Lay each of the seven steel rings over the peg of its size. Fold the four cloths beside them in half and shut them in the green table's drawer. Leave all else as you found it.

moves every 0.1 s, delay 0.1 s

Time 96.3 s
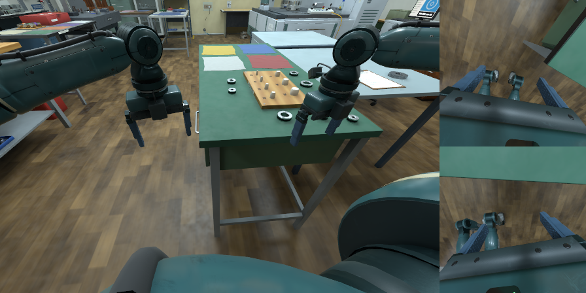C543 R563572338499600500593501536110e618513287 L466572336500600499593500536110e413527283 E479543

hold
E510498
E535493
E569487
E600480
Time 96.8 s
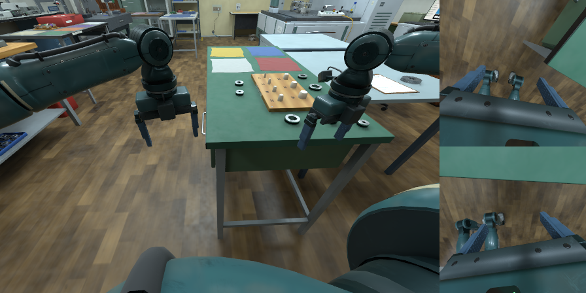C542 R575573330499600500597501525110e624514273 L479573339500600499597500525110e420528293 E486541

E618477
E618477
E599480
E566487
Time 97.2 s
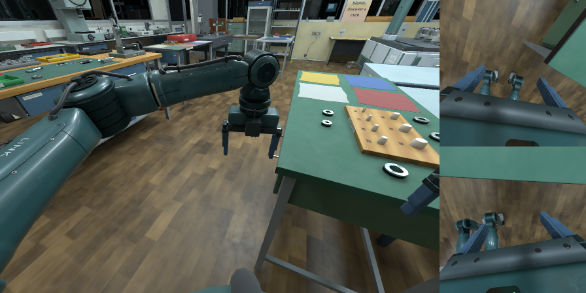C536 R613575283500600501597500477110e630516209 L532575336500600499597500477110e459530322 E513536

hold
hold
hold
hold
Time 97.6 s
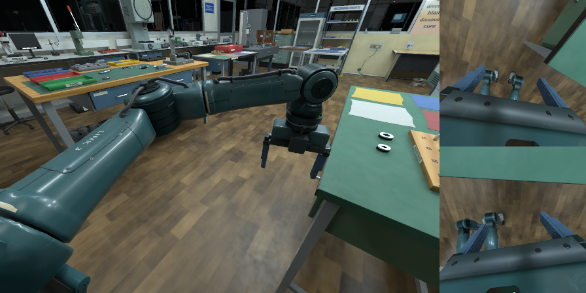C535 R619575269500600501594500465110e627516194 L545575331500600499594500465110e471530326 E520534

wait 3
R500497500 L500497500
R500491500e500491500 L500491500e500491500
R500483500e500483500 L500483500e500483500
R500477500e500478500 L500477500e500478500
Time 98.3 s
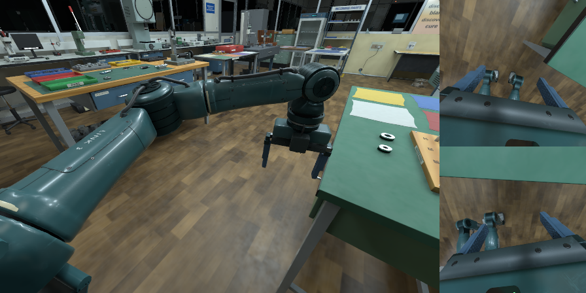C535 R619575269500600501594500465110e627515194 L545575331500600499594500465110e471529326 E520534

R500475500e499477500 L500475500e500477500
R500477500e499478500 L500477500e500478500
R500479500e500480500 L500479500e500480500
R500479500e500480500 L500479500e500479500
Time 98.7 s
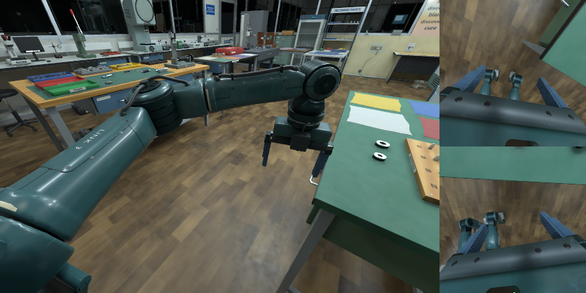C535 R619574269500600501594500465110e627515194 L545574331500600499594500465110e471528326 E520534

R500479500e500479500 L500479500e500479500
R500481500e500479500 L500481500e500480500
R500481500e500480500 L500481500e500480500
R500480500e500481500 L500480500e500480500
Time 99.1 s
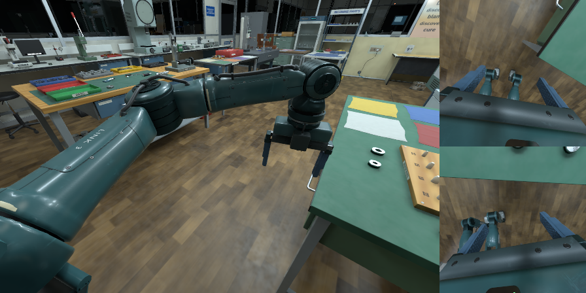C535 R619574269500600501594500465110e627515194 L545574331500600499594500465110e471528326 E520534

R500481500e500481500 L500481500e500481500
R500484500e501482500 L500484500e500483501
R500489500e501484500 L500489500e499485501
R500495500
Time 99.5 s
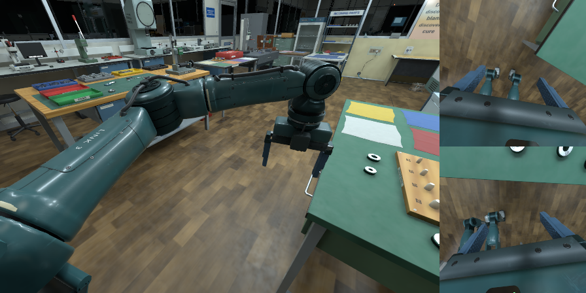C535 R619574269500600501594501465110e627515194 L545574331500600499594500465110e471529326 E520534

hold
hold
hold
hold
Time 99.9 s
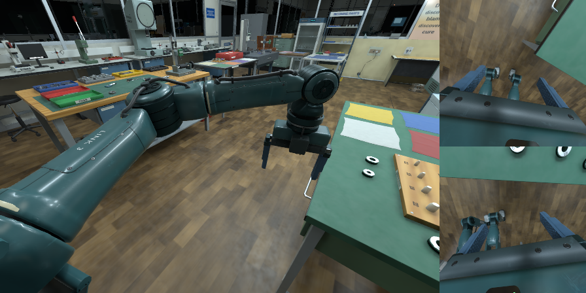C535 R619575269500600501594501465110e627516194 L545575331500600499594500465110e471530326 E520534

E497502
E479515
E452534
E428551
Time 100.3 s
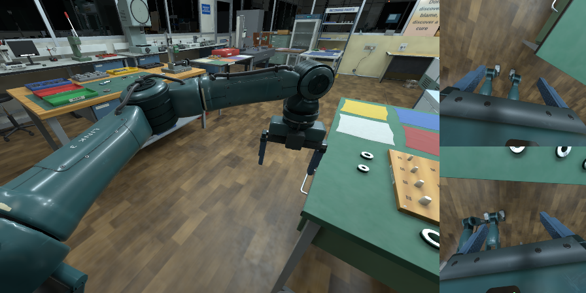C538 R616574278500600501596500472110e629515204 L538574334500600499596500472110e464529324 E516537

E424554
E443540
hold
hold
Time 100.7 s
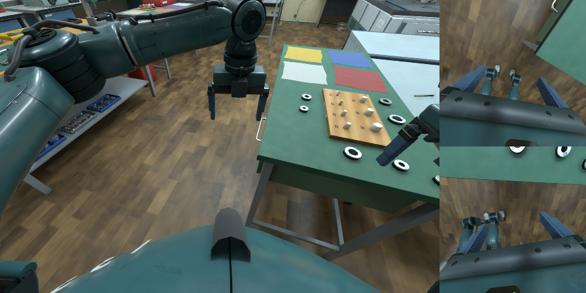C549 R599570308500600501600500498110e631511240 L508570342500600499600500498110e440525313 E501548

hold
hold
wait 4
B501502498
B501503496
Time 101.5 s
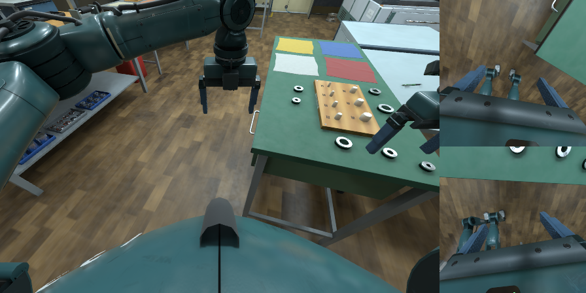C549 R598570310500600501600500500110e631511242 L507570343500600499600500500110e439525313 E500549

B502505495
B502506494
B503508492
B504509490
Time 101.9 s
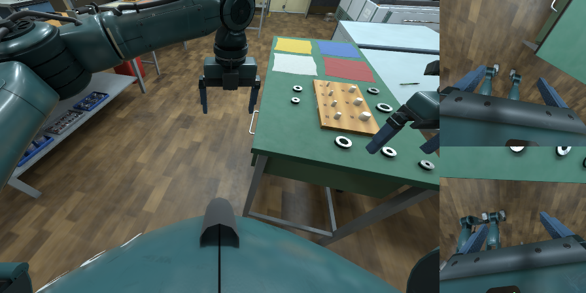C549 R598570310499600501600501500110e631511242 L507570343500600499600500500110e439525313 E500549

B505511489
B505512488
B505513486
B506515484
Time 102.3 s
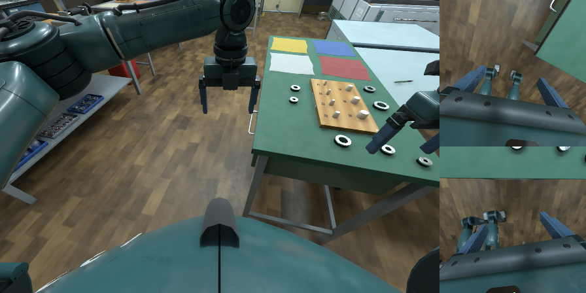C549 R598570310500600501600501500110e630511242 L507570343500600499600500500110e439525313 E500549

B506516483
B507517482
B508519480
B508520478
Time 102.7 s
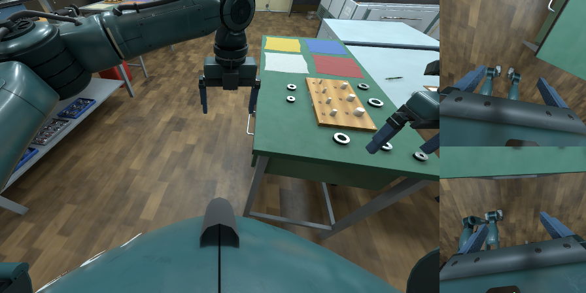C549 R598570310499600501600501500110e630511242 L507570343500600499600500500110e438525314 E500549

B509521477
B509522477
B510524475
B510525473
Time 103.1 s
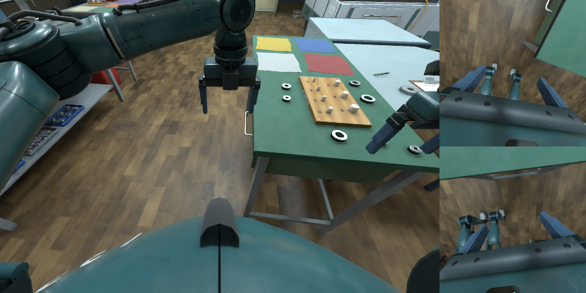C549 R598570310499600501600501500110e630511242 L507570343500600499600500500110e438525314 E500549

B511526472
B511527472
B512529470
B512530469
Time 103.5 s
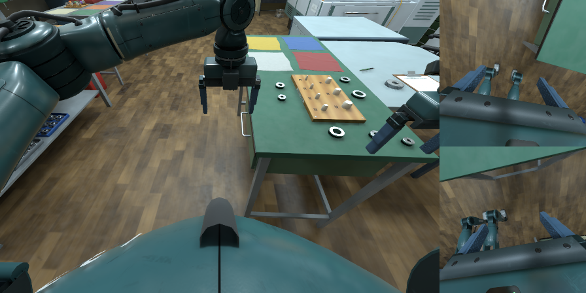C549 R598570310499600501600501500110e630511241 L507570343500600499600500500110e438525314 E500549

B513530468
B513531467
B514532465
B514533464
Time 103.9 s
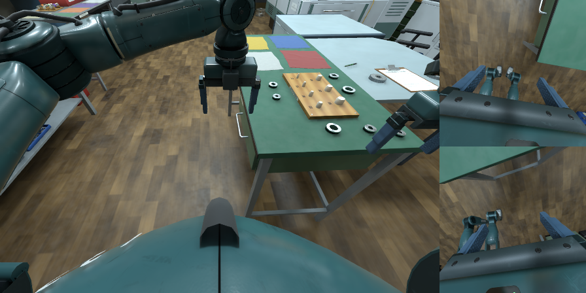C549 R598570310499600501600501500110e631511242 L507570343500600499600500500110e439525313 E500549

B515534464
B515535463
B515536462
B515536461
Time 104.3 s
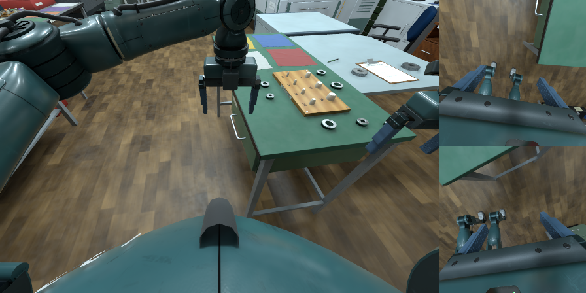C549 R598570310499600501600501500110e629511241 L507570343500600499600500500110e438525314 E500549

B516537461
B516538460
B517538460
B517539459
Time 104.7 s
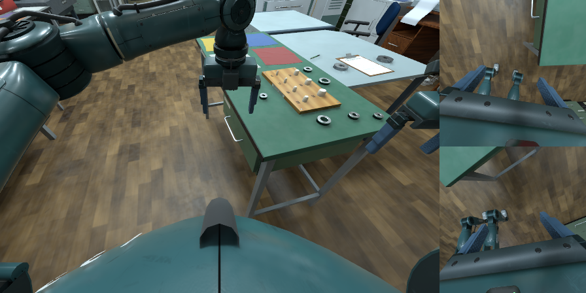C549 R598570310499600501600501500110e629511241 L507570343500600499600500500110e438525314 E500549

B517539458
B517540457
B517540457
B517540457
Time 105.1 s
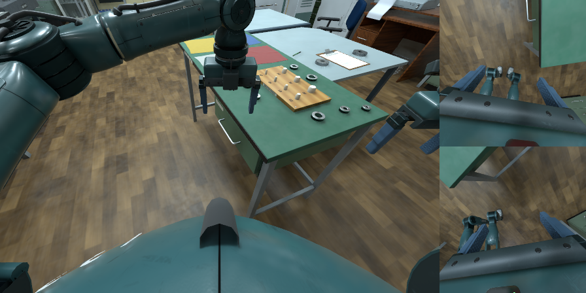C549 R598570310499600501600501500110e629511241 L507570343500600499600500500110e438525314 E500549

B518540457
B518541456
B518541456
B518542456
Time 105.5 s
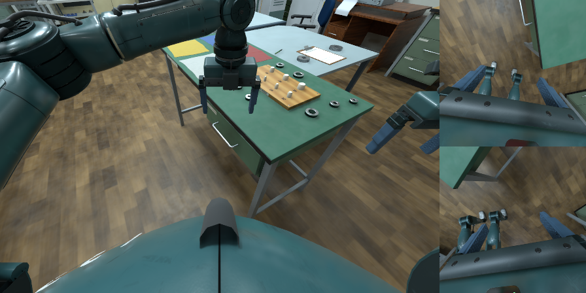C549 R598570310499600501600501500110e629511241 L507570343500600499600500500110e438525314 E500549

B518542456
B518541456
B518541456
B518541456
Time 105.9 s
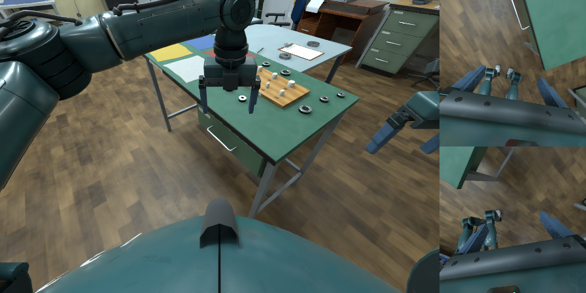C549 R598570310499600501600501500110e629511241 L507570343500600499600500500110e438525315 E500549

B518541456
B518541456
B517541456
B517541457
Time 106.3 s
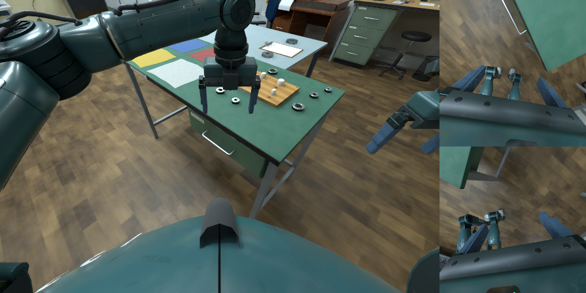C549 R598570310499600501600501500110e629511241 L507570343500600499600500500110e438525314 E500549

B517540457
B518540457
B517540458
B517539458
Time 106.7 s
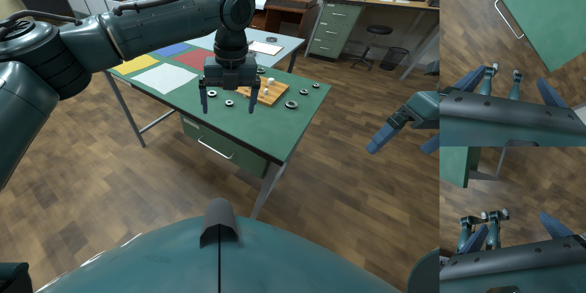C549 R598570310499600501600501500110e629511241 L507570343500600499600500500110e438525314 E500549

B517538459
B517538460
B516538460
B515537461
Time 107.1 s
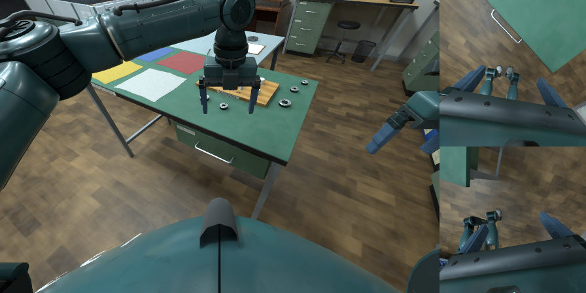C549 R598570310499600501600501500110e629511241 L507570343500600499600500500110e438525314 E500549

B515536461
B515535462
B515534463
B515534465
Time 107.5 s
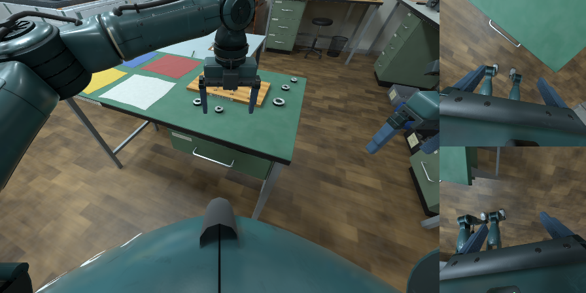C549 R598570310499600501600501500110e629511241 L507570343500600499600500500110e438525314 E500549

B514533465
B513532466
B513531467
B513530468
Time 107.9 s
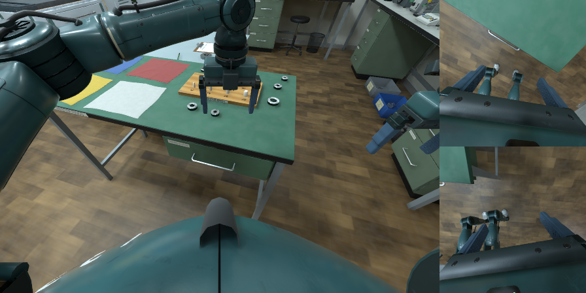C549 R598570310500600501600500500110e631511242 L507570343500600499600500500110e439525313 E500549

B512529469
B512528470
B511527471
B511526473
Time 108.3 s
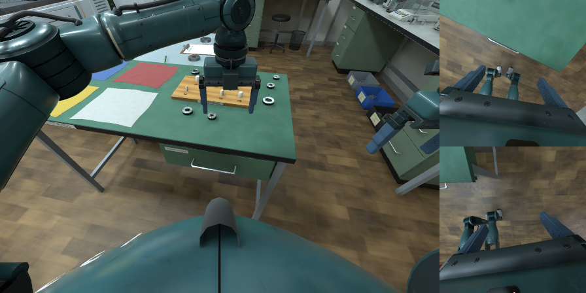C549 R598570310499600501600501500110e630511242 L507570343500600499600500500110e438525314 E500549

B510525474
B510523475
B509522476
B508521478
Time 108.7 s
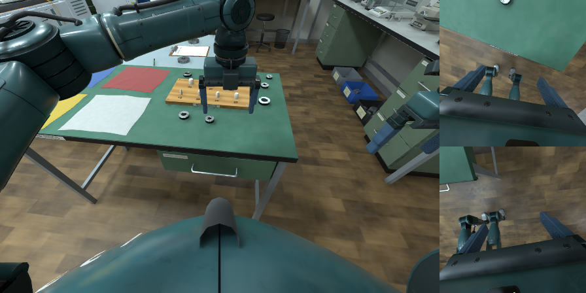C549 R598570310500600501600500500110e630511242 L507570343500600499600500500110e438525314 E500549

B508520480
B508518481
B507517482
B506516483
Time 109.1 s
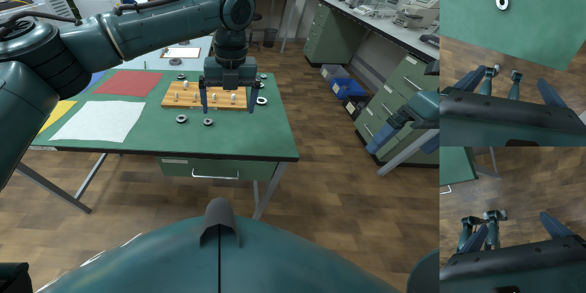C549 R598570310500600501600500500110e630511242 L507570343500600499600500500110e439525313 E500549

B506514485
B505513486
B505512488
B504510489
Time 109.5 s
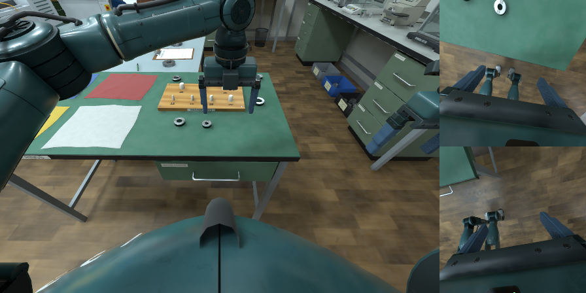C549 R598570310500600501600500500110e631511242 L507570343500600499600500500110e439525312 E500549

B503508491
B503507492
B502506494
B502505496
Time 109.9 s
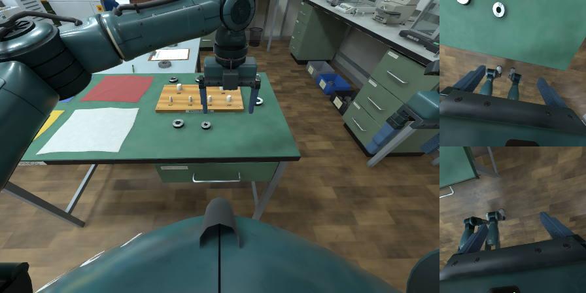C549 R598570310499600501600501500110e631511242 L507570343500600499600500500110e439525313 E500549

B501503497
hold
hold
hold
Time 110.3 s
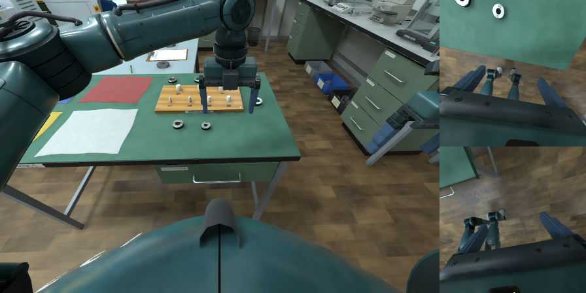C549 R598570310500600501600500500110e631511242 L507570343500600499600500500110e439525313 E500549

hold
E497500
E479497
E448492
E413486
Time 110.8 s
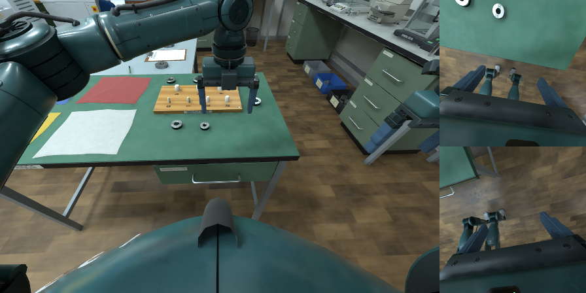C549 R594570314499600501600500504110e630511248 L502570343500600499600500504110e435525310 E498548

E384481
E367478
E365478
E379480
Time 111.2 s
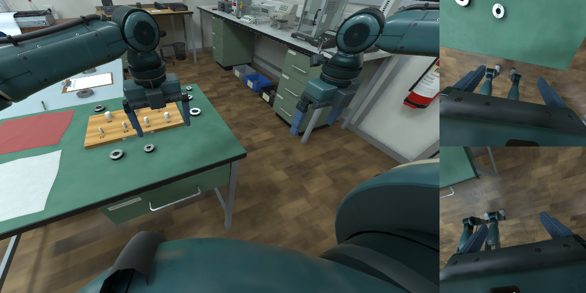C544 R545572347499600500587500550110e608513305 L450572330500600499587500550110e406527270 E470544

E406485
E443491
hold
hold
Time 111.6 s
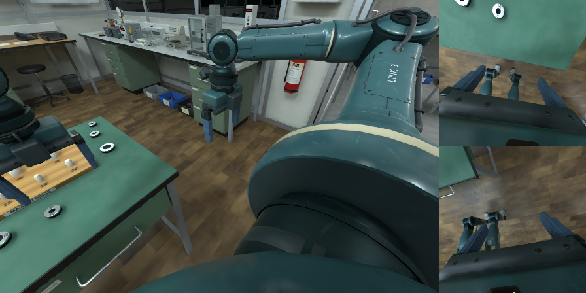C541 R500573354499600500563500578110e573514338 L417573304501600499563500578110e398528232 E449540

hold
hold
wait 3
B502500505
B504499514
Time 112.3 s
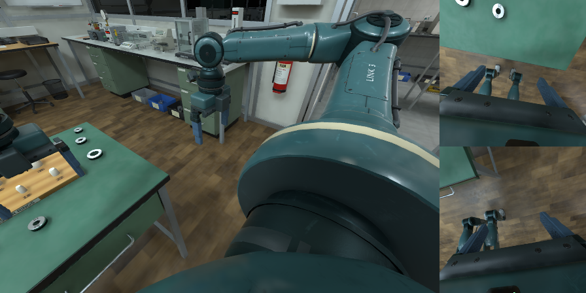C541 R495573354499600500560500580110e569514341 L415573301501600499560500580110e398528228 E447540

B508499524
B511499533
B515499542
B517499551
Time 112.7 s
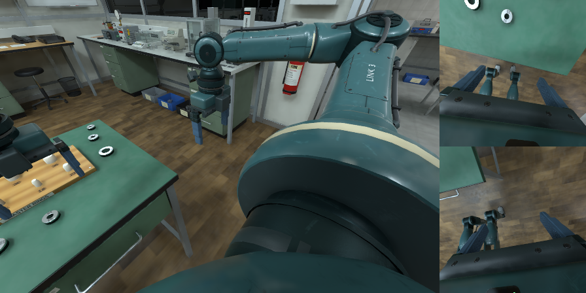C541 R495573354499600500560501580110e567514342 L415573301501600499560500580110e397528227 E447540

B519499559
B521499565
B524499571
B525499575
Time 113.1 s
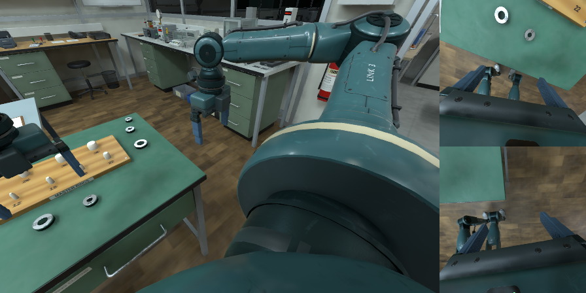C541 R495573354499600500560500580110e569514340 L415573301501600499560500580110e398528228 E447540

B526498579
B527498581
B528499582
B527499582
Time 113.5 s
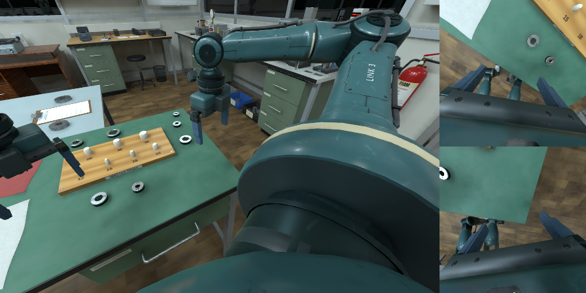C541 R495573354499600500560500580110e564514343 L415573301501600499560500580110e397528226 E447540

B526499580
B526499578
B525499574
B523499568
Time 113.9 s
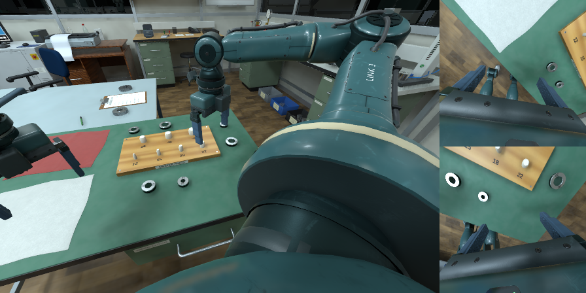C541 R495573354499600500560500580110e569514340 L415573301501600499560500580110e398528228 E447540

B520499562
B518499555
B515499547
B513499538
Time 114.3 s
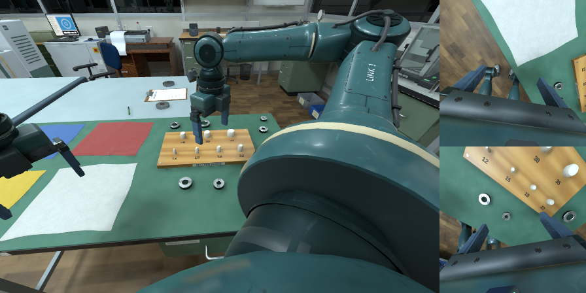C541 R495573354500600500560500580110e567514342 L415573301501600499560500580110e398528227 E447540

B510499529
B506499519
B503499510
hold
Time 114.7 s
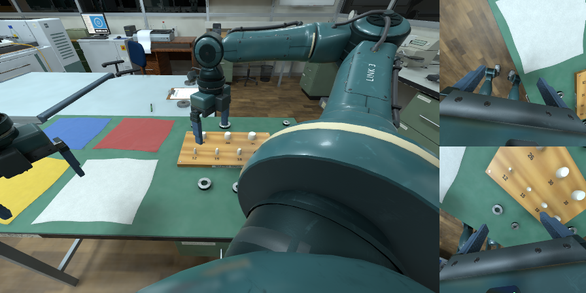C541 R496573354500600500560500580110e570514340 L415573301501600499560500580110e398528228 E447540

hold
hold
hold
R499506497500502500460
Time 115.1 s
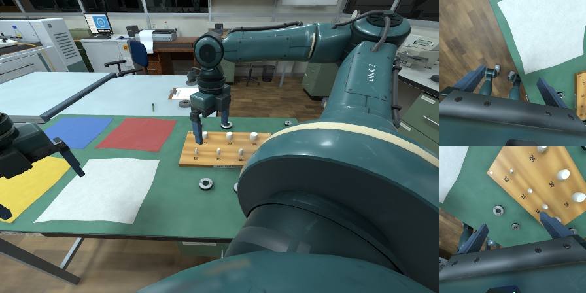C541 R495573354499600500560500580110e569514340 L415573301501600499560500580110e398528228 E447540

R497513493500503500500
R495522488500505500500
R494527486500507500500
R494529484500507500500
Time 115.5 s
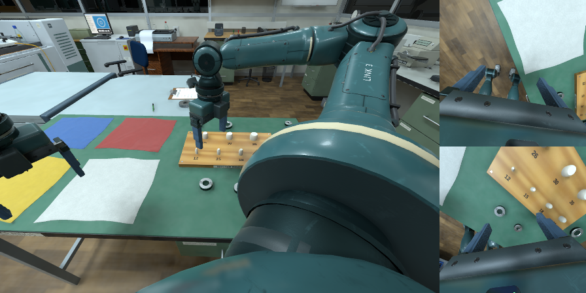C541 R494580350499600500565500576087e567514341 L415573301501600499560500580110e398528228 E447540

R494529484500507500500
R494530484500507500500
R493530485500507500500
R493529485500507500500
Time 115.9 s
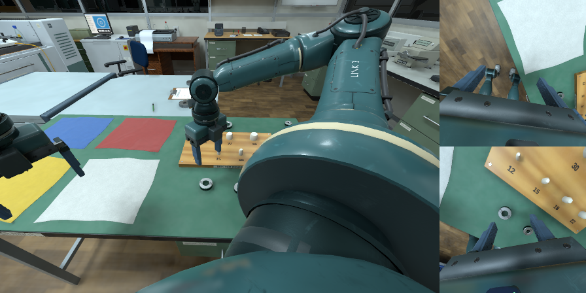C541 R491593344500600500573500569070e561512344 L415573301501600499560500580110e398528228 E447540

R494526486500507500500
R496520488500505501500
R497514492500504501500
R498507496
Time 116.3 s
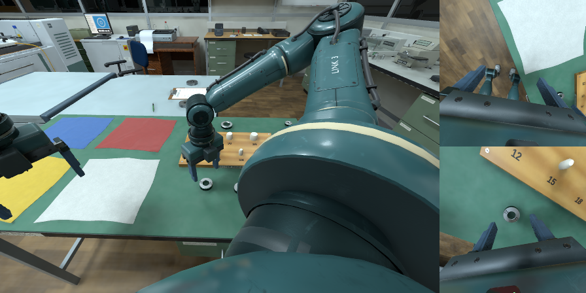C541 R489603338500600500578500562070e554511347 L415573301501600499560500580110e398528228 E447540

hold
hold
hold
R501504501
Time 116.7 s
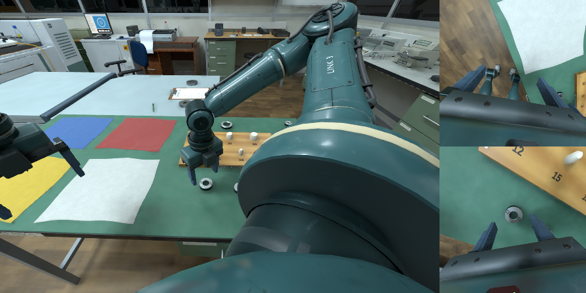C541 R489604338500600500579500561070e553511347 L415573301501600499560500580110e398528228 E447540

R501508501
R500513501
R500516501
R500518501
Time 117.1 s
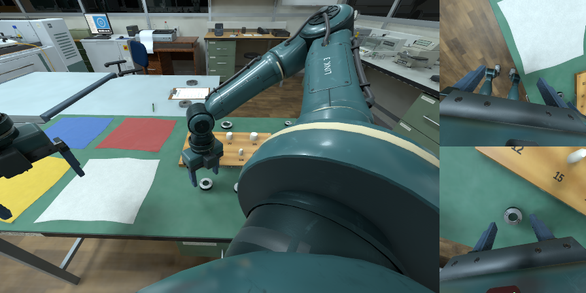C541 R489607338500600500579500561070e552512347 L415573301501600499560500580110e398528228 E447540

R501517501
R501513501
R500509500499500500500
hold
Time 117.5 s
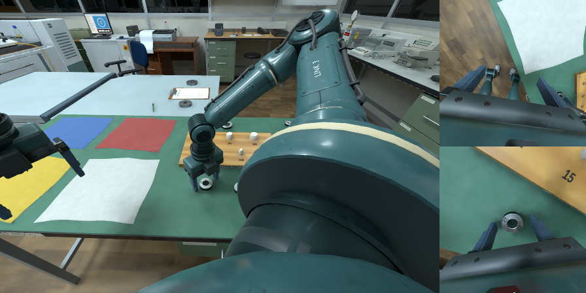C541 R489615338500600500579500561070e548514349 L415573301501600499560500580110e398528228 E447540

R500501500
hold
hold
R500500500500500500460
R500500500500500500460
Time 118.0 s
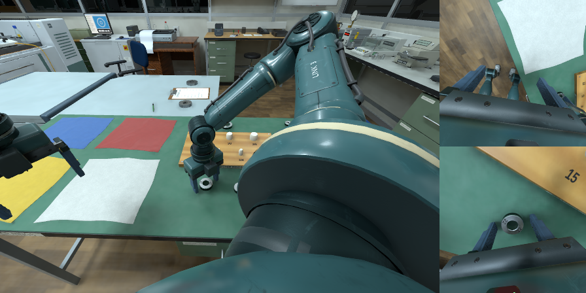C541 R489615338500600499579500561070e548515349 L415573301501600499560500580110e398528228 E447540

R500500500500500500460
R500500500500500500460
R500500500500500500460
R500500500500500499460
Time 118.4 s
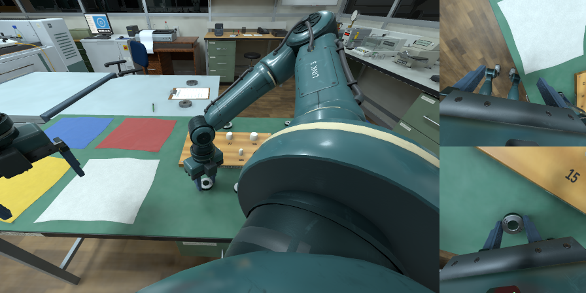C541 R489615338500600499579500561042e548515349 L415573301501600499560500580110e398528228 E447540

R500500500500500500490
R500500500500500500490
R500500500500500500490
hold
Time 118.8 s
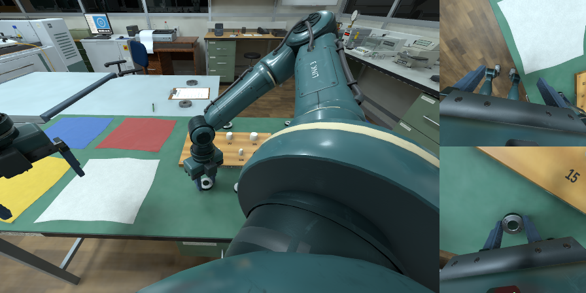C541 R489615338500600499579500561042e547515349 L415573301501600499560500580110e398528228 E447540

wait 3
R501492501
R502483502
R504472503501501500500
R508466506501502500500
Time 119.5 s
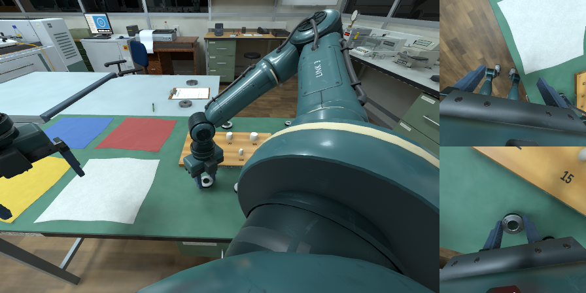C541 R490610339500600499579500561042e553513347 L415573301501600499560500580110e398528228 E447540

R515468511501504500500
R522475515500504500500
R527485516500504500500e535504483
R530492518500504499500e525489481
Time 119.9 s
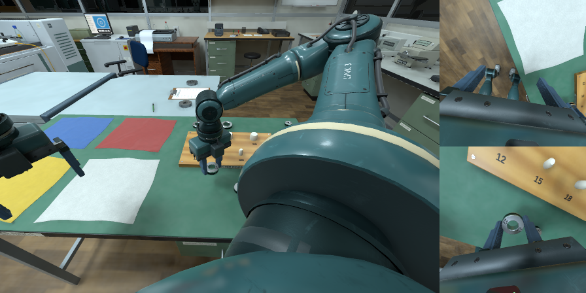C541 R497598344499600500582501557042e569516341 L415573301501600499560500580110e398528228 E447540

R533495520500505499500
R534496521500505499500
R534497521501504500500
R534497521500504500500
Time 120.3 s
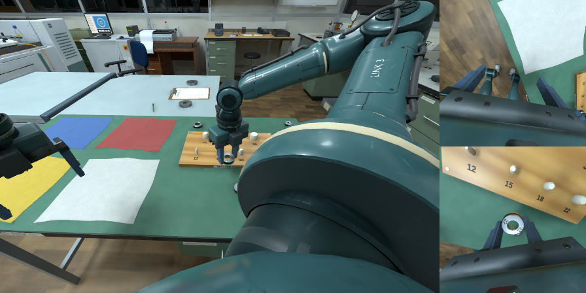C541 R511597352500600500586500551042e576507332 L415573301501600499560500580110e398528228 E447540

R534497521500505499500
R534497521500505499500
R534498520500504500500
R534497520500504500500
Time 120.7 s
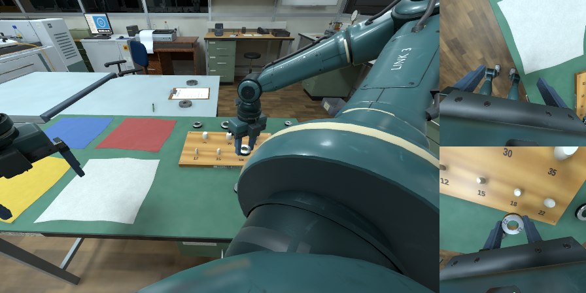C541 R523596360500600500589500546042e579503326 L415573301501600499560500580110e398528228 E447540

R533497520501504499500
R531497520501504499500
R525498516500503500500
R518498511500502500500
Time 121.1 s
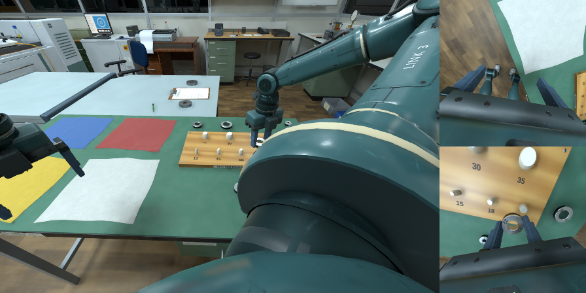C541 R539595370500600501591500540042e583502321 L415573301501600499560500580110e398528228 E447540

R509499505
R503499501
hold
R500500500
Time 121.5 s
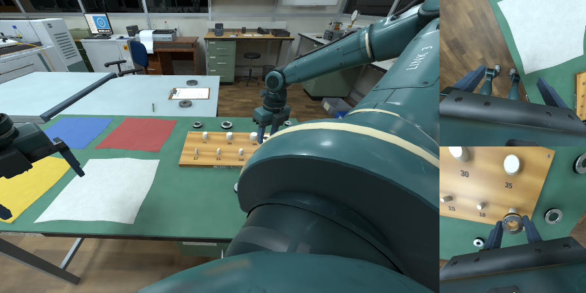C541 R542594372500600501592500539042e583502321 L415573301501600499560500580110e398528228 E447540

hold
R500503500
R500506500
R500510500500501500500
R500513500
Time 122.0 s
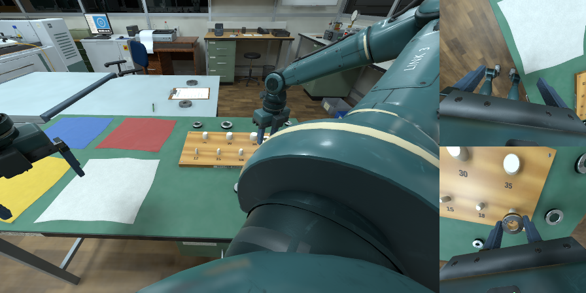C541 R542597372500600501592500539042e583502322 L415573301501600499560500580110e398528228 E447540

R500516500
R500516500
R500516500499500500500
R500516500
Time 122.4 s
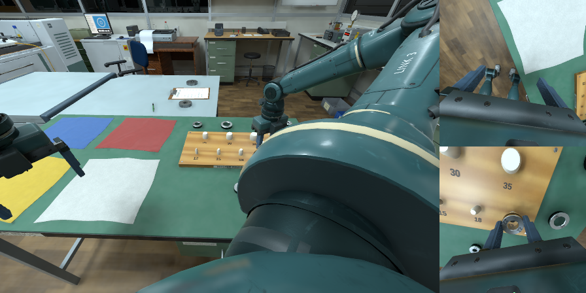C541 R542604372500600500592500539042e582506325 L415573301501600499560500580110e398528228 E447540

R500516500
R500515499
R500511500
R500508500
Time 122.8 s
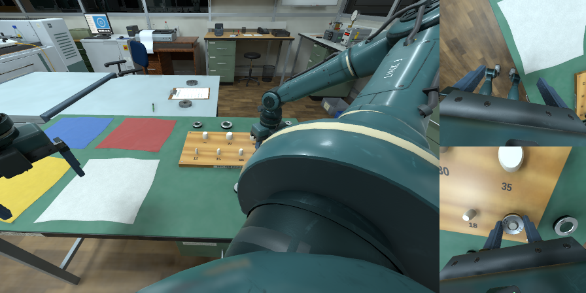C541 R542610372500600500592500539042e582509328 L415573301501600499560500580110e398528228 E447540

R500504500
hold
hold
R500503499500500500520
hold
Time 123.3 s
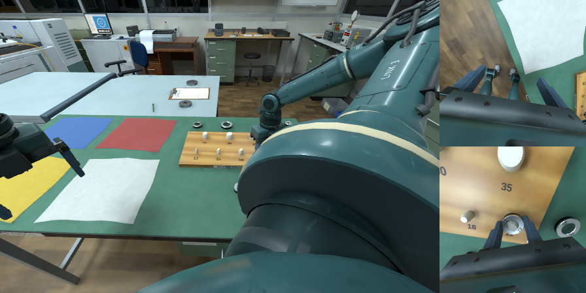C541 R542611372500600500592500539042e582509328 L415573301501600499560500580110e398528228 E447540

hold
hold
R500499500
hold
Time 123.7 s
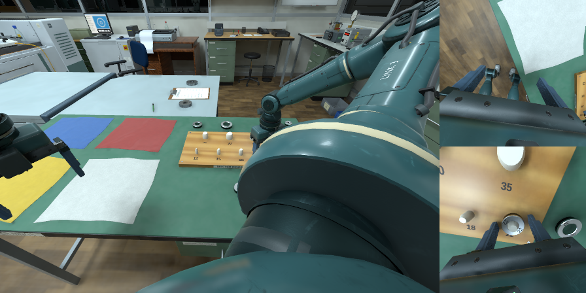C541 R542612372500600500592500539062e582509328 L415573301501600499560500580110e398528228 E447540

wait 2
R500492500
R500482500
R498472498
R495468493
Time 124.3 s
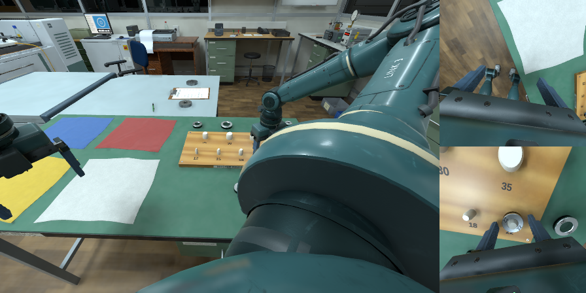C541 R542608372500600500592500539062e582507327 L415573301501600499560500580110e398528228 E447540

R488476483501498500500e499482487
R481489473500496500500
R478498467500495500500
R477501467500495500500
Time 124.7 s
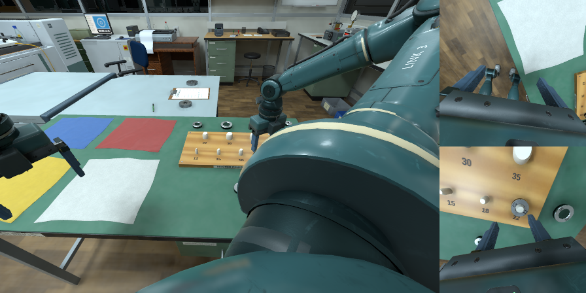C541 R536598363500600500591500542062e582500321 L415573301501600499560500580110e398528228 E447540

R477502467500495500500
R477502467499495500500
R477504467499496500500
R477507468500496500500
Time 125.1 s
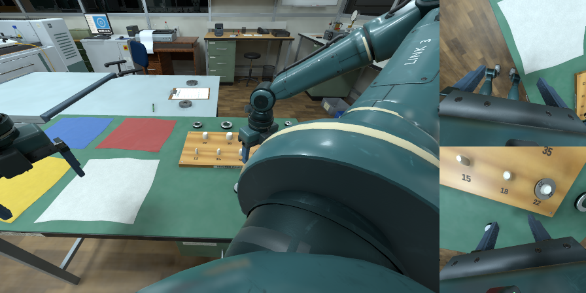C541 R527599349500600500587500549062e580499322 L415573301501600499560500580110e398528228 E447540

R478513470500496501500
R481517473500497501500
R486515480500498500500
R491510487500498500500
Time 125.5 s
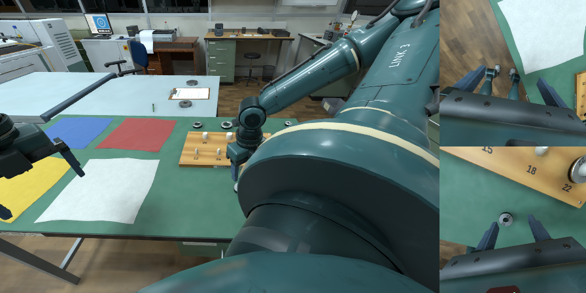C541 R518605337500600501585500553062e577504330 L415573301501600499560500580110e398528228 E447540

R496505494
R499502498
hold
hold
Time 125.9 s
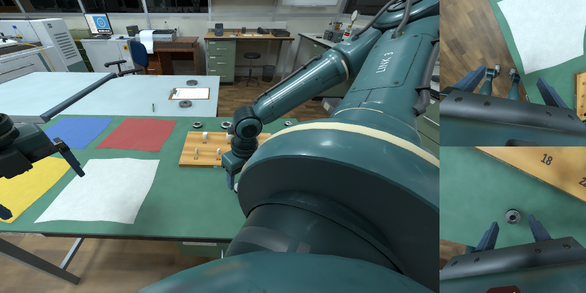C541 R516607334500600501584500554062e576506331 L415573301501600499560500580110e398528228 E447540

R500505500
R500510500499500500500
R501516500
R501518500
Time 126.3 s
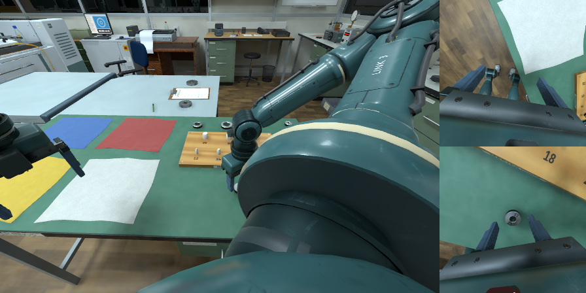C541 R516611334500600500584500554062e576509334 L415573301501600499560500580110e398528228 E447540

R500515500
R500510500
R500505500
hold
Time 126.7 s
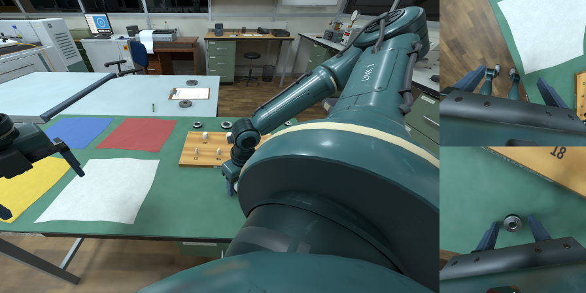C541 R517615334500600500584500554062e575513336 L415573301501600499560500580110e398528228 E447540

hold
R500500500500500500460
R500500500500500500460
R500500500500500500460
R500500500500500500460
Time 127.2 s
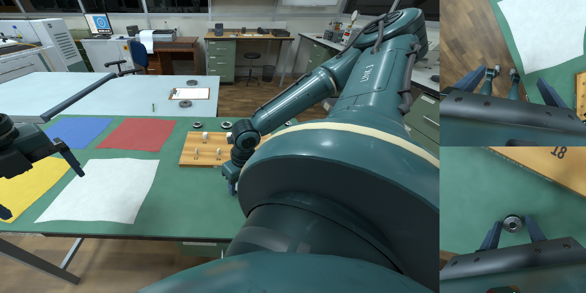C541 R516615334500600500584500554042e575513336 L415573301501600499560500580110e398528228 E447540

R500500500500500500460
R500500500500500500490
R500500500500500500490
R500500500500500500490
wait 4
R499493501
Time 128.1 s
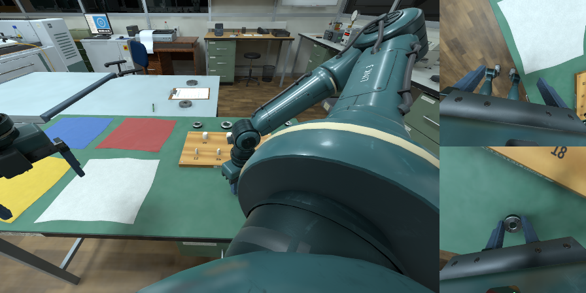C541 R516615334500600500584500554035e575513336 L415573301501600499560500580110e398528228 E447540

R498484503
R497474506
R496468510
R494469516
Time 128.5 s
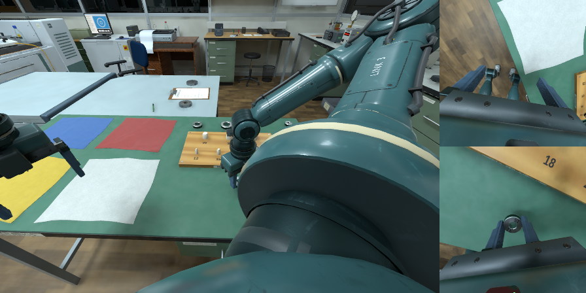C541 R515606337500600500584500554035e576507332 L415573301501600499560500580110e398528228 E447540

R490474522e500493495
R488482527
R486489531
R485494534
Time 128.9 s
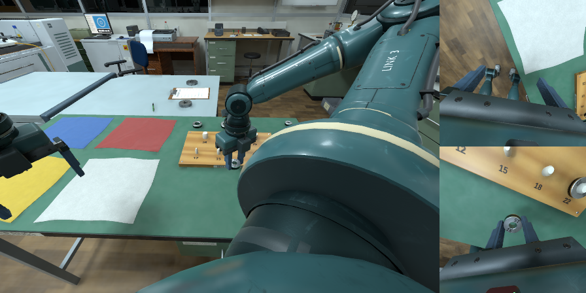C541 R511597348500600499584500554035e576507333 L415573301501600499560500580110e398528228 E447540

R485497534
R485498534501500500500
R485497534
R485497533e488523516
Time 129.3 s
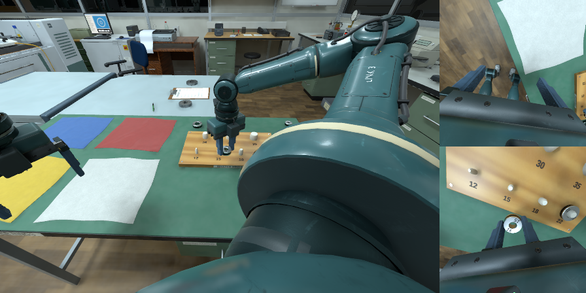C541 R504595362500600500584500554035e572518340 L415573301501600499560500580110e398528228 E447540

R487497531
R489498524
R492498516
R495498508
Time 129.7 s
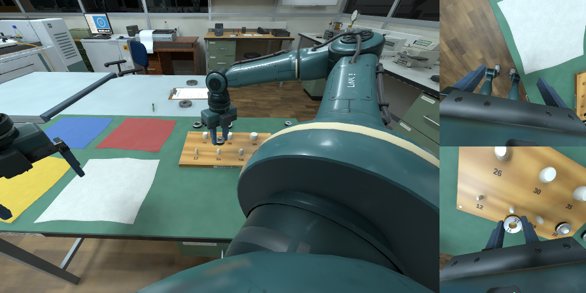C541 R500595373500600500584500554035e566520344 L415573301501600499560500580110e398528228 E447540

hold
hold
hold
R500503499
R500507499
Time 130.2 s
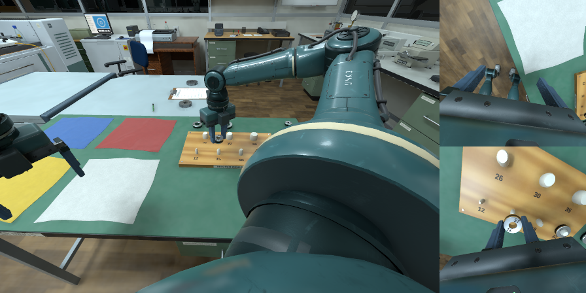C541 R499595373500600500584500554035e566520344 L415573301501600499560500580110e398528228 E447540

R501511500
R500514500
R500515500
R500515500
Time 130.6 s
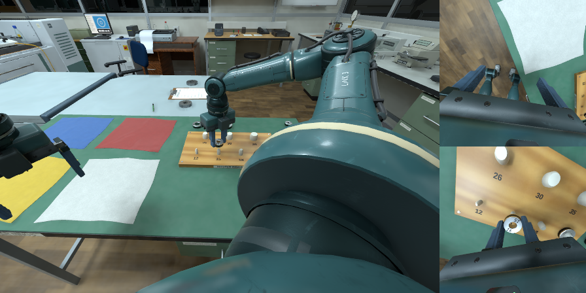C541 R499601373500600500584500554035e564521345 L415573301501600499560500580110e398528228 E447540

R500515500
R500515500500499500500
R500515499
R500514499
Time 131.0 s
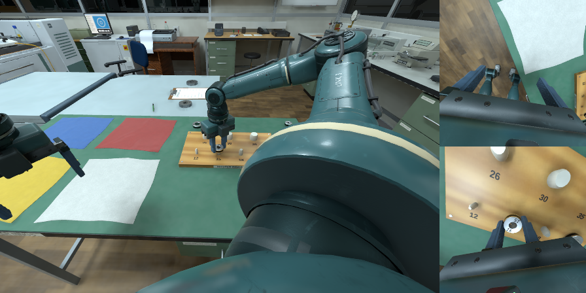C541 R499607373500600500584500555035e562522347 L415573301501600499560500580110e398528228 E447540

R500510500
R500507500
hold
hold
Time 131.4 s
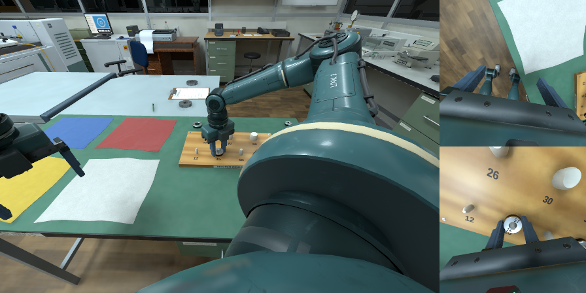C541 R499611373500600500584500555035e561522347 L415573301501600499560500580110e398528228 E447540

R500501500500500500531
hold
hold
hold
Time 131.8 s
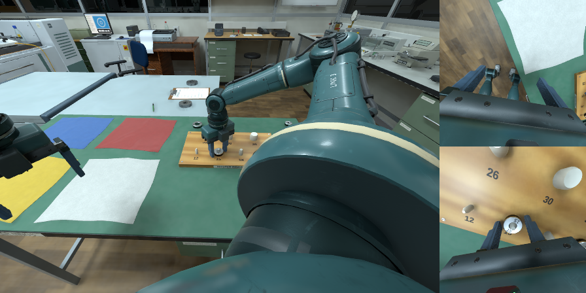C541 R499611373500600500584500555057e561522347 L415573301501600499560500580110e398528228 E447540

hold
hold
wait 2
R500492500500500500506
R500483500
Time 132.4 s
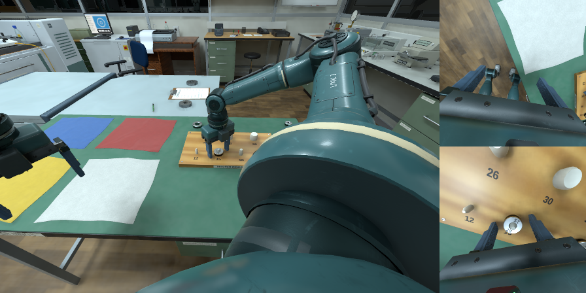C541 R499611373500600500584500555067e562522347 L415573301501600499560500580110e398528228 E447540

R502472500500501500500
R506468500
R511476500500502500500e522516492
R516488500500503500500e522521492
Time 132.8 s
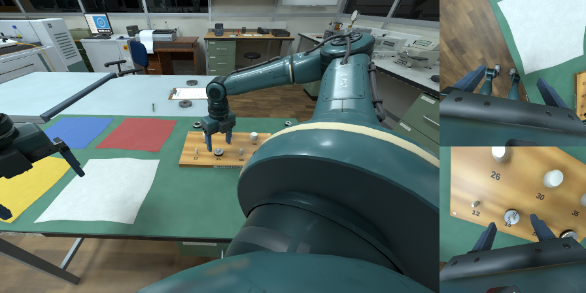C541 R501599373500600500584500554072e569525344 L415573301501600499560500580110e398528228 E447540

R518496499500503500500e517507491
R519496499500503500500
R527497500500505499500
R536499500500506499500
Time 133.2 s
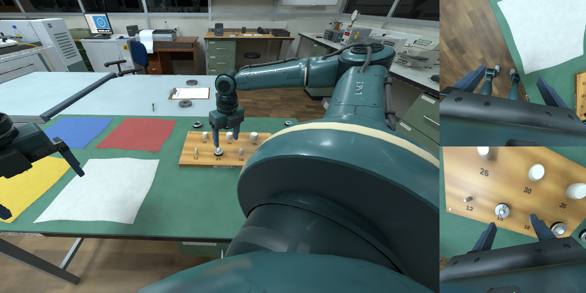C541 R507597373499600500586501550072e574524341 L415573301501600499560500580110e398528228 E447540

R540500499500507500500
R541500499500507500500
R540500499499507500500
R540500499499507500500
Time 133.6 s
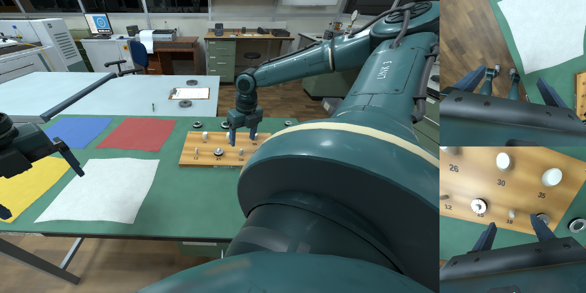C541 R526596373500600500591500541072e579508329 L415573301501600499560500580110e398528228 E447540

R540500500500507499500
R539500499500506499500
R539500499500506500500
R539500500500506500500
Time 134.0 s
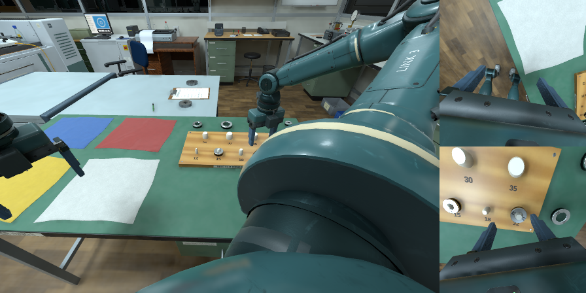C541 R542597372500600500595500532072e583502321 L415573301501600499560500580110e398528228 E447540

R540500499500507499500
R539500499500507499500
R539501500500507500500
R538504499500506500500
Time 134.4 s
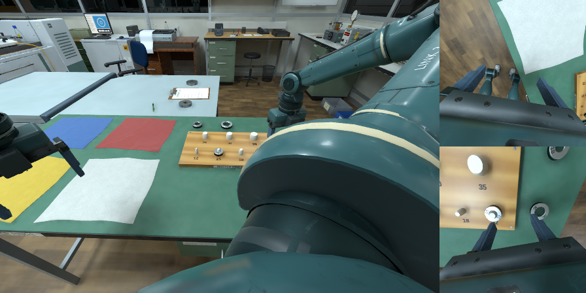C541 R557597372500600500597500523072e586500316 L415573301501600499560500580110e398528228 E447540

R534513499500505500500
R527520499500504500500
R518520500500503499500
R511515500500502499500
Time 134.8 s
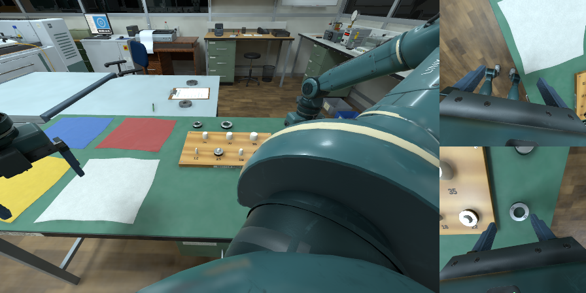C541 R573603372499600500599501515072e589503314 L415573301501600499560500580110e398528228 E447540

R505508500
hold
hold
hold
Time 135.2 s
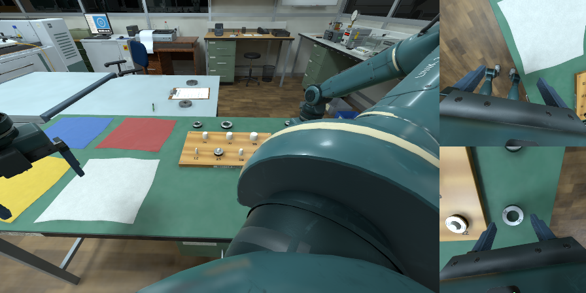C541 R575606372500600500599500513072e589504315 L415573301501600499560500580110e398528228 E447540

R500503500
R500507500
R500511500
R500513500
R501515500
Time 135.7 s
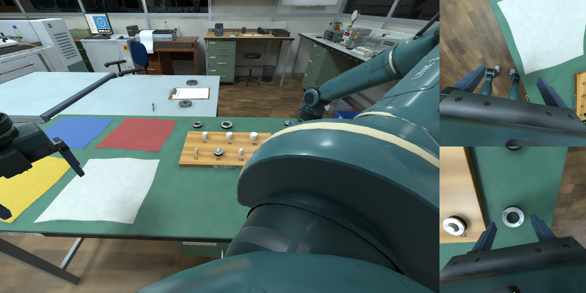C541 R574609372500600500599500513072e589506317 L415573301501600499560500580110e398528228 E447540

R500515501
R500511501
R500507500
R501503500
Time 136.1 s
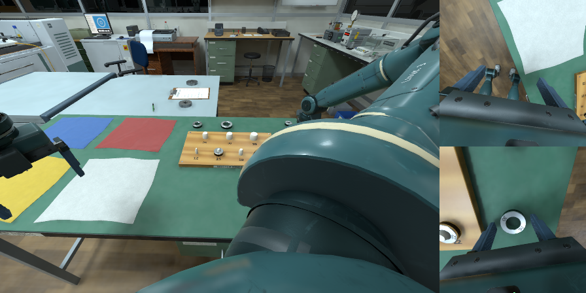C541 R575614372500600500599500514072e589508319 L415573301501600499560500580110e398528228 E447540

hold
hold
hold
R500500500500500500460
R500500500500500500460
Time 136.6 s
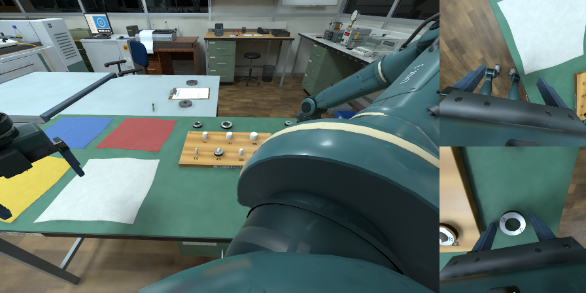C541 R575615372500600500599500513072e589508319 L415573301501600499560500580110e398528228 E447540

R500500500500500500460
R500500500500500500460
R500500500500500500460
R500500500500500500490
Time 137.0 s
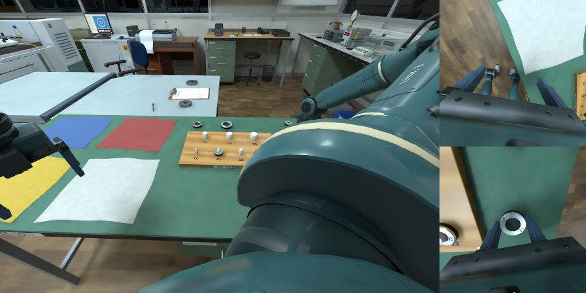C541 R575615372500600500599500513050e589508319 L415573301501600499560500580110e398528228 E447540

R500500500500500500490
R500500500500500500490
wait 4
R499492500
R498482501
R496471502
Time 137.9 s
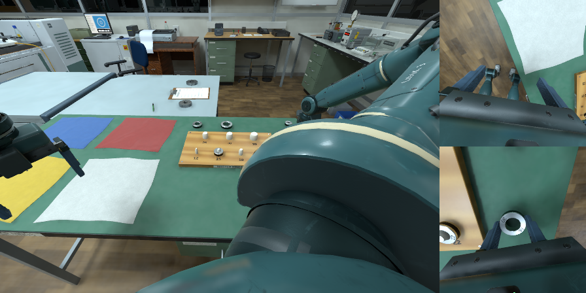C541 R574612372500600500599500513050e589507318 L415573301501600499560500580110e398528228 E447540

R493465503e498484489
R487465506
R480470509499499500500
R472480512499498500500
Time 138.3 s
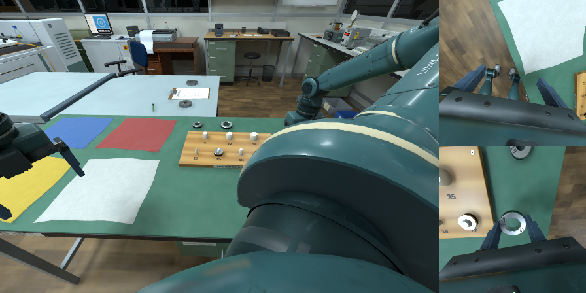C541 R569598375500600500599500514050e588502315 L415573301501600499560500580110e398528228 E447540

R467488514500497500500
R464495515500497500500
R463498515500497500500
R463499515500497500500
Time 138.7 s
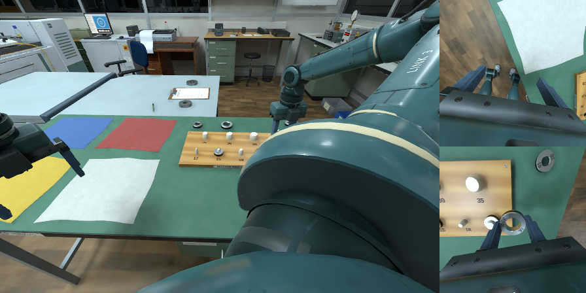C541 R554595381500600499598500518050e584504322 L415573301501600499560500580110e398528228 E447540

R464499515501497500500
R463499515501497501500
R463499516500497501500
R463499516500497500500e487520522
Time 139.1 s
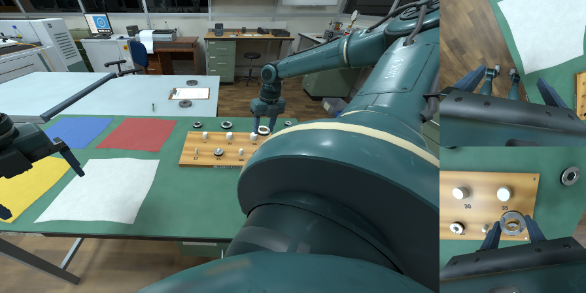C541 R540594386500600500598500522050e581509329 L415573301501600499560500580110e398528228 E447540

R463499515500496500500
R464498514500496500500
R465498514501497500500e491549520
R471499512501497501500e492572518
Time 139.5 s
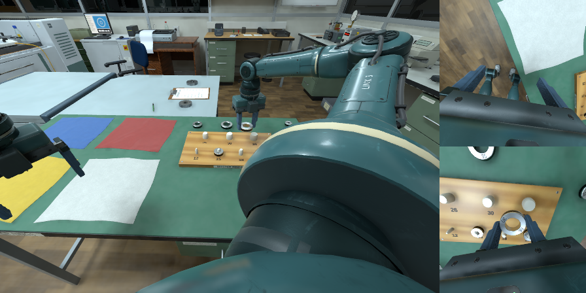C541 R525594393501600499596499527050e575521339 L415573301501600499560500580110e398528228 E447540

R480499510501499501500e489583511
R485498508e481566508
R483498507500499500500e476543507
R482498506e477522508
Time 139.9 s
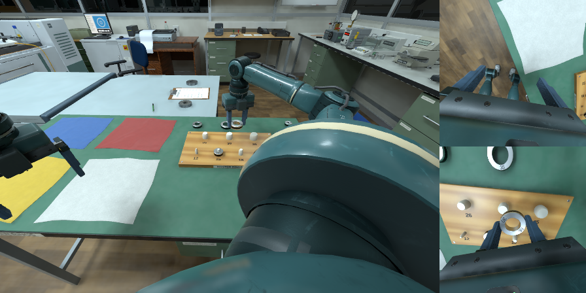C541 R516594397500600499596500529050e567554345 L415573301501600499560500580110e398528228 E447540

R484498506e481512507
R489498505501499500500
hold
hold
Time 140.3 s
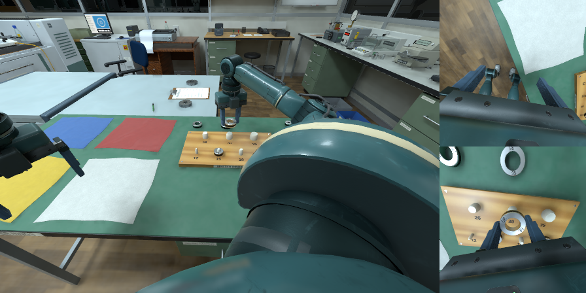C541 R511593399500600500595500530050e562557347 L415573301501600499560500580110e398528228 E447540

hold
R500500500
R500503500
R500507499
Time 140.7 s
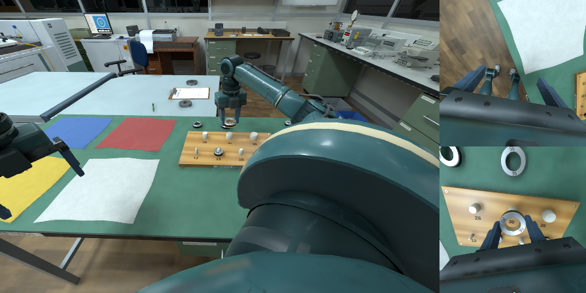C541 R511594399500600500595500530050e562557347 L415573301501600499560500580110e398528228 E447540

R500511499
R500514500
R500516500
R501516499
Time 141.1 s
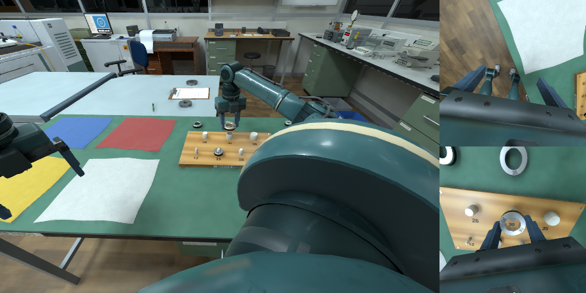C541 R511600399500600500595500530050e563559346 L415573301501600499560500580110e398528228 E447540

R500515499
R500515499
R500516499
R500515500
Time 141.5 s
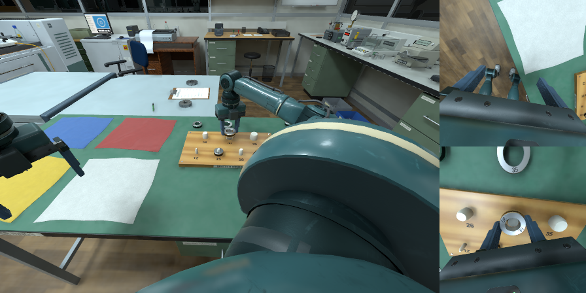C541 R511607398500600500595500530050e563560345 L415573301501600499560500580110e398528228 E447540

R500511500
R500507500
R500503500
hold
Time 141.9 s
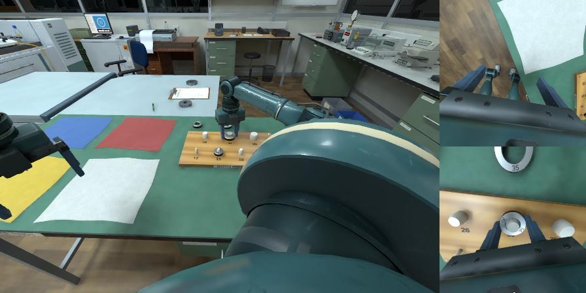C541 R511610398500600500595500530050e563562345 L415573301501600499560500580110e398528228 E447540

hold
R500501499500499500522
hold
hold
hold
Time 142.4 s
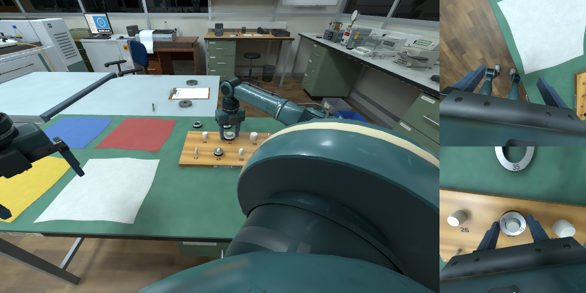C541 R511610398500600500595500531067e564562345 L415573301501600499560500580110e398528228 E447540

hold
hold
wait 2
R500491501
R500482501500501500500
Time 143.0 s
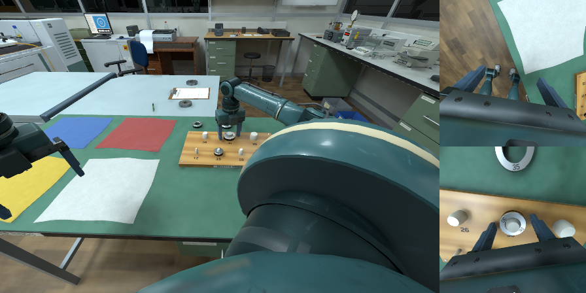C541 R511609398500600500595500531072e564561345 L415573301501600499560500580110e398528228 E447540

R496472503501501500500
R490469506502500501500
R480478514505500502500
R471491520507499502500
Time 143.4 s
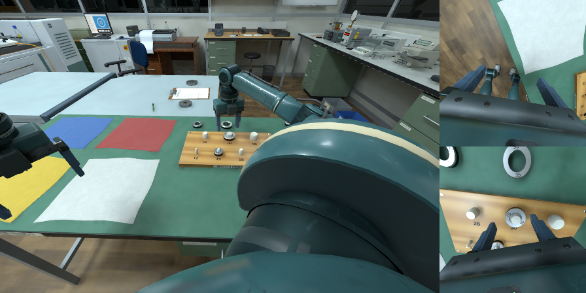C541 R507598402499600504595500530072e559561347 L415573301501600499560500580110e398528228 E447540

R465498523508499502500
R463499523509499503500
R464499523509499503500
R465500524508498503500
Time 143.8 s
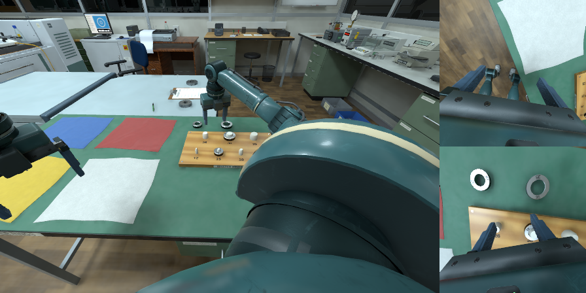C541 R492597411495599515595500532072e544564350 L415573301501600499560500580110e398528228 E447540

R466503525508498503500
R468506525508499503500
R473512526507500502500
R478517525
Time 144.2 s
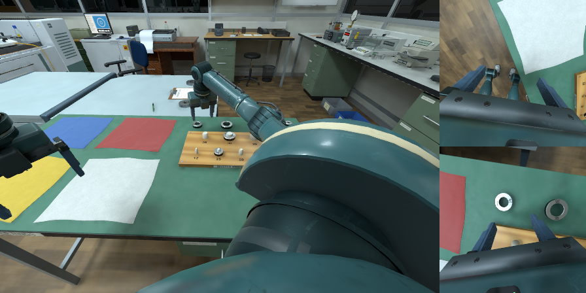C541 R478600422491596525594500533072e530564352 L415573301501600499560500580110e398528228 E447540

R485516520503500501500
R491511514
R497506507
R499503502
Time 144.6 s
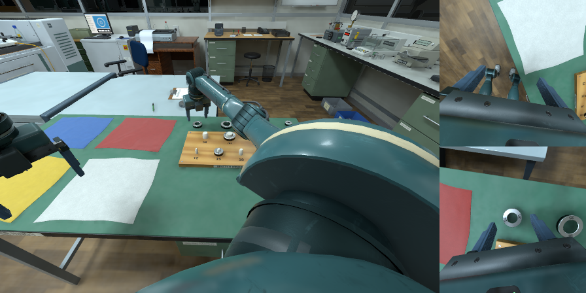C541 R474604428490596527594500533072e521562351 L415573301501600499560500580110e398528228 E447540

hold
hold
R500503501
R500507502
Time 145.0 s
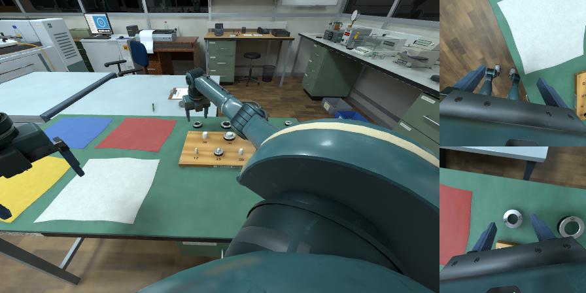C541 R474605428490596528594500533072e521563351 L415573301501600499560500580110e398528228 E447540

R499512502
R498515502
R498516501500499500500
R499515502
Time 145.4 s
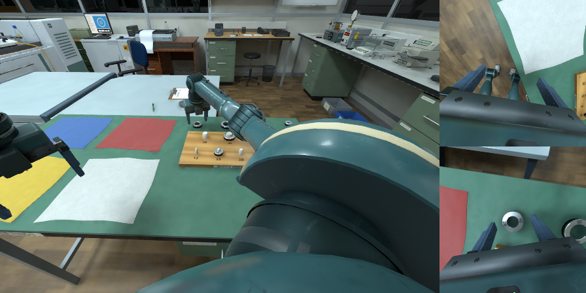C541 R473610429490596527594500533072e520563351 L415573301501600499560500580110e398528228 E447540

R499512501
R499507501
R500503500
hold
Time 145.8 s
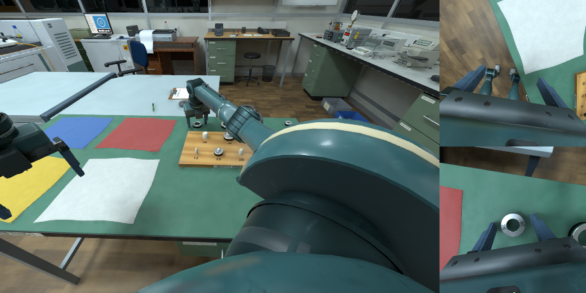C541 R473614429490596527594500534072e518564350 L415573301501600499560500580110e398528228 E447540

hold
R500500500500500500460
R500500500500500500460
R500500500500500500460
R500500500500500500460
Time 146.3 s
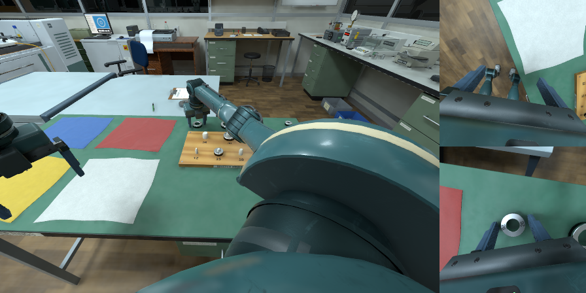C541 R473614429490596527594500534053e518564350 L415573301501600499560500580110e398528228 E447540

R500500500500500500460
R500500500500500500490
R500500500500500500490
R500500500500500500490
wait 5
R501493499
R501485498
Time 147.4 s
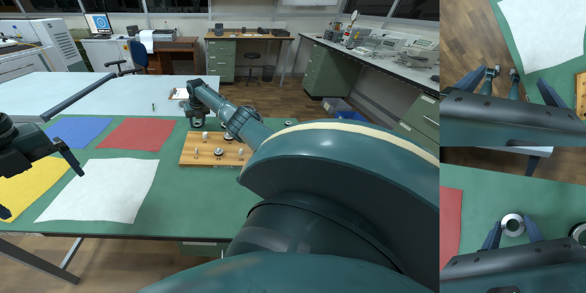C541 R473614429490596527594500534047e518564350 L415573301501600499560500580110e398528228 E447540

R503474497
R503467494
R506467488
R508472482e525500502
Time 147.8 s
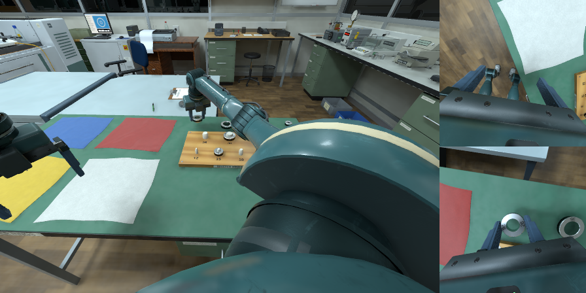C541 R474601426490596528594500534047e524563352 L415573301501600499560500580110e398528228 E447540

R510481475e531503500
R511488470
R512494467
R513498467
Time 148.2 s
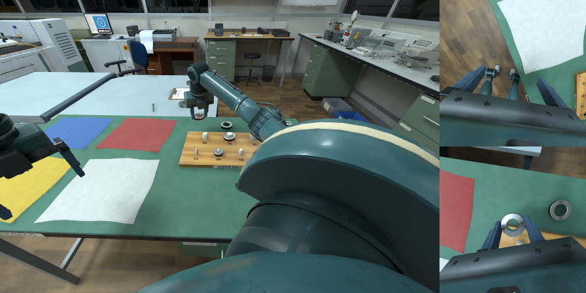C541 R479596414490595528594500534047e538566351 L415573301501600499560500580110e398528228 E447540

R513500467
R512499469
R509499476
R506500484
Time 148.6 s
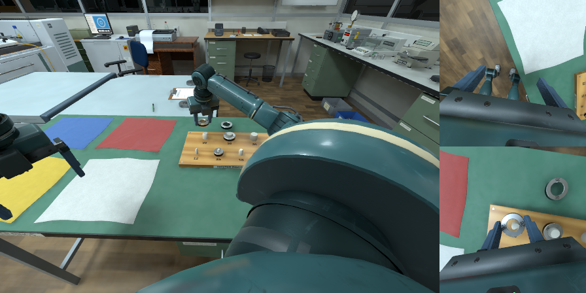C541 R484595402490595528594500534047e550566348 L415573301501600499560500580110e398528228 E447540

R503500492
R501500497
hold
hold
R500503500
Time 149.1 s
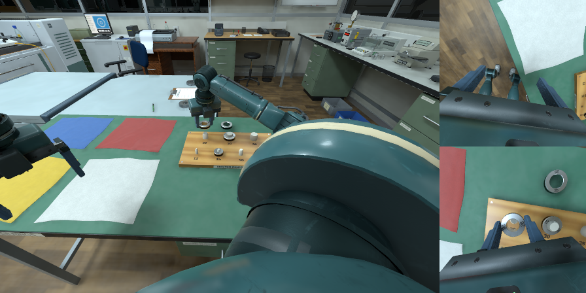C541 R485596400490596527594500534047e551566348 L415573301501600499560500580110e398528228 E447540

R500507500
R500513500
R500516500
R500517500
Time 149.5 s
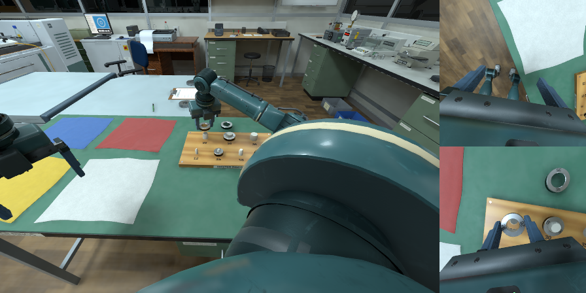C541 R485600400490596527594500534047e552568347 L415573301501600499560500580110e398528228 E447540

R500517500
R501517500500501500500
R501516500
R500513500
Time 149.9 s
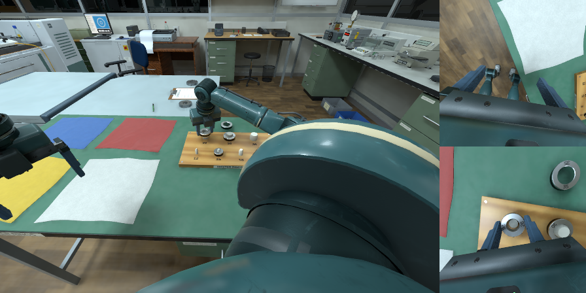C541 R485607400490596528594500533047e553570346 L415573301501600499560500580110e398528228 E447540

R500508500
R500503500
hold
hold
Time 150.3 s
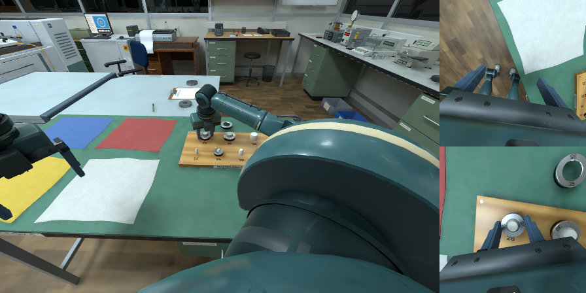C541 R485610400490596527594500533047e553571346 L415573301501600499560500580110e398528228 E447540

R500500500500500500530
hold
hold
hold
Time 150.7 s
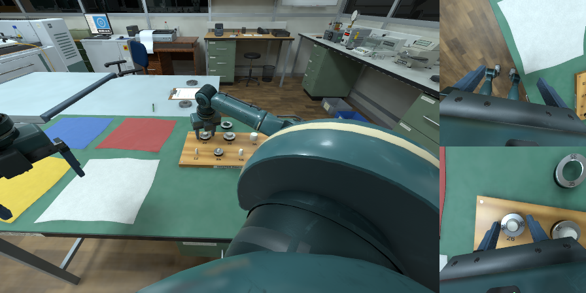C541 R485610400490596527594500533066e553571346 L415573301501600499560500580110e398528228 E447540

hold
hold
hold
hold
R500492500
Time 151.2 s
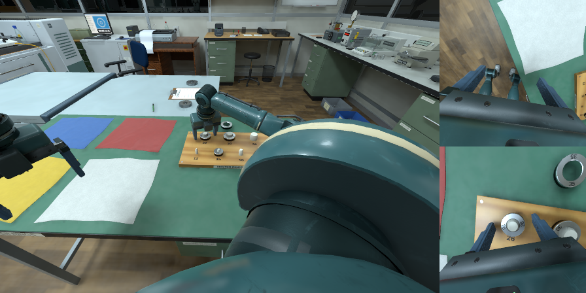C541 R485610400490596527594500533077e553571346 L415573301501600499560500580110e398528228 E447540

R501482500
R504473504
R508470509499501500500
R516478518498504499500
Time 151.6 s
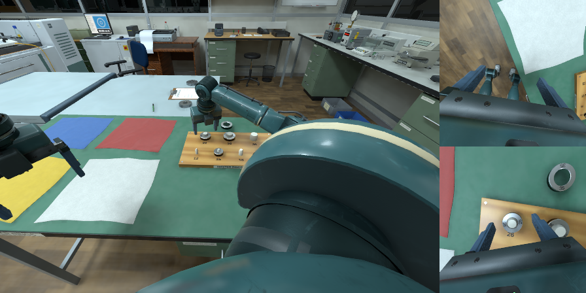C541 R486602401490596527594500533077e553569347 L415573301501600499560500580110e398528228 E447540

R523491525497505499500
R526499529496506499500
R527500529496506499500
R527501529496506498500
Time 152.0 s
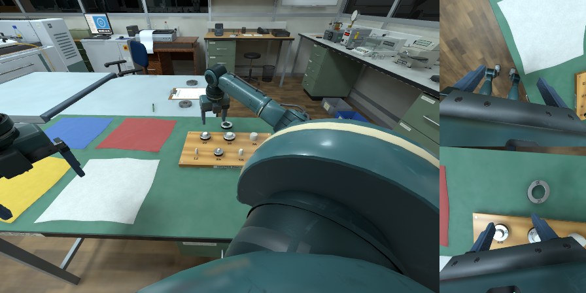C541 R497598413494597522597501525077e551564349 L415573301501600499560500580110e398528228 E447540

R526503529497506498500
R522510528498505499500
R519516525498504499500
R513516519499503499500
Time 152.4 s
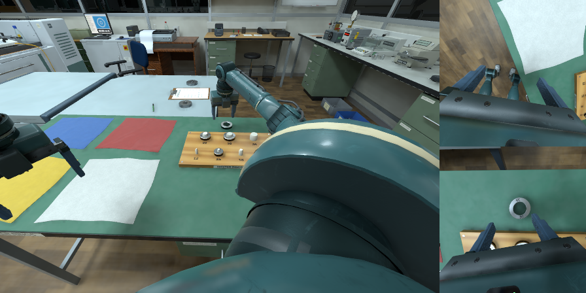C541 R506601424496598518598500518077e547563350 L415573301501600499560500580110e398528228 E447540

R507512512500502500500
R504507506500501500500
hold
hold
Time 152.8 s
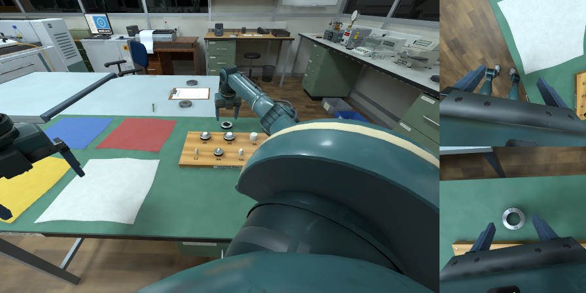C541 R509605428497598517599500516077e542562351 L415573301501600499560500580110e398528228 E447540

hold
R500503500
R500507500
R500512500
R500515500
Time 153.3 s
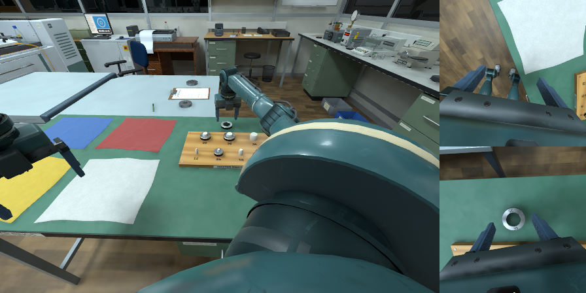C541 R509607428497598517599500516077e542563351 L415573301501600499560500580110e398528228 E447540

R500515500
R500514500
R500511500
R500508500
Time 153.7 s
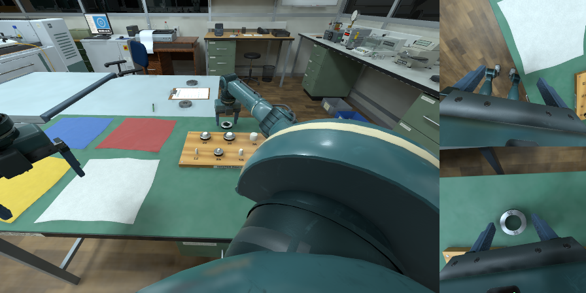C541 R509614428497598517599500516077e542565350 L415573301501600499560500580110e398528228 E447540

hold
hold
R500500500
hold
R500500500500501500460
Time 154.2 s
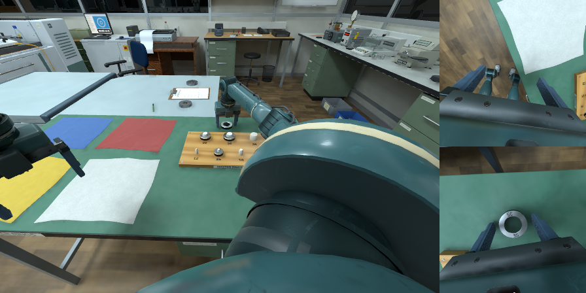C541 R509615428497598517599500516077e542566350 L415573301501600499560500580110e398528228 E447540

R500500500500501500460
R500500500500500500460
R500500500500500500460
R500500500500500500490
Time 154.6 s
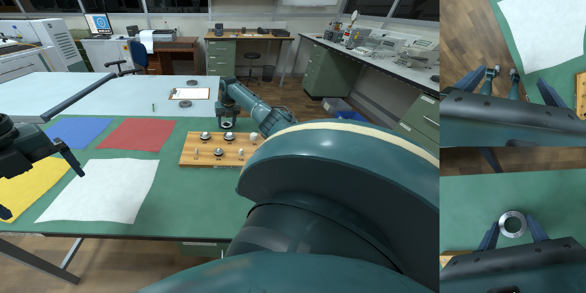C541 R509615428497598517599500515056e542566350 L415573301501600499560500580110e398528228 E447540

R500500500500500500490
R500500500500500500490
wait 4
R500492499
R501483498
R503472497
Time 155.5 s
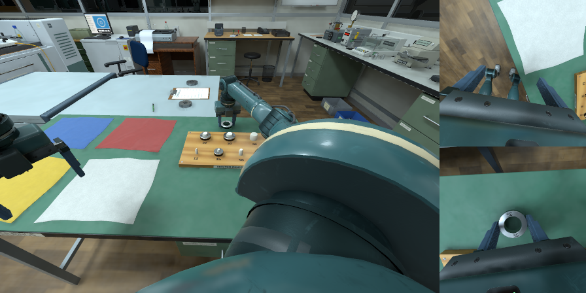C541 R509613428498598517599500515056e542565350 L415573301501600499560500580110e398528228 E447540

R505465495
R509465490
R514470485e527490497
R520479480e537488493
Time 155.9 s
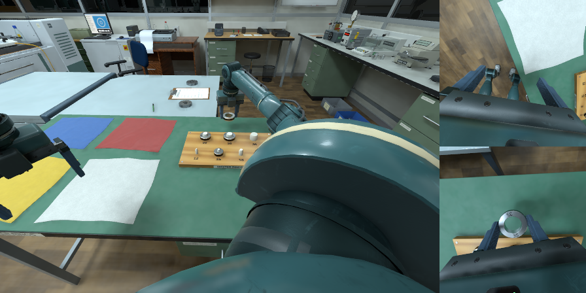C541 R513598424498598518599500515056e550561350 L415573301501600499560500580110e398528228 E447540

R524486476
R524493475
R523497476499499500500e544459486
R520498478e538431486
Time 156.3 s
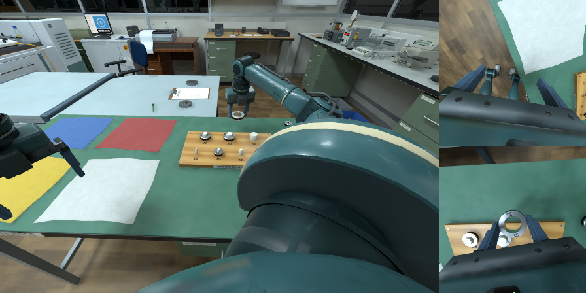C541 R523595414498598518599500516056e569550345 L415573301501600499560500580110e398528228 E447540

R517497479e523418486
R516498480
R521498479
R524498477
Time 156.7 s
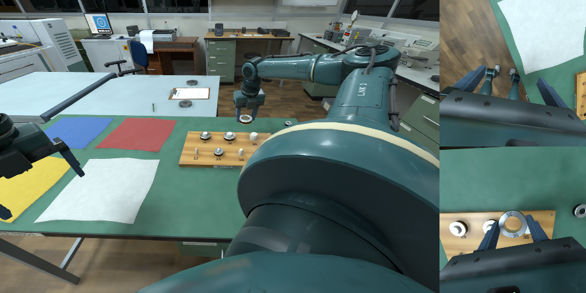C541 R530594405498598517599500516056e577521338 L415573301501600499560500580110e398528228 E447540

R522498478
R516498484
R509499491
R504499497
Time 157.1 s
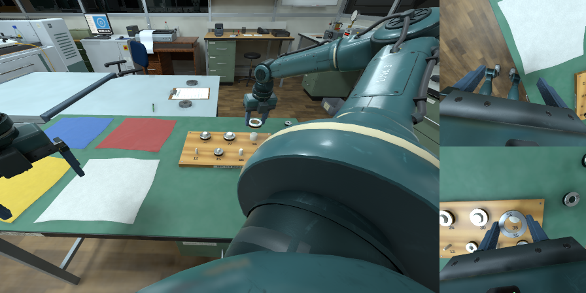C541 R537593398497598517599500516056e580512332 L415573301501600499560500580110e398528228 E447540

hold
hold
R500500500
R500503500
R500507500
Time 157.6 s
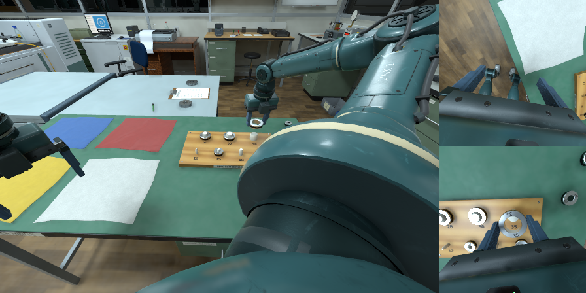C541 R537594398497598517599500516056e580512332 L415573301501600499560500580110e398528228 E447540

R500511500
R500514500
R500515500
R500515500
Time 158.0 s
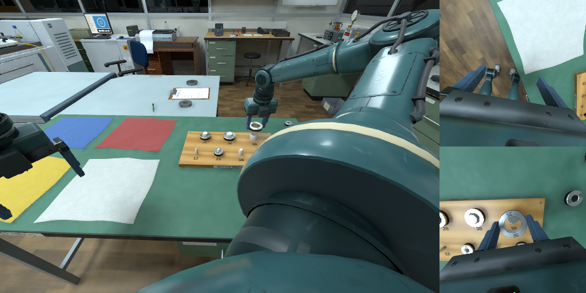C541 R537599398497598517599500516056e579515333 L415573301501600499560500580110e398528228 E447540

R500516500
R500516500
R500515500
R500514500500501500500
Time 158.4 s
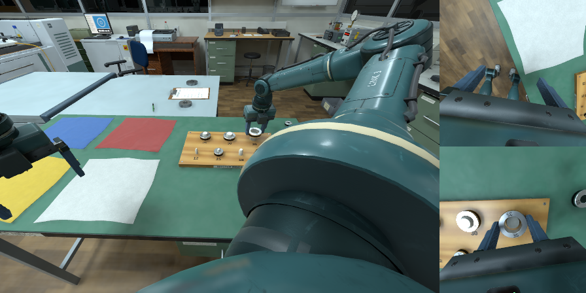C541 R537606398498598517599500516056e579518335 L415573301501600499560500580110e398528228 E447540

R500510500
R500506500
R500503499
hold
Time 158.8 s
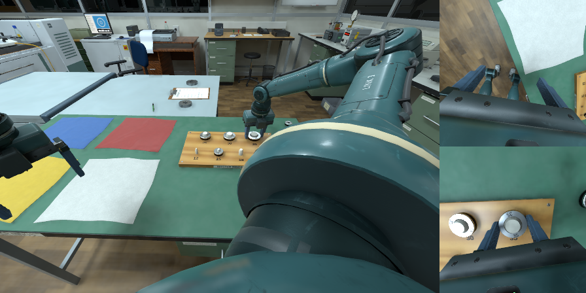C541 R537610398498598517599500515056e578520336 L415573301501600499560500580110e398528228 E447540

R500499500
hold
R500500500500500500514
hold
hold
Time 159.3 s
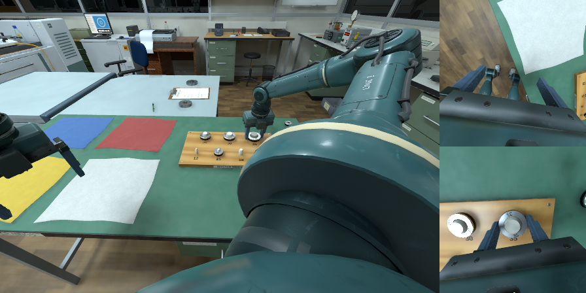C541 R537610398498598517599500515063e578520336 L415573301501600499560500580110e398528228 E447540

hold
hold
hold
R500492500500500500492
R500483500
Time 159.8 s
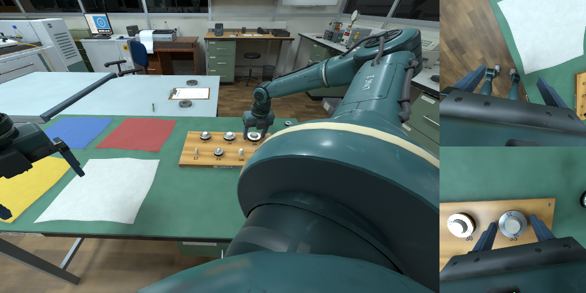C541 R537610398498598517599500515068e578519336 L415573301501600499560500580110e398528228 E447540

R503474501
R509471502499500500500
R520478505497502500500
R531490507496505500500
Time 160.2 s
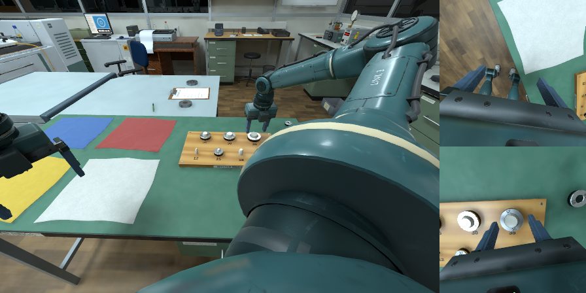C541 R540599399498599517599500515062e580514333 L415573301501600499560500580110e398528228 E447540

R536497508496505500500
R536499508496505499500
R536500508495505499500
R536501508495505500500
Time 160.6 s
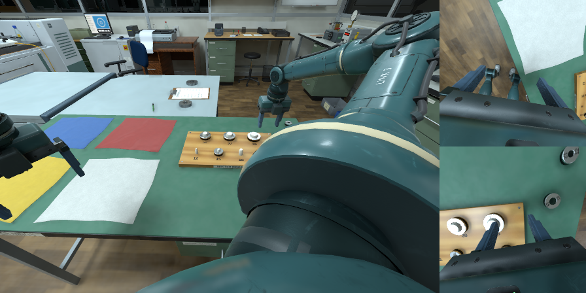C541 R555598402499599510600500507062e581515332 L415573301501600499560500580110e398528228 E447540

R536502509496505500500
R535505508496505499500
R533511507496504499500
R528517506496503500500
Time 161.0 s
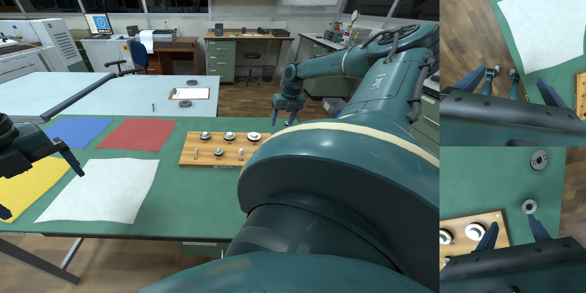C541 R570599406500600504600500500062e581520334 L415573301501600499560500580110e398528228 E447540

R520516504497503500500
R513512502
R507506500500501499500
R502502500
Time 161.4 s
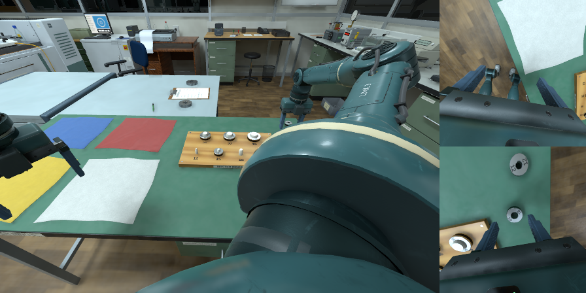C541 R578605407499600500600501497062e580525336 L415573301501600499560500580110e398528228 E447540

hold
hold
R500503500
R500507500
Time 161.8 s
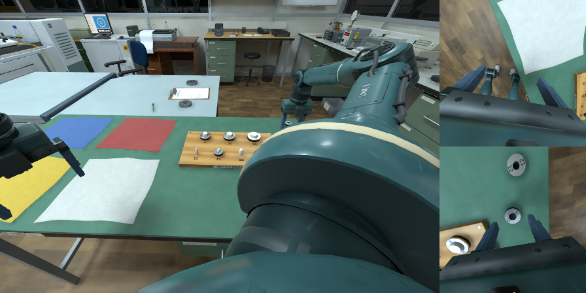C541 R578606407500600500600500496062e580525336 L415573301501600499560500580110e398528228 E447540

R500512501
R500514501
R500515500
R500515500
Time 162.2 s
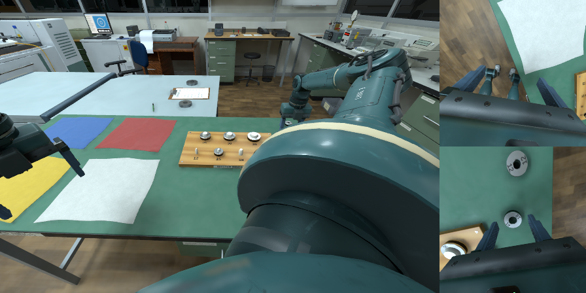C541 R578611407500600500600500496062e579528337 L415573301501600499560500580110e398528228 E447540

R500512500
R500507501
R500503500
R500501500
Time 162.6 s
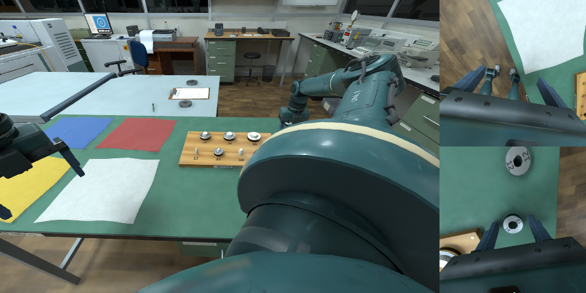C541 R578615407500600500600500496062e579530338 L415573301501600499560500580110e398528228 E447540

hold
hold
R500500500499500500460
R500500500499500500460
R500500500500500500460
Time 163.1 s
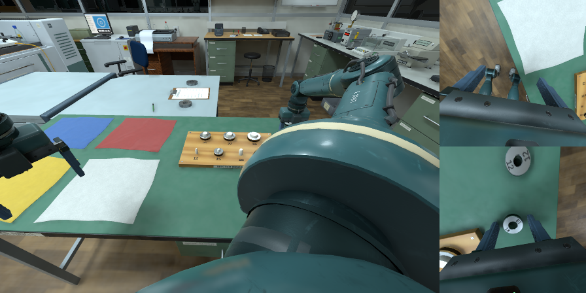C541 R578615407500600499600500496051e579531338 L415573301501600499560500580110e398528228 E447540

R500500500501500500460
R500500500500500500460
R500500500500500500490
R500500500500500500490
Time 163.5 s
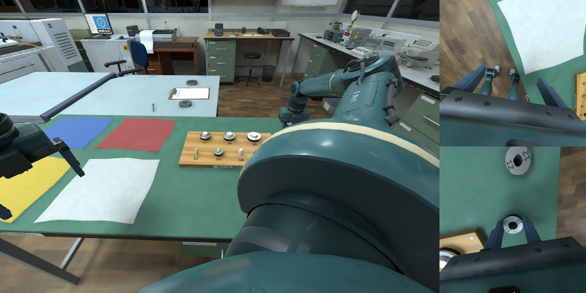C541 R578615407500600500600500496039e579531338 L415573301501600499560500580110e398528228 E447540

R500500500500500500490
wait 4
R499492500
R498483499
R497471498
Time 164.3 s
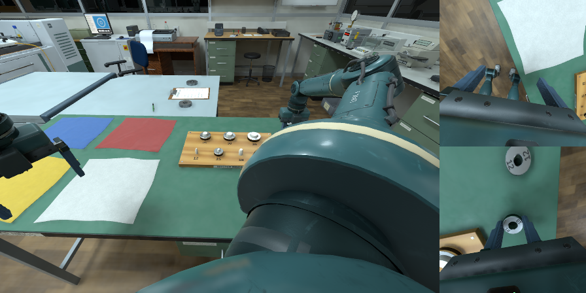C541 R578613407500600500600500496039e579529337 L415573301501600499560500580110e398528228 E447540

R495465496500499500500
R489465493500498500500
R482470489500497500500e503474488
R475480485500495500500e502476489
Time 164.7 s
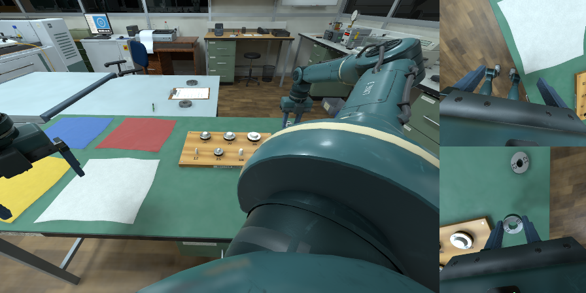C541 R575601406500600500600500498039e581522335 L415573301501600499560500580110e398528228 E447540

R470489481500493500500e501479490
R467495481500492501500
R468498480499492500500
R467500481500492500500
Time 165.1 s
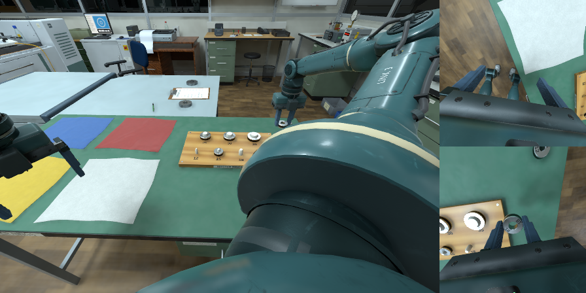C541 R562595397500600500600500509039e581512330 L415573301501600499560500580110e398528228 E447540

R467500480500493501500
R467500480500493501500
R467499480500493500500
R467500480499493500500
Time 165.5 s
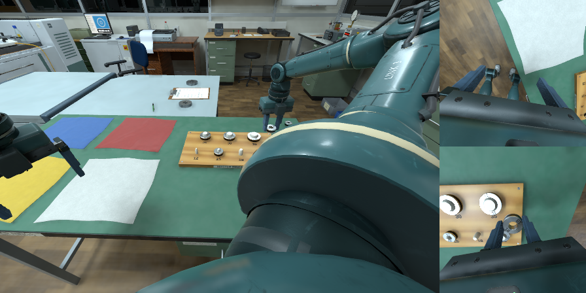C541 R547595389500600501598500519039e581509329 L415573301501600499560500580110e398528228 E447540

R467500481499493500500
R467500481500493500500
R467500480500493500500
R468500480500493501500
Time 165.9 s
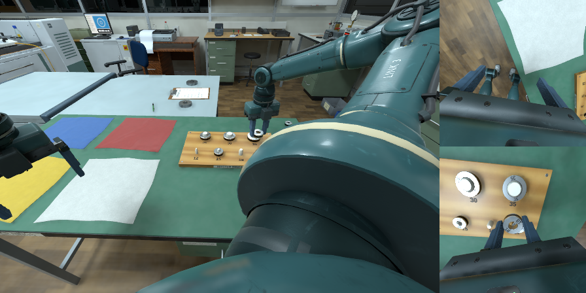C541 R533595380501600500596499530039e580510330 L415573301501600499560500580110e398528228 E447540

R470500482500493501500
R476500486500495500500
R484499491499497500500e496502505
R492499496
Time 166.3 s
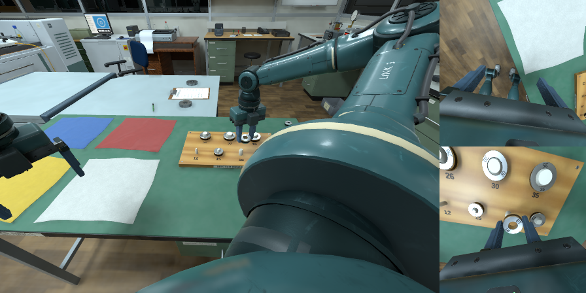C541 R522595373501600501593499538039e578512333 L415573301501600499560500580110e398528228 E447540

hold
hold
hold
R500503500
R500506499
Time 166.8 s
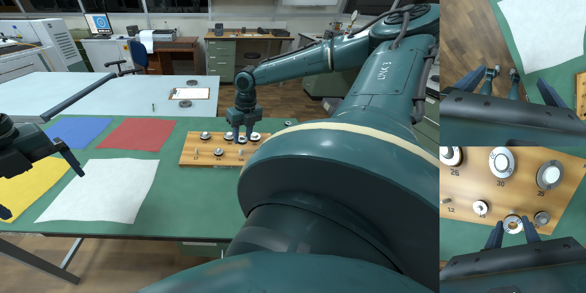C541 R521595373500600500592500538039e578512333 L415573301501600499560500580110e398528228 E447540

R500511499500499500500
R500513500
R500514500
R500514500
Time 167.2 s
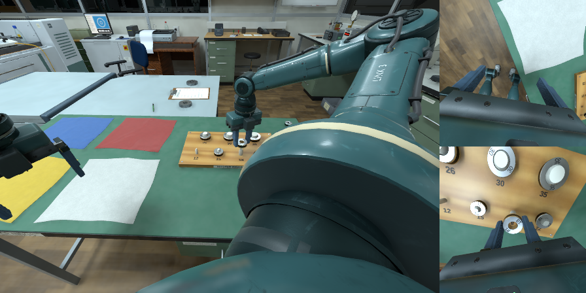C541 R521600373500600500592500539039e577514335 L415573301501600499560500580110e398528228 E447540

R500515500
R500515500501500500500
R500514499
R500512499
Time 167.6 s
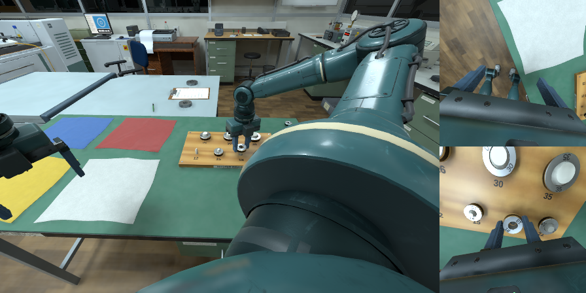C541 R521607373500600500592500539039e577517336 L415573301501600499560500580110e398528228 E447540

R500510500
R500507500
R500503500
hold
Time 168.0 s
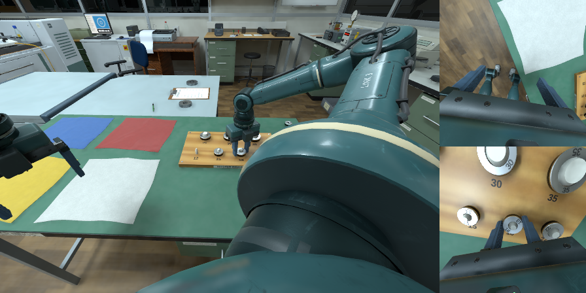C541 R521611373500600501592500539039e576519337 L415573301501600499560500580110e398528228 E447540

hold
R500500500500500500518
hold
hold
hold
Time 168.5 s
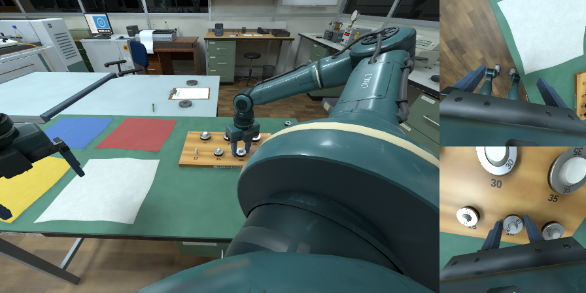C541 R521611373500600501592500539050e576519337 L415573301501600499560500580110e398528228 E447540

hold
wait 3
R500492500
R500483500
R502472502
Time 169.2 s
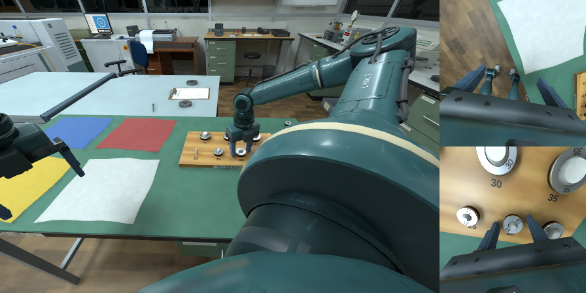C541 R521608373500600501592500539057e577517336 L415573301501600499560500580110e398528228 E447540

R506468506
R516475514502504500500
R524487521504509501500
R529496526505510501500
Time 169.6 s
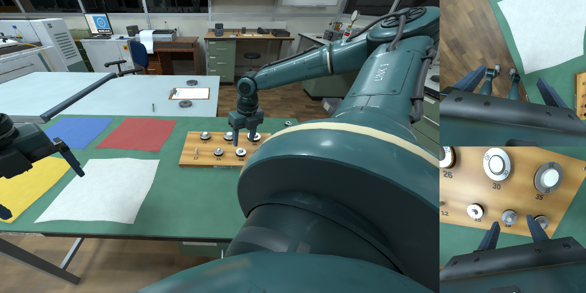C541 R525597377500600503594499535057e579510332 L415573301501600499560500580110e398528228 E447540

R530499527505510500500
R530500527505510500500
R531500526505510500500
R531500526505509500500
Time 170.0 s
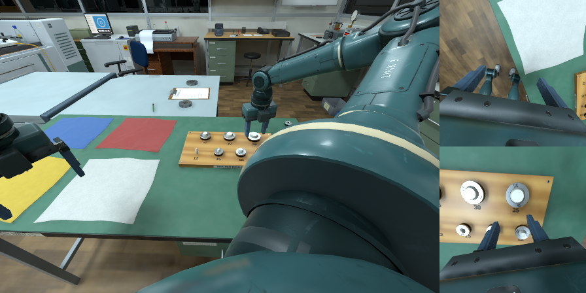C541 R538597388500600510598498521057e580509330 L415573301501600499560500580110e398528228 E447540

R530499527505509500500
R530500527505509500500
R530500527505509501500
R530499527505510501500
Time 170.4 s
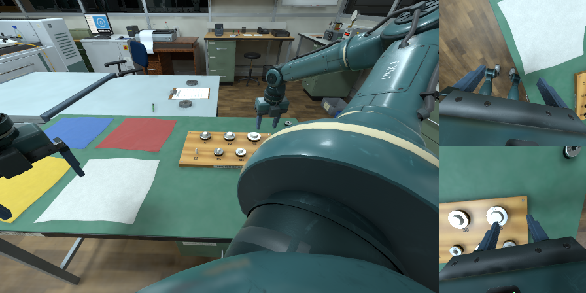C541 R551597400501599517600498507057e581511330 L415573301501600499560500580110e398528228 E447540

R531499526505510500500
R531500526505509500500
R530500527505509500500
R530500527505510500500
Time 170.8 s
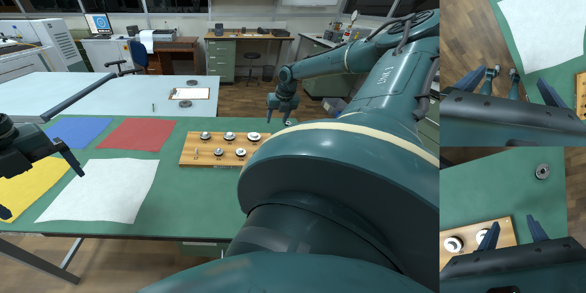C541 R563597409503597522600499494057e582514331 L415573301501600499560500580110e398528228 E447540

R530500526505510500500
R529503526505509500500
R528508526504508500500
R525515526503506500500
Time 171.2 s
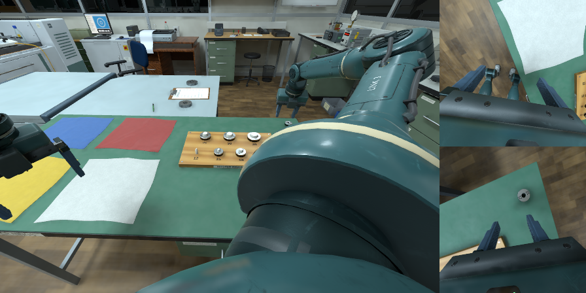C541 R577598422506596529598500479057e580524336 L415573301501600499560500580110e398528228 E447540

R521519523502504499500
R515517517502503499500
R510512511501502499500
R505506505
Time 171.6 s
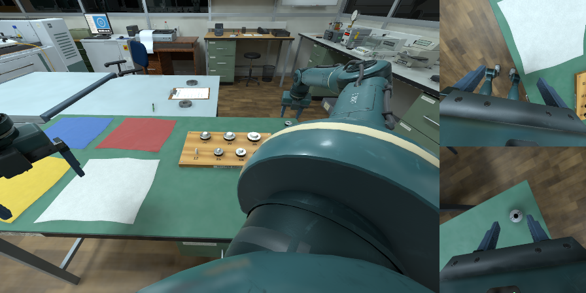C541 R585605431508595531596501473057e576536341 L415573301501600499560500580110e398528228 E447540

hold
hold
hold
R500503500
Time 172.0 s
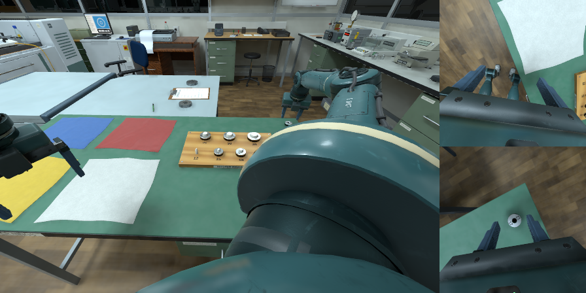C541 R586606431509595531596500473057e576537341 L415573301501600499560500580110e398528228 E447540

R501506500
R501511501
R501514501
R501515501501501500500
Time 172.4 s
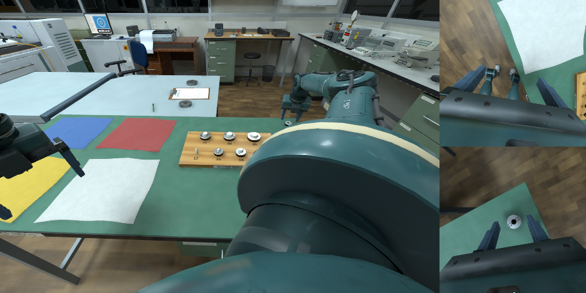C541 R586609432509595531596500473057e575539342 L415573301501600499560500580110e398528228 E447540

R502513500
R501510500
R501507501
R500504501
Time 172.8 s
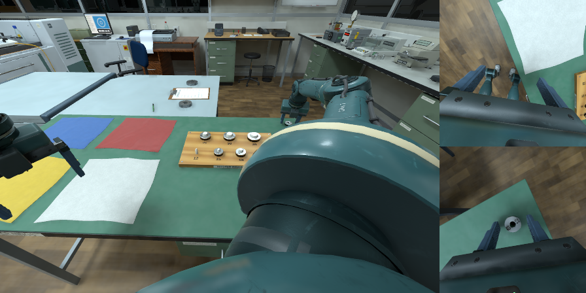C541 R587614432509594532596500472057e574541342 L415573301501600499560500580110e398528228 E447540

hold
hold
hold
R500500500500500500460
R500500500500500500460
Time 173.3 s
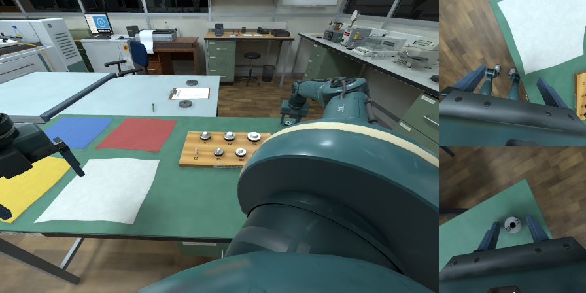C541 R587615432509594532596500472055e574542343 L415573301501600499560500580110e398528228 E447540

R500500500500500500460
R500500500500500500460
R500500500500500500463
hold
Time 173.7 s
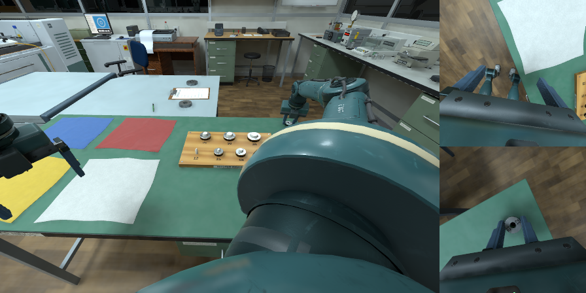C541 R587615432509594532596500472033e574542343 L415573301501600499560500580110e398528228 E447540

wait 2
R499492498
R497483496500499500500
R495471495
R492465493499499500500
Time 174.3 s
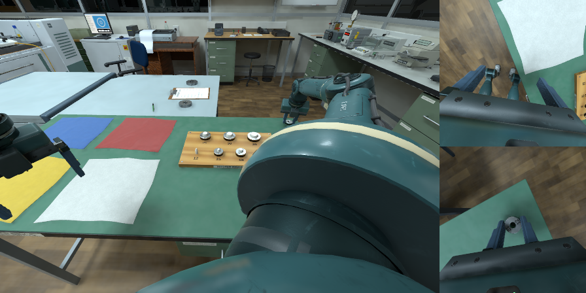C541 R586610431509594532596500473033e576536341 L415573301501600499560500580110e398528228 E447540

R487464490499498500500
R481469487
R473478485500496500500
R468487483500493500500e503473490
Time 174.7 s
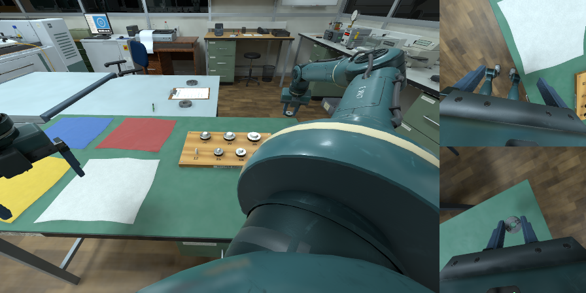C541 R579596426509595531597500475033e579523336 L415573301501600499560500580110e398528228 E447540

R465494482499492500500e501477490
R465498481499492501500
R464501482500492501500
R464501482500493500500
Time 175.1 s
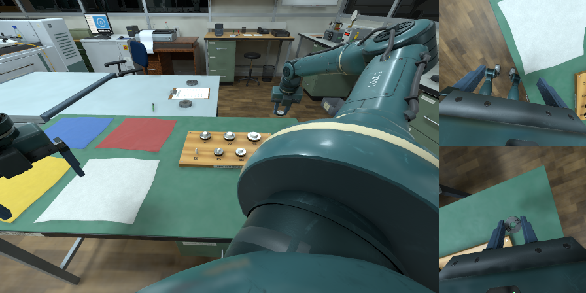C541 R565594419505595532599500486033e580515333 L415573301501600499560500580110e398528228 E447540

R464501482500493500500
R464500482500493500500
R464501482500493501500
R464501482500493501500
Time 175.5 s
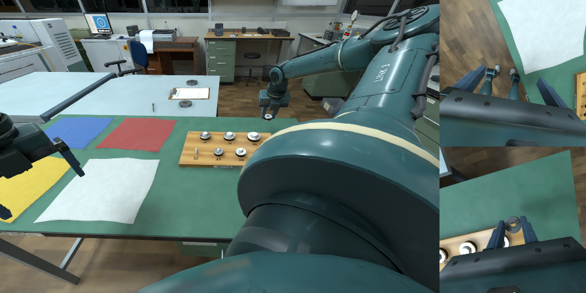C541 R551594412502595532600499495033e579512332 L415573301501600499560500580110e398528228 E447540

R464500482500493500500
R464500482499493500500e494496503
R464501482499493500500
R464501482500493500500
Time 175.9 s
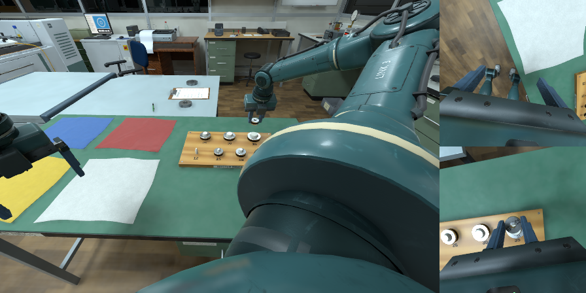C541 R534594403498595532600499507033e577510333 L415573301501600499560500580110e398528228 E447540

R464501481500493501500
R464501481500493501500
R464501482500492500500
R464501482500492500500
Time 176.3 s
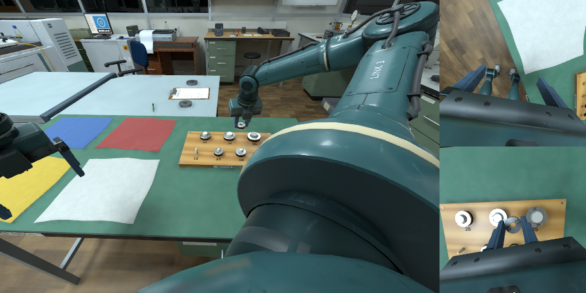C541 R518595395495595532599500517033e575513336 L415573301501600499560500580110e398528228 E447540

R465501482500493500500
R464501481500493500500e493519512
R463501481500493500500e491524514
R464500482500493501500e487522514
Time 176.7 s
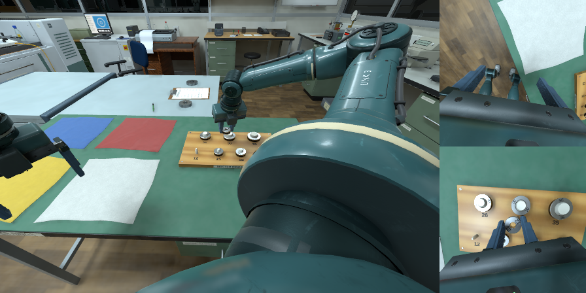C541 R503595387492595531596499528033e572522341 L415573301501600499560500580110e398528228 E447540

R465500483500493501500e481503512
R464500483500493501500
R463500482500493501500
R466500482500493501500
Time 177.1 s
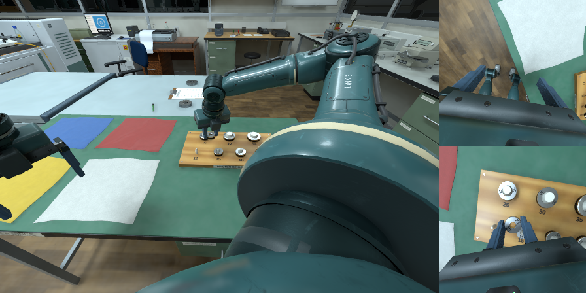C541 R488596380488595530593499537033e561518346 L415573301501600499560500580110e398528228 E447540

R474500486499494500500
R482500490499496500500
R491499496
hold
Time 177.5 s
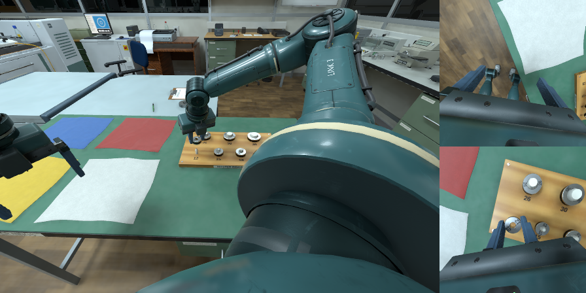C541 R478596374486595529590500544033e553513347 L415573301501600499560500580110e398528228 E447540

hold
R500500500
R500501500
R500503500
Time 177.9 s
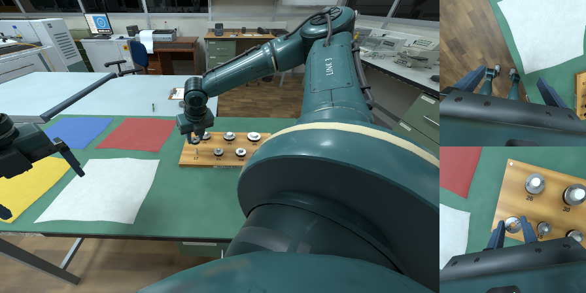C541 R478596374486595529590500544033e553513347 L415573301501600499560500580110e398528228 E447540

R501507500
R500512501
R500516501
R500517500501500500500
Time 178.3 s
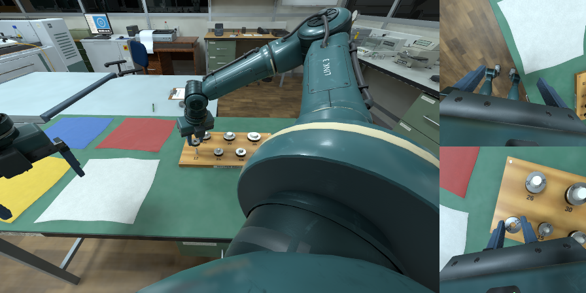C541 R478600375486595529590500544033e551514348 L415573301501600499560500580110e398528228 E447540

R501517500
R500517500
R500516501
R500512500
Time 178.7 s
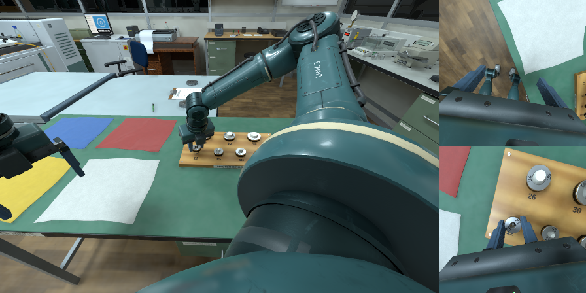C541 R478607375486595529590499544033e547515350 L415573301501600499560500580110e398528228 E447540

R500507500
R500503500
hold
hold
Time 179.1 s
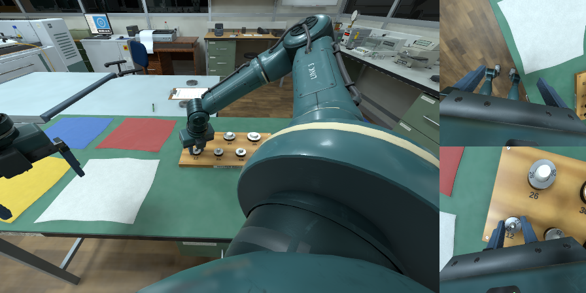C541 R477610375486594530590500544033e547516350 L415573301501600499560500580110e398528228 E447540

R500502500500501500519
hold
R500501500500500500500
hold
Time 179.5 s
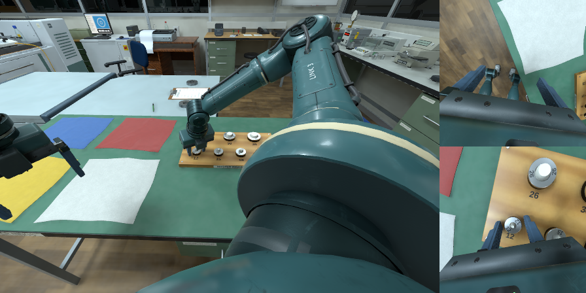C541 R477610375486594530590500543052e547516350 L415573301501600499560500580110e398528228 E447540

hold
hold
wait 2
R500491500
R500482500
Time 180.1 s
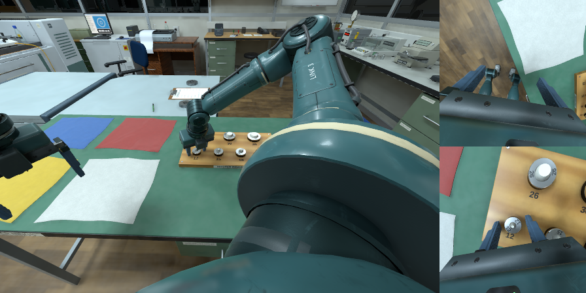C541 R478609375486594530590500543052e547516350 L415573301501600499560500580110e398528228 E447540

R502473497
R503468494499498499500
R504472490498493498500
R505480487496488497500
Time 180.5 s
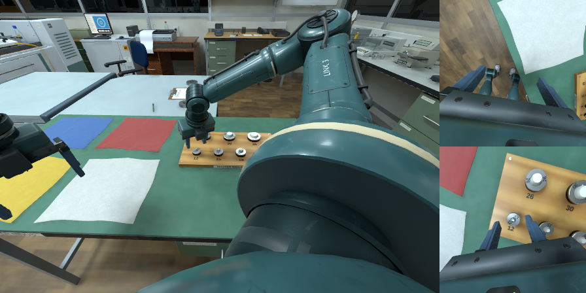C541 R478598373486595529589500546052e552514348 L415573301501600499560500580110e398528228 E447540

R507485485495486496500
R508486483495485495500
R508486482496485495500
R508486482496486496500
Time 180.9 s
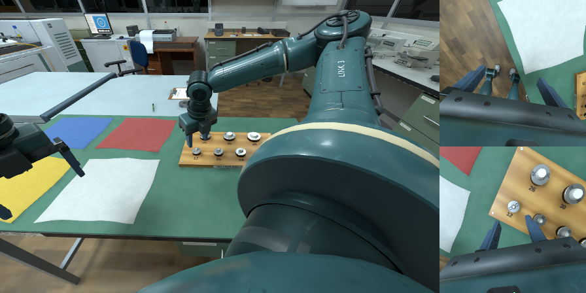C541 R482591365487597518576498565052e560514345 L415573301501600499560500580110e398528228 E447540

R508486482495486496500
R509486482495486495500
R509486482495486495500
R508487483496486496500
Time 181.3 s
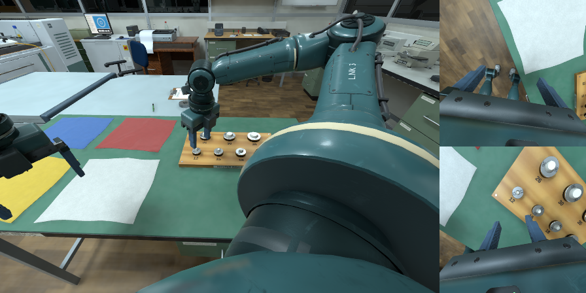C541 R486584358490599509560499580052e564515344 L415573301501600499560500580110e398528228 E447540

R506490487497489497500
R504494491497493498500
R502497495
hold
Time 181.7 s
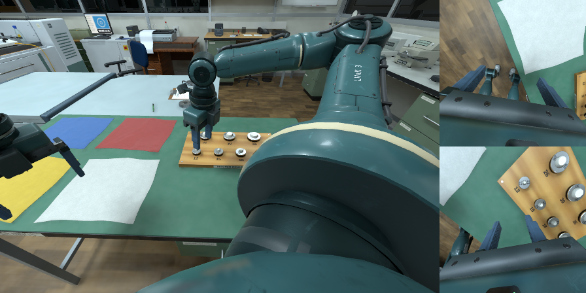C541 R487581353492600504550500586052e566516343 L415573301501600499560500580110e398528228 E447540

hold
hold
E508502
E532508
E564517
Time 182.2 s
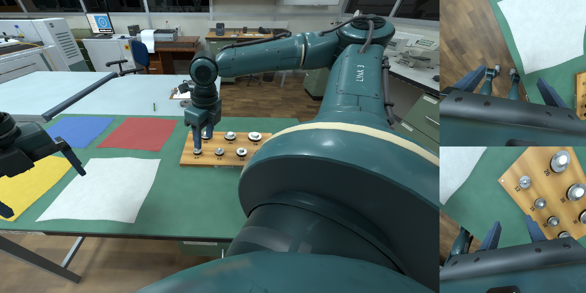C541 R492581354492600504554500584052e570516341 L418573304501600499563500578110e398528232 E449541

E593524
E606527
E598525
E571518
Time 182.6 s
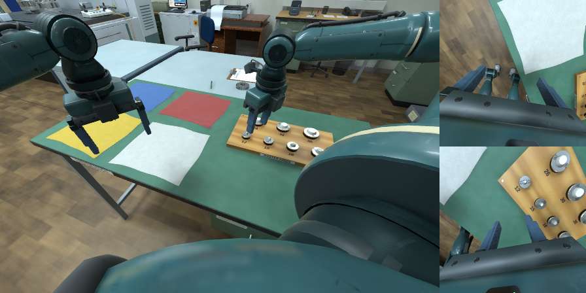C547 R542579348495600507582500557052e608513306 L454571332500600499588500547110e408526274 E472547

hold
hold
hold
hold
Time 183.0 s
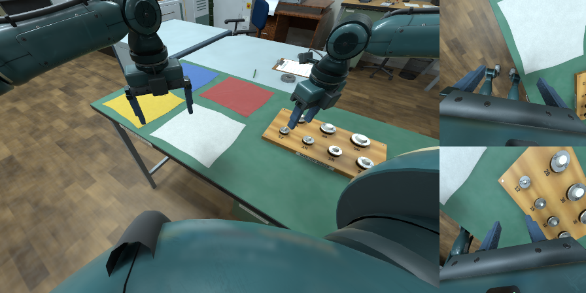C549 R557578342496600508589500545052e617513291 L468570338500600499594500534110e414525286 E480549

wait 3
B500501499
B500503496
R500500500 B501506492
B502509488
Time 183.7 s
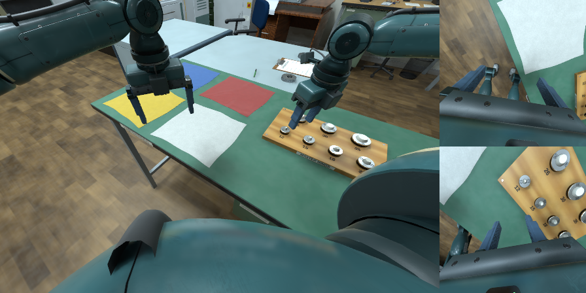C549 R558578342496600508589500545052e617513291 L468570338500600499594500534110e414525286 E480549

B502512485
B502516481
B503519477
B504521473
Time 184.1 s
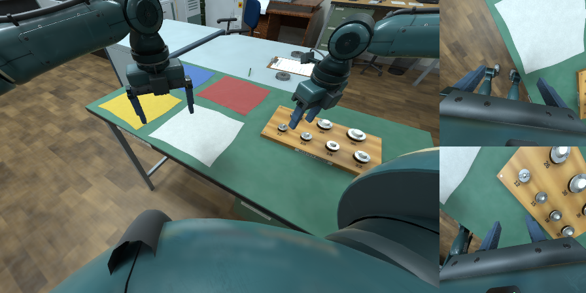C549 R558578342496600508589500545052e618513292 L468570338500600499594500534110e415525286 E480549

B505523470
B505526467
B505528465
B505530462
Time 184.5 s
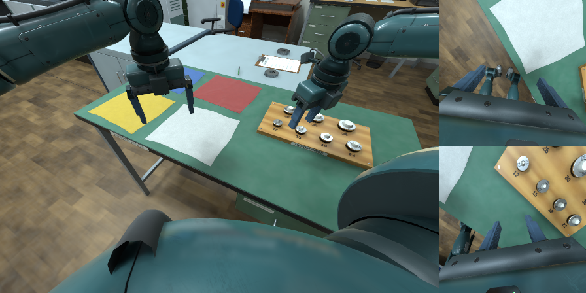C549 R558578342496600508589500545052e618513291 L468570338500600499594500534110e415525286 E480549

B506532459
B507534456
B507536455
B507537453
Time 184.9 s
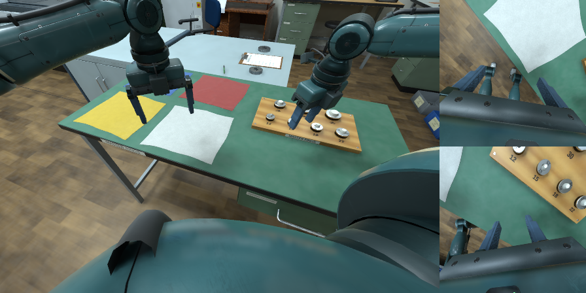C549 R558578342496600508589500545052e618513291 L468570338500600499594500534110e414525286 E480549

B508538452
B508539451
B508539450
B508539449
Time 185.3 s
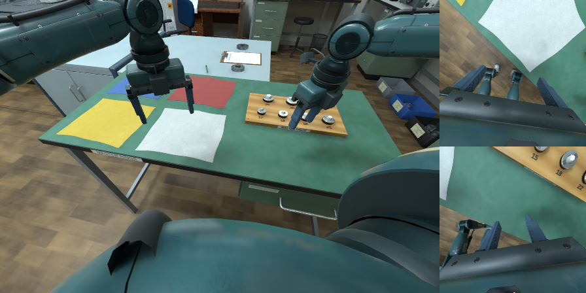C549 R558578342496600508589500545052e618513293 L468570338500600499594500534110e415525285 E480549

B508540449
B508540449
B508540449
B508539450
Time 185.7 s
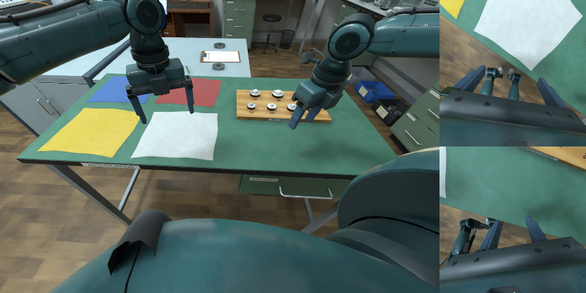C549 R558578342496600508589500545052e618513291 L468570338500600499594500534110e415525286 E480549

B508538452
B507537453
B507536454
B507534456
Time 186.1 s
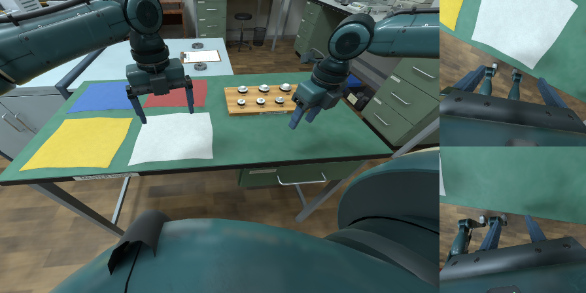C549 R558578342496600508589500545052e618513291 L468570338500600499594500534110e415525286 E480549

B506533458
B506531461
B505529464
B505526466
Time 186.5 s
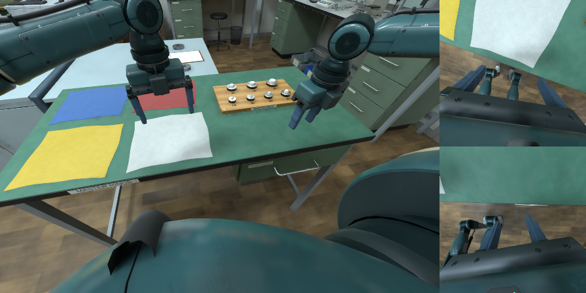C549 R558578342496600508589500545052e618513291 L468570338500600499594500534110e415525286 E480549

B504524469
B504522473
B504519476
B503516479
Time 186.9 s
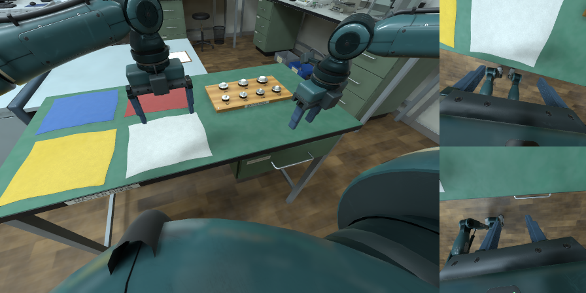C549 R558578342496600508589500545052e618513291 L468570338500600499594500534110e415525287 E480549

B502513483
B501510487
B501507491
B501504495
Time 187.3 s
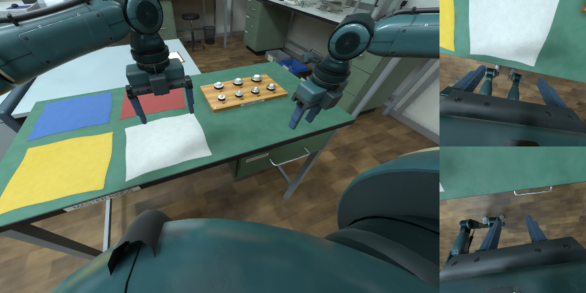C549 R558578342496600508589500545052e618513291 L468570338500600499594500534110e415525286 E480549

hold
hold
hold
R503504498501497500484
R507509497503493499500
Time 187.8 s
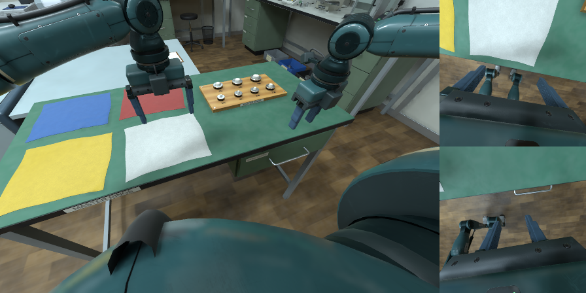C549 R558578342496600508589500545051e618514290 L468570338500600499594500534110e414525286 E480549

R509513496504491499500
R510513495505491499500e513531488
R509514495505490499500e511525487
R509515494505488498500
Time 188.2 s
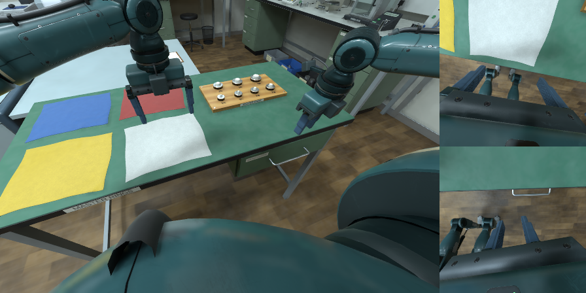C549 R561584340495599514583496556036e623525285 L468570338500600499594500534110e414525286 E480549

R510516494506487498500e503480483
R513517493506487498500
R514519492506486498500
R515521492507485498500
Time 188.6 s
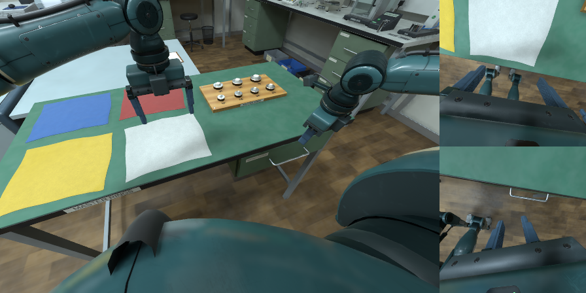C549 R566591338495598522570488570036e624515278 L468570338500600499594500534110e414525286 E480549

R514521492507485498500
R514520492507485498500
R513520492507485499500
R512521494507484499500
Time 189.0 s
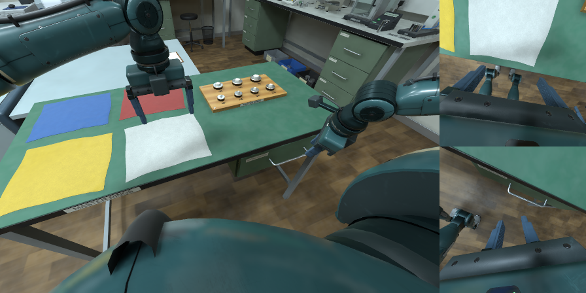C549 R572600334492595531552478582036e623508273 L468570338500600499594500534110e414525286 E480549

R511521496507484498500e498495499
R510521499508485497500e500501501
R508520501509486497500
R507520503510488498500
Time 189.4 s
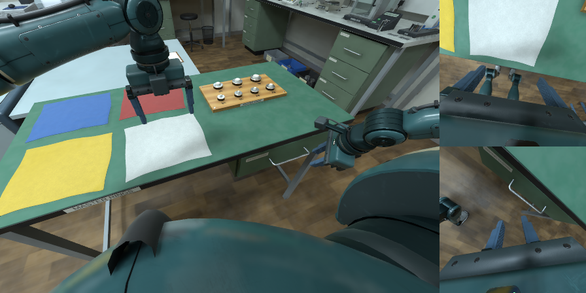C549 R577609333487591539531467589036e623508273 L468570338500600499594500534110e414525286 E480549

R507520506512490497500
R505520508514490496500
R503519511515490496500
R502519512514491496500
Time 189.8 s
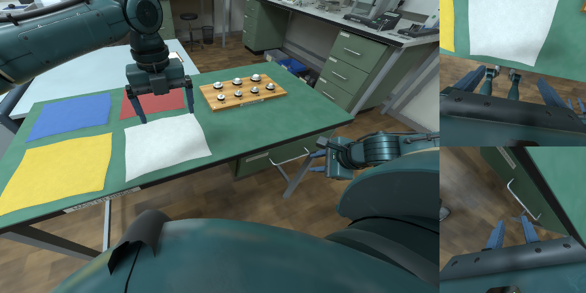C549 R579618336484583553516450585036e627519271 L468570338500600499594500534110e414525286 E480549

R501520513514491496500
R500520514514491496500
R500520514515490496500
R500519514515490496500
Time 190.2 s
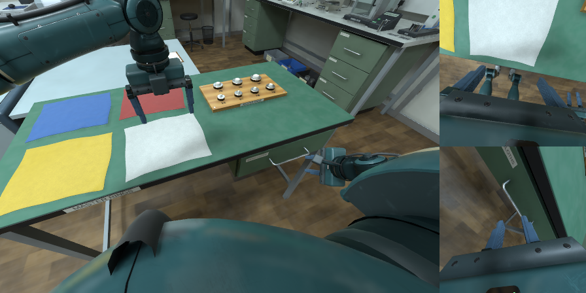C549 R580625341481574565504435576036e628528273 L468570338500600499594500534110e414525286 E480549

R500519514514491496500
R500519513514491496500
R499518513514490497500
R499515510512492497500
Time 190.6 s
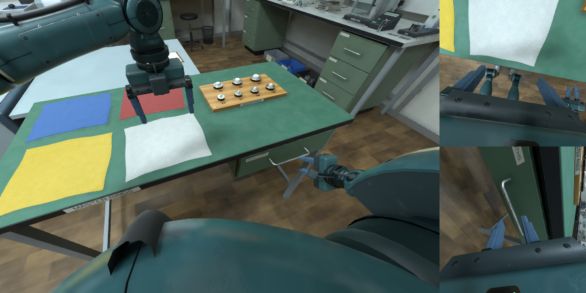C549 R580633347475560576490420560036e626538280 L468570338500600499594500534110e414525286 E480549

R499512507508494498500
R500507504505497499500
hold
R500500500
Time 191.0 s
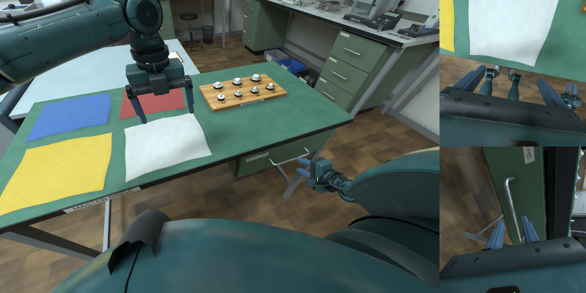C549 R579639350469550581483413547036e624544286 L468570338500600499594500534110e414525286 E480549

hold
hold
R499501503
R498503507
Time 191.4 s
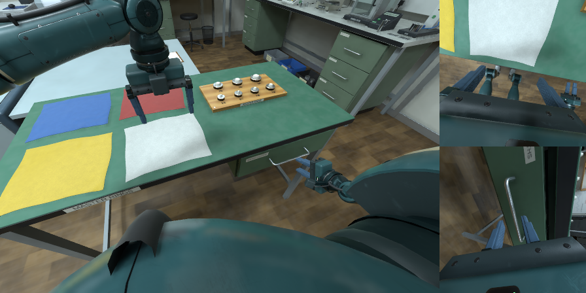C549 R579639351470550581483413547036e624544286 L468570338500600499594500534110e414525286 E480549

R496505511500499500500
R495507513
R494508514
R494508515
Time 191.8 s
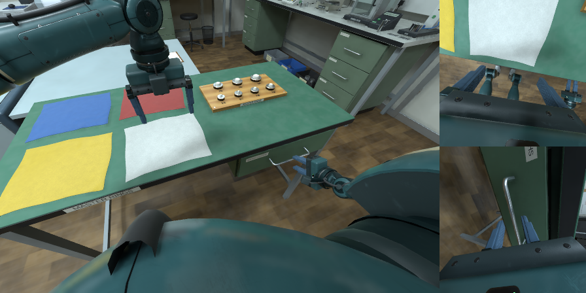C549 R578641355469550581482413547036e622546288 L468570338500600499594500534110e414525286 E480549

R495507515500500499500
R495506513
R496505510
R498503507
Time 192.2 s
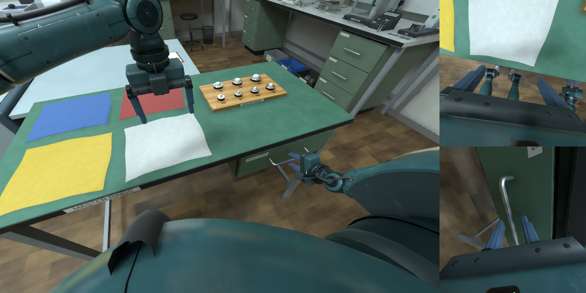C549 R575644362469550581482414547036e619551293 L468570338500600499594500534110e414525286 E480549

R499502503
hold
R500500500
hold
R500500500500500500464
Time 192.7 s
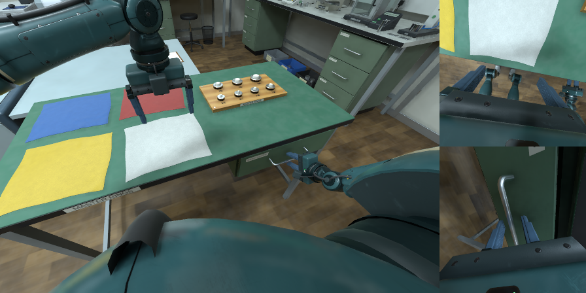C549 R575645363469550581482414547036e619551293 L468570338500600499594500534110e414525286 E480549

hold
hold
hold
hold
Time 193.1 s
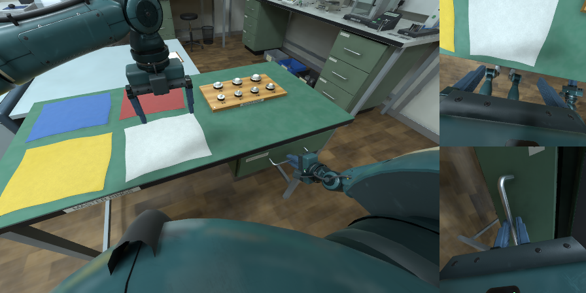C549 R575645362469551581482414547010e619551293 L468570338500600499594500534110e414525286 E480549

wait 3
R501498497
R503498492
R506498484
R508498477
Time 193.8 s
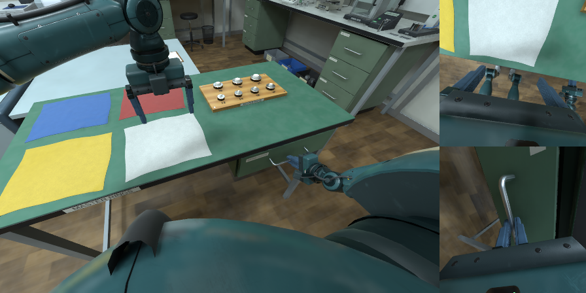C549 R575645361469550581482414547009e619551292 L468570338500600499594500534110e414525286 E480549

R509498475
R509498475
R509498475
R509498475
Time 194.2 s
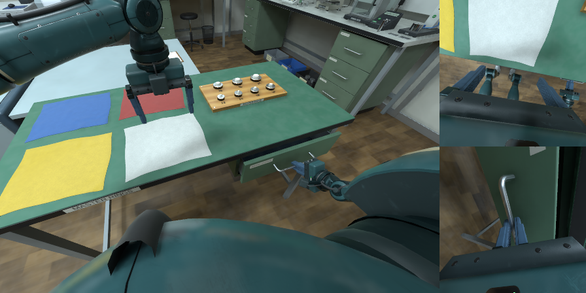C549 R579645352469550581482414547009e621549289 L468570338500600499594500534110e414525286 E480549

R509499475
R509499475
R509499475
R509499475
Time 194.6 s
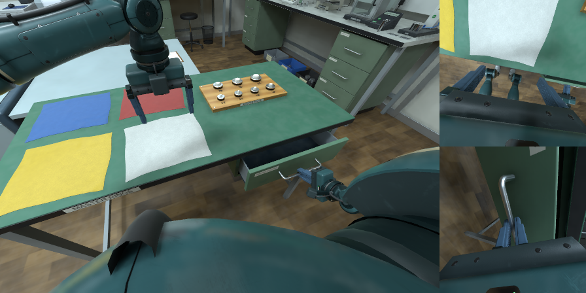C549 R582645343469550581482413547009e623547286 L468570338500600499594500534110e414525286 E480549

R509499475
R509499474
R509499474
R509499474
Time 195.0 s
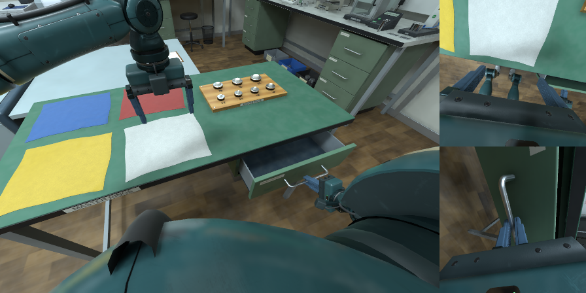C549 R585645335469550581482413546009e624545285 L468570338500600499594500534110e414525286 E480549

R509499474
R509499474
R509499474
R508499474
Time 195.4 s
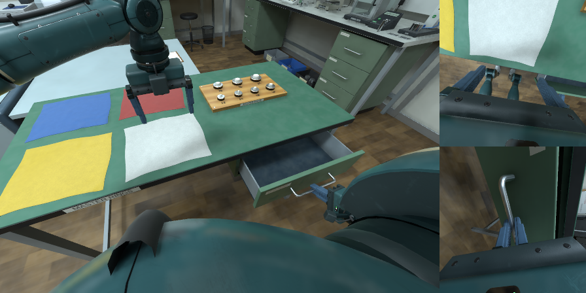C549 R589645326469550581482413546009e624545283 L468570338500600499594500534110e414525286 E480549

R508499474
R509499474
R508499474
R508499474
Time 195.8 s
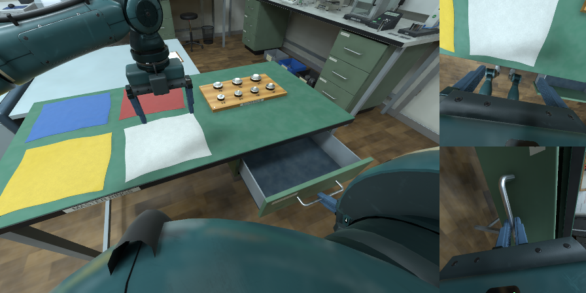C549 R592645317469550581482413546009e625545283 L468570338500600499594500534110e414525286 E480549

R508499474
R508499474
R508499473
R508499474
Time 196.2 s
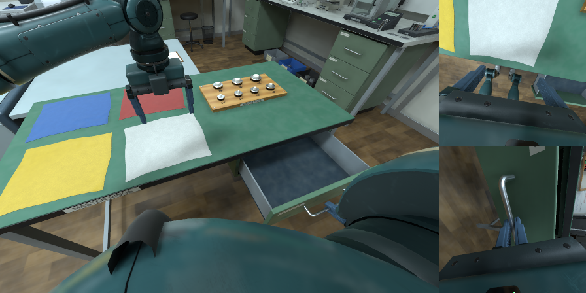C549 R595645308469549581482413546009e625546282 L468570338500600499594500534110e414525286 E480549

R508499474
R508499475
R506499479
R504499484
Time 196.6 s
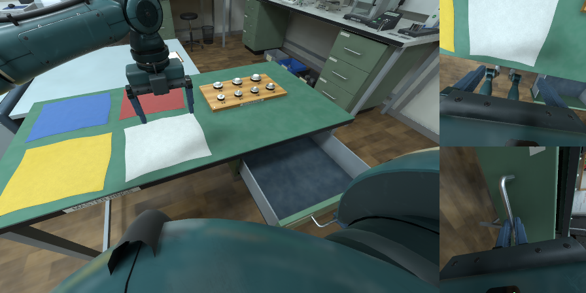C549 R599645300469549581482413546009e624549282 L468570338500600499594500534110e414525286 E480549

hold
hold
hold
R501499493499500500504
R502499490
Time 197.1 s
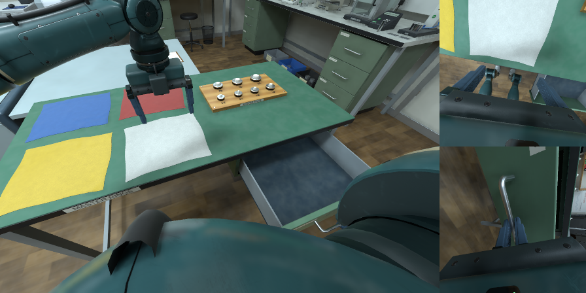C549 R599645298469550581482413546009e624549282 L468570338500600499594500534110e414525286 E480549

R503499486
R504498484
R504498483
R504498483
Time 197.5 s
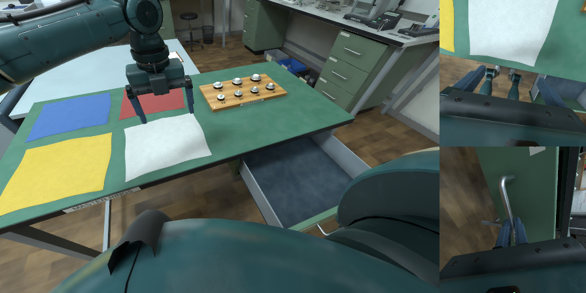C549 R601645294469550581482413546010e624550282 L468570338500600499594500534110e414525286 E480549

R504498483
R504498483e501503495
R504498483e502502493
R504498483
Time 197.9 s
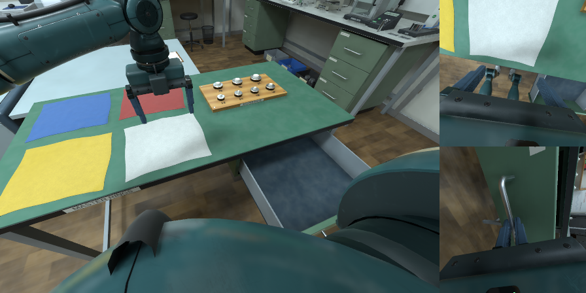C549 R603646290469550581482413546010e624552280 L468570338500600499594500534110e414525286 E480549

R504498483
R504498483
R504498483
R504498484
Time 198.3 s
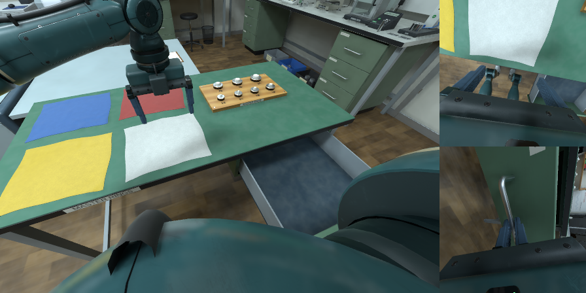C549 R604645285469550581482413546010e624554279 L468570338500600499594500534110e414525286 E480549

R503498487
R502498489
hold
hold
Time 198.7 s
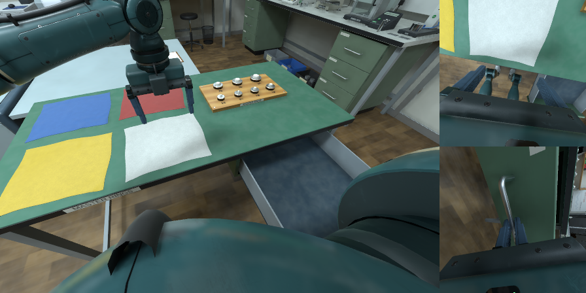C549 R606646282469550581482413546010e624555279 L468570338500600499594500534110e414525286 E480549

hold
R500498495499500500524
hold
hold
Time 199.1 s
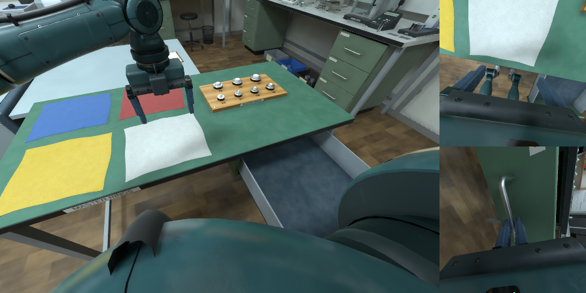C549 R606645281469550581482413547018e624555279 L468570338500600499594500534110e414525286 E480549

R500500499500500500500
hold
hold
hold
hold
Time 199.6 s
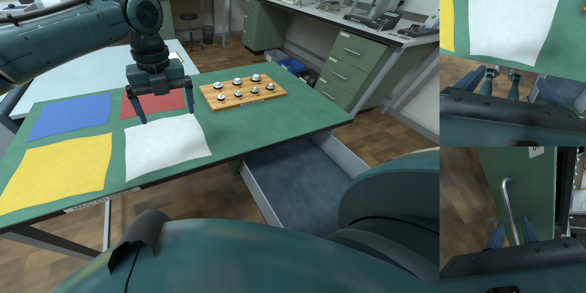C549 R606645281469550581482413547034e624555279 L468570338500600499594500534110e414525286 E480549

R503496493 L498500500500502500460
R506491486 L497500501500503500460
R508482480 L495501501500505500460
R508475479 L493501502500506500460
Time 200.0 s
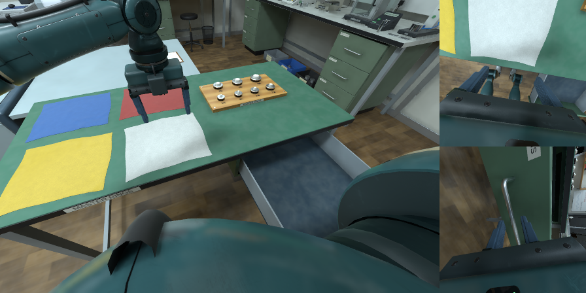C549 R607642277469550581482413547034e625555278 L467570338500600499595500531092e414525286 E480549

R504469483498500499500 L492502502500507500462
R499465490495500498500 L492502502500507500500
R495463497494500498500 L492502501500507500500
R493463503494500498500 L492501501500507500500
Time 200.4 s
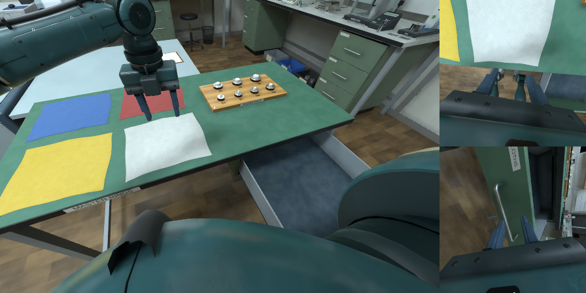C549 R608627270471556578480417552034e627541279 L464571339500600499598500520052e412526285 E480549

R490466511494500498500 L492501501500508500500
R487470518496500499500 L492501502500508500500
R485476526500500500500e491461506 L492502502500507500500
R484483532503499501500e492471503 L492501502500507500500
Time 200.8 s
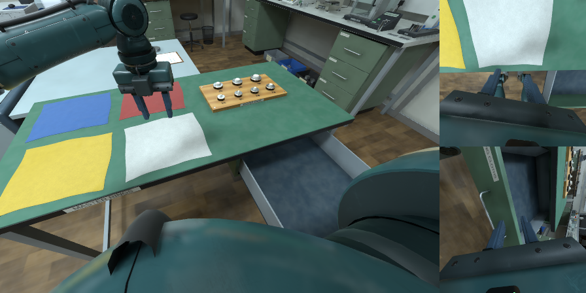C549 R604615276472561574478421557034e625524280 L461572340501600499600500510050e411527285 E480549

R484489535505499502500e494478500 L493501502500507501500
R484492536505500502500 L493501502500507501500
R484494536504500502500 L492502502500507500500
R484494537504500502500 L492501502500507500500
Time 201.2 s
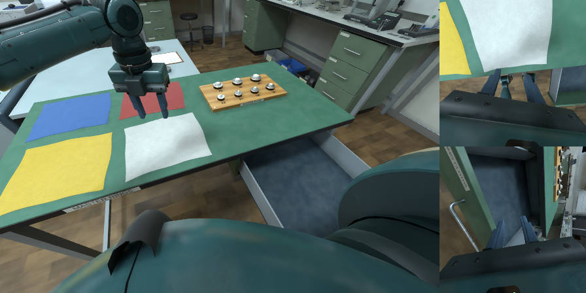C549 R596610293470555578480417551034e622511280 L457572341500600499600500498050e409527284 E480549

R484495537505500502500 L492501502500507500500
R485495536505500502500 L493501501500507500500
R484494536504500501500 L493502501500507500500
R484494536504500501500 L493502502500507500500
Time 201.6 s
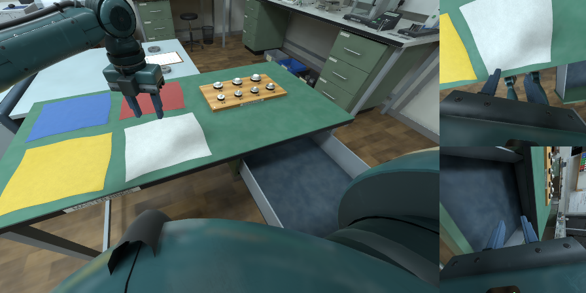C549 R589607309469549582482413546034e621508279 L454573341500600499599500487050e407528283 E480549

R484495536504500502500 L492501502500507500500
R484495536504500502500 L492501502500507500500
R484494536505500502500 L492502501500508500500
R484494536505500502500 L492502501500508500500
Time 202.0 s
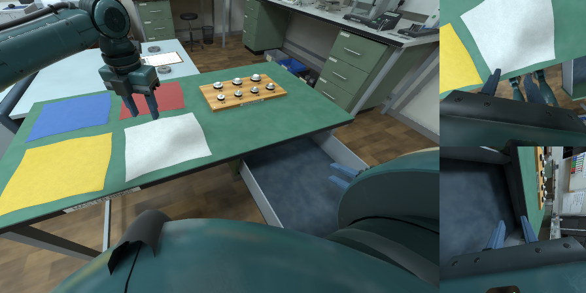C549 R583605322468544584484410541034e622509278 L451573342500600499598500478050e406528283 E480549

R483494535504500501500 L493502502500507500500
R480494534504500501500 L493502502500507500500
R477494531 L493502502501507500500
R474494529 L493502502501507500500
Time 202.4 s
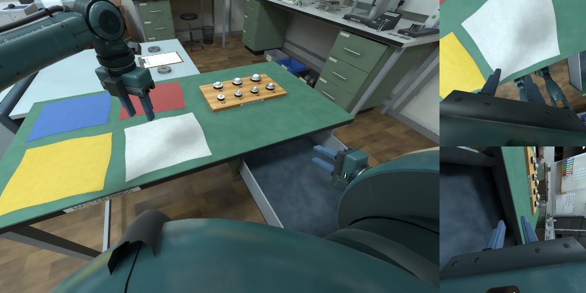C549 R575603337467538587486407535034e623513278 L448574343500600499595500467050e405529282 E480549

R471494525498500499500 L493502501500507501500
R468495521496500498500 L493502501500507501500
R466495518495500498500 L494502502500507500500e497498497
R465495516495500498500 L494503502500507500500
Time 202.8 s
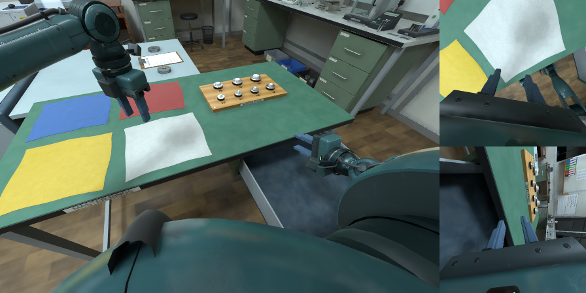C549 R562600348468541585485409538034e625520279 L445575343500600500591500458050e404530281 E480549

R465494515495501498500 L494503502500507500500
R465495514495501498500 L494503501500507500500
R465495514495500498500 L494503501500507500500
R466495515495500498500 L494503502500507500500
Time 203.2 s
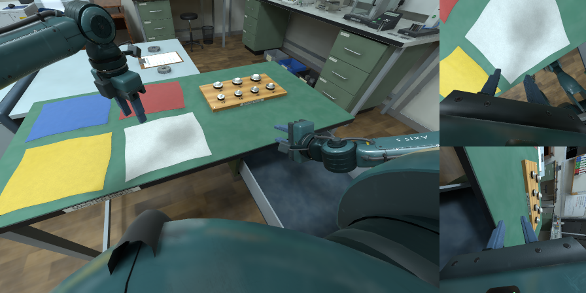C549 R545597355470549582483413546034e624537285 L442576344500600500585500447050e403530280 E480549

R466495515495500498500 L494503502500507500500
R465496515494500498500 L494504501500507500500
R465495515494500498500 L493504501500508500500
R464495514495499498500 L493505502500508500500
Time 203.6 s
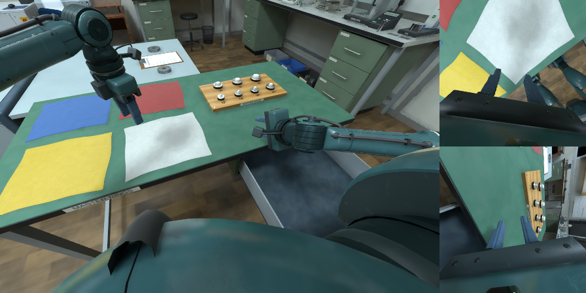C549 R532595361471556578481417552034e620554291 L440577345500600500580500439050e402530280 E480549

R464495514495499497500e465531529 L492507502500507500500
R464496514495500497500 L492508502500507500500
R464497513495500498500 L491509502500507500500
R465500510494500498500 L492509502500507500500
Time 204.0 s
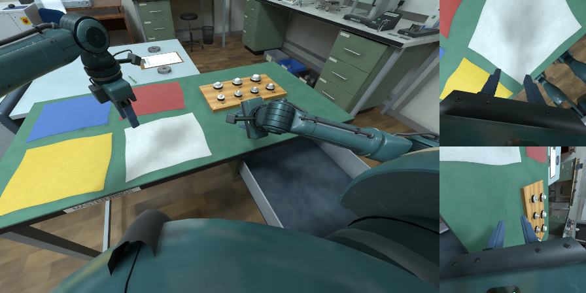C549 R515594367473563572477423559034e601571306 L436581346500600500571500430050e400533279 E480549

R471501507491500497500 L492509502500507500500
R477503504488501495500 L492510502500507501500
R480504502486501494500 L493511502500507501500
R480505501485500495500 L494511502500507500500
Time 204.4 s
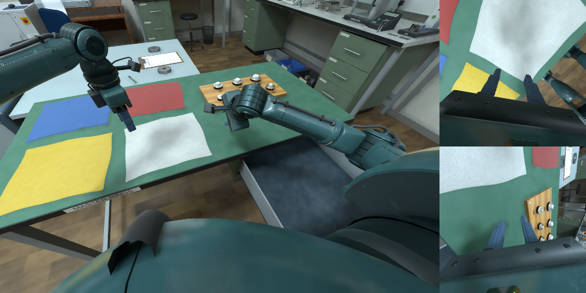C549 R503595370478576561473435571034e585574315 L433586346500600500564500423050e400535279 E480549

R480505501485500495500 L494511502500507500500
R480506500485500494500e468491517 L494512502500507500500
R480506500486500494500e468489516 L495512502500508500500
R480505500486500495500 L494512502500508500500
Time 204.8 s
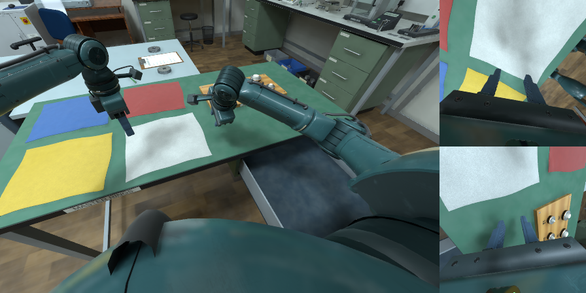C549 R495597370484589542468455583034e571571322 L430591347500600500555500416050e399537279 E480549

R480505499485500495500 L494512502500507500500
R480505499485500495500 L494512501500507500500
R480505499486500494500 L495512501500507500500
R480505499486500494500 L495511502500507500500
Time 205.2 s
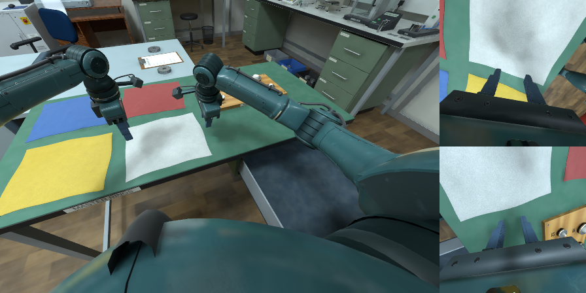C549 R487599369491597524466474590034e560569326 L428595348500600500546500411050e399539278 E480549

R480505499486500495500 L495511502500507500500
R482504499487500495500 L495511502500506500500
R486503499490500496500 L496509501500505500500
R491502499494500498500 L497506501500504500500
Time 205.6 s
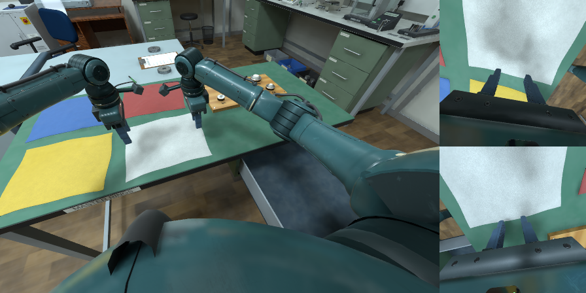C549 R479601369499600504464496593034e544564327 L426600349500600500538500407050e399542278 E480549

R496501500497501499500
hold
R500500500500500500500
hold
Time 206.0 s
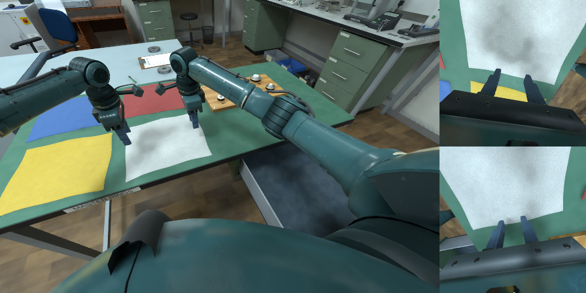C549 R477601369500600500465500594034e538562327 L425601349500600500535500406050e399543278 E480549

R500501500500500500516 L500500500
R500503500 L500503499
R500505500 L500506499
R501509501 L500509498
R501511501 L500511497
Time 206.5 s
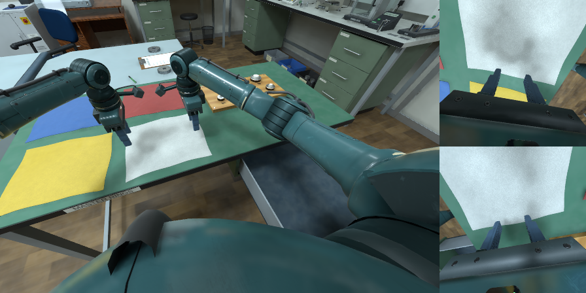C549 R477602369500600500465500594050e538562327 L426602349500600500535500406050e399543278 E480549

R500512500 L501513497
R500512500 L501513498e499504498
R500512501 L500513497e499501500
R500512501 L500513497e498504497
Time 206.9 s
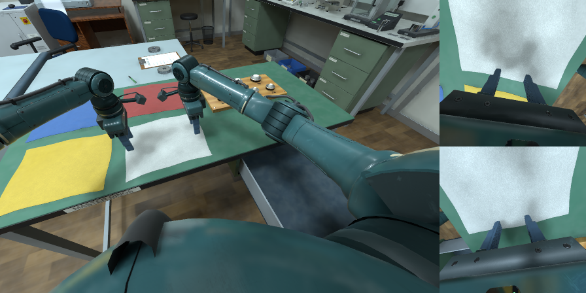C549 R478608369500600500465500594050e538565326 L426608347500600500536500407050e398545277 E480549

R500511500 L500512497
R501510500 L500512497
R501509501 L500509498
R500506501 L500506499
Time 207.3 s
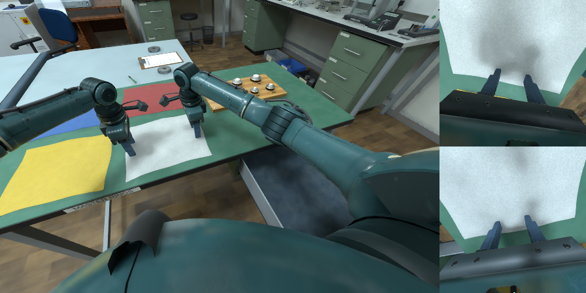C549 R478612369500600500465500594050e539566326 L426613346500600500535500407050e398548277 E480549

R500505500 L500503500
R500505500500499500500 L500502500500500501500
hold
L500503500500500500500
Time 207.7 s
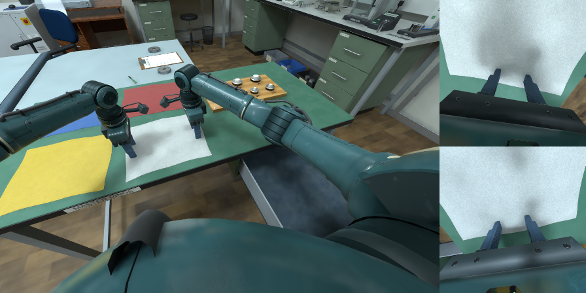C549 R478613369500600500464500593050e538567326 L426614346499600500535501406049e398548277 E480549

R500505501500500500494 L500503501500500500494
R500504501
R500504500500500500494 L500502500
hold
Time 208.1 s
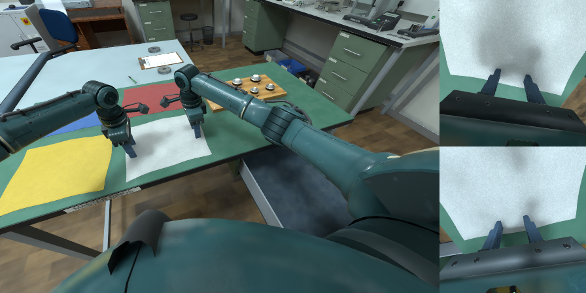C549 R478613369500600500464500593044e538567326 L426614346499600500535501406050e398548277 E480549

R500504500500500500494
L500502501500500500494
R500504501500500500494 L499502501500500500494
L499502501500500500494
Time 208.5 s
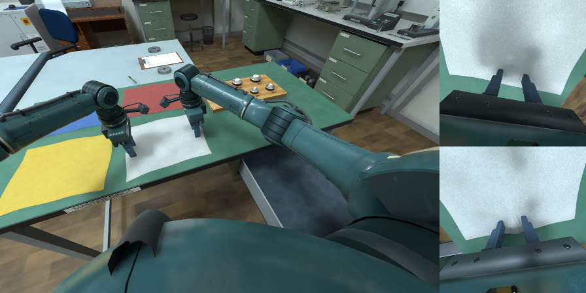C549 R478613369500600500464500593032e538567326 L426614346500600500535500406038e398548277 E480549

R500504501500500500494 L499502501500500500494
L499502502500500500494
R500504500500500500494 L500502502501500500494
L500502501501500500494
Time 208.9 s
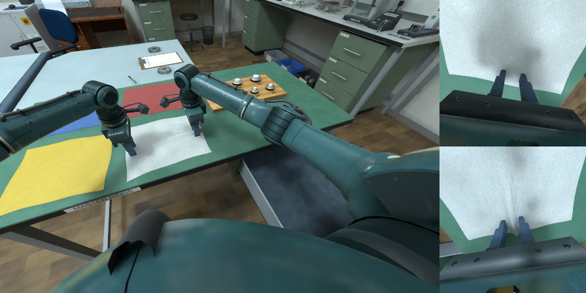C549 R478613369500600500464500593021e538567326 L426614346500600500535500406027e398548277 E480549

R500504500500500500494 L500502501500500500494
L499502501500499500494
R500504501500500500495 L499502501500500500494
L499502501500500500494
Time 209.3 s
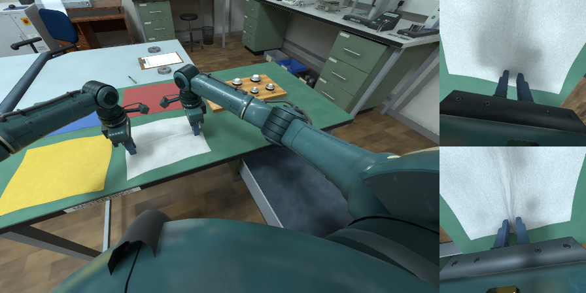C549 R478613369500600500464500593011e538567326 L426614346500600500536500407015e398548277 E480549

R500504501500500500497 L499502501500500500495
L500502501500500500496
R500504501500500500497
L500502501500500500497
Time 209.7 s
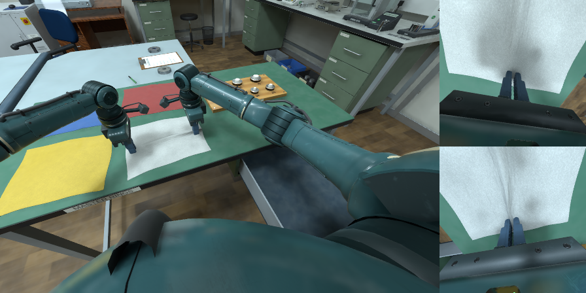C549 R477613369500600501464499593002e538567326 L426614346500600500535500406006e398548277 E480549

hold
L499502501
R501504500
R501504500499500500504 L500499501
L500496502
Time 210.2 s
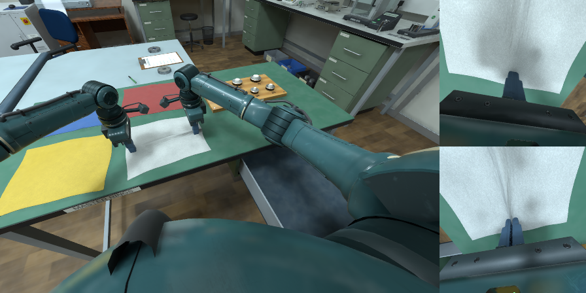C549 R478613369500600500464499593002e538567326 L426614346500600500535500406000e398548277 E480549

L500495502
L500495502
L500497501
hold
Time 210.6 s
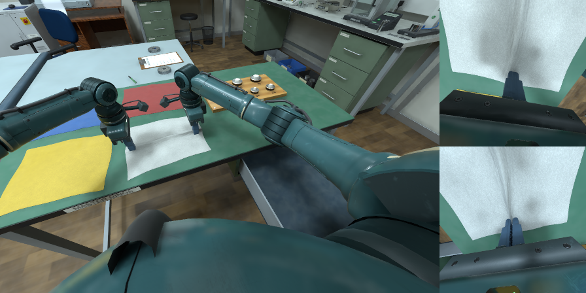C549 R478613369500600500464500593002e538567326 L426612346500600500535500406000e398547277 E480549

hold
hold
L500500501500500500540
L500500501500500500540
L500500501500500500540
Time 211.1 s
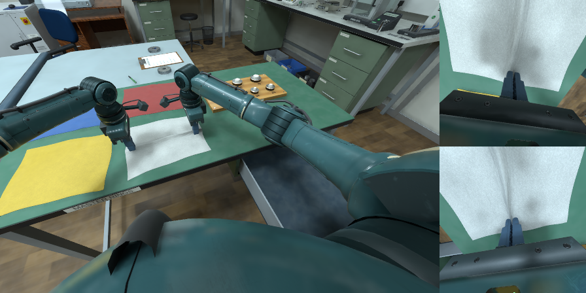C549 R478613369500600500464500593002e538567326 L426612346500600500535500406008e398547277 E480549

L500500500500500500540
L500500500500500500534
hold
hold
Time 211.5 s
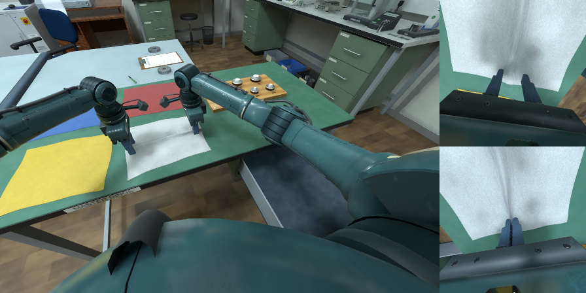C549 R478613369500600500464500593002e538567326 L426611346500600500535500406048e398547277 E480549

hold
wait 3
L501500501
hold
L501499501
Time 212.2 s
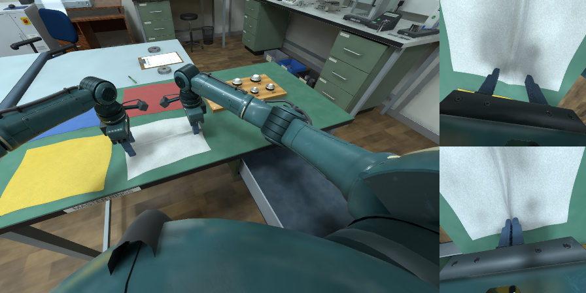C549 R478613369500600500464500593002e538567326 L426611347500600500535500406055e398547277 E480549

hold
hold
hold
L500502500
L500504500
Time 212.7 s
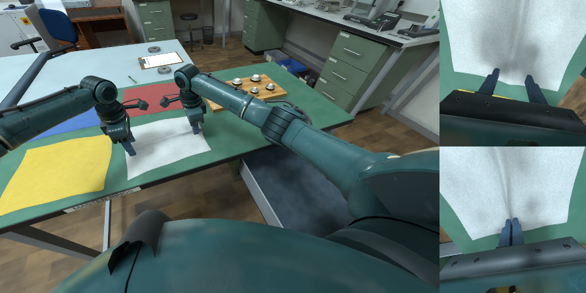C549 R478613369500600500464500593002e538567326 L426611347500600500535500406055e398547277 E480549

L499506500500499500500
L499507500
L500506500
L500505500
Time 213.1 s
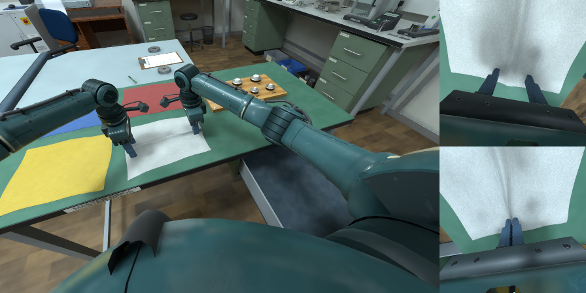C549 R478613369500600500464500593002e538567326 L426614346500600500536500407055e398548277 E480549

hold
hold
L500503501500500500494
hold
L500503501
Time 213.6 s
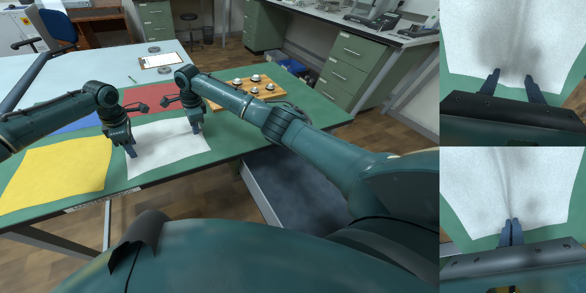C549 R477613369500600500464500593002e538567326 L426614346500600500536500407050e399549277 E480549

L500503501500500500494
hold
L499503501501500500494
hold
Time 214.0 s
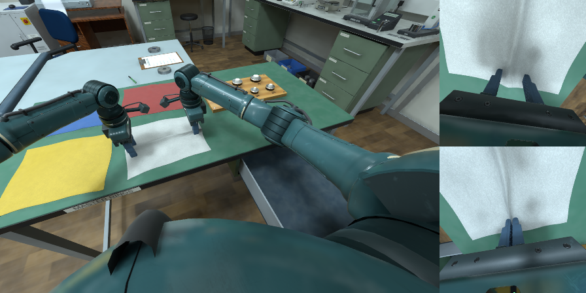C549 R477613369500600500464500593002e538567326 L426614346500600500536500407039e399549277 E480549

L499503501500500500494
hold
L500503501500500500494
hold
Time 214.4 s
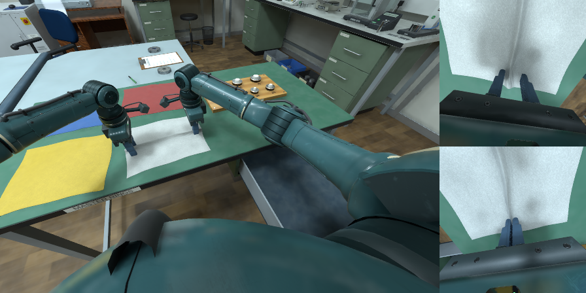C549 R477613369500600500464500593002e538567326 L426614346500600500536499407028e399549277 E480549

L500503501501500501494
hold
L499503501500501500494
hold
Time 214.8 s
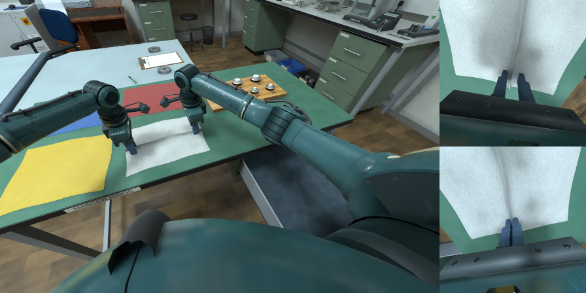C549 R477613369500600500464500593002e538567326 L426614346500600500536500407017e399549277 E480549

L499503501500500500494
hold
L500503500500500500497
hold
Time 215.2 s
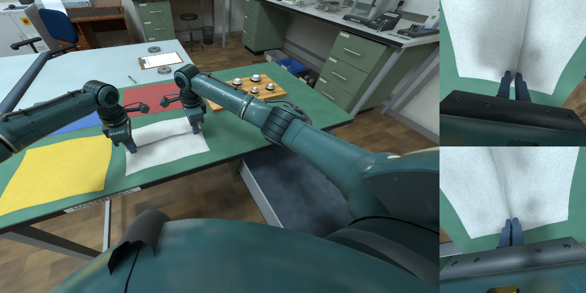C549 R477613369500600500464500593002e538567326 L426614347500600500536500407008e399549277 E480549

L500503500500500500497
hold
L500504499500500500497
hold
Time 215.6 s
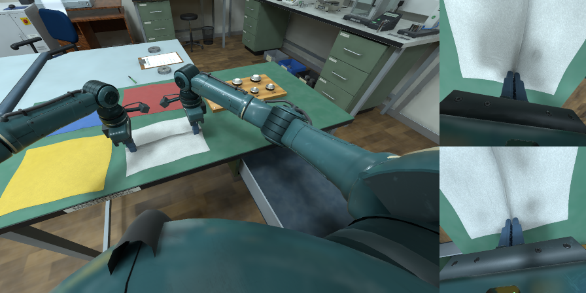C549 R477613369500600500464500593002e538567326 L426614347500600501536501407002e399549277 E480549

hold
L500504499499500500504
hold
R501500500 L500500499
R501496500 L500496499
R500488500 L500489499499500499500
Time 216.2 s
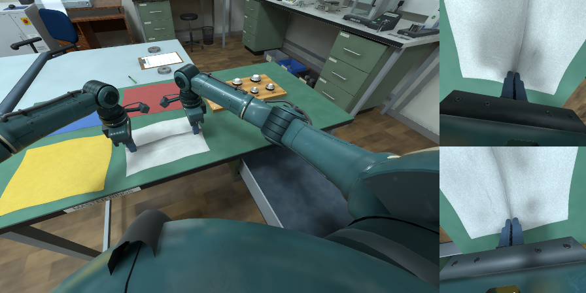C549 R478613369500600500464500593002e539566326 L426614346499600500536501407002e398548277 E480549

R500481500 L500481500
R500478500 L500478500e499487502
R500478500 L500478500e498485501
R500478499 L501479499499500500500
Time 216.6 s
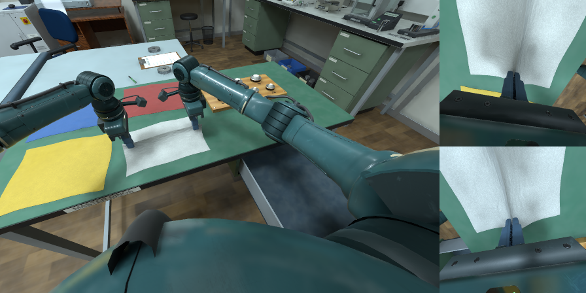C549 R478605369500600500464500593002e538563327 L426606346500600500536500407002e398543277 E480549

R501478498 L501479498
R502479497 L502479498
R502480495e504489504 L501480496
R502480494e507486505 L502480495
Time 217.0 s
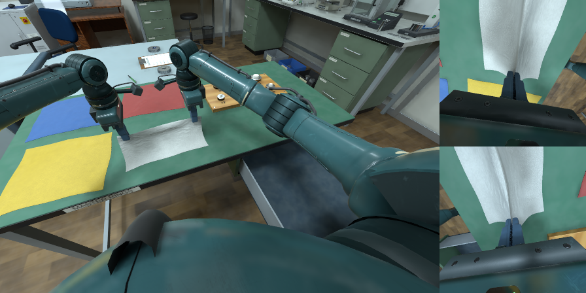C549 R478595368500600500464500593002e539559328 L427597346500600499536499407002e397539277 E480549

R503480492e509484506 L503480493
R503481491e510485505 L503481492
R504482490e510485505 L503481491
R504482488e511484505 L504482490
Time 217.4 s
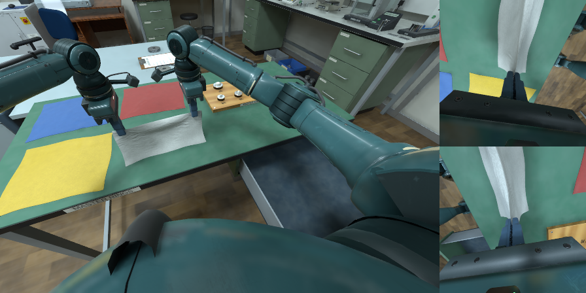C549 R479587364500600500464500593002e544553331 L428588343500600499536499407002e395535275 E480549

R504482488e511485504 L505483489
R504483488e511486503 L505482490
R504484488e510484503 L504483490
R504487491e509487502 L503486492
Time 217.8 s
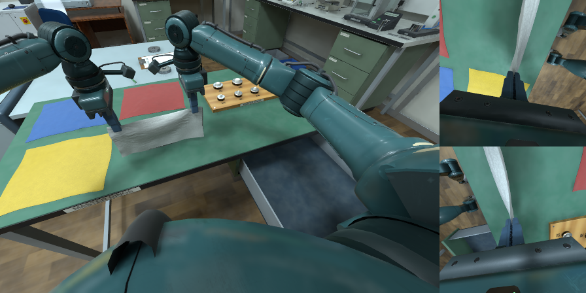C549 R481580360500600500464500593002e547548332 L429582339500600499536499407002e393533273 E480549

R502491493e506490501 L502491494
R501495496e502493501 L501496497
L500498499
hold
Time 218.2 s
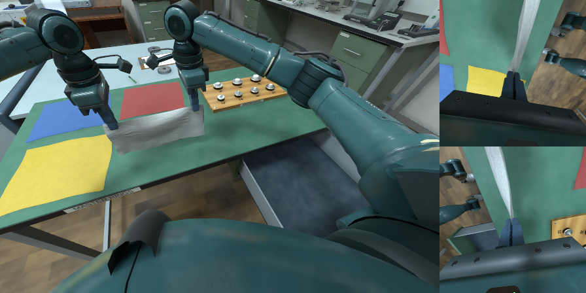C549 R482576357500600500464500593002e550543333 L430577336500600499536499407002e392531272 E480549

hold
hold
hold
hold
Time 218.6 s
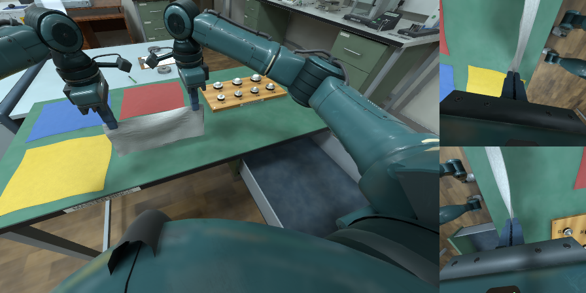C549 R482576357500600500464500593002e550543333 L430577336500600499536499407002e392531272 E480549

hold
B497499500
B486496500
B471492501
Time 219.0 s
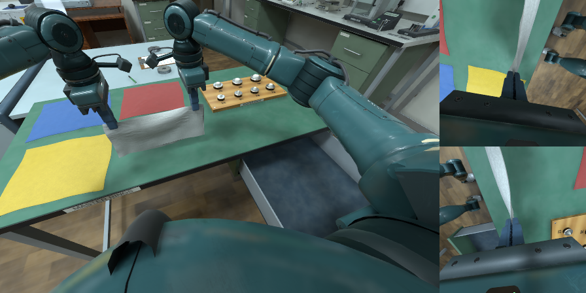C549 R482576357500600500464500593002e551543331 L430577336500600499536499407002e393530271 E480549

B458488502
B450485502
R501500500 B449485502
B455487502
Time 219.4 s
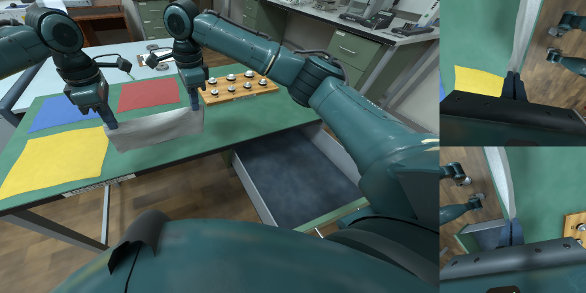C549 R482576357500600500464500593002e551543330 L430577336500600499536499407002e394531270 E480549

B467490502
B482494501
hold
B501497500
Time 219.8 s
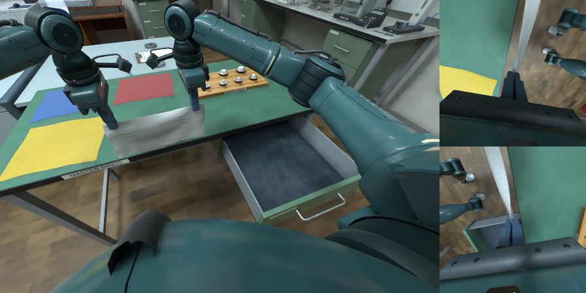C549 R482576357500600500464500593002e550543333 L430577336500600499536499407002e391531273 E480549

B501493500
B499488500
B498485500
B497481500
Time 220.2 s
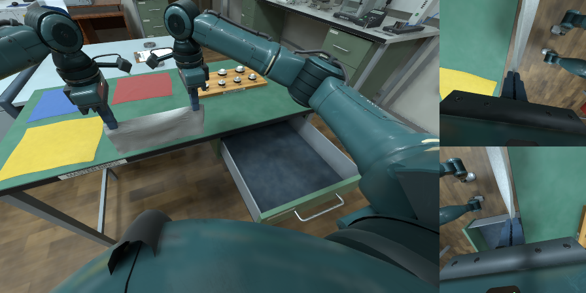C549 R482576357500600500464500593002e551543333 L430577336500600499536499407002e393531272 E480549

B496478500
B496475500
B495472500
B495469500
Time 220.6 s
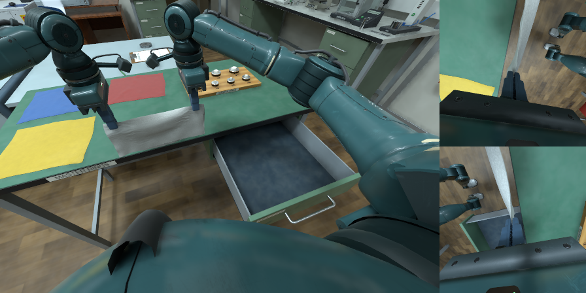C549 R482576357500600500464500593002e550543333 L430577336500600499536499407002e392531272 E480549

B495467499
B495465499
B495463500
B495462500
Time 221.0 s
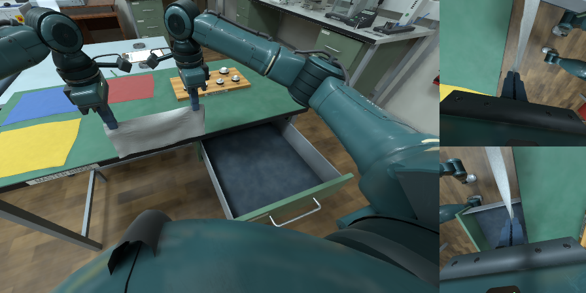C549 R482576357500600500464500593002e550543332 L430577336500600499536499407002e392531272 E480549

B494461500
B494461500
B494461500
B494461500
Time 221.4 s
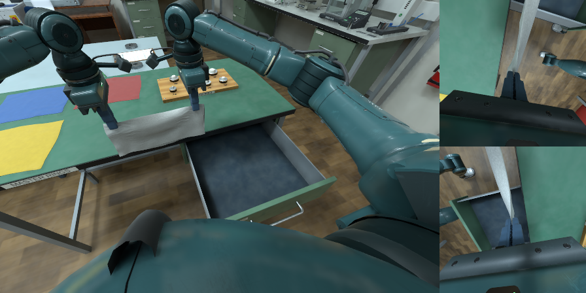C549 R482576357500600500464500593002e552543333 L430577336500600499536499407002e394531273 E480549

B494462500
B495463500
B495464500
B495465500
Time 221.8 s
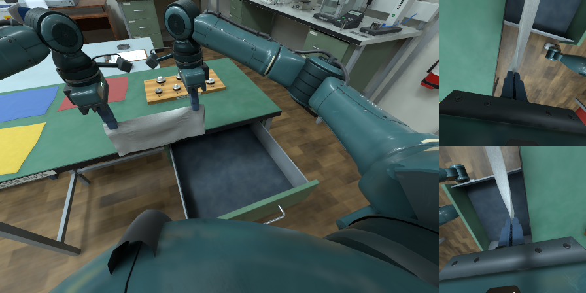C549 R482576357500600500464500593002e552543333 L430577336500600499536499407002e394531273 E480549

B495467500
B496470500
B496473500
B496476500
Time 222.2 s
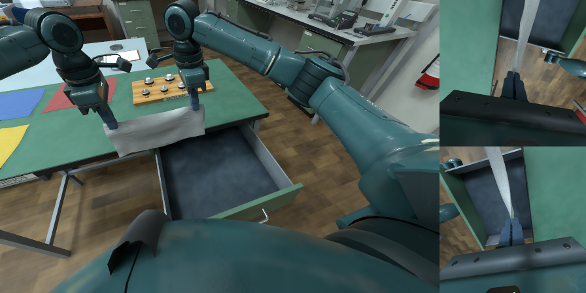C549 R482576357500600500464500593002e550543333 L430577336500600499536499407002e392531272 E480549

B497479500
B498482500
B498486500
B498490500
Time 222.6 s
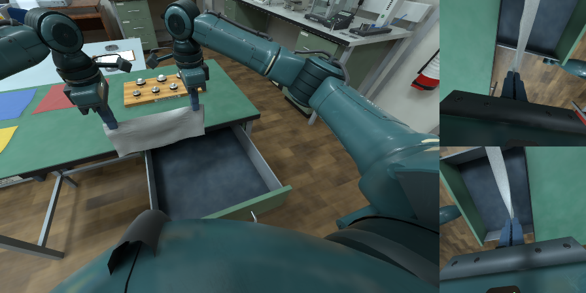C549 R482576357500600500464500593002e550543333 L430577336500600499536499407002e392531272 E480549

B499494500
hold
hold
hold
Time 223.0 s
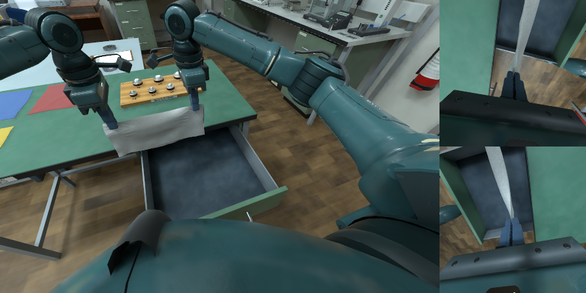C549 R482576357500600500464500593002e550543332 L430577336500600499536499407002e392531272 E480549

hold
hold
hold
hold
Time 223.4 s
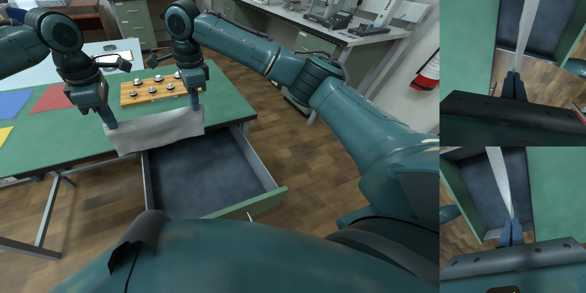C549 R482576357500600500464500593002e550543332 L430577336500600499536499407002e392531272 E480549

hold
hold
R506503497e510499500 L506503497
R512507493e517494501 L512507493
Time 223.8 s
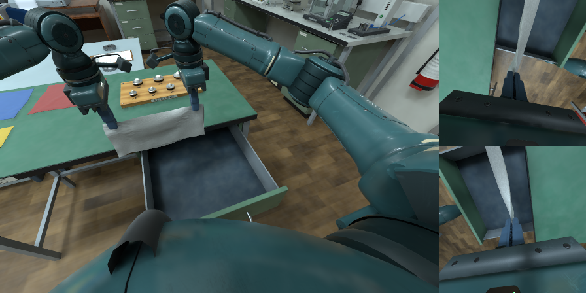C549 R482576357500600500464500593002e551543333 L430577336500600499536499407002e392531272 E480549

R519510488e527493500 L520511489
R524513485e533496498 L524513486
R527515484e534504496 L527515484
R527515483 L527515484
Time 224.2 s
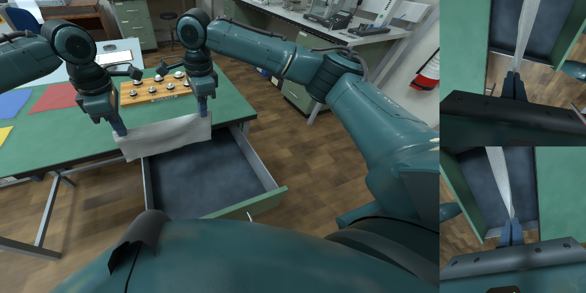C549 R490580352500600500464500593002e560541332 L438581332500600499536499407002e392532273 E480549

R527515483 L527515484500501500500
R527514484500501500500 L527515484
R527515484 L527515484501500499500
R526516484 L526515485
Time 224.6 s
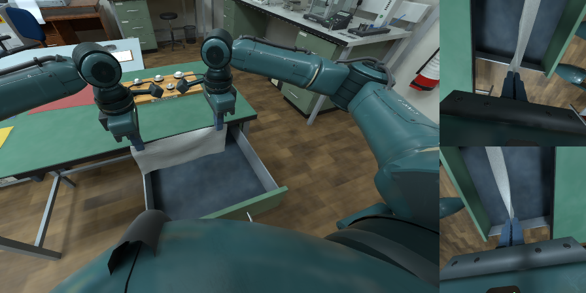C549 R501587345500600500465499594002e574545329 L449588325500600499535500406002e394536274 E480549

R524519485 L524519486
R521522486 L522522487500501500500
R517526488 L517527488
R513529490 L513529491
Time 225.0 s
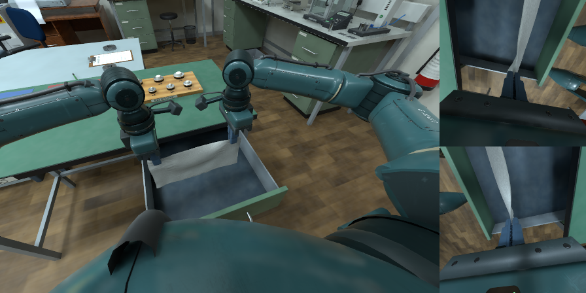C549 R511595339500600500465500594002e585549325 L460596318500600500535500406002e397540277 E480549

R509532492 L509532492e506513503
R507532494 L507532494
R505531495 L504531495
R504528496 L503529496
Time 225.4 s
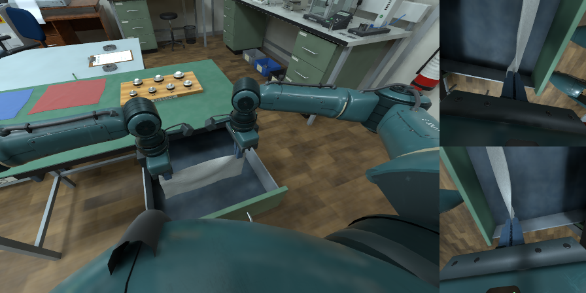C549 R516608335500600500465500594002e590554321 L464609315500600500534500406002e399546278 E480549

R503526497 L503526498
R503523498 L503523499
R502521499 L502521499
R501519501 L500519500
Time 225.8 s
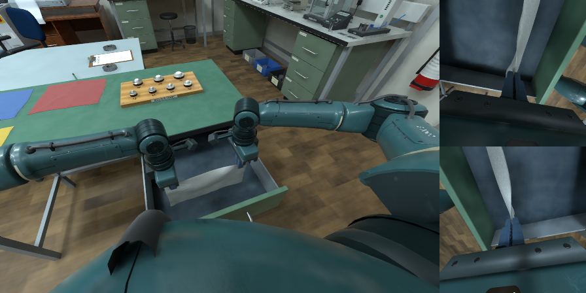C549 R517621334500600500465500594002e591559319 L466621314500600500535500406002e401554277 E480549

R499517502 L499517502
R499516503 L499516504
R498516506 L498516506
R497515508 L497515508
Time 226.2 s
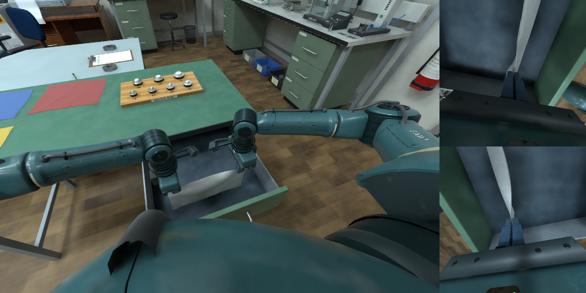C549 R517628335500600500465500594002e589562319 L465629314501600500535500406002e402558277 E480549

R496514509 L496514509
R496513510 L496513510
R496512511 L496512511
R496511512 L496511512
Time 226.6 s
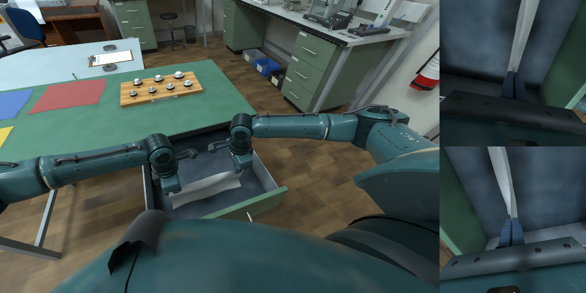C549 R516634339500600500465500594002e586564320 L464635319500600500535500406002e404560277 E480549

R496511512 L495511512
R495511512 L495511512
R495511512 L495511512e507501504
R495511512 L495510513
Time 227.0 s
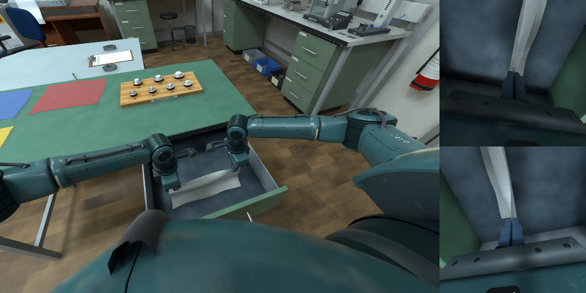C549 R514639344500600500465500594002e582566321 L462640324501600500535500406002e406562278 E480549

R496511513 L495510513
R496511513 L496511512
R495510512 L495511512
R495511512 L495511512
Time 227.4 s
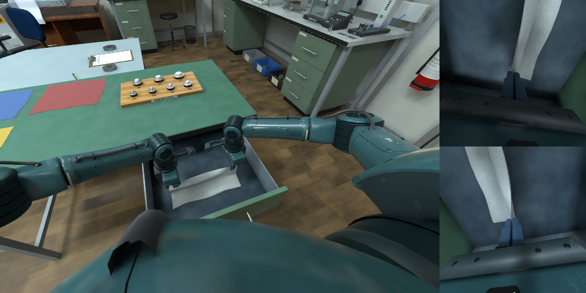C549 R512643349500600500465500594002e579568321 L460644329501600500535500406002e409563279 E480549

R496511513 L495511512
R496511512 L496511512
R495511512 L496511512500500501500
R495511512 L495511512
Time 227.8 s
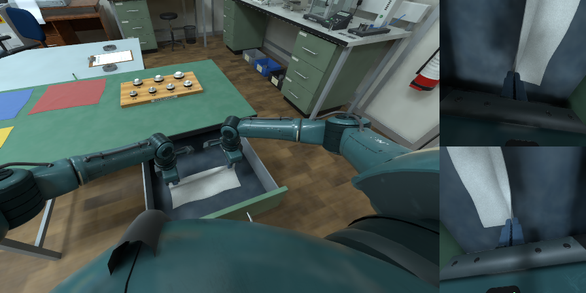C549 R510649355500600500465500594002e573571322 L458649334501600500535500406002e414566281 E480549

R496511512 L495511512
R496510511 L496510511
R496508508 L497508509
R498505506 L497505506
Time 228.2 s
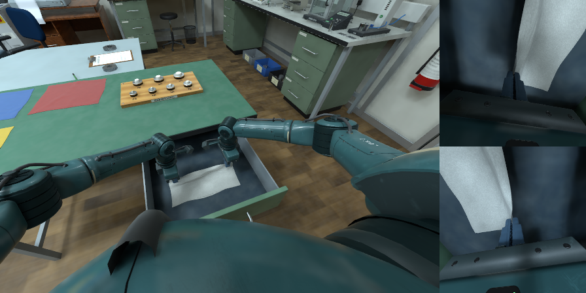C549 R508653360500600500465500594002e568573322 L456654339500600500535500406002e419569282 E480549

R499503503 L499503503
hold
hold
hold
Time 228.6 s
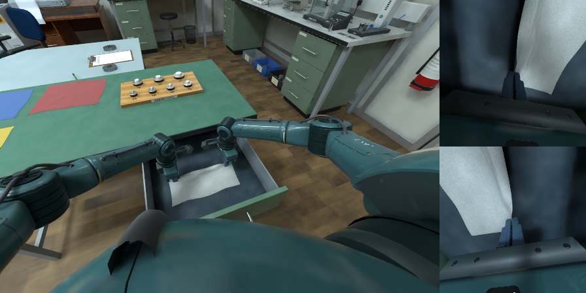C549 R508654361500600500465500594002e567573322 L456655340500600500535500406002e420569282 E480549

R500500500500500500524 L500500500500500500524
hold
hold
hold
hold
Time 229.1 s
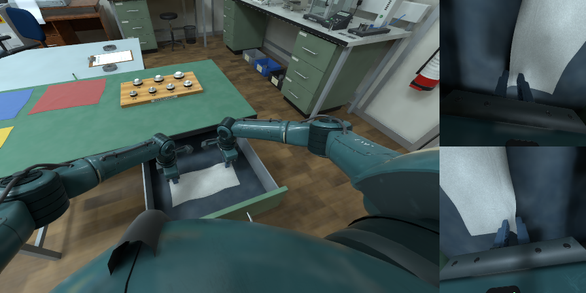C549 R508654361500600500465500594025e567573322 L456655340500600500535500406026e420569282 E480549

hold
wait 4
R500499500500500500529 L499498500500500500529
R500497501 L499497500
R500494501 L499494501
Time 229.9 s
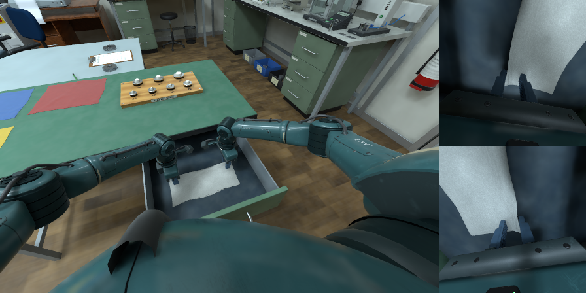C549 R508654361500600500465500594031e567573322 L456654340500600500535500406037e419569282 E480549

R500491501 L499492501
R500489501 L499490500
R500488500 L500488499
R499485500 L500485500
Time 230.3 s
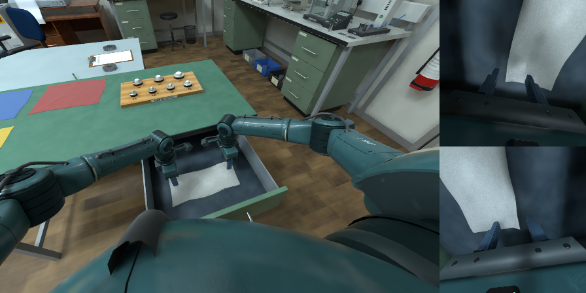C549 R508650361500600500465500594055e568571323 L455651340500600500535500406055e417567282 E480549

R500482500 L500482500
R500478500 L500478499
R500475499 L501475498e490484502
R499470497 L500470497
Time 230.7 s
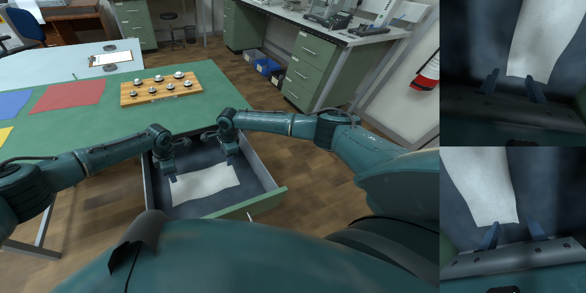C549 R507641361500600500465500594055e571567324 L455642340500600500535500406055e413562282 E480549

R499468495e507485505 L499468496
R498467494 L498467493
R497468492 L497467491
R496468489 L496468489
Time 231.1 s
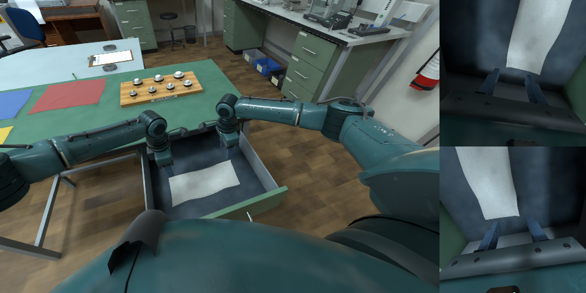C549 R507627359500600501465499594055e574561326 L455628338500600500535500406055e407554281 E480549

R495468488 L496469488
R494469488 L495469487
R493469488 L494469488e485481493
R491469487 L491469488
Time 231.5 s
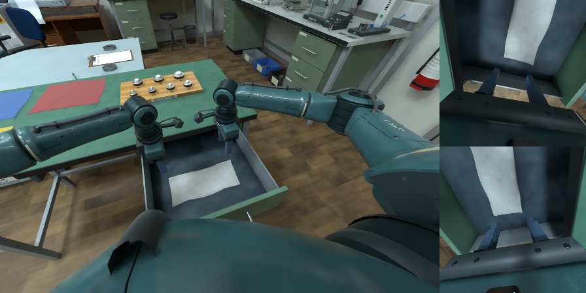C549 R505614354500600500465500594055e575557327 L453615333500600500535500406055e400547278 E480549

R489470488 L489470488
R485472490499500500500 L486472489
R483472492 L483472491
R481473492 L481473492
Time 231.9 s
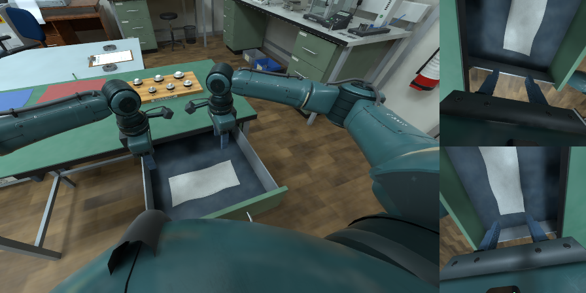C549 R499601349500600500465500594055e571553329 L447602328500600500535500406055e394541274 E480549

R482476493 L482476493
R485482495e485488505 L486482494
R490488497e490492503 L490488496
R495494498e496497501 L495494498
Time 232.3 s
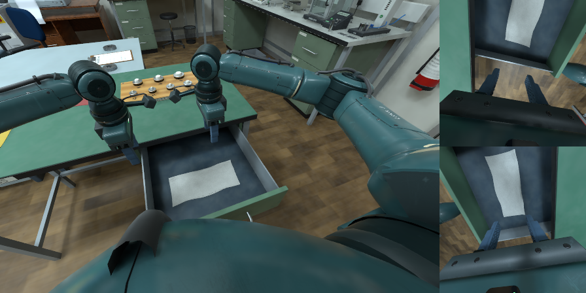C549 R493592346500600500465500594055e565549331 L441593325500600500534500406055e389537270 E480549

hold
hold
hold
B500501500
B501503500
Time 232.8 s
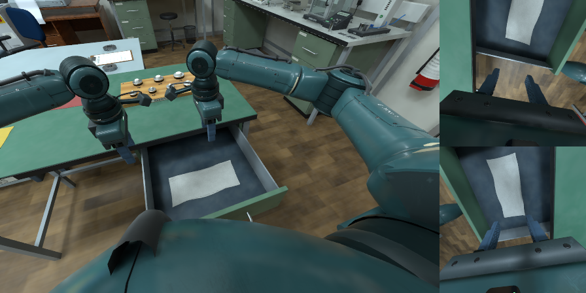C549 R492591346500600500465500594055e564549331 L440592325500600500534500406055e389537269 E480549

B501507500
B501511500
L500500500 B502515500
B503518500
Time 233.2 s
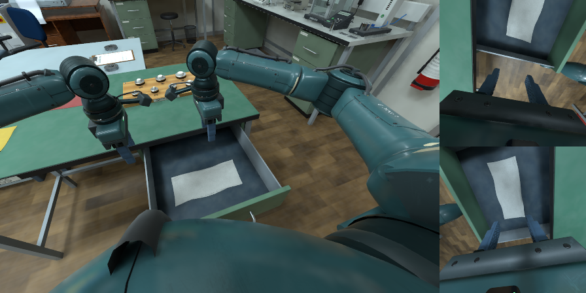C549 R492591346500600500465500594055e564549331 L440592325500600500534500406055e389537270 E480549

B503521501
B503524501
B504527500
B504530500
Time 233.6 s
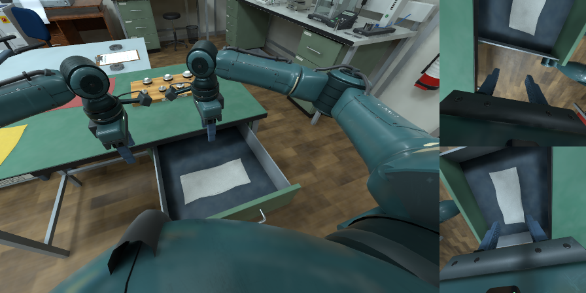C549 R492591346500600500465500594055e564549331 L440592325500600500534500406055e389537270 E480549

B505532500
B505534501
B505535501
B505537500
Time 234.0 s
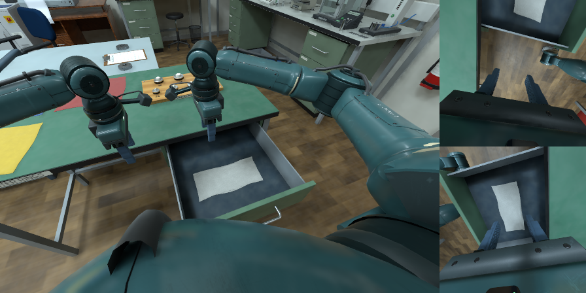C549 R492591346500600500465500594055e565549331 L440592325500600500534500406055e389537270 E480549

B505538500
B506539500
B506540501
B506540501
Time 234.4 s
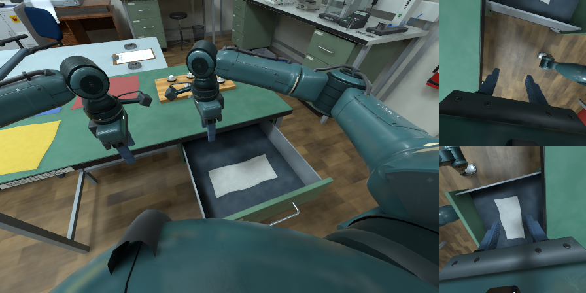C549 R492591346500600500465500594055e565549331 L440592325500600500534500406055e389537270 E480549

B505539501
B505538500
B505538500
B505537500
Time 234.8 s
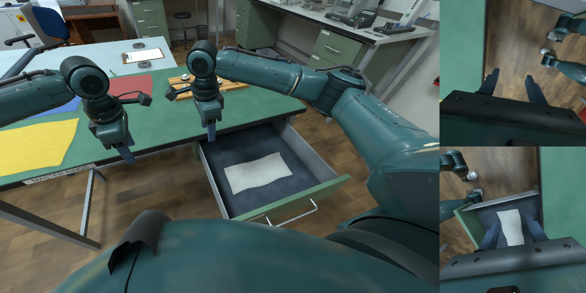C549 R492591346500600500465500594055e564549331 L440592325500600500534500406055e389537270 E480549

B505535501
B505532501
B505530501
B504528500
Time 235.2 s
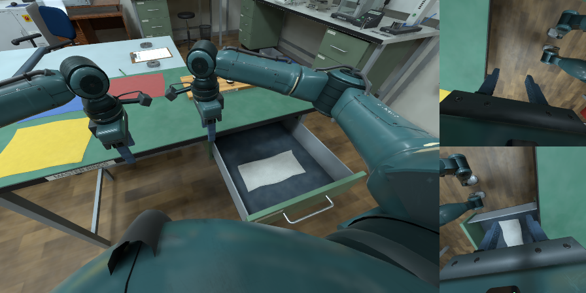C549 R492591346500600500465500594055e565549331 L440592325500600500534500406055e389537270 E480549

B503525500
B503522500
B503519500
B502515500
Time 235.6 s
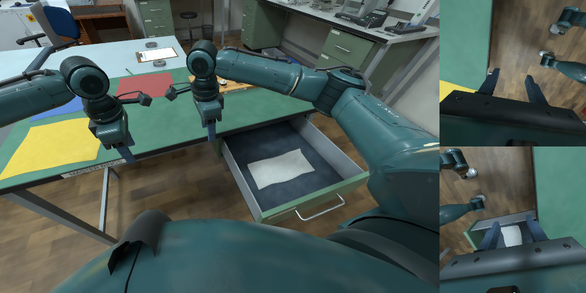C549 R492591346500600500465500594055e565549331 L440592325500600500534500406055e389537270 E480549

B502511500
B501508500
B501505500
B502502500
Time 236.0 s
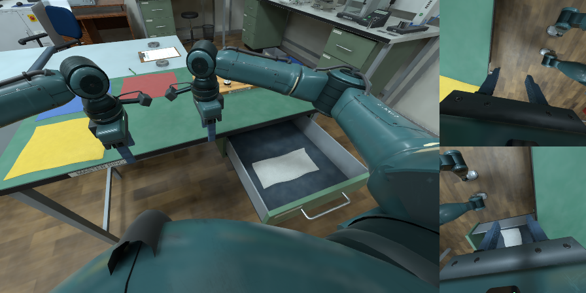C549 R492591346500600500465500594055e565549331 L440592325500600500534500406055e389537270 E480549

B508501500
B518502500
B529503501
B539504501
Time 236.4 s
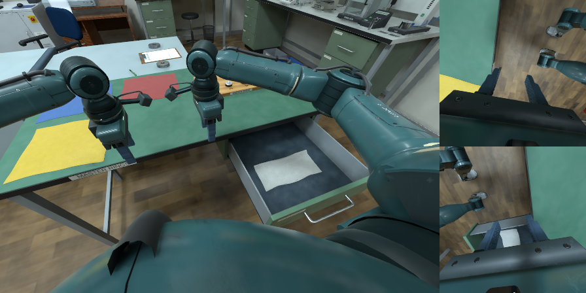C549 R492591346500600500465500594055e564549331 L440592325500600500534500406055e389537270 E480549

B548505500
B555506500
B561507500
B565507501
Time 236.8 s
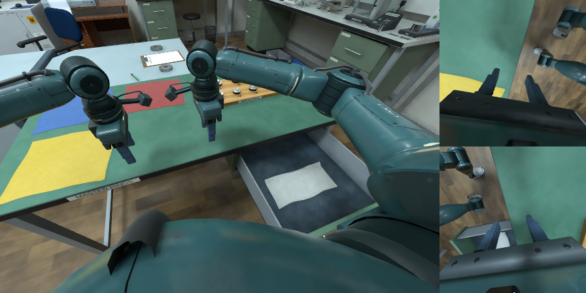C549 R492591346500600500465500594055e566549328 L440592325500600500534500406055e390537267 E480549

B567507501
B568507501
B567507500
B565507500
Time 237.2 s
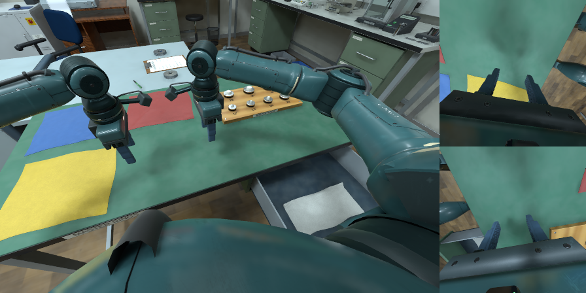C549 R492591346500600500465500594055e566549328 L440592325500600500534500406055e391537266 E480549

B562507500
B556506500
B549505500
B541504501
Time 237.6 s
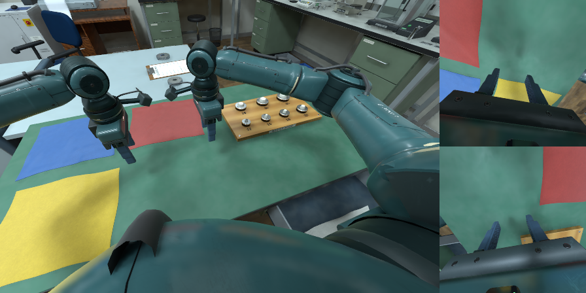C549 R492591346500600499465500594055e565549331 L440592325500600500534500406055e389537269 E480549

B532504501
B522503500
B512501500
hold
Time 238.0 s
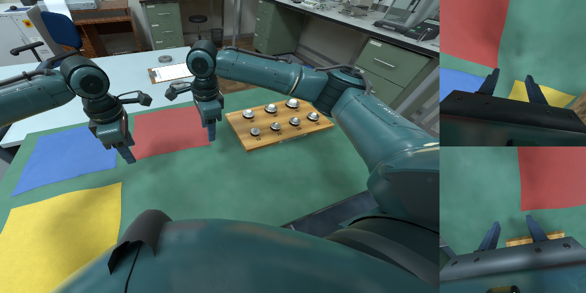C549 R492591346500600499465501594055e565549331 L440592325500600500534500406055e389537269 E480549

hold
hold
hold
hold
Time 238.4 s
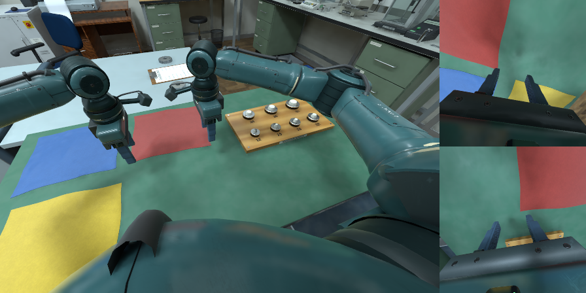C549 R492591346500600500465500594055e565549331 L440592325500600500534500406055e389537270 E480549

hold
hold
R498502505 L498502506
R496504512500501500500 L495504513500501500500
R494507519 L492507521
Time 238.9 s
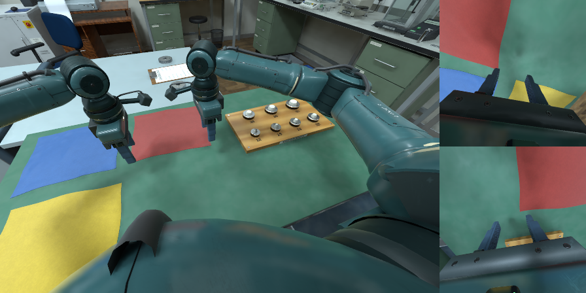C549 R491592347500600500465500594055e563549331 L439593327500600500534500406055e390538271 E480549

R492508524500501500500 L490508526500501500500
R491509526500501500500 L490509529500501500500
R492509527501502500500 L490509529500502500500
R492509526501502500500 L489508528
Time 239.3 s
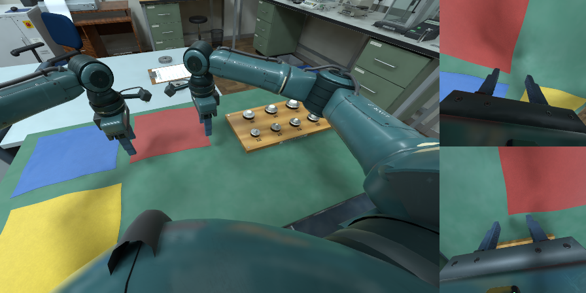C549 R488595358500600499467501594055e557549332 L435596338500600499533499405055e395540275 E480549

R492508525 L489507527501501500500
R493507523500501500500 L490507526501501500500
R493507522500502500500 L491508524
R493507522 L492507523500501500500
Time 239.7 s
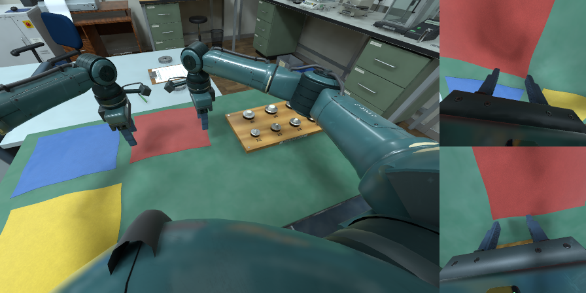C549 R485599368500600499469501595055e549549332 L431599349500600500531500405055e403542281 E480549

R493507521501501500500 L492507523500502500500
R494508519501501500500 L492507522
R494509517501501500500 L492509519
R495511514 L494512515501501501500
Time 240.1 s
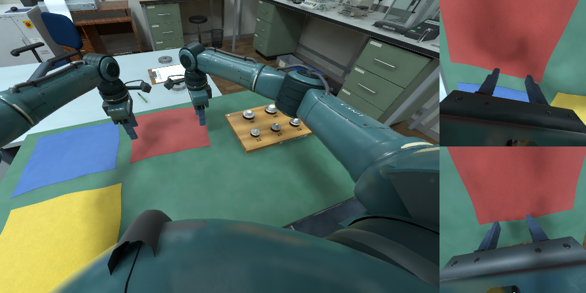C549 R482602377500600500471500596055e541549331 L428603359501600499529499404055e413543286 E480549

R496513511 L495514512
R498514507 L497514507
R499514503 L499513504
R500512501 L499512501
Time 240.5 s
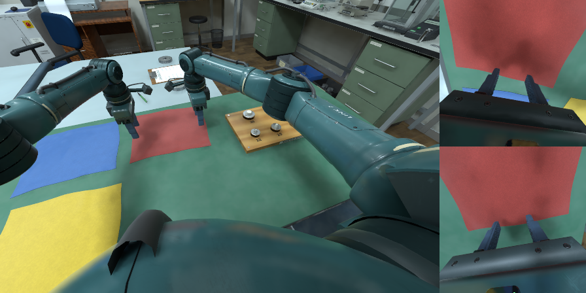C549 R481607381500600500471500596055e536551330 L426608363500600500528500404055e419546288 E480549

R500511500 L500511501
R500510500500501500500 L500510500
R500509500 L500509500
R500506500 L500507500
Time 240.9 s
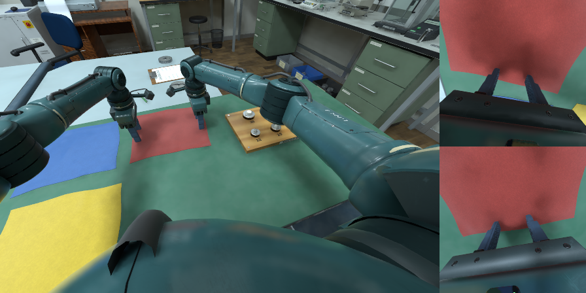C549 R481612381500600500472500596055e535553329 L426613363500600500528500404055e420548289 E480549

R500504500 L500505500
R500504500
hold
hold
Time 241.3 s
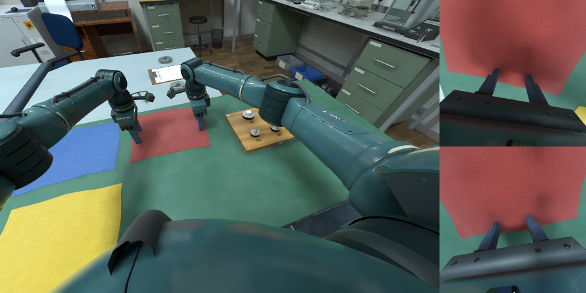C549 R480613381500600500472500596055e534553329 L426614364500600500528500404055e421549289 E480549

R500504500500500500494 L500503500500500500494
hold
L500503501500500500494
R500504501500500500494 L500503502500500500494
L500503502500500500494
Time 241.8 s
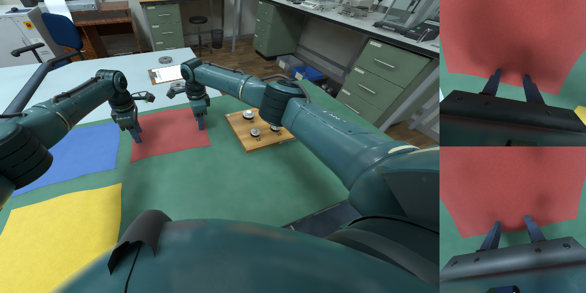C549 R480613381500600500472500596050e535553329 L426614363500600500528500404046e421549289 E480549

R500504501500500500494 L500503502500500500494
L500503501501500500494
R500504501500500500494 L500503501501500500494
L499503501500500500494
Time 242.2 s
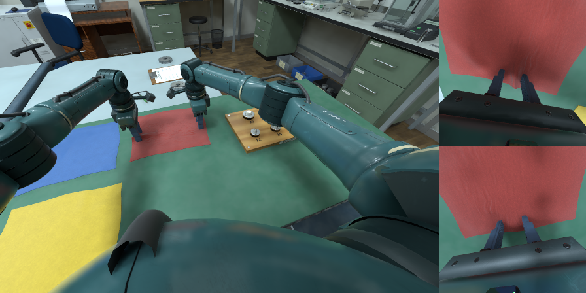C549 R480613381500600500472500596035e534553329 L426614363500600500528500404033e421549289 E480549

R500504501500500500494 L499503502500500500494
L499503501500500500494
R500504501500500500494 L499503501500500500494
L499503501500499500494
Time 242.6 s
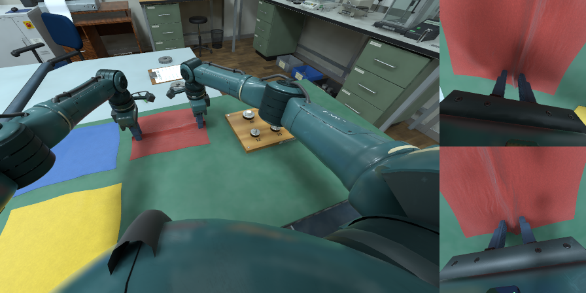C549 R480613381500600500472500596028e534553329 L426614363500600500528500404024e422549289 E480549

R501504501500500500494 L499503501500499500494
L500503501500500500494
R501504501500500500494 L500503501500500500494
L499503501500500500496
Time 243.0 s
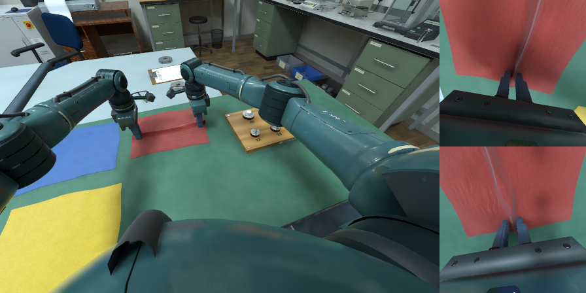C549 R480613381500600500471500596013e535553329 L426614364500600500528500404011e422549290 E480549

R500504501500500500496 L499503501500500500497
hold
R500504501500500500497 L499503501501500500497
hold
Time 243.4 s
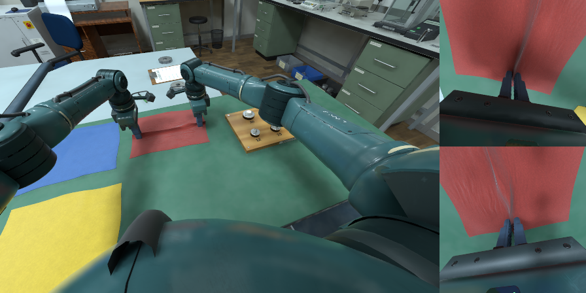C549 R480613381500600500471500596003e534553329 L426614363500600500528500404003e421549289 E480549

R501504501500500500497 L499503501500500500500
hold
L499503501500500500497
R501504501499501500504
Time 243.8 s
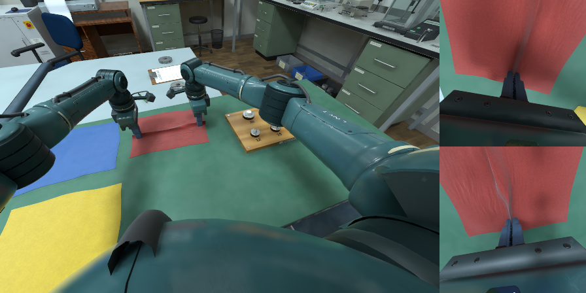C549 R480613381500600500471500596002e535553329 L426614363500600500528500404002e422549289 E480549

hold
R501504501500500500500 L499503501500500500504
hold
hold
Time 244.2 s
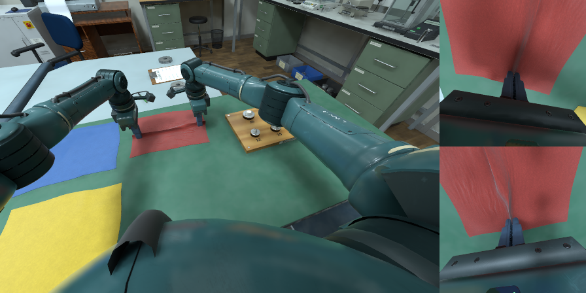C549 R480613381500600500471500596002e535553329 L426614363500600500528500404002e421549289 E480549

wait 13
R501499500 L499499501
R501494500 L499493500
R501486500 L500485499e491489499
R501480498 L501479498
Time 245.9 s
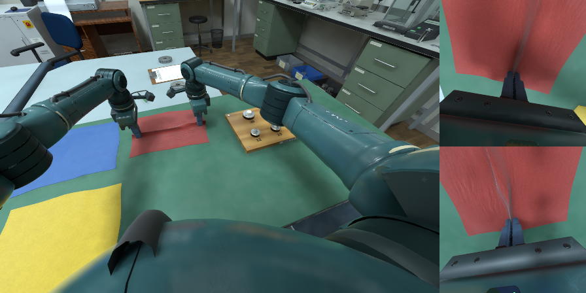C549 R481611380500600500472500596002e536552329 L426612363500600500528500404002e419547288 E480549

R500478498e505488503 L500478498
R500478498e503486504 L501479498
R501477498 L501477497
R503477495 L502477494
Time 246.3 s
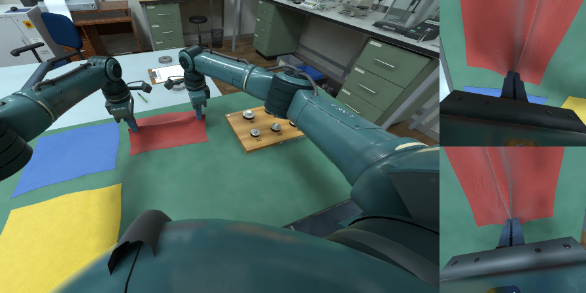C549 R481603380500600500472500596002e538548330 L426604362500600500528500404002e417543288 E480549

R504477492 L504477492
R505477490 L506478489
R507478487 L508478486500499500500
R509481484499499500500 L509480482
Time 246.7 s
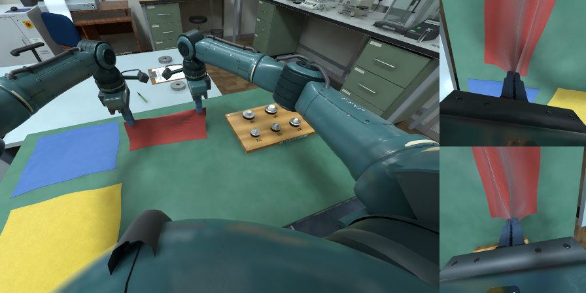C549 R483592376500600500472500596002e544544332 L428593358500600500528500404002e409537285 E480549

R510483482499498499500 L511483480500498499500
R510485480 L512485478e483490490
R511486479500499500500 L513486477499499500500
R512487479500499500500 L513486476499499500500
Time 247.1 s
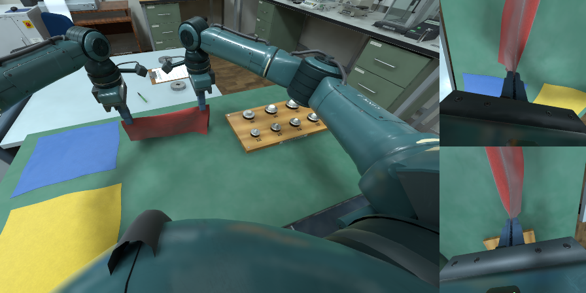C549 R486585369500600500470500595002e550543333 L432586351500600501530501405002e403534281 E480549

R512487479500499500500e519494500 L513487476
R511488479499498500500 L512488477500498500500
R511488479e518491499 L513488477
R511489480e516488499 L512488478
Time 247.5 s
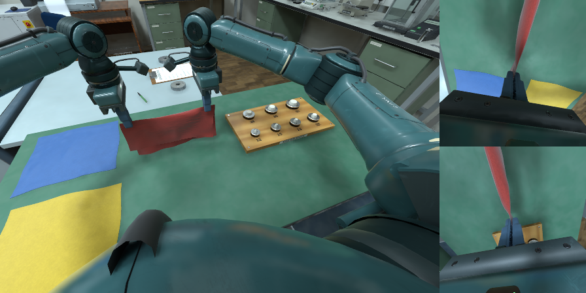C549 R492579359500600500467500595002e561541332 L438580339500600501533501406002e396531276 E480549

R508490485e511491499 L509491483499499499500
R505494490500499500500e508495499 L506494489
R503498495e502498500 L503498495
hold
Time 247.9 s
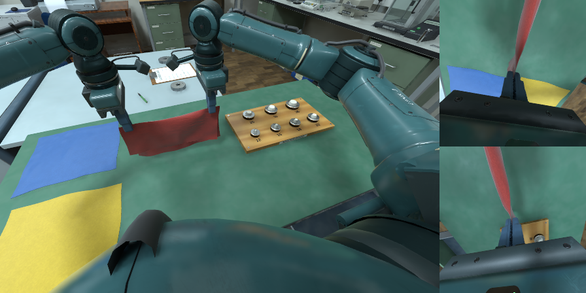C549 R495576353500600500467500594002e565538332 L442577333500600500534500406002e395530275 E480549

hold
L500500500
hold
hold
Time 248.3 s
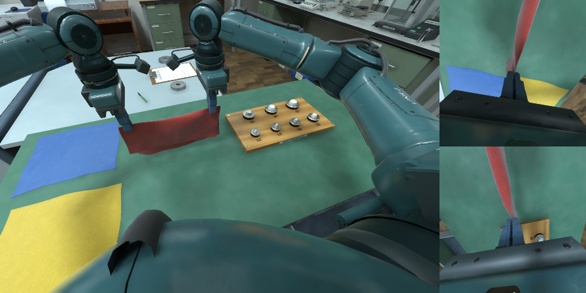C549 R495576353500600500467500594002e565538332 L442576333500600500534500406002e395530275 E480549

hold
hold
B496500500
B488499500
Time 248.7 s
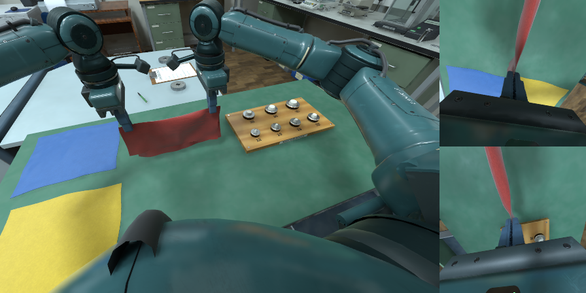C549 R495576353500600500467500594002e565538331 L442576333500600500534500406002e395530274 E480549

B478498500
B468496499
B459496499
B451495499
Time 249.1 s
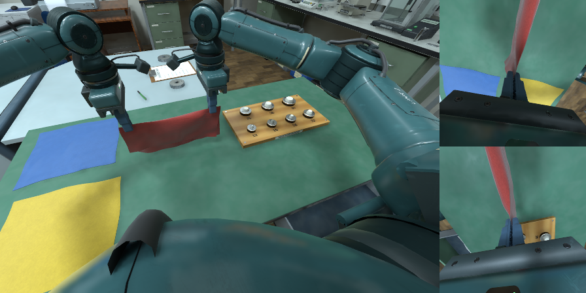C549 R495576353500600500467500594002e566538329 L442576333500600500534499406002e396530272 E480549

B444494500
B438493499
B434493499
B432494499
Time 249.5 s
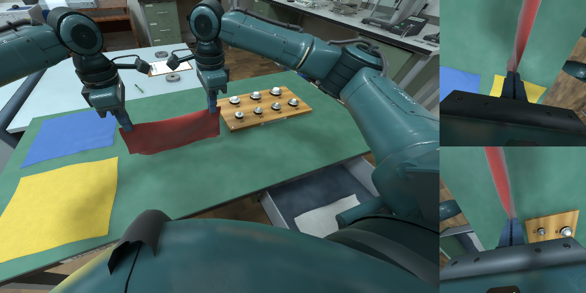C549 R495576353500600500467500594002e567538328 L442576333500600500534500406002e396530271 E480549

B431494499
B432493499
B435493499
B440494499
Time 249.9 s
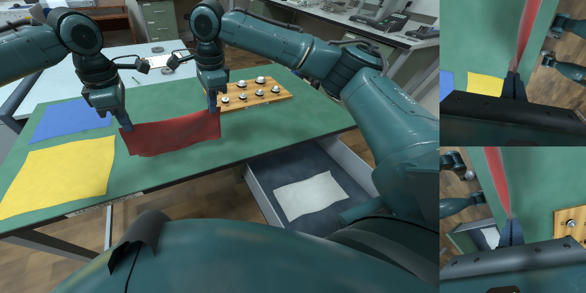C549 R495575353500600500467500594002e567538329 L442576333500600500534500406002e396530272 E480549

B446495499
B453495500
B460496500
B470497499
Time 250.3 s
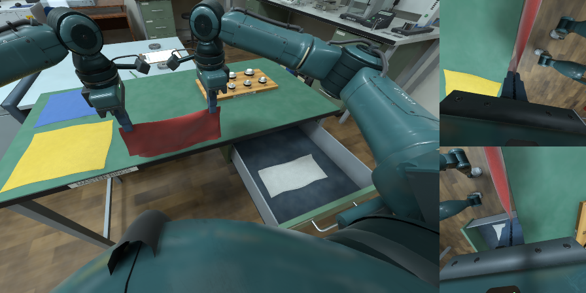C549 R495575353500600500467500594002e566538330 L442576333500600500534500406002e395530273 E480549

B480498499
B490499500
B497499500
B500496500
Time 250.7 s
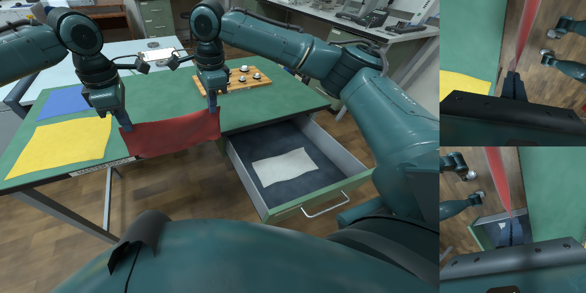C549 R495575353500600500467500594002e565538332 L442576333500600500534500406002e395530275 E480549

B500493500
B498489500
B497486500
B496483500
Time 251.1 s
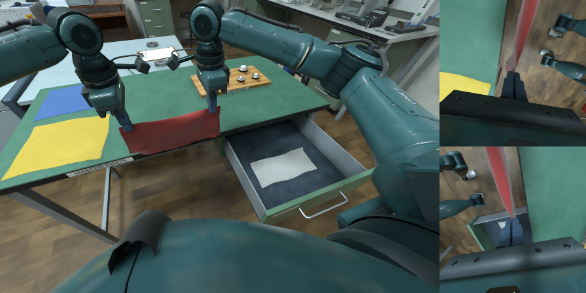C549 R495576353500600500467500594002e566538332 L442576333500600500534500406002e396530275 E480549

B495480500
B495477500
B494474500
B494471500
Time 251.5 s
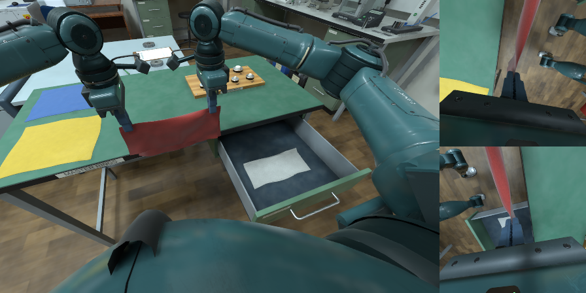C549 R495576353500600500467500594002e567538332 L442576333500600500534500406002e396530275 E480549

B494469500
B494467500
B493466499
B492464499
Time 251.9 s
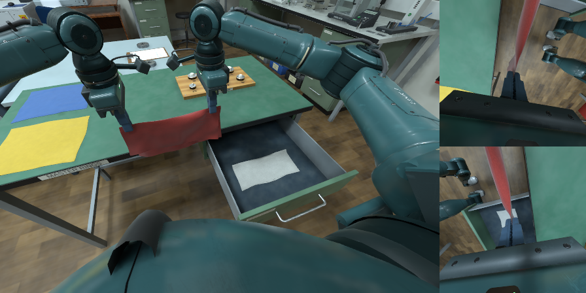C549 R495576353500600500467500594002e567538332 L442576333500600500534500406002e397530275 E480549

B492463500
B492462500
B492461500
B492460500
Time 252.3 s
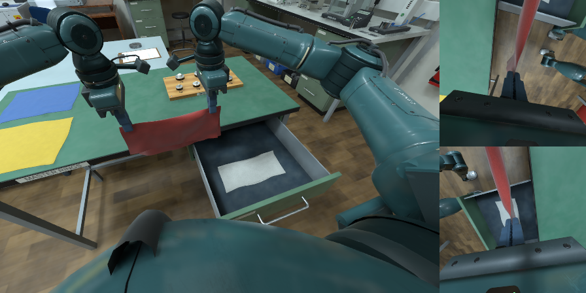C549 R495576353500600500467500594002e567538332 L442576333500600500534500406002e397530275 E480549

B492460500
B492460499
B492461499
B493461500
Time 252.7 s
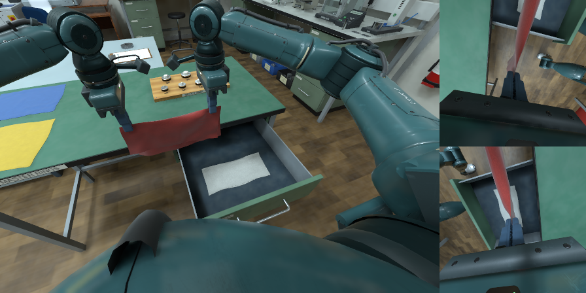C549 R495576353500600500467500594002e567538332 L442576333500600500534500406002e397530275 E480549

B493462500
B493464500
B493466500
B493467500
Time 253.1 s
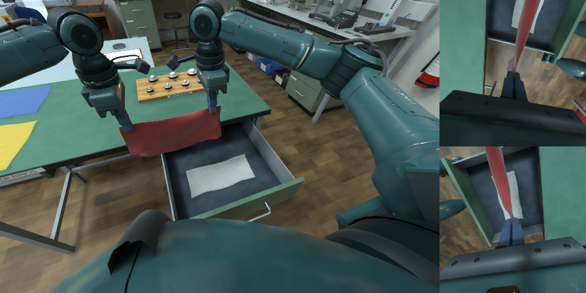C549 R495576353500600500467500594002e567538332 L442576333500600500534500406002e396530275 E480549

B493469500
B494472500
B495475500
B496477499
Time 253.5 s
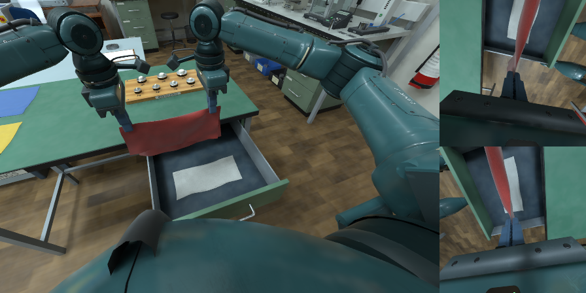C549 R495576353500600500467500594002e565538332 L442576333500600500534500406002e394530275 E480549

B496479499
B496483500
B497486500
B498490500
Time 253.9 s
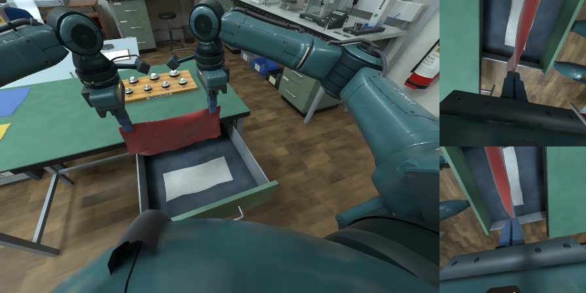C549 R495576353500600500467500594002e565538332 L442576333500600500534500406002e395530275 E480549

B499493500
B499496500
hold
hold
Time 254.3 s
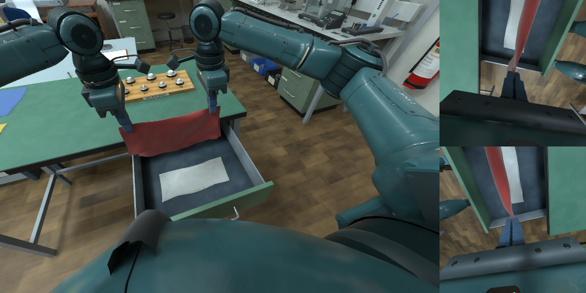C549 R495576353500600500467500594002e565538332 L442576333500600500534500406002e395530275 E480549

hold
hold
hold
hold
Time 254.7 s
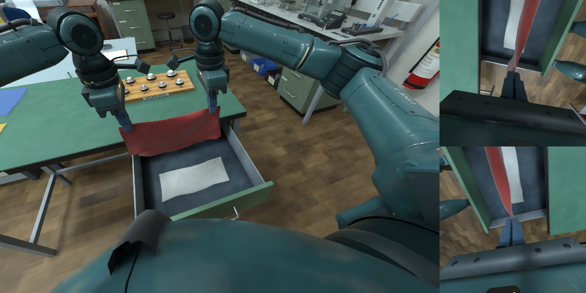C549 R495576353500600500467500594002e565538332 L442576333500600500534500406002e395530275 E480549

hold
hold
hold
hold
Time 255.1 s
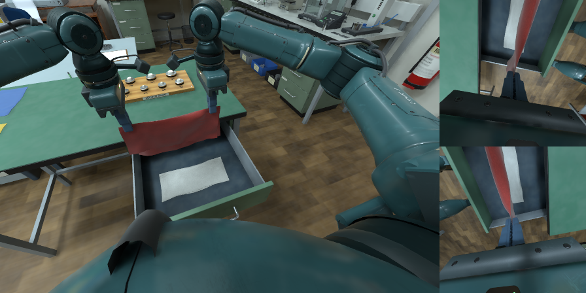C549 R495576353500600500467500594002e565538332 L442576333500600500534500406002e395530275 E480549

hold
hold
R503503495 L503503495
R506507489 L507507488
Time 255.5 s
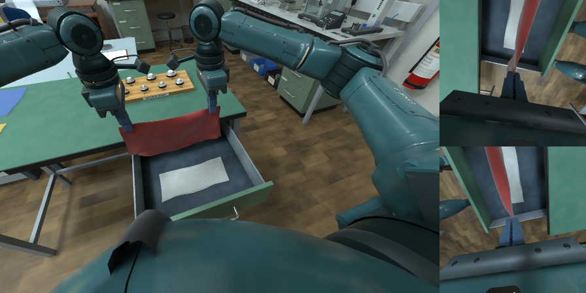C549 R495576353500600500467500594002e566538332 L442576333500600500534500406002e394530274 E480549

R510511482 L511512481
R513514477 L513515477
R514516475 L515516475
R514516475499499500500 L515516474500499500500
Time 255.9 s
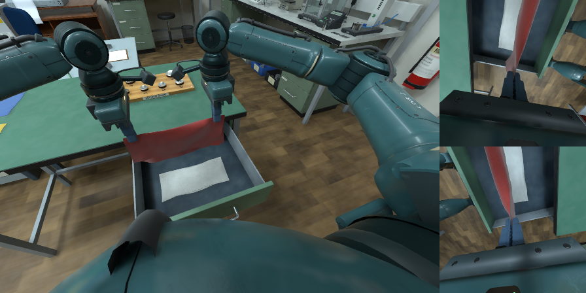C549 R500581345500600500467500594002e573542330 L447582324500600500534500406002e392533272 E480549

R514516475 L515516474
R514516474 L514517475
R514516475 L514517475e498504498
R514518476500499500500 L514518475
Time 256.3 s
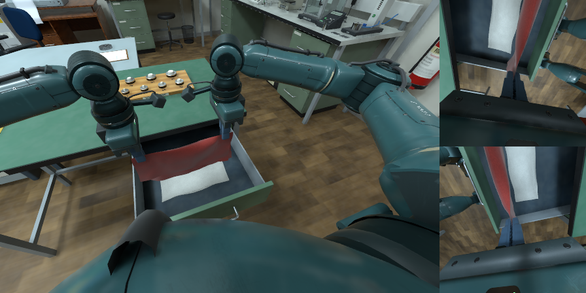C549 R505587335500600500466500594002e579545328 L452588315500600500534500406002e390536271 E480549

R512521479 L513520478
R510524482 L511525482
R508528486 L509529487
R506531491e509510494 L506531491
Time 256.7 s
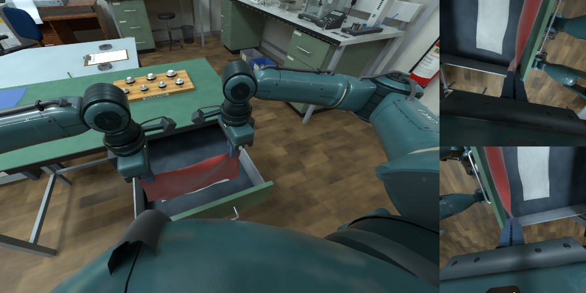C549 R510596326500600500465500594002e585549325 L457597305500600500534500406002e390540271 E480549

R504532495e506510495 L504532495
R503532497e503510496 L503532497
R503530497e503511496 L502530498
R502527498 L502527498
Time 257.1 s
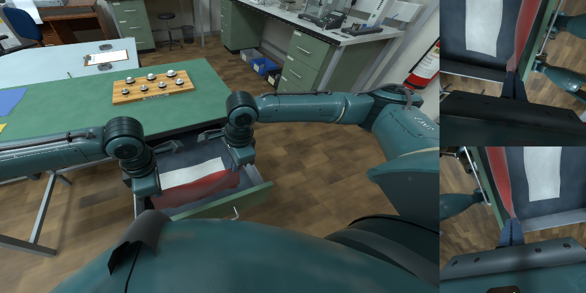C549 R512611323500600500465500594002e588555322 L460612302500600500534500406002e392548271 E480549

R501524499 L501524499
R501522500 L501522500
R501519501 L500520501
R500518501 L500518501
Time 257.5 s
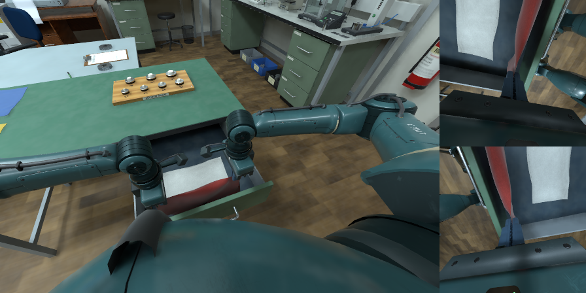C549 R513621323500600500465500594002e588559321 L460622302500600500534500406002e393554271 E480549

R499516502 L499516503
R498516504 L498516504
R497515506 L497515506
R497514508 L497514508
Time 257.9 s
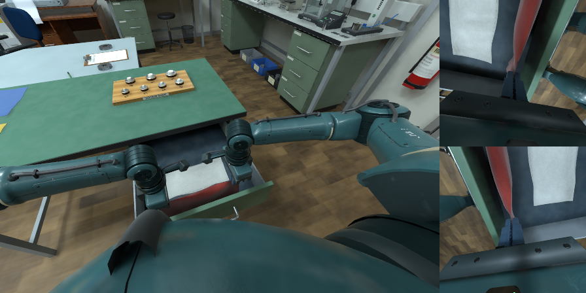C549 R512628324500600500465500594002e586562321 L460629303500600500534500406002e394557271 E480549

R497513509 L497513510
R496513510 L496512510
R496512511 L495511511
R496511512 L495511511
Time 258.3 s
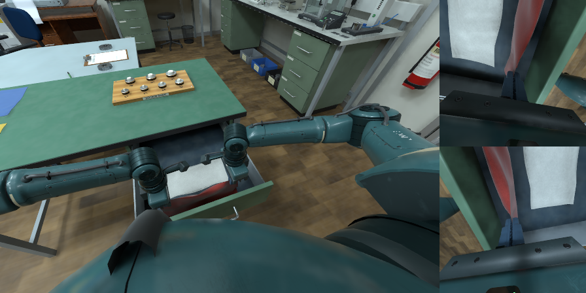C549 R511634328500600500465500594002e584564321 L458635307500600500535500406002e395560271 E480549

R496511512 L496511512
R495511512 L496511512
R496510512 L495510512
R495510512 L495510512e505501504
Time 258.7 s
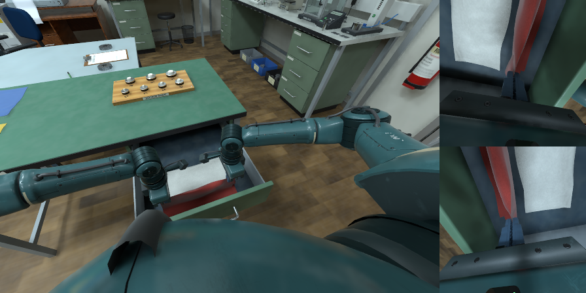C549 R509639334500600500465500594002e581566322 L456640312500600500535500406002e397562272 E480549

R495510512 L495511512
R496511512 L495511513
R496511512 L496511512
R495510512 L496510512
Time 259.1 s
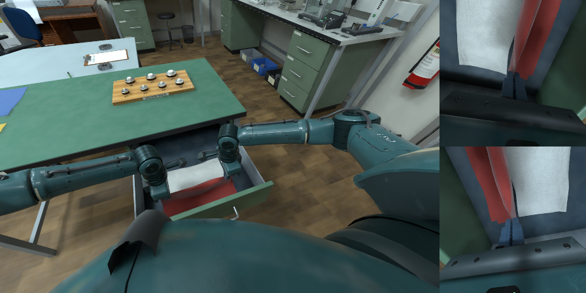C549 R507643338500600500465500594002e578567322 L454644317500600500535500406002e399562273 E480549

R495510512 L495510512
R496511512 L495510512
R496511512 L496511511
R495511512 L496511511
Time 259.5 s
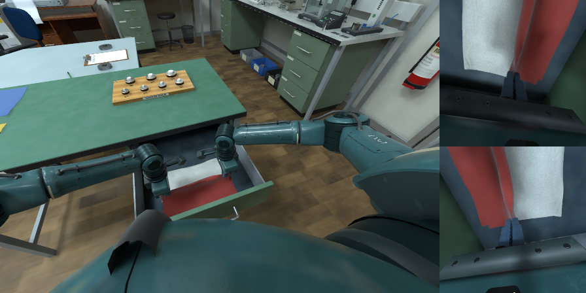C549 R505648344500600500465500594002e573570322 L452649323500600500535500406002e403565274 E480549

R496511512 L495511512
R496510511 L495510511
R497508508 L496508508
R498505505 L498505505
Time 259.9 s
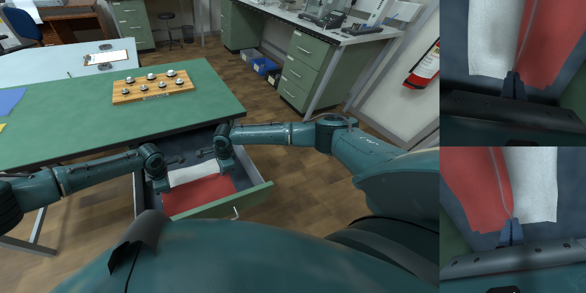C549 R503652349500600500465500594002e569572323 L450653327500600500535500406002e406567275 E480549

R499503503 L500502503
L500501501
R500500500
hold
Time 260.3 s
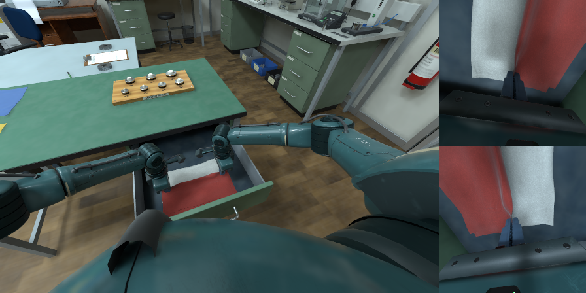C549 R503653350500600500465500594002e568572323 L450654329500600500535500406002e406568276 E480549

hold
R500500500500500500528 L500501500500500501528
hold
hold
hold
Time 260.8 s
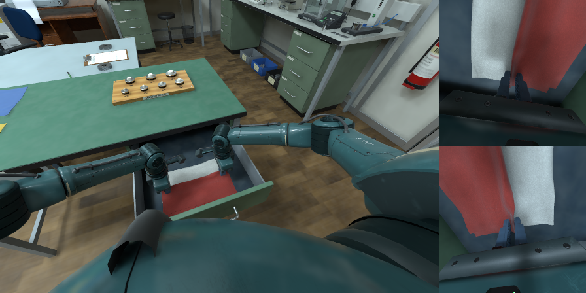C549 R503653350500600500465500594019e568572323 L450654329500600500535500406021e407568276 E480549

hold
hold
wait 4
R500499501500500500518 L500498500500500499517
R500497501 L500496501
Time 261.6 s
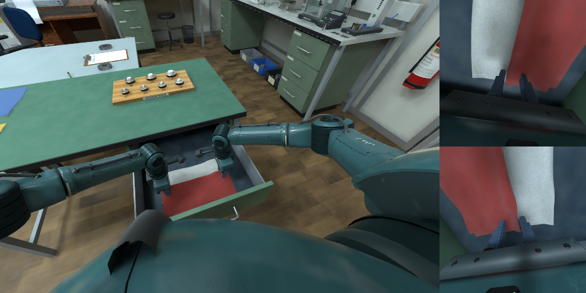C549 R503653350500600500465500594030e568572323 L450654329500600500535500406031e406568276 E480549

R500494501 L500493501
R500491501 L500491501
R500488501 L499488500499499500500
R500486500e502491504 L499486500
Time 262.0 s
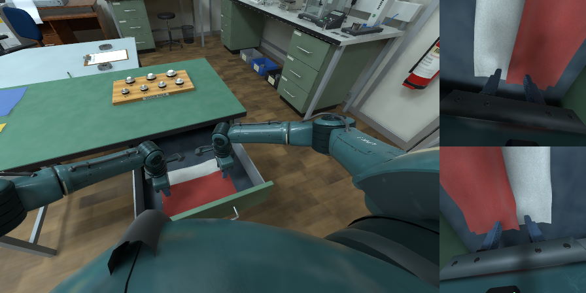C549 R503650350500600500465500594048e569570323 L450651329500600500535500406047e405566276 E480549

R500483500 L500483500500500500500
R500479500 L500479500
R499475499 L500474499e492484501
R499471499 L499470500
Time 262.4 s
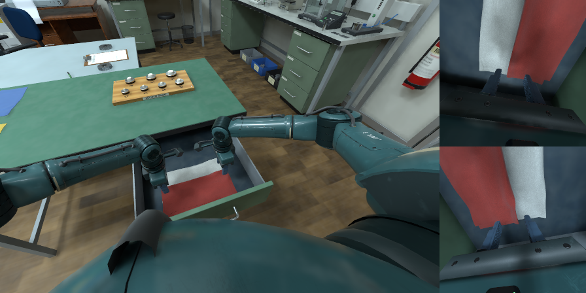C549 R503642350500600500465500594048e571566325 L450643329500600500535500406047e402561276 E480549

R498468499 L498468499
R496466499 L496467499
R494466498 L494466498
R493466499 L493466498
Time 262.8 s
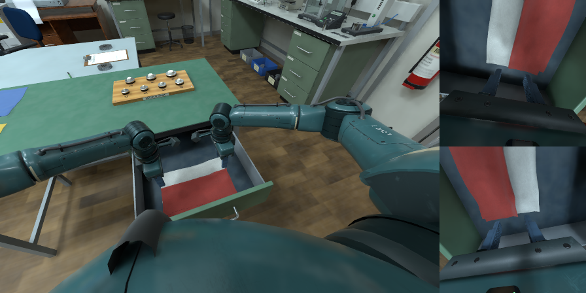C549 R502630349500600500465500594048e572562326 L449631328500600500535500406047e399556275 E480549

R491466498 L492466498
R490467498 L490467498e489480495
R489467497 L489467497
R489467497e491484506 L488467496
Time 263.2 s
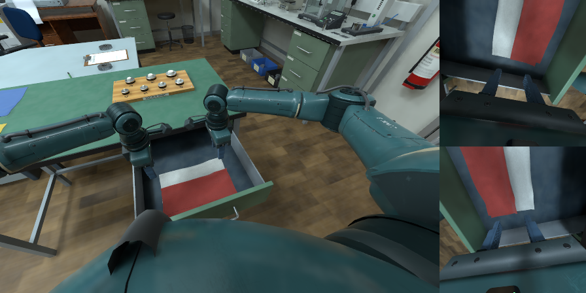C549 R498614349500600500465500594048e570555329 L445615328500600500535500406047e393546273 E480549

R488467496 L489467496
R487468496 L488468496
R486470496 L487470496
R487472496 L487471496
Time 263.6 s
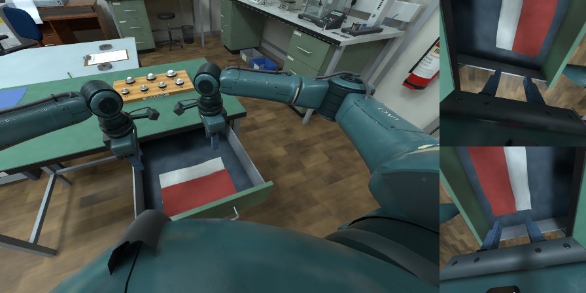C549 R493602347500600500465500594048e567551330 L440602326500600500535500406047e390541270 E480549

R490478496 L489478496
R493485497 L493485497
R496492499 L496493498
L499498500
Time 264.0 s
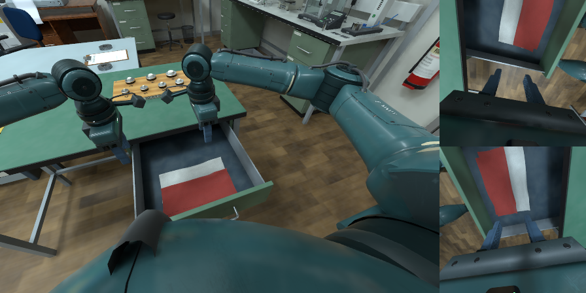C549 R489592345500600500465500594048e562546332 L436592324500600500535500406047e387537267 E480549

hold
hold
hold
B500501500
B501503500
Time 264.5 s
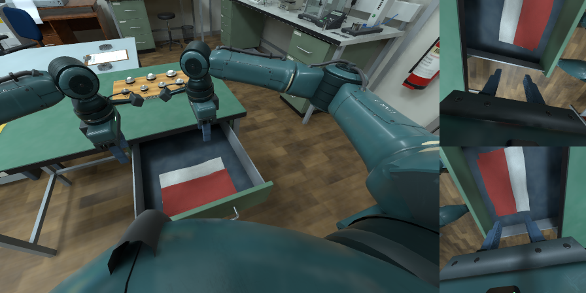C549 R488591345500600500465500594048e562546332 L435592324500600500535499406047e387537267 E480549

B502505500
B502507500
B502509500
B503511500
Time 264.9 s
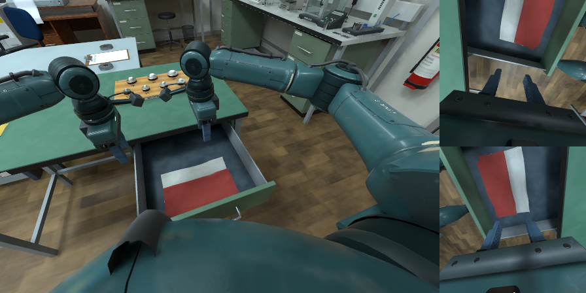C549 R489591345500600500465500594048e562546332 L436592324500600499535499406047e387537267 E480549

R500500500 B504512500
B504514500
B505516500
B505518500
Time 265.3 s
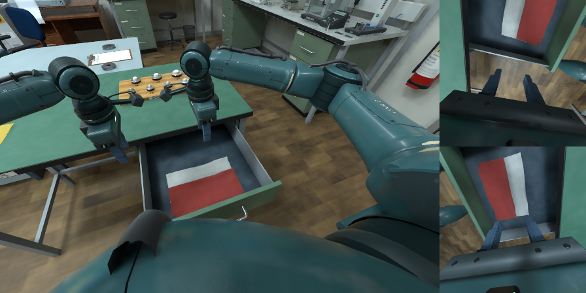C549 R489591345500600500465500594048e563546332 L435592324500600499535499406047e387537267 E480549

B506520500
B506522500
B507523500
B507525500
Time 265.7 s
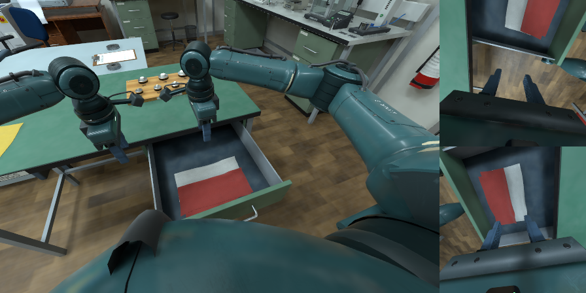C549 R489591345500600500465500594048e562546332 L436592324500600500535499406047e387537267 E480549

B508526500
B508528500
B509529501
B509531500
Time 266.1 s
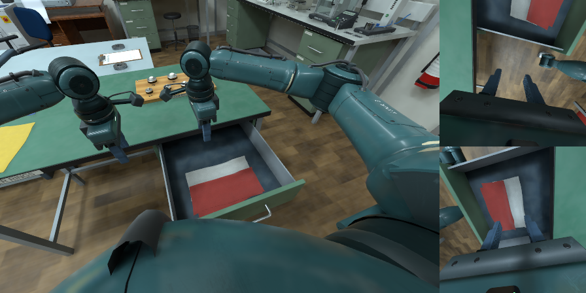C549 R489591345500600500465500594048e562546332 L436592324500600500535499406047e387537267 E480549

B509532500
B510534500
B510534500
B510536500
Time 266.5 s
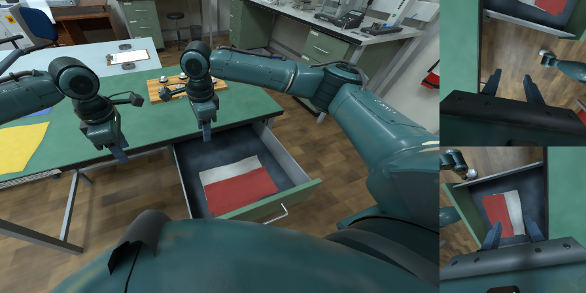C549 R489591345500600500465500594048e562546332 L436592324500600500535499406047e387537267 E480549

B511537500
B511537500
B511538500
B511539501
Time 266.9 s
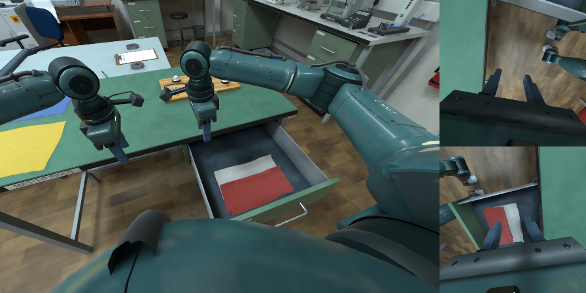C549 R489591345500600500465500594048e562546332 L436592324500600499535499406047e387537267 E480549

B512540501
B512540500
B512540500
B512541500
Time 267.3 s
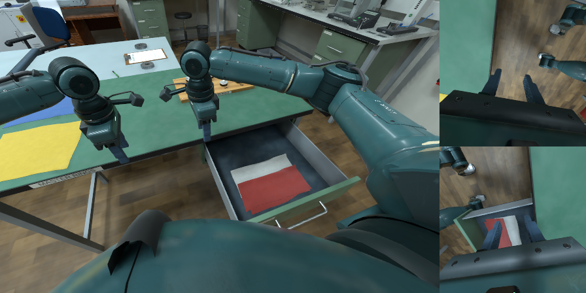C549 R489591345500600500465500594048e564546332 L436592324500600500535499406047e389537267 E480549

B512541500
B512542500
B512542500
B512542500
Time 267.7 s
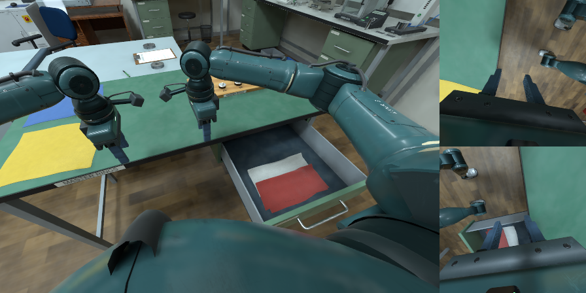C549 R489591345500600500465500594048e562546332 L436592324500600500535499406047e387537267 E480549

B512541500
B512541500
B512541500
B512540500
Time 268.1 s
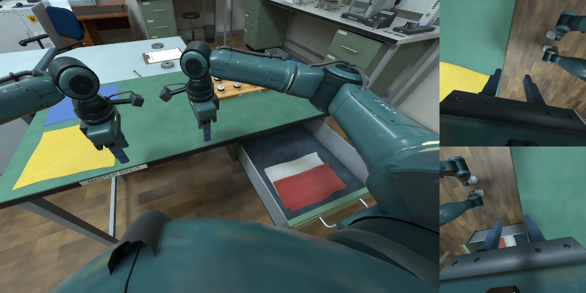C549 R489591345500600500465500594048e562546332 L436592324500600500535499406047e387537267 E480549

B512540501
B512539501
B511539500
B511538500
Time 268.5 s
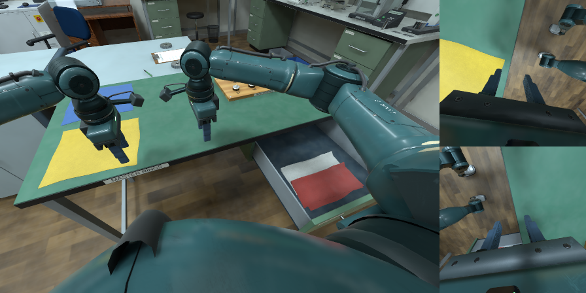C549 R489591345500600500465500594048e562546332 L436592324500600500535499406047e387537267 E480549

B511537500
B511536500
B510535500
B510534500
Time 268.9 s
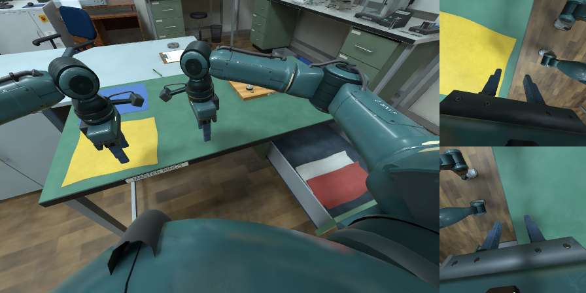C549 R489591345500600500465500594048e562546332 L436592324500600500535499406047e387537267 E480549

B510533500
B509532500
B508531500
B508529500
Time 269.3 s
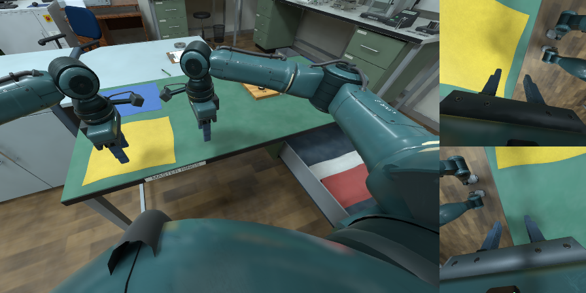C549 R489591345500600500465500594048e564546332 L436592324500600499535499406047e388537267 E480549

B508528500
B508526500
B508524500
B507523500
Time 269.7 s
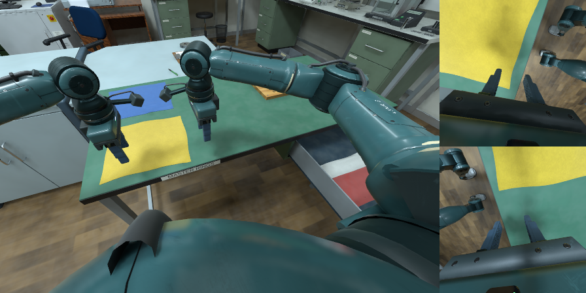C549 R489591345500600500465500594048e563546332 L436592324500600500535499406047e388537267 E480549

B506521500
B505519500
B505518501
B505516501
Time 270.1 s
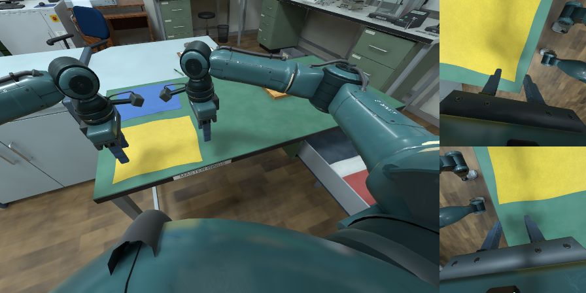C549 R489591345500600500465500594048e562546332 L436592324500600500535499406047e387537267 E480549

B504514500
B503512500
B503510500
B503508500
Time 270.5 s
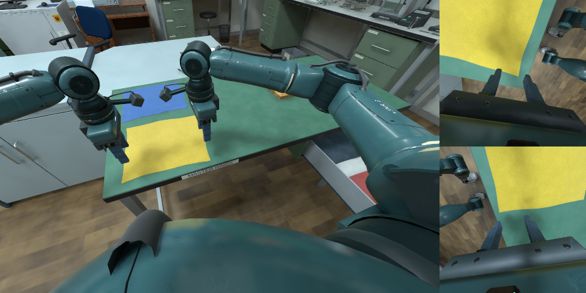C549 R489591345500600500465500594048e562546332 L436592324500600500535500406047e387537267 E480549

B502506500
B501504500
hold
hold
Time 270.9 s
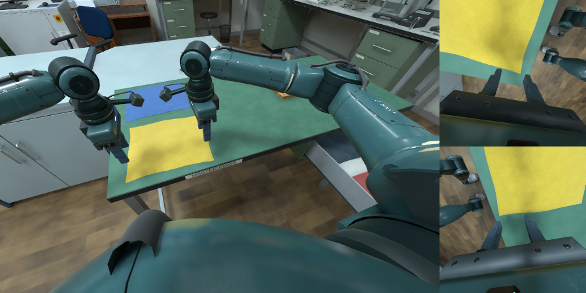C549 R489591345500600500465500594048e562546332 L436592324500600500535499406047e387537267 E480549

hold
R498503505 L498503506
R496507511500501500500 L495507512500501500500
R494512518 L492512519
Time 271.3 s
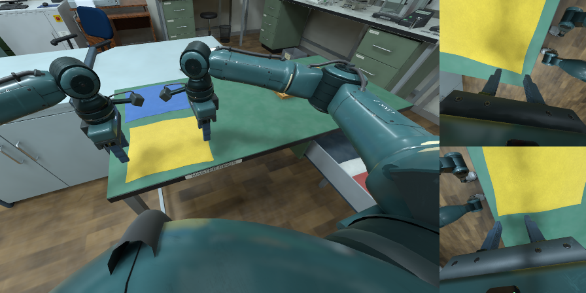C549 R488592347500600500465500594048e562547332 L435593326500600500535499406047e387537268 E480549

R493514522500501500500 L490514524500501500500
R492514523500502500500 L490514526500502500500
R493514522 L490514525
R493514520501502500500 L491514522501502501500
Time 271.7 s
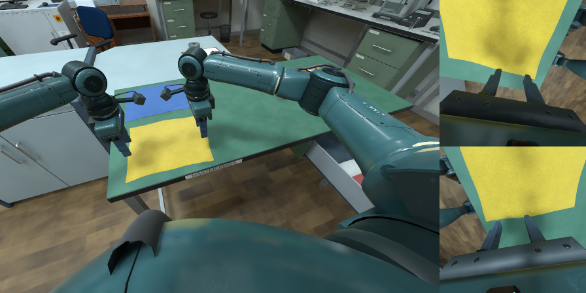C549 R485599357500600499468501595048e555549332 L431599337501600499532499405047e392541273 E480549

R494514517 L493514519
R495515514 L494515516
R497516511 L495516512
R498515507 L497515507
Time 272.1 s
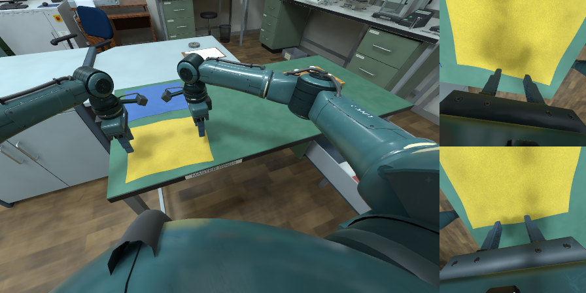C549 R483605363500600500469500595048e551551331 L428606344500600500531500405047e397544276 E480549

R499514503 L499514503
R499513500 L500513501
R500511500 L500512500500501500500
R500509500 L500510500
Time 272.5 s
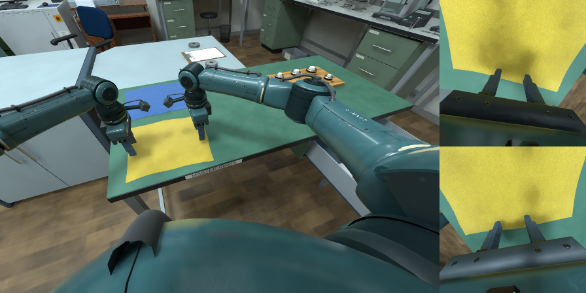C549 R482611364500600500469500595048e550554331 L428612345500600500531500405047e398547277 E480549

R500509500500501500500 L500508500e501500501
R500507500 L500507500
R500505500 L500504500
L500504500
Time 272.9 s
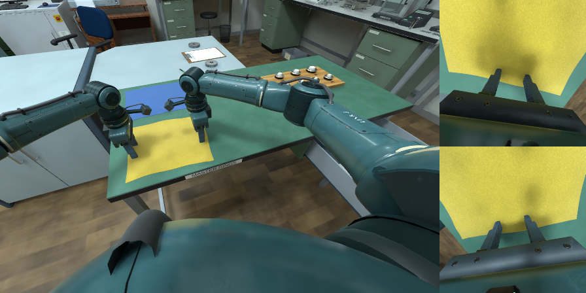C549 R482613364500600500470500595048e549555331 L428614345500600500530500405047e398547277 E480549

hold
hold
R500504500500500500494 L500504500500500500494
hold
R500504501500500500494
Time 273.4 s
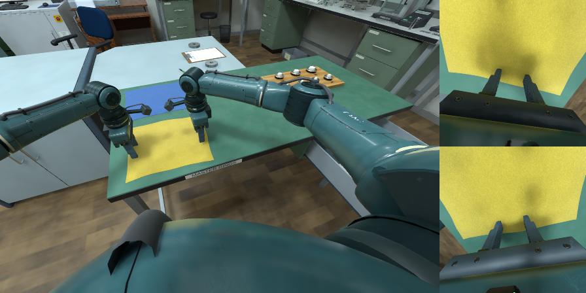C549 R482613364500600500469500595043e549555331 L428614345500600500530500405042e398547278 E480549

R500504501 L499503501500500500494
R500504501500500500494
L499503502501499500494
R500504501500500500494
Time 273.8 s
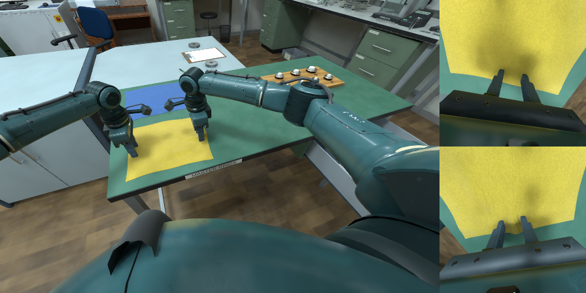C549 R482613364500600500469500595034e549555331 L428614345500600500531500405031e398547277 E480549

L499504500500500500494
R501504501500500500494
L499503501500500500494
R500504501500500500494
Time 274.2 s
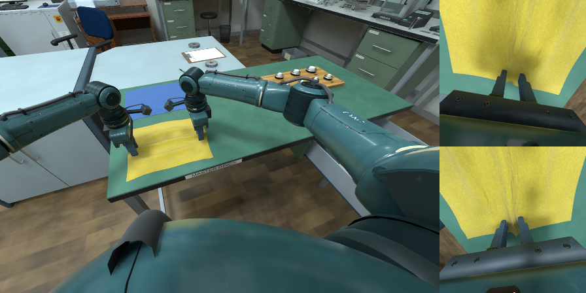C549 R482613364500600500469500595023e549555331 L428614345500600500531500405020e398547277 E480549

L499504501500500500494
R500504501500500500494
L500503500500500500495
R501504501500500500496
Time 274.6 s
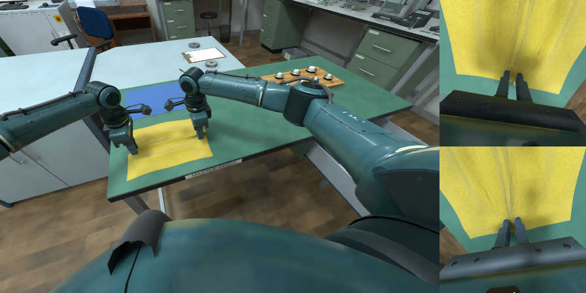C549 R482613364500600500469500595013e549555331 L428614346500600500530500405011e398547277 E480549

L499504500500500500497
R501504501500500500497
L499504500500500500497
R501504500500500500497
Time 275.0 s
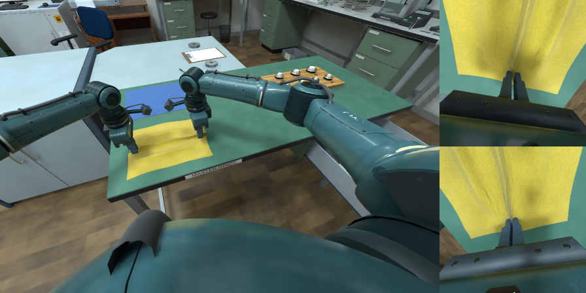C549 R482613364500600500469500595002e549555331 L428614346500600500530500405003e398547277 E480549

hold
hold
R501504500499500500504
hold
hold
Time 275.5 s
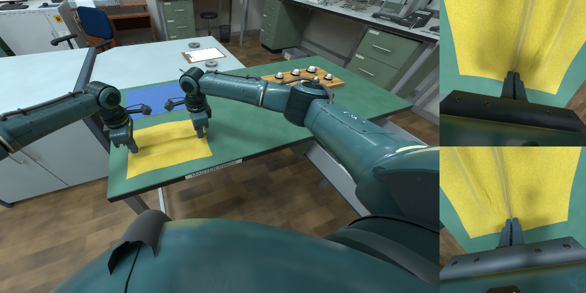C549 R482613364499600500469499595002e550555331 L428614346500600501530501405002e398547277 E480549

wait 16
R501500500 L499499499
R501494499 L500494499
R501486499 L500486499
R501479499e502487503 L500479498
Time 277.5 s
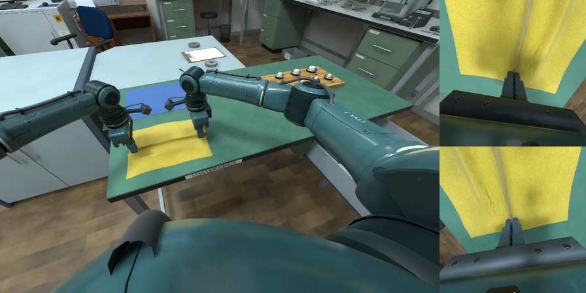C549 R482611364500600500469500595002e550554331 L428612345500600500530500405002e398546276 E480549

R501478498 L500477498
R501478498 L500478498
R502478498 L501478498
R502476498 L502477496
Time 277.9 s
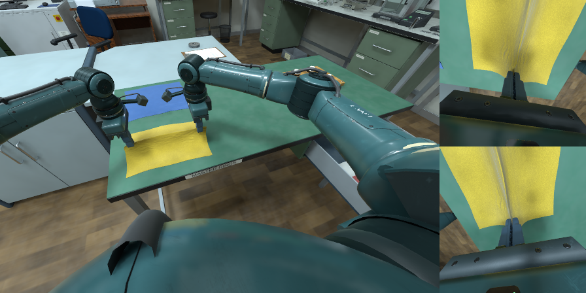C549 R483603363500600500469500595002e551550332 L428604344500600500530501405002e396543276 E480549

R504476496 L504476495
R506475495 L506475493499499500500
R508476493 L509475492e497486499
R509476491500499499500 L511476490500499500500e498486498
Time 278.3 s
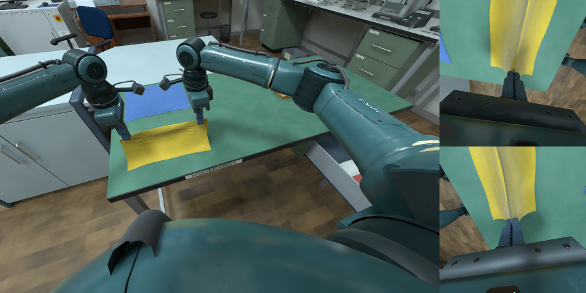C549 R484591361499600500469500595002e554545332 L430592342500600500531500405002e395537275 E480549

R512477490500498499500 L512477488500498500500e497487497
R513478489 L514478486
R514478490500499500500 L515478486499498499500
R513481490 L515481487
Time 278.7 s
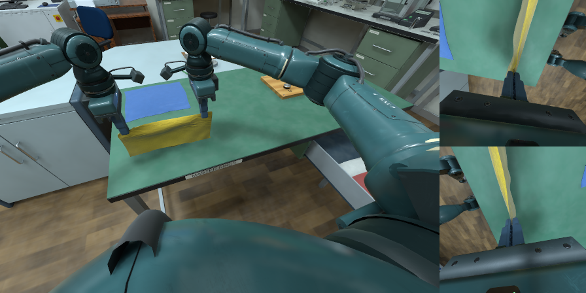C549 R489581357500600500467500594002e560541332 L436582337500600500533500406002e394532274 E480549

R510486492499499499500e511490499 L511485490500499500500
R507491494e509490499 L508491493500499500500
R503496497500499500500e503494500 L504496496
Re501498500
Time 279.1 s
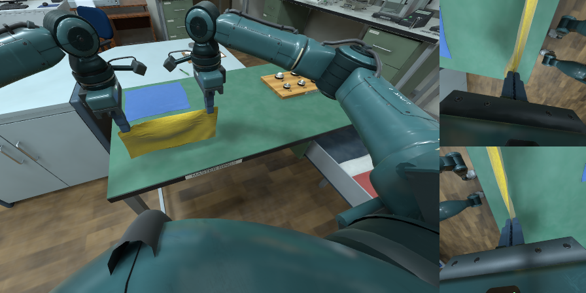C549 R494576354501600500466500594002e563537332 L440577333500600500535500406002e394530274 E480549

R500500500
hold
hold
hold
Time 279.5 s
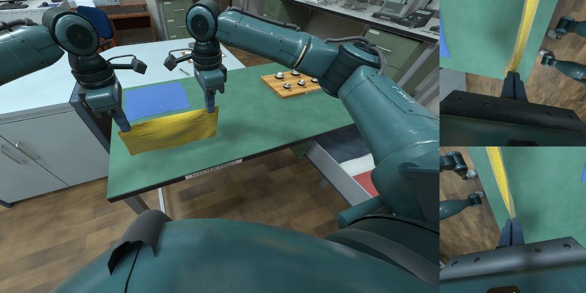C549 R494576353500600500466500594002e564537332 L440576333500600500535499406002e394530274 E480549

hold
hold
hold
B499498500
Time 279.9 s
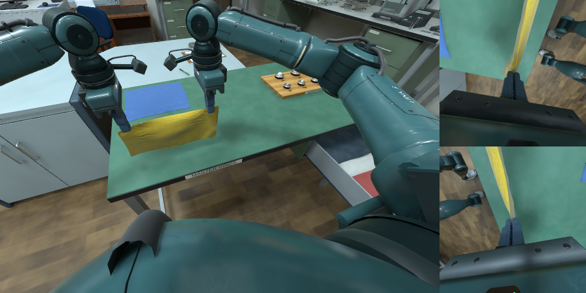C549 R494576353500600500466500594002e564537332 L440576333500600500535499406002e394530274 E480549

B499496500
L500499500 B498494500
B498492500
B497490500
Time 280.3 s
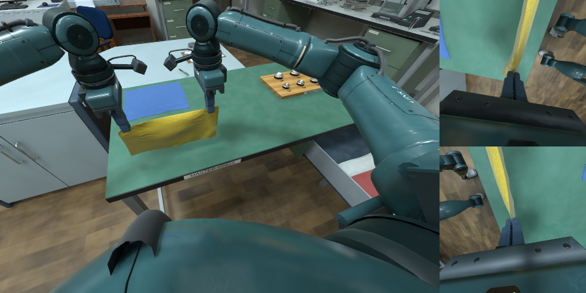C549 R494576353500600500466500594002e564537332 L440576333500600499535499406002e394530274 E480549

B497488500
B496486500
B495484500
B495482500
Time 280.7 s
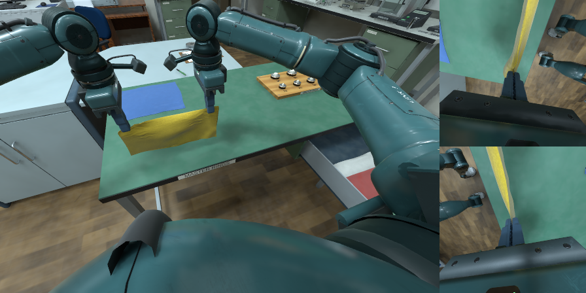C549 R494576353500600500466500594002e565537332 L440576333501600499535499406002e395530274 E480549

B495481500
B494479500
B493477501
B493475501
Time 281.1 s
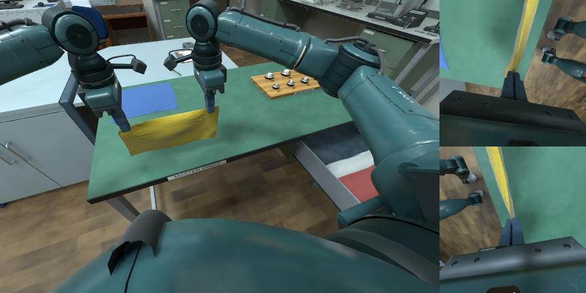C549 R494576353501600500466500594002e565537332 L440576333501600499535499406002e395530274 E480549

B493474500
B492473500
B491471500
B491469500
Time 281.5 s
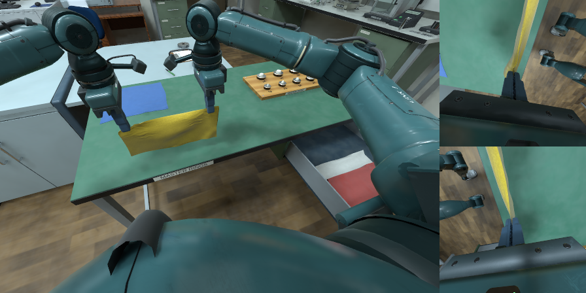C549 R494576353500600500466500594002e565537332 L440576333500600499535499406002e396530274 E480549

B491468500
B491467500
B490466500
L500500500 B489464501
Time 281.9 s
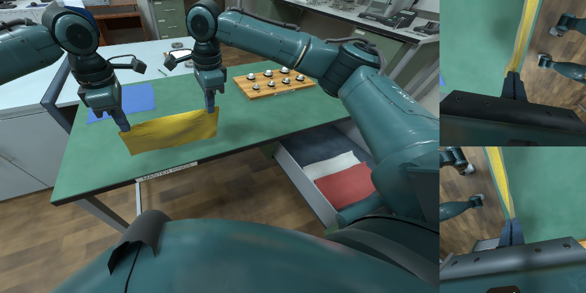C549 R494576353500600500466500594002e566537332 L440576333500600500535499406002e396530274 E480549

B489463501
B489462500
B489462500
B489461500
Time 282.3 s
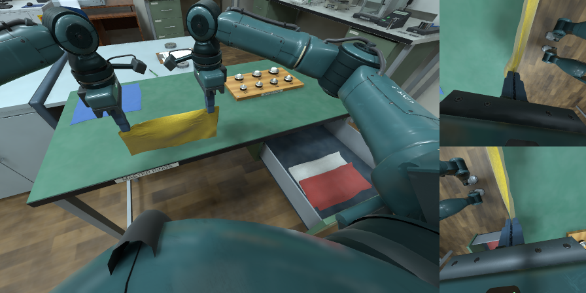C549 R494576353500600500466500594002e566537332 L440576333500600500535499406002e396530274 E480549

B489461500
B489460500
B488459501
B488459501
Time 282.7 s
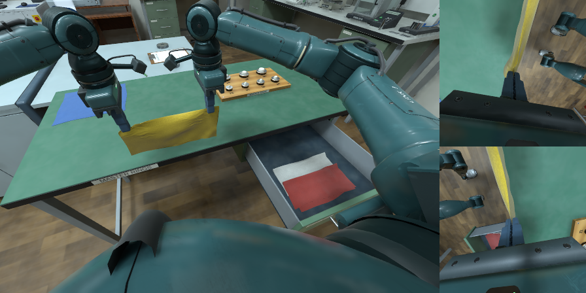C549 R494576353500600500466500594002e566537332 L440576333500600500535499406002e396530274 E480549

B488459500
B488459500
B488458500
B488458500
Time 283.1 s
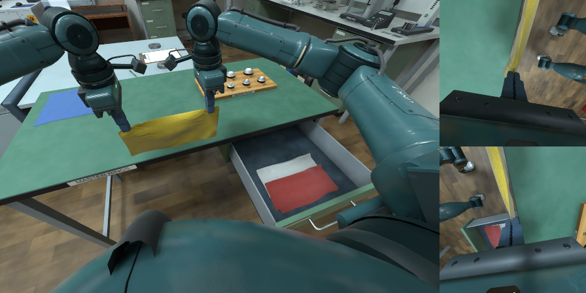C549 R494576353500600500466500594002e566537332 L440576333500600499535499406002e396530274 E480549

B488458500
B488459501
B489459501
B489460500
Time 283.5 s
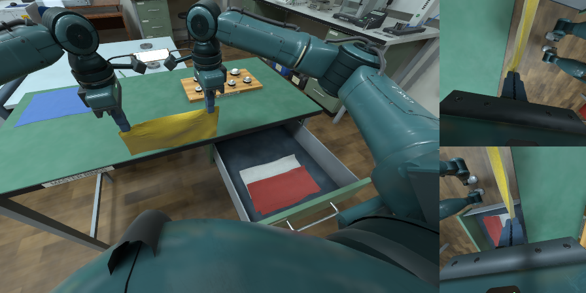C549 R494576353500600500466500594002e566537332 L440576333500600500535499406002e396530274 E480549

B488460500
B488461500
B489462500
B489462500
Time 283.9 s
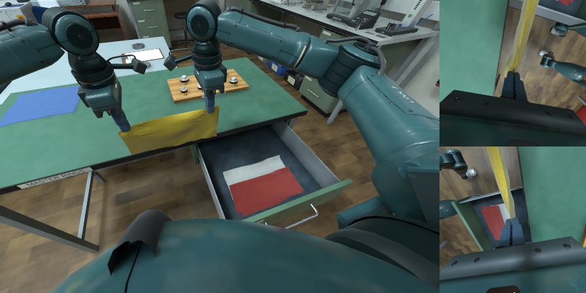C549 R494576353500600500466500594002e564537332 L440576333500600500535499406002e394530274 E480549

B490463501
B490464501
B490465500
B490466500
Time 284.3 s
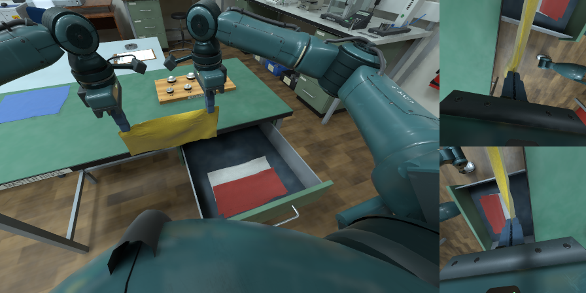C549 R494576353500600500466500594002e566537332 L440576333500600500535499406002e396530274 E480549

B490467500
B491469500
B492470500
B492472500
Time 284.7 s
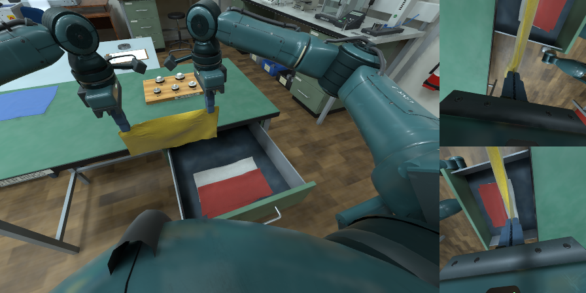C549 R493576353500600500466500594002e565537332 L440576333500600500535499406002e395530274 E480549

B492473501
B492475501
B493476500
B494478500
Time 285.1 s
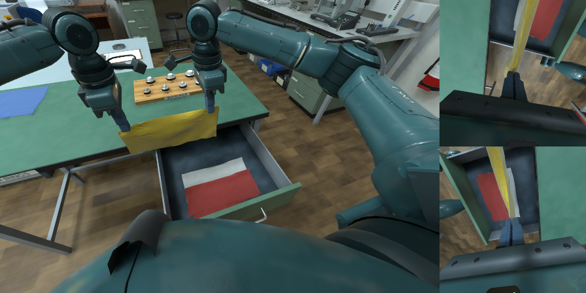C549 R493576353500600500466500594002e565537332 L440576333500600500535499406002e395530274 E480549

B495479500
B495481500
B495483500
B495486500
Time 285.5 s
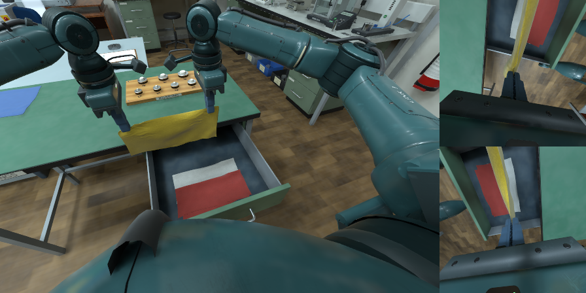C549 R493576353500600500466500594002e564537332 L440576333500600499535499406002e395530274 E480549

B496488500
B497489500
B498491500
B498493500
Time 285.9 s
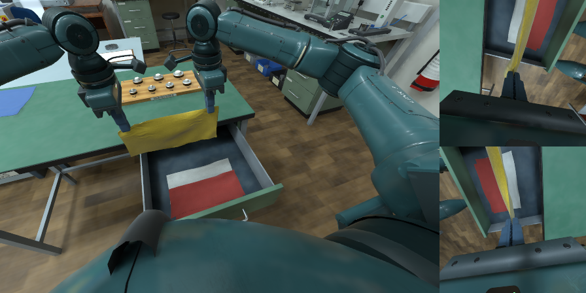C549 R494576353500600500466500594002e564537332 L440576333500600500535499406002e394530274 E480549

B498495500
B499497500
hold
hold
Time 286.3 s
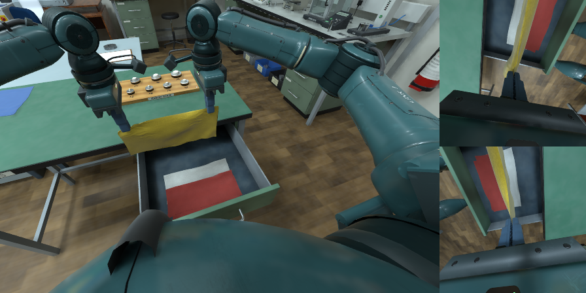C549 R493576353500600500466500594002e563537332 L440576333500600500535499406002e394530274 E480549

hold
hold
hold
hold
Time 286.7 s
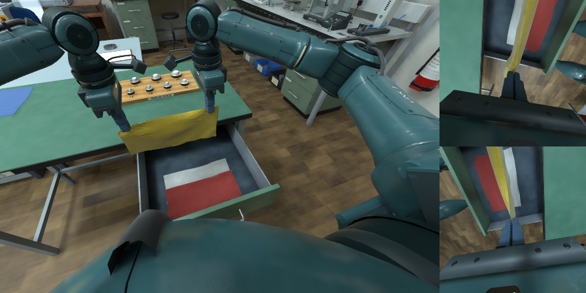C549 R494576353500600500466500594002e564537332 L440576333500600500535499406002e394530274 E480549

hold
hold
R504504496 L504504496
R509510492 L509510492
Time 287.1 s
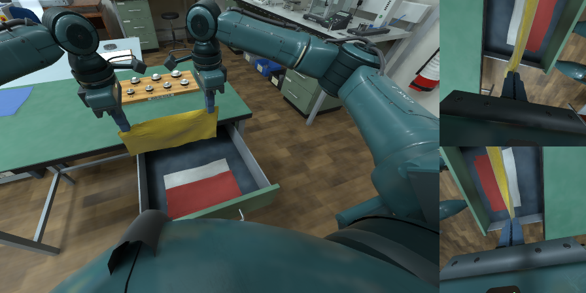C549 R494576353500600500466500594002e564538332 L440576333500600500535499406002e394530274 E480549

R515516487 L515516488
R519519484 L519520485
R520521482 L520522483500501500500
R520522482 L520523483
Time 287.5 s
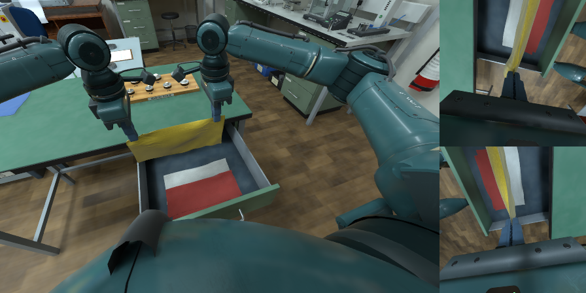C549 R500583348500600500466500594002e573542330 L447584327500600500535500406002e393534274 E480549

R520524483 L520524484
R518525485 L518525485
R515527487500501500500 L515528487500500500500
R511530489 L511530490e503512502
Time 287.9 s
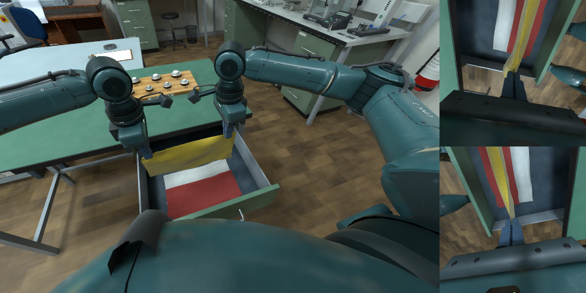C549 R508593341500600500466500594002e582547326 L455594320500600500534500406002e395540275 E480549

R508532493 L508532493
R505533495 L505533495500501500500
R503533496e504510496 L503533497
R503532497 L502532498
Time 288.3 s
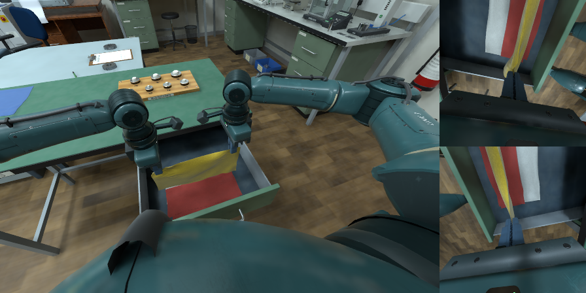C549 R511607338500600500467500594002e585552324 L458608317500600500533500406002e396546275 E480549

R502528499 L502529498
R502525499 L501526499
R501522500 L500522500
R501520500 L500520501
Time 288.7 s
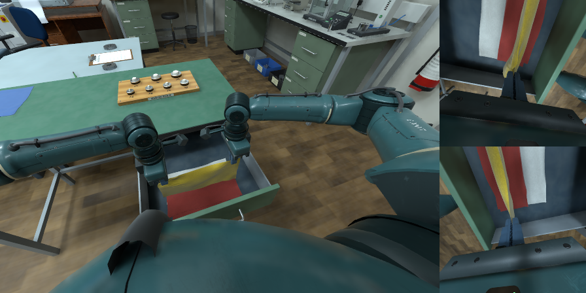C549 R512619337500600500467500594002e585557323 L458620317500600500533500406002e397552275 E480549

R499518502 L500518502
R499517503 L499517503
R498516505 L498515505
R498515507 L497515507
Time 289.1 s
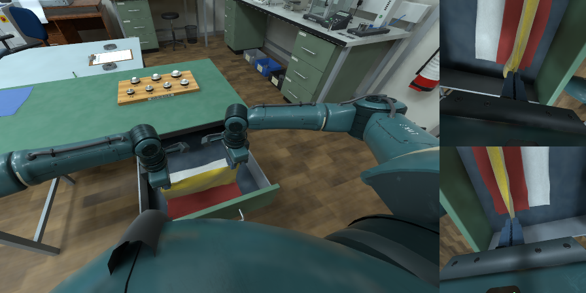C549 R512627338500600500467500594002e584560322 L458628318500600500533500406002e399556275 E480549

R497514510 L496514509
R496513511 L496513511
R496512511 L496512511
R496512511 L496512511
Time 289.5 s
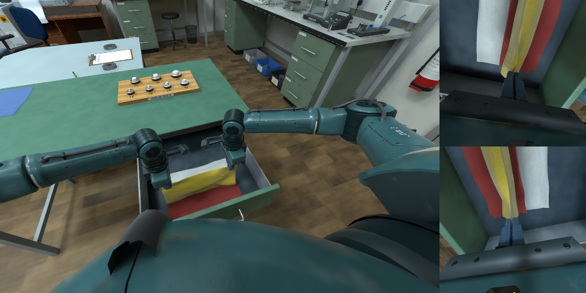C549 R511632342500600500467500594002e582562323 L457633321500600500533500406002e400558275 E480549

R496511512 L495511512e506502504
R496511513 L495511513
R496511513 L496510513
R495511512 L496511512
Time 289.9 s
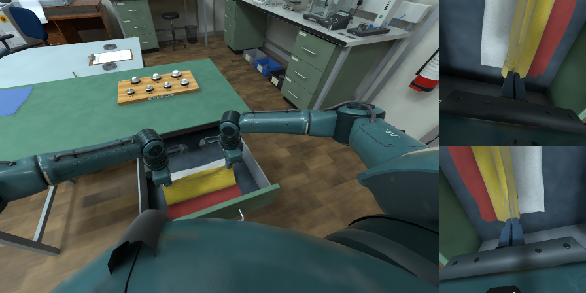C549 R509637347500600500467500594002e577564324 L455638327500600500533500406002e404560277 E480549

R495511512 L495511512
R495511513 L495511513
R496511513 L495510513
R496510512 L495511512
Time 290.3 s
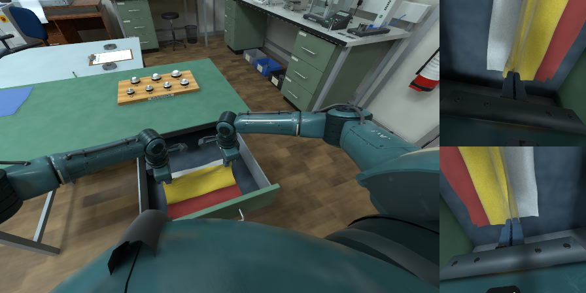C549 R507642352500600500467500594002e573566324 L453642332500600500533500406002e406562278 E480549

R496510512e489501502 L496511512
R495511513 L495511512
R496511513 L496511512
R496512512 L495512512
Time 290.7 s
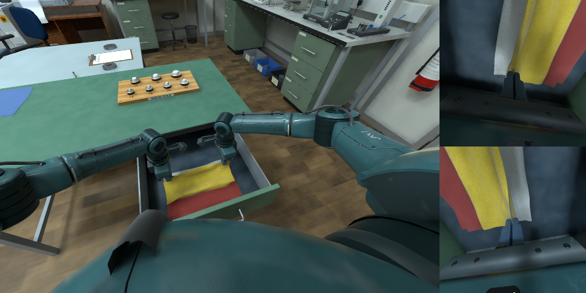C549 R505647358500600500467500594002e567568325 L451648338500600500533500406002e412566280 E480549

R496511512 L496511512
R496510511 L496510511
R497508508 L497508508
R498506506 L497505506
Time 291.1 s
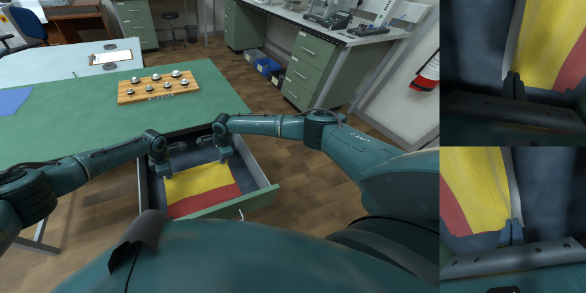C549 R503652363500600500467500594002e562570325 L450653342501600500533500406002e417568281 E480549

L498502503
hold
hold
hold
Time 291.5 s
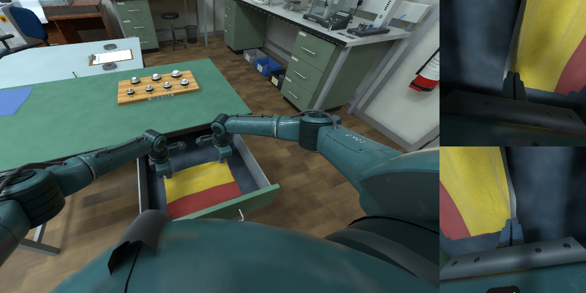C549 R503653364500600500467500594002e561571325 L449653343500600500533500406002e418568282 E480549

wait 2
L499500501
L499499503
L499498504500500501500
L499497504
L498497505
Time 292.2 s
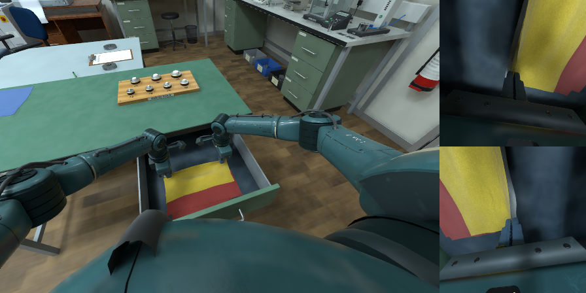C549 R503653364500600500467500594002e561571325 L449653344500600500533500406002e419568282 E480549

L498497505
L499498504
L499499502
hold
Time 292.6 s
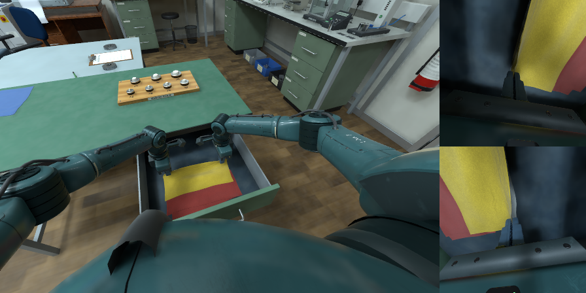C549 R503653364500600500467500594002e561571325 L448652347500600500533500406002e421568283 E480549

hold
R500500500500500500528 L500500500500499500528
hold
L500500500500500500500
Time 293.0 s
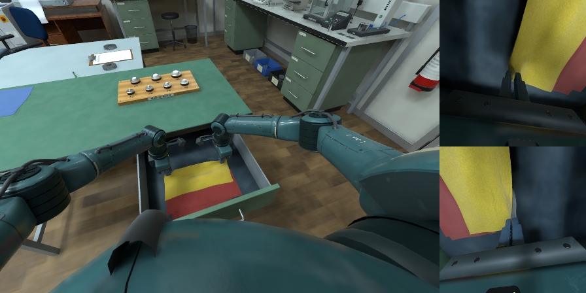C549 R503653364500600500467500594011e561571325 L448652347500600500534500406017e420568283 E480549

hold
hold
hold
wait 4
R500498500500500500518 L500499500500500500518
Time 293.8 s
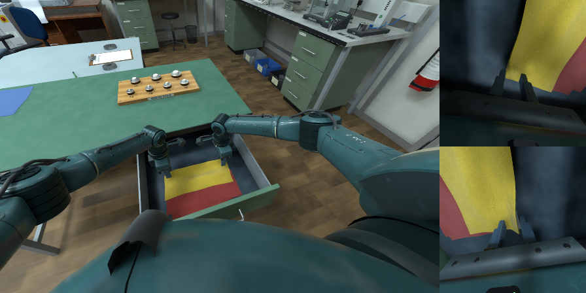C549 R503653364500600500467500594030e561571325 L448652347500600500534500406030e420568283 E480549

R500496501 L500496500
R500492501 L500493499
R500490499499499500500 L501491498
R500488498 L501489496
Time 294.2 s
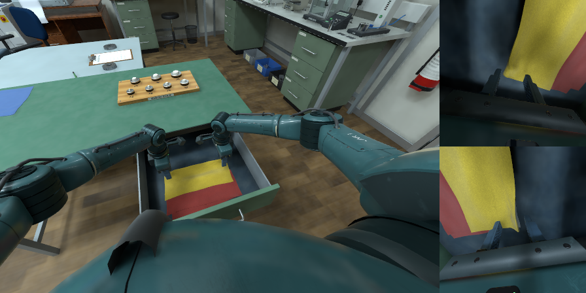C549 R503650364500600500466500594048e562569325 L448649346500600500534500406048e419566283 E480549

R501487497 L502488494
R501486495 L503488492e488490499
R502485494 L503487491
R503485493 L504486490
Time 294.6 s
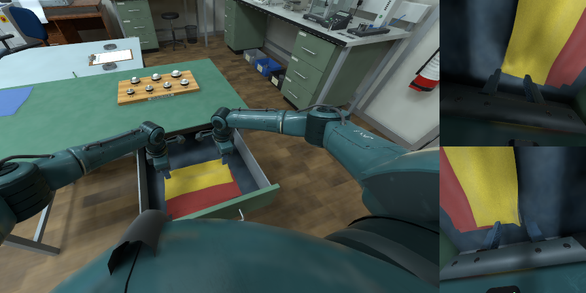C549 R503644362500600500466500594048e565567326 L449644343499600500534500406048e414563282 E480549

R502484493 L504487489
R502487494 L503489491
R501491496 L502492494
R501496498 L501496497
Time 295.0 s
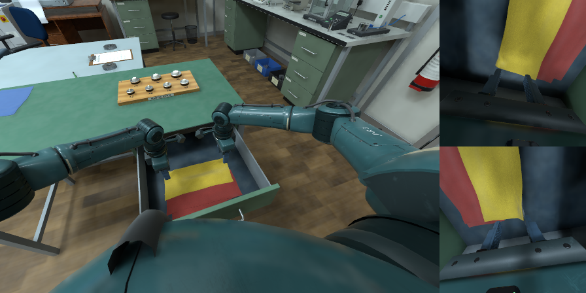C549 R504638360500600500466500594048e569565326 L451639339499600500534500406048e409560281 E480549

hold
hold
L502503495498500499460
L505505488496500498460
L507508481494500497460
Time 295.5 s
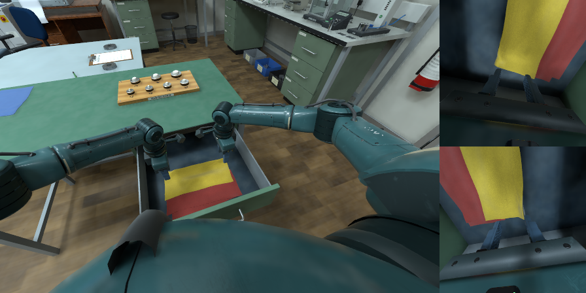C549 R504638359500600499466501594048e569564326 L451639337500600498534498406043e409561280 E480549

L508510477492500497462
L508511476492500497500
L508510476492500497500
L508509477492500497500
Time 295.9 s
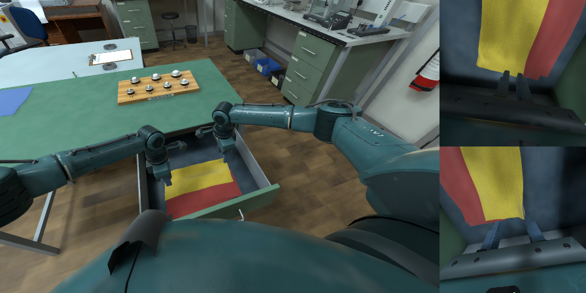C549 R504638359500600499466501594048e569564326 L454643328505599487533487407007e408565278 E480549

L507509479493500497500
L506509480493500498500
L506508482493500498500e501504498
L506509484494500498500e502504499
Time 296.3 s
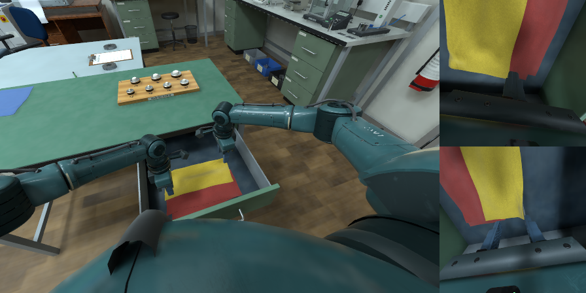C549 R504638359500600499466501594048e569564326 L457647320508597478533477408000e408567277 E480549

L505510486495500498500
L504511489
L502511493498500499500
L501512496
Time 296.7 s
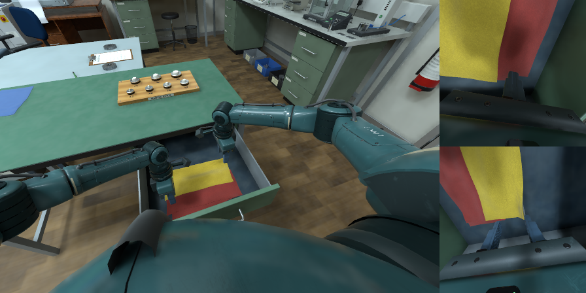C549 R504638359500600499466501594048e569565326 L459651313510595471532469410000e409570276 E480549

L501511498
L500509499
L500508500
L500506500
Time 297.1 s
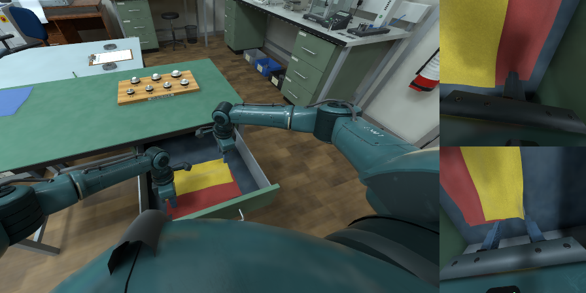C549 R504638359500600499466501594048e569565326 L459656313511595470532468411000e411573276 E480549

hold
L500504499
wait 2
L500503499
L500502499
L501502498
L503501497
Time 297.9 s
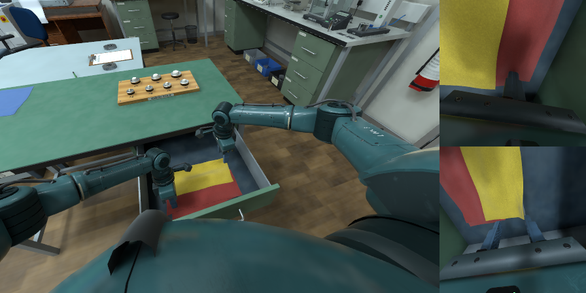C549 R504638359500600499466501594048e569565326 L460656313511595471532469411000e411573276 E480549

L504501496
L505502495
L505502494
L505501494
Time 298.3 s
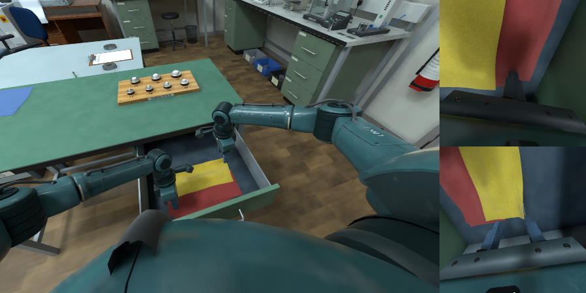C549 R504638359500600499466501594048e569565326 L462656311511595471532469411000e410573275 E480549

L505502494
L505502495
L504502496
L503502497
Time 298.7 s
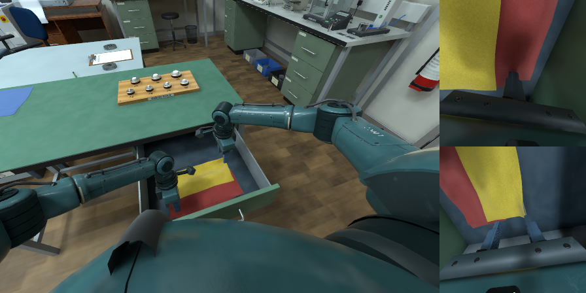C549 R504638359500600499466501594048e569564326 L463656309511595471532469411000e410573275 E480549

L502502497
hold
hold
hold
R500498500 L500499500500500500540
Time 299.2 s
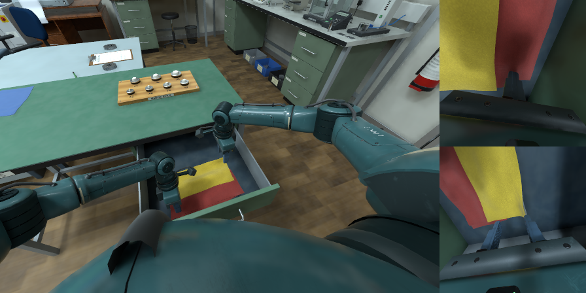C549 R504638359500600499466501594048e569565326 L464656309511595471532469411000e410573275 E480549

R500496500 L500496500500500500540
R500493500 L499491502500500500540
R500491500 L498487503500500500537
R500488499e504491502 L498483504501500500500
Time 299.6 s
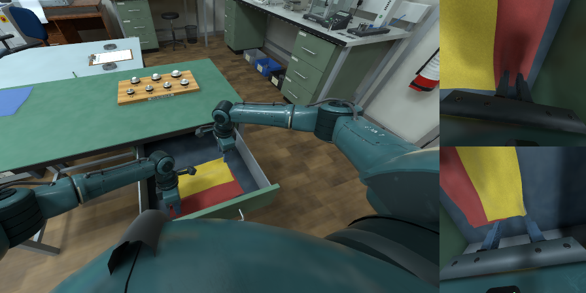C549 R504636359500600499466501594048e569563326 L464653309511595471532469411025e409572275 E480549

R500486498 L497480505502500500500e493486504
R500486498 L496476508504500502500
R500487497 L494474511507500503500
R500486496500500501500 L493471513510500503500
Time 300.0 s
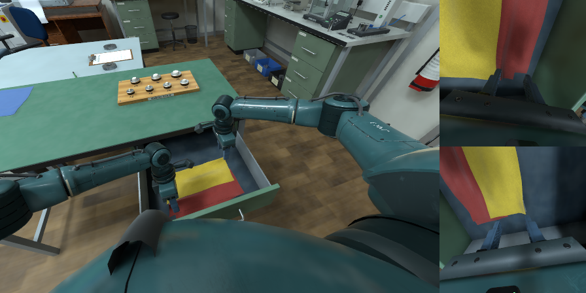C549 R504630359500600500466500594048e571560327 L462644312509596475532474409048e405565276 E480549

R500485496 L492469514510500503500
R500484496501501500500 L492467514510500504500
R499484496 L492467514510500504500
R498483495 L491468513510500504500
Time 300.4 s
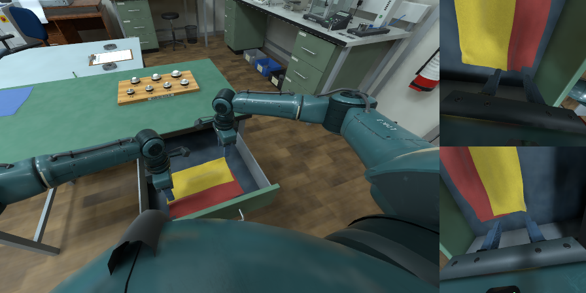C549 R504624357500600501467499594048e573558327 L459631318504599490533489406048e400557276 E480549

R497482494 L489468512509500503500
R495478493 L487468509505500502500
R492473491 L485468506e490481496
R490471490 L484469504e489479495
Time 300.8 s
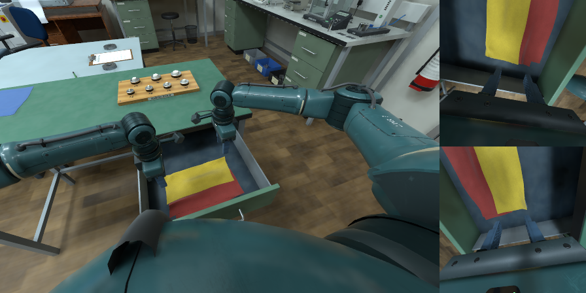C549 R503616354500600501467499594048e573555328 L454619322500600500534500406048e397551275 E480549

R488471491 L483469504
R488472490 L482470503
R488471491 L482470503
R489472490 L483471503
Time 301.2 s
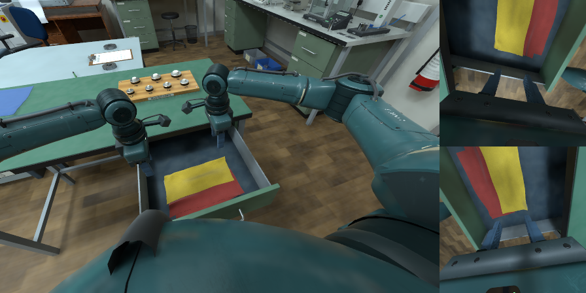C549 R498602350500600501467499594048e570550330 L446604324500600500533500406048e391542272 E480549

R489473491e491486504 L484472503
R492480493 L487478502500500500500
R495487495 L492485502
R497494498 L496494501
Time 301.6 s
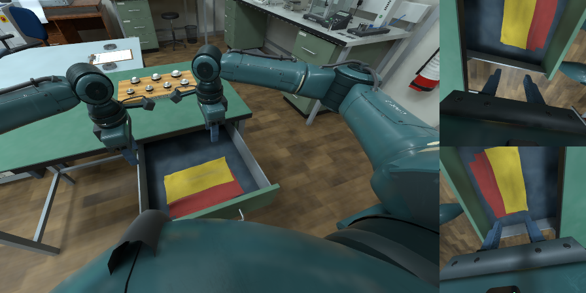C549 R494593347500600501467499594048e567546331 L441594325500600500533500406048e389538270 E480549

R499498500
L500500500
R500500500
hold
B500501500
B501504500
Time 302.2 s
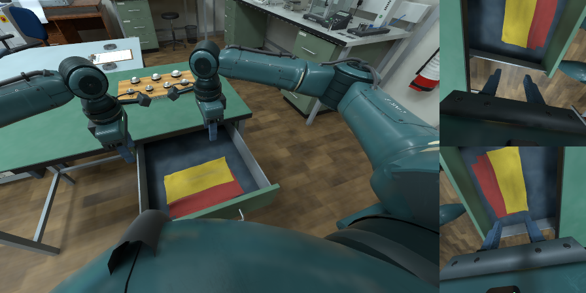C549 R493591346500600500467500594048e567545331 L440592325500600500533500406048e389537269 E480549

B502506500
B503509500
B503511500
B504514500
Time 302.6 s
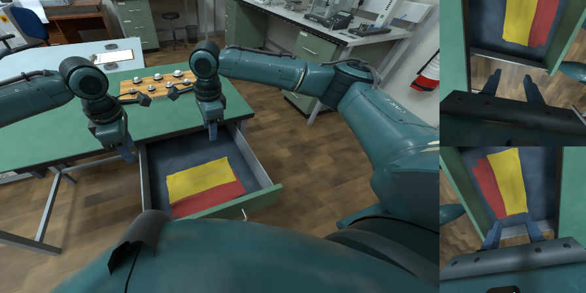C549 R493591346500600500467499594048e567545331 L440592325500600500533500406048e389537269 E480549

B505516500
B505519500
B506521500
B507523500
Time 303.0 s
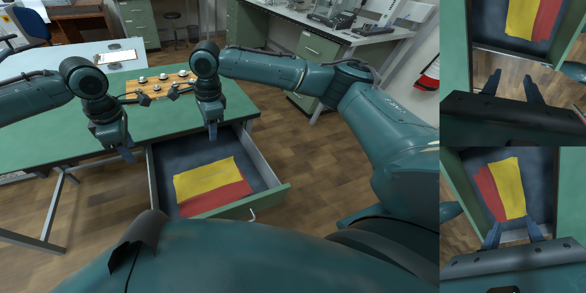C549 R493591346500600500467500594048e568545331 L440592325500600500533500406048e390537269 E480549

B507525500
B507527500
B508529500
B509531500
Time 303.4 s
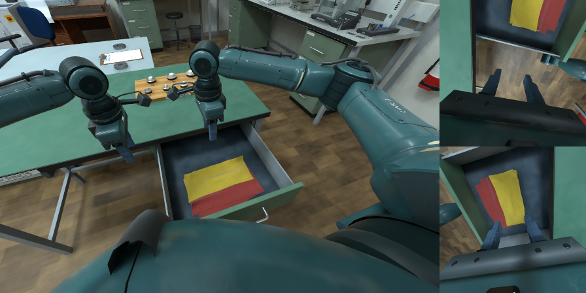C549 R493591346500600500467499594048e568545331 L440592325500600500533500406048e390537269 E480549

B510533500
B510534500
B510535500
B510536500
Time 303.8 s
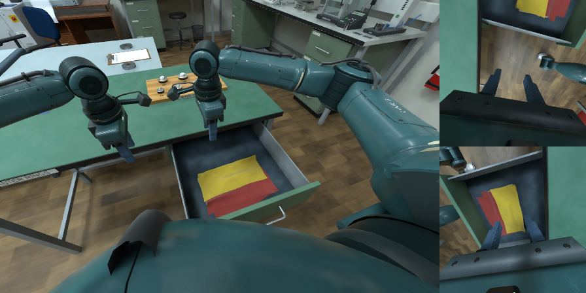C549 R493591346500600500467500594048e567545331 L440592325500600500533500406048e389537269 E480549

B511538500
B511539500
B511539500
B511540500
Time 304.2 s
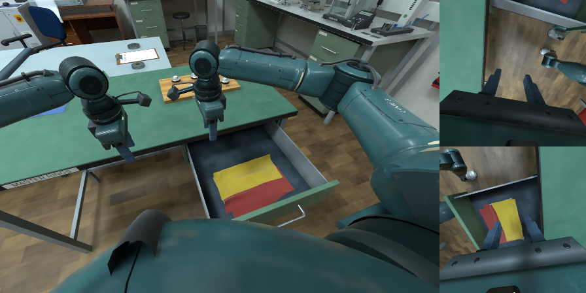C549 R493591346500600500467500594048e567545331 L440592325500600500533500406048e389537269 E480549

B512540500
B512541500
B512541500
B511541499
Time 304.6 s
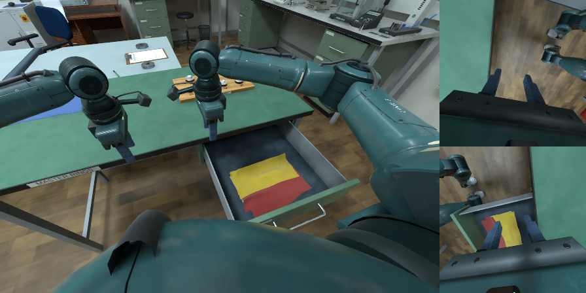C549 R493591346500600500467500594048e567545331 L440592325500600500533500406048e389537269 E480549

B511540500
B511540500
B512540500
B512539500
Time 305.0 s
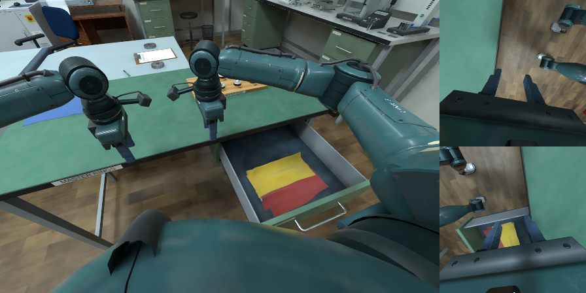C549 R493591346500600500467499594048e567545331 L440592325500600500533500406048e389537269 E480549

B511538500
B510537500
B510536500
B510535500
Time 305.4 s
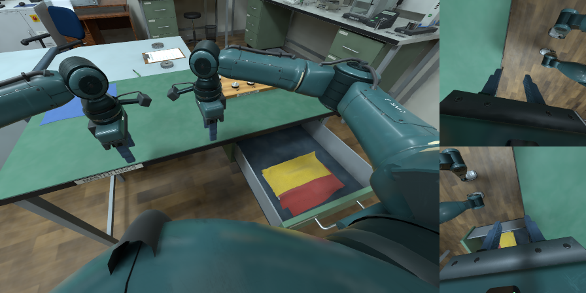C549 R493591346500600500467499594048e569545331 L440592325500600500533500406048e391537270 E480549

B510533500
B509532500
B508530500
B508528500
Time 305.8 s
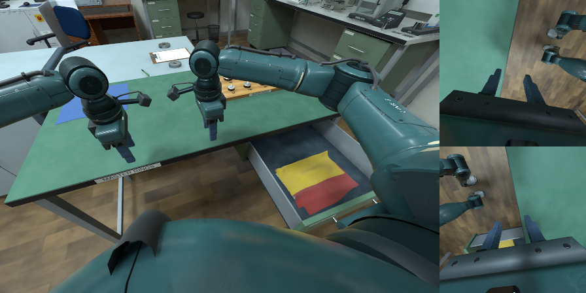C549 R493591346500600500467500594048e567545331 L440592325500600500533500406048e389537269 E480549

B508526500
B507524500
B506522500
B506520500
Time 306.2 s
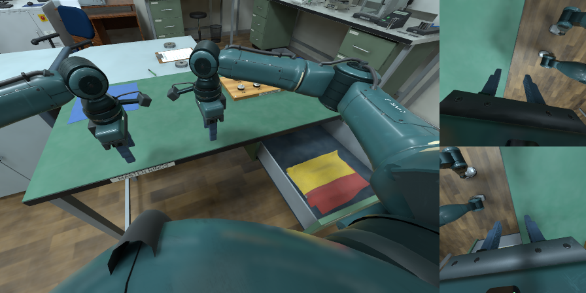C549 R493591346500600500467500594048e568545331 L440592325500600500533500406048e390537269 E480549

B505518500
B504515500
B503512500
B503510500
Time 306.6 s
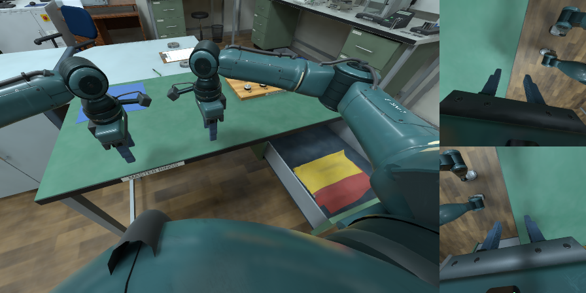C549 R493591346500600500467499594048e567545331 L440592325500600500533500406048e389537269 E480549

B502508500
B502505500
hold
hold
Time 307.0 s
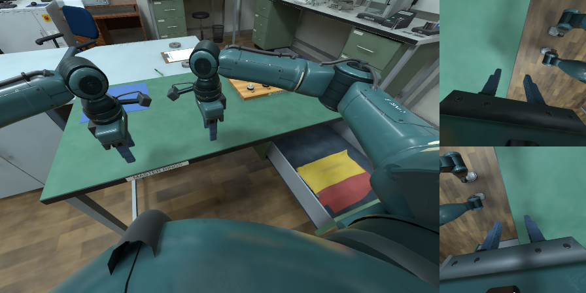C549 R493591346500600500467500594048e567545331 L440592325500600500533500406048e389537269 E480549

hold
hold
hold
B501500500
B508502501
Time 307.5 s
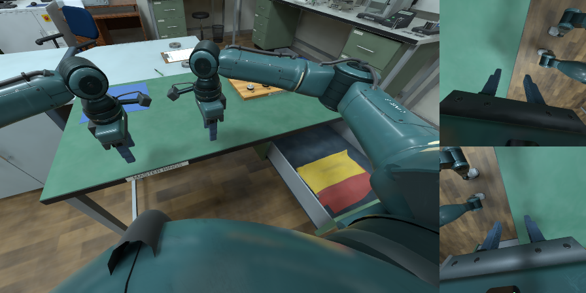C549 R493591346500600500467499594048e567545331 L440592325500600500533500406048e389537269 E480549

B518505502
B530508504
B541511505
B550513506
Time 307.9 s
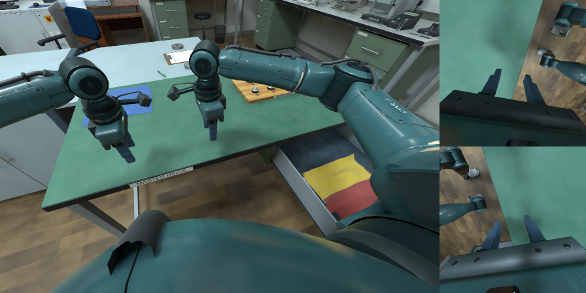C549 R493591346500600501467499594048e566545331 L440592325500600500533500406048e388537270 E480549

B556515507
B561517508
B564518508
B565517508
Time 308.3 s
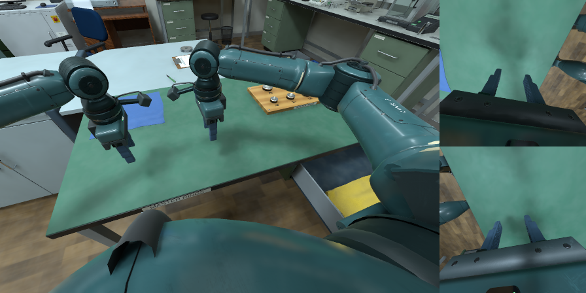C549 R493591346500600501467499594048e569545328 L440592325500600500533500406048e391537267 E480549

B563517508
B559516507
B553514506
B545512506
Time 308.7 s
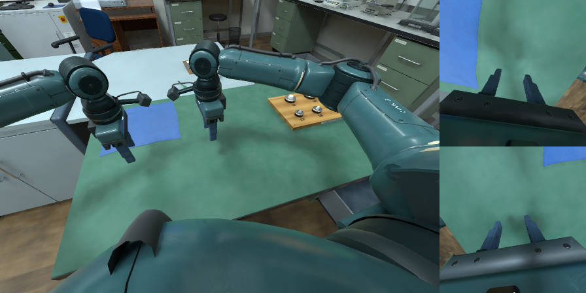C549 R493591346500600500467500594048e567545331 L440592325500600500533500406048e389537269 E480549

B536510505
B525507503
B514504502
hold
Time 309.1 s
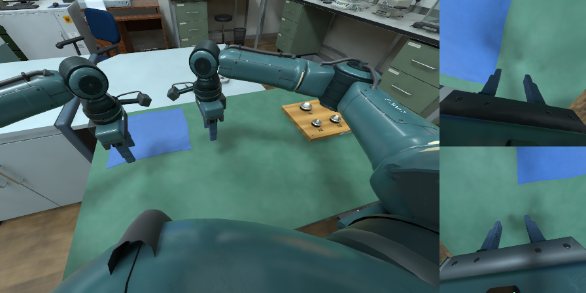C549 R493591346500600500467500594048e567545331 L440593325500600500533500406048e389537269 E480549

hold
hold
hold
hold
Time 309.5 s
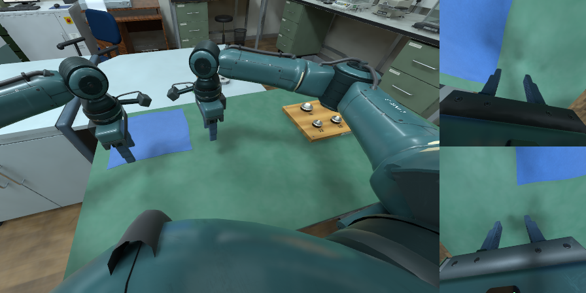C549 R493591346500600500467500594048e567545331 L440592325500600500533500406048e389537269 E480549

hold
R495502505 L495502505
R490504510 L490504511
R484507516 L484506517
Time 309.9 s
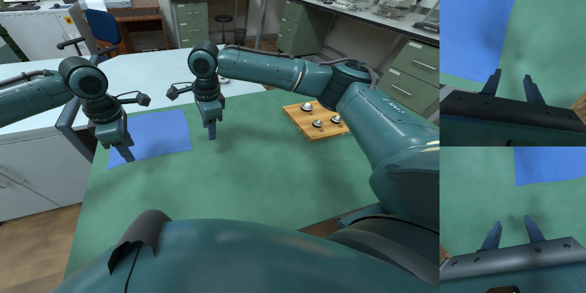C549 R491592348500600500467500594048e564546332 L438593327500600500533500406048e389538270 E480549

R480508520 L479507521
R478509522 L477508523
R477509522500501500500 L477509523500501500500
R478508522 L478508522
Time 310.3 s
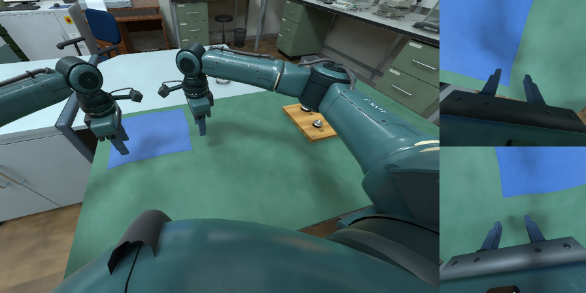C549 R482596357500600500467500594048e553547332 L429597337500600500533500406048e391540271 E480549

R479508521 L479507522
R480507520 L480507521
R481507520 L481507520
R482507519 L481507519
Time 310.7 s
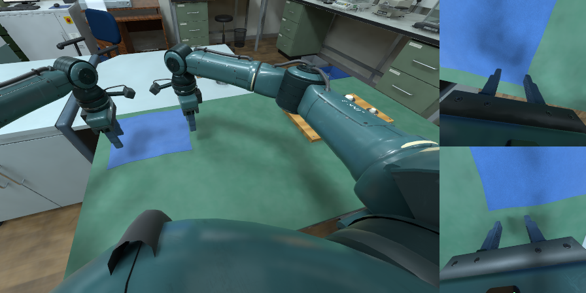C549 R473599366500600500467500595048e540547331 L420600346501600500532500405048e395541275 E480549

R482507518 L482507518
R483507517 L483507517500501501500
R484507516 L484508516
R487510514501501500500 L487510514
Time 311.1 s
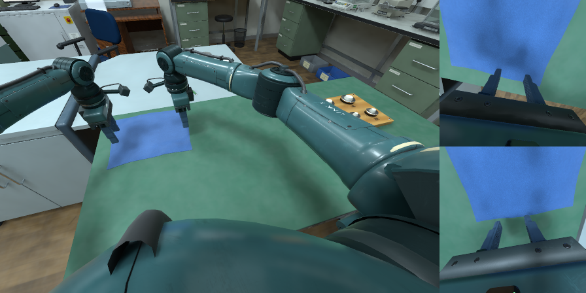C549 R466602373500600499467500595048e526546327 L413603353500600500532500405048e401543279 E480549

R489513511 L489513511
R494514507 L493515507
R497514504500500500500 L497514504
R499513501 L499513502
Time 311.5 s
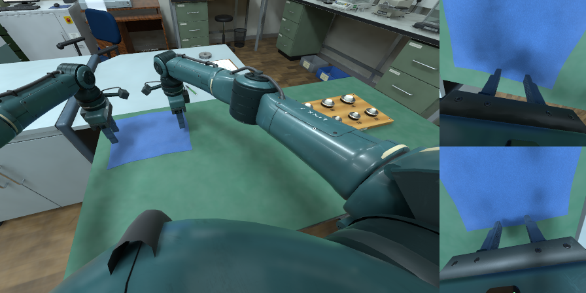C549 R463608376500600500468500595048e516547323 L409609357500600500532500405048e405546282 E480549

R499512500 L500512501
R500510500 L500510500
R500509500 L500509500
R500507500 L500507500
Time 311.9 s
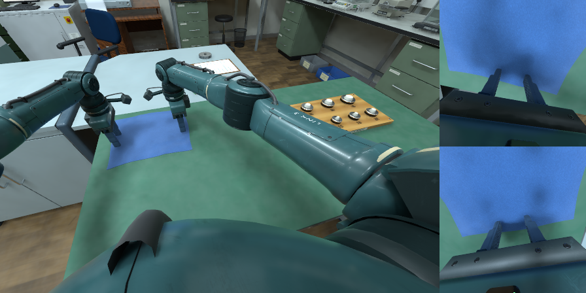C549 R463612376500600500468500595048e513549321 L409613357500600500532500405048e406548282 E480549

R500505500 L500505500
hold
hold
R500504500500500500494 L500503500500500500494
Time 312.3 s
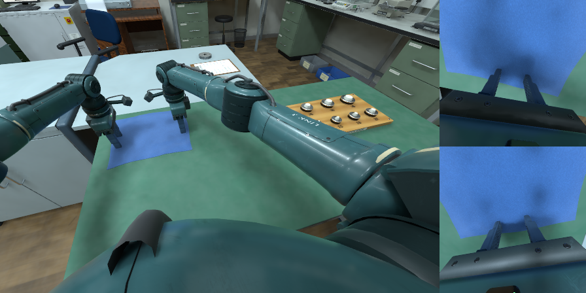C549 R463613376500600500468500595048e513549321 L409614357500600500532500405048e407549283 E480549

hold
hold
R500504501500500500494 L499503501500500500494
hold
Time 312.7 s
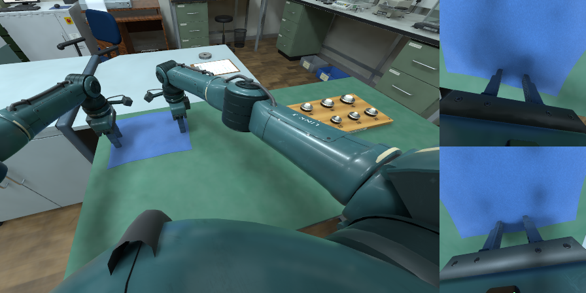C549 R463613376500600500468500595037e513549321 L409614357500600500532500405037e407549283 E480549

R500504501500500500494 L499503501500500500494
hold
R500504502500500500494 L499503501500500500494
hold
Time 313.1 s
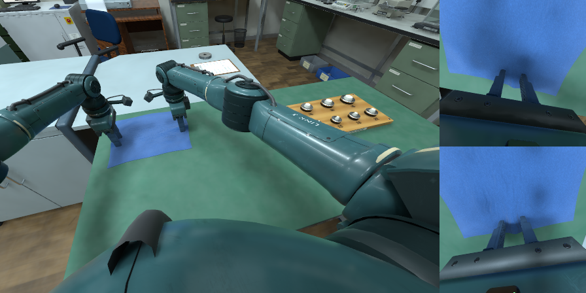C549 R463613376500600500468500595027e512549321 L409614357500600500532500405026e407549283 E480549

R500504501500500500494 L499503501500500500494
hold
R501504501500500500494 L499503501500500500494
hold
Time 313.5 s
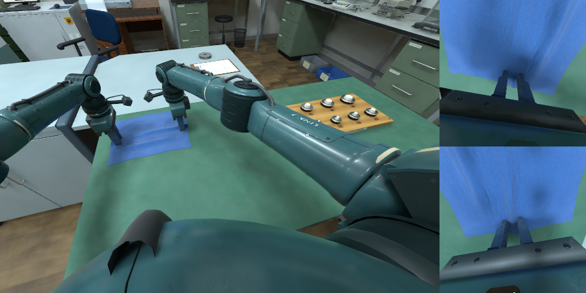C549 R463613376500600500468500595016e513549321 L409614357500600500532500405016e407549283 E480549

R501504501500501500494 L499503500500500500495
Le498497499
R501504501500500500497 L499503500500500500497
hold
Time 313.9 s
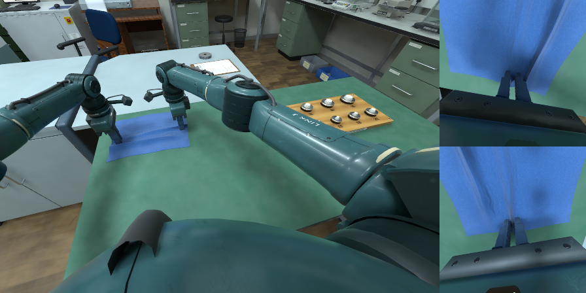C549 R463612376500600500468500595006e513549321 L409614357500600500532500405008e407548283 E480549

R501504502500500499497 L499503500500500500497
hold
L498503499499500500497
hold
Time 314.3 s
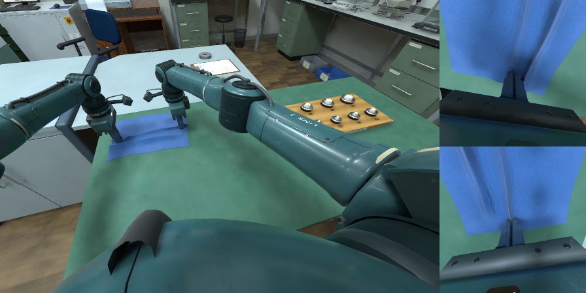C549 R463613376500600500468500595002e511549320 L410614357500600500531500405002e407548283 E480549

hold
R502504501500500500504 L498503500500500501504
hold
hold
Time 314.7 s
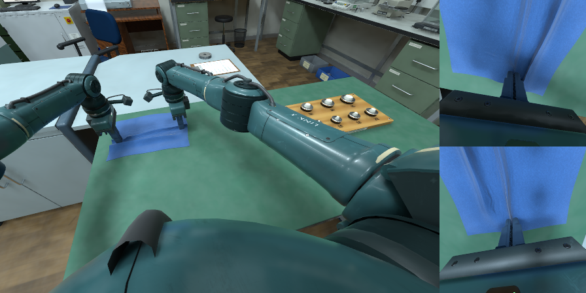C549 R463613376500600500468500595002e513549321 L410614357500600500531500405002e407548283 E480549

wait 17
R502499501 L498499499
R502494501 L498494499
R502487500 L498486498
R502480499 L499479497500499500500
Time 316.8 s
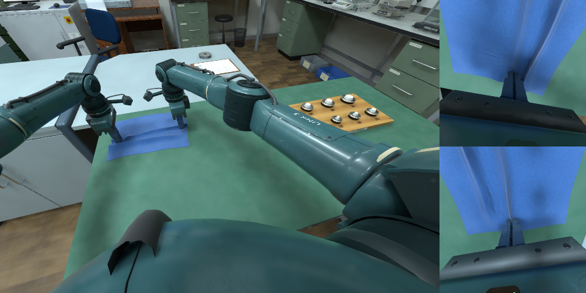C549 R463611376500600500467500595002e515548322 L410612357500600500531500405002e405546282 E480549

R502478499 L499477498
R503478499 L498478498
R504478498e510487508 L499478497
R504477497 L501477495
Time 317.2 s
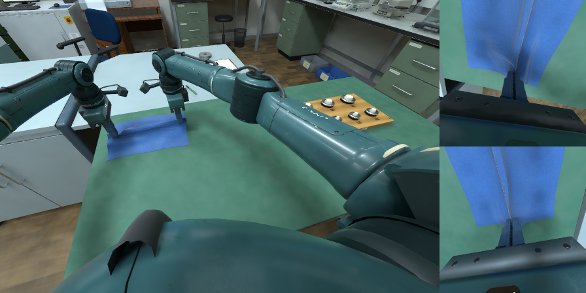C549 R463603375500600500467500595002e518546324 L410604356500600501532500405002e403543281 E480549

R507477495 L504476494
R510477493 L506477492
R513478489500501499500 L510479489
R516480486500502499500 L513480486499501500500
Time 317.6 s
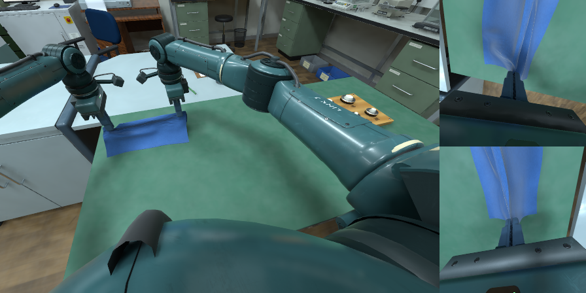C549 R465593372500600500468500595002e528541329 L413593353500600501532500405002e399538278 E480549

R518483484 L515483484
R520485483499502500500 L517485484
R521487482 L518486483e491490492
R522488481500501499500 L519487482500501500500e491490492
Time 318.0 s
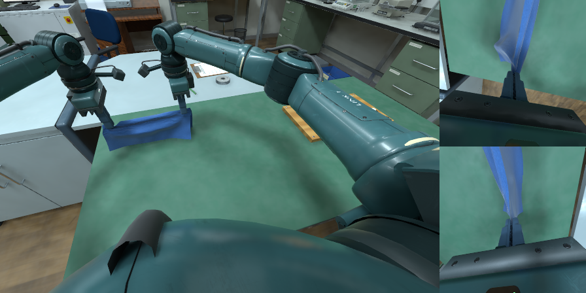C549 R472585365500600500470500595002e541540332 L419587347500600500531500405002e395535275 E480549

R522489480500501499500 L519488482e493492494
R522489481 L519489482499501500500
R522489481499502499500 L519489483
R521488481 L519488483
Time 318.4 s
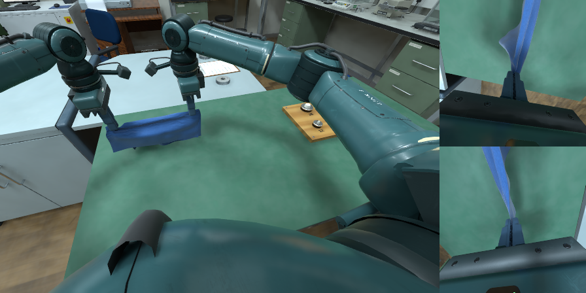C549 R480582358500600500470499596002e550540333 L427583341500600500529500404002e393533273 E480549

R520488482e523494500 L518488483500501500500e498497499
R519490483500501500500e523490499 L518489484e497494496
R515492487e518490499 L514492487
R511495491e512491499 L509494491e499495498
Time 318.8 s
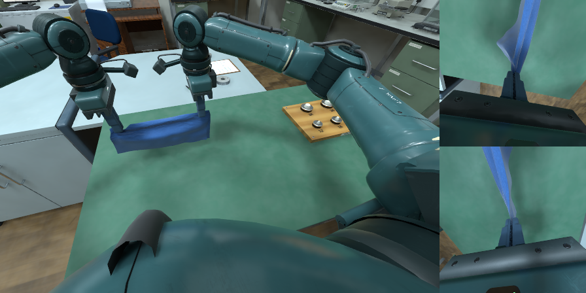C549 R489576350500600500472500596002e561537332 L435577333500600500528500404002e392530272 E480549

R506497495 L504497496e500499500
hold
hold
R500501501500501499500
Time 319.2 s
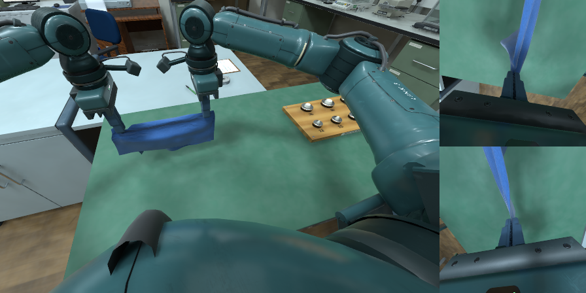C549 R491575348500600500473500596002e563535332 L437576331500600500528500404002e392530272 E480549

hold
hold
hold
hold
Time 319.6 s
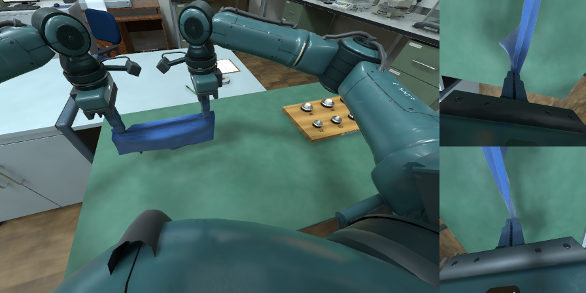C549 R491576348501600500473500596002e563535332 L437576331500600500528500404002e392530272 E480549

hold
hold
hold
hold
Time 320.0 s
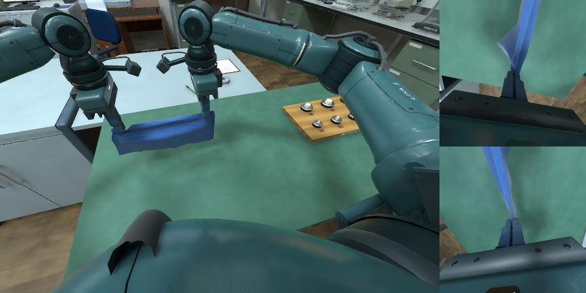C549 R491575348501600500473500596002e563535332 L437576331500600500528500404002e392530272 E480549

hold
hold
R500504500 L500504500
R500508500 L500508500
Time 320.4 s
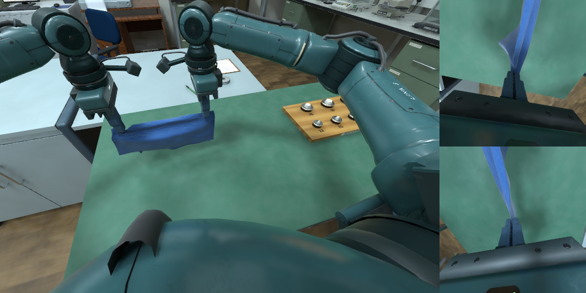C549 R491576348501600500473500596002e563535332 L437576331500600500528500404002e392530272 E480549

R501513501 L500513500
R501516501500499501500 L500517500
R501518499 L500519498500501501500
R501518496 L500518496
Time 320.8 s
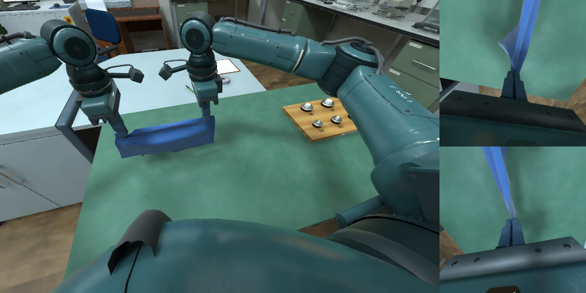C549 R491581348500600500472500596002e564539332 L437582331500600500528500404002e391533272 E480549

R503516493 L502516493
R503515491 L502516491
R503515490 L503515489
R504514489 L503514489
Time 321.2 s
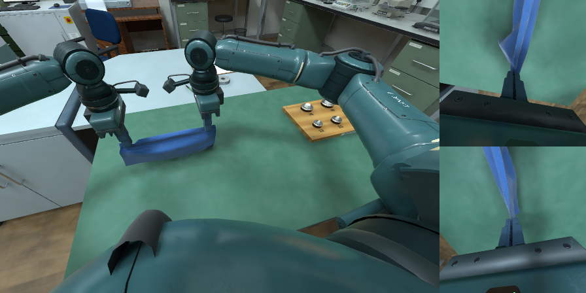C549 R492588345500600500472500596002e566542332 L438589328500600500527500404002e390537270 E480549

R504513487 L503513488
R504512487 L503512487
R504512487 L503512486
R505512487 L504512487
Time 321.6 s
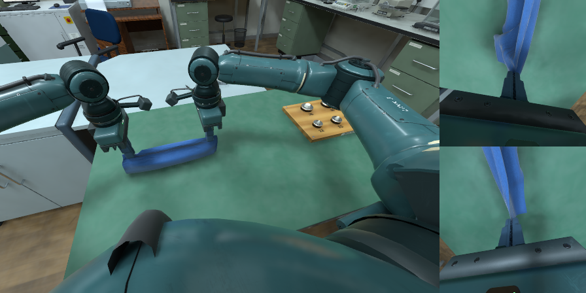C549 R493594340500600500472500596002e568545331 L440595323500600500527500404002e388540268 E480549

R505512487 L504512487
R504512486 L503512486e496503495
R504512486 L503512486e496502495
R504512487 L503512486
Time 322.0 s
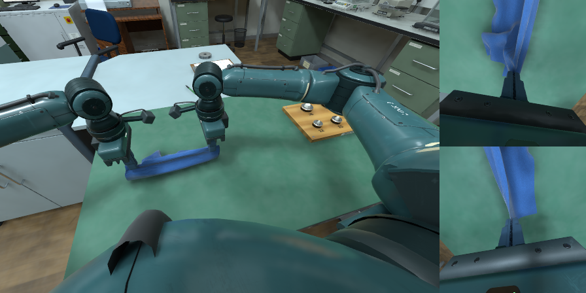C549 R495599334500600500472500596002e570548330 L441600317500600500527500404002e386542266 E480549

R504512487 L503512486
R504512486 L504512487
R505512486 L504512487
R505512486 L504512486
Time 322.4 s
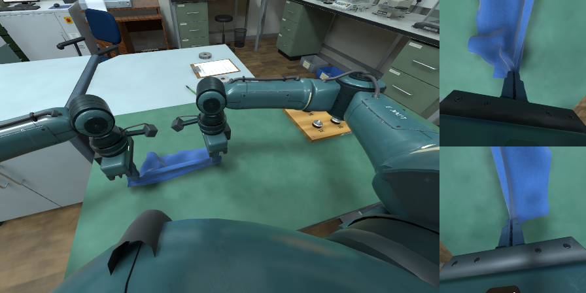C549 R497605328500600500472500596002e572551329 L443605311500600500527500404002e385544264 E480549

R504511487 L503511486
R504510488e502502499 L503511487
R503508490 L502508490
R502505493 L501506493
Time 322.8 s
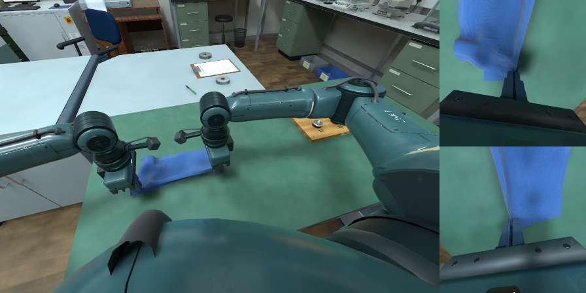C549 R498609323500600500472500596002e573552328 L444610306500600500527500404002e383546262 E480549

hold
R501501499 L500501499
hold
L500500500
L500500500500500500533
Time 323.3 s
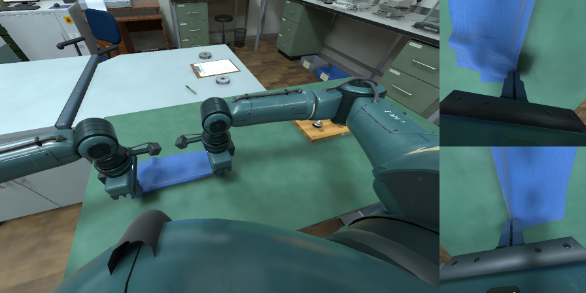C549 R498610321500600500472500596002e573553328 L445611304500600500527500404002e383547262 E480549

hold
hold
hold
hold
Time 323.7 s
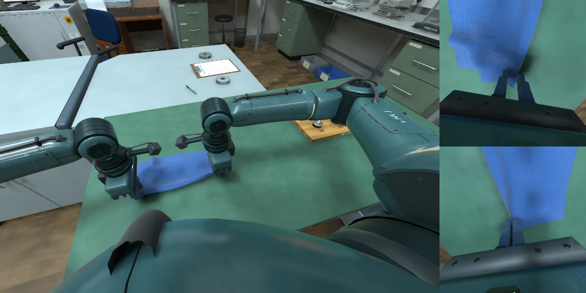C549 R499610321500600500473500596002e573553328 L445611304500600500527500404029e383547262 E480549

hold
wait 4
L500497500
L500493500
L500488500
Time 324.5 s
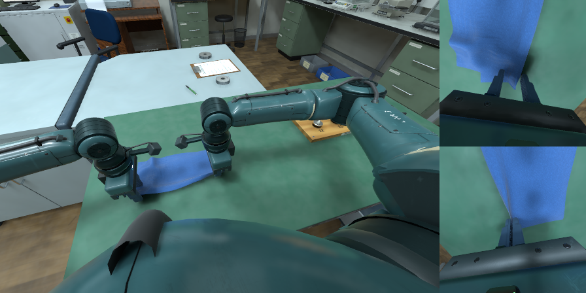C549 R499610321500600500472500596002e573553328 L445610304500600500527500404035e383546262 E480549

L500485500
L500484500
L500485500
L500489500
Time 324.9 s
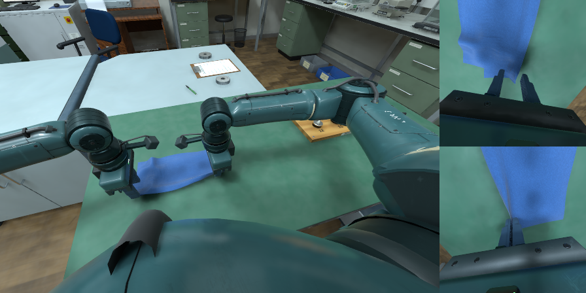C549 R499610321500600500472500596002e573553328 L445604304500600500527500404035e383543262 E480549

L500493500
L500496500
hold
hold
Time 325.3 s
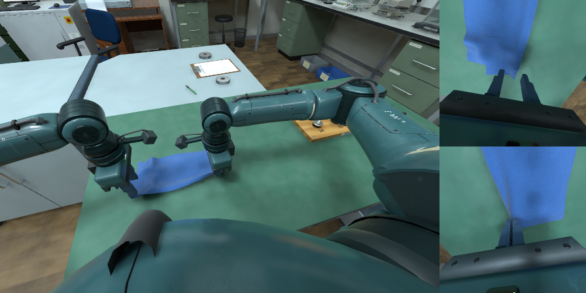C549 R499610321500600500472500596002e573553328 L445601304500600500527500404035e383542262 E480549

hold
L499501504500500499505
L498502510e502496503
L496502516e505498506
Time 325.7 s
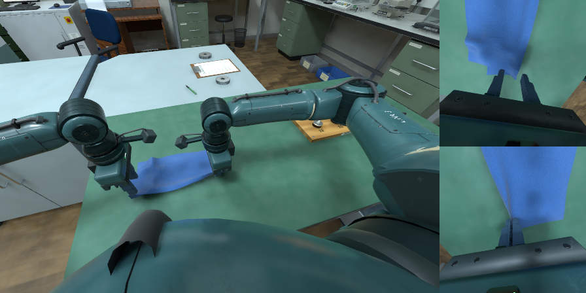C549 R499610321500600500472500596002e573553328 L444601306501600500527500404040e383542262 E480549

L495502520e505499507
L494503521
L494503521499500500500
L494501521
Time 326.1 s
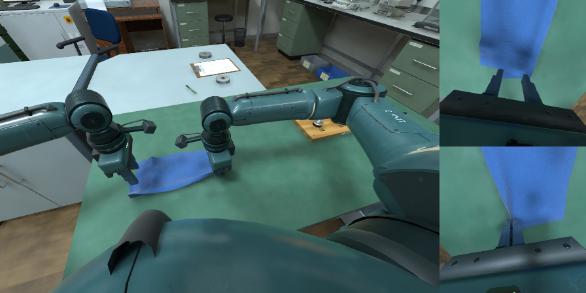C549 R499609321500600500472500596002e573552328 L442602314501600499527499404040e385541264 E480549

L495503520
L495505519500500500500
L496507517
L497510513
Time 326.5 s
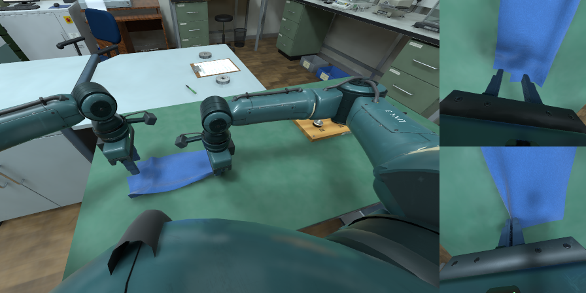C549 R499609321500600500472500596002e573552328 L440604323501600498527498404040e389543269 E480549

L498513508
L498514504
L499512502
L500511501
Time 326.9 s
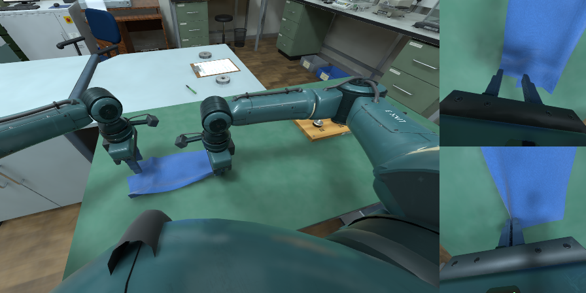C549 R499609321500600500472500596002e573552328 L439609326501600498527498404040e390545270 E480549

L500510500
L500508500
L500507500
L501506500
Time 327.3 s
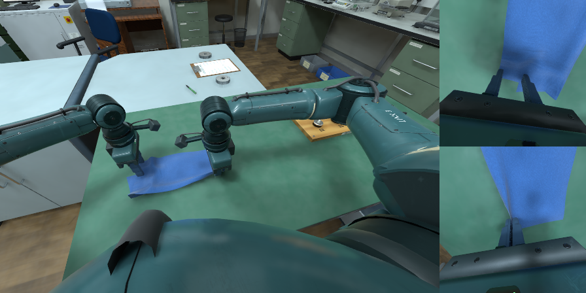C549 R499609321500600500472500596002e573552328 L439612326501600499527498404040e390547270 E480549

L501504500
hold
hold
L500504499500500500494
hold
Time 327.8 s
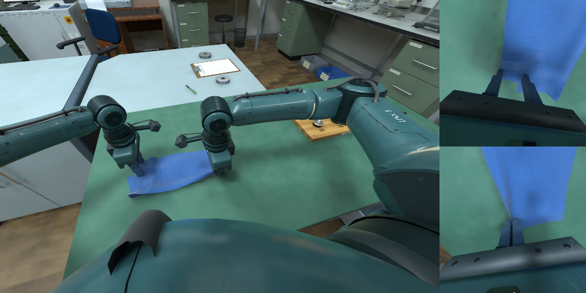C549 R499609321500600500472500596002e573552329 L439613326501600498527498404039e390547270 E480549

L500504500500500500494
hold
L500504501501500500494
hold
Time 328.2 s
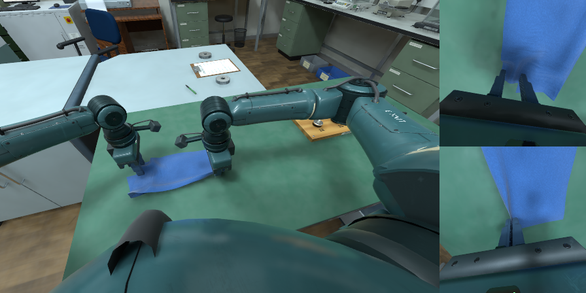C549 R499609321500600500472500596002e573552329 L439613326501600498527498404025e390547270 E480549

L499504501500500500494
hold
L499504500501500500494
hold
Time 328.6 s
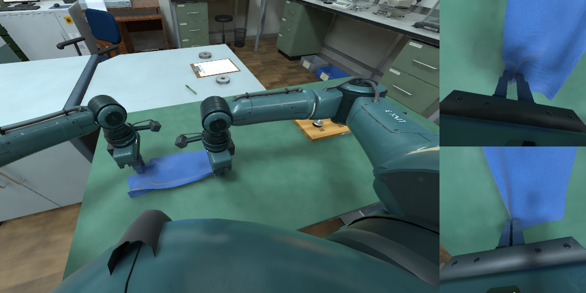C549 R498609321500600500472500596002e573552329 L439613326501600498527498404014e390547270 E480549

L499504500500499500496
hold
L500504500500500500497
hold
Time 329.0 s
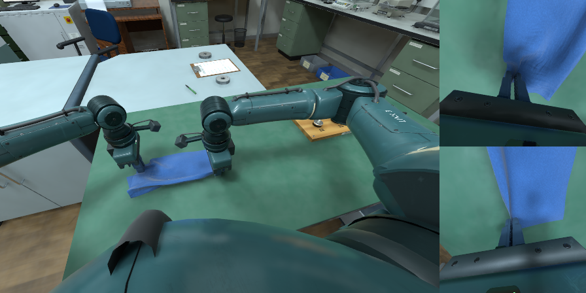C549 R499609321500600500472500596002e573552329 L439613326501600498528498404004e390547270 E480549

L500504499500500500497
hold
hold
L500504499499500500504
hold
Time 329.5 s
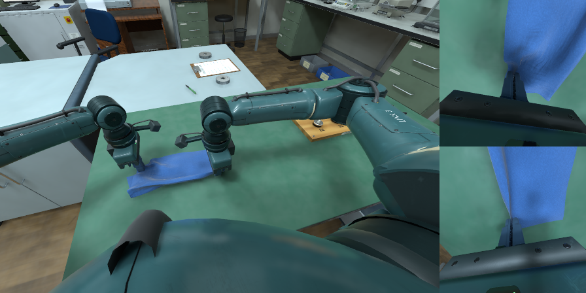C549 R499609321500600500472500596002e573552329 L439613326501600499528499404002e390547270 E480549

hold
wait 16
L500500498500500500500
L500496496
L501490495
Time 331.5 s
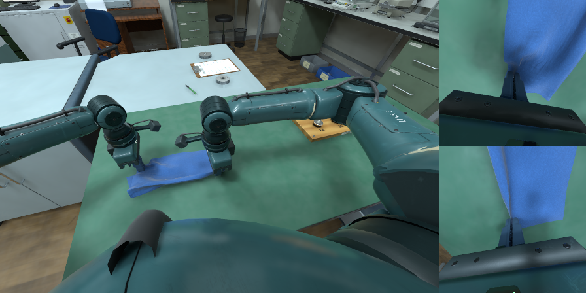C549 R499609321500600500472500596002e573552328 L439613325501600499527498404002e390547269 E480549

L502484495501499500500
L502483494e496489497
L501483493501499501500
L502485491500498501500
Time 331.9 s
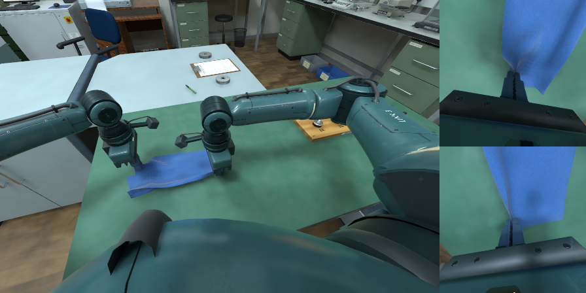C549 R499610321500600500473500596002e573552328 L440607323501600500528499404002e388544268 E480549

L503486490500498500500
L503486489500498500500
R500500500 L503488488500497500500
L503489486500497500500
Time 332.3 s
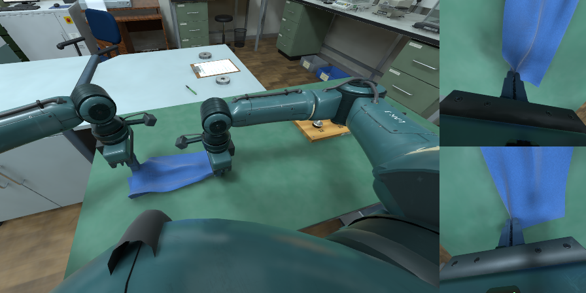C549 R499610321500600500472500596002e573553328 L441601319500600500531500405002e386542266 E480549

L503490485500497500500
L503493484500497500500
L504495484500496500500
L503498483500496500500
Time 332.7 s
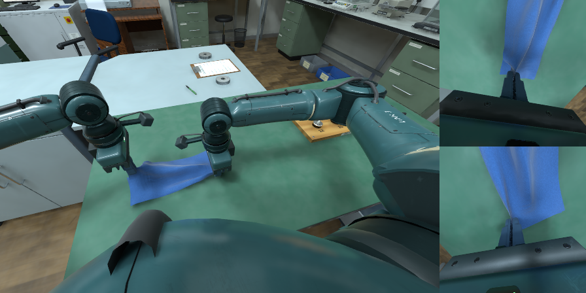C549 R499610321500600500472500596002e573553328 L442598312500600500536500407002e384540264 E480549

L503500483499496500500
L503503483499496500500
L503503484500496500500
L502503487e495497494
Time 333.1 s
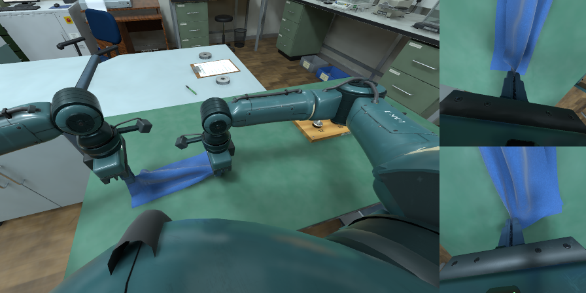C549 R499610321500600500472500596002e573553328 L444598305500600500542500409002e382541261 E480549

L501502492500498499500e497496496
L501500496e499501498
Le499501499
L500500500
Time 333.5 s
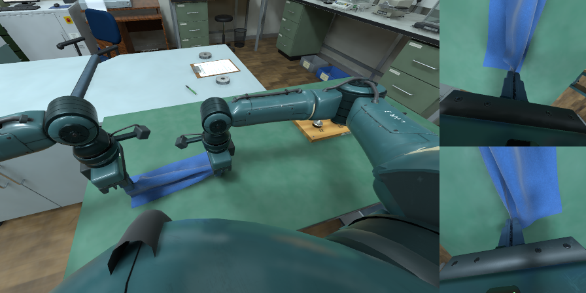C549 R499610321500600500472500596002e573553328 L444598302500600500544500410002e381540260 E480549

hold
hold
hold
L500498500
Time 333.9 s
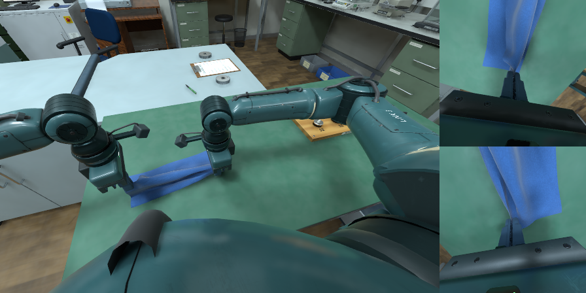C549 R499609321500600500472500596002e573552328 L444597302500600500544500410002e381539260 E480549

L499496501500500501500
L497495503
L496496505
L495501507500499500500
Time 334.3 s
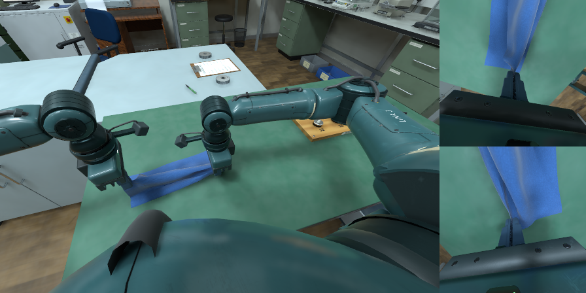C549 R499609321500600500472500596002e573552328 L443595303500600500544500410002e381538260 E480549

L495505508
L495509508
L496509507500499500500
L497510506
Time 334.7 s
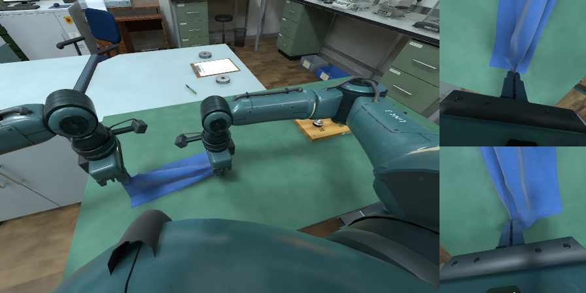C549 R499609321500600500472500596002e573552328 L441598306500600500545500411002e382540260 E480549

L497511505
L497511504
L497511504
L498512503
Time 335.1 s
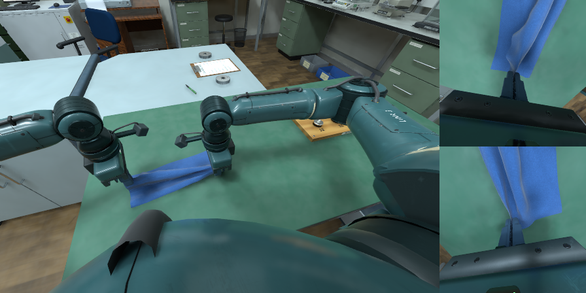C549 R499609321500600500472500596002e573552328 L440603308500600500545500411002e382542261 E480549

L498512502
L499512501
L500511501
L500509501
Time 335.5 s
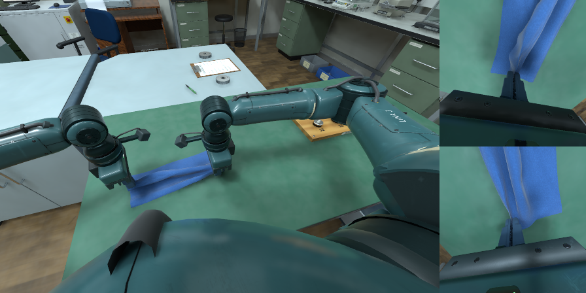C549 R499609321500600500472500596002e573552328 L440608309500600500545500411002e382545261 E480549

L500506500
hold
hold
hold
L499500502
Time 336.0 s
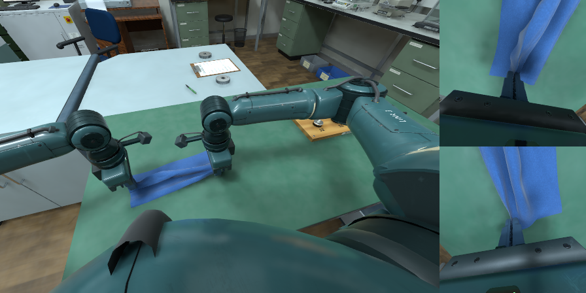C549 R499609321500600500472500596002e573552328 L440610309500600500545500411002e382545261 E480549

L498500504
L497499506
L496499508
L495499509
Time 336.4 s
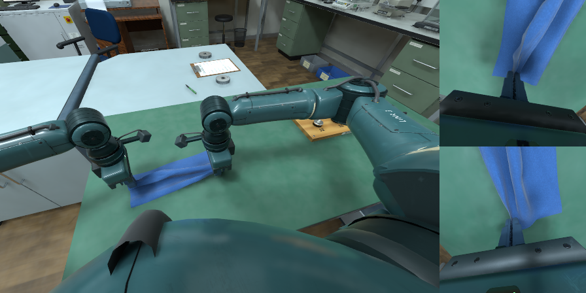C549 R499609321500600500472500596002e573552328 L438609311500600500545500411002e383545261 E480549

L496500508
L497500506
L498500504
hold
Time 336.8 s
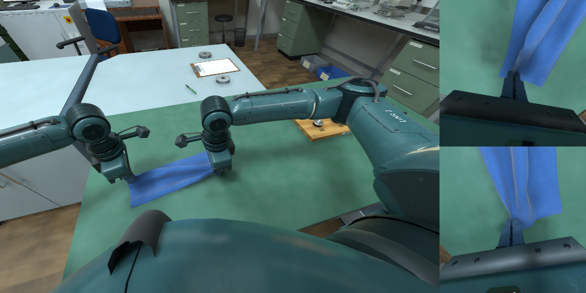C549 R499609321500600500472500596002e573552328 L437609314500600500545500411002e383545262 E480549

hold
hold
L500500500500500500540
L500500500500500500540
L500500500500500500536
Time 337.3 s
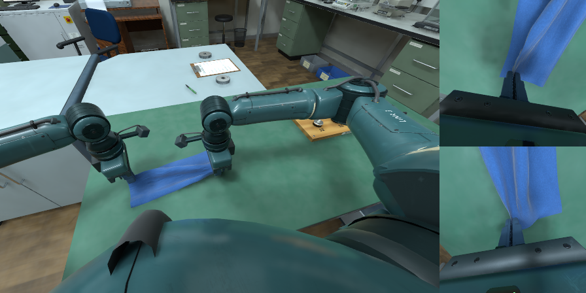C549 R499609321500600500472500596002e573552328 L437609314500600500545500411013e383545262 E480549

hold
hold
hold
hold
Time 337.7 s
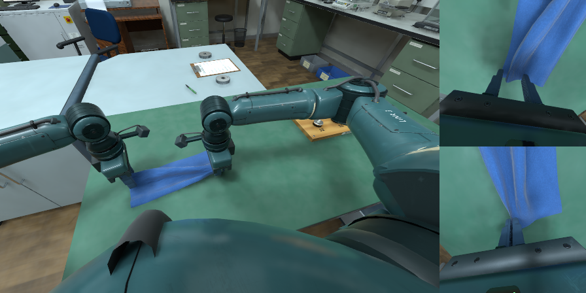C549 R499609321500600500472500596002e573552328 L437609314500600500545500411044e383545262 E480549

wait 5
L499499502
L498497503
L498495504
L498494505501499500500
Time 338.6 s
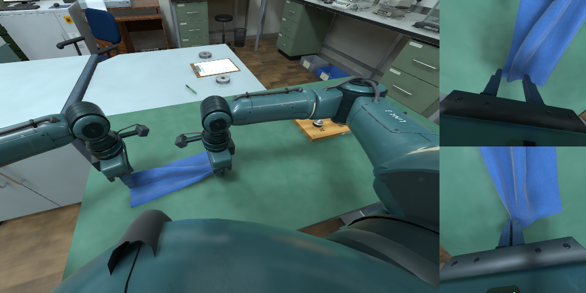C549 R499609321500600500472500596002e573552328 L437609315500600500545500411044e383545262 E480549

L499492503
L500489500
L502488497
L504488495e500492500
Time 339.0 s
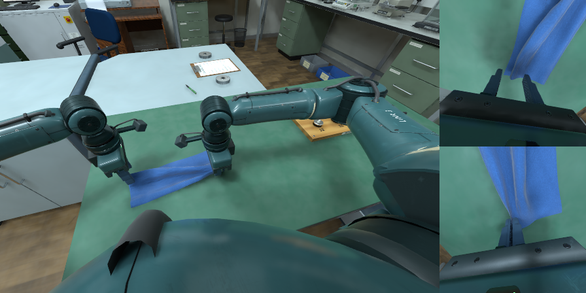C549 R499609321500600500472500596002e573552328 L436604316500600501546501411044e383543262 E480549

L506490492e499493499
L507493489e499495499
L508497486499501500500
L508498486
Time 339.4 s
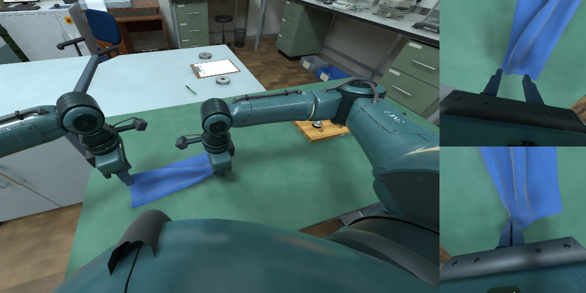C549 R499610321500600500472500596002e573553328 L439602312500600501546501411044e382542261 E480549

L509500486
L509502485
L508502485
L508502485500501500500
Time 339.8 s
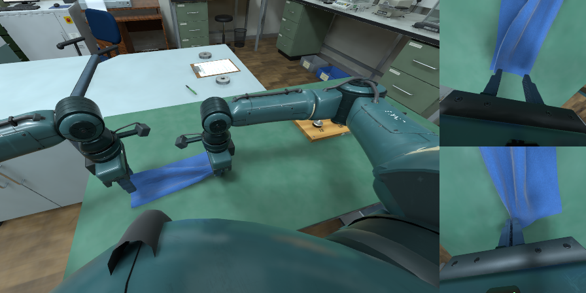C549 R499610321500600500472500596002e573552328 L443602305500600500545500411044e382542261 E480549

L508501486
L508501487
L506501490
L504501493
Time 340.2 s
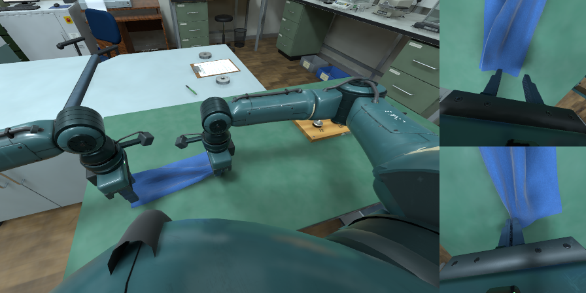C549 R499610321500600500472500596002e573553328 L446602300500600500544500410044e382543260 E480549

hold
hold
L500500500
hold
L500500500500500500503
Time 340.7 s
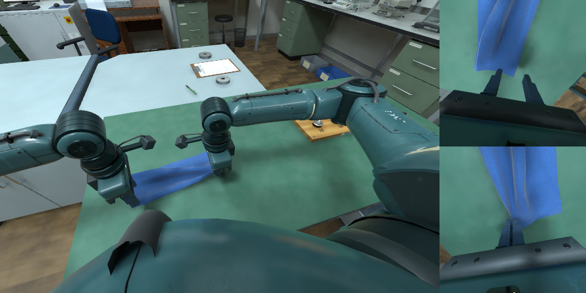C549 R499610321500600500472500596002e573553328 L446602298500600500544500410044e382543260 E480549

L500503501500501500500
L500507502501502500500
L501510502502503501500
L501512502502503501500
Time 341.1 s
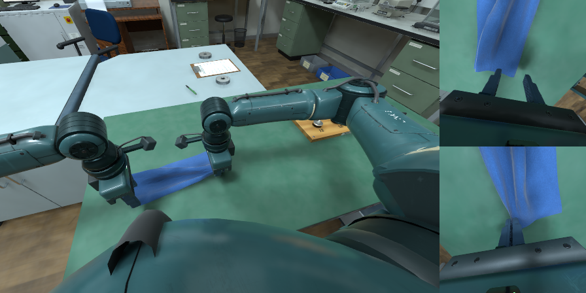C549 R499610321500600500472500596002e573553328 L446604299500600501543501410047e382544260 E480549

L501512502
L501511502
L500510501
L500509500
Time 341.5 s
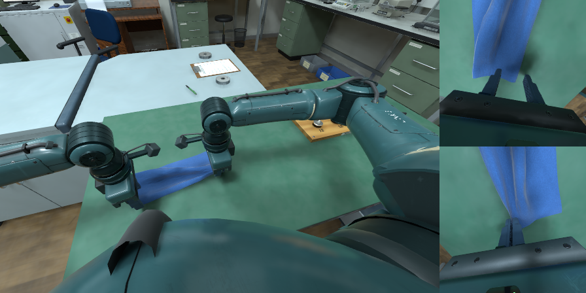C549 R499610321500600500472500596002e573552328 L447609300499600502541503409047e383547261 E480549

L500508500
L500507500
L500507500
L500507500
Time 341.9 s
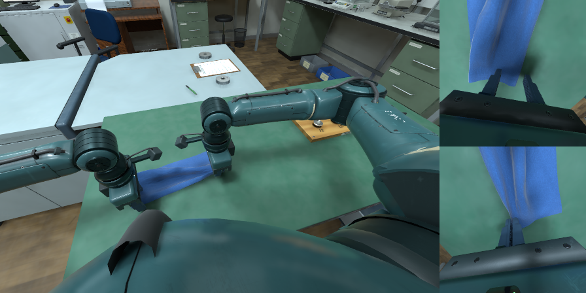C549 R499610321500600500472500596002e573553328 L447612300499600502541503409047e383548261 E480549

L500505500e501499501
L500504500
hold
hold
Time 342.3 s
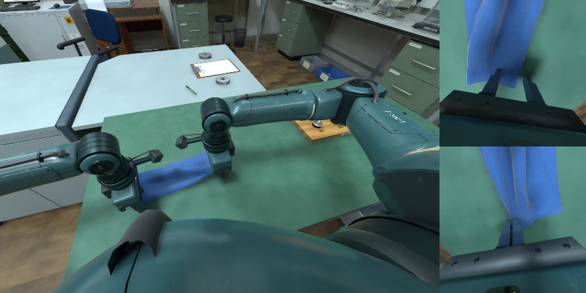C549 R499610321500600500473500596002e573553328 L447614300499600503541503409047e383548261 E480549

hold
L500504500500500500494
hold
L500504500500500500494
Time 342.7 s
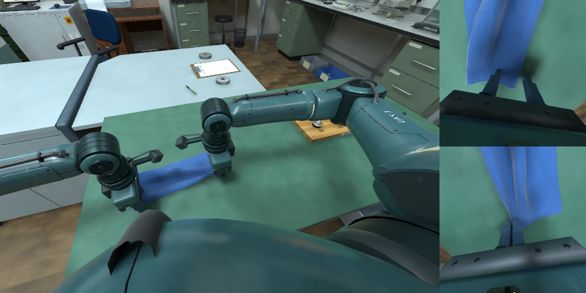C549 R499610321500600500472500596002e573553328 L447614300499600503541503409042e383548261 E480549

L500504500500500499494
hold
L500504499499500500494
L500504499499500500500
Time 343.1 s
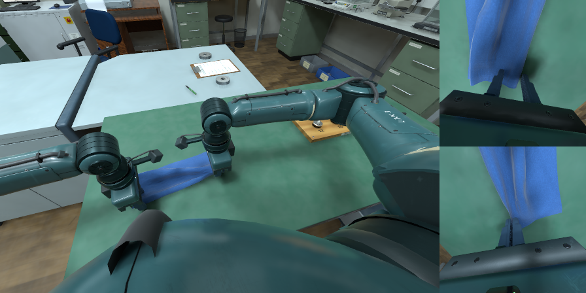C549 R499610321500600500472500596002e573553328 L447614300498600504540504409031e383548261 E480549

L501504498499500499494
L501504498499500499500
L501504498499500499494
hold
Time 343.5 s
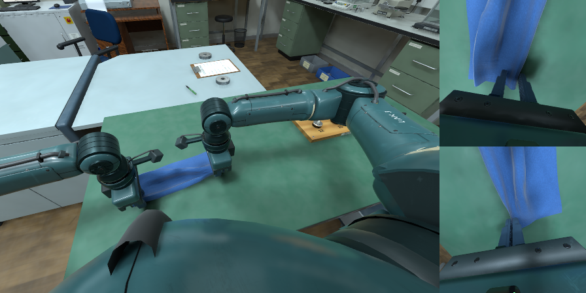C549 R499610321500600500472500596002e573553328 L447614300499600503540504409021e383548261 E480549

L500504499499500500494
hold
L499504500499500499494
hold
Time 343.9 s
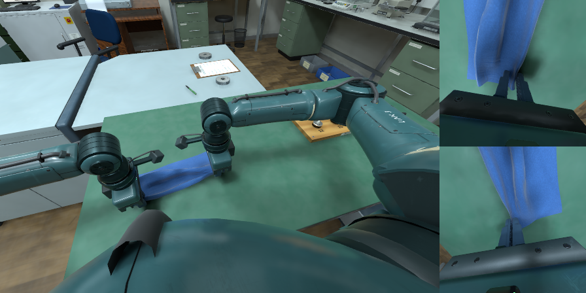C549 R499610321500600500472500596002e573553329 L447614300498600503540503408014e383548261 E480549

L498505501500500500496
hold
L498505502500500500497
hold
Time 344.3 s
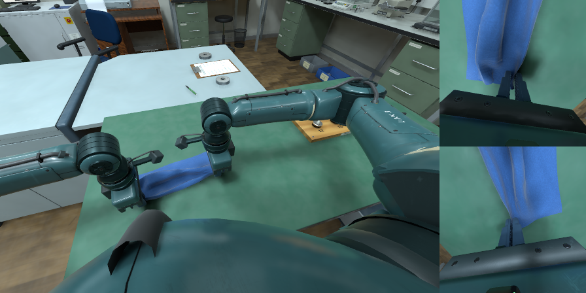C549 R498610321500600500472500596002e573553329 L447614299499600502540502408009e383548261 E480549

L498505503500499500497
hold
hold
L498506503501500500500
hold
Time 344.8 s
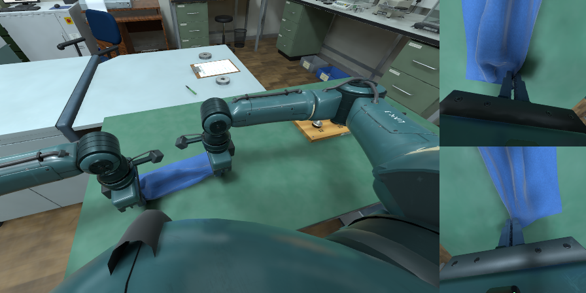C549 R498610322500600500472500596002e573553329 L447613299499600502540502409007e383548261 E480549

hold
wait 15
R500497501 L498501503
R500492500 L498497502
R500486500 L498491502
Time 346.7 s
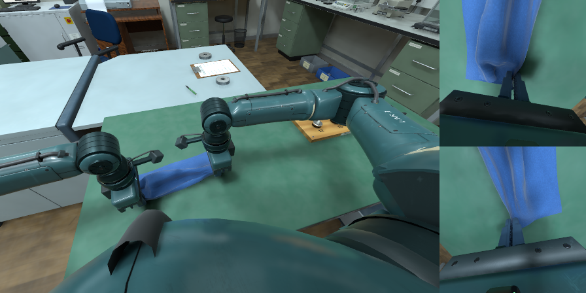C549 R499610321500600500472500596002e573553329 L447613299499600502540502408005e383548261 E480549

R500483499 L499485500500500500497
R500481498 L500481498500500500500
R501480498 L501480498
R501480498 L501480498
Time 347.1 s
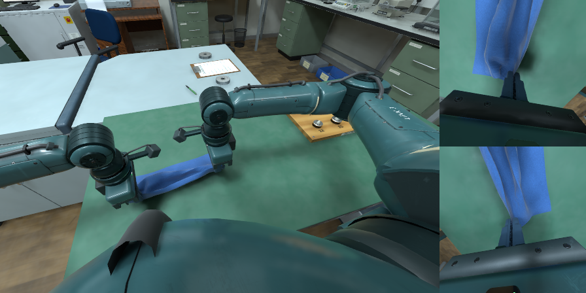C549 R499602321500600500472500596002e574549329 L447606299499600502540503409002e382544261 E480549

R500480498 L501480498500500500504
R501479497 L501478498
R501478496 L501477497
R502478494 L501476496500501500500
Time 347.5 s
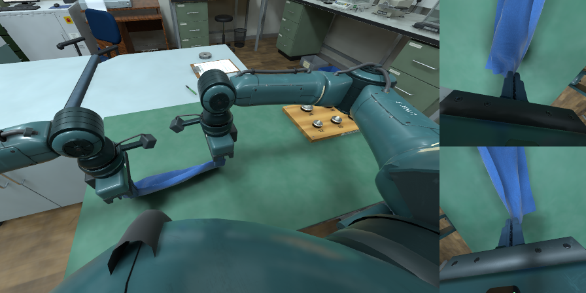C549 R499593319500600500472500596002e573545330 L448597298499600503540503409002e382540260 E480549

R503478492e500494501 L501476496499503500500e500485500
R504478490e502487501 L502475495499505500500
R505478488 L503475494499506500500
R505479486 L503476494499506499500
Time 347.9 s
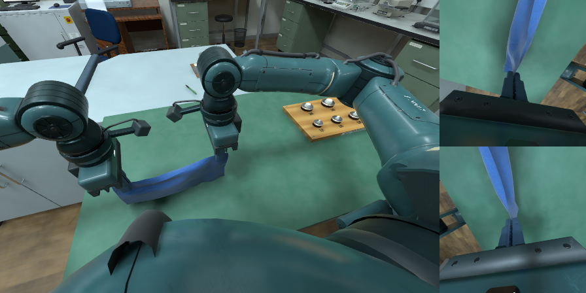C549 R501582316500600500472500596002e574538330 L448586296499600502536502407002e382533260 E480549

R505481485 L503478494499506499500
R504486489 L502482496499504500500
R503490493 L501489497499503500500
R501495497 L501495499
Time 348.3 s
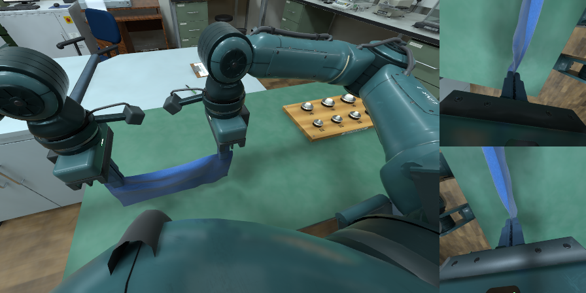C549 R503575311500600500472500596002e574535330 L449577294500600501529501404002e382530260 E480549

hold
L500500500
R500501500
hold
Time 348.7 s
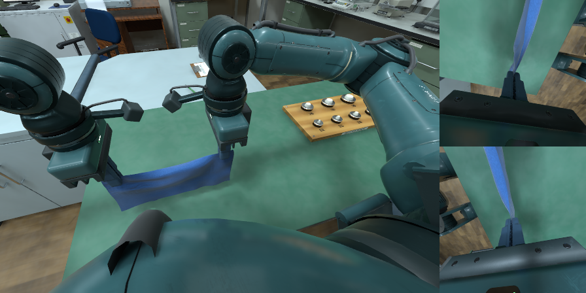C549 R503574310500600500472500596002e573535330 L449576294500600500528500404002e382530260 E480549

hold
hold
hold
hold
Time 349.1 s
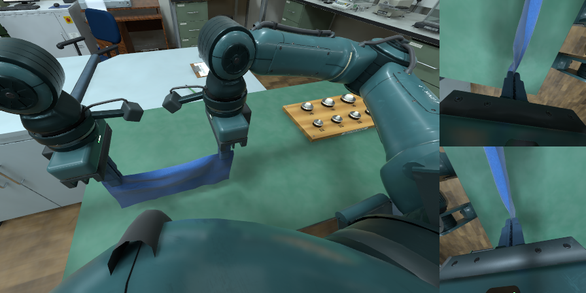C549 R503574310500600500472500596002e574535330 L449576294500600500528500404002e382530260 E480549

B498499500
B492498499
B482495498
B470491496
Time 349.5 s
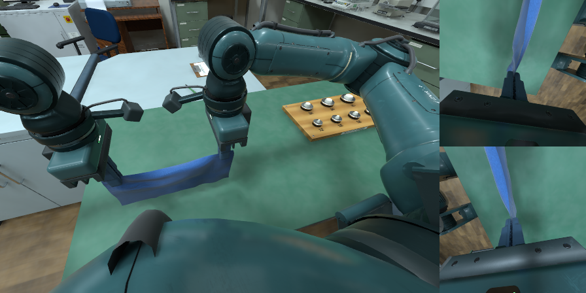C549 R503574310500600500472500596002e575535328 L449576293500600500528500404002e383530259 E480549

B460488495
B452486493
B445484493
B440482492
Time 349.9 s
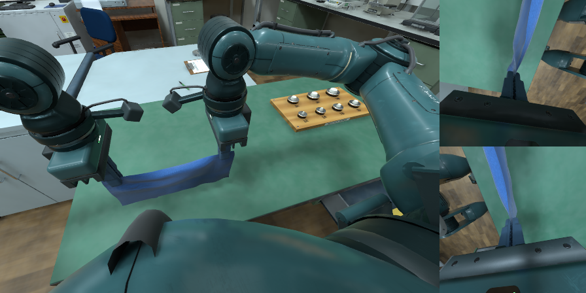C549 R503574310500600500472500596002e576535327 L449576293500600500528500404002e384530258 E480549

B437481492
B435481491
B436482492
B438483492
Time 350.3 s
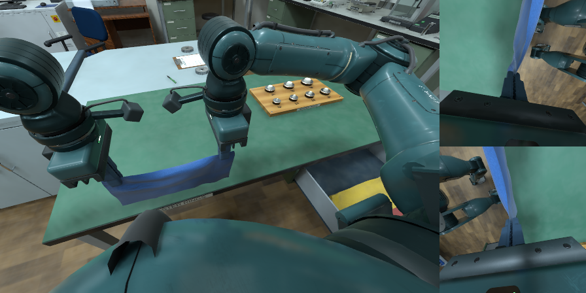C549 R503574310500600500472500596002e576535327 L449576294500600500528500404002e384530258 E480549

B443483492
B449485493
B457487494
B466490496
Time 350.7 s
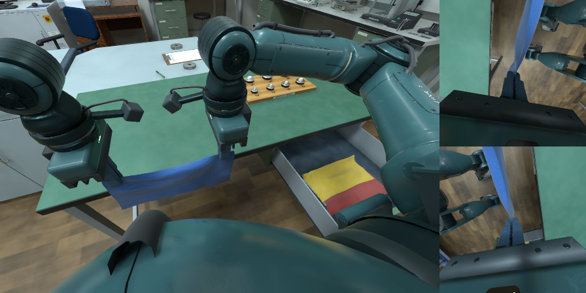C549 R503574310500600500472500596002e575535328 L449576294500600500528500404002e383530259 E480549

B476493497
B486496498
hold
B500498500
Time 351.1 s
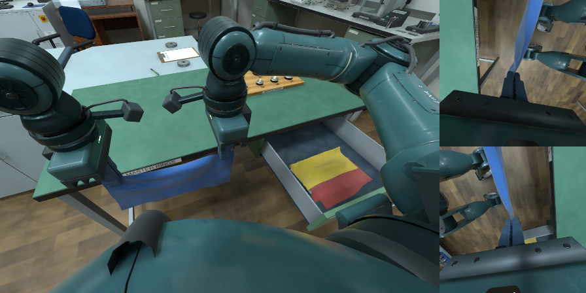C549 R503574310500600500472500596002e573535330 L449576294500600500528500404002e382530261 E480549

B500496500
B499492500
B497490500
B496487500
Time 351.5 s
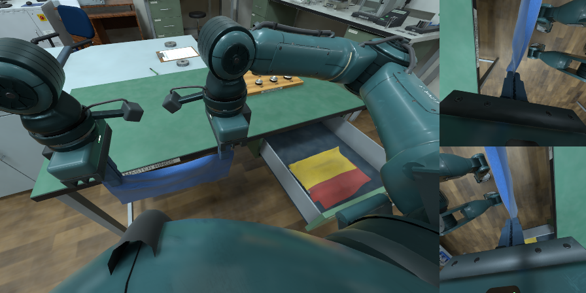C549 R503574310500600500472500596002e574535330 L449576294500600500528500404002e382530260 E480549

B496485500
B496482501
B495480501
B494478500
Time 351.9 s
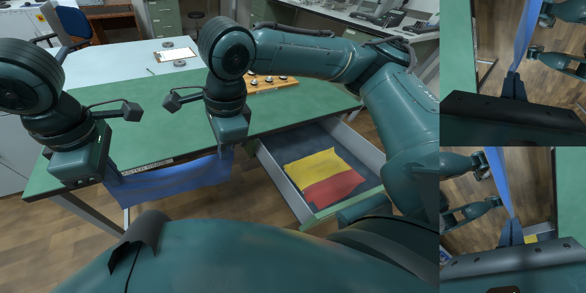C549 R503574310500600500472500596002e575535330 L449576294500600500528500404002e383530260 E480549

B494476500
B494473500
B494471500
B493470500
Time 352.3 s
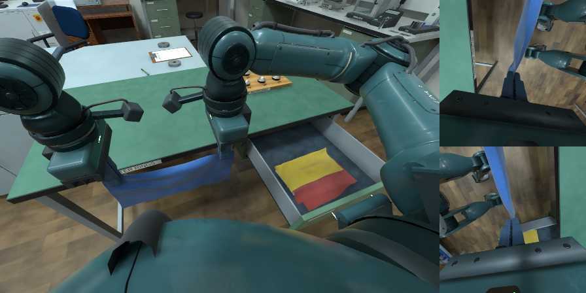C549 R503574310500600500472500596002e575535330 L449576294500600500528500404002e384530261 E480549

B492468500
B492467501
B492465501
B491464500
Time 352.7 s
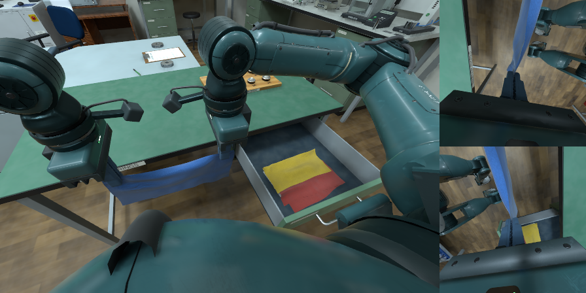C549 R503574310500600500472500596002e575535330 L449576294500600500528500404002e384530261 E480549

B491462500
B491462500
B491461500
B490460500
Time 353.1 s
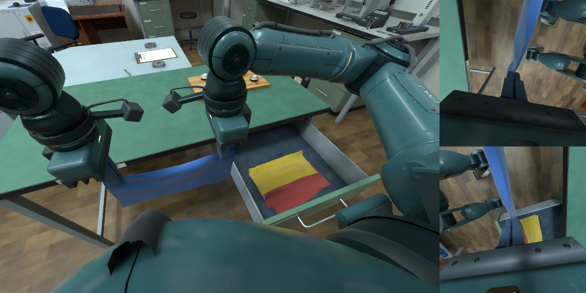C549 R503574310500600500472500596002e576535330 L449576294500600500528500404002e384530261 E480549

B490459501
B490459501
B491459500
B491460500
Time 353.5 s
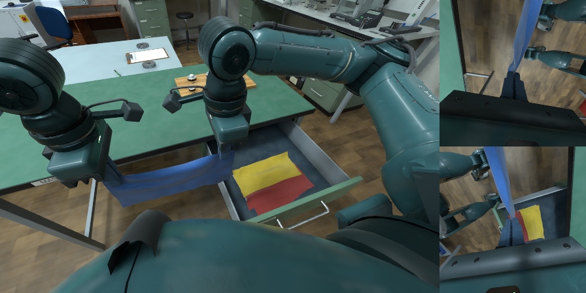C549 R503574310500600500472500596002e576535330 L449576294500600500528500404002e384530261 E480549

B490460500
B490460501
B491460501
B491461500
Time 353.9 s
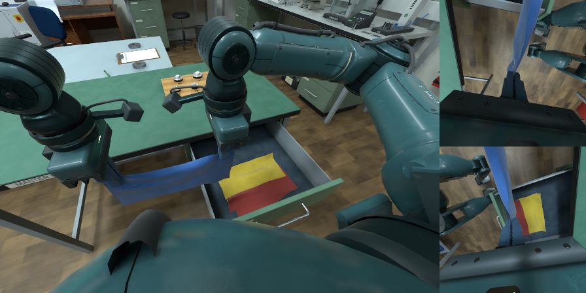C549 R503574310500600500472500596002e576535330 L449576294500600500528500404002e384530261 E480549

B491462500
B491463500
B491464501
B492465500
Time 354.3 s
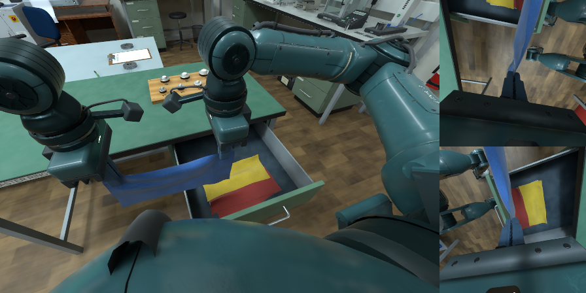C549 R503574310500600500472500596002e575535330 L449576294500600500528500404002e384530261 E480549

B492467500
B493469500
B493471501
B493472501
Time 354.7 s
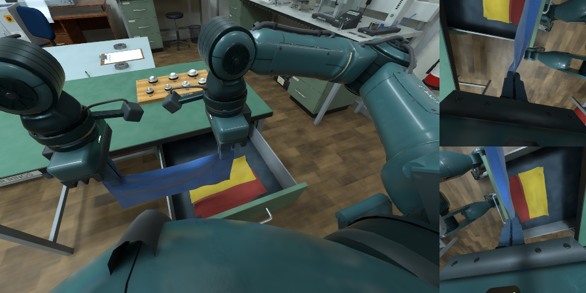C549 R503574310500600500472500596002e575535330 L449576294500600500528500404002e383530261 E480549

B494474500
B495476500
B495479500
B495481500
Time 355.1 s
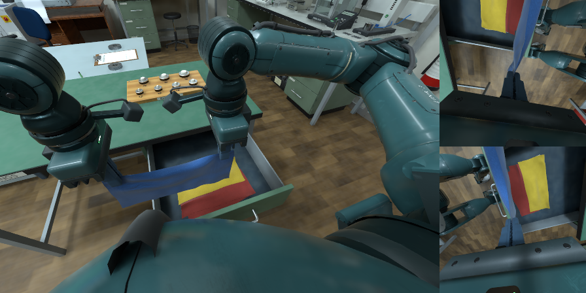C549 R503574310500600500472500596002e574535330 L449576294500600500528500404002e383530260 E480549

B496484500
B497486500
B497488500
B498491500
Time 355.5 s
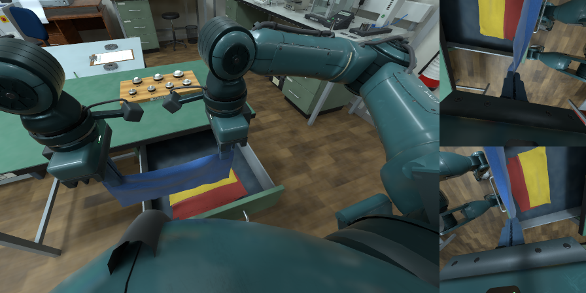C549 R503574310500600500472500596002e574535330 L449576294500600500528500404002e382530260 E480549

B498494500
B499496500
hold
hold
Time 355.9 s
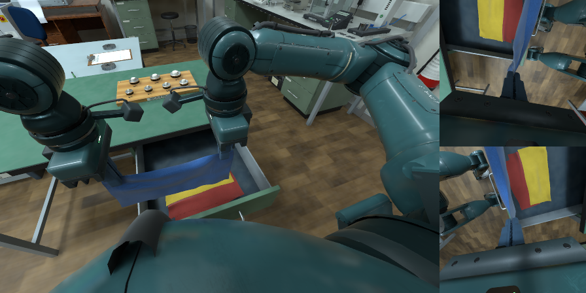C549 R503574310500600500472500596002e574535330 L449576294500600500528500404002e382530260 E480549

hold
hold
hold
hold
hold
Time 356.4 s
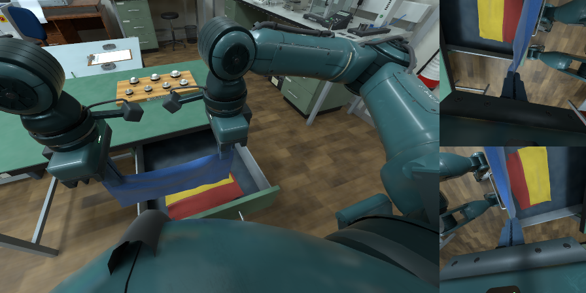C549 R503574310500600500472500596002e573535330 L449576294500600500528500404002e382530260 E480549

R501504506 L502504505
R503509513500499500500 L503508511500499500500
R505514520 L506513518
R506517525500499500500 L507516522500499500500
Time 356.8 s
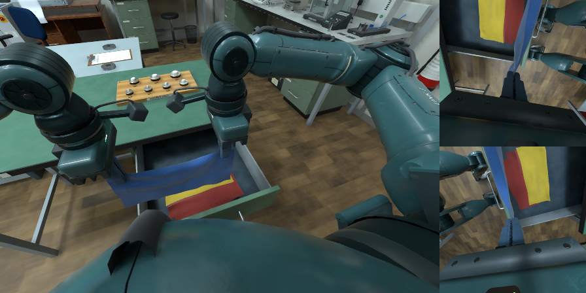C549 R504578315500600500471500596002e576537329 L451579298500600500529500404002e384531263 E480549

R506519528500498500500 L508518524500498500500
R507520528 L507518524
R507520528501498500500 L507518524501498500500
R506520527501498500500 L508519523501498500500
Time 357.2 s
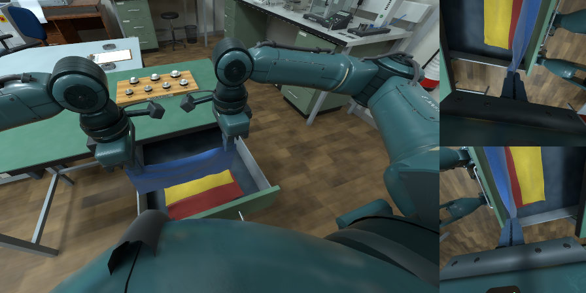C549 R507586327500600500469500595002e581542327 L454587308500600500532500405002e389535269 E480549

R506523525500498500500 L507522521500498500500
R505526521 L506525518
R505529515501499500500 L505528514
R503532509 L504531509
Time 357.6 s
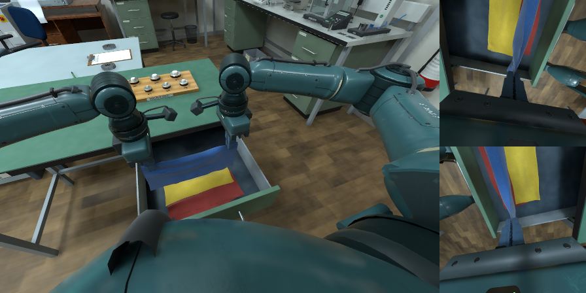C549 R509597336500600500467500594002e583546326 L457598316500600499533499406002e394541274 E480549

R502533504 L503534504e505513503
R502533501500500501500 L502534501
R502532500 L502531500
R502529500e499509498 L502529500
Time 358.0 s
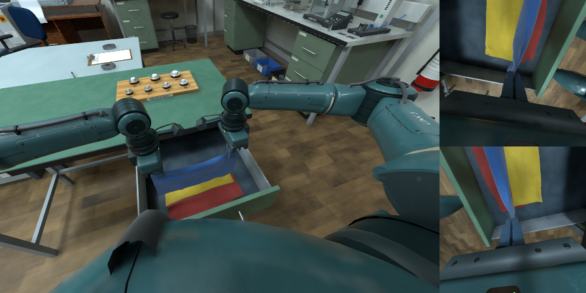C549 R510609337500600500466500594002e584551325 L458610317500600500533499406002e395545275 E480549

R501526500 L501526500
R500522501 L500523500
R500520501 L499520502
R499518502 L499518503
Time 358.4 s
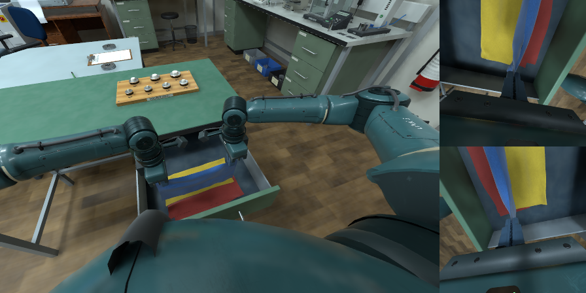C549 R510621337500600500466500594002e584556324 L458622317501600500533500406002e397553275 E480549

R499517504 L499517504
R498515506 L498515506
R497514508 L497514508
R496514510 L496514510
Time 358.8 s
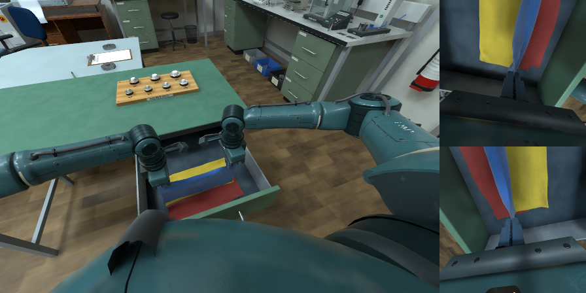C549 R509628340500600500467500594002e582559324 L457629320501600500533499406002e399556275 E480549

R496513511 L496513511
R496512511 L495512512
R496512511 L496512512
R496512512 L496512512
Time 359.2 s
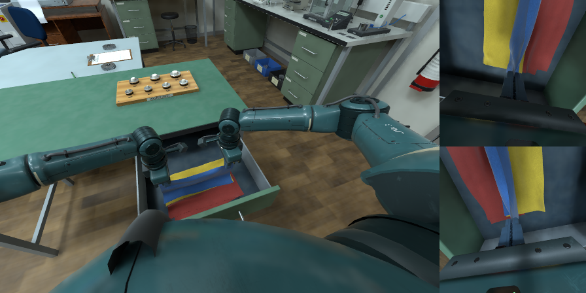C549 R507634344500600500467500594002e578561324 L455634325501600500533499406002e401559276 E480549

R495511512 L495511512501500501500
R495511512 L495511512
R496511513 L496511512
R496511513 L496511512
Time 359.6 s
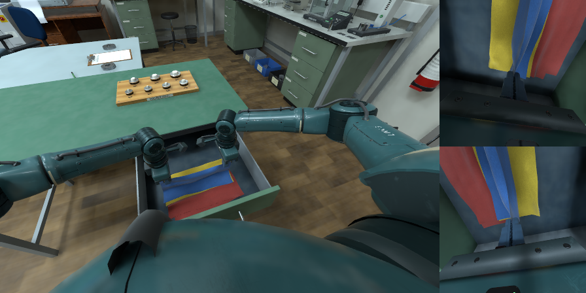C549 R506638350500600500467500594002e574563325 L454639330500600500533500406002e404561277 E480549

R496511512 L495511512
R495511511 L495511512500500500500
R496512512 L495511512
R496512512 L496512512
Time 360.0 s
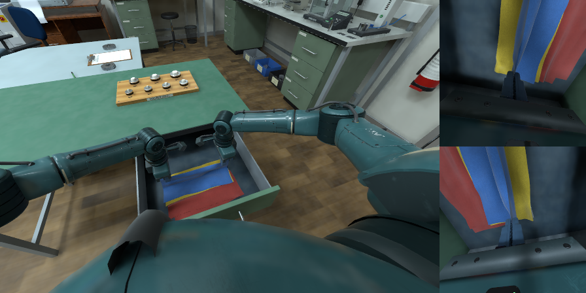C549 R504643355499600500466500594002e569566325 L452644335500600500533500406002e408564279 E480549

R496511512 L496512512
R495511512 L496511512
R495511512 L495511512
R496511511 L496510511
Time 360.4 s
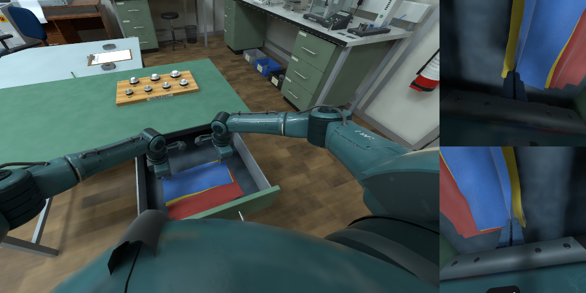C549 R502648360499600500467500594002e564568325 L450649340500600500534500406002e413566280 E480549

R497508509 L497508508
R498505506 L498506505
R499502503 L499503503
R500501501
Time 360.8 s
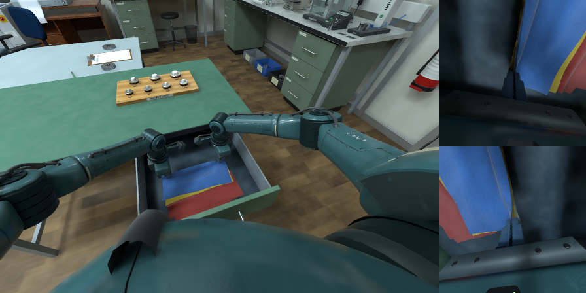C549 R501651363499600500467500594002e561569325 L449652343500600500534500406002e416568281 E480549

hold
hold
hold
R500500500500500499528 L499500500500500500528
hold
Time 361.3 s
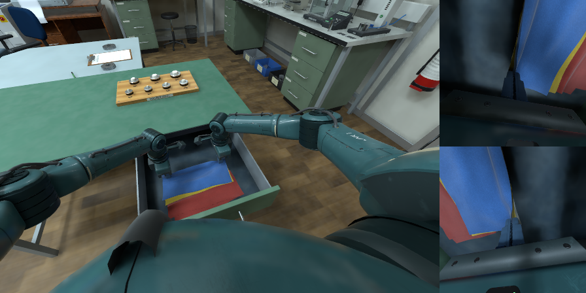C549 R501651363500600500467500594004e560569325 L449652343500600500534500406008e416568281 E480549

R500500500500500500500 L500500500
hold
hold
hold
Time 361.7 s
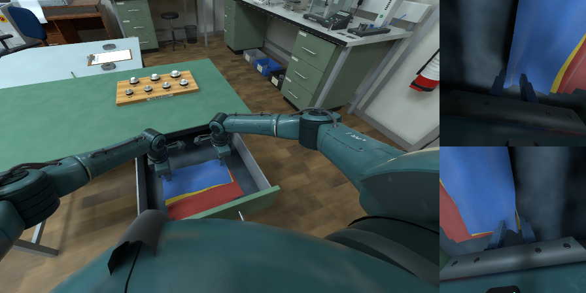C549 R501651363500600500467500594030e560569325 L449652343500600500534500406030e416568281 E480549

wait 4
R500499500500500500518 L500499501500500500518
R500497500e500495502 L500497502
R500495501 L499494503
R500494501 L499493503499500500500
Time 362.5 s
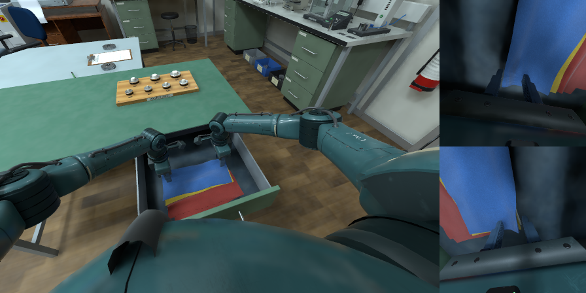C549 R501651363500600500467500594044e561569325 L449651343500600500534500406045e416568281 E480549

R500493500 L499492502
R500491499 L500490501e496491502
R501489498 L500488499
R502488496 L501487496
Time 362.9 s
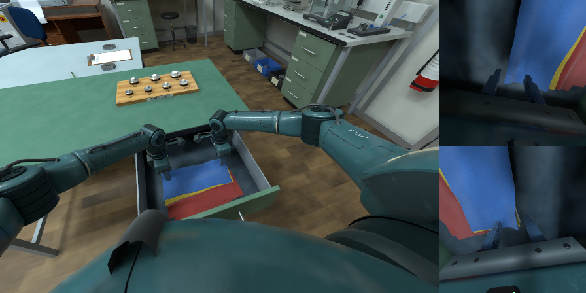C549 R501647363500600500467500594048e562566326 L449647344500600500534500406048e415564282 E480549

R502487495 L502487495
R502486495 L502487494
R501485494 L503486493
R502484493 L503484492
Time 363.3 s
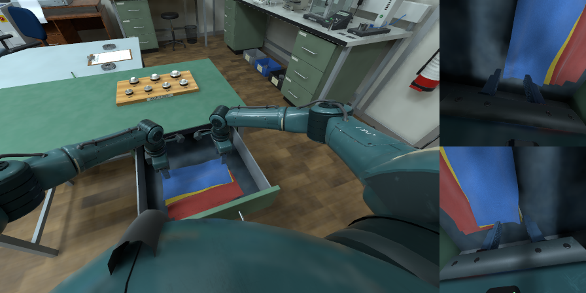C549 R502642361500600500467500594048e565565327 L449642342500600500534500406048e412562282 E480549

R503483493 L503483492
R503483493 L503484491
R502487494 L503488493
R501491496 L502492495
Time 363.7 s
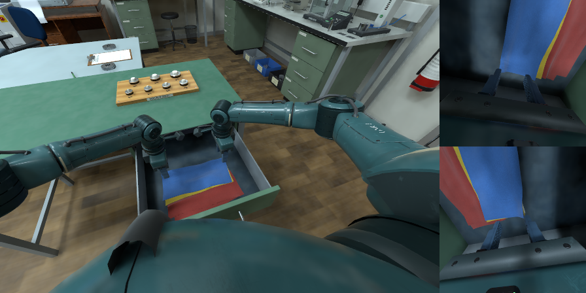C549 R503634358500600500466500594048e570561327 L451634338500600500534500406048e407558280 E480549

L501496498
R500499500
R500500500 L500500500
hold
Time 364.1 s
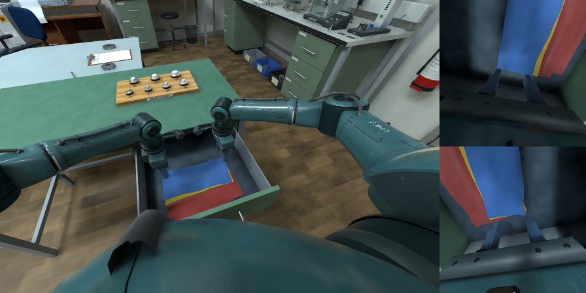C549 R503632357500600500467500594048e570561327 L451633337500600499534499406048e407558280 E480549

R500499499500500500494 L500501499500500500494
R500497498 L501502494497500499500
R502493496500500500494 L502504487494499499494
R503488493500499500494 L503507479490499498500
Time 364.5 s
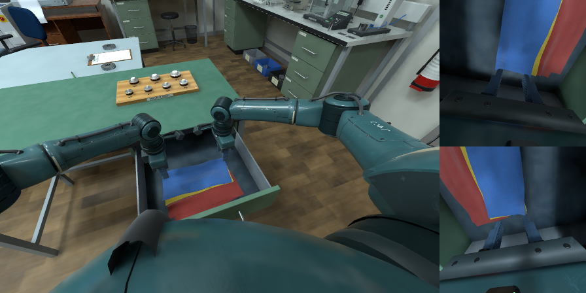C549 R503631356500600500467500594040e571560327 L451634335501600495534495406037e407558280 E480549

R503484491 L504509473487499498494
R503483491e508490501 L504509470486499498500e501505498
R503483490e507489501 L504509470486500497494
R504484490 L504509470486500497500
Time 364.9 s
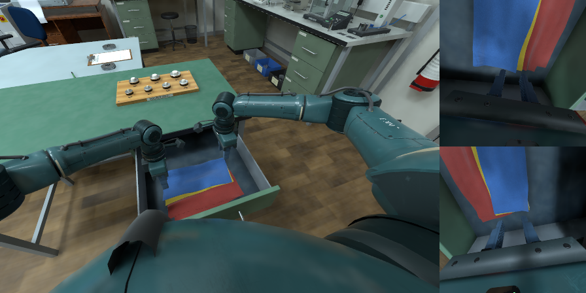C549 R505624352500600500466500594036e575556327 L453637322504597476534476409025e407561279 E480549

R504484490 L504509470485499497494
R504484489 L504509470485499498500
R505485489 L504509471486499498494
R506485489 L504511473487499498500
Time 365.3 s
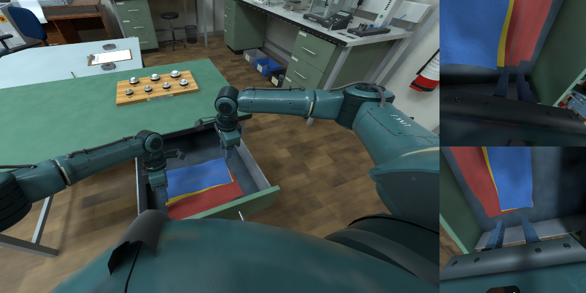C549 R506618348500600500466500594036e578554327 L454641311508591458534458416014e407565278 E480549

R507485489 L503513477488499498496
R506486488 L503516484492500498500
R506486488 L502517490497500499497
R507486488 L501517494
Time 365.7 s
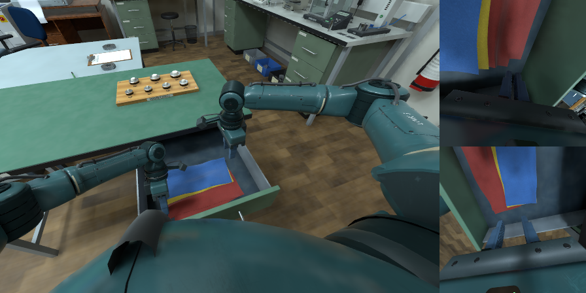C549 R509611343500600500466500594036e583551325 L456648302511583446533446423000e410572276 E480549

R507486488 L500516497
R507487488 L501514499
R507487488 L501511499e504502501
R507487488 L500509498
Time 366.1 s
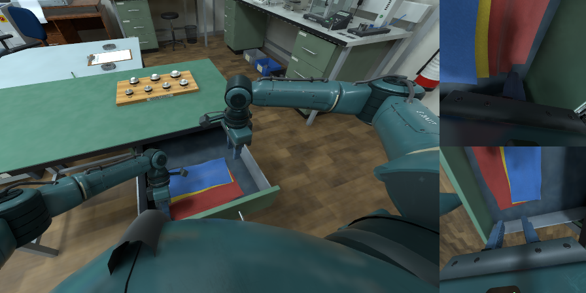C549 R512606338500600500466500594036e586550324 L456653301511583446534446423000e412574275 E480549

R506487489 L500508499
R504490491 L500506499
R503494494 L500506499
R502497498
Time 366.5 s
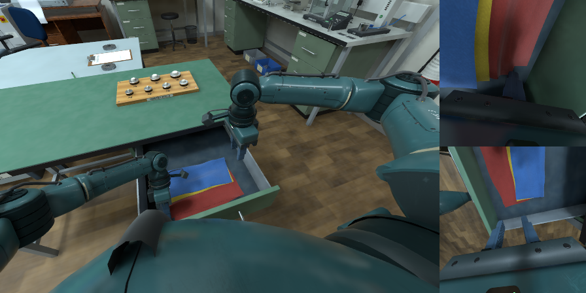C549 R514601334500600500466500594036e589547323 L456655301511583446533446423000e413575276 E480549

hold
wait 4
R499501501
hold
hold
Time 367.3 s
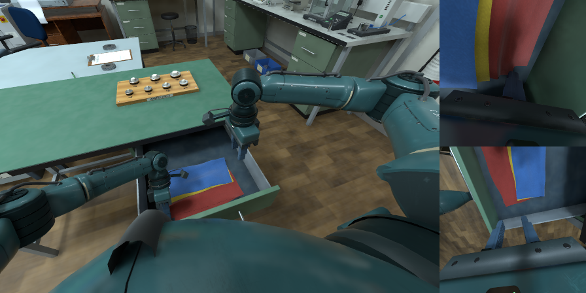C549 R514601334500600500466500594036e589547323 L456655301511583446533445423000e413575276 E480549

hold
L500505499
L500503498
L501503497
L501503496
L502503494
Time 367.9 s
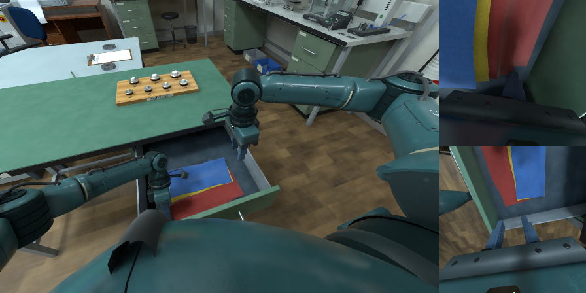C549 R515600333500600500466500594036e589547323 L457655301511583446533446423000e412575275 E480549

L502503493
L502503492
L502503491
L503503491
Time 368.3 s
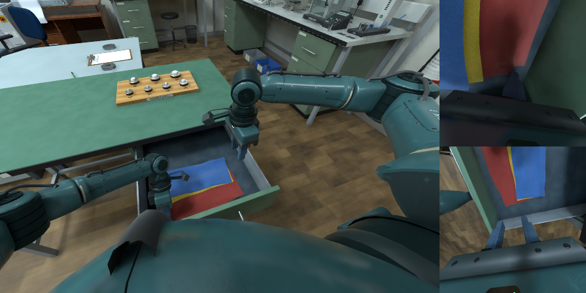C549 R514600333500600500466500594036e589547323 L458655298511584446533446423000e411575274 E480549

L503503492
L502503493
L501503493
L501503494
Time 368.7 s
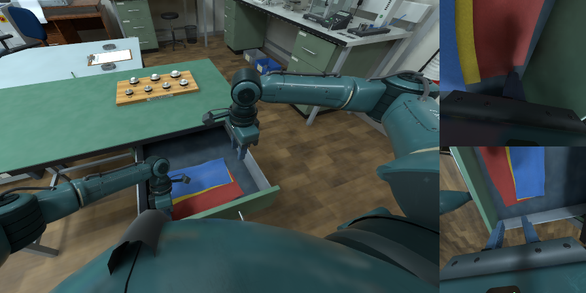C549 R515600333500600500466500594036e589547323 L459655295511584446533446423000e409575273 E480549

L501503495
hold
hold
hold
L499501499500500501530
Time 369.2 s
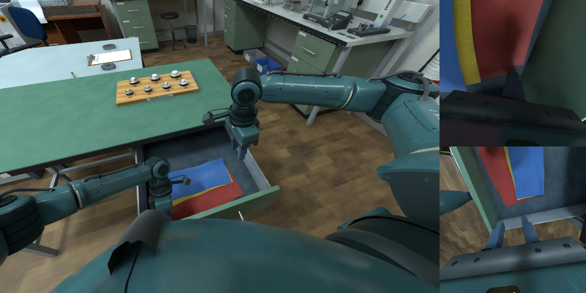C549 R515601333500600500466500594036e589547323 L459655295511584446533446423000e409575273 E480549

L499498500
L498494502
L498491504
L498486506
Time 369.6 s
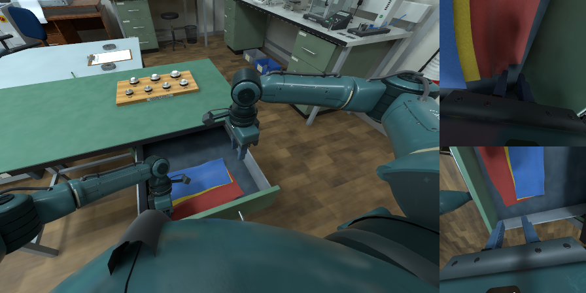C549 R515601333500600500466500594036e589547323 L459652295510584446534446423030e408574273 E480549

L498482507
L497479509504500500500
L496476512509501500500e486481502
L495474515512501501500
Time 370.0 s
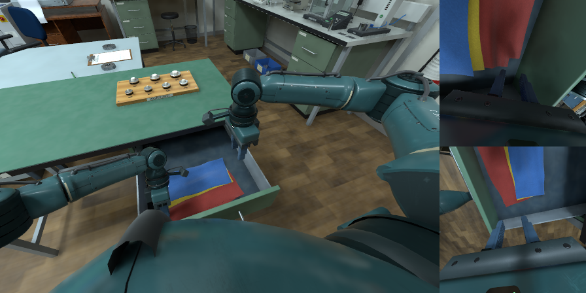C549 R515600333500600500466500594036e589547323 L457643299510587451533451419030e404569274 E480549

L495472517514501501500
L495472517515501501500
L494471516515501501500
L493470512514501502500
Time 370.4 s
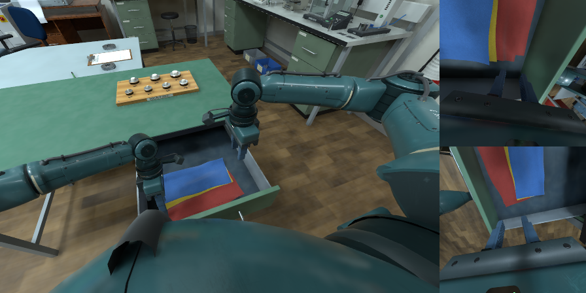C549 R515600333500600500466500594036e589547323 L455631306508595471533470410030e397560272 E480549

L492469508513500502500
L490469501510500502500
L488469495508500502500
L488469492507500503500e483479488
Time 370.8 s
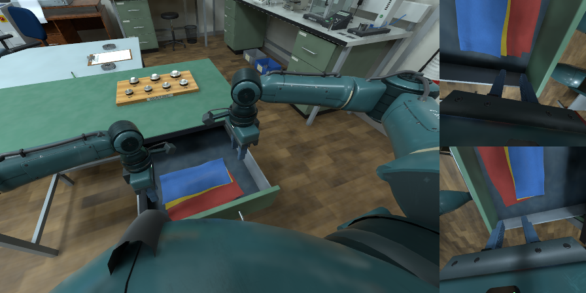C549 R515600333500600500466500594036e589547323 L451618307505599487533486407030e390552268 E480549

L487470492506500503500
L487470491506500502500
L488472491506500502500
L491478493505500502500
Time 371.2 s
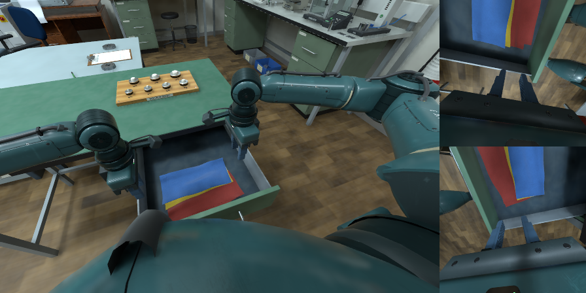C549 R515600333500600500466500594036e589547323 L445605303501600497534497406030e383544262 E480549

L494486496503500501500
L497493498
hold
hold
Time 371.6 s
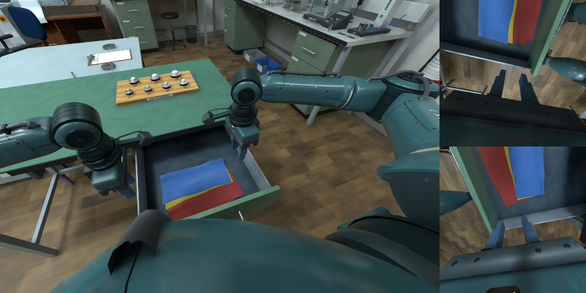C549 R515600333500600500466500594036e589547323 L444601302500600500534500406030e381542260 E480549

hold
B499502500
B494507500
B487514500
B481520500
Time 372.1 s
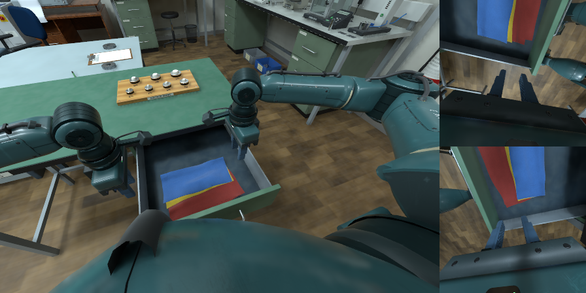C549 R514601333500600500466500594036e589547323 L444601302500600499534500406030e381542260 E480549

B476526499
B471531499
B469534499
B468534499
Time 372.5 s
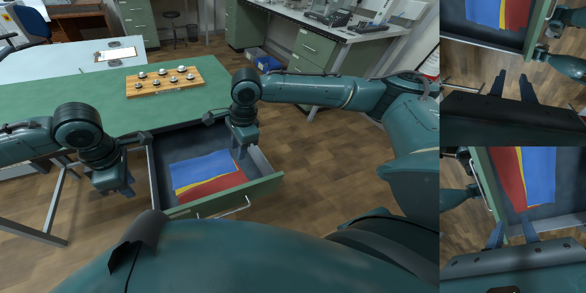C549 R515600333500600500466500594036e589547323 L444601302500600500534500406030e381542260 E480549

B469533499
B471531500
B475528500
B479522499
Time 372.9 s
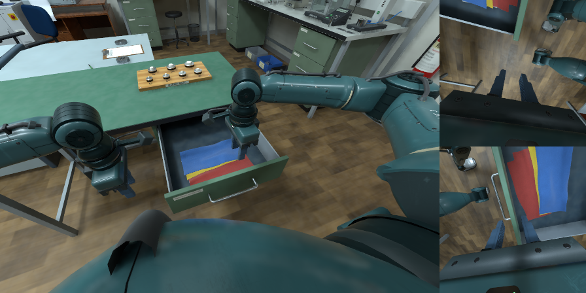C549 R515600334500600500466500594036e589547323 L444601302500600500534500406030e382542260 E480549

B485516499
B492509500
hold
hold
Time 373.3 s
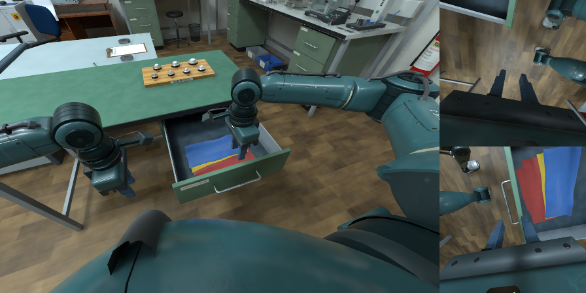C549 R515600334500600500466500594036e589547323 L444601302500600500534500406030e382542260 E480549

hold
hold
hold
hold
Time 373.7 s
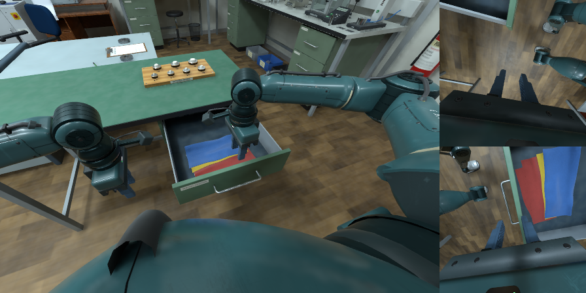C549 R515600333500600500466500594036e589547323 L444601302500600500534500406030e381542260 E480549

hold
R501505498503500501500
R502510496506500502500
R504516493510500504500
R504520491513500505500
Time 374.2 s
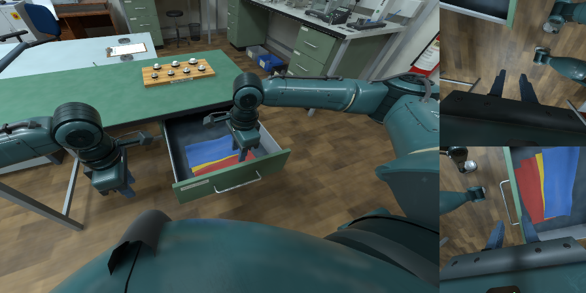C549 R515603332498600506466493594036e592549321 L444601302500600500534500406030e381542260 E480549

R505522489514500505500
R505522489514500505500
R505522490514500506500
R505521490514500506500
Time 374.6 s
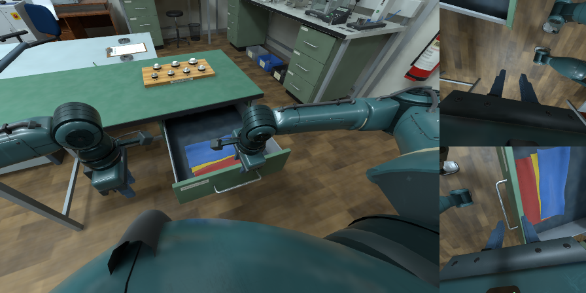C549 R517613328491596527467472590036e598554316 L444601302500600500534500406030e381542260 E480549

R504521491514500505500
R503521493515500505500
R502522495515500505500
R502521497515500505500
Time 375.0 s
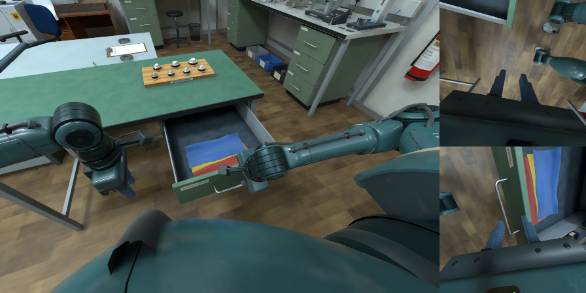C549 R519622324484587546470451582036e601561311 L444601302500600500534500406030e381542260 E480549

R501521499514500506500
R501521500514500506500
R501521500515500505500
R500521500515499505500e495518493
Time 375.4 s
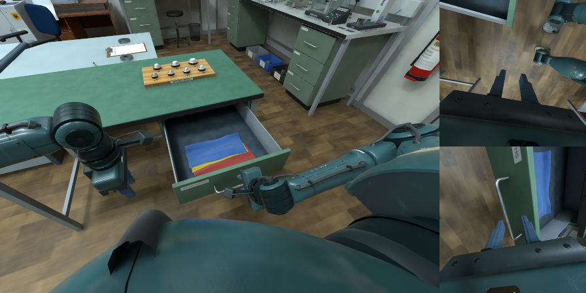C549 R520631324477574563475433570036e601569306 L444601302500600500534500406030e381542260 E480549

R499519503512499504500
R497517506508500503500
R497515509504500502500
R496512511502500501500
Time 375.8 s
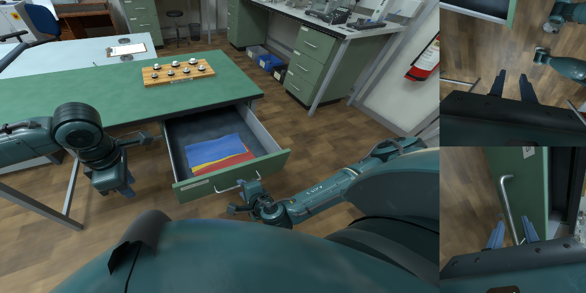C549 R519639325474563573478422559036e599574305 L444601302500600500534500406030e381542260 E480549

R496510511
R496508510
R498506508
R499504505
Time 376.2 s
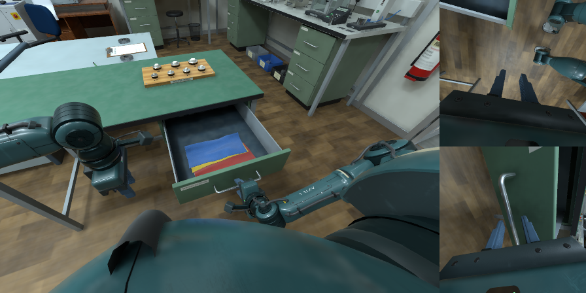C549 R517644330473561574479421558036e597576306 L444601302500600500534500406030e381542260 E480549

hold
R499500501
hold
R500500500
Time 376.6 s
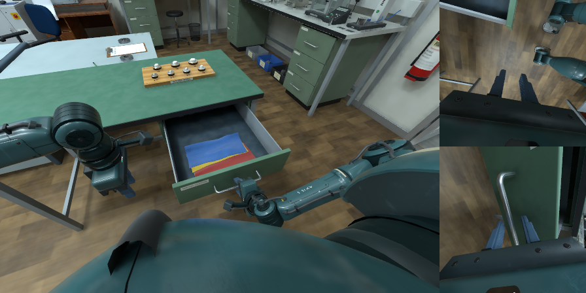C549 R517644331473561574479421558036e597576306 L444601302500600500534500406030e381542260 E480549

hold
hold
hold
R501500499
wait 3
R500500500500500500464
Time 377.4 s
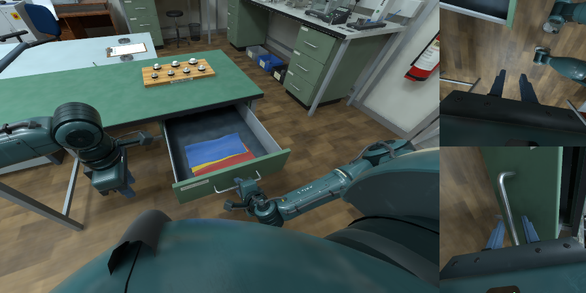C549 R517644331473562574479421558036e597576306 L444601302500600500534500406030e381542260 E480549

hold
hold
hold
hold
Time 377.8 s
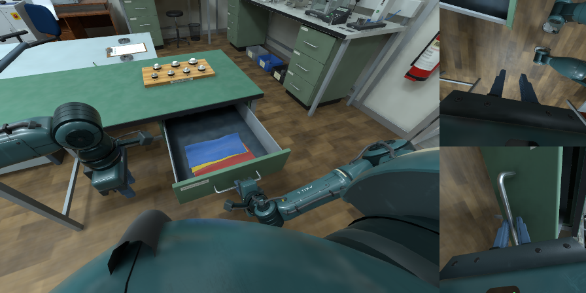C549 R517645330473562574479421558010e597576306 L444601302500600500534500406030e381542260 E480549

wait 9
R499499502
R498499505
R497499509
R495499513
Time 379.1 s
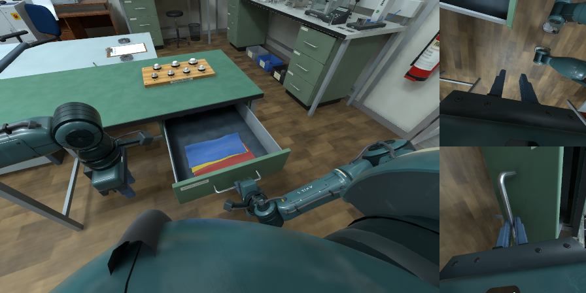C549 R517645331473562574479421558009e596576306 L444601302500600500534500406030e381542260 E480549

R494499517
R493500521
R491500525e492496510
R490500528
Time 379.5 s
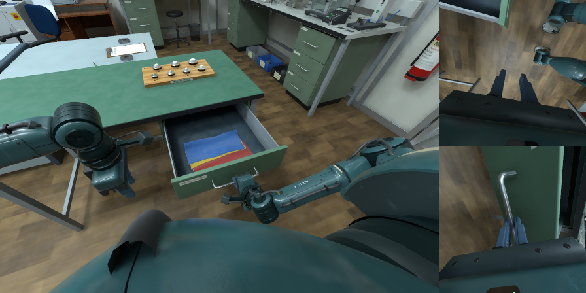C549 R515645336473562574479422558009e595575308 L444601302500600500534500406030e381542260 E480549

R489500530
R489500531
R489500532
R488500533
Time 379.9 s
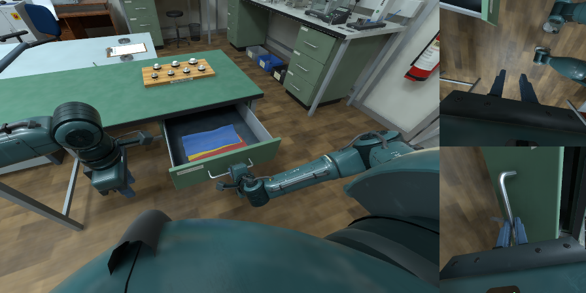C549 R511644349473562574479422558009e590573313 L444601302500600500534500406030e381542260 E480549

R488500534
R488500533e485497510
R489500533e485496510
R489500533
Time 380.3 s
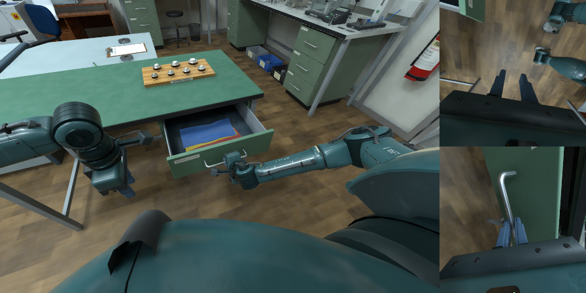C549 R506644362473562574479422558009e585572317 L444601302500600500534500406030e381542260 E480549

R489500533
R489500533
R489500533
R489501533
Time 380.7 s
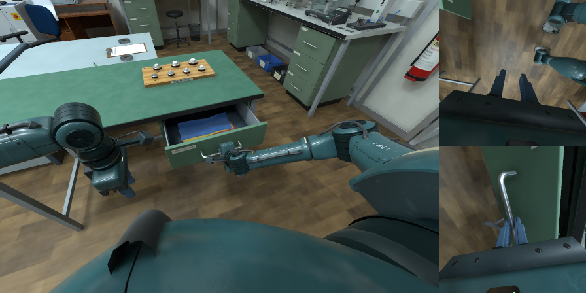C549 R501644375473562574479422558009e578572320 L444601302500600500534500406030e381543260 E480549

R489501533
R489501532e479497508
R490501531
R490501530
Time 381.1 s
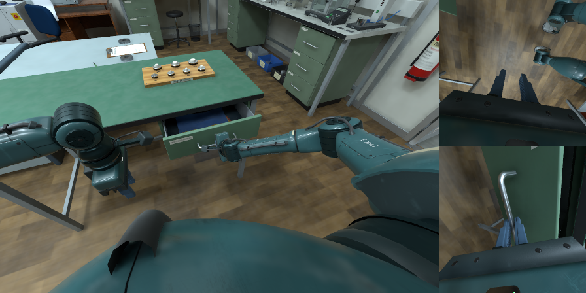C549 R497644386473562574479422558009e572571322 L444601302500600500534500406030e381543260 E480549

R491501529
R491501528
R492501525
R494501522
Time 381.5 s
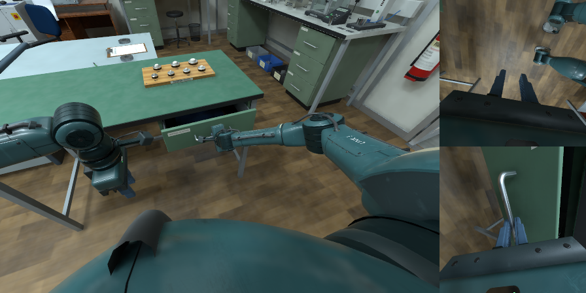C549 R493644398473562574479422558009e563571324 L444601302500600500534500406030e381543260 E480549

R495501519
R495501517
R496501514
R497501512
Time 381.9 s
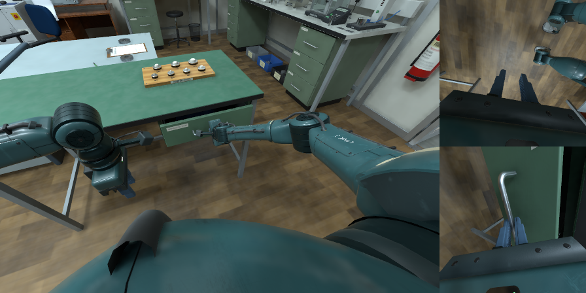C549 R490644406472562574479421558009e554571325 L444601302500600500534500406030e381543260 E480549

R498501510
R498501509
R499501508
R499501507
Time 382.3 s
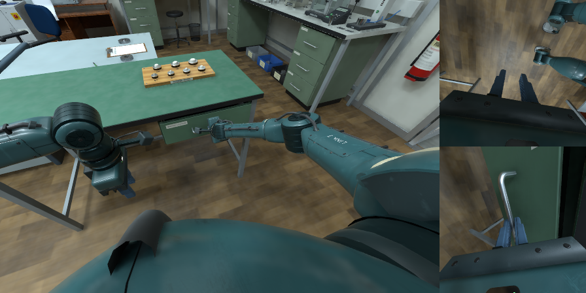C549 R488644410472562574479421558009e549571325 L444601302500600500534500406030e381543260 E480549

R499501507
R500501506
R500501505
R500501505
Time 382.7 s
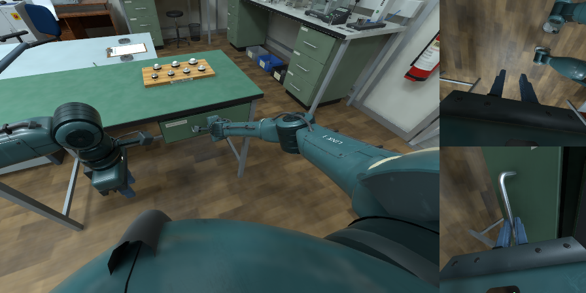C549 R488644411472562574479421558009e547571325 L444601302500600500534500406030e381543260 E480549

hold
hold
R500501506
R500501507
R499501508
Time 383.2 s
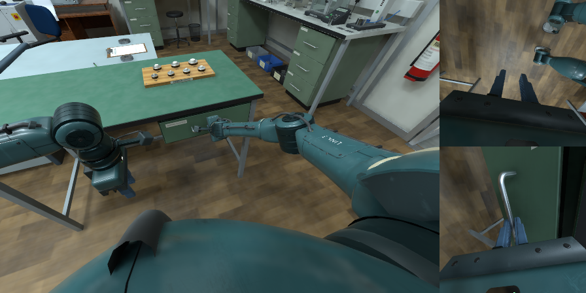C549 R488644412472562574479421558009e547571325 L444601302500600500534500406030e381543261 E480549

R499501509
R499501510
R498501510
R498501511
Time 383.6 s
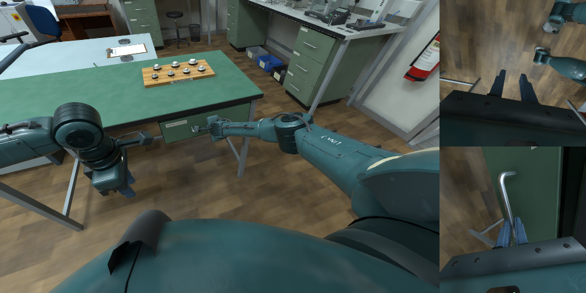C549 R487644412473562573479422559009e546571325 L444601303500600500534500406030e381543261 E480549

hold
hold
R499501508
R500500506
R500500504
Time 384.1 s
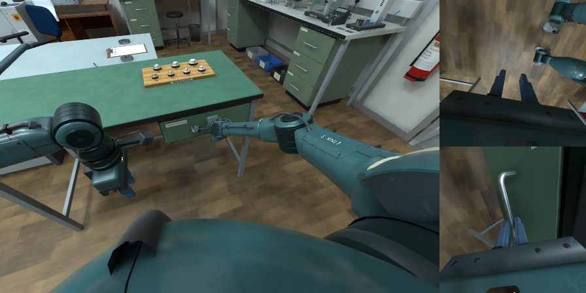C549 R488644411473562573479422559009e547571325 L444601302500600500534500406030e381543260 E480549

R501499503501500500500
R501499502
hold
hold
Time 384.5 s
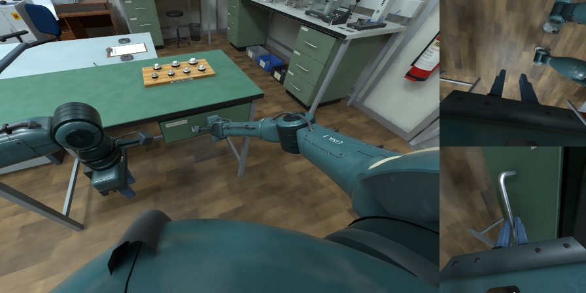C549 R488644411473562573479422559009e548571325 L444601302500600500534500406030e381542260 E480549

R501499502501500500526
hold
hold
hold
hold
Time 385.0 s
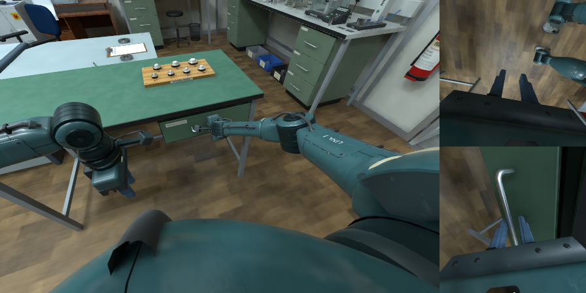C549 R488644412473562574479421558034e548571325 L444601302500600500534500406030e381542260 E480549

hold
hold
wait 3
R501498497
R502496494
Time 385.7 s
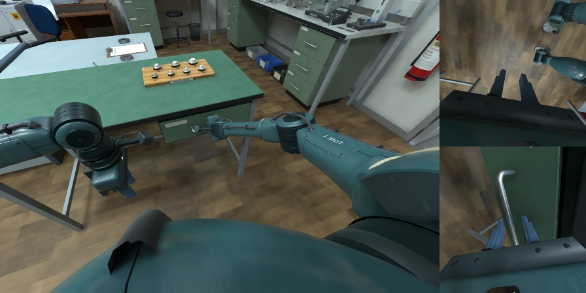C549 R488644411473562574479421558035e549571325 L444601302500600500534500406030e381542260 E480549

R503492491
R505489488e520490505
R506487486
R506487484
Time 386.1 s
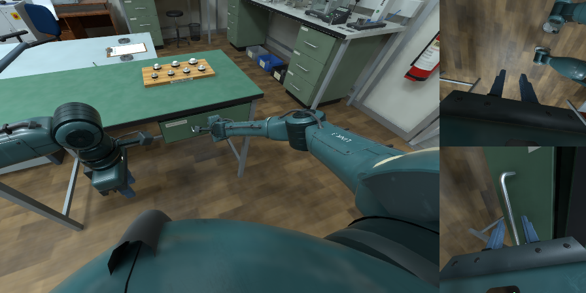C549 R490640407473561574479421558035e557568326 L444601302500600500534500406030e381543260 E480549

R507487482
R509485482499500500500
R512485480497500499500
R514486478496500498500
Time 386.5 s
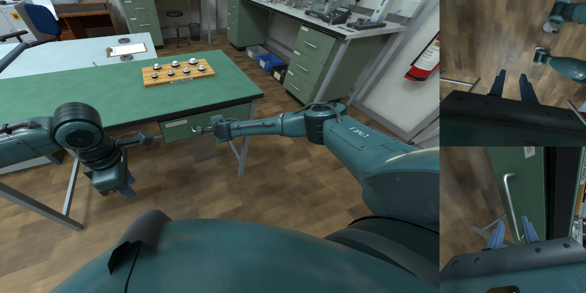C549 R493634399473562573479422559035e567563327 L444601302500600500534500406030e381542260 E480549

R516486476496500498500
R517485475495500499500
R518485474495500498500
R518484474495500498500e524483496
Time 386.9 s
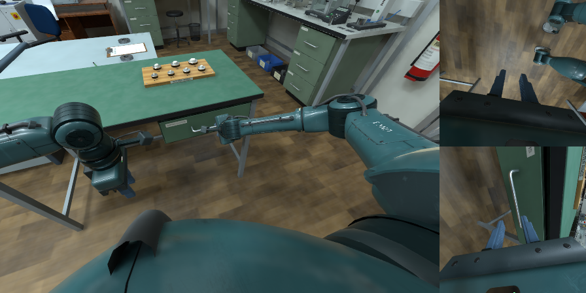C549 R500628389475568569477426564035e579558325 L444601302500600500534500406030e381542260 E480549

R519485473494500498500e523483495
R519484473494500498500e524484493
R519484473495500498500e522486492
R519484473495501498500
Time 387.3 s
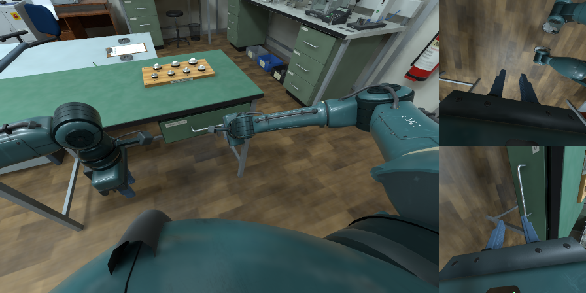C549 R508621377477574564475432569035e589551322 L444601302500600500534500406030e381543260 E480549

R519484473495500498500
R519484473495500498500
R519484473494500498500
R517485475495500498500
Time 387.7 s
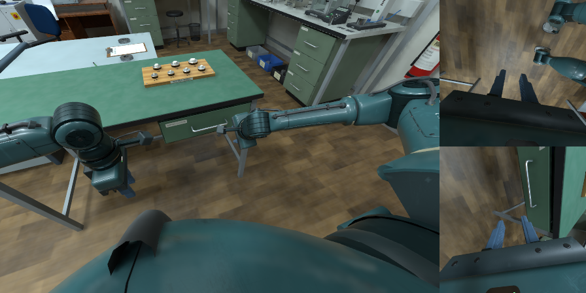C549 R517614365479579558473438574035e599546317 L444601302500600500534500406030e381542260 E480549

R513488481496500499500
R509492488
R504496494
R501499498499500499500
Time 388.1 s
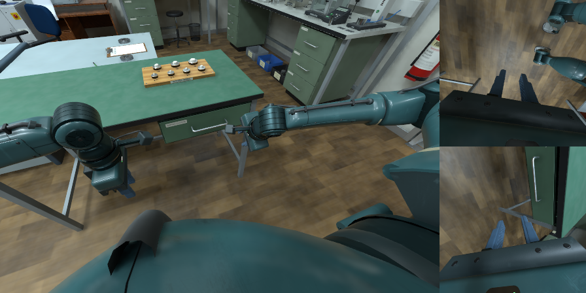C549 R522609358480581554472442577035e604544313 L444601302500600500534500406030e381542260 E480549

hold
hold
hold
hold
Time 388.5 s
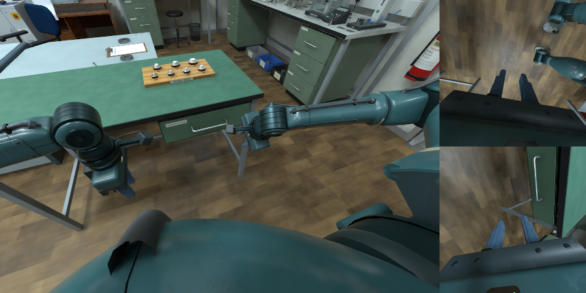C549 R522609357481582554472443577035e603543314 L444601302500600500534500406030e381542260 E480549

hold
hold
hold
hold
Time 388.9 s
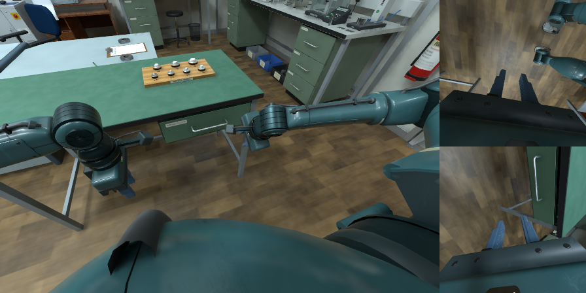C549 R522609357481582554472443577035e603543314 L444601302500600500534500406030e381542260 E480549

hold
hold
hold
hold
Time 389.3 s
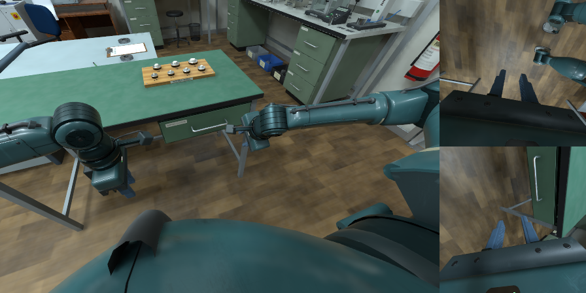C549 R522609357481582554472443577035e603543314 L444601302500600500534500406030e381542260 E480549

done
